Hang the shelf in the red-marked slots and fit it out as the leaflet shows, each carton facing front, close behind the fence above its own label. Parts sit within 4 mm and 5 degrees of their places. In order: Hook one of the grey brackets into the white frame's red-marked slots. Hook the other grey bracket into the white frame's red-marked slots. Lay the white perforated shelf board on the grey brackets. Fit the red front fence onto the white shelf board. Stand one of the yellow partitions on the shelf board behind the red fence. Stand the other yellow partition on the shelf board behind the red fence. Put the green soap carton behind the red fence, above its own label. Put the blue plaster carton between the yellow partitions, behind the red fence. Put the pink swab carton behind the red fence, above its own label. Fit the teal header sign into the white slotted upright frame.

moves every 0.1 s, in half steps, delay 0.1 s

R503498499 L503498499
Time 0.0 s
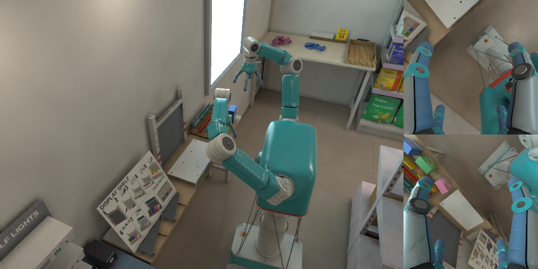C540 R564701599499600500470500405126t500427623i572500623m500572623r428500623e625684615 L523731525499600499530501595126t500573623i573500623m500427623r427500623e519693455

R503494499 L503494499
R503482499e503486499 L503482499e492498503
R503470499e503470499 L503468499e488490506
R503460499e503460499 L501460498e491478505
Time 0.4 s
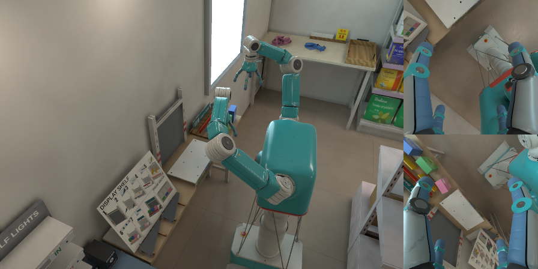C540 R565698599499600500470500405126t500427623i572500623m500572623r428500623e625682615 L523728525499600500530501595126t500573623i573500623m500427623r427500623e518693456

R503450499e499458497 L502450501e495472506
R501444498e495456496 L502444501e498468508
R500452500e499458497 L500452500e498468504
R500458500e502460501 L501458498e497468501
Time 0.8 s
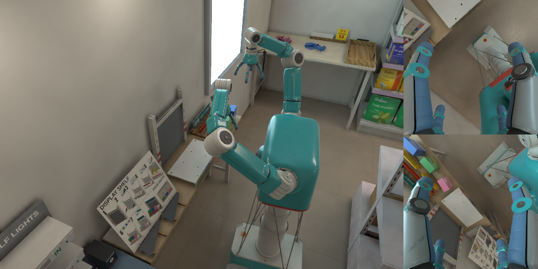C540 R565687599499600500470500405126t500427623i572500623m500572623r428500623e625673614 L523717525499600500530501595126t500573623i573500623m500427623r427500623e517687457

R502458501e501460503 L503458499e497468501
R503454499e500460500 L502456501e498466504
R501456498e500460500 L502456501e498466504
R500458500e499460502 L501458498e497466501
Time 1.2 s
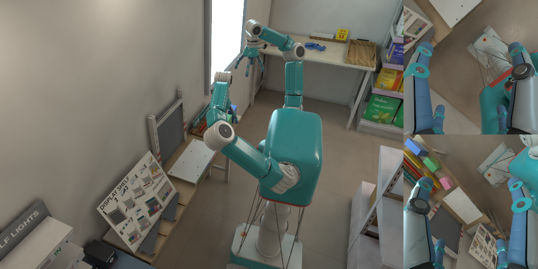C540 R565678599499600500470500405126t500427623i572500623m500572623r428500623e625664614 L523708525499600499530501595126t500573623i573500623m500427623r427500623e517680458

R500458500e501460503 L501458498e497466501
R501456498e502460501 L500456500e496466503
R503458499e501460503 L502458501e496468503
R502460501e503460504 L503460499e496468503
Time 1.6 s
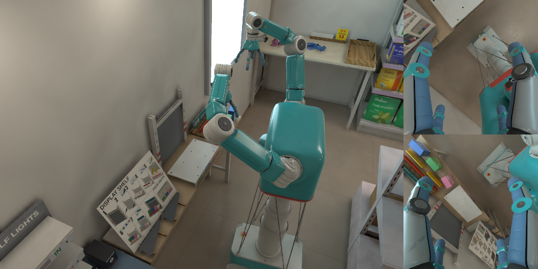C540 R564669599499600500470500405126t500427623i572500623m500572623r428500623e625655614 L523699525499600500530501596126t500573623i573500623m500427623r427500623e516672458

R502468501e504462506 L501466498e493472501
R500478500e504472506 L500478500e493482501
Le495496502
hold
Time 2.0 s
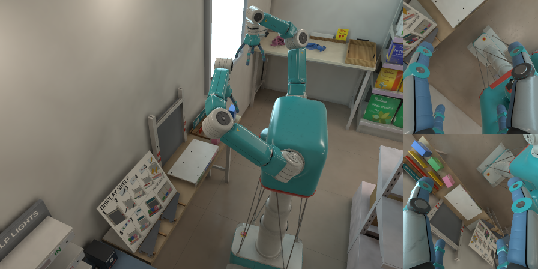C540 R564663600499600500470500405126t500427623i572500623m500572623r428500623e625647615 L523694525499600499530501596126t500573623i573500623m500427623r427500623e515666459

R503496499
L503494499
hold
hold
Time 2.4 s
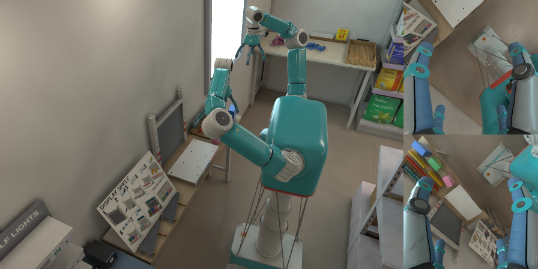C540 R564663600499600500470500405126t500427623i572500623m500572623r428500623e625646615 L523694525499600499530501596126t500573623i573500623m500427623r427500623e515666459

Le507488495
Le511478490
R503498499t500502500i498500500m500498500r502500500 Lt500497500i497500500m500503500r503500500e514476489
R499504502497500501500t500511500i489500500m500489500r511500500 L496500494501500498500t500489500i489500500m500511500r511500500
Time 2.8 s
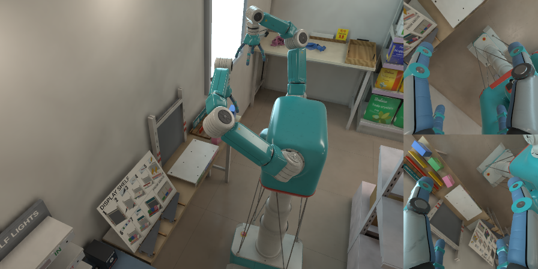C540 R564663599499600500470500405126t500428623i572500623m500572623r428500623e625646615 L523694525499600499530501595126t500573623i573500623m500427623r427500623e516664458

R497512505492498503500t500512500i488500500m500488500r512500500 L486504487504498495500t500489502i490500503m500510503r510500503e497496474
R491528509483496503500t500510499i490500499m500490499r510500499 L471512473509494491500t500501500i500500499m500500499r500500499e485508453
R485546513473494505500t500507499i490500499m500490499r510500499 L458520458511490486500t500500499i498500499m500502499r502500499
R480564515465494508500t500506500i489500500m500489500r511500500 L445532440516488481500i499500499m500501499r501500499
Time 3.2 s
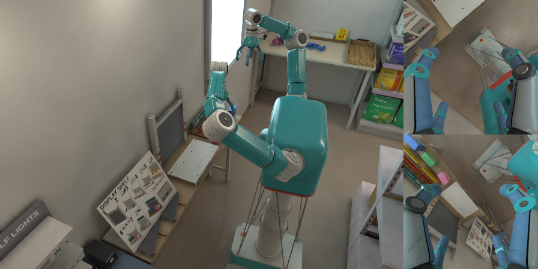C540 R563668601497600490472490405105t500441623i559500623m500559623r441500623e626649618 L519696521504600504527495596117t500565624i565500624m500435624r435500624e516663452

R477574516457494510500t500505500i488500500m500488500r512500500 L436540427520484476500t500497499i497500499m500503499r503500499
R476578513452496512500t500506500i488500500m500488500r512500500 L434548417523480476500t500496501i496500501m500504501r504500501
R478578509451500514500t500507500i488500500m500488500r512500500 L439554410524480474500t500481502i472500501m500528501r528500501
R481572507453504515500t500508500i488500500m500488500r512500500 L451556408526478475500t500498501i496500501m500504501r504500501
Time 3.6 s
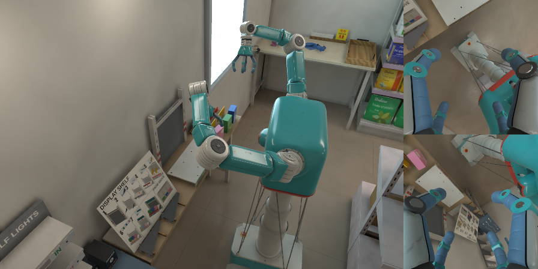C540 R557685603491590458477457412084t500448623i545500623m500545623r455500623e629660631 L505706504520596521511476596108t500561624i560500624m500440624r440500624e510675429

R482566505452508517500t500508500i488500500m500488500r512500500 L459560405527476477500t500488500i480500499m500520499r520500499
R482558505454514518500t500509500i488500500m500488500r512500500 L467560404527474480500t500508498i513500498m500487498r487500498
R484554506455518516500t500512500i493500500m500493500r507500500 L475558406529470481500
R486548506457522515500t500512500i495500500m500495500r505500500 L481554411532466484500
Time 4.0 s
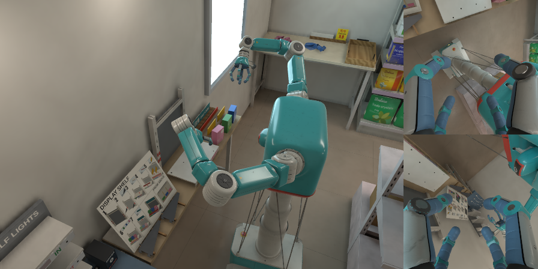C540 R552700604477568430479427436060t500459623i532500623m500532623r468500623e635674641 L497720484529584546488456589092t500555624i550500625m500450625r450500625e515690402

R484544510457524515500t500512500i496500500m500496500r504500500 L483548416532464489500
R484542515458528513500t500505499i489500497m500489497r511500497 L482538427530462492500
R485540517462532510500t500501500i498500500m500498500r502500500 L477530438529460494500
R487538523463534509500t500506498i492500497m500492497r508500497 L471522446527456500500
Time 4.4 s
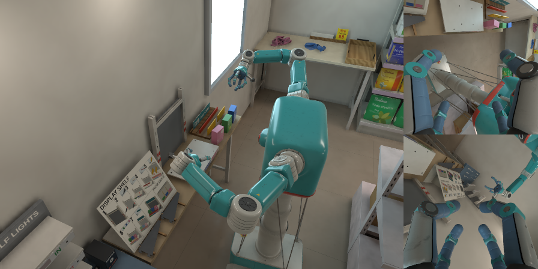C540 R548709606456540419477408467040t500471623i524500622m500524622r476500622e642686646 L493730467518568571461439569107t500560623i560500623m500440623r440500623e533695381

R488538525462534506500t500518493i480500490m500480490r520500490e532538502 L463514449524454505500
R491542527463534502500t500501501i502500501m500502501r498500501 L455510450522454509500
R491544527465536499500t500496503i510500504m500510504r490500504 L447508448518452509500
R491548522464536496500 L442508445514452509500
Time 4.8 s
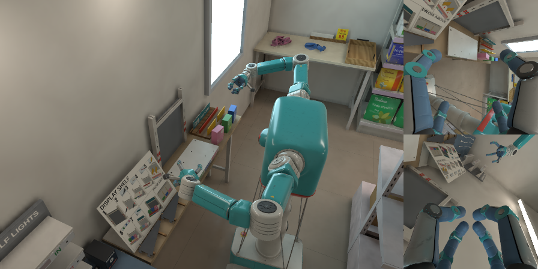C540 R544718612435515426476403501025t500478621i516500620m500516620r484500620e649696647 L483733456488553584445426539108t500560623i561500623m500439623r439500623e548692373

R491552518463534493500i507500502m500507502r493500502 L439508442511450510500
R487558505461528490500t500499500 L439512437508448511500
R484562488460522485500 L439514433505448509500
R478564472462518482500 L439520428502450505500
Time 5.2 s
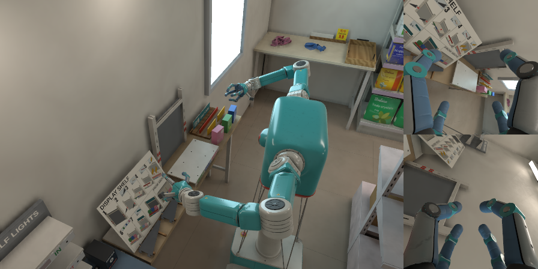C540 R541731615419501441474410535040t500474623i526500623m500526623r474500623e653706647 L469736443453545576442420511108t500560623i561500623m500439623r439500623e555687371

R474566461460514481500 L443526426499450502500
R480548468469510485500 L461522443497462501500
R491526482485504490500 L479512470498478499500
R495514491492502494500 L490508484500488500500
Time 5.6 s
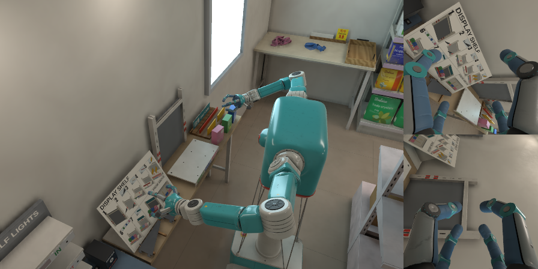C540 R536743608414497449468425559040t500473623i527500623m500527623r473500623e651724648 L458741428431544557442419493108t500560623i561500623m500439623r439500623e556687371

R497510492494504495500 L494506486500490500500
R497510492494504495500 L492506485498490499500
R497512492494502495500 L492508485498490499500
R495510491491502496500 L491508487498490499500
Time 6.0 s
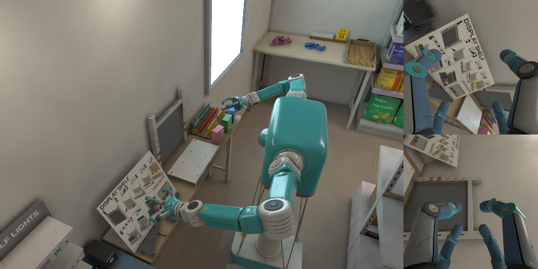C540 R535746606413498451467430563040t500473623i527500623m500527623r473500623e650728647 L456743425427545551443419489108t500560623i561500623m500439623r439500623e555688371

R495510493491504496500 L492506485498490499500
R495512493494504495500 L490506484500490500500
R495512491492502494500 L493510483499488497500
R494522488485506490500 L489522472495482493500
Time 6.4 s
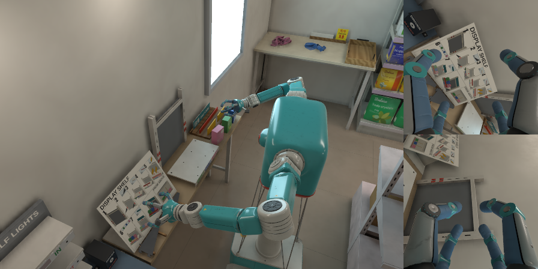C540 R534749605411498454466435568040t500473623i527500623m500527623r473500623e650732647 L454745421423546545443419485108t500560623i561500623m500439623r439500623e555689371

R494536484478510485500e502554481 L485534462493476488500
R493544481477512482500 L482540458494470486500
R492550471472512475500 L489560450491464478500e478514509
R491554460466512470500 L494568448488462474500e468508511
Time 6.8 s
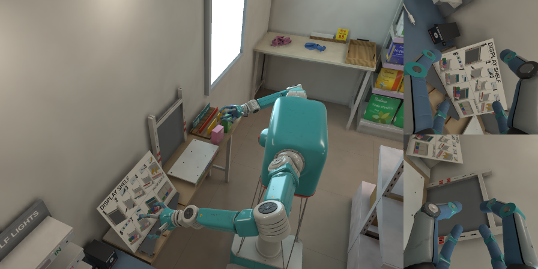C540 R532758601408502460464452580040t500473623i527500623m500527623r473500623e650743643 L451753413420554528440423477108t500561623i561500623m500439623r439500623e552691371

R491560445463508467500 L501586456488462465500e460516514
R491558431463504467500 L513592469491468460500e453520519
R492552420463498467500 L526588488491476458500e455520520
R495544409462494468500 L535584506493480454500
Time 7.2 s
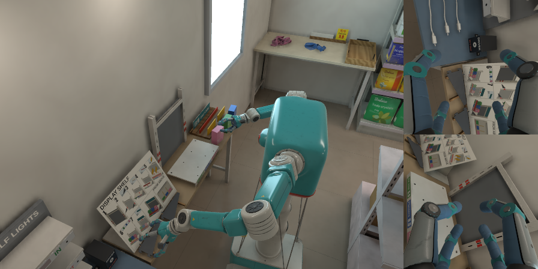C540 R530771588408515463461486591040t500473623i527500623m500527623r473500623e648760634 L452773404434575504429439466108t500560623i561500623m500439623r439500623e544694374

R498536399462490468500 L543580521495486451500
R499528391462486468500 L547574536498492450500
R504518391466482470500 L550564549500498449500
R508510393469480472500 L553554557502502450500
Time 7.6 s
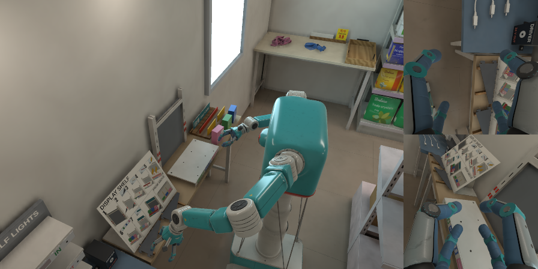C540 R530779565417524449454523586040t500473623i527500623m500527623r473500623e640773624 L462791409465594496415467460108t500560623i561500623m500439623r439500623e533699380

R509504404474480476500 L549540555503504457500
R507500421478484481500 L542530547503506466500
R507498444484488488500 L530518534503504475500
R506496465490492493500 L520510523503502484500
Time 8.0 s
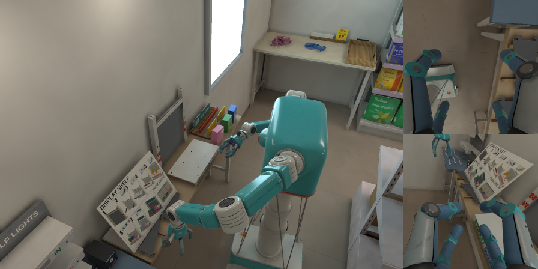C540 R531781545429526434449546573040t500473623i527500623m500527623r473500623e632779617 L473800421495600499407495463108t500560623i561500623m500439623r439500623e524704387

R503498484 L510502511
hold
L501498498500500500500
hold
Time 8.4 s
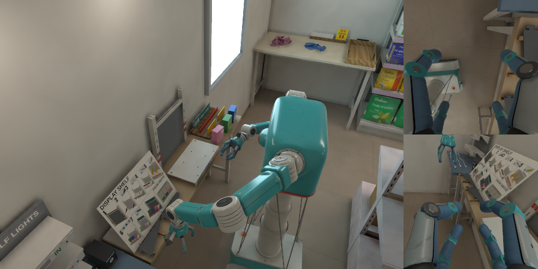C540 R532781541431525432449549570040t500473623i527500623m500527623r473500623e630780615 L474801423500600500407500463108t500560623i561500623m500439623r439500623e523706388

hold
R502496501
hold
L503496499
hold
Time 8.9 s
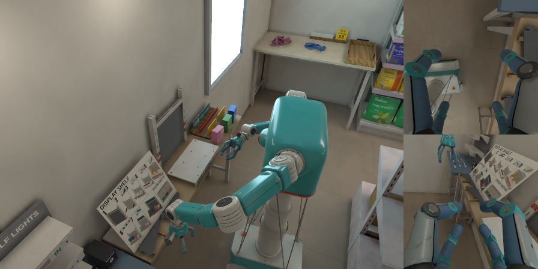C540 R532781541431525432449549570040t500473623i527500623m500527623r473500623e630780615 L474802423500600500407500463108t500560623i561500623m500439623r439500623e523706388

L500496500
hold
hold
B503500500
B513500499
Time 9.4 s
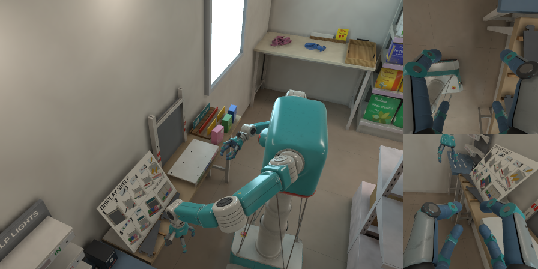C540 R532781542431525432449549570040t500473623i527500623m500527623r473500623e630780615 L474801423500600500407500463108t500560623i561500623m500439623r439500623e523706388

B527500497
B540500494
B549500492
B552499491
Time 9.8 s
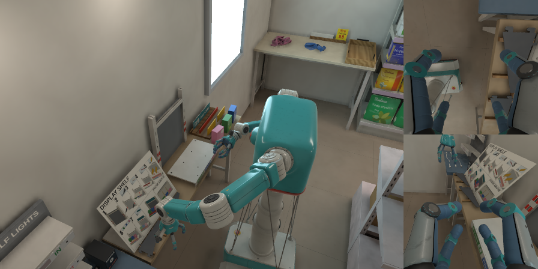C540 R519781546431525432449549571040t500473623i527500623m500527623r473500623e619780618 L461801428499600500407500464108t500560623i561500623m500439623r439500623e511706392

B549499492
B540499497
B528499500
B513498501
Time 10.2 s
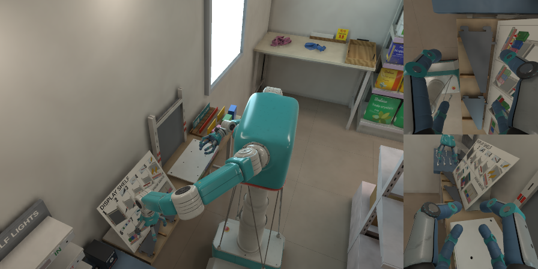C540 R501781554429525434451549572040t500473623i527500623m500527623r473500623e603780624 L440802437500600500406500466108t500561623i561500623m500439623r439500623e489706400

hold
hold
L501506503 B500500500
L500520509
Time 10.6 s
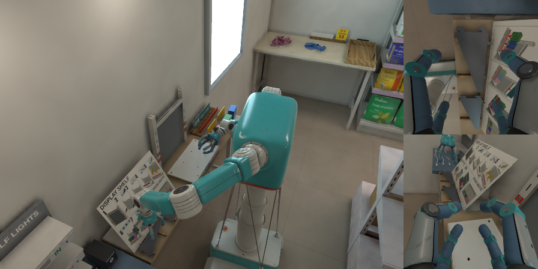C540 R500781554429525434451549572040t500473623i527500623m500527623r473500623e600780625 L439801437499600500406500466108t500560623i561500623m500439623r439500623e486706402

L507536512
L510550516
L510558520499502502500
L509562522
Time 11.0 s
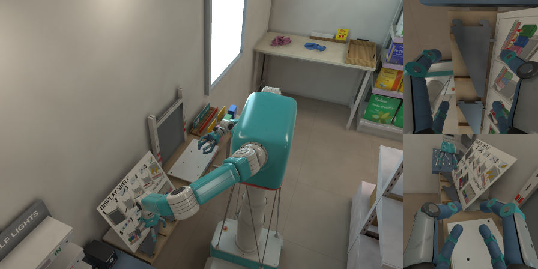C540 R500781554429525434451549572040t500473623i527500623m500527623r473500623e599780625 L440811441500600500406500466108t500561623i561500623m500439623r439500623e483710404

L507556517
L506548510
L505540504
L502530501
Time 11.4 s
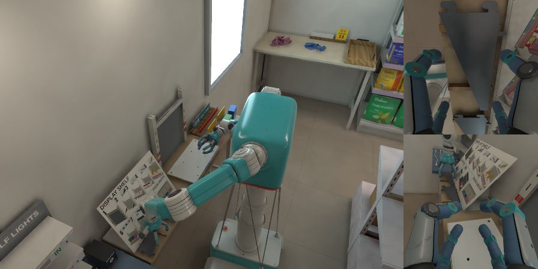C540 R500781554429525434451549572040t500473623i527500623m500527623r473500623e600780625 L441823444499600500406499467108t500560623i561500623m500439623r439500623e481719409

L500520500
L502510501e497504507
L503504499e494502508
hold
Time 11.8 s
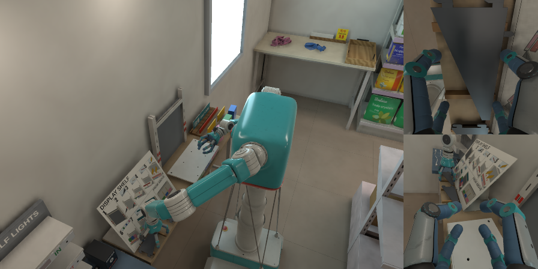C540 R500781554429525434451549572040t500473623i527500623m500527623r473500623e600780625 L441828444499600500406499467108t500561623i561500623m500439623r439500623e480722410

hold
hold
hold
L505496498500498500500
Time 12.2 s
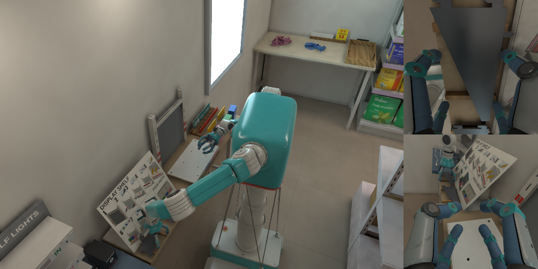C540 R500781554429525434451549572040t500473623i527500623m500527623r473500623e600780625 L442828444499600500406499467108t500561623i561500623m500439623r439500623e480722411

L512496497500494500500
L522498495500488500500
L529498494500482500500
L532498493500480500500
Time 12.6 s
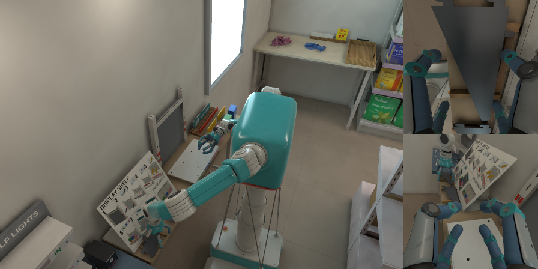C540 R500781554429525434451549572040t500473623i527500623m500527623r473500623e600780625 L445828443499600500408499461108t500561623i561500623m500439623r439500623e480721409

L532498493500480500500
L525498494500486500500
L515498496500490500500
L508498497t500499501
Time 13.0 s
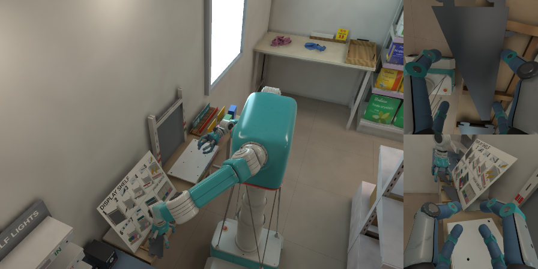C540 R500781554429525434451549572040t500473623i527500623m500527623r473500623e600780625 L450828442499600500414499450108t500561623i561500623m500439623r439500623e482720406

hold
Lt500498500
hold
hold
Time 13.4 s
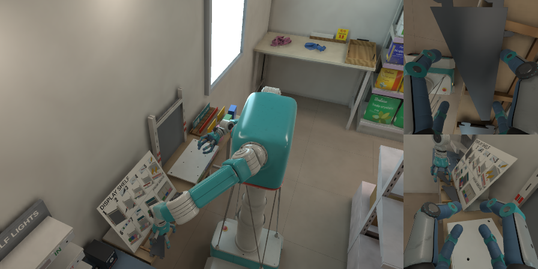C540 R500781554429525434451549572040t500473623i527500623m500527623r473500623e600780625 L451828442499600500414499448108t500560623i561500623m500439623r439500623e483720406

L502490501
L501478503t500501500
L500464509500502500500
L504452520
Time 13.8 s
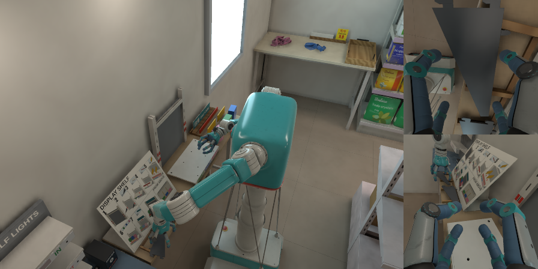C540 R500781554429525434451549572040t500473623i527500623m500527623r473500623e600780625 L451825443499600500414499449107t500560623i561500623m500439623r439500623e483719405

L509444537500504500500
L514444553500508500500
L519446571500512500500
L523450586498514499500e474484536
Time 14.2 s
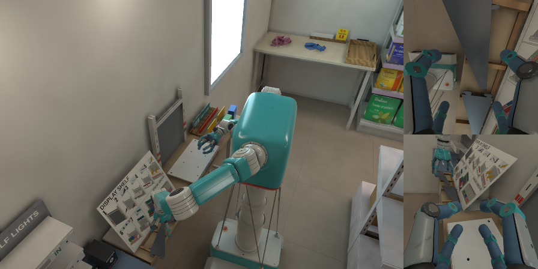C540 R500781554429525434451549572040t500473623i527500623m500527623r473500623e600780625 L453813452499600500412499453108t500561623i561500623m500439623r439500623e483713405

L524460594498514499500e468492549
L523468595500514500500e467498555
L522474588500512500500
L519478576500510500500
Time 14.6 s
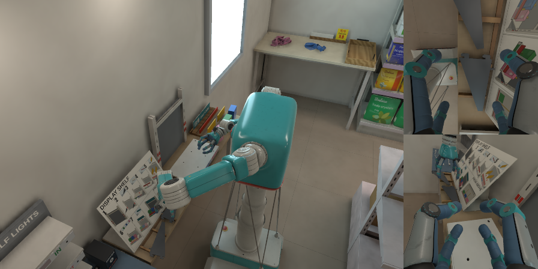C540 R500781554429525434451549572040t500473623i527500623m500527623r473500623e600780625 L458805473499600500407499462108t500561623i561500623m500439623r439500623e476711415

L514484553500508500500
L508488533
L505494513501502498500
L503496504
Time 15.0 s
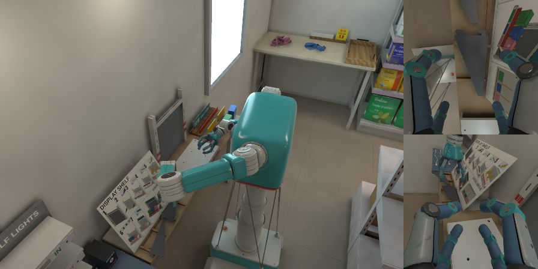C540 R500781555429525434451549572040t500473623i527500623m500527623r473500623e600780625 L460803484499600499406499466108t500561623i561500623m500439623r439500623e472711423

hold
hold
L501506503
L503518508
L506534514502500501500
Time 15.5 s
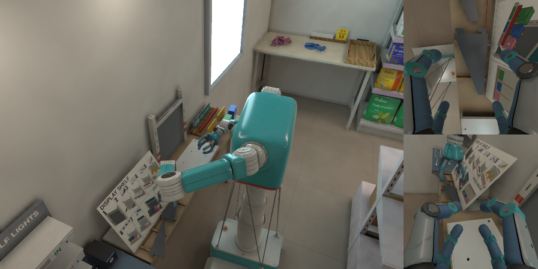C540 R500781554429525434451549572040t500473623i527500623m500527623r473500623e600780625 L460803484500600500406500467108t500561623i561500623m500439623r439500623e472712424

L508548520
L509556522
L509558522501500503500
L507554517
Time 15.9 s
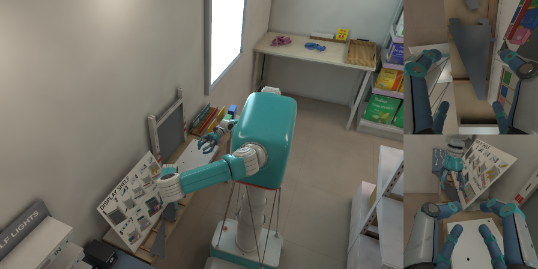C540 R500781554429525434451549572040t500473623i527500623m500527623r473500623e600780625 L462814488500600500406500467108t500561623i561500623m500439623r439500623e471719429

L506548512
L504538506
L502530501
L503520499
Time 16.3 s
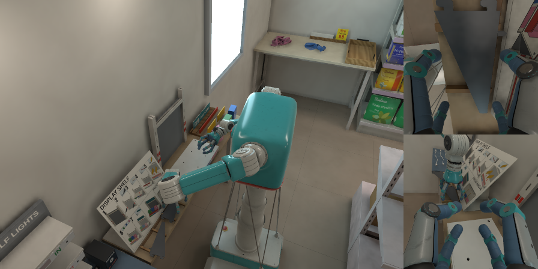C540 R500781554429525434451549572040t500473623i527500623m500527623r473500623e600780625 L463825491499600501406499467108t500561623i561500623m500439623r439500623e471728433

L501510498
L500504500
hold
hold
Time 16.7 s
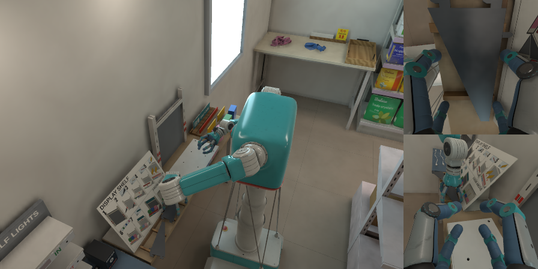C540 R500781554429525434451549572040t500473623i527500623m500527623r473500623e600780625 L463828491499600501406499467108t500561623i561500623m500439623r439500623e471730434

hold
L507498499500498500500
L512496497500494500500
L520496494500488500500
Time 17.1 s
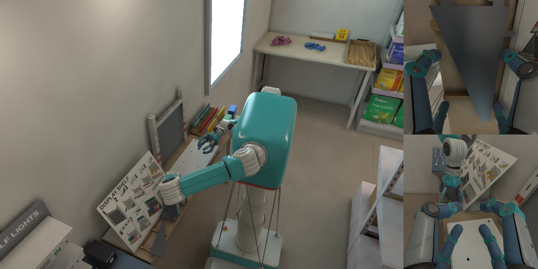C540 R500781555429525434451549572040t500473623i527500623m500527623r473500623e600780625 L463828491499600501406499466108t500561623i561500623m500439623r439500623e471730434

L530498492500482500500e502500492
L533498492500480500500
L532498493500480500500t500499500
L524498496500484500500
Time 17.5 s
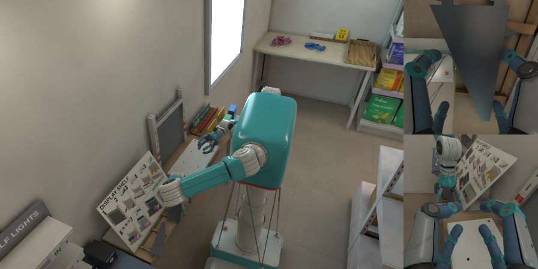C540 R500781555429525434451549572040t500473623i527500623m500527623r473500623e600780625 L469828490499600501411499454108t500561623i561500623m500439623r439500623e472730432

L515498496500490500500
hold
hold
L502496501
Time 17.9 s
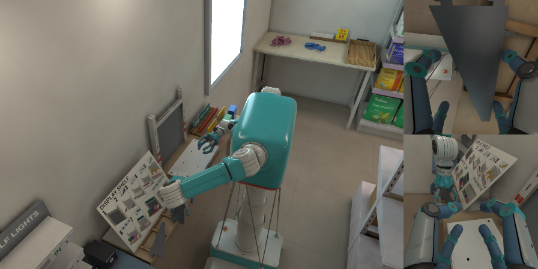C540 R500781555429525434451549572040t500473623i527500623m500527623r473500623e600780625 L472828489499600501415499448108t500561623i561500623m500439623r439500623e472731431

hold
hold
L500492500
L500482500t500496500i496500500m500504500r504500500
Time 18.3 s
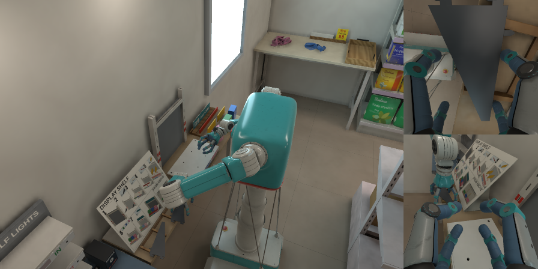C540 R500781554429525434451549572040t500473623i527500623m500527623r473500623e600780625 L472828489499600501415499448108t500561623i561500623m500439623r439500623e472731431

L501474498501500503500t500488500i488500500m500512500r512500500
L505470494502498510500i488500500m500512500r512500500
L511474487503496517500t500492500i488500500m500512500r512500500
L516480481506494525500t500496500i488500500m500512500r512500500
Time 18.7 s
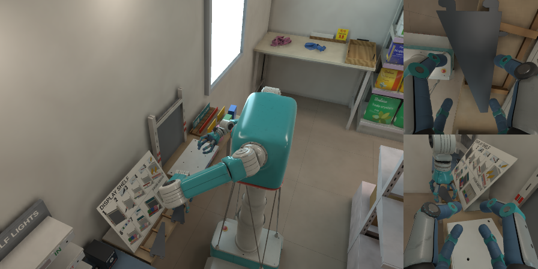C540 R500781554429525434451549572040t500473623i527500623m500527623r473500623e600780625 L473823489494600502415495447087t500550623i550500623m500450623r450500623e472729429

L521484475505492531500t500496500i488500500m500512500r512500500
L525486472506492534500t500495500i488500500m500512500r512500500
L524486474507492537500t500493500i488500500m500512500r512500500
L524486474507492537500t500489500i488500500m500512500r512500500
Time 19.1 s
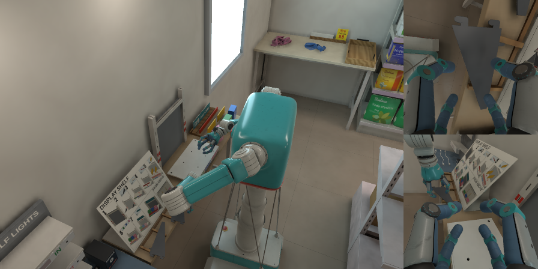C540 R500781554429525434451549572040t500473623i527500623m500527623r473500623e600780625 L477820483470595505421479442068t500545623i537500623m500463623r463500623e475730422

L524486474509492537500t500488500i488500500m500513500r512500500
L521486475508492539500t500488500i494500500m500506500r505500500
L520490476506494538500t500488500i494500500m500506500r506500500
L519494483507496537500t500495500i497500499m500503499r503500499
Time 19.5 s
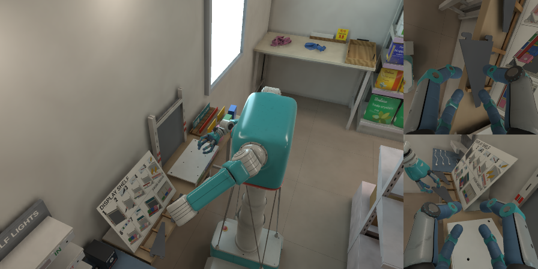C540 R500781554429525434451549572040t500473623i527500623m500527623r473500623e600780625 L481817478444583507434461436042t500530623i525500623m500475623r474500623e481739417

L515500487507500537500t500492497i484500494m500517494r517500494
L511506490507504537500t500497500i498500500m500501500r502500500
L510512494506506538500t500492497i491500496m500509496r509500496
L509514495506506538500t500483492i480500488m500520488r520500488
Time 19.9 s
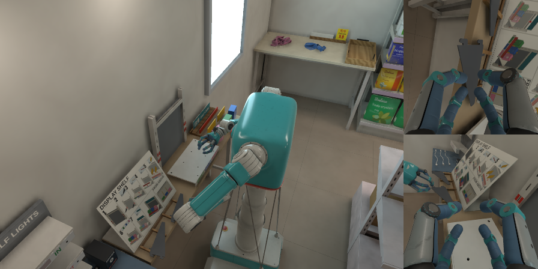C540 R500781554429525434451549572040t500473623i527500623m500527623r473500623e600780625 L484817475424564511446448434026t500523622i517500621m500483621r483500621e487749416

L508514497507508537500t500500501i501500500m500499500r500500501e535546501
L507514499505508536500i511500505m500488505r489500505e547548490
L508514497504508538500e557550483
L508514497507508537500e559546484
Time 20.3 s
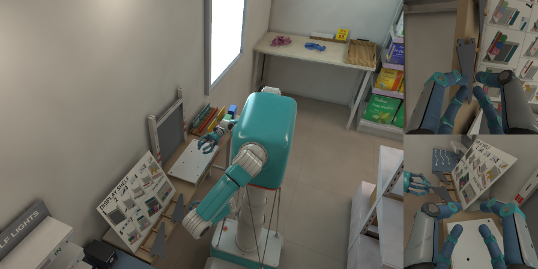C540 R500781554429525434451549572040t500473623i527500623m500527623r473500623e600780625 L486820475410540518459437434023t500520622i516500621m500484621r484500621e495760416

L506512496506506534500e553538488
L504510497504506529500e545530495
L504506497502504519500e533520496
L503504499501502512500
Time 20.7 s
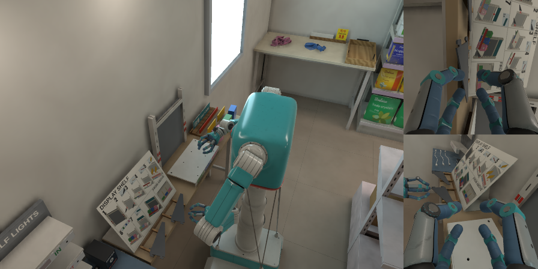C540 R500781554429525434451549572040t500473623i527500623m500527623r473500623e600780625 L487823474404517523472430434030t500521623i521500623m500478623r479500623e506768414

L502500501502502505500
hold
hold
hold
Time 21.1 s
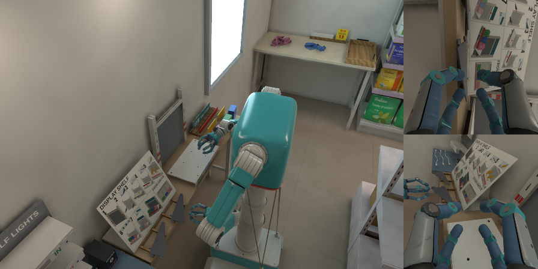C540 R500781554429525434451549572040t500473623i527500623m500527623r473500623e600780625 L487823474404513524473430434030t500522623i521500623m500478623r479500623e508770414

L496506500
L488516501
L479522503498500499500
L470526508
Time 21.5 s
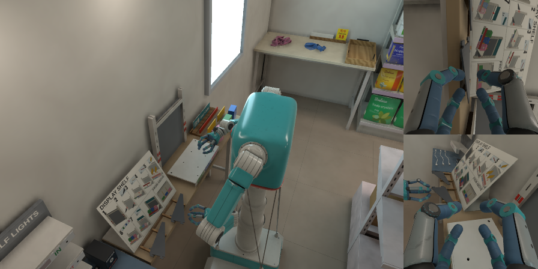C540 R500781554429525434451549572040t500473623i527500623m500527623r473500623e600780625 L485826474404514524473430434030t500521623i521500623m500478623r479500623e509770414

L462518510
L460506509t500496500i497500500m500504500r503500500
L465500508t500496499i494500498m500506498r506500498
L472498507t500487494i481500491m500519491r519500491
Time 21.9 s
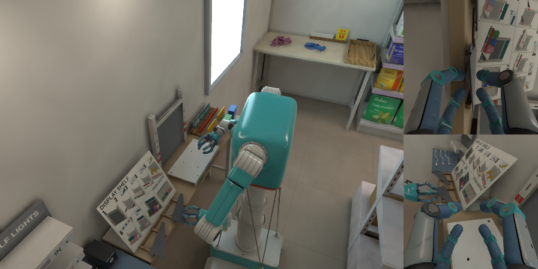C540 R500781555429525434451549572040t500473623i527500623m500527623r473500623e600780625 L477829476404514524473430434026t500520623i520500623m500480623r480500623e507771417

L483498503t500496501i497500501m500504501r503500501
Lt500499502i501500503r499500503
L500498500t500501503i508500504m500491504r492500504
Lt500497501m500494501
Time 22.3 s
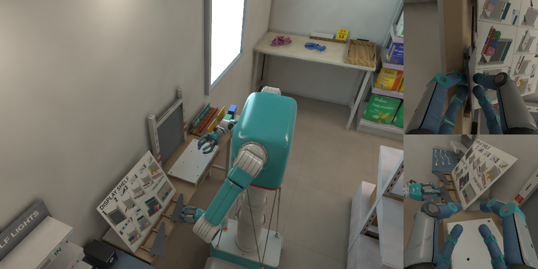C540 R500781554429525434451549572040t500473623i527500623m500527623r473500623e600780625 L474829477404514524473429434015t500514623i514500623m500486623r486500622e505770418

Lt500495500
Lt500495500i502500500r498500500
Lt500497499i496500499m500503499r503500499
Lt500486491i479500489m500521489r521500489
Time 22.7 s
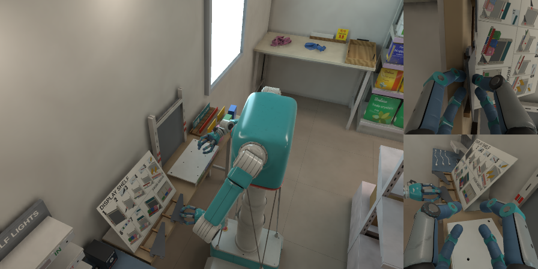C540 R500781554429525434451549572040t500473623i527500623m500527623r473500623e600780625 L474829477404514524473430434016t500510624i518500623m500481623r482500623e505770418

L500498500t500476481i465500474m500535475r534500475
Lt500473475i463500465m500536466r536500466
Li467500469m500532471r531500470
Lt500475477m500531471
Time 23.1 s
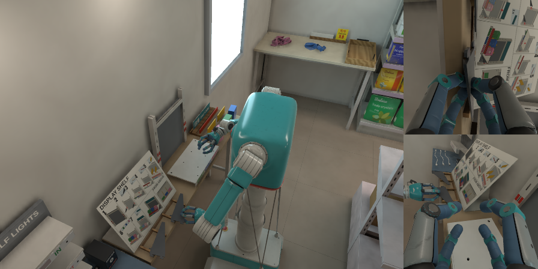C540 R500781554429525434451549572040t500473623i527500623m500527623r473500623e600780625 L474829477404514524473429434001t500506620i509500619m500491619r492500618e505770418

L503498499t500475478
L503492499
L501482498t500477480i470500473m500529474r529500473
L500468500t500482486i476501481m500523483r524501481
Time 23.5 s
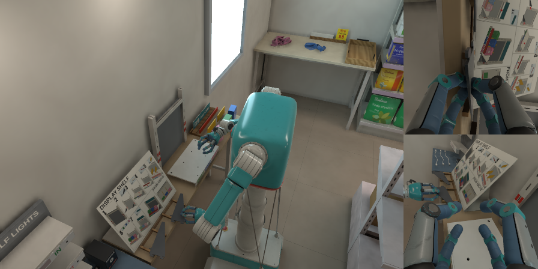C540 R500781554429525434451549572040t500473623i527500623m500527623r473500623e600780625 L474828477404514524473430434001t500505620i509500619m500491619r492500619e505770417

L499458502i475501481m500524482r524501481
L499462502t500478482i472501476m500527478r527501476
L500472500t500476479i469501472m500530473r530501471
Lt500475477i468501470m500531471r531501469
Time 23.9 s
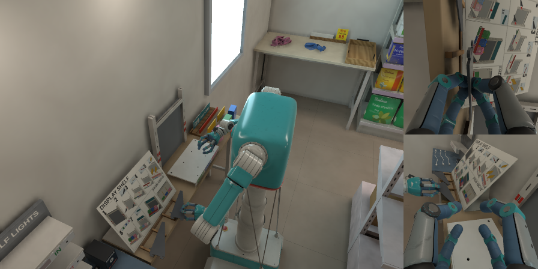C540 R500781554429525434451549572040t500473623i527500623m500527623r473500623e600780625 L474821477404515524473430434001t500506620i509500619m500491619r492500619e503766414

L500494500i468501470r531501469
Lt500475478i468501470r531501468
hold
L502496501
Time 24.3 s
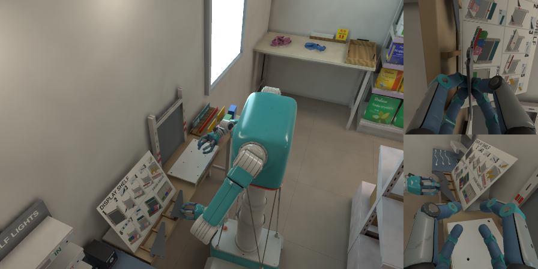C540 R500781554429525434451549572040t500473623i527500623m500527623r473500623e600780625 L474820477404514524473429435001t500506620i509500619m500491619r492500619e503766414

L502492505502504501500
L503488512504508502500i468501470r531501468
L502480523505514504500i468501470m500531472r531501468
L503470535506522505500i468501470r532501468e478484505
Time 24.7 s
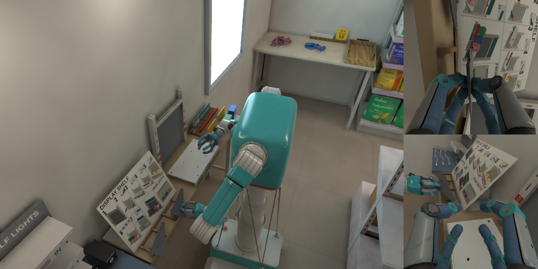C540 R500781554429525434451549572040t500473623i527500623m500527623r473500623e600780625 L474819479405513528471430435001t500506620i509500619m500491619r492500619e502765414

L502462546508530506500i468502470r532501467e471478506
L502458552510532507500i468502470r532501467e471474506
L505458554510534507500i468502470r532502467e471476508
L508460553510534507500i468502470r532502467e471476508
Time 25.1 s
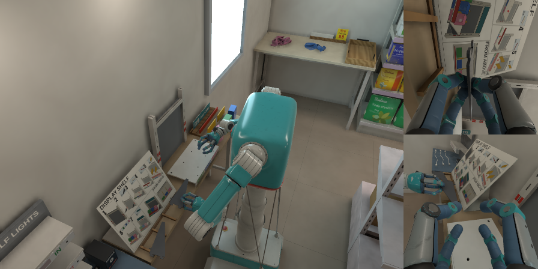C540 R500781554429525434451549572040t500473623i527500623m500527623r473500623e600780625 L475811490413506549460433438001t500506620i509500619m500491619r492500619e497761415

L509464551510534507500i468502471r532502467e472478511
L510468549510534507500i468502471r532502467
L512472548510534507500i468502471m499531472r532502467
L514474549510534507500i468502470m499531472r532502466
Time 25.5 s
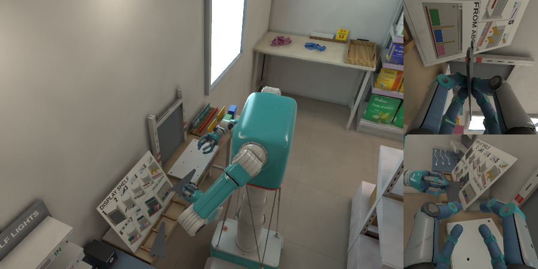C540 R500781555429525434451549572040t500473623i527500623m500527623r473500623e600780625 L477804502429498571448434446001t500506620i509500619m500491619r492500619e491756417

L514476549510534507500i468502470m499531472r532502466
L514476549510534507500i468502470m499531472r532502466
L514474549510536507500i468502470m499531472r532502466e473482533
L514474549510536507500t500476479i469502471r532502466e471480537
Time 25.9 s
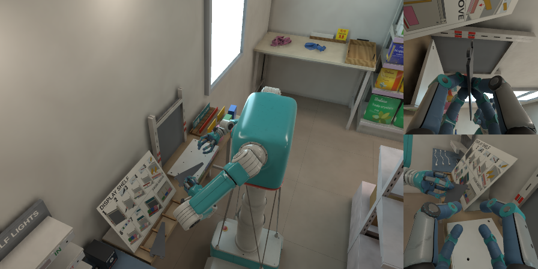C540 R500781554429525434451549572040t500473623i527500623m500527623r473500623e600780625 L480799513450489586438435456001t500506620i509500619m500491619r492500619e486753421

L514474549510534507500i469502471m499531473r532502466e475484539
L516474550511534505500i469503471m499531473r532502466e476486540
L516474550511534505500i469503471m499531473r532502466e476484544
L514474549510532507500i469503471m499530473r532502465
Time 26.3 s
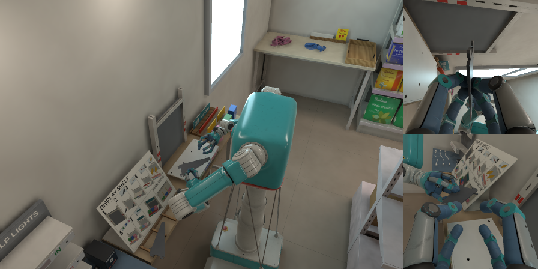C540 R500781554429525434451549572040t500473623i527500623m500527623r473500623e600780625 L484794524476480595431435469001t500506620i509500619m500491619r492500619e480749430

L512478544508530506500i469503471m499530473r532502465
L511482537506526505500i469503471m499530473r532502465
L507484526505518503500i469503471m499530473r532502465
L504488515504510502500i469503471m499530473r532502464
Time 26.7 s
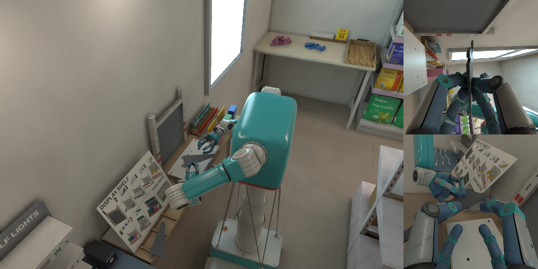C540 R500781555429525434451549572040t500473623i527500623m500527623r473500623e600780625 L487790533497475597429433480001t500506620i509500619m500491619r492500619e476746439

L504494506i469503471m499530473r532502464
Li469503471m499530473r532502464
Li469503471m499530473r532502464
Li469503472m499530474r533502464
Rt500504500i496500500m500496500r504500500 Li469503472m499530474r533502464
R497500496t500509497i488500496m500488496r512500496 Li469503471m499530474r533502463
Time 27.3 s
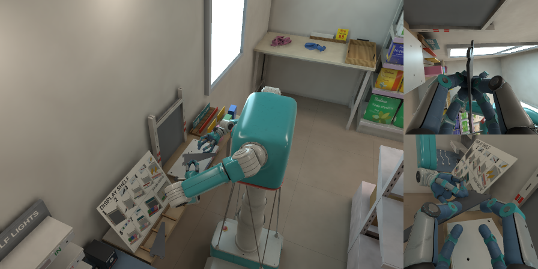C540 R500781555429525434451549572040t500473623i527500623m500527623r473500623e600780625 L487789535500474596429433482001t500506620i509500619m500491619r492500619e475745442

R492504494t500503500i497500500m500497500r503500500 Li469503471m499530474r533503463
R484506488501500503500t500510496i486500494m500486494r514500494 Li469503471m499530474r533503463
R476510480t500500502i500500502m500500502r500500502 Li469503472m499530474r533503463
R471512473t500502502i499500502m500499502r501500502 Li469503472m499530474r533503463
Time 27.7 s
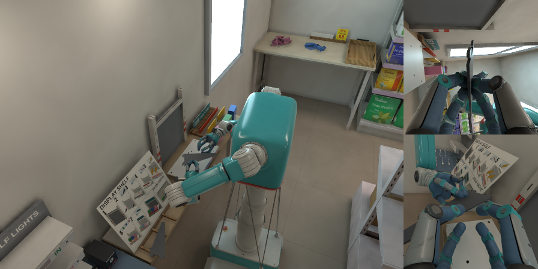C540 R498782553429525434450549572025t500480622i519500621m500519621r481500621e598781624 L487789535500474596429433482001t500506620i509500619m500491619r492500619e475745441

R468510469t500506497i491500496m500491496r509500496 Li469503471m499530474r533503462
R471508473t500501500i500500501m500500501r500500501 Li469503471m499530474r533503462
R477506478t500508496i490500495m500490495r510500495 Li469503472m499529475r533503462
R486502487t500499502i503500503m500503503r497500503 Li469503472m499529475r533503462
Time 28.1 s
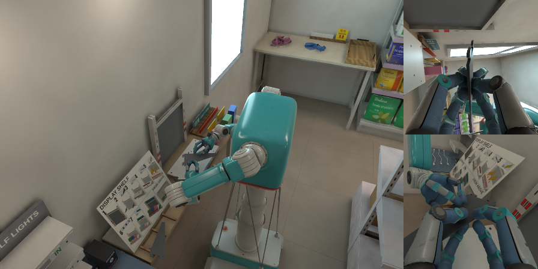C540 R491785547429525434450548572013t500486621i512500620m500512620r488500620e591784617 L487789535500474596429433482001t500506620i509500619m500491619r492500619e475745441

R496500494t500501502i500500502m500500502r500500502 Li469504472m499529475r533503462
R501498498t500500503i506500503m500501503r499500503 Li469504472m499529475r533503462
Rt500503501m500497501r503500501 Li469504472m499529475r533503461
Rt500505500m500496500r504500500 Li469504472m499529475r533503461
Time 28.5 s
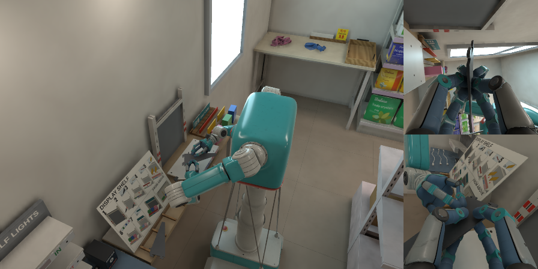C540 R489785545429525434450548572013t500487623i514500623m500513623r487500623e589785615 L487789535500474596429433482001t500506620i509500619m500491619r492500619e475745441

Rt500505500m500495500r505500500 Li469504472m499529475r533503461
Rt500500499m500495500r505500500 Li469504472m499529475r533503461
Rt500504498i496500498m500496498r504500498 Li469504472m499529475r533503461
Rt500517490i477500487m500479485r521500485 Li469504472m499529475r533503460
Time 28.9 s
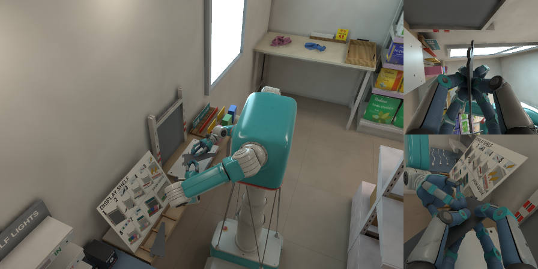C540 R489785545429525434450549572007t500489624i517500623m500509624r491500624e589785615 L487789535500474596429432482001t500506620i509500619m500491619r492500619e475745441

Rt500527480i465500473m500467469r533500469 Li469504472m499529475r533503460
R500498500t500524482i474500480m500470474r530500474 Li469504472m499529475r533503460
Rt500522483i476500482m500471475r529500475 Li469504472m499529475r533503460
Rt500522484 Li469504472m499529476r533503460
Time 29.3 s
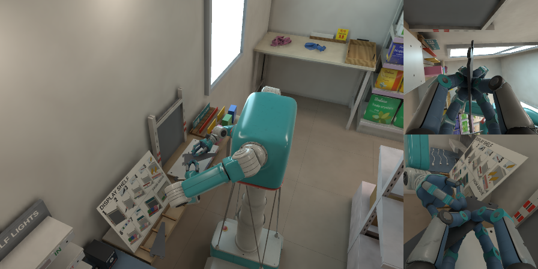C540 R489785545429525434450549572001t500492622i509500620m500507622r493500622e589785615 L487789535500474596429433482001t500506620i509500619m500491619r492500619e475745442

Li469504472m499529476r533503460
Lt500487491i482502488m499516490r521502483
L502498496t500501500i499500500m500501500r501500500
Lt500501500i501500500m500499500r498500500
L502498496t500502500i502500500m500498500r497500500
hold
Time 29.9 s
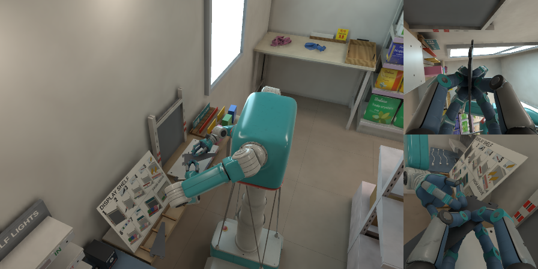C540 R489785545429525434450549572001t500492622i509500620m500507622r493500622e589785615 L487789535500474596429433482005t500508621i510500620m500489620r491500619e475745441

Lt500500499r500500499
Li500500499m500500499r502500500
R503496504 L501498494t500509501i507500501m500493501r495500502
R501494512 L502502483t500513502i511500502m500489502r491500504
R502492523504500500500 L500508467i512500503m500487503r490500504
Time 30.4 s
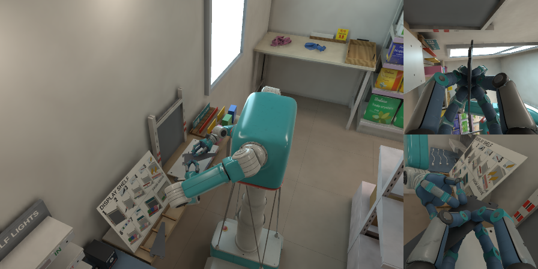C540 R489785546429525434450549572001t500492622i509500620m500507622r493500622e589785616 L487789534500474596428433481016t500514621i515500621m500484621r489500619e475745441

R502488537507502499500 L500512449498498499500t500505501i506500502m500493502r493500503
R503490548512504497500 L497514437496492498500i501500501m500500501r495500501
R504496555520508494500i477500483m499471475 L496516431496486498500e511500454
R504500560528510493500t499524481i473500479m499468470r532499470 L494518426495478496500e517504451
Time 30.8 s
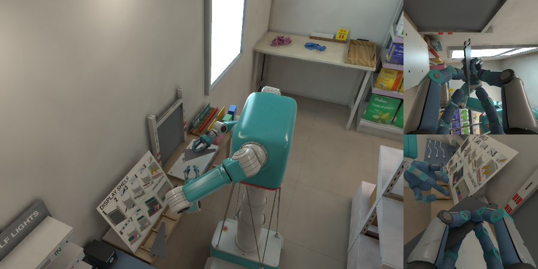C540 R489784555428531438453543577001t500492622i509500620m500507622r493500622e590783621 L487793522496475597429433480032t500522623i523500623m500477623r480500623e477745434

R504502564532510493500t499527477i470500474m499465464r535500464 L490518420492470494500e522500440
R504502566534510494500t499529474i467500469m499463459r537500459 L486520413490466493500
R503502568535512492500m499463459 L486522413490466493500
R503502568535512492500t499528475m499463459 L485520411492464494500
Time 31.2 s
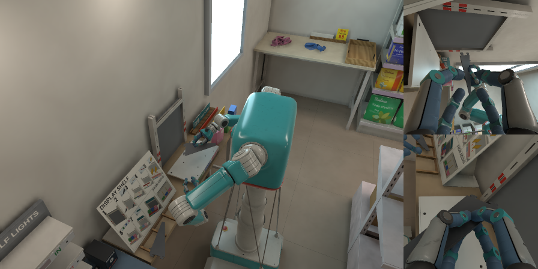C540 R489786570426548454461525589000t500493622i509500620m500507622r493500622e591780626 L484798504473482595431435468030t500522623i522500623m500478623r479500623e481745421

R503504568533512492500t499528475m499463459e498480528 L485520413492464494500
R503504568532512493500t499528475m499463459e495480529 L486520413490466493500
R504504569535512492500t499528475m499463459e497482525 L486520413490466493500
R505504567535512492500t499528475m499463459e494482522 L486520413490464493500
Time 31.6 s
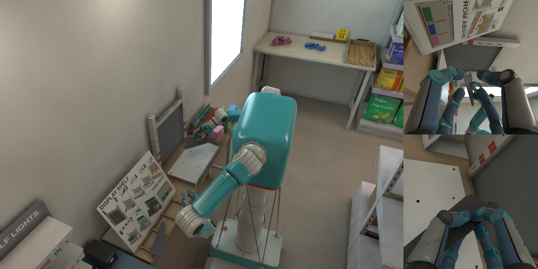C540 R490788586425562475471503596000t500493622i509500620m500507622r493500622e591776632 L480803484448491585438435455030t500522623i522500623m500478623r479500623e489745409

R504504566535512492500t499528475m498463459 L485520413490464493500
R504506566533512492500t499528475m498463459 L485522413489464495500e525498472
R503504568533512492500t499528475m498463459 L485522413491464496500e523498476
R503504568535512492500t499528475m498463459 L483524412492466494500e524500478
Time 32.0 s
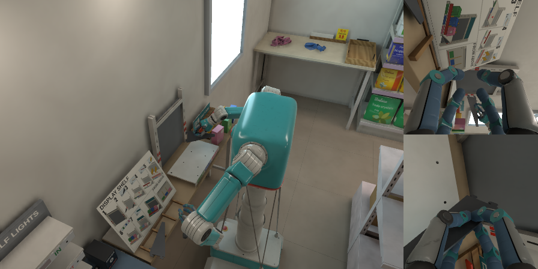C540 R490790601428570500479479596000t500493622i509500620m500507622r493500622e589772636 L476808464426500568449434445030t500522623i522500623m500478623r479500623e495744401

R503504568535510492500t499528476i468500470m498463459 L480526413490466493500e523500480
R503504563532510493500t499528476m498463459 L476532413490464493500e520506485
R503504555528510493500t499528476m498463459 L473538414490464493500e518510491
R501502543522508495500t499528476m498463459 L473538418492468494500e514512494
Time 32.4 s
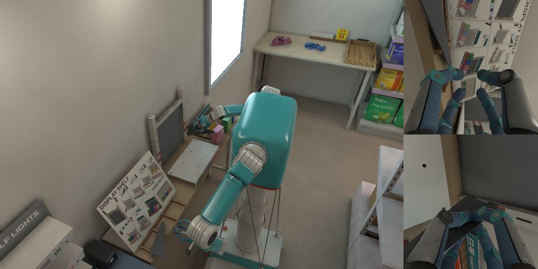C540 R491791616433570523485457589000t500493622i509500620m500507622r493500622e588769640 L471815444411508546461432438030t500522623i522500623m500478623r479500623e500744397

R501500530514504498500t499528476m498463459 L474534425492472494500
R502498514507502499500t499528476m498463459 L479526443494478495500
R502496505503502499500t499528476m498463459 L487516463496484498500
Rt499528476m498463459 L494508480498490499500
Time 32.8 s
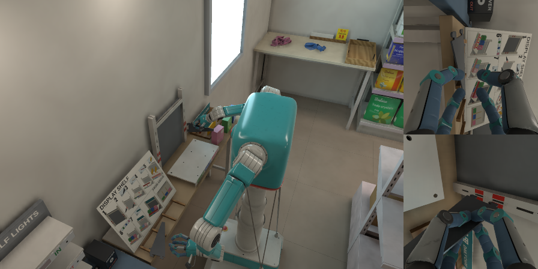C540 R491792622435569532487448585000t500493622i509500620m500507622r493500622e587768641 L465823429405514527471430435030t500522623i522500623m500478623r479500623e503746395

Rt499528475m498463458r537500458
Rt499528475m498463458
Rt499528475m498463458
Rt499528476m498463458
Rt499528476m498463458
Rt499528476m498463458
R504496497t499528476m498463458
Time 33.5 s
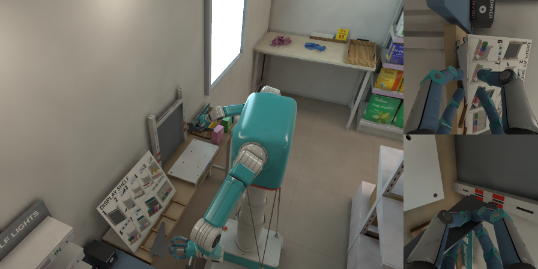C540 R491792622435569532487448585000t500493622i509500620m500507622r493500622e587768641 L465823427404514524473430434030t500522623i522500623m500478623r479500623e504747395

Rt499528476m498463458
Rt499528476m498463458
Rt499528476i468500471m498463458
Rt499528476m498463458
R500496500t499528476m498463458 L500500500
R496496503t499528476m498463458 L497506501
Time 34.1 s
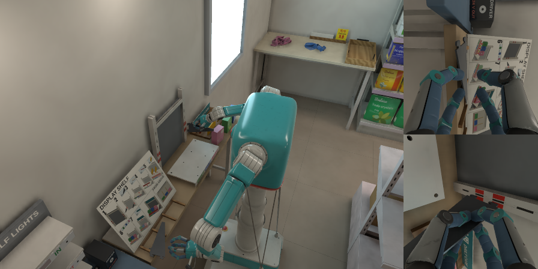C540 R491792622435569532487448585000t500493622i509500620m500507622r493500622e587768641 L465823427404514525473430434030t500522623i522500623m500478623r479500623e504747395

R493496505503500499500t499528476m498463458 L492514503
R487496509504502500500t499528476m498463458 L482522505498500499500
R484498510504502500500t498528476m497463458 L473526509
R488498507t498528476m497463458 L466518510
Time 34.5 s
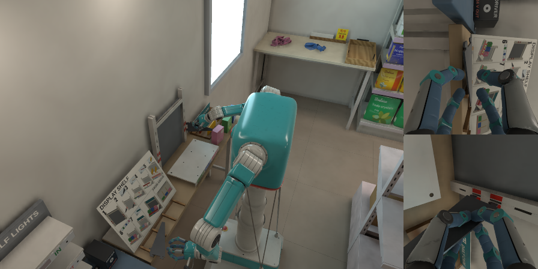C540 R489792624436568534488447584000t500493622i509500620m500507622r493500622e586768641 L462828428404515525472429435030t500522623i522500623m500478623r479500623e504749397

R491498505503500499500t498528476m497463458 L462506510t500496500i496500500m500504500r503500500
R494496499t498528476m497463458 L465500508t500496499i494500498m500506498r505500498
R497496496t498528476m497463458 L474498507t500487494i481500491m500519491r518500491e488498512
R499496497t498528476m497463457r538500457 L487498505t500496501i496500501m500504501r503500501e491500509
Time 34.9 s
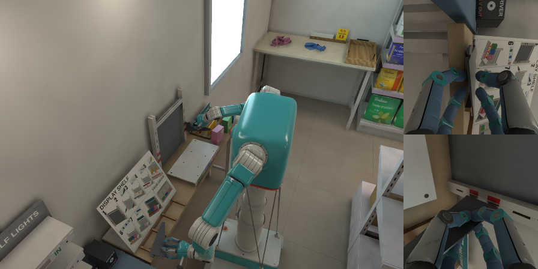C540 R487792624436568535488446583000t500493622i509500620m500507622r493500622e583768640 L454830430404515524472429435022t500518622i517500622m500483622r482500622e502751400

R498496499t498528476m497463457 L496498500t500499502r499500503e496498505
R497496501t498528476m497463457 Lt500501503i508500504m500492504r491500504
Rt498528476m497463457r537500458 L500496500t500496501
R500496500t498528476m497463457 Lt500495500i504500500m500496500
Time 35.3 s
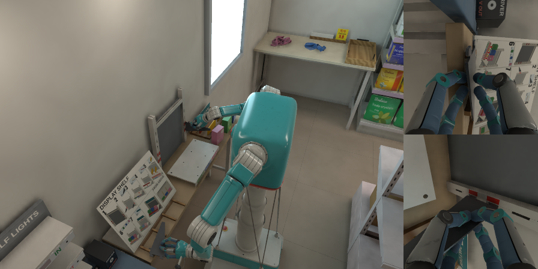C540 R486792625436568535488446583000t500493622i509500620m500507622r493500622e583767640 L453830431404515524472429435016t500514623i516500623m500484623r483500623e500751401

Rt498528476i469500472m497463457 Lt500495500
Rt498528476m497463457 Lt500496498i495500498m500505498r504500499
Rt498528476m497463457 Lt500484490i476500487m500524487r523500488
Rt498528476m497463457 Lt500475479i463500471m500537471r536500472
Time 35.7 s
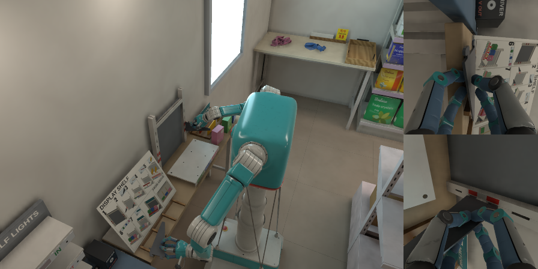C540 R486792625436568535488446583000t500493622i509500620m500507622r493500622e583767640 L453830431404515524472429435010t500508623i515500622m500485622r483500622e500751401

Rt498528476m497463457 Lt500475478i466500470m500534470r533500471
Rt498528476m497463457 Lt500478482i473500477m500527477r524500480
Rt498528476m497463457 Lt500480485i475500481m500525481r522500483
Rt498528476m497462457 Lt500477480i470500474m500530474r527500476
R497498501t498528476m497462457 Lt500474477i468500470m500532470r530500472
R495498502t498528477m497462457
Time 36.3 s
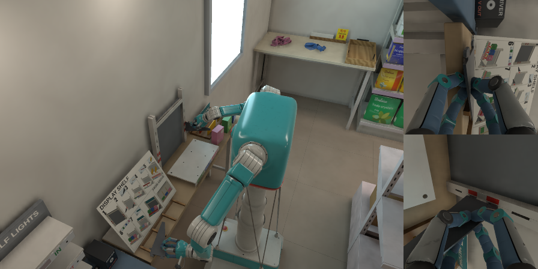C540 R486792625436568535488446583000t500493622i509500620m500507622r493500622e583767640 L453829431404514524473429435001t500505621i509500619m500491619r492500618e500751401

R495498502t498528477m497462457 Lt500475477
R495502502t498528477m497462457
R497508501t498528477i469500473m497462457
R500512500t498528477m497462457
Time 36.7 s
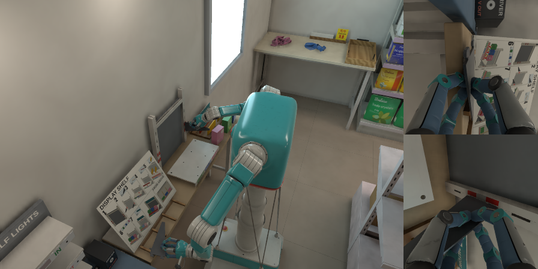C540 R485793625436568535488446583000t500493622i509500620m500507622r493500622e582767640 L453829431404514524473429435001t500505620i509500619m500491619r492500618e500751401

R501512498t498528476m497462457r537500457
R503508499t498528477m497462457r537500458 Li468501470r530501471
Rt498528476m497462457r538500456
R505500498t498528476m497462457r537500457 Li468501471r530501471
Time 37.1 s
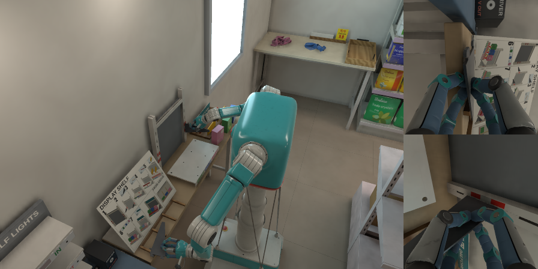C540 R485795625436568535488445583001t500493622i509500620m500507622r494500622e583768639 L453829431404514524473429435001t500505620i509500619m500491619r492500618e500751401

R506498496t498528477m497462457r537500458 Li468501471r530501471
R509498495t498528477m497462457 Li468501471r530501471
Rt498528477m497462457 Li468501470m499532470r530501470
Rt498528477m497462457 Li468502471m499532471r530501470
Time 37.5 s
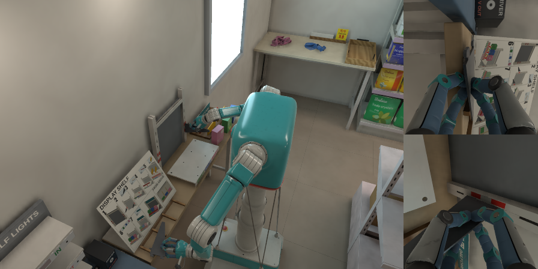C540 R485795625436568535488445583000t500493622i509500620m500507622r494500622e583769639 L452829431404514524473429435001t500505620i509500619m500491619r492500618e500751401

Rt498528476m497462456 Li468502471m499532471r530502470
Rt498528476i470500473m497462456 Li468502471m499532471r530502470
Rt498522483i475500481m497468469r532500470 Li468502471m499532471r530502470
R504498497t500508495i491500495m498487492r513500492 Li468502471m499532471r530502470
R500496500t500499500i501500500m500501500r499500500 Li468502471m499532471r530502469
Rt500498500i502500500m500502500r498500500 Lt499475478i468502471m499532471r530502469
R500496500t500497500i504500500m500503500r497500500 Li468502471m499532471r530502469
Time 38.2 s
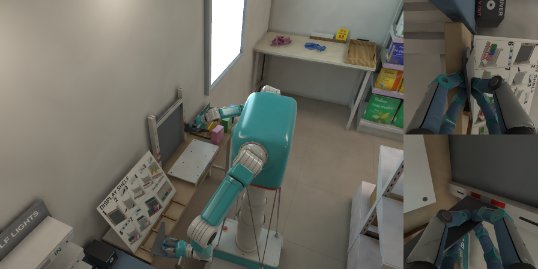C540 R485795625436568535488446583004t500491623i510500620m500508622r492500622e583768639 L453829431404514524473429435001t500505620i509500619m500491620r492500618e500751401

Rm500503499r497500499 Lt499475478i468502471m499532471r530502469
Rt500498499i503500500 Lt499475478i469502472m499532471r530502469
Rt500496500i504500501m500505500r495500500 Lt499475478i469502472m499532471r531502469
R506490496t500495500i504500502m500506501r494500501 Lt499475478i469503471m499532471r531502468
R518480491t500496501e506494510 Lt499475478i469503472m499531471r531502468
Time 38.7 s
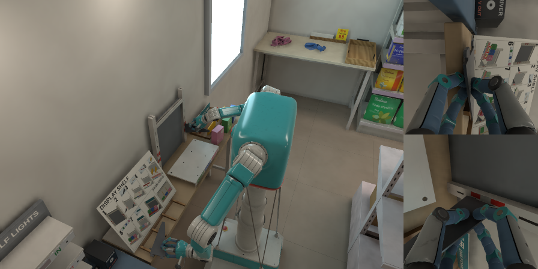C540 R485795625436568535488446583012t500487622i514500620m500512622r488500622e583768639 L453829431404514524473429435001t500505620i509500619m500491620r492500618e500751401

R530466483i502500502e512492512 Lt499475478i469503472m499531471r531502468
R541454475t500495501i505500502m500506501r494500501e514492509 Lt499475478i469503472m499531472r531502468
R540454473501496498500t500487500i513500501m500514500r486500500 Lt499475478i469503472m498531472r531502468
R532462471500492496500t500486500i514500500m500514500r486500500 Lt499475478i469503472m498531472r531502467
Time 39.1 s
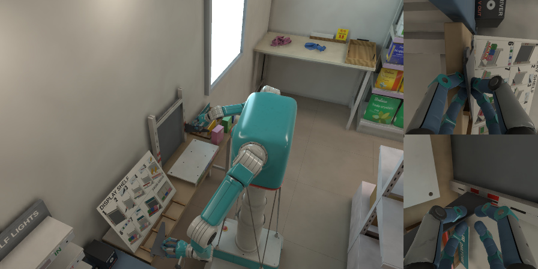C540 R491788622436568535488446583022t500482623i518500623m500518623r483500623e585767641 L453829431404514524473429435001t500505620i509500619m500491620r492500618e500751401

R517476470500486491500 Lt499475478i469503472m498531472r531502467
R504488469502478487500i506500500 Lt499475478i469503472m498531472r531502467
R497494465502474483500 Lt499475478i469503472m498531472r531502467
R495496464502470481500 Lt499475478i469503472m498531472r531502466
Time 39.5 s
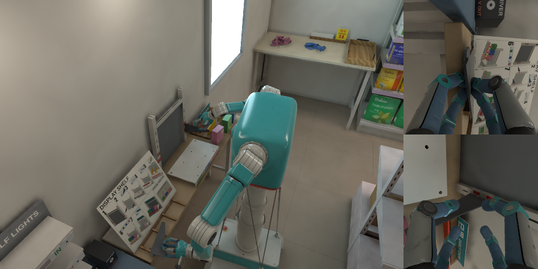C540 R495783615437572528475446581049t500469623i531500623m500531623r469500623e584765643 L453829431404514524473429435001t500505620i509500619m500491620r492500618e500751401

R493498463502470481500 Lt499475478i469503472m498531472r531502466
R493498463502470481500 Lt499475478i469503472m498531472r531502466
R494498462502468481500 Lt499475478i469503473m498531473r531503466
R493498463500470482500t500495500i505500500m500505500r495500500 Lt499475478i469503473m498531473r531503466
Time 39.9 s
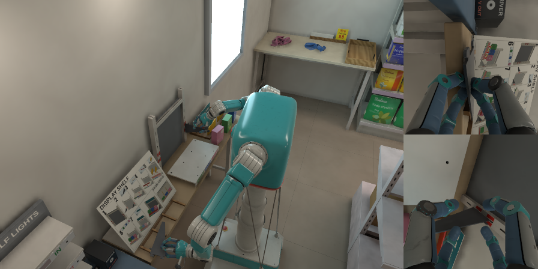C540 R494783607443580516450450571050t500468623i532500623m500531623r469500623e576762644 L453829431404514524473429435001t500505620i509500619m500491620r492500618e500751401

R492498465500470482500t500487500i513500500m500513500r487500500 Lt499475478i469503473m498531473r531503466
R492500467502470481500t500480500i521500500m500521500r479500500 Lt499475478i469503473m498531473r531503466
R492506471502470481500t500476500i525500500m500525500r474500500e463480502 Lt499475478i469503473m498531473r531503465
R490510480502470481500t500473500i527500500m500527500r472500500 Lt499475478i469503473m498531473r531503465
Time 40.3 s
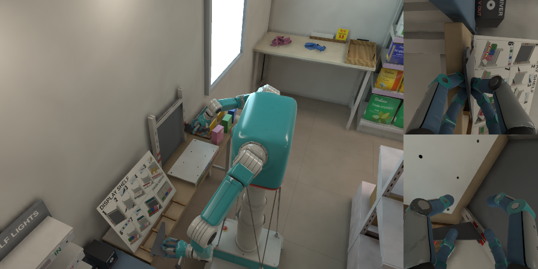C540 R492784599452588505429458556073t500456623i543500623m500543623r458500623e568759644 L453829431404514524473429435001t500505620i509500620m500491620r492500618e500751401

R488514488502468483500i522500500m500522500r478500500 Lt499475478i469503473m498531473r532503465
R488518488500468482500t500491500i513500499 Lt499475478i469504473m498530473r532503465
R487520489501470480500t500495499 Lt499475478i469504473m498530473r531503465
R486518491502470481500 Lt499475478i469504473m498530473r532503464
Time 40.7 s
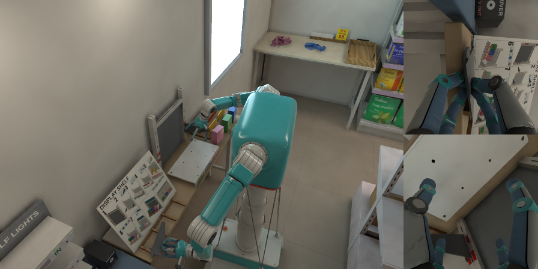C540 R490788595465593496412468536126t500430624i572500623m500572623r428500623e562755644 L453829431404514524473429435001t500505620i509500620m500491620r492500618e500751401

R487520489502470481500t500498500 Lt499475478i469504473m498530473r532503464
R487520489502470483500 Lt499475478i470504473m498530473r531503465
R487518489502470483500 Lt499475478i470504473m498530473r531503465
R487518489502470481500 Lt499475478i470504474m498530474r531503465
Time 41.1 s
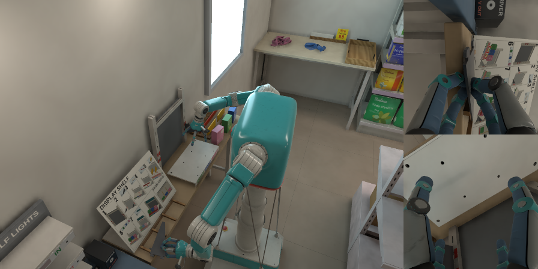C540 R488793592480598491403481514126t500427623i572500623m500573623r427500623e555753641 L453829431404514524473429435001t500505620i509500620m500491620r492500618e500751401

R487520489502470481500 Lt499475478i470504474m498530474r532503464
R486520489502470483500 Lt499475478i470504474m498530474r532503464
R486518491502470483500 Lt499475478i470504474m498530474r531503465
R487518489502470481500 Lt499475478i470504474m498530474r531503464
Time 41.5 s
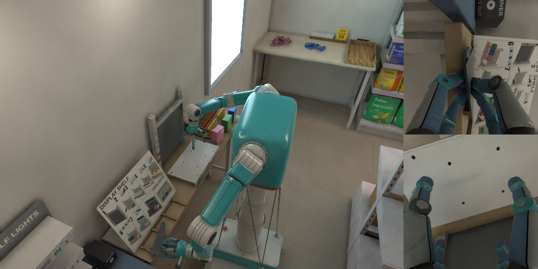C540 R485798590496599490401495490126t500427623i572500623m500573623r427500623e547751636 L453829431404514524473429435001t500505620i509500620m500491620r492500618e500751401

R489518490502472483500 Lt499475478i470504474m498530474r531503464
R491514491502478487500 Lt499475478i470504474m498530474r532503464
R494508495502484492500 Lt499475478i470504474m498530474r531503464
R497504496501490494500 Lt499476478i470504474m498530474r531503464
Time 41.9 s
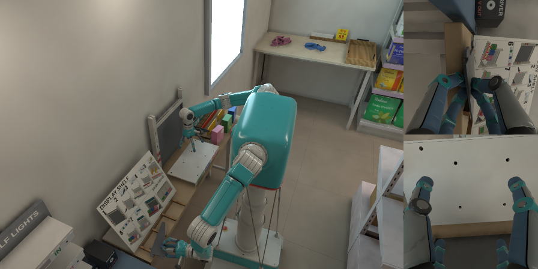C540 R483802588511599492405508470126t500427623i572500623m500573623r427500623e539749630 L453829431404514524473429435001t500505620i509500620m500491620r492500618e500751401

R499500497 Lt499476478i470504474m498530475r531503464
Lt499476478i470504474m498530475r531503464
R500498500 Lt499476479i470504475m498529475r532503464
Lt499476479i470504475m498529475r532503464
R500498500 Lt499476479i470505475m498529475r532503464
R500502500 Lt499476478i470505474m497529475r532503463
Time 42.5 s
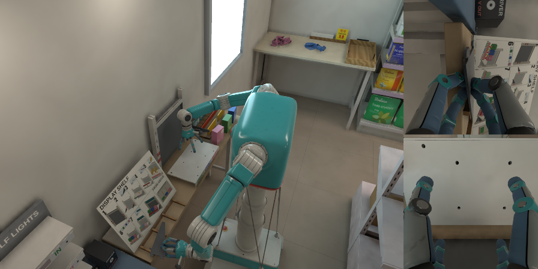C540 R482803588514599493407511466126t500427623i572500623m500573623r427500623e537749628 L453829431404514524473429435001t500505620i509500620m500491620r492500618e500751401

R496510503 Lt499476478i470505474m497529475r532503463
R491524505 Lt499476478i470505474m497529475r532503463
R487534505 Lt499476479i470505474m497529475r532503463
R485538504 Lt499476479i470505475m497529476r532503463
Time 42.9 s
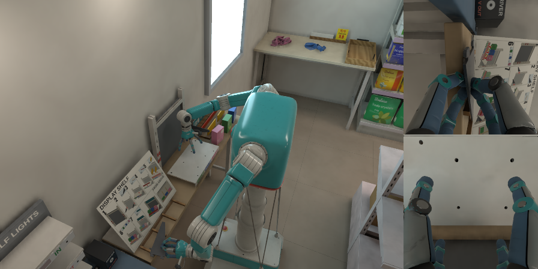C540 R481806588514599493407510466126t500427623i572500623m500573623r427500623e537750627 L453829431404514524473429435001t500505620i509500620m500491620r492500617e500751401

R484540506 Lt499476479i470505475m497529476r532503463
R488540506499500502500 Lt499476479i470505475m497529476r532503463
R492538503 Lt499476479i470505475m497529476r532503463
R495534502 Lt499476479i470505475m497529476r532503463
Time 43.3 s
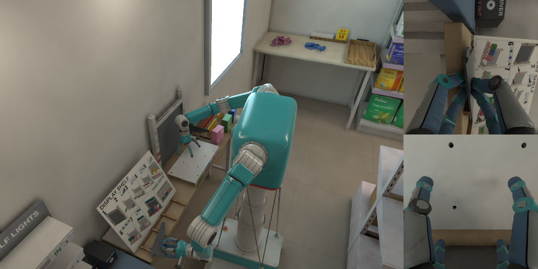C540 R478815589514599493407510466126t500427623i572500623m500573623r427500623e536752623 L453829431404514524473429435001t500505620i509500620m500491620r492500617e500751401

R498528499 Lt499476479i470505475m497529476r532503463
R503520499 Lt499476479i470505475m497529476r532503462
R503510499 Lt499476479i470505475m497529476r532503462
R500504500 Lt499476479i470505475m497529476r532503462
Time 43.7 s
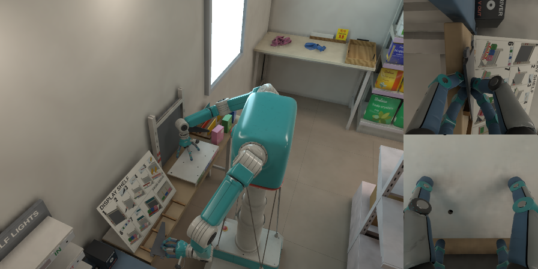C540 R477822590513599493407510466126t500427623i572500623m500573623r427500623e536754621 L453829431404514524473429435001t500505620i509500620m500491620r492500617e500751401

Lt499476479i471505475m497529476r532504462
Lt499476479i471505475m497529476r532504462
R501496498 Lt499476479i471505475m497529476r532504462
Lt499476479i471505475m497529476r532504462
R505496498500502500500 Lt499476479i471505475m497528476r532504461
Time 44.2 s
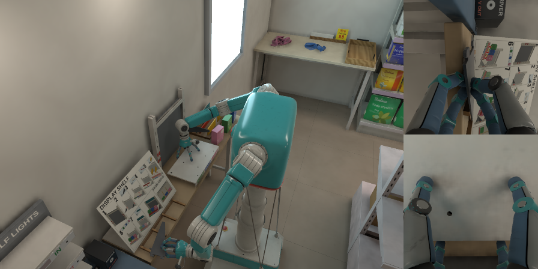C540 R477823589513599493406510466126t500427623i572500623m500573623r427500623e536755620 L453829431404514524473429435001t500505620i509500620m500491620r492500617e500751401

R510498498500504500500 Lt499476479i471505475m497528476r532504461
R515498496500506500500 Lt499476479i471505475m497528476r532504461
R523496493500510500500 Lt499476479i471506475m497528476r532504461
R530498492500512500500r501500500 Lt499476480i471506476m497528477r532504462
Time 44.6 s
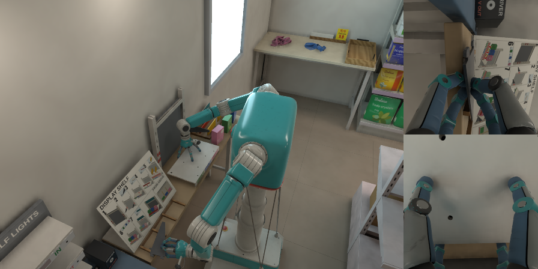C540 R479822589513599492405510469126t500427623i572500623m500573623r426500623e537755622 L453829431404514524473429435001t500505620i509500620m500491620r492500617e500751401

R531498491500512500500 Lt499476479i471506475m497528477r532504461
R532498489501512498500r503500501 Lt499476479i471506475m497528477r532504461
R530498492501512498500m500499500 Lt499476479i471506475m497528477r532504461
R524500496501510498500 Lt499476479i471506475m497528477r532504461
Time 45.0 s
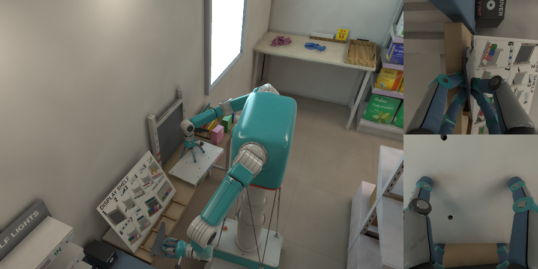C540 R485822587512599491403509477126t500427623i572500623m500573623r428500623e542758625 L452829431404514524473429435001t500505620i509500620m500491620r492500617e500751401

R518500500 Lt499476479i471506475m497528477r532504461
Rm500499500 Lt499476479i471506475m497528477r532504461
R509500504501504498500r498500499 Lt499476480i471506476m497528478r532504461
Rr497500498 Lt499476480i471506476m497528478r532504461
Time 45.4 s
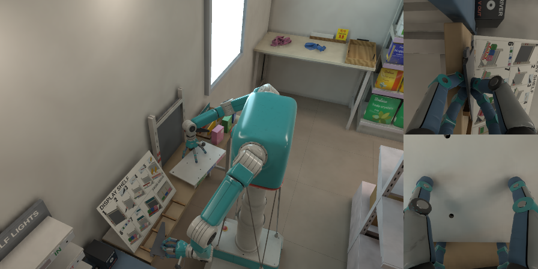C540 R487822586511599491403509479126t500427623i572500623m500573623r431500624e544759626 L452829431404514524473429435001t500505620i509500620m500491620r492500617e500751401

Rr495500498 Lt499476480i471506476m497528478r532504461
Rr494500498 Lt499476479i471506476m497528478r532504461
Rt500504499i495500500m500495500r496500498 Lt499476479i471506476m497528478r532504461
R505492504t500512500i488500500m500487500r497500499 L502492501t499476479i471506476m497528478r532504461
R503480504i488500500m500495501 L502482501t499476479i471506476m497528478r532504461
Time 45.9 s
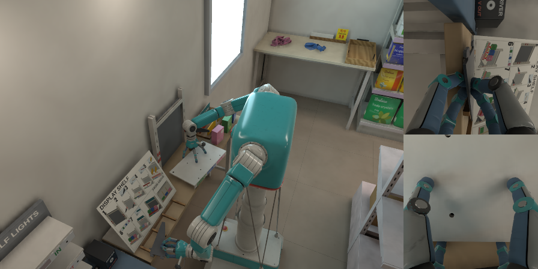C540 R488822586511599491402509480126t500430623i569500623m500570623r432500624e544759626 L453829431404514524473429435001t500505620i509500620m500491620r493500617e500751401

R501462503498504499500t500510500i489500500m500502501 L501464503500502500500t499475478i471506476m497528477r532504460
R502450501496506500500t500507500i489500500e499482520 L503452508502504501500t499476480i471506476m497528477r532504458
R504454495488512501500t500506500i488500500m500503500e506486520 L506452520501508503500t499477480i471506476m497528477r532504458
R507464490484518501500t500505500i489500500e518500518 L509458537505512504500t499477480i471506476m497528477r532504458
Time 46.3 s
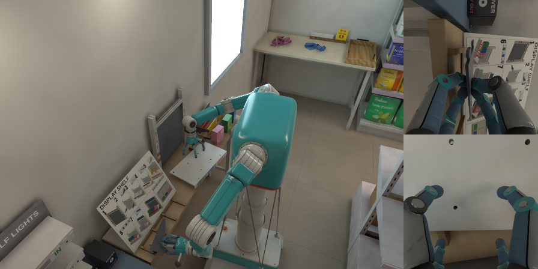C540 R488814587511599488402509484114t500443624i554500623m500571624r429500623e544757629 L453822432405515527471430435001t500505620i509500620m500491620r493500617e499745398

R511468487479522501500t500504500i488500500m500501500 L513462555506520505500t499477480i471506476m497528477r532504458
R513468486475526501500t500504500i488500500 L517464570508526506500t499477480i471506476m497528477r532504458
R514466485475528501500t500503500i488500500 L517464575508526506500t499477480i471507476m497528477r532504458
R514468485475528501500t500503500i488500500 L518464578510528507500t499477480i471507476m497528477r532504458e481494515
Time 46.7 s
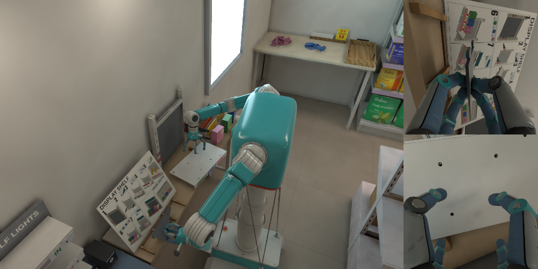C540 R490807583506595470400507500110t500448624i540500623m500572623r429500623e550758633 L456814446410510542463431437001t500505620i509500620m500491620r493500617e497742398

R514468485474526503500t500503500i488500500 L520464578510528507500t499477480i471507476m496528477r532504458e480496519
R514468485474526503500t500503500i494500500 L520466578510528507500t499477480i472507476m496528477r532504458e481496517
R515468483474528503500t500503500i495500500 L523470580510530507500t499477480i472507476m496528477r532504458
R515468483474528503500t500504500 L526472579510530507500t499477480i472507476m496528477r532504458
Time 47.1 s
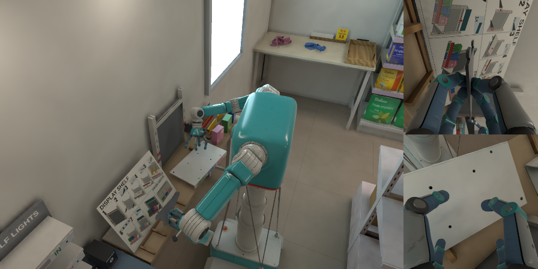C540 R492800579497587451402507520107t500452624i529500623m500572623r428500623e558761636 L460807464420502561454434441001t500505620i509500620m500491620r493500617e493740401

R515468483473528500500 L529474578510530507500t499477480i472507476m496528477r532504458
R515468483473526500500t500504500 L532476580510530507500t499477480i472507476m496528477r532504458e479508530
R515468483474526503500 L533476578510530507500t499477480i472507476m496528477r532504458e476508535
R515470483474528503500t500503500 L531478577508530506500t499477480i472507476m496528477r532504458
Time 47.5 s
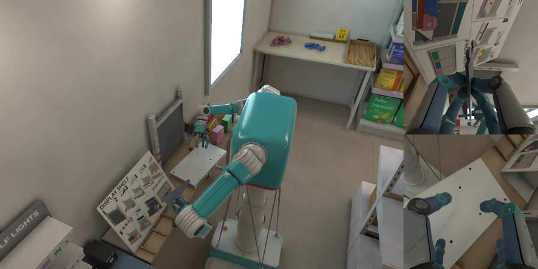C540 R495793575484576437408512538102t500456624i527500623m500572623r428500623e568766637 L467802482437493577444435448001t500505620i509500620m500491620r493500617e489742406

R515470483475528501500 L531478579508530506500t498477480i472507476m496528477r532504458
R515468483475526501500t500502500 L532476580510530507500t498477480i472507476m496528477r532504458
R515468483474526503500 L531476579510530507500t498477481i472507477m496528478r532504459e476510549
R515470483474528503500t500504500 L531478579510530507500t498477481i472507477m496528478r532504459e475508552
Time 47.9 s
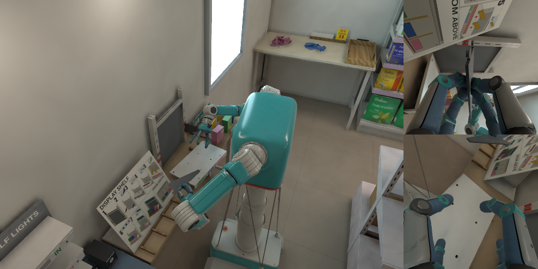C540 R498787572469562428418520553100t500459624i527500623m500572623r428500623e579771636 L474797500456485589437435458001t500505620i509500620m500491620r493500617e485744414

R512474479474528503500t500511500 L532478580510530507500t498477480i472507476m496528477r532504458e477508553
R510478474474528503500t500512500 L532476580508530506500t498477480i472507476m496528477r532504458e479508557
R508486470472528502500t500503499i495500499m500494502r506500502 L531476579508530506500t498477481i472507477m496528478r532504459e480504559
R505492467472526502500t500513495i480500491m500472503r528500503 L529476578510530507500t498477480i472507476m496528477r532504459e482504565
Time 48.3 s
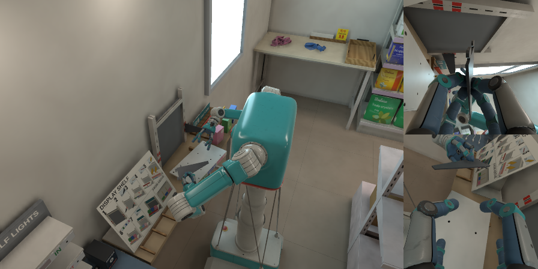C540 R500781567452547426430530565089t500469624i527500623m500572624r429500623e590777630 L481793518479477595432434468001t500505620i509500620m500491620r493500617e480746426

R502496463475526501500t500504500i501500500m500494500r506500500 L528480571508526506500t498477481i472508477m496528478r532504459e484504561
R501500461475526501500m500495498r505500498 L524482561506522505500t498477481i472508477m496528478r532504459
R500500462477524502500m500499497r501500497 L518486542505516503500t498477481i472508477m496528478r532504459
R500498469481522502500m500495498r506500498 L512488526504510502500t498477481i472508477m496528478r532504459
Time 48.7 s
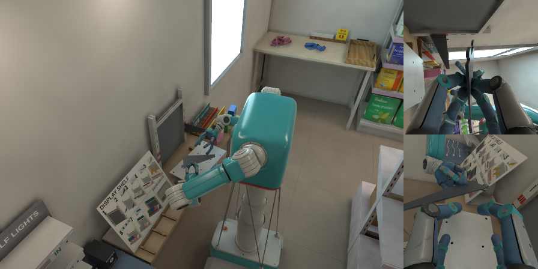C540 R500781559437532429443544570071t500474623i524500623m500558625r442500625e599785617 L487789533498471596429433478001t500505620i509500620m500491620r493500617e476746439

R502498479486516502500m500492499r509500499 Lt498477481i472508477m496528478r532504459
R502498487491510500500m500490500r511500500 Lt498477481i472508477m496528478r532504459
Rm500489500r512500500 L500498500t498477481i472508477m496528478r532504459
R501498498m500489500r512500500 Lt498477481i472508477m496528478r532504459
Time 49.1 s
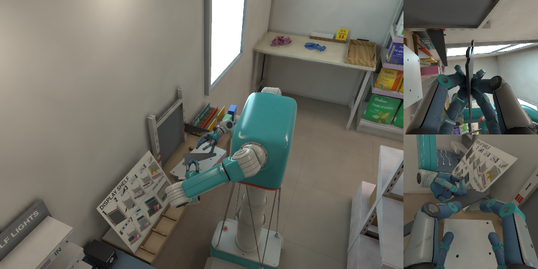C540 R500781555429525434451550571062t500473623i526500623m500548624r453500623e605788606 L488788535501470595429432479001t500505620i509500620m500491620r493500617e475746442

Rm500489500r512500500 Lt498477481i472508477m496528478r532504459
Rm500488500r512500500 Lt498477481i472508477m496528478r532504459
Rm500488500r512500500 Lt498477481i472508477m496528478r532504459
Rt500504500i496500500m500487500 Lt498477481i472508477m496528478r532504459
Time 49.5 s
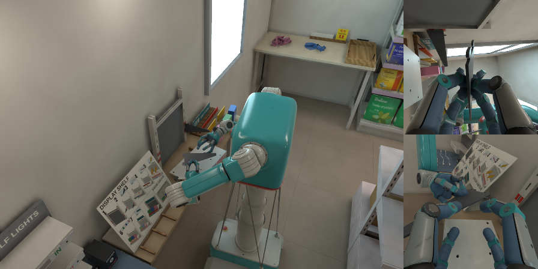C540 R500781555430525434451550571049t500473623i527500623m500535624r467500624e605788606 L488789535501470595429432479001t500505620i509500620m500491620r493500617e475746442

R497498496504500502500m500494500r506500500 Lt498477481i472508477m496528478r532504459
R492500489505500503500m500494500r506500500 Lt498477481i472508477m496528478r532504459
R483502481507500503500t500507498i491500497m500490497r510500497 Lt498477481i472508477m496528478r532504459
R475506473507500503500t500512495i483500493m500482493r517500493 Lt498477481i472508477m496528478r532504459
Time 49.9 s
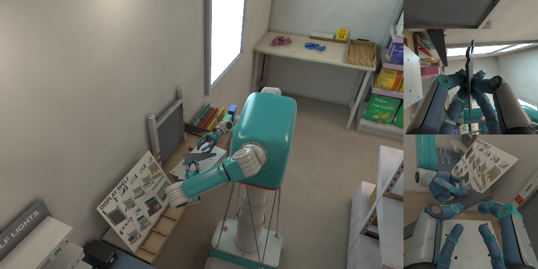C540 R498781554429526434450547573035t500477623i523500623m500526624r475500623e604789605 L488789535501470595429432479001t500505620i509500620m500491620r493500617e475746442

R470508470505500503500t500504500i496500500m500495500r505500500 Lt498477481i472508477m496528478r532504459
R468510469t500498501i502500501m500501501r498500501 Lt498477481i472509477m496528478r532504459
R473510474t500508496i489500494m500488494r512500494 Lt498477481i472509477m496528478r532504459
R479506479t500501501i501500502m500500502r500500502 Lt498477481i472509477m496527478r532504459
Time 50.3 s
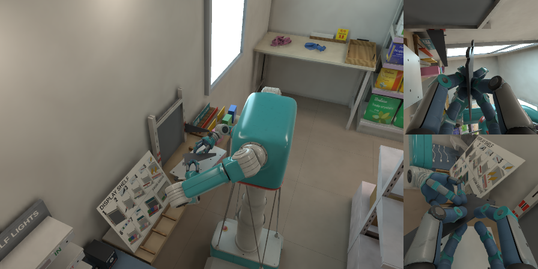C540 R491784547429527435449544574021t500483622i516500621m500517622r483500621e597790600 L488789535501470595429432479001t500505620i509500620m500491620r493500617e475746442

R487504485t500501502i501500503m500500503r499500503 Lt498477481i472509477m496527478r532504459
R495500493t500499503i509500504m500503504r497500504 Lt498477481i472509478m496528478r532503458
Rt500503501m500497501r502500501 Lt498477481i472509477m496527478r532503458
Rt500504500m500495500r504500500 Lt498477481i472509478m496527478r532503459
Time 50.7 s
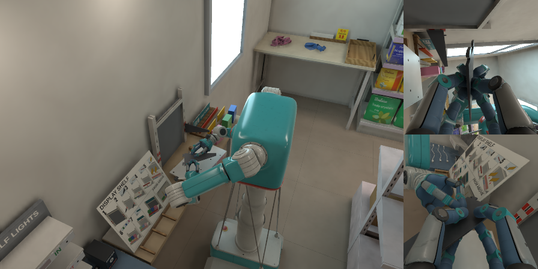C540 R489785544429527435449544574015t500486623i516500623m500514623r485500623e594791598 L488789535501470595429432479001t500505620i509500620m500491620r493500617e475746442

Rt500505500m500495500r505500500 Lt498477481i472509477m496527478r532503459
Rt500503500m500495500r505500500 Lt498477481i472509477m496527478r532503458
Rt500499500m500494500r505500500 Lt498477481i472509477m496527477r532503457
Rm500499500r505500500 Lt498477481i472509478m496527478r532503458
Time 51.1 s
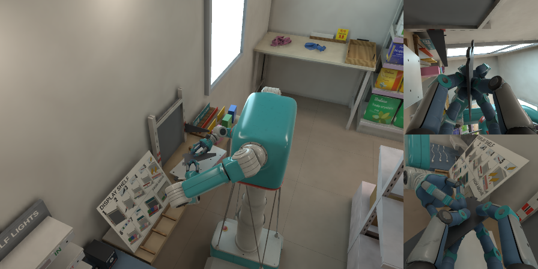C540 R489785544429527435449544574007t500490624i519500623m500510624r490500623e594791598 L488789535501470595429432479001t500505620i509500620m500491620r493500617e475746442

Rt500510495i487500495m500487492r512500493 Lt498477481i472509477m496527478r532504459
R501498498t500524485i471500482m500472477r527500478 Lt498477481i472509477m496527478r532504460
Rt500532474i461500466m500462459r537500460 Lt498477481i473509477m496527478r532503458
Rt500531473i469500471m500462457r537500459 Lt498477481i473509477m496527478r532503458
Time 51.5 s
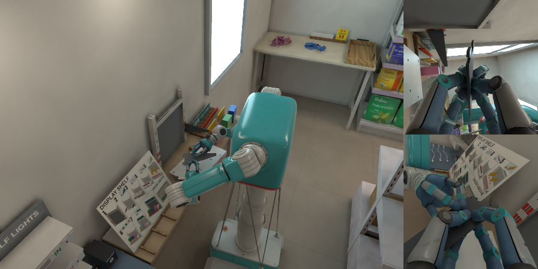C540 R489785544429527435449544574001t500492622i510500619m500506622r494500622e594791597 L488789535501470595429432479001t500505620i509500620m500491620r493500617e475746442

Lt499482486i477505483m498522484r528502470
Rt500529474m500462458 L502498496t500493496i492503496m499508496r512502492
Lt500501500i501500500m500499500r499500500
Rt500529475i470500472 Lt500502500i502500500m500498500r498500500
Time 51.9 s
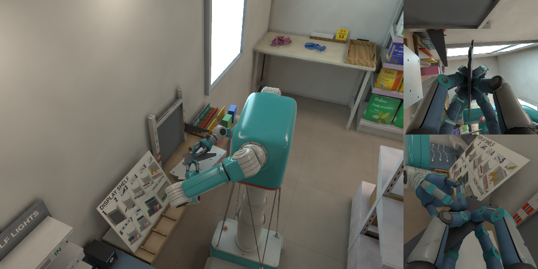C540 R489785544429527435450544574000t500493622i509500619m500506622r494500622e594791597 L488789535501470595429432479003t500506621i509500620m500490620r493500617e475746442

Lt500502499i502500500m500498500r497500500
hold
hold
R501494507 L501502489t500504500i504500500m500496500r497500501
R501492516 L501506476t500509501i506500501m500493501r494500503
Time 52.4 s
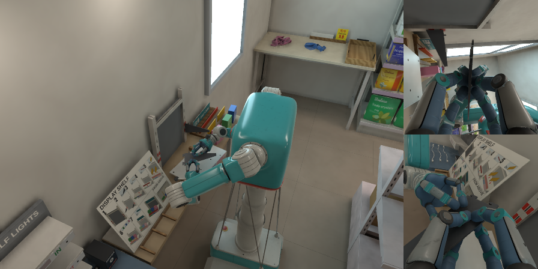C540 R489785544429527435449544574000t500493622i509500619m500506622r494500622e594791598 L488789535501470595429433479009t500509621i512500620m500487621r490500617e475746442

R498490521505500498500 L499510460t500519502i516500502m500483502r483500505
R492490521510502498500 L500512449496498498500t500520502i519500502m500482502r479500504
R484494515515506496500 L499512451492492494500
R478498505522508495500 L499508462489486490500r491500501
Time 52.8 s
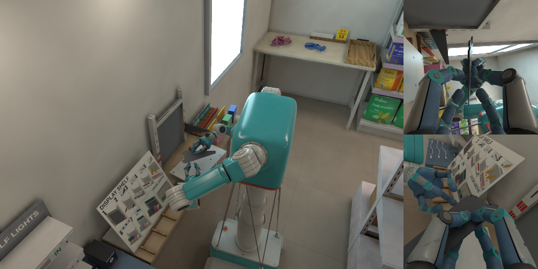C540 R488784549429530437450542576000t500493622i509500619m500506622r494500622e592790600 L488791527500471596429433480039t500526623i525500622m500474623r476500622e476746437

R472502498528510493500 L495506469485482486500r496500501
R469504496530512492500 L493502472482478482500t500501500
R469504496533512492500i470500473m499462457r537500458 L494502471480476481500e507484463
R469504496533512492500 L494502471480476481500r499500500e505482467
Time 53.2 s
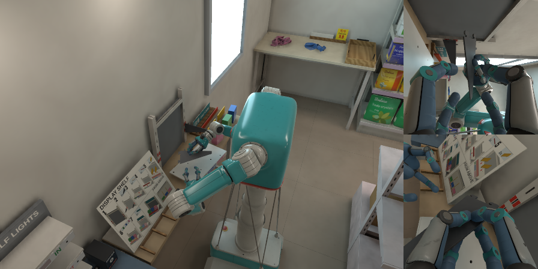C540 R481785549426545450458528586000t500493622i509500619m500506622r494500622e584791595 L486793519484483597425438477053t500533623i533500623m500467623r467500623e478744428

R466504497532512493500 L493504472479476483500
R466504497532512493500 L493504472477476482500
R467504495533512492500 L493502472478476481500
R469506496533512492500 L493502472480476481500
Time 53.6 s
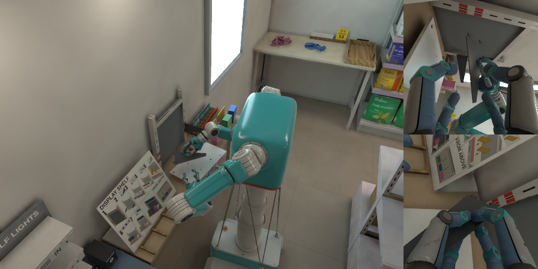C540 R474787549426560470467507594000t500493622i509500619m500506622r494500622e573789589 L484795513465502594422445472053t500533623i534500623m500467623r466500623e480740420

R469506496533510492500t499528475i471501474m499462457 L493502472480476481500
R467506495533510492500i471501474m499462457 L493502472478476481500
R468504493532512493500t499528476i471501474m499462457e442472492 L493502472477476482500
R468504493532512493500t499528476i471501474m499462457e436466504 L493502472479474483500
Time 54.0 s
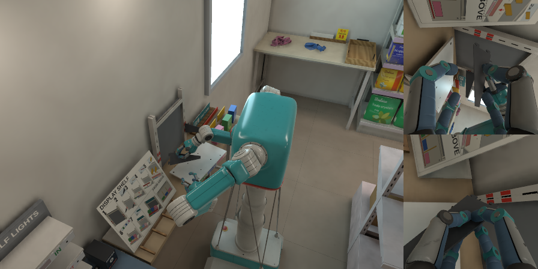C540 R466790548428569493475484596000t500493622i509500619m500506622r494500622e562785583 L482796507450522584420452465053t500533623i534500623m500467623r466500623e481736415

R468506498533512492500t499528476i471501474m499462457e433462505 L493502474480474481500
R468506498530510492500t499528475i471501474m498462456e436460500 L493504474478476481500
R470504497528510493500t499528476i471501474m498462456e441460498 L493504472478476481500
R477502498525508494500t499528476i471501474m498462456e449462495 L493502472480476481500
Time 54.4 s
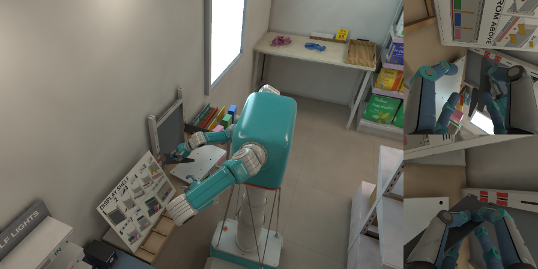C540 R459792548432572517482462591000t500493622i509500619m500506622r494500622e548777583 L480798500440542568421457457053t500533623i534500623m500467623r466500623e481733414

R486500498517506497500t499528475i471501474m498462456e468472493 L493502474479476483500
R492500498508504497500t499528475i471501474m498462456 L493502474477476482500
Rt499528476i471501475m498462456 L493502474478476481500
R500496500t499528476i471501475m498462456 L493502474480474481500e482480523
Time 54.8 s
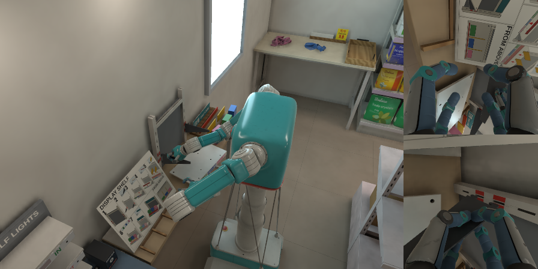C540 R455793548436571530485450585000t500493622i509500619m500506622r494500622e540771582 L478799494437560548424460449053t500533623i534500623m500466623r466500623e478730416

R501496498t499528476i471501475m498462456 L493502477481478484500e484482519
Rt499528476i471501475m498462456 L494502480483482485500e490486515
R503496499502500501500t499528476i471501475m498462456r537501457 L496500485487486489500
Rt499528476i471501475m498461456 L497498492494492495500
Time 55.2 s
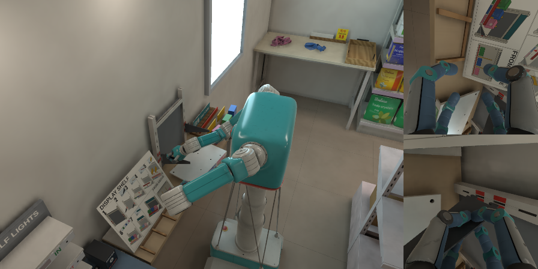C540 R455793548436571530485450586000t500493622i509500619m500506622r494500622e540770582 L476801488439574528428462442053t500533623i534500623m500466623r466500623e475726419

Rt499528476i471501475m498461456 L500498496497496496500
Rt499528476i471501475m498461455
Rt499528476i471501475m498461455
Rt499528476i471501475m498461455
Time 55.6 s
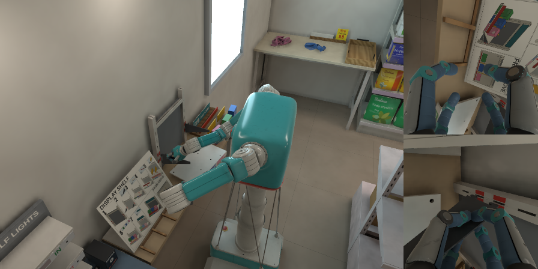C540 R455793548436570530485450585000t500493622i509500619m500506622r494500622e540770581 L476801487440577524429463441053t500533623i534500623m500466623r466500623e475725420

R500496500t499528476i471501476m498461455r537501457
R497496501503502499500t499528476i472501476m498461455r537501457
R494496504t499528476i472501476m498461455r537501457
R488496506505504498500t499528476i472501476m498461455r537501457
R487496509507504499500t499528476i472501476m498461455r537501457e479480501
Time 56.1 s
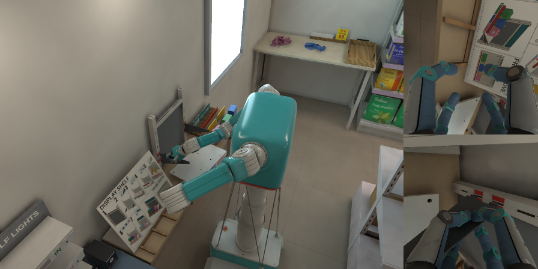C540 R453793549437570532486448584000t500493622i509500619m500506622r494500622e539770581 L476801487440577524429463441053t500533623i534500623m500466623r466500623e475725420

R488496506504502500500t499528476i472501476m498461455r537501457e479480507
R492498503503502499500t499528476i472501476m498461455r537501457e486486506
R496496498t499528476i472501477m498461455
R499494497t499528476i472501476m498461454r537501456
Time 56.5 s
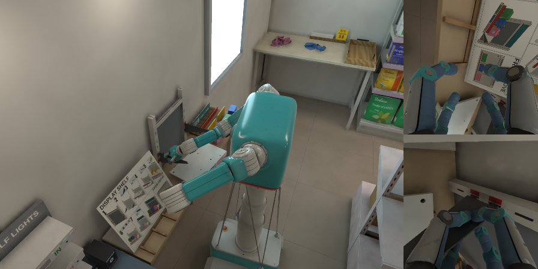C540 R451793550438569536487445583000t500493622i509500619m500506622r494500622e535766581 L476801487440577524429463441053t500533623i534500623m500466623r466500623e475725420

R499496497t499528476i472501476m498461454r537501456
R498496499t499528476i472501477m498461454r537501456
R497496501t499528476i472501477m498461454r537501456
R499496502t499528476i472501477m498461454r537501456
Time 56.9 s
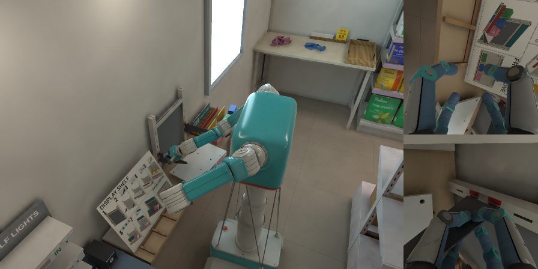C540 R450793550438570536488446583000t500493622i509500619m500506622r494500622e534765581 L476801487440577524429463441053t500533623i534500623m500466623r466500623e475725420

Rt499528476i472501477m498461454r537501456
Rt498528476i472501477m498461454r537501456
Rt498528476i472501477m498461454r537501456
Rt498528476i473501477m498461454r537501456
Rt498528476i473501477m498461454r537501456
R499496502t498528476i473502478m498461454r537501456
R496496503t498528476i473502478m497461454r537501456
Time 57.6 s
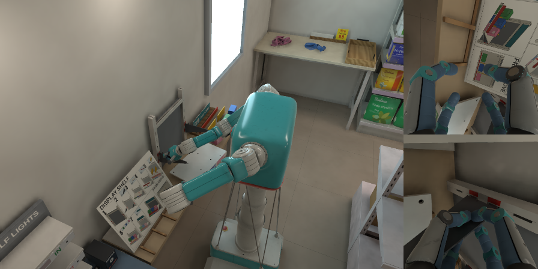C540 R450793550438570536487446583000t500493622i509500619m500506622r494500622e534765581 L476801487440577524429463441053t500533623i534500623m500466623r466500623e475725420

R494498504t498528477i473502478m497461454r537501456
R495502502t498528477i473502478m497461454r537501456
R498508499t498528476i473502478m497461453r537501456
R500512500t498528476i473502478m497461453r537501456
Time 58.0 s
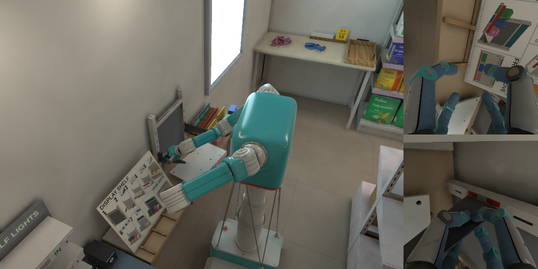C540 R449793550438570536487446583000t500493622i509500619m500506622r494500622e534765581 L476801487440577524429463441053t500533623i534500623m500466623r466500623e475725420

R502512501t498528476i473502478m497461453r537501456
R502508501t498528477i473502479m497461454r537501456
R503502499t498528477i473502479m497461454r537501456
R505500498t498528477i473502479m497461454r537501456
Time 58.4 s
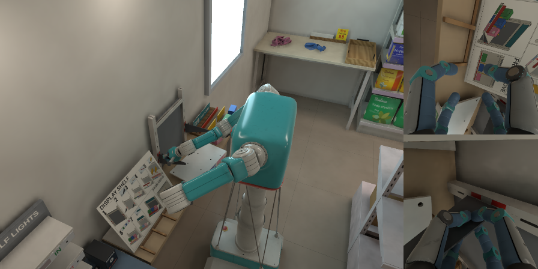C540 R449796550438569536487445583000t500493622i509500619m500506622r494500622e535766581 L476801487440577524429463441053t500533623i534500623m500466623r466500623e475725420

R506500496t498528477i473502479m497461453r537501456
Rt498528477i473502479m497461453r537501456
R508500497t498528477i473502479m497461453r537501456
Rt498528477i473502479m497461453r537501456
Rt498528477i473502479m497461453r537501456
Rt498528477i473502479m497461453r537501456
R506500496t499522484i479501486m497466467r532501469
R504498497t500508495i492501496m498486491r513500492
R500496500t500499500i501500500m500501500r499500500
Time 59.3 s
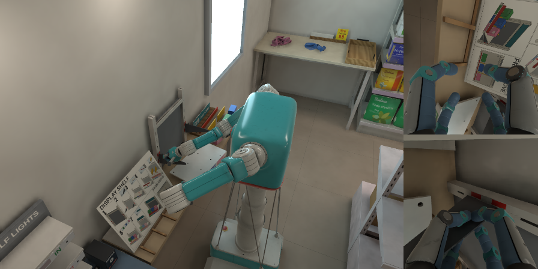C540 R449796550437569536488445583000t500493622i509500619m500506622r494500622e535766581 L475801487440577524429463441053t500533623i534500623m500466623r466500623e475725420

Rt500498500i502500500m500502500r498500500
R500496500t500497499i504500500m500503499r497500499
Ri504500500m500503499r498500499
Rt500498500r498500500
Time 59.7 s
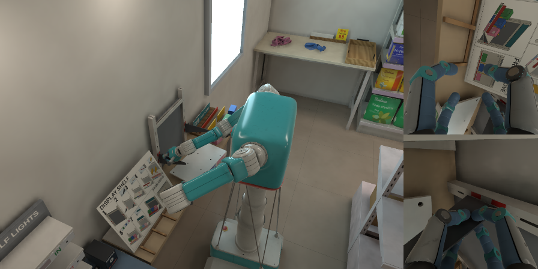C540 R449796551438570536487446583007t500489622i511500619m500509623r491500622e535766581 L476801487440577524429463441053t500533623i534500623m500466623r466500623e475725420

R503496499t500496500i504500501m500506500r494500500
R509488495t500495501i504500502m500506501r494500501 L501498503501498498500
R518480491i503500503r494500501 L501500507505494494500
R531464482m500503501 L499500515508490488500
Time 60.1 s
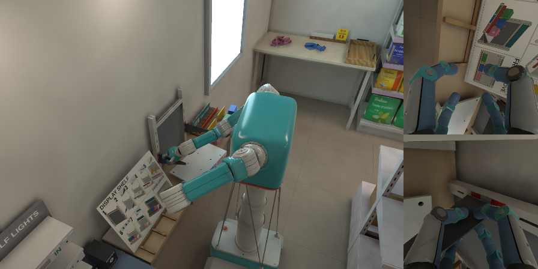C540 R450795550438570536487446583016t500485622i516500620m500514622r486500622e535766581 L476801487441577523429463440053t500533623i534500623m500466623r466500623e475725420

R542452478 L499502520511486481500
R549452486498496499500i500500501e506508514 L499504524514484476500
R550458502495492497500t500499500 L500504527515482474500
R550470529492486494500 L501504530517480475500
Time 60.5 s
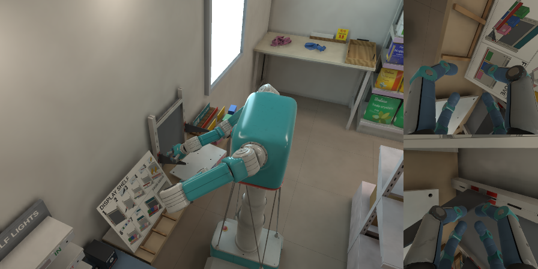C540 R458786547437570535486446583021t500483623i518500623m500517623r483500623e536767582 L475802491449582525431478431053t500533623i534500623m500466623r466500623e474724421

R551480551489480490500m500501500 L501504530518480473500
R555484566486474489500 L499506529516480472500
R558484573483472489500e552522590 L499506529516480472500
R559484575481470489500 L501504530518480473500
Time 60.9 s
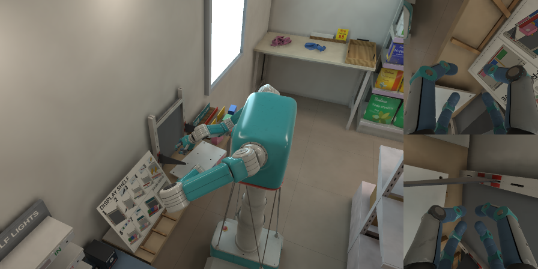C540 R469781556438576519470455584022t500482623i518500623m500518623r483500623e544773596 L475804498463588529441501419053t500533623i534500623m500466623r466500623e474724421

R559484575482470487500t500495500i505500500m500505500r495500500 L499504529518480473500
R560486573484470488500t500487500i513500500m500513500r487500500 L500506527518480473500
R560490569483470489500t500485500i515500500m500515500r484500500 L500506527518480473500
R563500562484470492500i512500500r488500500 L499506529516480472500
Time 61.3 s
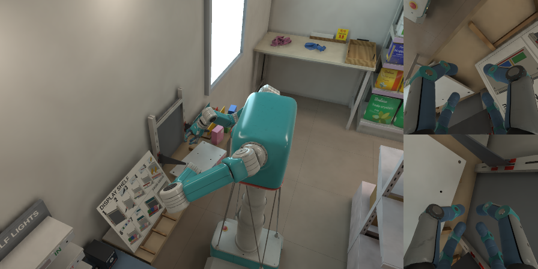C540 R482779573444582494448470580032t500477623i522500623m500522623r478500623e557776614 L475806505477590536457523413053t500533623i534500623m500466623r466500623e474726422

R570510554483470494500 L499506529516482472500
R574522545482470496500 L500506527516484472500e497504510
R575528538482468496500 L499508524514484471500
R576532535483468498500 L499512524511488468500
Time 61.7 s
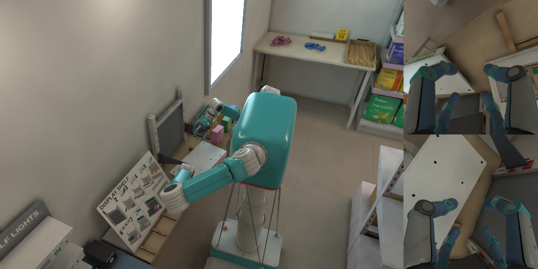C540 R497781585451583471429482569054t500466623i533500623m500533623r467500623e577777627 L475808511490589545476541412053t500533623i534500623m500466623r466500623e474728423

R575534534483468498500 L499514524509490467500
R573534533483468498500 L498514523508492466500
R571534532484470501500 L498516521508494464500
R561538530489472508500 L498516521509494462500
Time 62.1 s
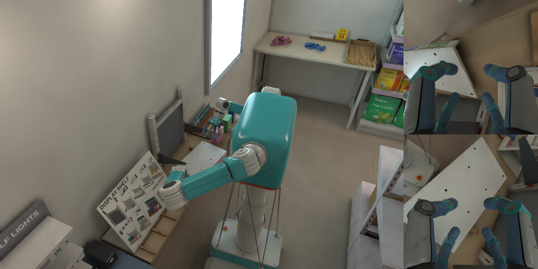C540 R514789592462578450414491551054t500466623i534500623m500533623r466500623e599775633 L475811517508586551496552414053t500533623i534500623m500466623r466500623e472728427

R551540527496474513500 L500516522509494462500
R541542522502476519500 L499516524509494462500
R531544519507478526500 L500514522508494464500
R526546519508478529500 L501512521507494468500
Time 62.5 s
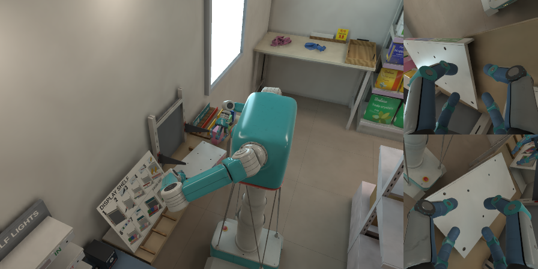C540 R525798598466573440407484534054t500466623i534500623m500533623r466500623e615772632 L474815522529577558515556418053t500533623i534500623m500466623r466500623e474737431

R524546518508480529500 L500512518507496472500
R524546518510480529500 L500508513505496480500
R524544518510480529500 L501502507503498488500
R523540516509482527500 L501500503503500495500
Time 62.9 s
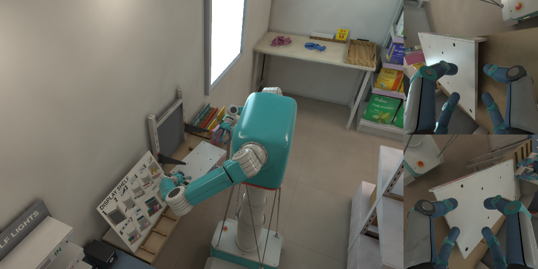C540 R530809603460568439409462517054t500466623i534500623m500534623r466500623e624771628 L475818526541566562530555422053t500533623i534500623m500466623r466500623e477747435

R518534513507486523500
R511522510506490516500
R508512506505494509500
R505506503
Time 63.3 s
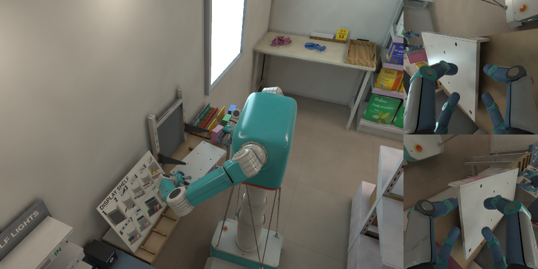C540 R534816606456565438415447505054t500466623i534500623m500534623r466500623e629772625 L475819526543564563531555422053t500533623i534500623m500466623r466500623e478749435

R503500499499498502500
hold
R500498500500500500500
R500498500
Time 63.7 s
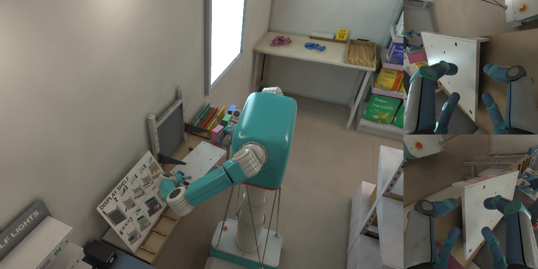C540 R535817606455564438417445503054t500466623i534500623m500534623r466500623e629772625 L475819526543565563531555422053t500533623i534500623m500466623r466500623e478748435

hold
R499500497 L502500501
R496504494 L505504504
R493512488 L508512511
R489522481 L514520518500498500500
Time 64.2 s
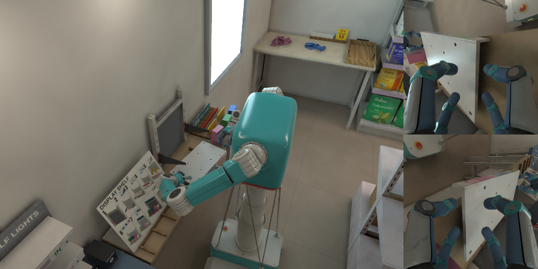C540 R534818605455564438416445503054t500466623i534500623m500534623r466500623e628772624 L475820527543565563531555422053t500533623i534500623m500466623r466500623e478749436

R487522480 L515522519
R486514478 L515514519
R487506480t500504500i495500500m500495500r505500500 L514506518t500495500i496500500m500505500r505500500
R491502487 L511502514e496496513
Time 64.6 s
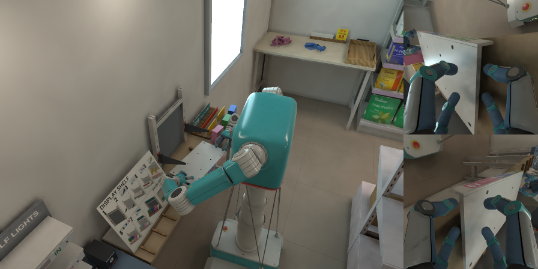C540 R531823601455564437416445504054t500466623i534500623m500533623r467500623e626775622 L478824531543565563532555423053t500533623i533500623m500467623r466500623e479752439

R496498494t500504500i495500500r505500500 L505498507t500495500r505500500e496494509
Rt500499500i495500500m500495500r505500500 Lt500495500i496500500m500505500r505500500e498498504
Ri495500500m500495500r501500500 Lt500501500r505500500
Ri495500500m500495500 L502496501t500501500i496500501m500505500r505500500
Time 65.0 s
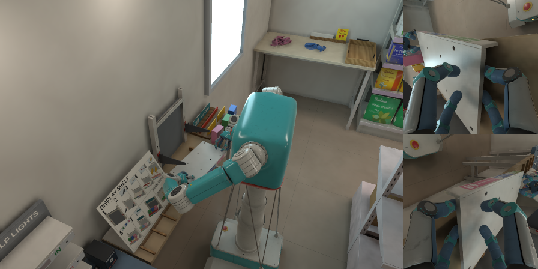C540 R530823600455564438416445503046t500468623i527500623m500528623r471500623e625776621 L479824532543565563532555423043t500528623i529500623m500472623r472500623e479752441

Ri495500500m500495500r499500500 Li496500501m500505500r501500500
Ri495500500m500495500 Li496500500m500505500
R501498498i495500500m500495500 Li494500500m500505500
Ri495500500m500495500 Li494500500m500505500
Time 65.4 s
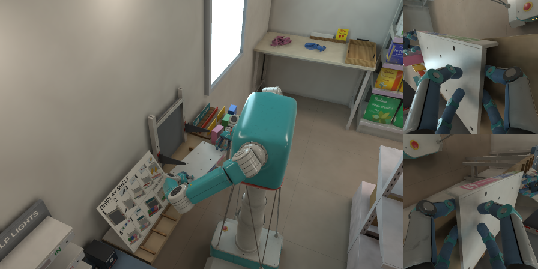C540 R530823599455564438416445504041t500467623i522500623m500522623r470500623e625776621 L479824532543565563532555423039t500530623i525500623m500478623r473500624e479752441

Ri495500500m500495500 Li495500500m500505500
Ri495500500m500495500 Li494500500m500505500
Ri494500500m500495500 Li494500500m500505500
Ri494500500m500495500 Li494500500m500505500
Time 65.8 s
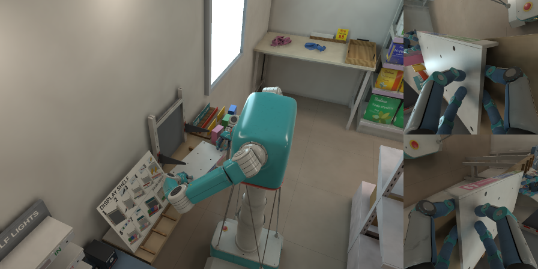C540 R530823599455564438416445504036t500467623i516500623m500516623r470500623e625776621 L479824533543565563532555423033t500530623i518500624m500483623r473500624e479752441

Ri494500500m500495500 Li494500500m500505500
Ri494500500m500495500 Li494500500m500505500
Ri494500500m500494500 Li494500500m500505500
R503494499i499500499m500494500 L503494499t500499499i497500499m500502499r502500499
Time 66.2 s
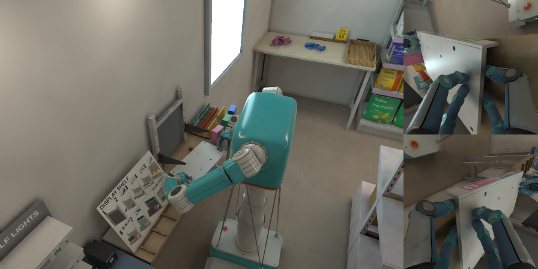C540 R530823599455564437417445504030t500467623i511500624m500511624r470500624e625776621 L479824533543565563532555423029t500530624i512500624m500488624r473500624e479752441

R506490496 L506490496t500491497i489500494m500510494r512500496
R514478494t500507498i488500493m500491494r511500496e516498494 L514478494t500484494i481500487m500518488r523500490
R524464492t500514496i480500489m500483488r521500492 L526464488t500485495i483500489m500515491
R532456489500498500500t500519493i474500482m500476481r530500486 L543456481497496501500t500486495i482500488r524500489
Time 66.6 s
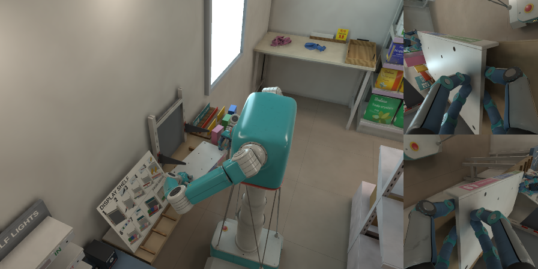C540 R532820598455564437416445504025t500468623i508500622m500507623r469500624e626775621 L481821532543564564532555423021t500528623i509500623m500493621r473500623e478751439

R541454489502492501500m500479484 L558454477496492503500t500484494i480501487m500514491r525501488
R548456492502490501500m500480485r528500487 L573458473498490504500t500482493i478501485m499516490r527501487
R553462492503488499500m500481486 L583462471498488504500t500482492i477501484m499517489r528501486e481436475
R545468495504488500500 L575468474496488505500i477501484m499517489r528501486e472428502
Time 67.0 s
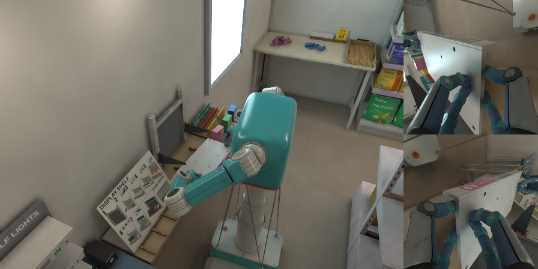C540 R542811596459563434417445500022t500470622i507500622m500505621r471500623e634770622 L495812527539564566537555425021t500528623i509500622m500493621r473500623e477743430

R529476496504492500500 L548476483497492505500i477501484m499517489r528501485e472434522
R516482499504496500500 L529482490498494504500i477501484m499517489r528501485e477448524
R512484497504496502500 L524484492498498504500i477501484m499517489r528501485
R514484498505496503500m500482487 L523484493497498505500i477502484m499516489r528502485
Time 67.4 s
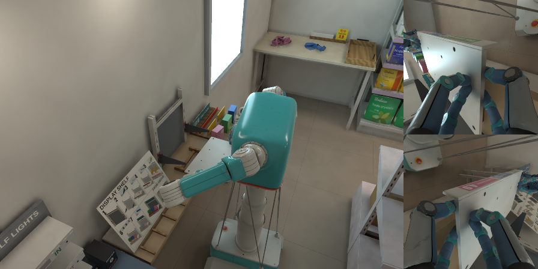C540 R548807596462563432418444494022t500470622i507500622m500505621r471500623e639765623 L506807524534563569541556428021t500528623i509500622m500494621r473500623e472730431

R515482496506496501500 L520482494499496506500i478502484m498516490r528502485
R516470499510498507500 L522468495501496512500i478502484m498516490r528502485e543556443
R516452503514498518500 L525450499503496521500i478502484m498516490r528502485
R505440509515498520500i474499481m500482488 L509440504506496525500i479502485m498515490r528502485
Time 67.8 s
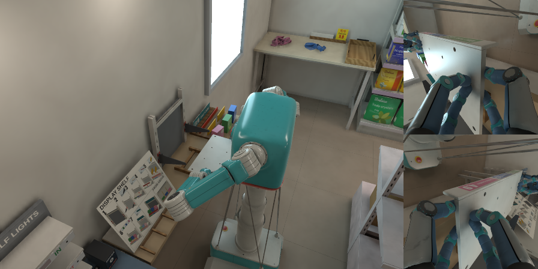C540 R551802596461562432421440490022t500470622i507500622m500505621r471500623e643762623 L512801523530563572540560431021t500528623i508500622m500494620r473500623e478738422

R485438513512500517500 L485436513505498522500i479502486m498515491r528502486
R458446522 L456446521t500482492i479502486m498515491r528502485
R436452527504502497500i474499481m500483489r528499487 L434456526496500500500i479503486m497515491r528503485
R424462528501502489500e415516561 L424466528492500494500i479503486m497515491r529503485
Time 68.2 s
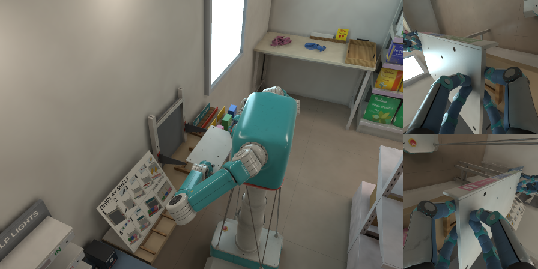C540 R546790600456561434427433486022t500470622i507500622m500505621r471500623e643759626 L507789526523562575534567434021t500528623i508500622m500494620r473500623e480738418

R426470529500502487500 L424474528490498493500i479503486m497515491r529503485
R426476529499502488500i474499480r527499486 L422478529490498493500i479503486m497514492r529503485e476458540
R419480534499502488500i474499480r527499486 L415482532490500493500i479503486m497514492r529503485e489500532
R414484536499500488500i474499481m500484490r527499487 L412486535491500491500i479503486m497514492r529503484e492520534
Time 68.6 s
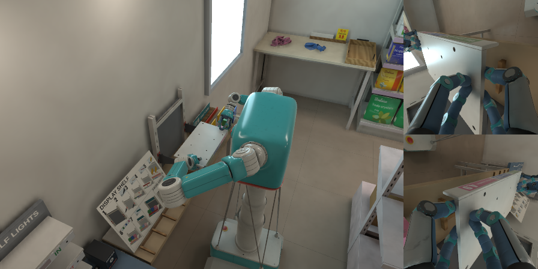C540 R529784606461562432422438489022t500470622i507500622m500505621r471500623e624763638 L489784532527563573539561432021t500528623i508500622m500494621r473500623e472723426

R419488534501500489500i474499481r527499487 L417490533493500492500i479503486m497514492r529503484e492516536
R435488529502502492500i474499480r527499486 L431492529493500497500i480503486m497514492r529503484e491508538
R457490519503502495500i474499480r527499486 L456492518494498499500i480503486m496513492r529503484e492500530
R477492511i474499480r527498486 L476494508495498502500i480503487m496513493r529503484e494494517
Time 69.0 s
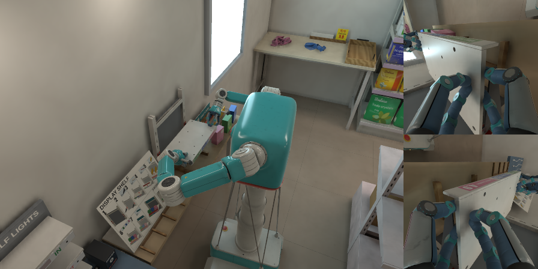C540 R512782613465562430418444491022t500470622i507500622m500505621r471500623e604763645 L472783539532563571544556430021t500528623i508500622m500493621r473500623e471729433

R491494505i474499480r527498486 L490496502i480503487m496513493r529504484e495492511
R499496502507502499500i474499480m500485491r527498487 Li480504487m496513493r529504484e496488505
Ri474499480r527498486 L501494498494500504500i480504487m496513493r529504484
R504496500507500499500i474499480r528498486 Lt500481492i480504487m496512493r529504484
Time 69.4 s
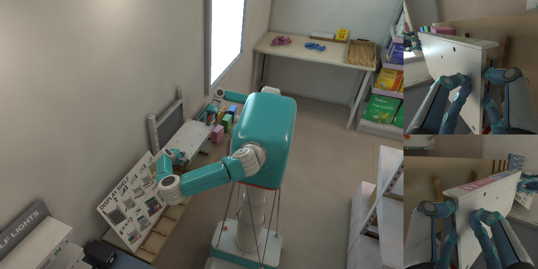C540 R510782614465562430417444491022t500470622i507500622m500505621r471500623e599763645 L470783540532563570544556430021t500528623i508500622m500493621r473500623e471730435

Ri474499479r528498486 Li481504488m496512494r529504484
R502496501i473499479r528498486 L501498498496498505500i481504488m496512494r529504484
R499498502507502499500i473498479r528498486 L497500501495498506500i481504488m496512494r529504484
R495504502508502502500i473498480m500486492r528498486 L493502501495500506500i481504488m496512494r530504484
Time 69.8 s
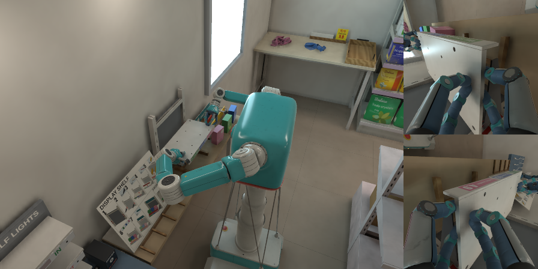C540 R510782614465563430417444491022t500470622i507500622m500505621r471500623e599762646 L470783540531564570544556430021t500528623i508500622m500493621r473500623e470729435

R491508505508500502500i473498479r528498486 L489508504497500507500i481504488m495511494r530504483
R488512506508500502500i473498479r528498486 L487514505497500507500i481504488m495511494r530504483
R491514505510502503500i473498479r528498486 L489514504497500507500i481504488m495511494r530504483
R496514503i473498479m500487493r528498486 L495514502i482504488m495510495r530504483
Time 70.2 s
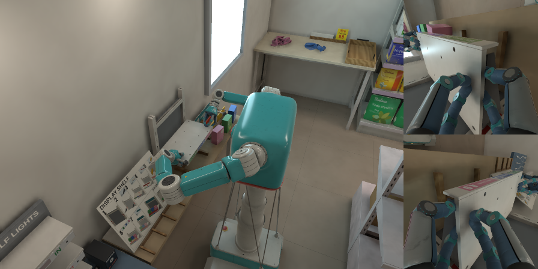C540 R507785615464563431419443490022t500470622i507500622m500505621r471500623e598763645 L467786541530564570542557430021t500528623i508500622m500493621r473500623e471731436

R501512503i473498479r528498486 L500512500i482505489m495510495r530504483
R502510501i473498479r528498486 L500510500i482505489m495510495r530504483
R502508501i473498479r528498486 L498508499i482505489m495510496r530504483
R502504501i473498479r528498486 Lt499481491i482505489m495509496r530505483
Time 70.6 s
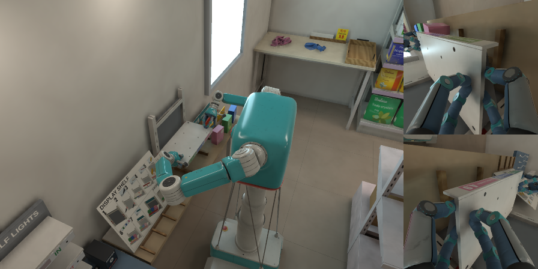C540 R507789615463563432419442490022t500470623i507500622m500505622r471500623e598765644 L467790541530564570542558430021t500528623i508500622m500493621r473500623e471734437

Ri473498479r528498486 L501498498i482505489m495509496r530505483
R503498499i475500482m500479484r527500487 Li484505491m495510495r530505483
L501498498494498504500t499481491i485505491m495510495r530505482
Lt499481491i485505491m495510495r530505482
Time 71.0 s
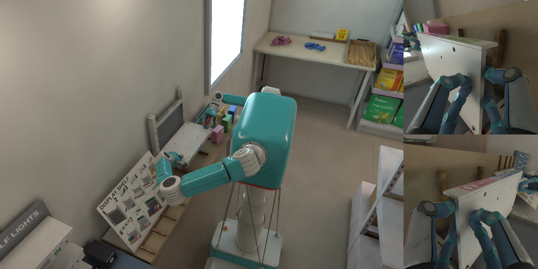C540 R507789615463563432419442490022t500470622i507500622m500505621r471500623e598765644 L467790541530564571542558430021t500528623i507500621m500493621r473500623e471734438

Lt499481491i485505492m495510495r530505482
R503500499500500500500t500511496i483500490m500485491r519500493 L501500498500500500500t500487495i490503495m497507497r521502490
R503498499t500503499i496500498m500496498r505500499 L501498498t500497499i498501499m499502499r505501498
Rt500499500i501500500m500501500r499500500 Lt500501500i501500500m500499500r499500500
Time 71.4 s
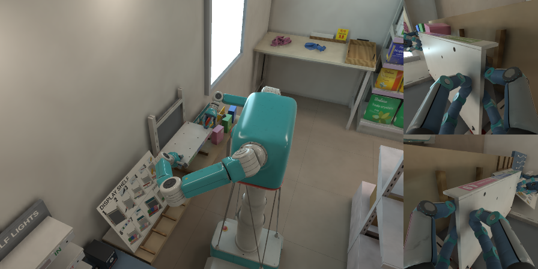C540 R507789615463561430420441491022t500470622i507500622m500505621r471500623e598765643 L467790541531562572542558431021t500528623i507500621m500493621r473500623e472735437

Rt500498500i503500500m500503500r498500500 L502496501t500503500i503500500m500497500r498500500
Rt500497500i504500500m500504500r497500500 Lt500503500i504500501m500496501r497500500
Rt500495500i506500500m500506500r496500499 Lt500505500i508500501m500492501r495500500
Rt500495500i515500500m500515501 Lt500506500i517500501m500483501r496500499
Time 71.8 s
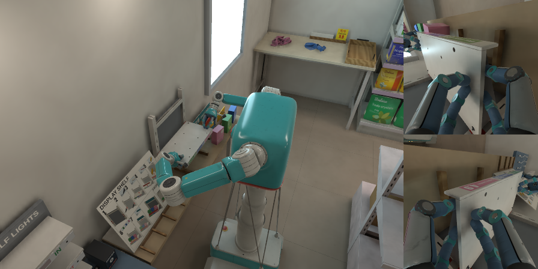C540 R507789615463563432419442490029t500467623i510500622m500509622r468500624e598765644 L467790541530564571542558430028t500532623i511500621m500490621r470500624e471735437

R500496500t500499500i518500500m500519501 Li517500501m500483501r497500499
Rt500503501i515500501 Lt500501500i513500501m500486501r498500499
R504492506t500505501m500510501r501500500 L499494493t500501500i511500501m500488501r495500499
R509488513t500501500i499500500m500500501 L496488485t500499500r497500500
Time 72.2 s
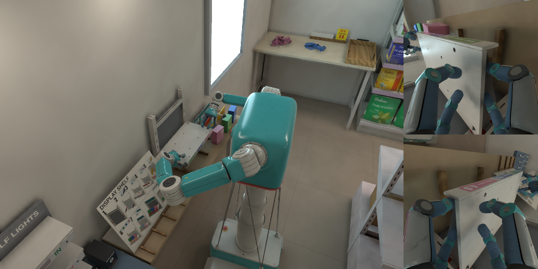C540 R507789615463563432419442490047t500465623i527500623m500526623r465500623e598765644 L467790541530564570542558430050t500536623i527500622m500473623r466500623e471734438

R515482529503500499500t500501500i495500500m500496501r501500500 L492482470t500497500
R520478545505500498500m500495500r501500500 L490474455r501500500e505476458
R519486553512500494500t500501500r501500500 L504470442r503500500
R512498557519500489500t500509498i490500496m500489496r513500497 L522470435
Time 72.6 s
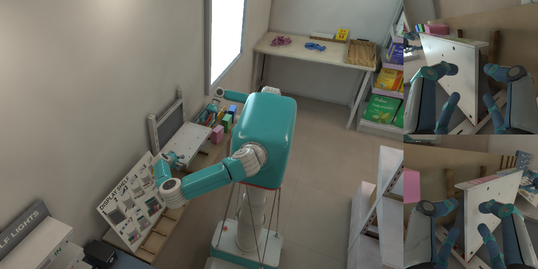C540 R510786623464566434418443488044t500467623i524500623m500524623r466500623e600761646 L465786533529564571542558430054t500534623i533500623m500467623r464500623e472731432

R508506562527500486500t500506500i498500500m500498500r505500500 L537472424
R507510568532500484500t500505500r510500500 L546468414
R507512572533500483500t500503501r503500501 L550468415501500498500
R506514574534502481500t500504500r504500500 L546470424
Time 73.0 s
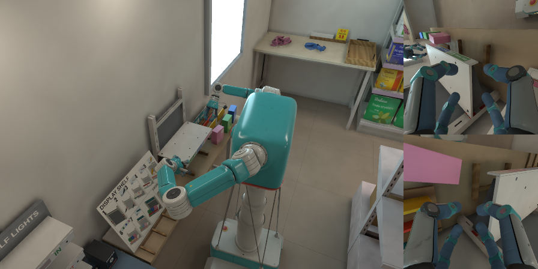C540 R512788638472582449413456477034t500474623i521500623m500521623r474500623e598754652 L474779516529564571542558430053t500533623i533500623m500467623r466500623e478724415

R505516573536502482500t500503499i495500499m500496498r504500499 L533478445
R505516573535500483500t500510496i485500494m500485493r515500494 L521486466
R505514571533500483500t500501500i501500500m500501500r500500501 L511492483
R505514571533500483500t500505499i495500498m500495498r506500498
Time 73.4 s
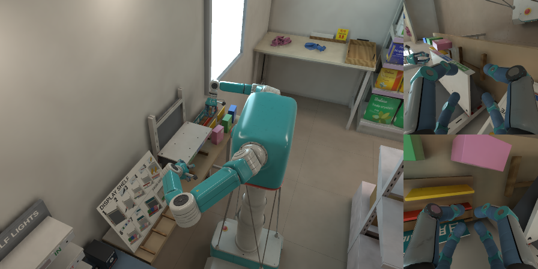C540 R513792655484595472408476469019t500481621i513500620m500513620r483500620e593747656 L480776505530564571542558430053t500533623i533500623m500467623r466500623e485719403

R505514571535500483500t500497502i508500503m500508503r495500503 L501498498
R505516571535502483500i506500502 Le496492503
R505516571533502483500
R505516571534500481500
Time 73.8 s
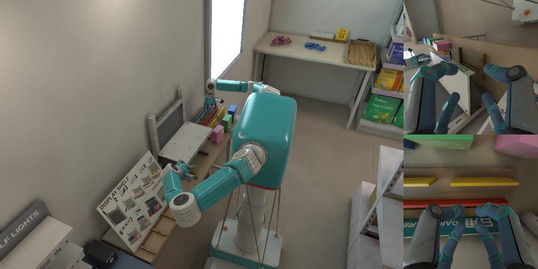C540 R514797671497600498406496466027t500479623i519500623m500519622r480500623e588743657 L480776505530564571542557430053t500533623i533500623m500467623r466500623e485718402

R504514566533500483500
R503512557528500487500r499500500
R503510544520500490500
R504506529512500493500
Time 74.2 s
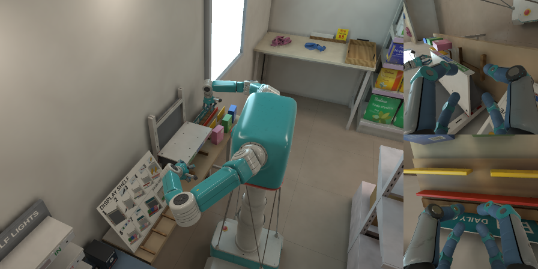C540 R515800686509598520407515468029t500478623i521500623m500521623r479500623e581741657 L480776505530564571542557430053t500533623i533500623m500467623r466500623e485718402

R503500512508500497500
hold
hold
R502508501
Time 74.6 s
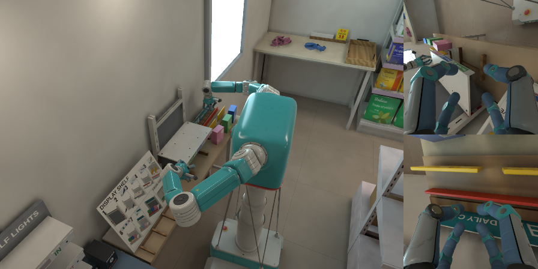C540 R515801689511596525407519469029t500478623i521500623m500521623r478500623e579741657 L480776505530564571542557430053t500533623i533500623m500467623r466500623e485718402

R500522500
R501544498
R504558497
R504562497500502500500
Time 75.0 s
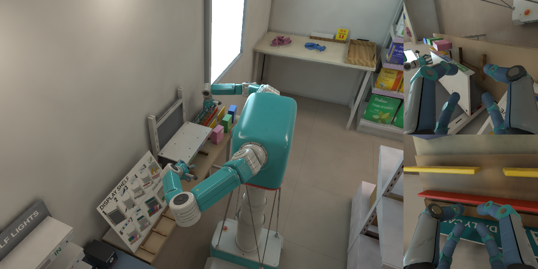C540 R515808689511596525407519469029t500478623i521500623m500521623r478500623e578744656 L480776505530564571542557430053t500533623i533500623m500467623r466500623e485718402

R501558498
R501546498
R503532499t500504500i496500500m500497500r505500500
R502518501t500505500m500496500
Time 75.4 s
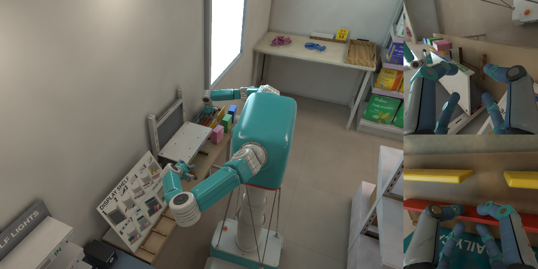C540 R515820688512596524407519469029t500479623i521500623m500521623r478500623e576749652 L480776505530564571542557430053t500533623i533500623m500467623r466500623e485718402

R502508501t500505500i495500500r506500500
Rt500505500i495500500m500496500r506500499
R501498498t500505500i495500500m500496500r506500499
Rt500505500i495500500m500496500r505500500
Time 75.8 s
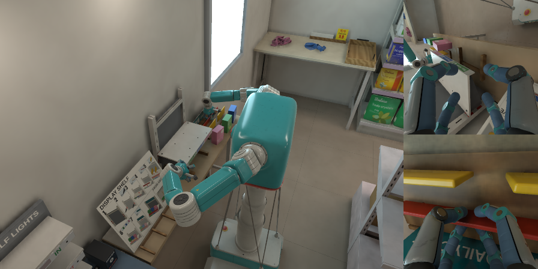C540 R516822689511596525407519469018t500485623i516500623m500517623r485500623e575751652 L480776505530564571542557430053t500533623i533500623m500467623r466500623e485718402

Rt500505500i495500500m500496500r504500500
Rt500500499i495500500m500496500r499500500
Rt500499499i500500499m500495500
Rt500506497i493500496m500495497r508500496
Rt500513494i484500490m500486491r519500490
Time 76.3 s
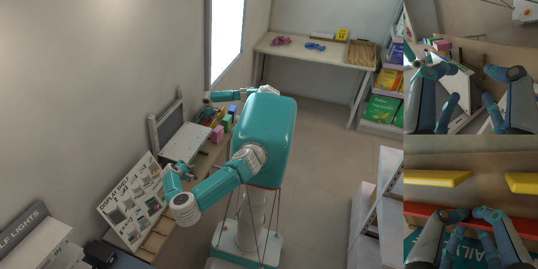C540 R515822688511596525407519469013t500487623i512500624m500513624r486500624e575751652 L480776505530564571542557430053t500533623i533500623m500467623r466500623e485718402

Rt500519490i476500484m500478485r525500484
Rt500518489i475500483m500477484r525500483
R501494498t500517490i476500484m500478485r524500484
R501486498
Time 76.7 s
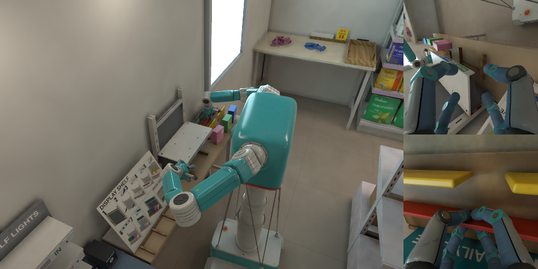C540 R516822688511596525407519469007t500490622i510500622m500511622r489500622e575751652 L480776505530564571542557430053t500533623i533500623m500467623r466500623e485718402

R501474498t500516490
R501454494
R499436488
R498424481
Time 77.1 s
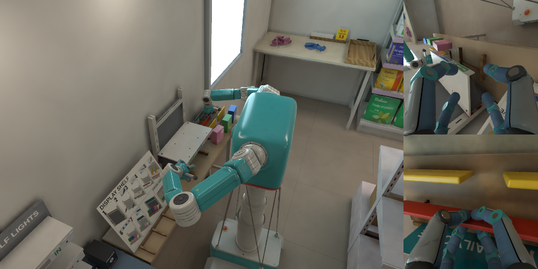C540 R515817688511596525407519469007t500490622i510500622m500511622r489500622e577749653 L480776505530564571542557430053t500533623i533500623m500467623r466500623e485718402

R496418471
R494410466
R493404463
R494402462
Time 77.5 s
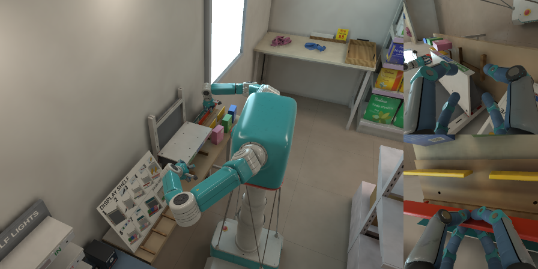C540 R514800682511596525407519469007t500490622i510500622m500511622r489500622e580742657 L480776505530564571542557430053t500533623i533500623m500467623r466500623e485718402

R493404459
R493418450e491452514
R489434439e489440514
R489458426e484446510
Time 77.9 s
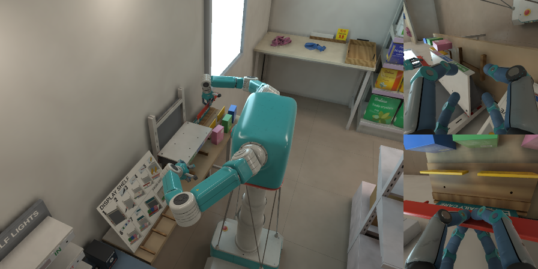C540 R513780673511596525407519469007t500490622i510500622m500511622r489500622e579734659 L480775505530564571542557430053t500533623i533500623m500467623r466500623e485718402

R486478413e476462504
R484492405e465472499
R483498398e454480493
R483500396e452484490
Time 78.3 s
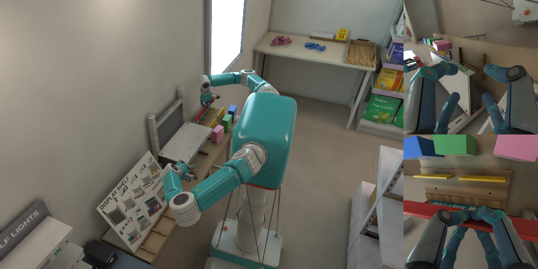C540 R509774654511596525407519469007t500490622i510500622m500511622r489500622e574724660 L480776505530564571542557430053t500533623i533500623m500467623r466500623e485718402

R483500398e445488485
R483500398e438480481
R483500398e433478477
R481500397i477500485r525500484e430480471
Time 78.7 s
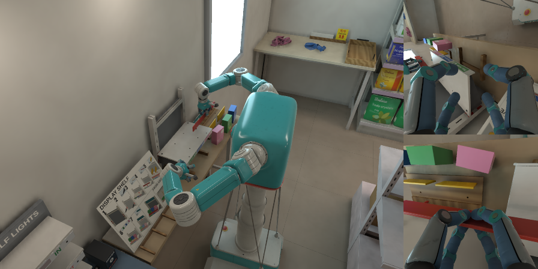C540 R506775631511596525407519469007t500490622i510500622m500511622r489500622e561720657 L480776505530564571542557430053t500533623i533500623m500467623r466500623e485717402

R483500398e429488463
R483500398e428492456
R483500398e427492449
R483500398e429496444
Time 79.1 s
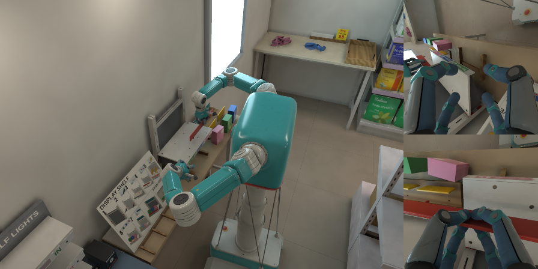C540 R502776609511596525407519469007t500490622i510500622m500511622r489500623e545717648 L480775505530564571542557430053t500533623i533500623m500467623r466500623e485717402

R482498400e432490438
R485498411e441494438
R488498423e455502447
R492500447e470506461
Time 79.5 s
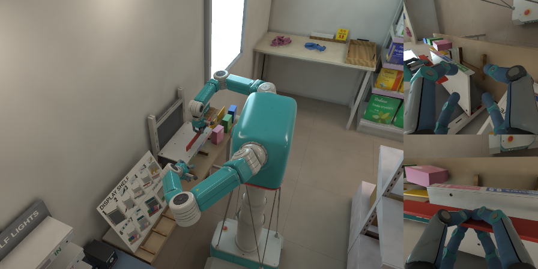C540 R498776587511596525407519469007t500490622i510500622m500511622r489500623e530716635 L480775505530564571542557430053t500533623i533500623m500467623r466500623e485717402

R495498469
R500496487
hold
hold
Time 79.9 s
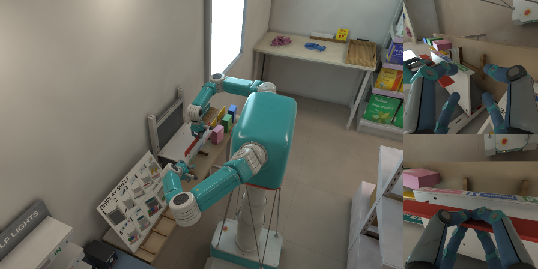C540 R496776579511596524407519469007t500490622i510500622m500511622r489500623e525716629 L480776505530564571542557430053t500533623i533500623m500467623r466500623e485717402

R500498500
hold
hold
R503500499r525500482
R503504499
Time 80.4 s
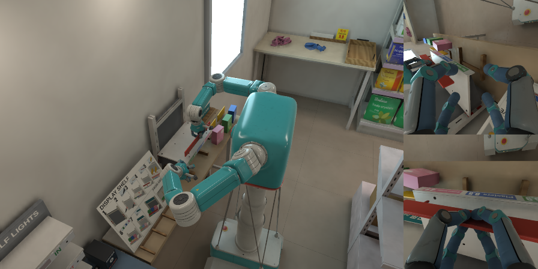C540 R496776579511596524407518469007t500490622i510500622m500511622r489500623e525717629 L480776505530564571542557430053t500533623i533500623m500467623r466500623e485717402

R501510498502498501500
R501516498504498502500
R501518498
R501518498502500501500
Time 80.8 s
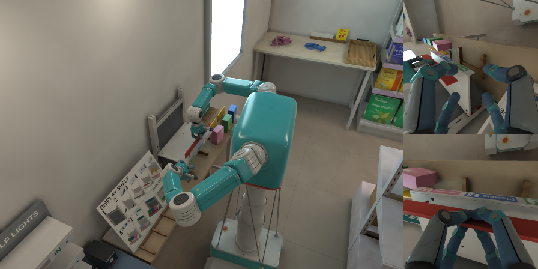C540 R496779579510596526407519469007t500490622i510500622m500511622r489500623e525718628 L480776505530564571542557430053t500533623i533500623m500467623r466500623e485717402

R500518500
R501514498
R501508498
R502504501
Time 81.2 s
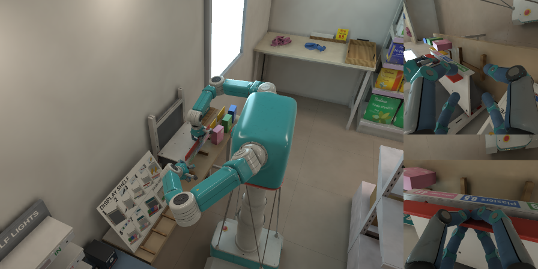C540 R496784578510596527407519469007t500490622i510500622m500511622r489500623e525720627 L480776505530564571542557430053t500533623i533500623m500467623r466500623e485717402

R502502501
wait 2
R502498501t500508495i488500493m500488493r514500492
Rt500501500i499500500m500499500r501500500
Rt500499500i501500500m500501500r499500500
Rt500498500i502500500m500503500r498500500
Rt500497499i503500499m500503499r497500499
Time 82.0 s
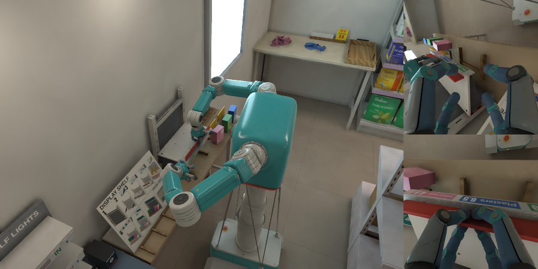C540 R496784578510596527407518469011t500488623i512500623m500513623r487500623e525721627 L480776505530564571542557430053t500533623i533500623m500467623r466500623e485717402

Rt500494500i506500500m500506500r494500500
Rt500493500i507500500m500507501r494500500
Rt500495500m500504501
R501494498t500498500i502500500m500501500r498500500
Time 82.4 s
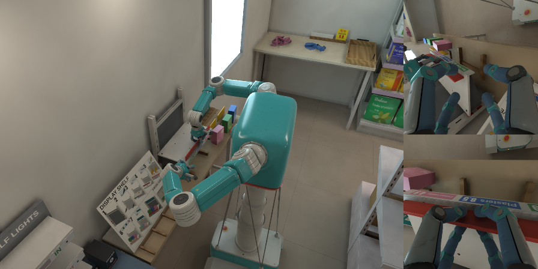C540 R496784579510596527407518469024t500482623i517500623m500519623r482500623e525721627 L480776505530564571542557430053t500533623i533500623m500467623r466500623e485717402

R501486498m500499500
R502474501t500498500i503500500m500502500r497500500
R504460506
R506450514
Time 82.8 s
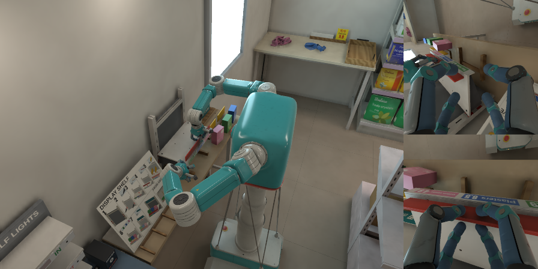C540 R496781579510596527407518469026t500480623i520500623m500520623r480500623e525720628 L480776505530564571542557430053t500533623i533500623m500467623r466500623e485717402

R510458534
R517470557
R524482578
R529490592498500499500
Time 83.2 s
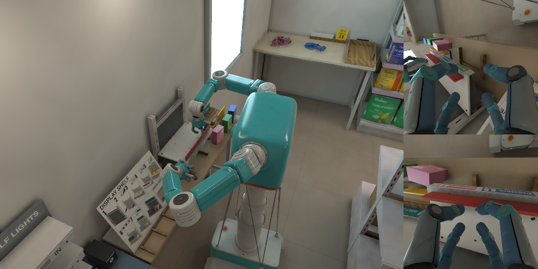C540 R499773588510596527407518469029t500479623i522500623m500521623r478500623e529714634 L480776505530564571542557430053t500533623i533500623m500467623r466500623e485717402

R530494599
R529496601
R528502598e575480552
R529510596
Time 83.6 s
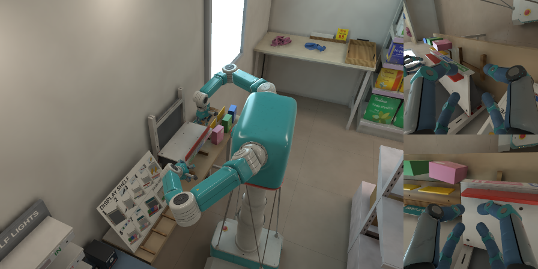C540 R504772610510596526407518468029t500479623i522500623m500521623r478500623e545711649 L480776505530564571542557430053t500533623i533500623m500467623r466500623e485717402

R528522594
R526536588498500499500
R523548585
R523554582
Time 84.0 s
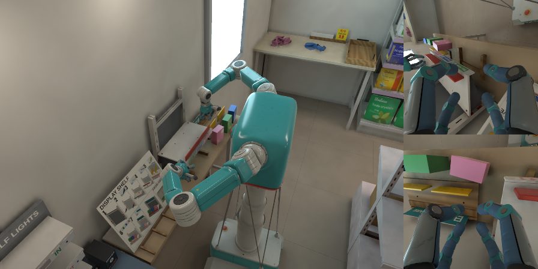C540 R510779631511596525407518468029t500479623i522500623m500521623r478500623e561710658 L480776505530564571542557430053t500533623i533500623m500467623r466500623e485717402

R523558582
R523558580
R522552573500502500500
R518542560
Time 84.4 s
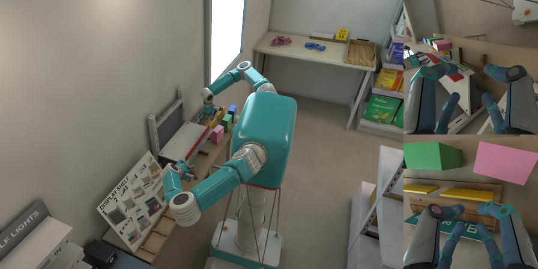C540 R515792649511596525407519468029t500479623i522500623m500521623r478500623e571713661 L480776505530564571542557430053t500533623i533500623m500467623r466500623e485717402

R513528542
R507516526
R504506511
hold
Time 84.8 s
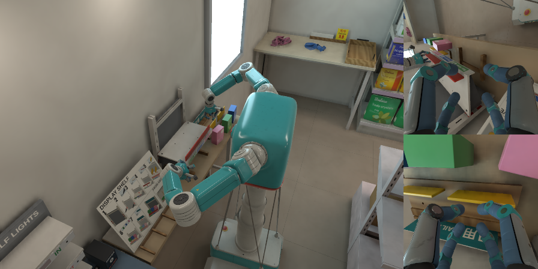C540 R517799658511596525407519469029t500479623i522500623m500521623r478500623e574715662 L480776505530564571542557430053t500533623i533500623m500467623r466500623e485717402

hold
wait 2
R500504500
R500514500
R503530499499498502500e490510497
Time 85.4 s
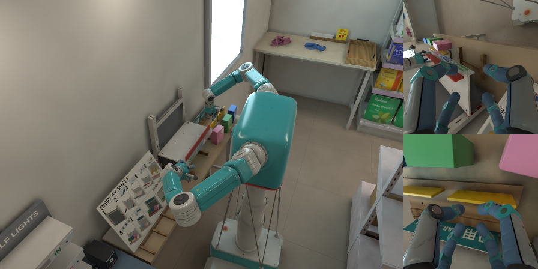C540 R517800658511596525407519469029t500479623i522500623m500521623r478500623e574716662 L480776505530564571542557430053t500533623i533500623m500467623r466500623e485717402

R503542499
R500546500
R500548500
R500540500
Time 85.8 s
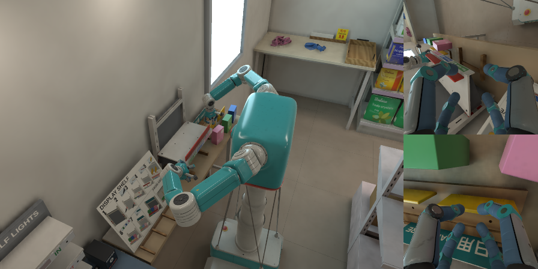C540 R517809658510596525407518468029t500479623i522500623m500521623r478500623e572720661 L480775505530564571542557430053t500533623i533500623m500467623r466500623e485718402

R501530498t500503500i497500500m500497500r504500500
R503518499t500504500i496500500m500496500
R503508499t500504500m500496500r505500500
Rt500504500i496500500m500496500r505500500
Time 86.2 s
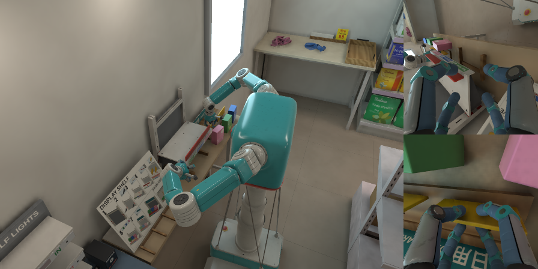C540 R517816658510596525407518468023t500482623i519500623m500519623r481500623e570724660 L480775505530564571542557430053t500533623i533500623m500467623r466500623e485718402

Rt500504500i496500500m500496500r505500500
Rt500504500i496500500m500496500r505500500
Rt500504500i496500500m500495500r505500500
Rt500504500i496500500m500495500r505500500
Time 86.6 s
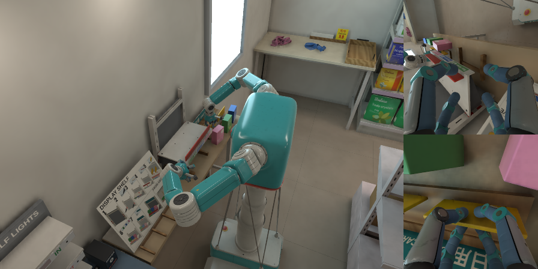C540 R517816658510596525407518468015t500486623i515500623m500514623r486500623e570724660 L480776505530564571542557430053t500533623i533500623m500467623r466500623e485718402

Rt500499500i496500500m500495500r501500500
Ri497500500m500500499
Rt500508496i491500495m500490494r511500494
Rt500515492i482500489m500482489r521500488
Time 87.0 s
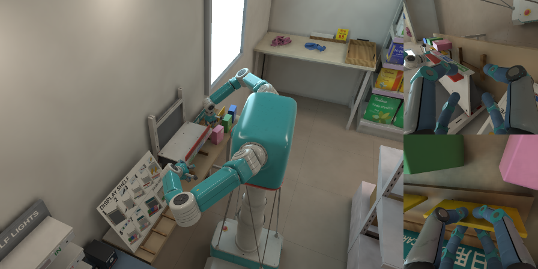C540 R517816658510596525407518468013t500486623i513500624m500512623r487500624e570724660 L480776505530564571542557430053t500533623i533500623m500467623r466500623e485718402

Rt500519489i476500483m500475483r526500482
R500496500t500517490
R500486500r524500483
R501474498
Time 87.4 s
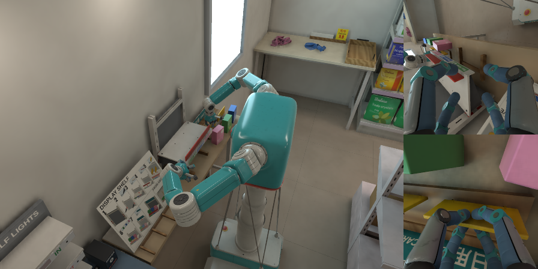C540 R517816658510596525407518468007t500490622i511500622m500510622r490500623e570724660 L480776505530564571542557430053t500533623i533500623m500467623r466500623e485718402

R499456493500496500500
R494438486500490500500
R487430476500482500500
R483428465500474500500
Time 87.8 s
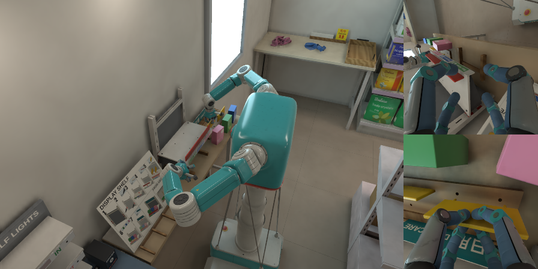C540 R516805655509596525409518463007t500490622i511500622m500510622r490500623e572720661 L480776505530564571542557430053t500533623i533500623m500467623r466500623e485718402

R478422458500468500500
R476416453500464500500
R476412453500464500500
R476414453500464500500e485460495 Le500498500
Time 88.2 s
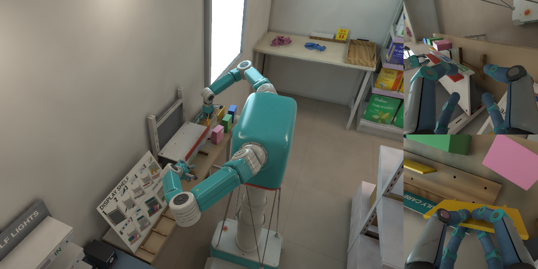C540 R511788646502596527421518441007t500490622i511500622m500510622r490500623e571712661 L480776505530564571542557430053t500533623i533500623m500467623r466500623e485718402

R475414450500464500500
R473418449500464500500
R472430444500462500500
R467446440500462500500
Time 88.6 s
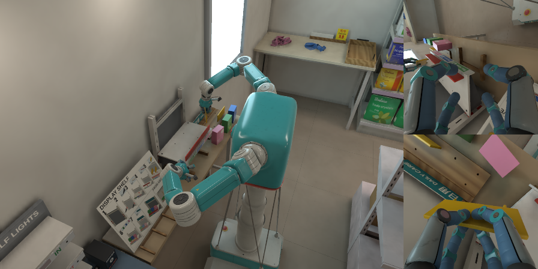C540 R504770635494596527440518422007t500490622i511500622m500510622r490500623e568704660 L480776505530564571542557430053t500533623i533500623m500467623r466500623e485717402

R462468431500464500500
R458488422500464500500i478501485m501477484r524501483
R455500418500464500500
R452506415500464500500e429512463
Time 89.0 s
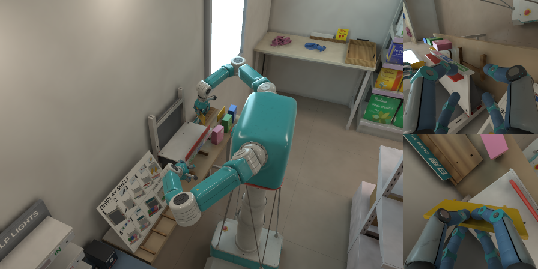C540 R496765619487596524465519408007t500490622i511500622m500510622r490500623e557703656 L480776505530564571542557430053t500533623i533500623m500467623r466500623e485717402

R453508413500464500500e428506456
R453508413500464500500e431512454
R453508413500464500500i478501485m501477484r524501483e435516451
R453506413499464502500i478501485m501477484r524501483e440512449
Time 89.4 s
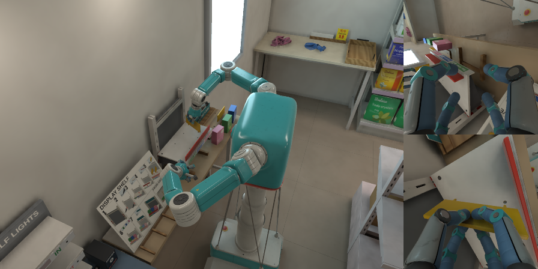C540 R485767599482596520491519402007t500490622i511500622m500510622r490500623e541706646 L480775505530564571542557430053t500533623i533500623m500467623r466500623e485717402

R453508413499464502500i478501485m501477484r524501483
R454506416499464502500i478501485m501477484r524501483
R459506425499466502500i478502485m501477484r524501483
R466504437500472500500i478502486m501477485r524502484
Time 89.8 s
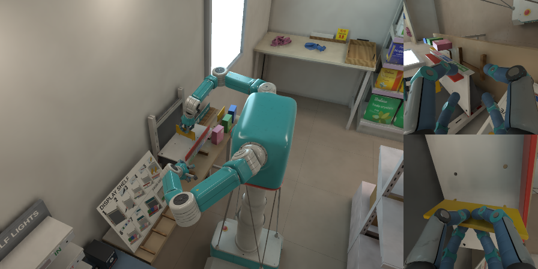C540 R474769580476596514519519404007t500490622i511500622m500510622r490500623e529709634 L480776505530564571542557430053t500533623i533500623m500467623r466500623e485718402

R477502456502482501500i478502486m501477485r524502484
R487500472499488502500i478502485m501477484r524502483
R495498487i478502485m501477484r524502483
Ri478502485m501477484r524502483
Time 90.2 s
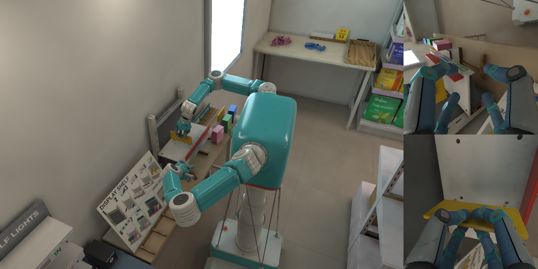C540 R469770571474596511531519407007t500490622i511500622m500510622r490500623e523710626 L480776505530564571542557430053t500533623i533500623m500467623r466500623e485717402

Ri478502485m501477484r524502483
Rt500517489i478502485m501477484r524502483
R502498501i478502485m501477484r524502483
R503500499i478502485m501477484r524502483
R504504497502500501500i478502485m501477484r524502483
R506510496i478502485m502477484r524502483
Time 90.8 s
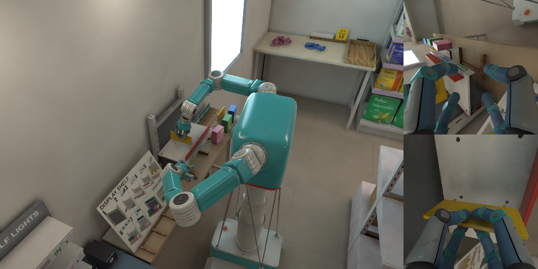C540 R469771571474596511531519407007t500490622i511500622m500510622r490500623e523710626 L480776505530564571542557430053t500533623i533500623m500467623r466500623e485718402

R509514495i478502485m502477484r524502483
R508516497499500502500i478502485m502477484r524502483
R505518498i478502485m502477484r524502483
R503516499i478502485m502477484r524502483
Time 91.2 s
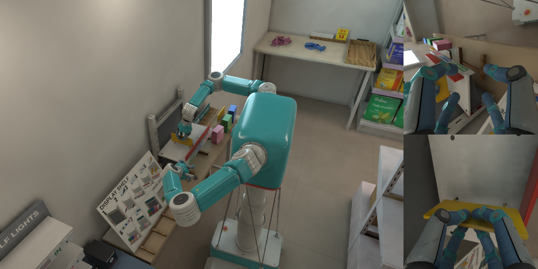C540 R471774570473596511531519407007t500490622i511500622m500510622r490500623e523712625 L480776505530564571542557430053t500533623i533500623m500467623r466500623e485718402

R503514499i478502485m502477484r524502483
R502510501i478502485m502477484r524502483
R502504501i478503485m502477484r524502483
Ri478503485m502477484r524503483
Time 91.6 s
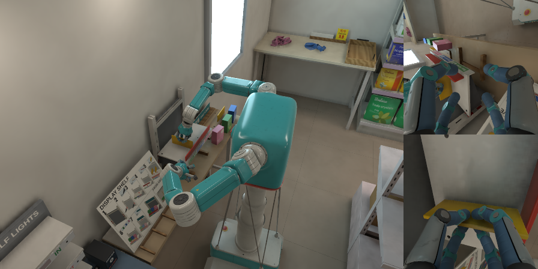C540 R471778570473596511531519407007t500490622i511500622m500510622r490500623e523715625 L480776505530564571542557430053t500533623i533500623m500467623r466500623e485718402

Ri479503485m502477484r524503483
Ri479503486m502477484r524503483
Ri479503486m502477484r524503483
Ri479503486m502477484r524503483
R501500498i479503486m502477484r524503483
Ri479503486m502477484r524503483
Ri479503486m502477484r524503483
R502500501t501515490i480502487m502479486r522502485
Rt500507496i491501495m501490494r511501494
R502498501t500499500i501500500m500501500r499500500
Rt500498500i502500500m500502500r498500500
Rt500498500i503500500m500503500r498500500
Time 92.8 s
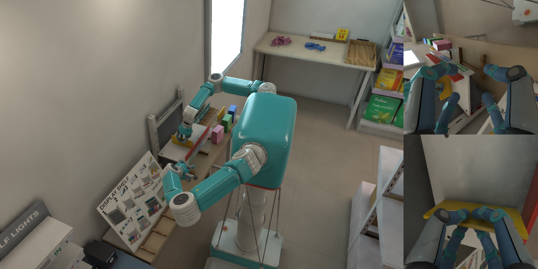C540 R471778570473596511531519407010t500488622i512500622m500512622r488500623e523715625 L480776505530564571542557430053t500533623i533500623m500467623r466500623e485718402

Rt500497500i503500500m500503500r497500500
Rt500495500i505500500m500505500r494500500
Rt500494501i505500501m500506501r493500500
Rt500497500i503500500m500504500r495500500
R501490498t500499500i501500500m500502500r498500500
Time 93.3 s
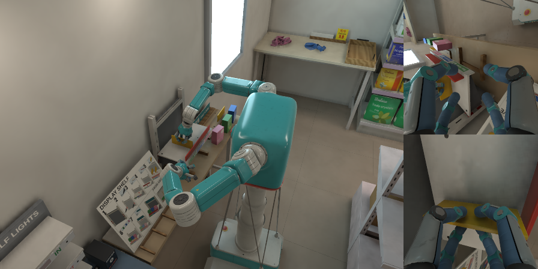C540 R471778571473596511531519407021t500482623i517500623m500517623r483500623e523715625 L480776505530564571542557430053t500533623i533500623m500467623r466500623e485718402

R503478499t500499500i502500500m500502500r499500500
R505462504t500497500i503500500m500503500r497500500
R506448510500504500500
R514444522500510500500
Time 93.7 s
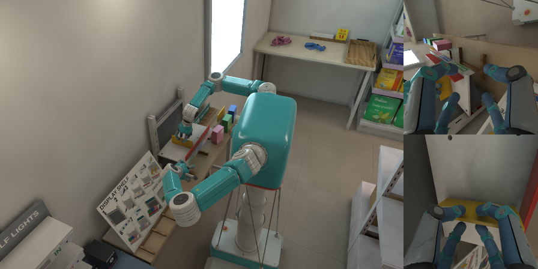C540 R471774571473596511531519407026t500480623i519500623m500520623r480500623e523712626 L480776505530564571542557430053t500533623i533500623m500467623r466500623e485718402

R523448540500516500500
R533454560500522500500e535466546 Le501500498
R541460575500528500500
R546474584500530500500
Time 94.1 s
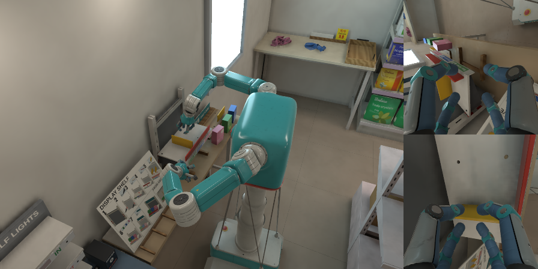C540 R475763580475596514520519404029t500479623i521500623m500521623r478500623e528705633 L480776505530564571542557430053t500533623i533500623m500467623r466500623e485718402

R547492587499532497500
R547508587499532497500
R549522588500532500500
R549530588500532500500
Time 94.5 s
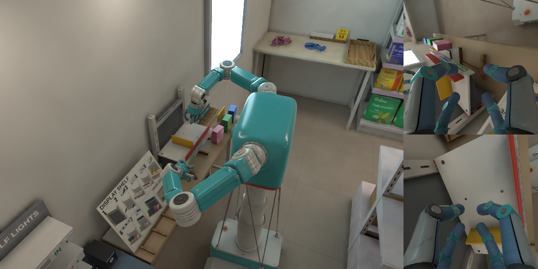C540 R485761599479596519497518402029t500479623i521500623m500521623r478500623e541703646 L480776505530564571542557430053t500533623i533500623m500467623r466500623e485718402

R549532588500532500500
R549532588501532498500
R548532590501532498500
R548532590500532500500e567494526
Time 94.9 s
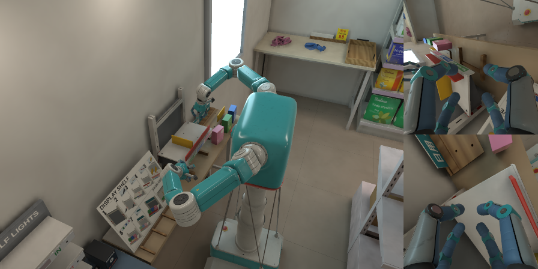C540 R496768619485596523473518406029t500479623i521500623m500521623r478500623e556705656 L480776505530564571542557430053t500533623i533500623m500467623r466500623e485718402

R549532588500532500500e566494521
R549530588500532500500
R549530588500532500500
R546530589500530500500
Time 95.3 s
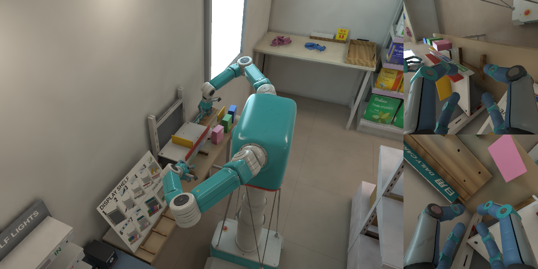C540 R506776639491596526450518415029t500479623i521500623m500521623r478500623e571705661 L480776505530564571543557430053t500533623i533500623m500467623r466500623e485719402

R548532590500532500500
R548532590500532500500
R549532588501532498500
R549532588501532498500e530500503
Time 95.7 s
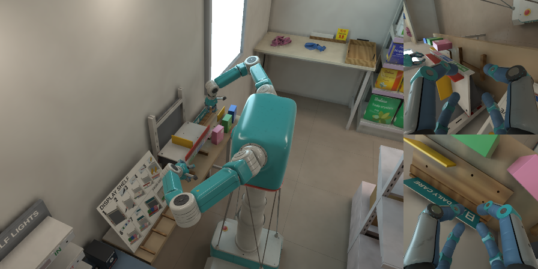C540 R516784660498596527431518430029t500479623i521500623m500521623r478500623e583705663 L480775505530564571542557430053t500533623i533500623m500467623r466500623e485718402

R546532589502532501500e521496502
R547532592502532501500e515500501
R547532587500530500500e517516502
R543528581500528500500e511514501
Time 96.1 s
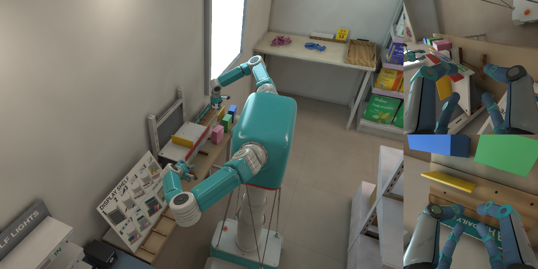C540 R527792680505596527416519449029t500478623i521500623m500521623r478500623e588705663 L480776505530564571542557430053t500533623i533500623m500467623r466500623e485718402

R540526573500526500500
R528518556500520500500
R518510536500512500500
R511504519502506501500
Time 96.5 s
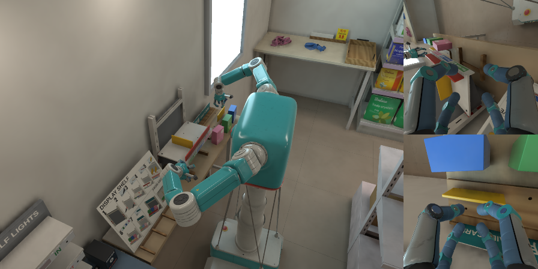C540 R535798696510596525408519466029t500478623i521500623m500521623r478500623e589709663 L480776505530564571542557430053t500533623i533500623m500467623r466500623e485718402

hold
hold
hold
R500506500
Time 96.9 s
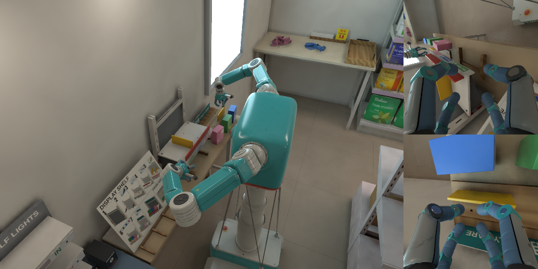C540 R536799698511596525407519468029t500478623i521500623m500521623r478500623e589709663 L480776505530564571542557430053t500533623i533500623m500467623r466500623e485718402

R500516500
R501530498
R501540498
R502546501498502499500
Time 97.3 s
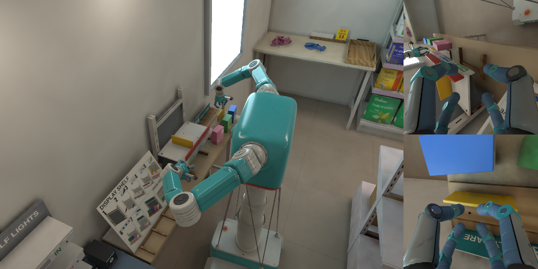C540 R536804698511596525407519468029t500478623i521500623m500521623r478500623e588712663 L480776505530564571542557430053t500533623i533500623m500467623r466500623e485718402

R500546500
R501540498
R501532498t500503500i497500500m500497500r504500500
R503518499t500504500i496500500m500496500
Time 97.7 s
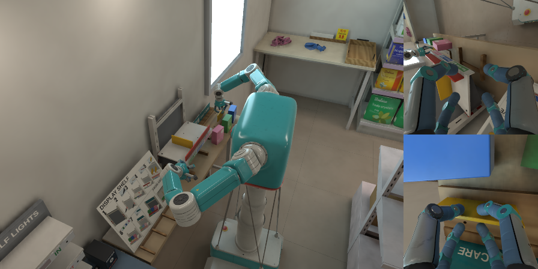C540 R536814698511596524407519469029t500479623i521500623m500521623r478500623e584718663 L480776505530564571542557430053t500533623i533500623m500467623r466500623e485718402

R500508500t500504500r505500500
R500500500t500504500i496500500m500496500r505500500
Rt500504500i496500500m500496500r505500500
Rt500504500i496500500m500496500r505500500
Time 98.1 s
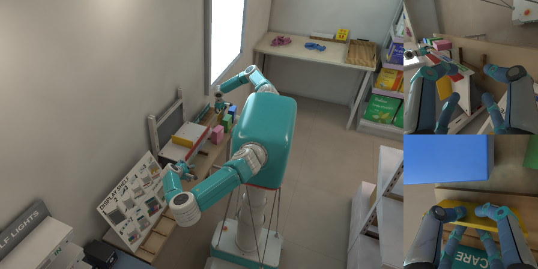C540 R536816698511596524407519469020t500484623i517500623m500517623r484500623e583720663 L480776505530564571542557430053t500533623i533500623m500467623r466500623e485718402

Rt500504500i496500500m500496500r505500500
Rt500504500i496500500m500496500r505500500
Rt500499500i496500500m500496500r500500499
Rt500501500i499500500m500499500r502500499
Rt500507496i490500495m500491495r512500494
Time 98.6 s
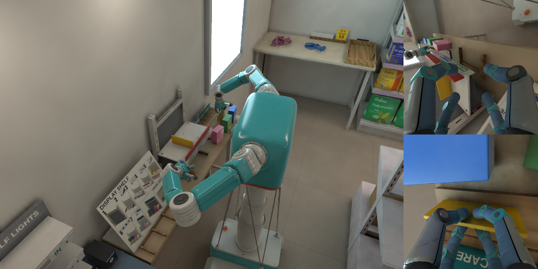C540 R536816698511596524407519469013t500487623i513500623m500513623r487500624e584720663 L480776505530564571542557430053t500533623i533500623m500467623r466500623e485718402

Rt500515492i481500488m500482488r521500488
Rt500518489i475500483m500476483r526500483
Ri477500484m500478485r524500484
R501486498
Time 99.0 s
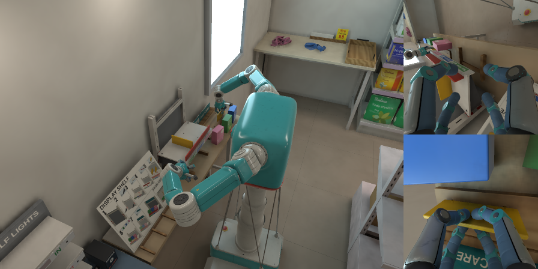C540 R536816698511596524407519469008t500489622i511500622m500510622r490500622e584720663 L480776505530564571542557430053t500533623i533500623m500467623r466500623e485718402

R501474498500498500500
R494460488501494503500
R489450477499490502500
R480448459500482500500
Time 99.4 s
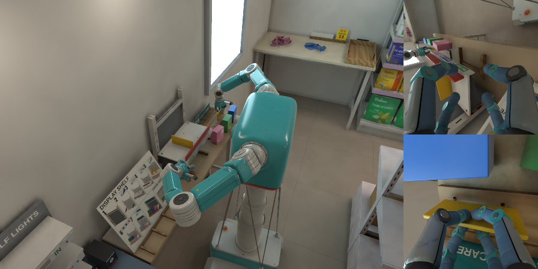C540 R535811697510596525407518467008t500489622i511500622m500510622r490500622e585717663 L480776505530564571542557430053t500533623i533500623m500467623r466500623e485718402

R470452443500474500500
R465454430500468500500
R460452423500464500500e495472497
R459452420500464500500
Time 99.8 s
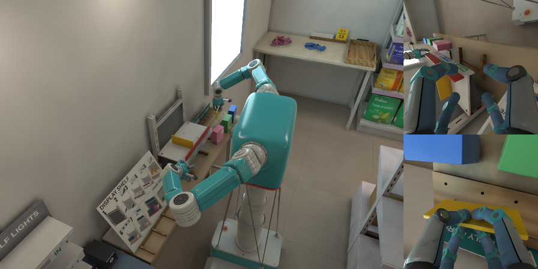C540 R529801685505596526415518450008t500489622i511500622m500510622r490500622e588711663 L480776505530564571542557430053t500533623i533500623m500467623r466500623e485718402

R457452419500464500500
R457452419500464500500
R457450419500464500500
R459450420500464500500
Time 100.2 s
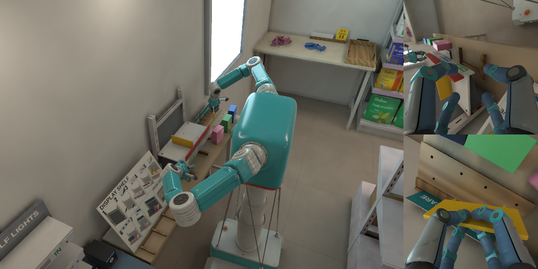C540 R519791668497596527432518429008t500490622i511500622m500510622r490500622e585706663 L480776505530564571542557430053t500533623i533500623m500467623r466500623e485718402

R459452420500464500500
R459452420500462500500
R456452421500462500500
R457452419500464500500e453486491
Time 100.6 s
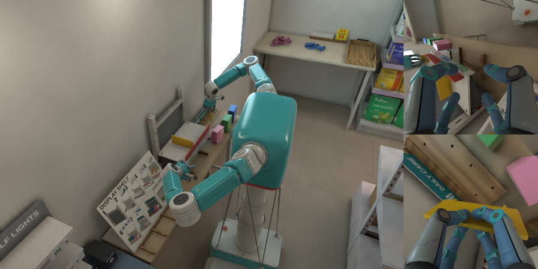C540 R510780650490596526455519413008t500490622i511500622m500510622r490500622e579705662 L480776505530564571542557430053t500533623i533500623m500467623r466500623e485718402

R457452419500464500500
R457458419500464500500
R457466419500464500500
R458480417498464499500
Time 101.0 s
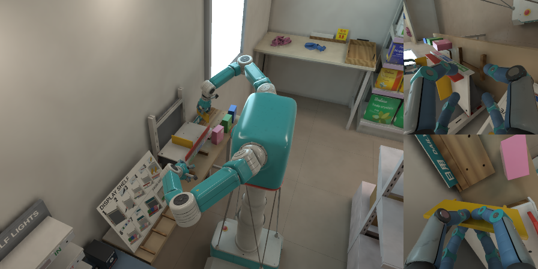C540 R500771632483596523481519404008t500490622i511500622m500510622r490500622e568703660 L480776505530564571542557430053t500533623i533500623m500467623r466500623e485718402

R455492414498464499500
R451500412500462500500
R453506413501464503500
R458506422499468502500
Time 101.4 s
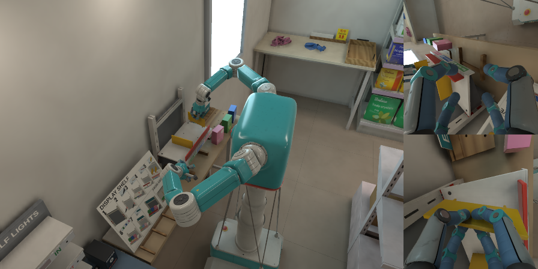C540 R490769612478596517509519402008t500490622i511500622m500510622r490500622e553705654 L480776505530564571542557430053t500533623i533500623m500467623r466500623e485718402

R465506434500472500500
R476504453500480500500
R487500472499488502500
R495498487
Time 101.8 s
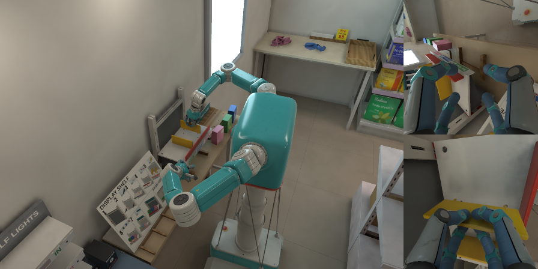C540 R482771598475596512529519406008t500490622i511500622m500510622r490500622e541708646 L480776505530564571542557430053t500533623i533500623m500467623r466500623e485718402

hold
R502496501500500500500
R502496501
hold
R503500499i477499484m500479487r523499485
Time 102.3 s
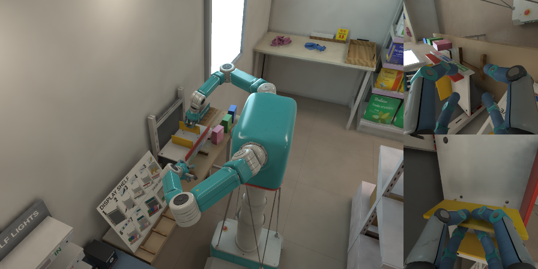C540 R481771596474596511531519407008t500490622i511500622m500510622r490500622e541709646 L480776505530564571542557430053t500533623i533500623m500467623r466500623e485718402

R504504497
R506508496
R508512497501498503500
R508516497e502506501
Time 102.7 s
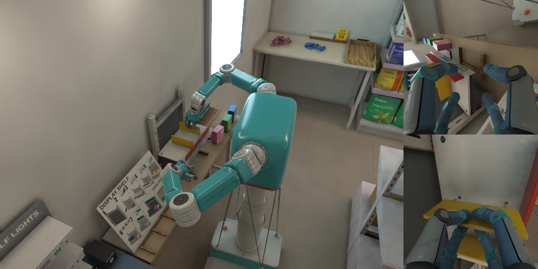C540 R482772596474596511531519407007t500490622i511500622m500510622r490500622e540709646 L480776505530564571542557430053t500533623i533500623m500467623r466500623e485718402

R507518499e500504500
R503516499i477499484m500479486r523499485
R501514498i477499484r523499485
R501510498i477499484r523499485
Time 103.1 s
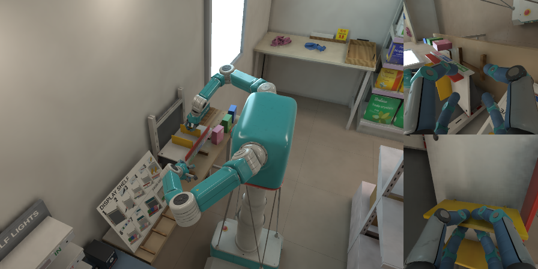C540 R482777595473596511532520407008t500490622i511500622m500510622r490500622e541711646 L480776505530564571542557430053t500533623i533500623m500467623r466500623e485718402

R503506499i477499484r523499485
Ri477499484r523499485
Ri477499484r523499485
Ri477499484r523499485
Ri477499484r523498485
Ri477498484r523498485
Ri477498484r523498485
Ri477498484r523498485
Ri477498484r523498485
Ri477498484r523498485
Ri477498484r523498485
Ri477498484r523498485
Ri477498484r523498485
Rt500508495i487499493m500489494r512499493
R502498501t500501500i499500500m500499500r501500500
Rt500499500i501500500m500501500r499500500
Rt500498500i503500500m500503500r498500500
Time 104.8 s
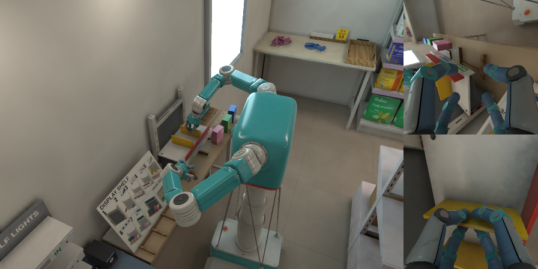C540 R482778595473596511531520407010t500488623i512500623m500511623r489500623e541712646 L480776505530564571542557430053t500533623i533500623m500467623r466500623e485718402

R500498500t500497499i503500499m500503499r497500499
Rt500495500i505500500m500505500r494500500
Rt500494500i506500500m500506500r493500500
Rt500496501i504500501m500504501
R503492499r498500501
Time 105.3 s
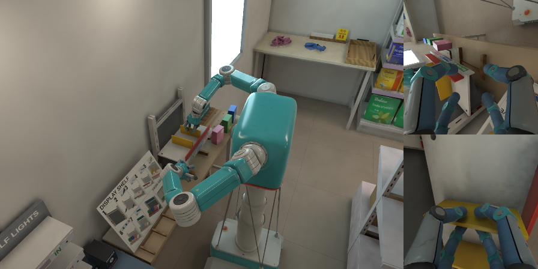C540 R482778596473596511532520407020t500483622i517500622m500516622r483500623e540712646 L480776505530564571542557430053t500533623i533500623m500467623r466500623e485718402

R503482499
R502466501500502500500t500491500i509500500m500510500r491500500
R505450503500504500500t500483500i517500500m500518500r483500500
R513446511498508499500t500476500i524500500m500525500r476500500
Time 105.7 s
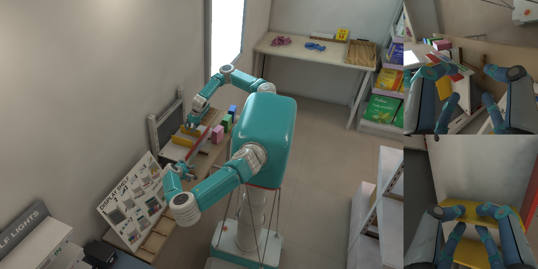C540 R483774596473596512531520407028t500479623i520500623m500520623r480500623e541710646 L480776505530564571542557430053t500533623i533500623m500467623r466500623e485718402

R523452522496516498500t500477500i525500500m500525500r475500500
R531460533495522497500
R539468543495528497500
R545480549494534499500
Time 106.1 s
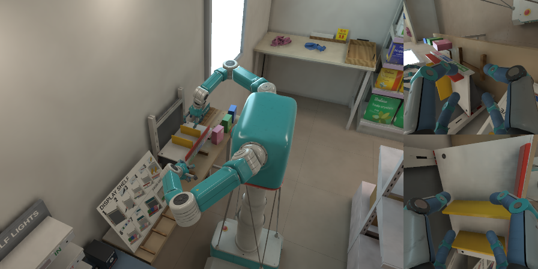C540 R487764600475596512521517404082t500452623i547500623m500547623r453500624e546704650 L480776505530564571542557430053t500533623i533500623m500467623r466500623e485718402

R549494550492536498500
R551508551493534497500
R550520553495534497500
R550528553493536497500
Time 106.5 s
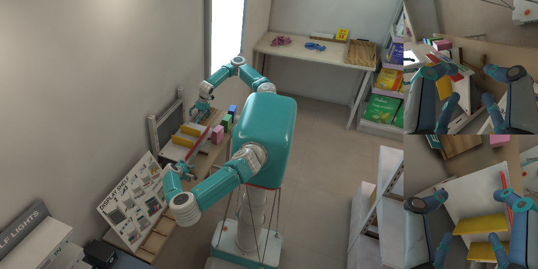C540 R497763612480597513495512401087t500450623i550500623m500551623r450500623e558702656 L480776505530564571542557430053t500533623i533500623m500467623r466500623e485718402

R550528553493536497500
R550528553495534497500
R549528550495534497500
R551528551493534497500
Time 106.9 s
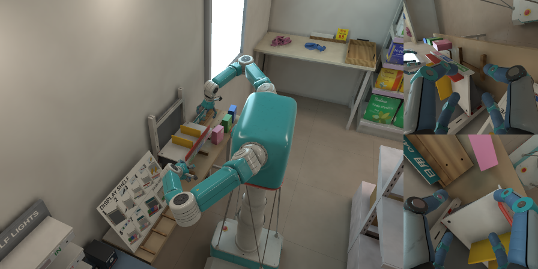C540 R508770624486598512469507405087t500450623i550500623m500551623r450500623e572703661 L480776505530564571542557430053t500533623i533500623m500467623r466500623e485718402

R550528553492534498500
R550528553494536499500
R548528552495536497500
R548528552493534497500
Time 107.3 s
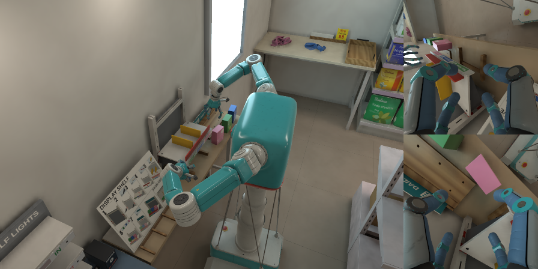C540 R519777636490599510445503417087t500450623i550500623m500551623r450500623e585702663 L480775505530564571542557430053t500533623i533500623m500467623r466500623e485718402

R550528553492534498500
R550528553494534499500
R550528553493536497500
R550528553493536497500
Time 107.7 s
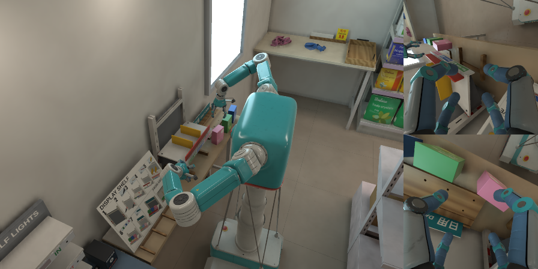C540 R529784648494600506425500434087t500450623i550500623m500551623r450500623e596700663 L480775505530564571542557430053t500533623i533500623m500467623r466500623e485718402

R550530553495534497500
R547528549495532497500
R542522542495528497500
R531516533496522498500
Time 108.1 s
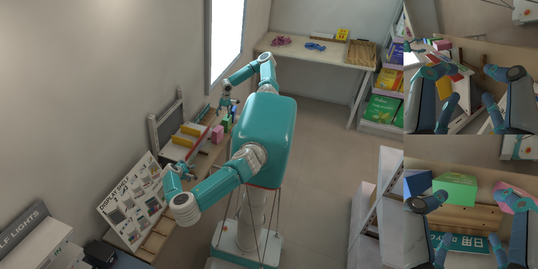C540 R540791659498600502410499456087t500450623i550500623m500551623r450500623e603699662 L480775505530564571542557430053t500533623i533500623m500467623r466500623e485718402

R520510523497514501500
R512504512498508499500
R505500503
R501498498500500500500
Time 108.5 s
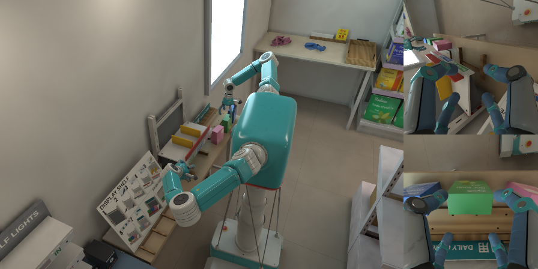C540 R545794665499600500405499467087t500450623i550500623m500551623r450500623e605698661 L480775505530564571542557430053t500533623i533500623m500467623r466500623e485718402

hold
hold
R500504500
R500512500
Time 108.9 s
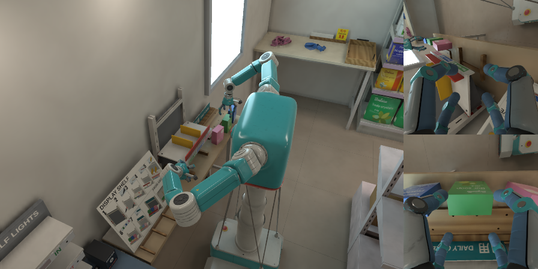C540 R545794665499600500405499467087t500450623i550500623m500551623r450500623e605698661 L480775505530564571542557430053t500533623i533500623m500467623r466500623e485718402

R500526500
R500536500500498500500e480516506
R500542500
R500542500
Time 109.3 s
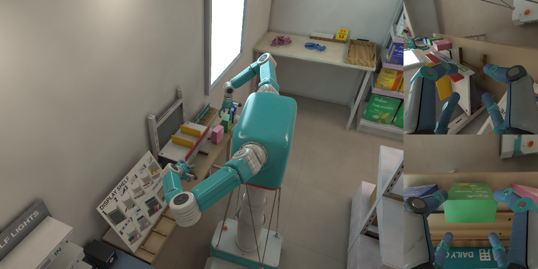C540 R544801665499600500406499467087t500450623i550500623m500551623r450500623e602701662 L480776505530564571542557430053t500533623i533500623m500467623r466500623e485718402

R503538499
R502530501t500505500i496500500m500495500r504500500
R500518500t500506500i495500500
R500508500i495500500m500494500r505500500
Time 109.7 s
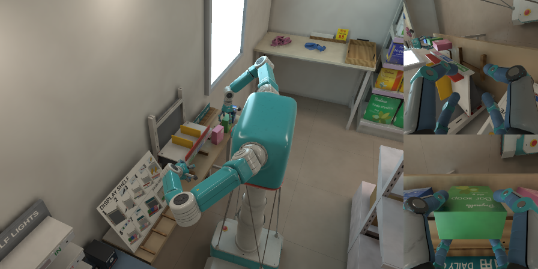C540 R544809665499600500406499467083t500452623i549500623m500549623r451500623e599706663 L480775505530564571542557430053t500533623i533500623m500467623r466500623e485718402

Rt500504500i495500500m500495500r505500500
Rt500504500i495500500m500495500r505500500
Rt500504500i495500500m500495500r505500500
Rt500499500i495500500m500495500r505500500
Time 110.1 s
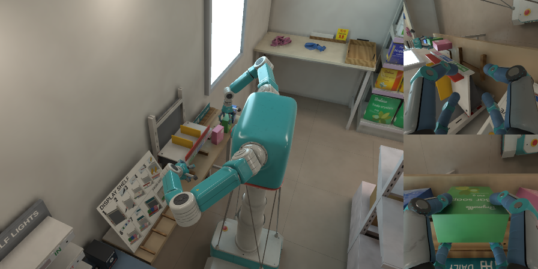C540 R544810665499600500406499467072t500457623i543500623m500543623r457500623e598707663 L480775505530564571542557430053t500533623i533500623m500467623r466500623e485718402

Rt500499500i495500500m500495500r505500500
Ri499500500m500495500r505500500
Rm500499500r505500500
Rm500501500r505500500
Rr505500500
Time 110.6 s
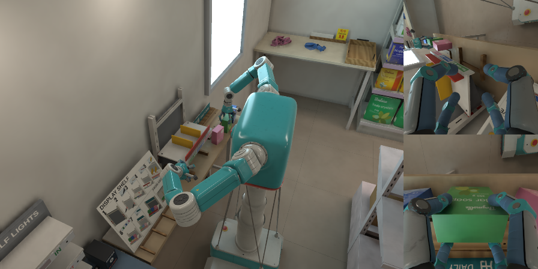C540 R544810665499600500406499467069t500457623i541500623m500539623r463500623e598707663 L480776505530564571542557430053t500533623i533500623m500467623r466500623e485718402

Rt500503499i495500499m500495499r504500499
R500496500t500507499i489500499m500489499r509500498
R501486498t500508499i488500498m500489498r510500497
R501472498
R497450492
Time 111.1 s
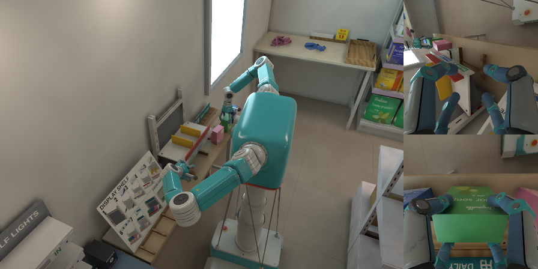C540 R544808665499600500406499467065t500458623i540500623m500537623r465500623e599706663 L480776505530564571542557430053t500533623i533500623m500467623r466500623e485718402

R493428488
R487412480
R485404475
R484398472
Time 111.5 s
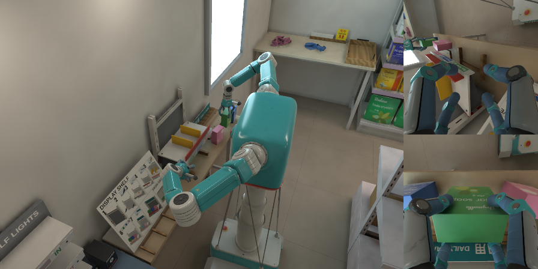C540 R542792661498600500406499467065t500458623i540500623m500537623r465500623e603699662 L480775505530564571542557430053t500533623i533500623m500467623r466500623e485718402

R483394472
R482392469
R482394469
R483394472
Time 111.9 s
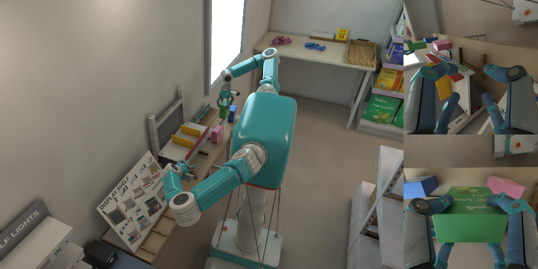C540 R538770655498600500406499467065t500458623i540500623m500537623r465500623e607691659 L480776505530564571542557430053t500533623i533500623m500467623r466500623e485718402

R481398471
R476410462
R469428449
R458454435
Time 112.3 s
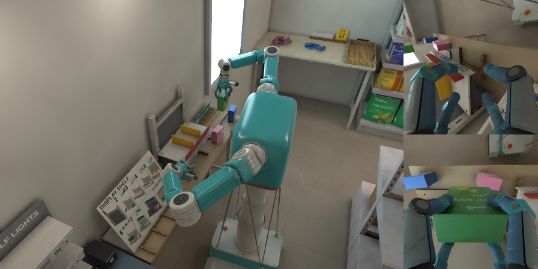C540 R534749647498600500406499467065t500458623i540500623m500537623r465500623e607688658 L480775505530564571542557430053t500533623i533500623m500467623r466500623e485718402

R450478425e427512513
R445492416e411514510
R443498410e400516505
R442500410500500500500e393516497
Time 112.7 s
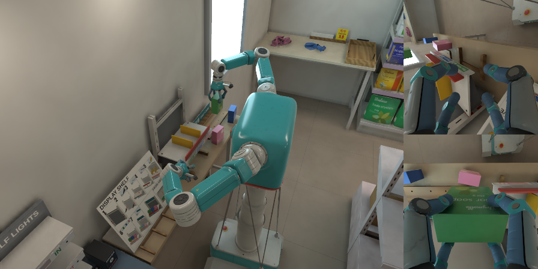C540 R522745630499600500406499467065t500458623i540500623m500537623r465500623e591690661 L480776505530564571542557430053t500533623i533500623m500467623r466500623e485718402

R442502410
R442502410
R442500410
R442500410
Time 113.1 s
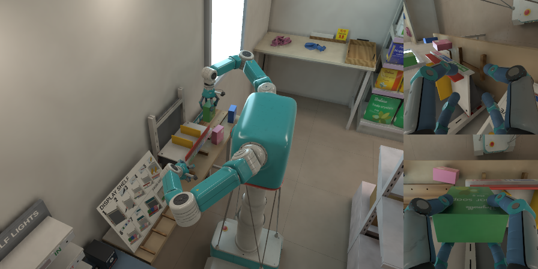C540 R509746609499600500406499467065t500458623i540500623m500537623r465500623e567694658 L480776505530564571542557430053t500533623i533500623m500467623r466500623e485718402

R442500410
R442500408i489499498m501491498r509499498
R442500408i489499498m501491498r509499498
R442500410i489499498m501491498r509499498e415500428
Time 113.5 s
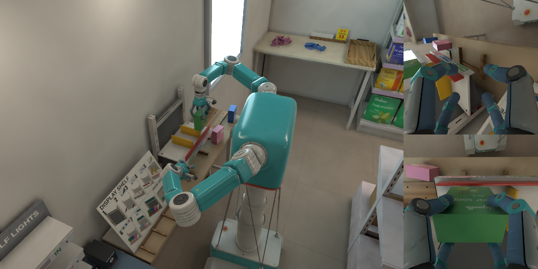C540 R496747589499600500406499467065t500458623i540500623m500537623r465500623e544697647 L480776505530564571542557430053t500533623i533500623m500467623r466500623e485718402

R442498410i489499498m501491498r509499498e424496423
R442498408i489499498m501491498r509499498
R443500410i489498498m501491498r509498498
R448500419i489498498m501491498r509498498
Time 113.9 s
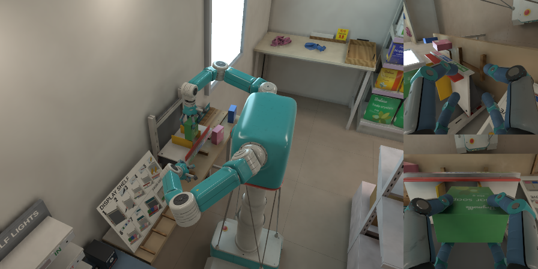C540 R483748568499600500406499467065t500458623i540500623m500537623r465500623e527697630 L480776505530564571542557430053t500533623i533500623m500467623r466500623e485718402

R456498430i489498498m501491498r509498498
R471498450i489498498m501491498r509498498
R485496471i489498498m501491498r509498498
R494496488i489498498m501491498r509498498
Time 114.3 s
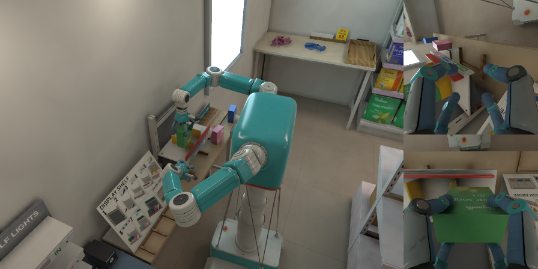C540 R474749555499600500406499467065t500458623i540500623m500537623r465500623e518698614 L480776505530564571542557430053t500533623i533500623m500467623r466500623e485718402

Ri489498498m501491498r509498498
Ri489498498m501491498r509498498
R503496499i489498498m501491498r509498498
R503496499500498500500i489498498m501491498r509498498
R503498499t500507499i489498498m501491498r509498498
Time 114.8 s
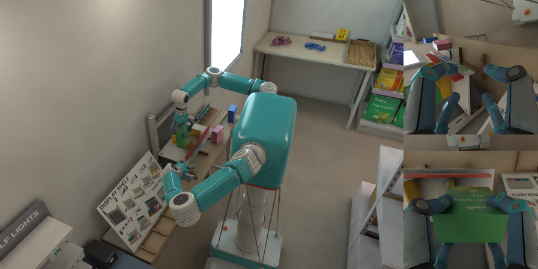C540 R474749554499600499406499467065t500458623i540500623m500537623r465500623e517698613 L480776505530564571542557430053t500533623i533500623m500467623r466500623e485718402

R504504497i489498498m501491498r509498498
R504512495500498500500i489498498m501491498r509498498
R504520495498498499500i489498498m501491498r509498498
R504528495498498499500i489498498m501491498r509498498
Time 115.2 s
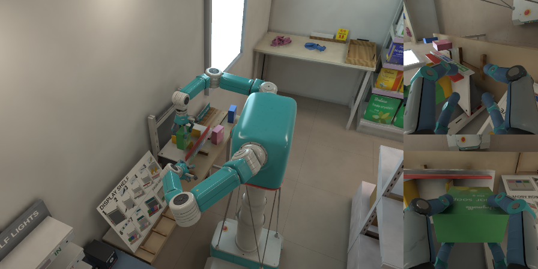C540 R474752554499600499406499465065t500458623i540500623m500537623r465500623e517700613 L480776505530564571542557430053t500533623i533500623m500467623r466500623e485718402

R504536497i489498498m501491498r509498498
R503542499i489498498m501491498r509498498e498516499
R503544499i489498498m501491498r509498498e496520498
R503536499i489498498m501491498r509498498e498522499
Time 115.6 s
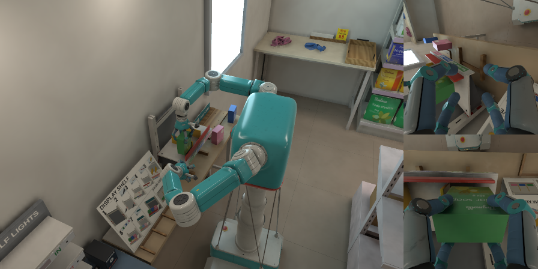C540 R474761553500600499406499465065t500458623i540500623m500537623r465500623e517704613 L480776505530564571542557430053t500533623i533500623m500467623r466500623e485718402

R503528499i489498498m501491498r509498498
R503518499i489498498m501492498r509498498
R501506498t500505500i491498499m501494499r507498499
R500500500t500502500i497499500m500498500r502499500
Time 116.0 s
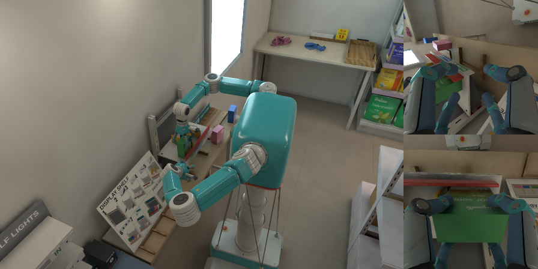C540 R474767553500600499406499465065t500458623i540500623m500537623r465500623e517708613 L480776505530564571542557430053t500533623i533500623m500467623r466500623e485718402

R502498501t500499500i501500500m500501500r499500500
Rt500498500i502500500m500502500r498500500
Rt500497500i503500500m500503500r497500500
Rt500496500i504500500m500504500r496500500
hold
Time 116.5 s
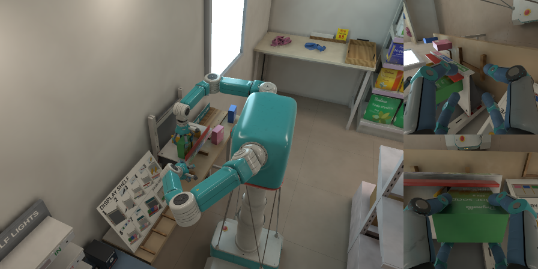C540 R474767553500600499406499465070t500456623i542500623m500539623r462500623e517708613 L480776505530564571542557430053t500533623i533500623m500467623r466500623e485718402

Rt500499500i502500500m500504500r496500500
Rt500502500r495500500
R503488499m500503500
R503476499t500497500i504500500m500506500r493500500
R505460504t500494500i506500500m500507500r493500500
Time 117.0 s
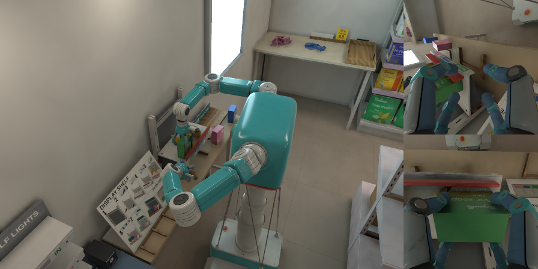C540 R474767553500600499406499465075t500455623i545500623m500544623r457500623e517708613 L480776505530564571542557430053t500533623i533500623m500467623r466500623e485718402

R510452511t500495500r494500500
R521460530
R532474549
R543484567500498500500
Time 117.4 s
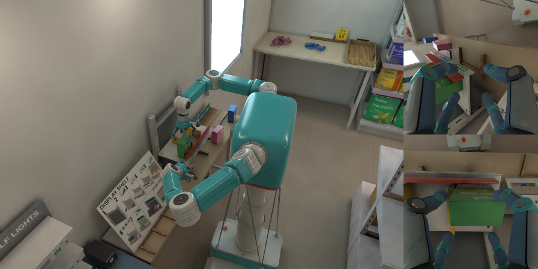C540 R476758556500600499406499465087t500450623i550500623m500550623r450500623e518704617 L480776505530564571542557430053t500533623i533500623m500467623r466500623e485718402

R550492580e550490580
R554502586
R554508586501498498500
R554516586
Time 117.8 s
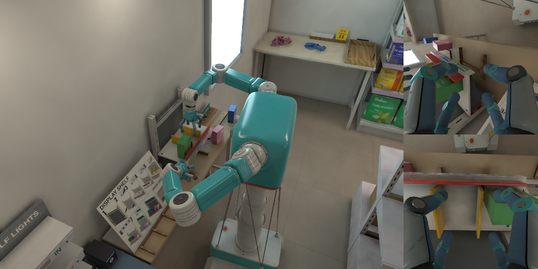C540 R486757573499600499407499464087t500450623i551500623m500550623r450500623e529702634 L480775505530564571542557430053t500533623i533500623m500467623r466500623e485717402

R552520585502498501500
R553524583
R553524583500498500500
R555524584
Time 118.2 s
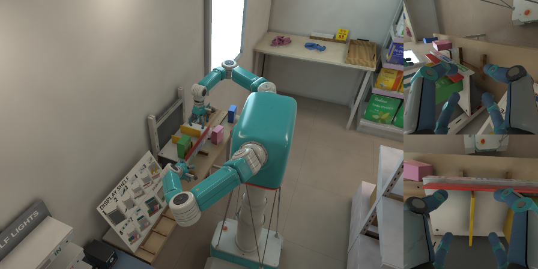C540 R497762593499600499407499462087t500450623i551500623m500550623r450500623e545704649 L480776505530564571542557430053t500533623i533500623m500467623r466500623e485717402

R553524583
R553524583501498498500e587492536
R552524585e590488530
R553524583500498500500e589492523
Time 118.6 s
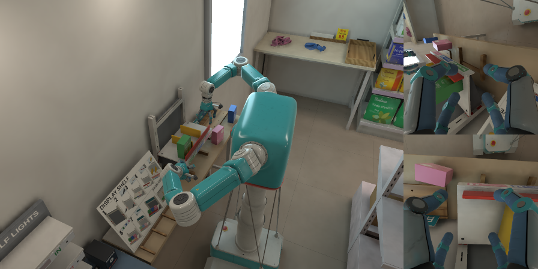C540 R509768612499600499408499461087t500450623i551500623m500550623r450500623e564703659 L480776505530564571542557430053t500533623i533500623m500467623r466500623e485717402

R553524583e586488515
R552524585500498500500
R550524584
R552524585
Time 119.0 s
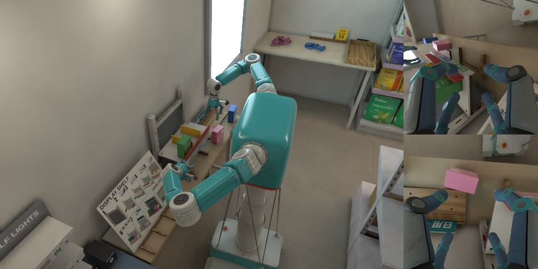C540 R520774631499600499409499460087t500450623i551500623m500550623r450500623e583701662 L480776505530564571542557430053t500533623i533500623m500467623r466500623e485718402

R553524583500498500500
R552524585
R552524585502498501500
R552524585
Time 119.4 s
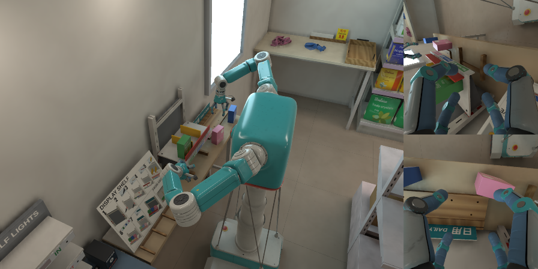C540 R531780650499600499409499459087t500450623i551500623m500550623r450500623e598698662 L480775505530564571542557430053t500533623i533500623m500467623r466500623e485718402

R552524585
R550524584500498500500
R550524584
R553524583502498501500
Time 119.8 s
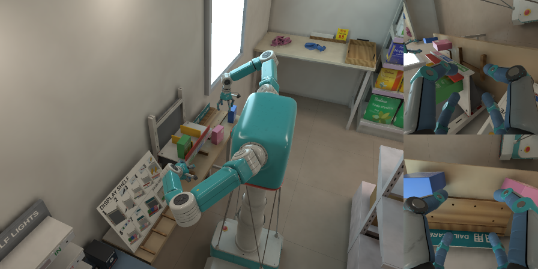C540 R542786670499600500409499458087t500450623i551500623m500550623r450500623e605696661 L480775505530564571542557430053t500533623i533500623m500467623r466500623e485718402

R551524583502498501500
R546522575
R538518563
R528510543
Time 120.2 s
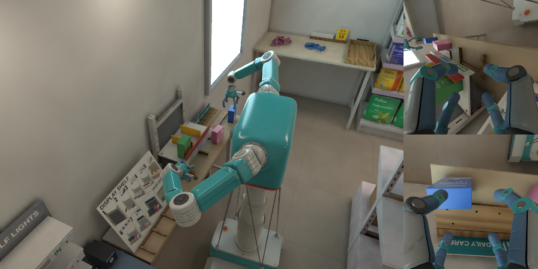C540 R553792688499600500410499457087t500450623i551500623m500550623r450500623e607697660 L480775505530564571542557430053t500533623i533500623m500467623r466500623e485718402

R516506526
R508502511500498500500
hold
hold
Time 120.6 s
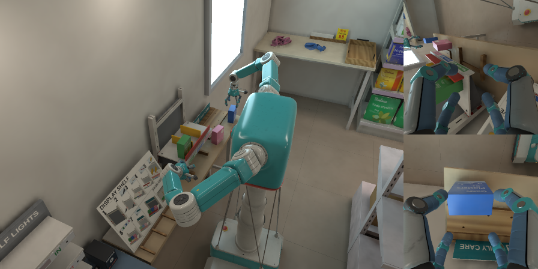C540 R557794695499600500410499456087t500450623i551500623m500550623r450500623e607698661 L480776505530564571542557430053t500533623i533500623m500467623r466500623e485718402

R498504499
R500512500
R500524500502502501500
R500534500e484514506
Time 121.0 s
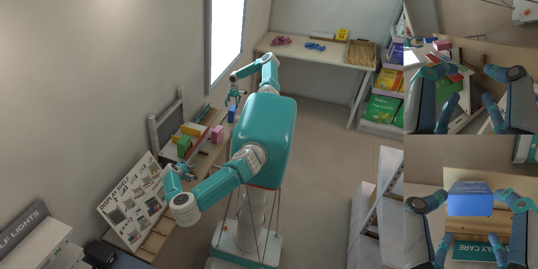C540 R557795694499600500410499456087t500450623i551500623m500550623r450500623e606699661 L480776505530564571542557430053t500533623i533500623m500467623r466500623e485718402

R500542500
R500542500
R501540498
R502532501t500505500i496500500m500495500r504500500
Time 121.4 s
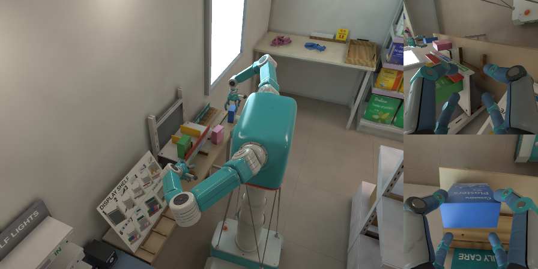C540 R557804695499600500410499456087t500450623i551500623m500550623r450500623e603704662 L480776505530564571542557430053t500533623i533500623m500467623r466500623e485718402

R501518498t500506500
R501506498i495500500m500495500r505500500
Rt500503500i495500500m500495500r505500500
R502498501t500504500i495500500m500495500r505500500
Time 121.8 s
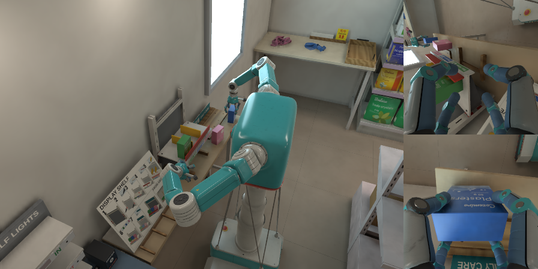C540 R557809694499600501410499456078t500455623i547500623m500546623r453500623e601707663 L480776505530564571542557430053t500533623i533500623m500467623r466500623e485718402

Rt500504500i495500500m500495500r505500500
Rt500505500i495500500m500495500r505500500
Rt500505500i495500500m500495500r505500500
Rt500505500i495500500m500495500r505500500
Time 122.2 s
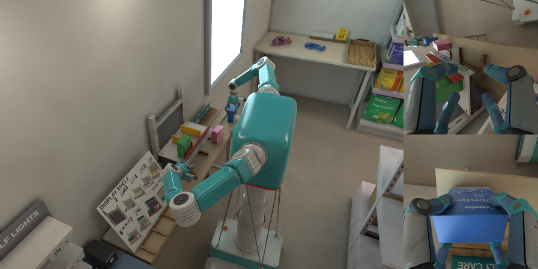C540 R557810695499600501410499456068t500459623i542500623m500541623r459500623e601707663 L480776505530564571542557430053t500533623i533500623m500467623r466500623e485718402

Rt500501500i498500500m500499500r502500500
Rt500505499i493500499m500493499r507500499
Rt500508498i489500498m500489498r512500498
hold
Rr510500498
R501488498
R498476495
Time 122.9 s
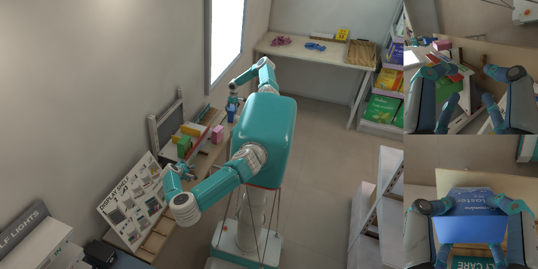C540 R557809695499600501410499456062t500462623i538500623m500538623r462500623e601707663 L480776505530564571542557430053t500533623i533500623m500467623r466500623e485718402

R490464484
R483454470
R472448453500502500500
R463446440
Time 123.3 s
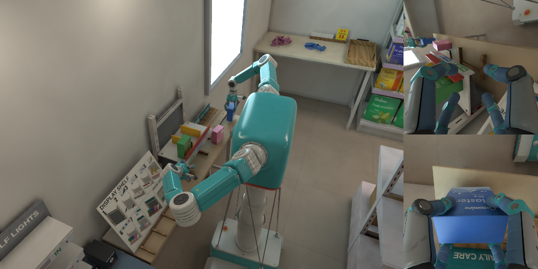C540 R554801690499600501410499457062t500462623i538500623m500538623r462500623e603702662 L480776505530564571542557430053t500533623i533500623m500467623r466500623e485718402

R458444431
R455442427500502500500
R454442425
R453442426498502499500
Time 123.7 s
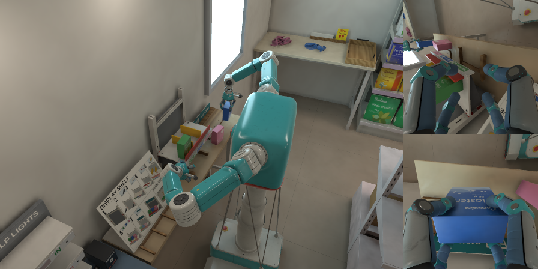C540 R544789674498600501409499458062t500462623i538500623m500538623r462500623e605697661 L480776505530564571542557430053t500533623i533500623m500467623r466500623e485718402

R453442426498502499500
R454444425
R454444425500502500500
R453442426
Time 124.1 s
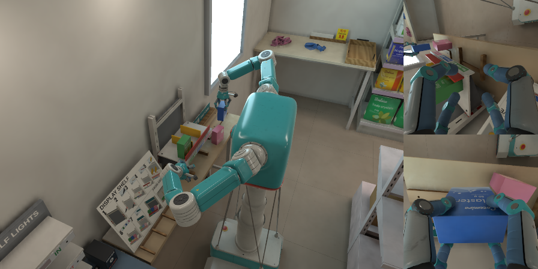C540 R534777658499600501409499459062t500462623i538500623m500538623r462500623e602695661 L480776505530564571542557430053t500533623i533500623m500467623r466500623e485718402

R453442426497502501500e462494504
R454442425497502501500
R453442426500502500500
R453442426500502500500
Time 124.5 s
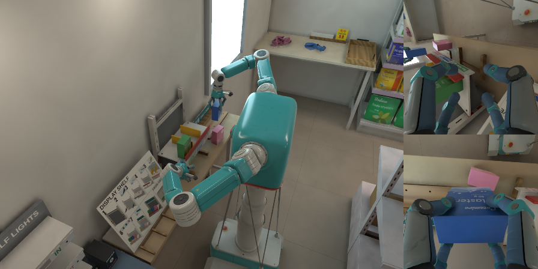C540 R524765641499600500408499461062t500462623i538500623m500538623r462500623e594695662 L480775505530564571542557430053t500533623i533500623m500467623r466500623e485717402

R455442427500502500500
R454442425500502500500
R454446425500502500500
R454450425e420488481
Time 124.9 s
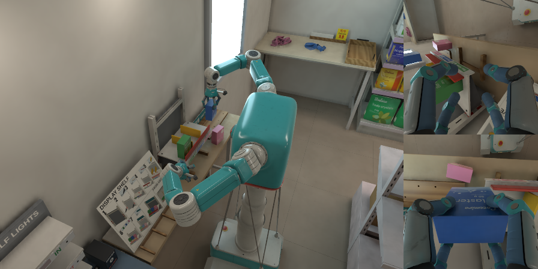C540 R513752624499600500407499462062t500462623i538500623m500538623r462500623e579695661 L480776505530564571542557430053t500533623i533500623m500467623r466500623e485718402

R451460423500502500500
R450474420
R447490417497502501500
R448502415497504501500
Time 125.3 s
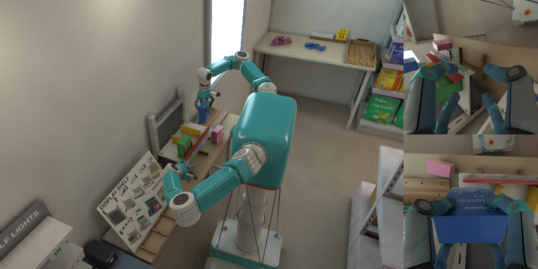C540 R502745607499600500407499464062t500462623i538500623m500538623r462500623e560693656 L480776505530564571542557430053t500533623i533500623m500467623r466500623e485718402

R446508414
R448508415
R453506422500502500500e429500444
R461506434
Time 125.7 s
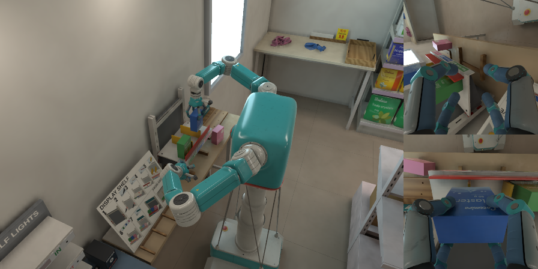C540 R491748588499600499406499465062t500462623i538500623m500538623r462500623e541696644 L480776505530564571542557430053t500533623i533500623m500467623r466500623e485718402

R474504457
R485500475
R494498488
hold
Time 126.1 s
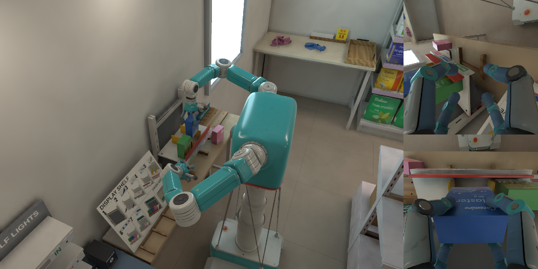C540 R485749579499600499406499466062t500462623i538500623m500538623r462500623e532696636 L480776505530564571542557430053t500533623i533500623m500467623r466500623e485717402

hold
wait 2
R503500499
R505504498501502503500
R506512496
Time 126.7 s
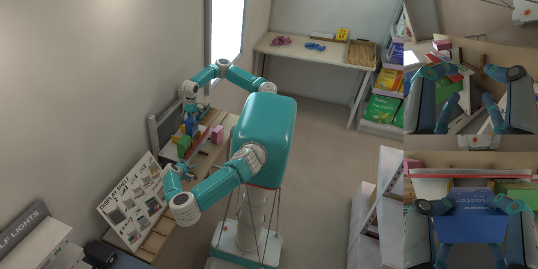C540 R485749579499600499406499466062t500462623i538500623m500538623r462500623e532696636 L480776505530564571542557430053t500533623i533500623m500467623r466500623e485717402

R508520497
R506530496
R505538498
R503544499
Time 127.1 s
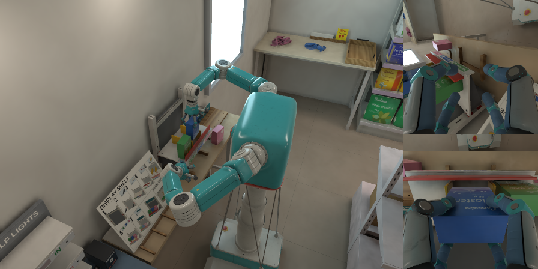C540 R486754578498600500406498467062t500462623i538500623m500538623r462500623e531699636 L480776505530564571542557430053t500533623i533500623m500467623r466500623e485717402

R503544499
R503540499
R501530498
R501516498
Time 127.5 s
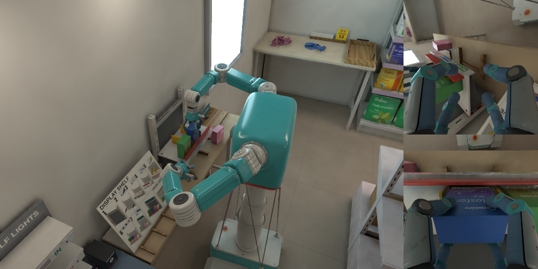C540 R487764578498600500406498467062t500462623i538500623m500538623r462500623e531704636 L480776505530564571542557430053t500533623i533500623m500467623r466500623e485717402

R502508501t500504499i493501498m500493498r507501498
Rt500501500i498500500m500497500r503500500
R502500501t500499500i501500500m500501500r499500500
Rt500498500i502500500m500502500r498500500
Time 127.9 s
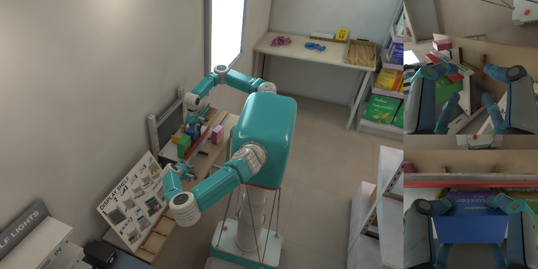C540 R486767578498600500406498467063t500462623i539500623m500538623r461500623e531706636 L480776505530564571542557430053t500533623i533500623m500467623r466500623e485717402

Rt500497500i503500500m500503500r497500500
Rt500496500i504500500m500504500r496500500
Rt500495500i505500500m500505500r495500500
Ri503500500r497500500
R501496498t500498500
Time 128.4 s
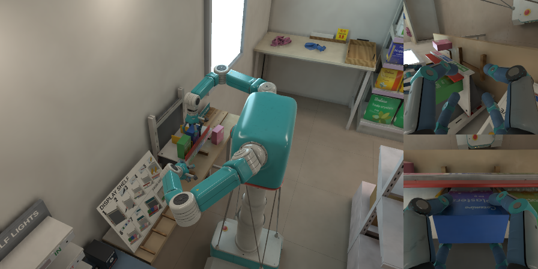C540 R486767578498600500406498467074t500456623i544500623m500543623r456500623e531706636 L480776505530564571542557430053t500533623i533500623m500467623r466500623e485717402

R501486498
R503472499t500496500i504500500m500504500r496500500
R508456506t500494500i506500500m500506500r494500500
R515448514500502500500
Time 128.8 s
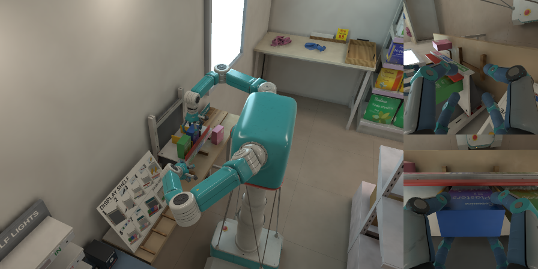C540 R487764578498600500406498467080t500453623i546500623m500546623r454500623e531705636 L480776505530564571542557430053t500533623i533500623m500467623r466500623e485717402

R527452531500504500500e533468529
R540466550500504500500e547476541
R551482565500506500500e565486554
R558500573500508500500e575494556
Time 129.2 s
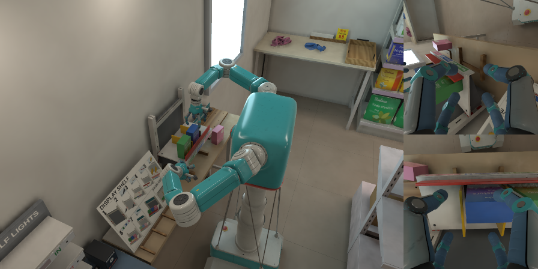C540 R493755587498600500405498469087t500449623i550500623m500550623r450500623e538699643 L480776505530564571542557430053t500533623i533500623m500467623r466500623e485718402

R558522573500508500500r499500500
R555544569500506500500
R553560565501506498500
R551566565501508498500
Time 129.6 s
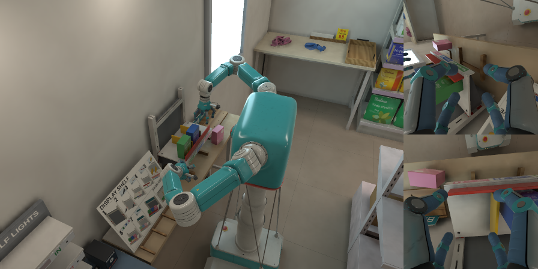C540 R505762603498600500403498475088t500449623i550500623m500550623r450500623e555700654 L480776505530564571542557430053t500533623i533500623m500467623r466500623e485717402

R551570565500508500500
R551570565500508500500
R551568565500508500500
R549568564500506500500
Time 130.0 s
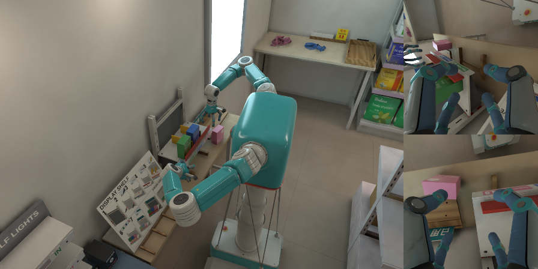C540 R516778618498600500402498481088t500449623i550500623m500550623r449500623e570705661 L480776505530564571542557430053t500533623i533500623m500467623r466500623e485717402

R545562558500506500500
R538552550500506500500
R527536535500504500500
R519522520500504500500
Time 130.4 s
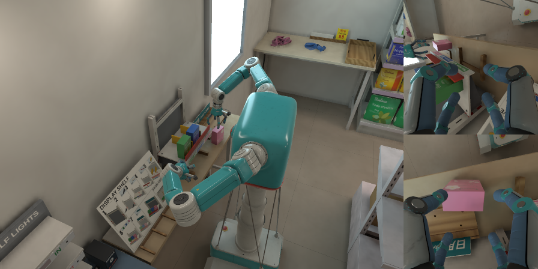C540 R525791630498600500401498485088t500449623i550500623m500550623r449500623e582707663 L480775505530564571542557430053t500533623i533500623m500467623r466500623e485717402

R509508509
hold
hold
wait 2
R501504498
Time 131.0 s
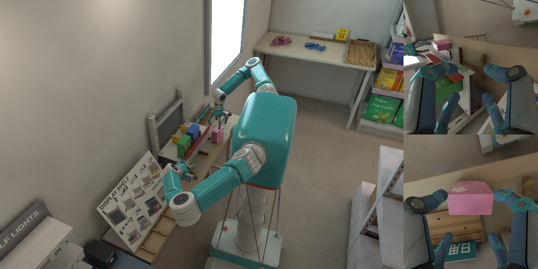C540 R526794632498600500401498486088t500449623i550500623m500550623r449500623e585708663 L480776505530564571542557430053t500533623i533500623m500467623r466500623e485717402

R500512500
R500526500500498500500e487512498
R500536500e483516498
R500542500
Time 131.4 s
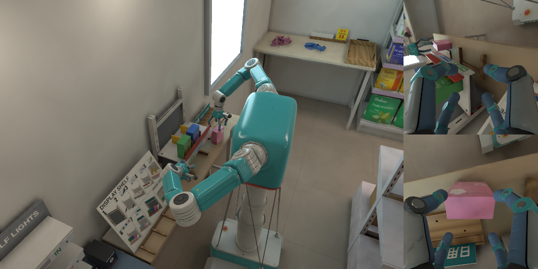C540 R526798632498600500401498485088t500449623i550500623m500550623r449500623e583709663 L480775505530564571542557430053t500533623i533500623m500467623r466500623e485717402

R501544498502500501500
R503538499
R500530500t500504500i496500500m500496500r504500500
R502518501t500505500i495500500m500495500
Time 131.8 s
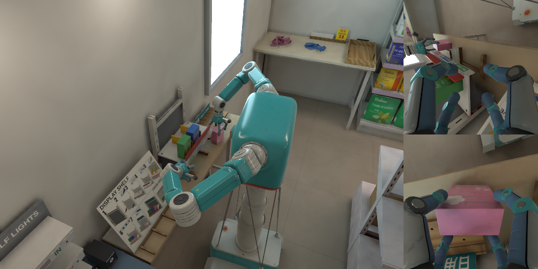C540 R526807632498600501401498485087t500449623i550500623m500550623r449500623e581715663 L480775505530564571542557430053t500533623i533500623m500467623r466500623e485718402

R503508499m500495500r505500500
Rt500503500i495500500m500495500r505500500
R500498500t500504500i495500500m500495500r505500500
Rt500505500i495500500m500495500r505500500
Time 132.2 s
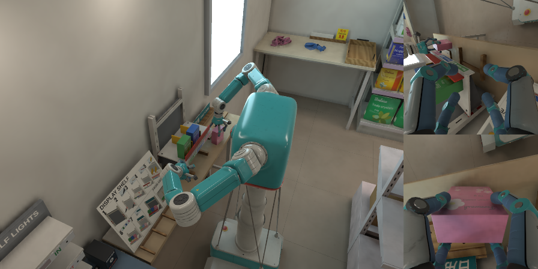C540 R526810632498600501401498485076t500455623i545500623m500544623r455500623e580716663 L480775505530564571542557430053t500533623i533500623m500467623r466500623e485718402

Rt500505500i495500500m500495500r505500500
Rt500505500i495500500m500495500r505500500
Rt500505500i495500500m500495500r505500500
Rt500501500i499500500m500501500r502500500
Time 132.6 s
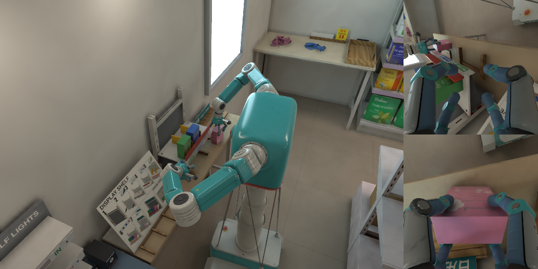C540 R526810632498600501401498485066t500460623i540500623m500540623r460500623e580716663 L480776505530564571542557430053t500533623i533500623m500467623r466500623e485718402

Rt500503499i494500499m500495499r506500499
Rt500507499i489500498m500489498r511500498
Rm500488498
R501494498t500507499r510500498
R501486498i490500498m500490498
R501474498
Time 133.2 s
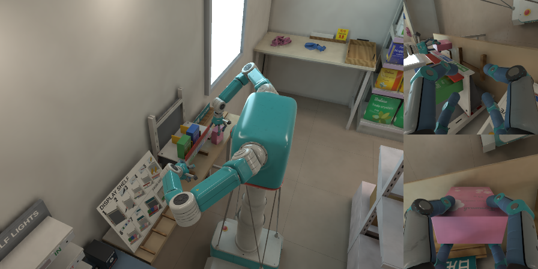C540 R526809632498600501401498485063t500462623i538500623m500538623r462500623e580716663 L480776505530564571542557430053t500533623i533500623m500467623r466500623e485718402

R501452498500498500500
R499432497
R495416496500496500500
R495404493500494500500
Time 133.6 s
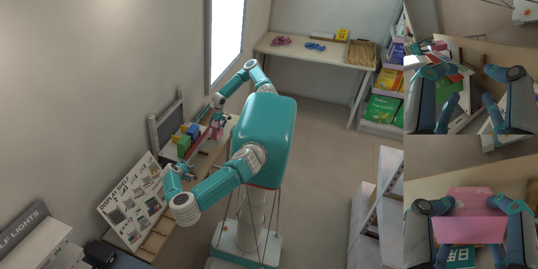C540 R526798632498600501401498484063t500462623i538500623m500538623r462500623e582711663 L480776505530564571542557430053t500533623i533500623m500467623r466500623e485718402

R493398492498492499500
R493394492498494499500
R494392490500494500500
R492396489501492498500
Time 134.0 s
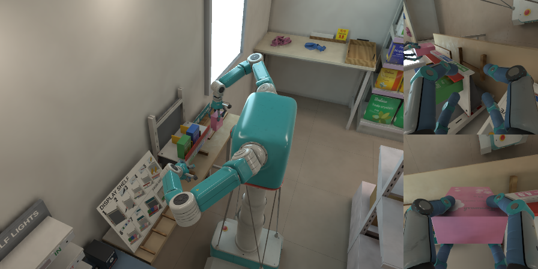C540 R524775630498600500402498479063t500462623i538500623m500538623r462500623e586701663 L480776505530564571542557430053t500533623i533500623m500467623r466500623e485718402

R484406483501492498500e487468494
R471420473500494500500e470476494
R454440458500494500500e442488492
R440460444500492500500
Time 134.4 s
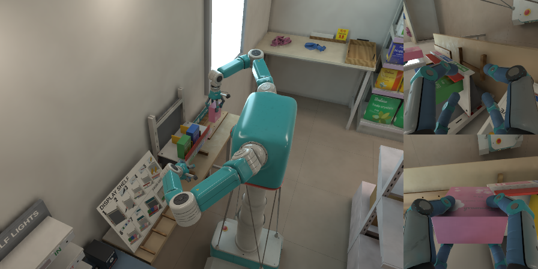C540 R519756625498600500404499474063t500462623i538500623m500538623r462500623e584694661 L480775505530564571542557430053t500533623i533500623m500467623r466500623e485717402

R429470435500492500500
R428476432500494500500
R437480438500494500500
R447484448499494502500
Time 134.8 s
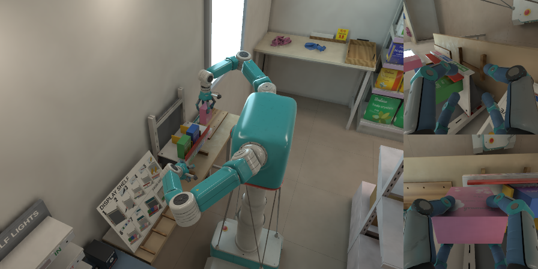C540 R504750611499600500405499468063t500462623i538500623m500538623r462500623e564694657 L480776505530564571542557430053t500533623i533500623m500467623r466500623e485718402

R464488465
R481492480
R493494492
R501496498
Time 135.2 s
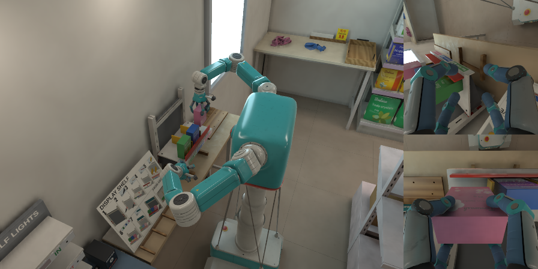C540 R497749604499600500406499467063t500462623i538500623m500538623r462500623e552695652 L480776505530564571542557430053t500533623i533500623m500467623r466500623e485718402

hold
hold
R503502499
R504508497
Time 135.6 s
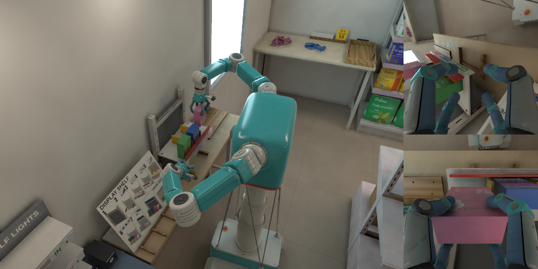C540 R497749604498600500406498467063t500462623i538500623m500538623r462500623e552695652 L480776505530564571542557430053t500533623i533500623m500467623r466500623e485718402

R506514496502500501500
R507522495
R507532495
R504538497e497512501
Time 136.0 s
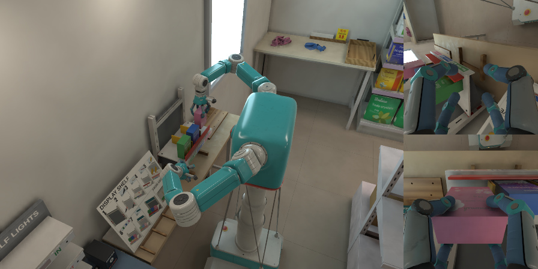C540 R498753603498600500406498467063t500462623i538500623m500538623r462500623e552697652 L480776505530564571542557430053t500533623i533500623m500467623r466500623e485718402

R503544499
R503544499
R503538499
R500528500
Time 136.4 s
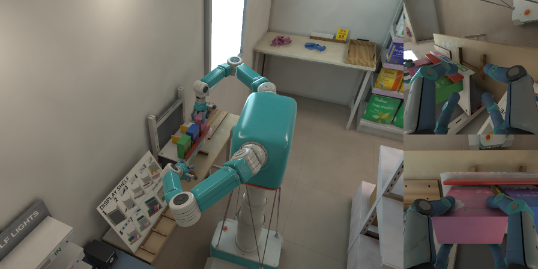C540 R498764603498600500406498467063t500462623i538500623m500538623r462500623e551701652 L480776505530564571542557430053t500533623i533500623m500467623r466500623e485717402

R500518500
R503508499t500505499i493500499m501493499r507500499
R503502499t500502500i497500500m500498500r502500500
Rt500499500i501500500m500501500r499500500
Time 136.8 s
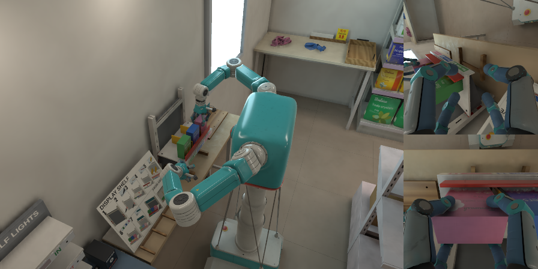C540 R498768603498600500406498467063t500462623i538500623m500538623r462500623e551703652 L480776505530564571542557430053t500533623i533500623m500467623r466500623e485718402

Rt500498500i502500500m500502500r498500500
Rt500497500i503500500m500503500r497500500
Rt500496500i504500500m500504500r496500500
Rt500495500i505500500m500505500r495500500
Rt500497500
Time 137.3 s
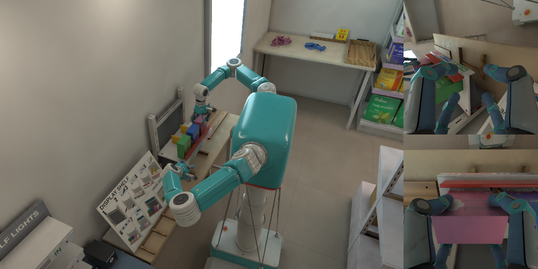C540 R498768603498600500406498467070t500458623i542500623m500541623r459500623e551703653 L480776505530564571542557430053t500533623i533500623m500467623r466500623e485717402

Ri502500500m500502500
R501488498r499500500
R502474501
R502456505502500501500
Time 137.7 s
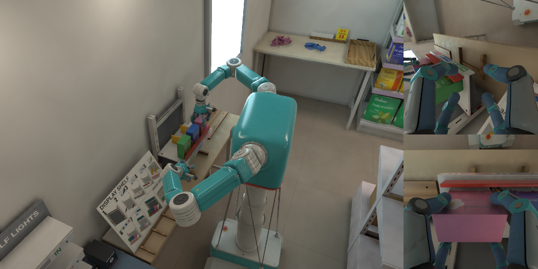C540 R498766603498600500406498467076t500455623i545500623m500544623r455500623e551703652 L480776505530564571542557430053t500533623i533500623m500467623r466500623e485717402

R504446515
R505450536504500502500
R507462554505500503500t500504500i496500500m500496500r504500500
R511478574508500502500t500512500i488500500m500488500r512500500
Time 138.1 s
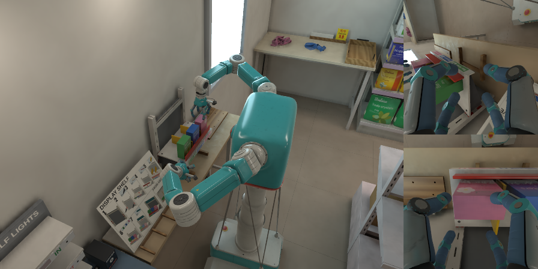C540 R498756609497600503406498467076t500455623i545500623m500544623r455500623e554698654 L480776505530564571542557430053t500533623i533500623m500467623r466500623e485717402

R512496590510498503500t500512500i488500500m500488500r512500500
R511516596510498503500t500513500i488500500m500488500r512500500
R511530596510500503500t500513500i487500500m500488500r513500500e548504516
R511536596509500504500t500511500i487500500m500488500r512500500e547502514
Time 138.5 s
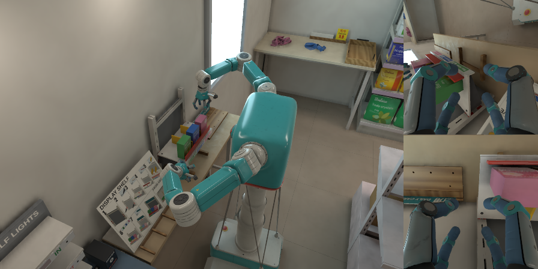C540 R500757629495599509406499466048t500470624i532500624m500532623r468500623e565697658 L480776505530564571542557430053t500533623i533500623m500467623r466500623e485718402

R511538596509500504500i494500500m500495500r506500500
R511540596510500503500i495500500m500495500r505500500
R511538596510498503500t500504498i494500498m500495498r506500498
R511538596512498503500t500501500i498500500m500497500r502500500
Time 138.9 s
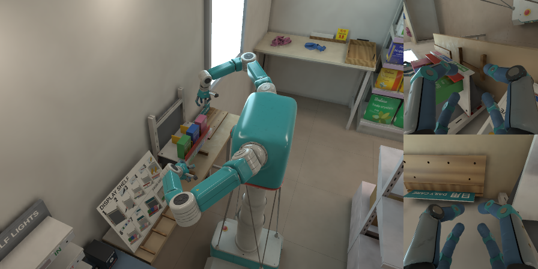C540 R502766650493598516406499465031t500479623i522500624m500523623r478500624e574699661 L480776505530564571542557430053t500533623i533500623m500467623r466500623e485718402

R512538595511500505500i499500500
R512538595509500504500
R512536595510500503500
R509532587510500503500
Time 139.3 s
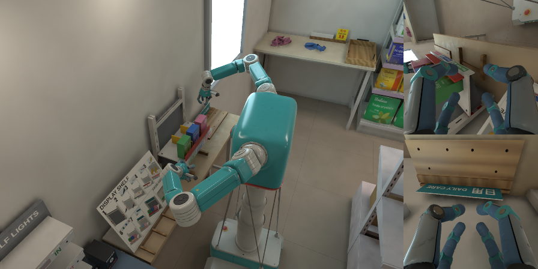C540 R504775672490597523406499465028t500480623i520500623m500521623r479500623e579702662 L480775505530564571542557430053t500533623i533500623m500467623r466500623e485718402

R507528572507498503500
R507520550505498503500
R504510529504500502500e494498499
R503502512e494494499
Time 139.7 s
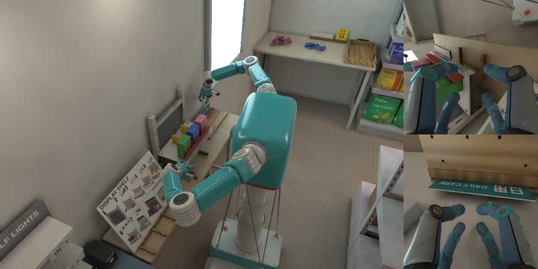C540 R505781687488595528407499464028t500480623i520500623m500521623r479500624e580706663 L480776505530564571542557430053t500533623i533500623m500467623r466500623e485718402

hold
hold
hold
R497512501
R493532501
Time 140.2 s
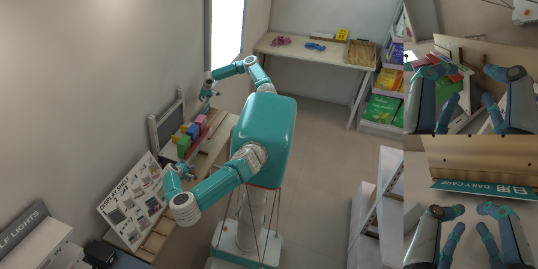C540 R505782688488595528407499464028t500480623i520500623m500521623r479500624e579705662 L480776505530564571542557430053t500533623i533500623m500467623r466500623e485717402

R488560506
R485580508499500497500
R483586507
R485578508
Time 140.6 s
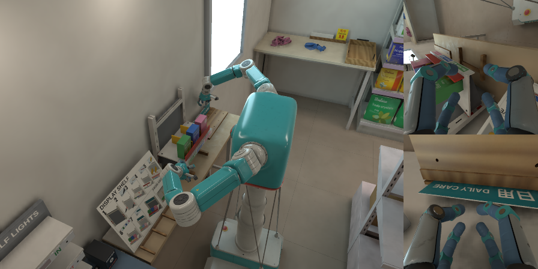C540 R503794689489595528407500464028t500480623i520500623m500521623r479500624e573712662 L480776505530564571542557430053t500533623i533500623m500467623r466500623e485717402

R490560506500500500500
R494542504t500505500i495500500m500495500r505500500
R496524500t500506500r506500500
R498512499t500506500i494500500m500494500r506500500
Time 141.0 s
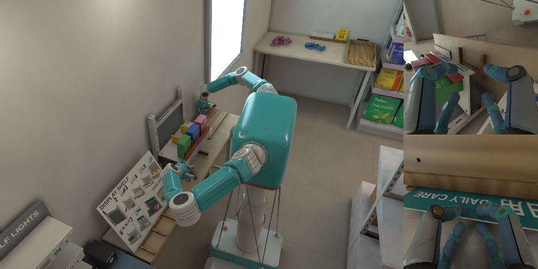C540 R500809690490596527407500464026t500481624i520500623m500520623r480500624e567722659 L480776505530564571542557430053t500533623i533500623m500467623r466500623e485717402

Rt500506500i494500500m500494500r506500500
Rt500506500i494500500m500494500r506500500
Rt500506499i494500499m500494499r506500499
Rt500506499i494500499m500494499r507500499
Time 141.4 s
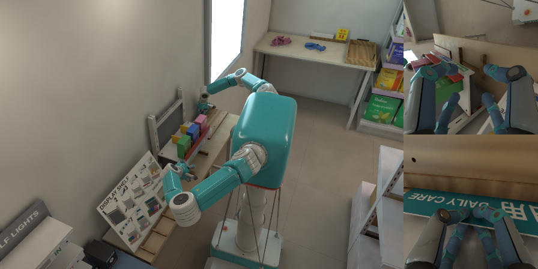C540 R500811690490596528407500464011t500489624i513500624m500513624r487500624e566724658 L480775505530564571542557430053t500533623i533500623m500467623r466500623e485717402

Rt500501500i494500500m500496500r505500500
Rt500501499i498500499m500498499r503500499
Rt500508495i489500493m500488493r512500492
Rt500515490i481500486m500479486r521500485
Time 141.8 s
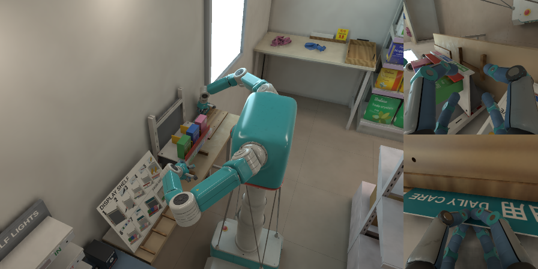C540 R500811690489596528407500464007t500490624i509500624m500511624r490500625e566723659 L480776505530564571542557430053t500533623i533500623m500467623r466500623e485717402

Rt500518488i476500482m500475482r525500481
Rr524500483
R500494500t500516490
R501486498
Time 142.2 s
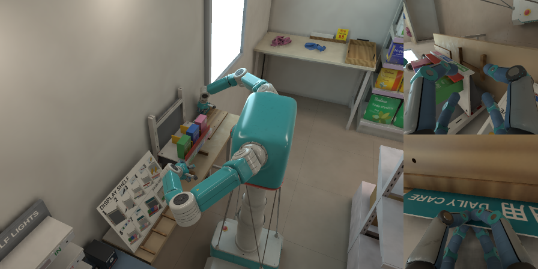C540 R500811690490596527407500464002t500493622i508500623m500508622r492500623e566723659 L480776505530564571542557430053t500533623i533500623m500467623r466500623e485717402

R502474496
R504456487
R503440475
R500426462m500478484
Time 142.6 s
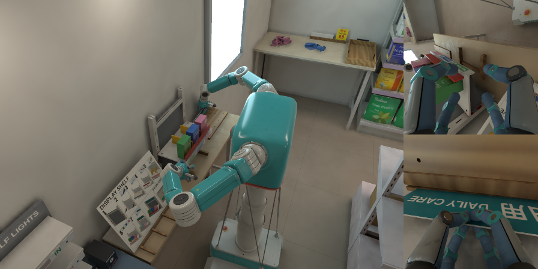C540 R500806689490596527407500464001t500493622i508500622m500508622r492500622e568720660 L480776505530564571542557430053t500533623i533500623m500467623r466500623e485717402

R499420451e521450508
R500414445e517450506
R499412442e513452502
R497410443
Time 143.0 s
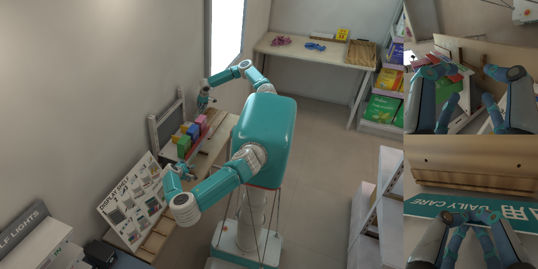C540 R500789679489595528407500464002t500493622i508500622m500508622r492500622e573710661 L480775505530564571542557430053t500533623i533500623m500467623r466500623e485718402

R497410441
R496408440
R497410441
R492414438
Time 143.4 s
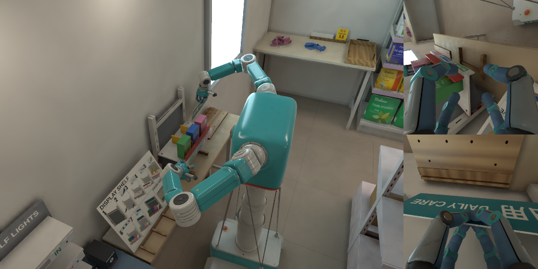C540 R499769666489595528407500464002t500493622i508500622m500508622r492500622e575700661 L480776505530564571542557430053t500533623i533500623m500467623r466500623e485718402

R485420435
R474432430
R465442425500500500500
R458448422e438480477
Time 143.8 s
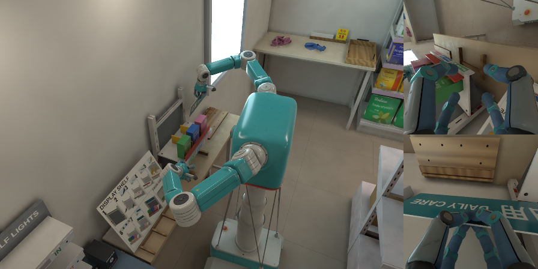C540 R496752651489595528407500464002t500493622i508500622m500508622r492500622e570695659 L480775505530564571542557430053t500533623i533500623m500467623r466500623e485718402

R453452417
R451454417
R451454417
R451452417
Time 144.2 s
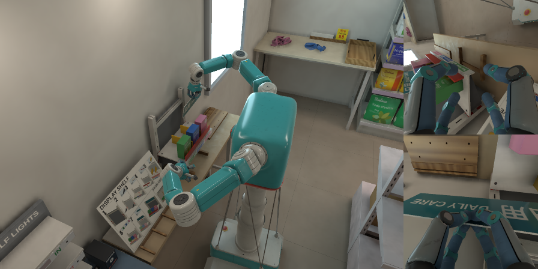C540 R486742633489596528407500464002t500493622i508500622m500508622r492500622e556691653 L480776505530564571542557430053t500533623i533500623m500467623r466500623e485718402

R451454417i477499483m501479485r523499484
R451454417i477499483m501479485r523499484e433476441
R451454417i477499483m501479485r523499484
R451452417501500503500i477499483m501479485r523499484
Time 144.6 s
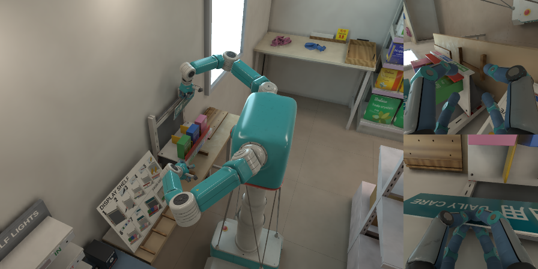C540 R475732614490596527407500464002t500493622i508500622m500508622r492500622e540687641 L480776505530564571542557430053t500533623i533500623m500467623r466500623e485718402

R453454417i477499483m501479485r523499484
R458458426i477499483m501479485r523499484
R463464438i477499483m501479485r523498484
R474474457i477498483m501479485r523498484
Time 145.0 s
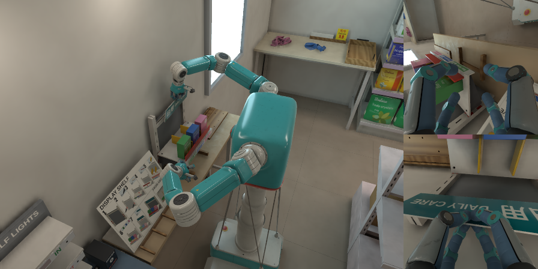C540 R464723597489595528407500464002t500493622i508500622m500508622r492500622e528683625 L480776505530564571542557430053t500533623i533500623m500467623r466500623e485718402

R486484473i477498483m501479485r523498484
R496492489i477498483m501479485r523498484
Ri477498483m501479485r523498484
Ri477498483m501479485r523498484
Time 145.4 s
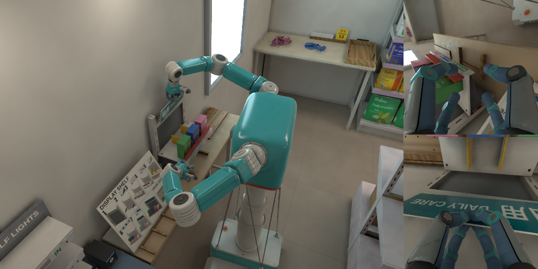C540 R460719590489595528407500464002t500493622i508500622m500508622r492500622e524682618 L480776505530564571542557430053t500533623i533500623m500467623r466500623e485718402

R503496499i477498483m501479485r523498484
Ri477498483m501479486r523498484
Ri477498483m501479486r523498484
R499496502t500513492i481498487m501483489r518498488
R494498504498502499500t500511494i484498490m501486492r515498491
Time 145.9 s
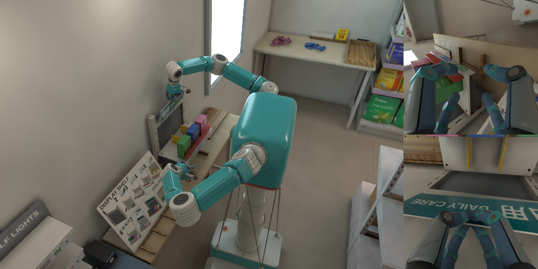C540 R460719590489595528407499464002t500493622i508500622m500508622r492500622e524681618 L480776505530564571542557430053t500533623i533500623m500467623r466500623e485718402

R488500506499504497500t500509495i486498492m501489494r513498493
R481500507500506496500t500508496i488498493m501491495r511498494
R479502507499506497500i489498493m501492495r510498494
R483508507499504497500t500507496i490498494m501493496r509498495
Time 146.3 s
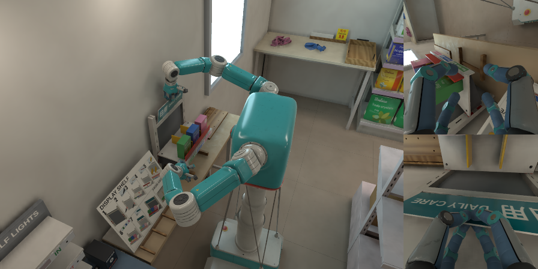C540 R457720591492596527405501467003t500492623i508500623m500509623r492500623e522682615 L480776505530564571542557430053t500533623i533500623m500467623r466500623e485718402

R491514505499502497500i490498494m501493496r508498495
R497514501t500506496i491498494m501494497r508498495
R498514499501500503500i491498495m501494497r508498496
R497512501502500505500t500506497i491498495m501494497r507498496e502498505
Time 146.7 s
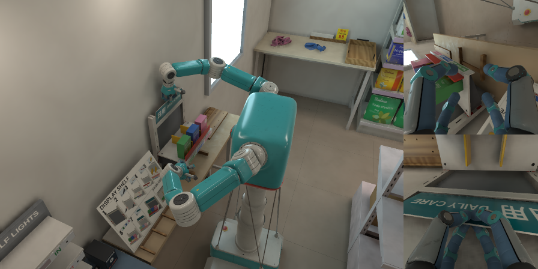C540 R455723592494596527405502469003t500492623i508500622m500509622r491500623e521684613 L480776505530564571542557430053t500533623i533500623m500467623r466500623e485718402

R494510504503500508500i491498495m501495497r507498496e503500508
R491510505506500512500i492498495m501495497r507498496e502506510
R490510506506500512500i492498495m501495497r508498496e501504507
R491504505503500508500t500505497i491498495m501494497r508498496
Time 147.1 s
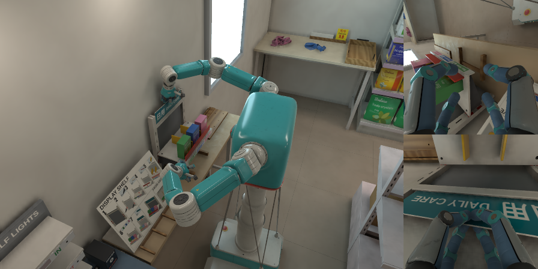C540 R453727593487595530405497469004t500493623i509500622m500510623r490500623e521685614 L480776505530564571542557430053t500533623i533500623m500467623r466500623e485717402

R496500505502502505500i491498496m501494497r509498496
Rt500505497i491498496m501493497r509498495
R499500502i491498496m501493497r510498495
Ri491498496m501493497r510498495
Ri491498496m501493497r510498495
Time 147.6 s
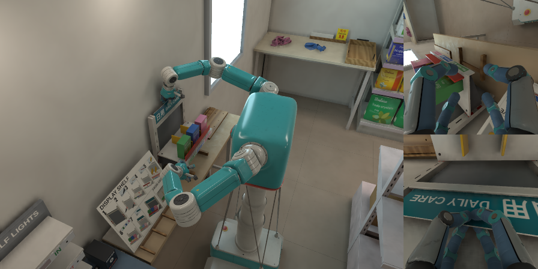C540 R452727593485594530405495469004t500493622i509500622m500510623r490500624e521685615 L480775505530564571542557430053t500533623i533500623m500467623r466500623e485718402

R499498502i491498496m501493497r510498495
Rt500504498i491498496m501492497r510498495
R497498501i491498496m501492496r510498495
R497496501i491499496m501492496r510498495
Rt500502499i495499498m500496498r505499497
Rt500500499i499500500m500501500r500500499
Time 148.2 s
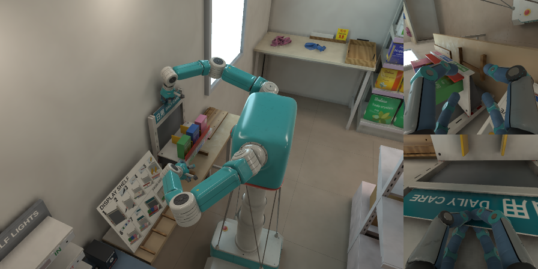C540 R451727593485594530405495469004t500493622i509500623m500510624r490500624e521685615 L480775505530564571542557430053t500533623i533500623m500467623r466500623e485718402

Rt500499500i501500500m500502500r499500500
Rt500497500i503500500m500503500r498500500
R500496500500500500500t500496500i504500499m500503499r497500499
Rt500491500i508500500m500507500r493500499
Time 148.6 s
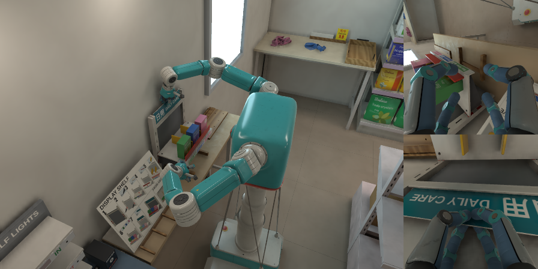C540 R451727594485594531405494469008t500491622i511500623m500512624r487500624e521685615 L480776505530564571542557430053t500533623i533500623m500467623r466500623e485718402

Ri508500500m500506500r494500499
Rt500495501i505500501m500507500r496500500
R500498500t500498501r499500500
Rm500506500
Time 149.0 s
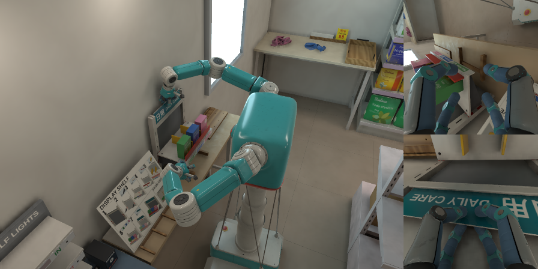C540 R451727594485594531405495469019t500483623i518500623m500515623r481500623e521685615 L480775505530564571542557430053t500533623i533500623m500467623r466500623e485718402

R500492500t500499500m500506501
R498484499m500506502
R504470497500500500500m500506502
R512456494501498503500
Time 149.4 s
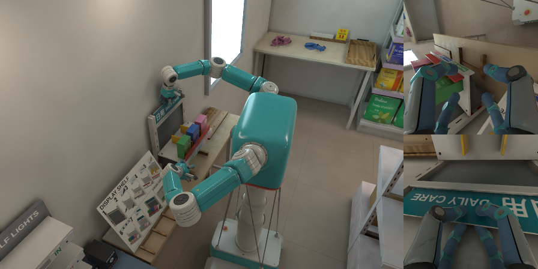C540 R451726593484594531405495468022t500482623i519500623m500517622r481500623e521685614 L480775505530564571542557430053t500533623i533500623m500467623r466500623e485718402

R531454486504496506500
R556458472506494510500m500498500
R572464461508494515500m500497499
R575468454511494519500m500496499e534454521
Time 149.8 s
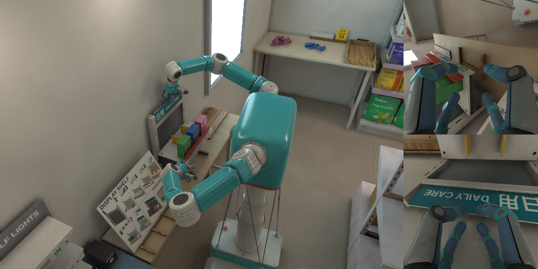C540 R458717590479592533407491465027t500482623i519500623m500522624r481500623e525679618 L480776505530564571542557430053t500533623i533500623m500467623r466500623e485718402

R566476456510496516500e530448506
R546486469506500510500e518468500
R526494484502500505500
hold
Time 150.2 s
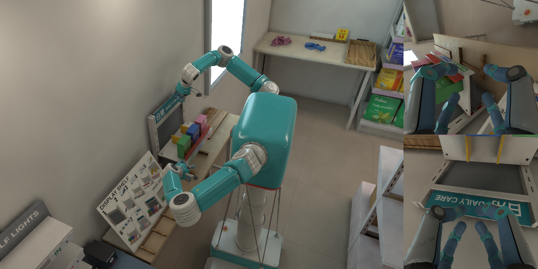C540 R471712582467586538409482462023t500482623i519500623m500518623r481500623e531671621 L480775505530564571542557430053t500533623i533500623m500467623r466500623e485718402

R503498499
hold
hold
hold
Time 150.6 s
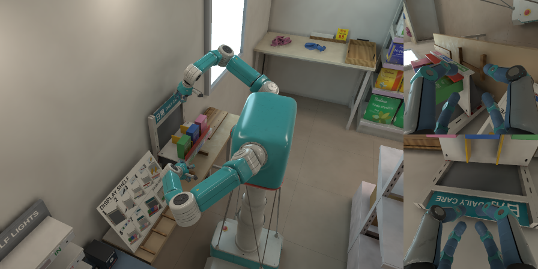C540 R472712581466586538410481462023t500482623i519500623m500518623r481500623e531670621 L480776505530564571542557430053t500533623i533500623m500467623r466500623e485718402

R496498503499500497500t500499500i501500500m500502500r499500500
R491500509498500495500
R481502515494500488500t500499500
R473506525492500485500
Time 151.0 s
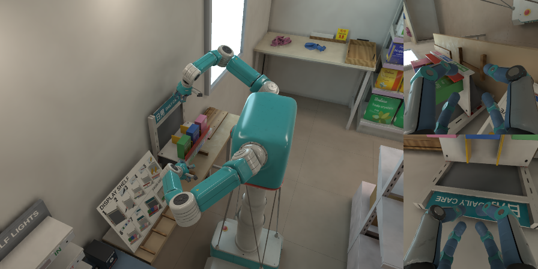C540 R471712582468587537409483462025t500481623i519500623m500519623r481500623e531671621 L480776505530564571542557430053t500533623i533500623m500467623r466500623e485718402

R457508533491500482500
R449510537493500483500
R449508533494500488500
R456506527497500492500
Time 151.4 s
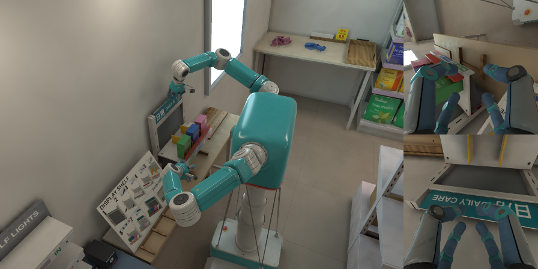C540 R462715589480593532408493463026t500481623i519500623m500520623r480500623e527675619 L480776505530564571542557430053t500533623i533500623m500467623r466500623e485718402

R469504518
R480500508500500500500
R492498503
hold
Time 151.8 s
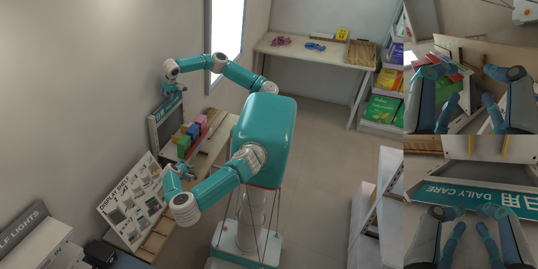C540 R454716593484594530407496463026t500481623i519500623m500520623r480500623e524678615 L480776505530564571542557430053t500533623i533500623m500467623r466500623e485718402

R502496501
hold
hold
R498502499
R495510502
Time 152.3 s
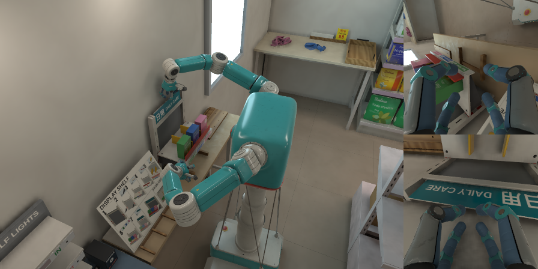C540 R454716593484594530407496463026t500481623i519500623m500520623r480500623e524678615 L480776505530564571542557430053t500533623i533500623m500467623r466500623e485718402

R491520505
R488526507
R491526505499500502500
R496524503e499508506
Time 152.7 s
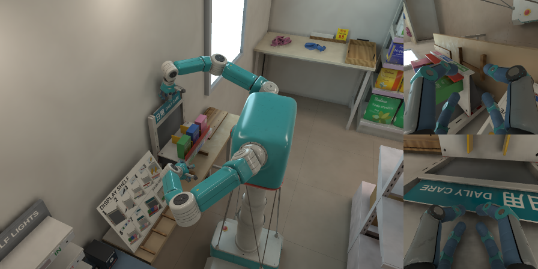C540 R452721594484594530407496463026t500481623i519500623m500520623r480500623e523681614 L480776505530564571542557430053t500533623i533500623m500467623r466500623e485718402

R498526504e498506504
R498524504t500504500i495500500m500497500r504500500
R498518504t500505500m500496500r505500500
R498508504t500505500i494500500m500496500r505500500
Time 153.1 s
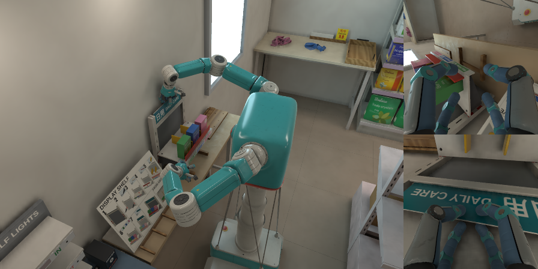C540 R451726594482594530407495462024t500481623i519500623m500519623r481500623e522683616 L480776505530564571542557430053t500533623i533500623m500467623r466500623e485718402

R499502502t500505500i494500500m500496501r505500500
Rt500505500i494500500m500496501r505500500
Rt500505500i494500500m500495500r505500500
Ri499500499m500494500r506500500
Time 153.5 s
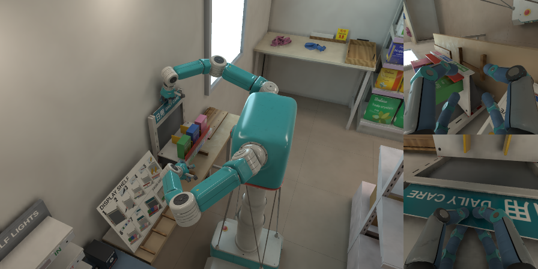C540 R451727594483594530407495463013t500488623i513500624m500514624r487500623e522683616 L480776505530564571542557430053t500533623i533500623m500467623r466500623e485718402

Rt500499500m500494500r504500500
Rm500494499r501500499
Rt500505498i491500497m500495497r506500497
R503498499t500509496i487500495m500493495r509500495
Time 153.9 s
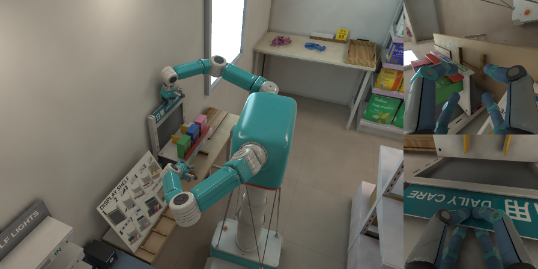C540 R451727595483594530407495463007t500488624i513500624m500509624r490500624e522683616 L480776505530564571542557430053t500533623i533500623m500467623r466500623e485718402

R504498500
Rt500505498i490500496
R502496501t500503498i492500496m500494496r507500496
R502496501t500504498i491500496m500493496r508500496
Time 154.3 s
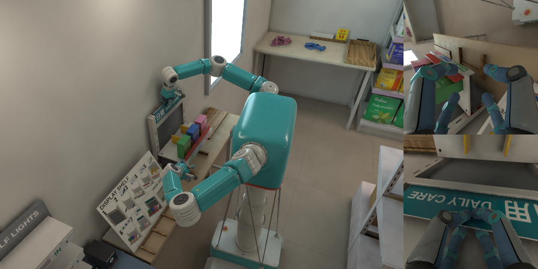C540 R451728594483594530407495463005t500492623i511500624m500509623r491500624e522683616 L480776505530564571542557430053t500533623i533500623m500467623r466500623e485718402

Ri490500495m500492496
Rt500505498i489500495m500491495r509500495
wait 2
R503498499
hold
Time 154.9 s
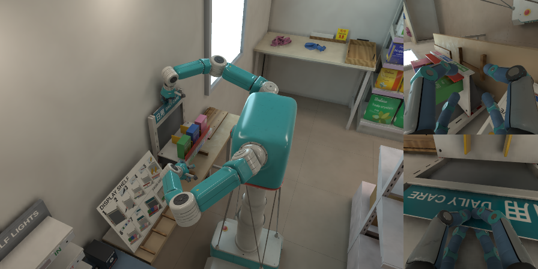C540 R452727594483594530407495463005t500491623i511500624m500509623r491500623e522683616 L480776505530564571542557430053t500533623i533500623m500467623r466500623e485718402

R503496499
R503496499t500503498i493500496m500494497r506500497
Rt500501499i498500499m500498499r502500499
Rt500499500i501500500m500501500r499500500
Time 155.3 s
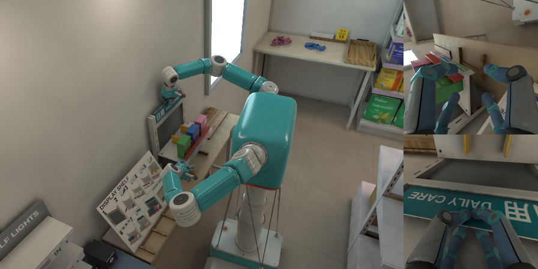C540 R452727594483594530407495463005t500491623i511500624m500509623r491500623e523683616 L480776505530564571542557430053t500533623i533500623m500467623r466500623e485718402

Rt500498500i502500500m500502500r498500500
Rt500497500i504500500m500503500r497500500
Rt500496500i505500500m500504500r496500500
Rt500492500i507500500m500508500r492500500
Rt500494500m500506500r494500500
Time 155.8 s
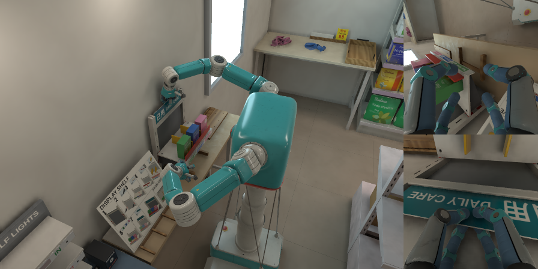C540 R452727594483594530407495463012t500488623i514500624m500513623r487500624e523683616 L480776505530564571542557430053t500533623i533500623m500467623r466500623e485718402

Ri503500499
hold
R503496499
R504488497
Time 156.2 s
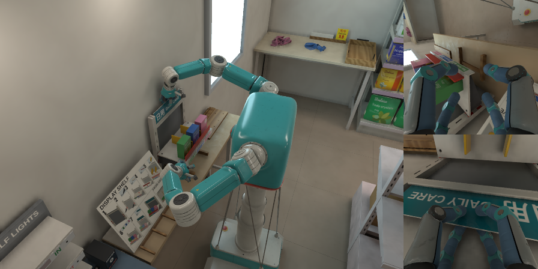C540 R452727594483594530407495463023t500482623i519500623m500518623r482500624e523683616 L480776505530564571542557430053t500533623i533500623m500467623r466500623e485718402

R504476497
R510464494i499500500
R521456488503500504500
R541454475506500512500
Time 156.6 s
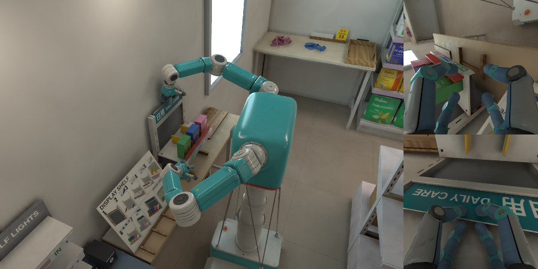C540 R453723594483594530407495463023t500482623i519500623m500518623r482500624e523681616 L480776505530564571542557430053t500533623i533500623m500467623r466500623e485718402

R560458463508500515500
R573466455509500518500
R572470453509500518500e527464513
R555480464506502514500
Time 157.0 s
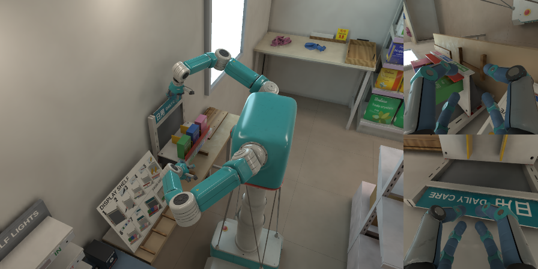C540 R464714587473590535408487462023t500482623i518500623m500518623r482500624e528674620 L480775505530564571542557430053t500533623i533500623m500467623r466500623e485718402

R534488476503502508500
R517494488501500503500
hold
hold
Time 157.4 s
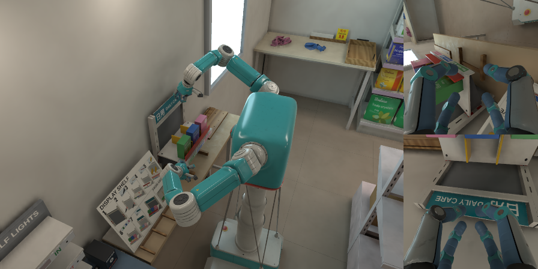C540 R472712581466586538409481462023t500482623i518500623m500518623r482500624e531670621 L480776505530564571542557430053t500533623i533500623m500467623r466500623e485718402

hold
R496500503499500497500t500499500i502500500m500501500r499500500
R489500508498500495500
R481502517494500488500t500499500
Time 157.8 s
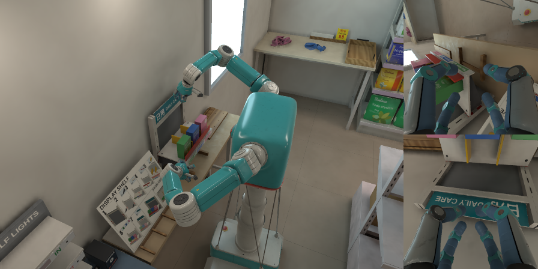C540 R472712582468587537409482462024t500481623i519500623m500519623r481500624e531670621 L480776505530564571542557430053t500533623i533500623m500467623r466500623e485718402

R473506525493500483500
R460508532491500482500
R449510537491498482500
R449510533493498488500
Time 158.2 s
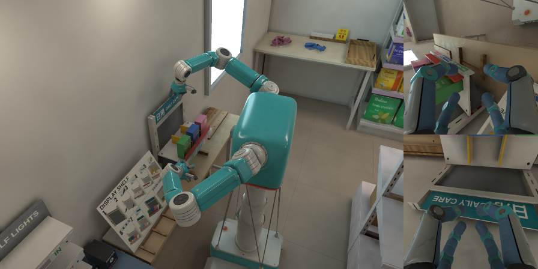C540 R464714588479592532408492463025t500480623i520500623m500519623r481500624e529674620 L480776505530564571542557430053t500533623i533500623m500467623r466500623e485717402

R454508527496500494500
R467502517
R481500511
R493498505
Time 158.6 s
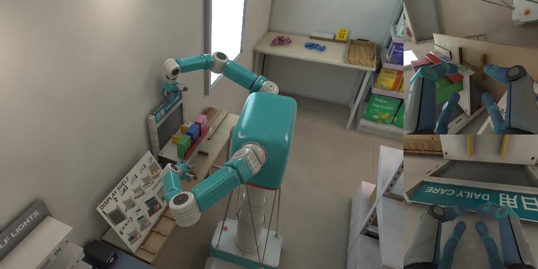C540 R455716593483594530407495463025t500480623i520500623m500519623r481500624e524678616 L480776505530564571542557430053t500533623i533500623m500467623r466500623e485717402

hold
R501496498
hold
hold
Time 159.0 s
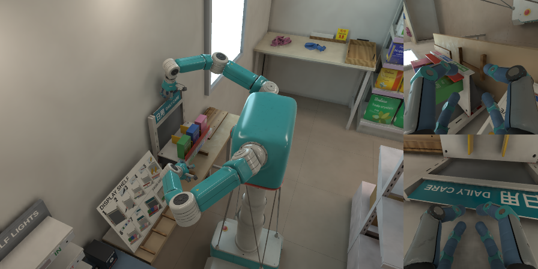C540 R454716593483594530407495463025t500480623i520500623m500519623r481500624e524678615 L480776505530564571542557430053t500533623i533500623m500467623r466500623e485717402

R499502502
R496510503
R493520505
R490526506
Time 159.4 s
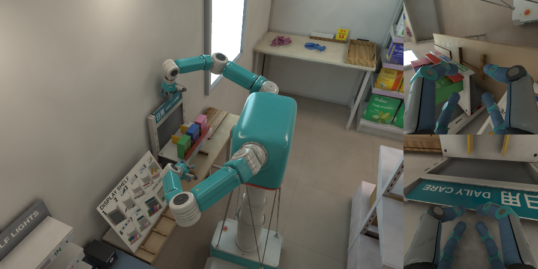C540 R453718594483594530407495463025t500480623i520500623m500519623r481500624e524679615 L480776505530564571542557430053t500533623i533500623m500467623r466500623e485717402

R493528505e496508500
R498526504
R502522501500500500500
R502520501t500504500i496500500m500495499r505500499
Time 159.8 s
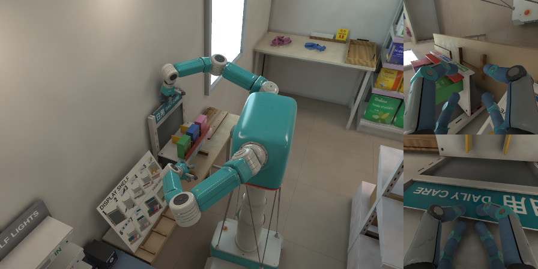C540 R452724595483594530407495463025t500480623i520500623m500519623r481500624e523681616 L480775505530564571542557430053t500533623i533500623m500467623r466500623e485718402

R500512500t500505500i495500500m500494500r506500500
Rt500505500i495500500r506500500
Rt500505500i495500500m500495500r505500500
Rt500505500i495500500m500494500r506500500
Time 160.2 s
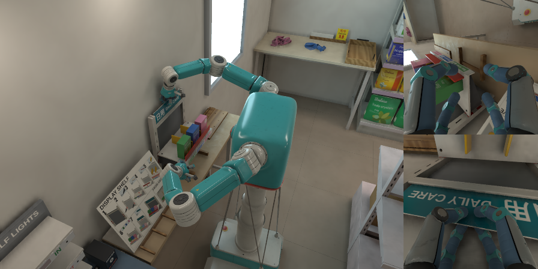C540 R451727595483594530407496463015t500486623i515500623m500514624r486500624e522683616 L480776505530564571542557430053t500533623i533500623m500467623r466500623e485718402

Rt500505500i495500500m500494500r506500500
Rt500505500i495500500m500494500r506500500
Rt500500499i494500500m500497499r502500499
R503498499t500503498i495500497m500494497r507500496
R505498498t500507496i491500494m500489493r511500493
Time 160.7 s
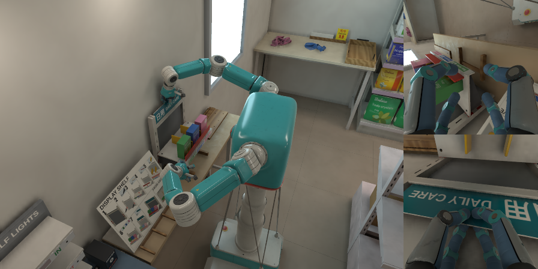C540 R451727595483594530407496463007t500490624i511500624m500510625r490500625e522683616 L480776505530564571542557430053t500533623i533500623m500467623r466500623e485718402

R508498497t500506497m500490494
R509498495
R509496495i491500495r509500495
R506496496
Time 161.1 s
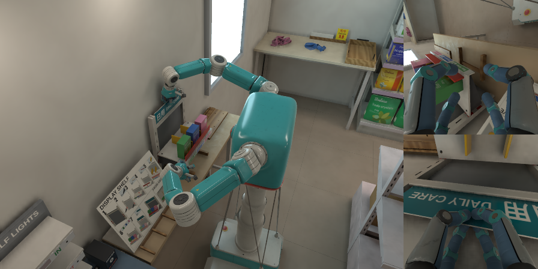C540 R453727594483594530407496463004t500491622i510500623m500509623r491500623e523683617 L480776505530564571542557430053t500533623i533500623m500467623r466500623e485718402

R506496496i492500496
hold
hold
hold
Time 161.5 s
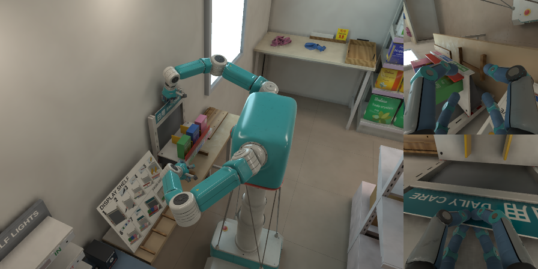C540 R454727594483594530407496463004t500491622i510500622m500509623r492500623e523683617 L480776505530564571542557430053t500533623i533500623m500467623r466500623e485718402

hold
R500498500
R499498502
R496496503
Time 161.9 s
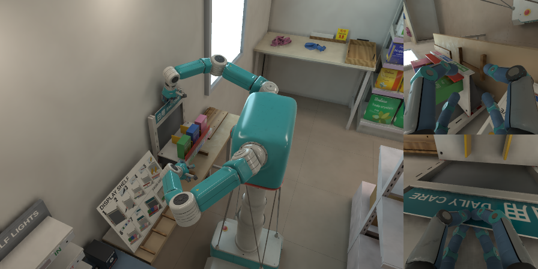C540 R453727594483594530407496463004t500491622i510500622m500509623r492500623e523683617 L480776505530564571542557430053t500533623i533500623m500467623r466500623e485718402

R495496502
R495496502
R496496503t500503498i494500497m500493496r507500496
Rt500501500i498500499m500497499r503500499
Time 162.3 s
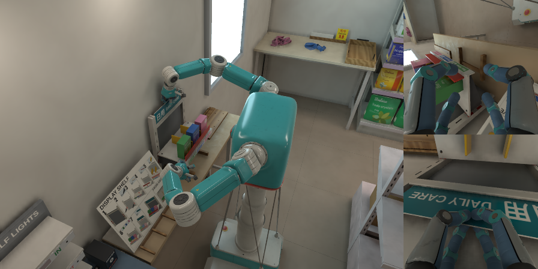C540 R452727594484594530407496462004t500491622i510500623m500509623r491500623e523683616 L480776505530564571542557430053t500533623i533500623m500467623r466500623e485718402

Rt500499500i501500500m500501500r499500500
Rt500498500i502500500m500502500r498500500
Rt500496500i503500500m500503500r497500500
Rt500496500i505500500m500504500r496500500
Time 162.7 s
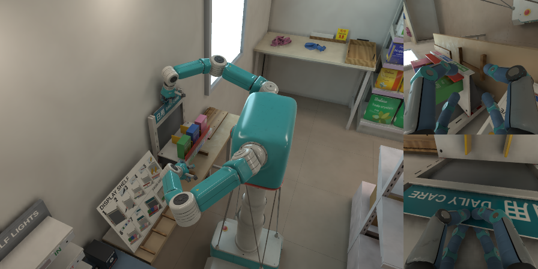C540 R452727595483594530407496462008t500489623i511500623m500511624r489500624e523683616 L480776505530564571542557430053t500533623i533500623m500467623r466500623e485718402

Rt500492500i507500500m500507499r492500499
Rt500495500i505500500r494500499
Rm500504500
hold
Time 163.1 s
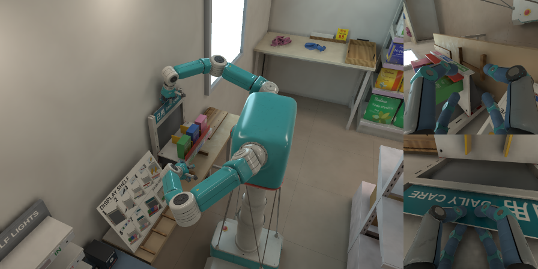C540 R452727595483594530407496463021t500482623i517500623m500517623r483500623e523683616 L480776505530564571542557430053t500533623i533500623m500467623r466500623e485718402

R503496499
R503488499
R504478497
R510464494502500501500
R521454488503500504500
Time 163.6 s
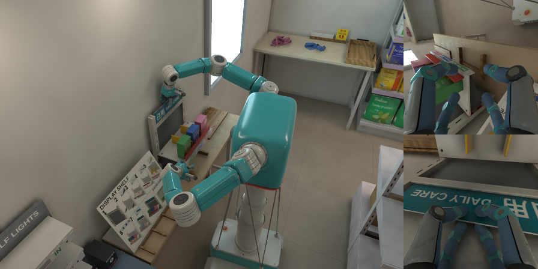C540 R452725594483594530407495463022t500482623i518500623m500518623r482500623e523682616 L480776505530564571542557430053t500533623i533500623m500467623r466500623e485718402

R543454474505500509500
R563460462506500514500
R571468454508500520500e530464521
R570472452508500520500e528462511
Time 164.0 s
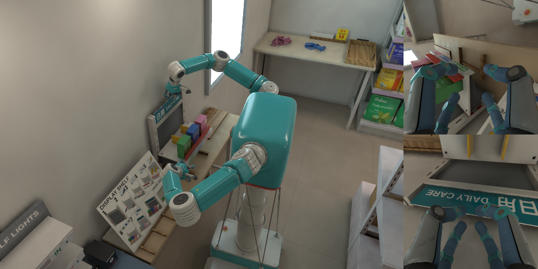C540 R460716589477592533408491462022t500482623i518500623m500518623r482500623e527676619 L480776505530564571542557430053t500533623i533500623m500467623r466500623e485718402

R554480462506502514500e516474503
R534488476505502509500
R516496490503500504500
R506498496
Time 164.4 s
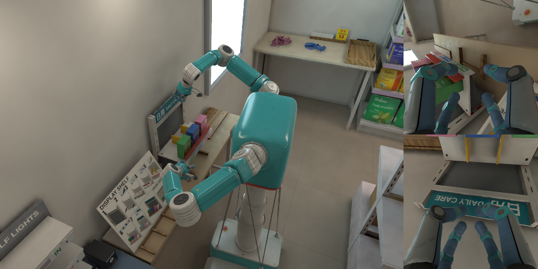C540 R472712581466586538409481462022t500482623i518500623m500518623r482500623e531670621 L480775505530564571542557430053t500533623i533500623m500467623r466500623e485717402

hold
hold
hold
hold
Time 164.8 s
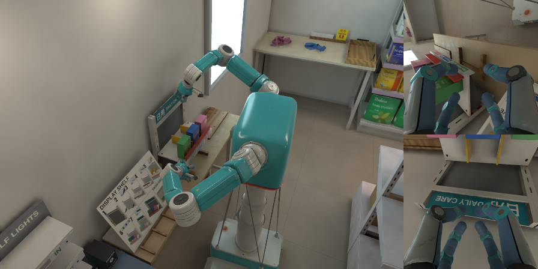C540 R472712581466586538409481462022t500482623i518500623m500518623r482500623e531670621 L480776505530564571542557430053t500533623i533500623m500467623r466500623e485717402

hold
hold
hold
hold
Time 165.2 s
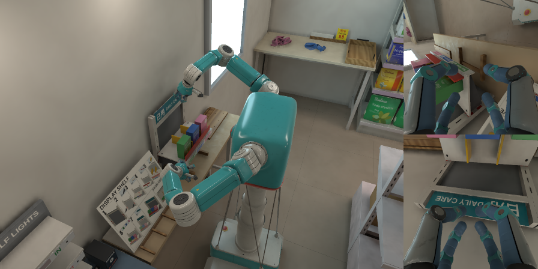C540 R472712581466586538409482462022t500482623i518500623m500518623r482500623e531670621 L480776505530564571542557430053t500533623i533500623m500467623r466500623e485717402

done
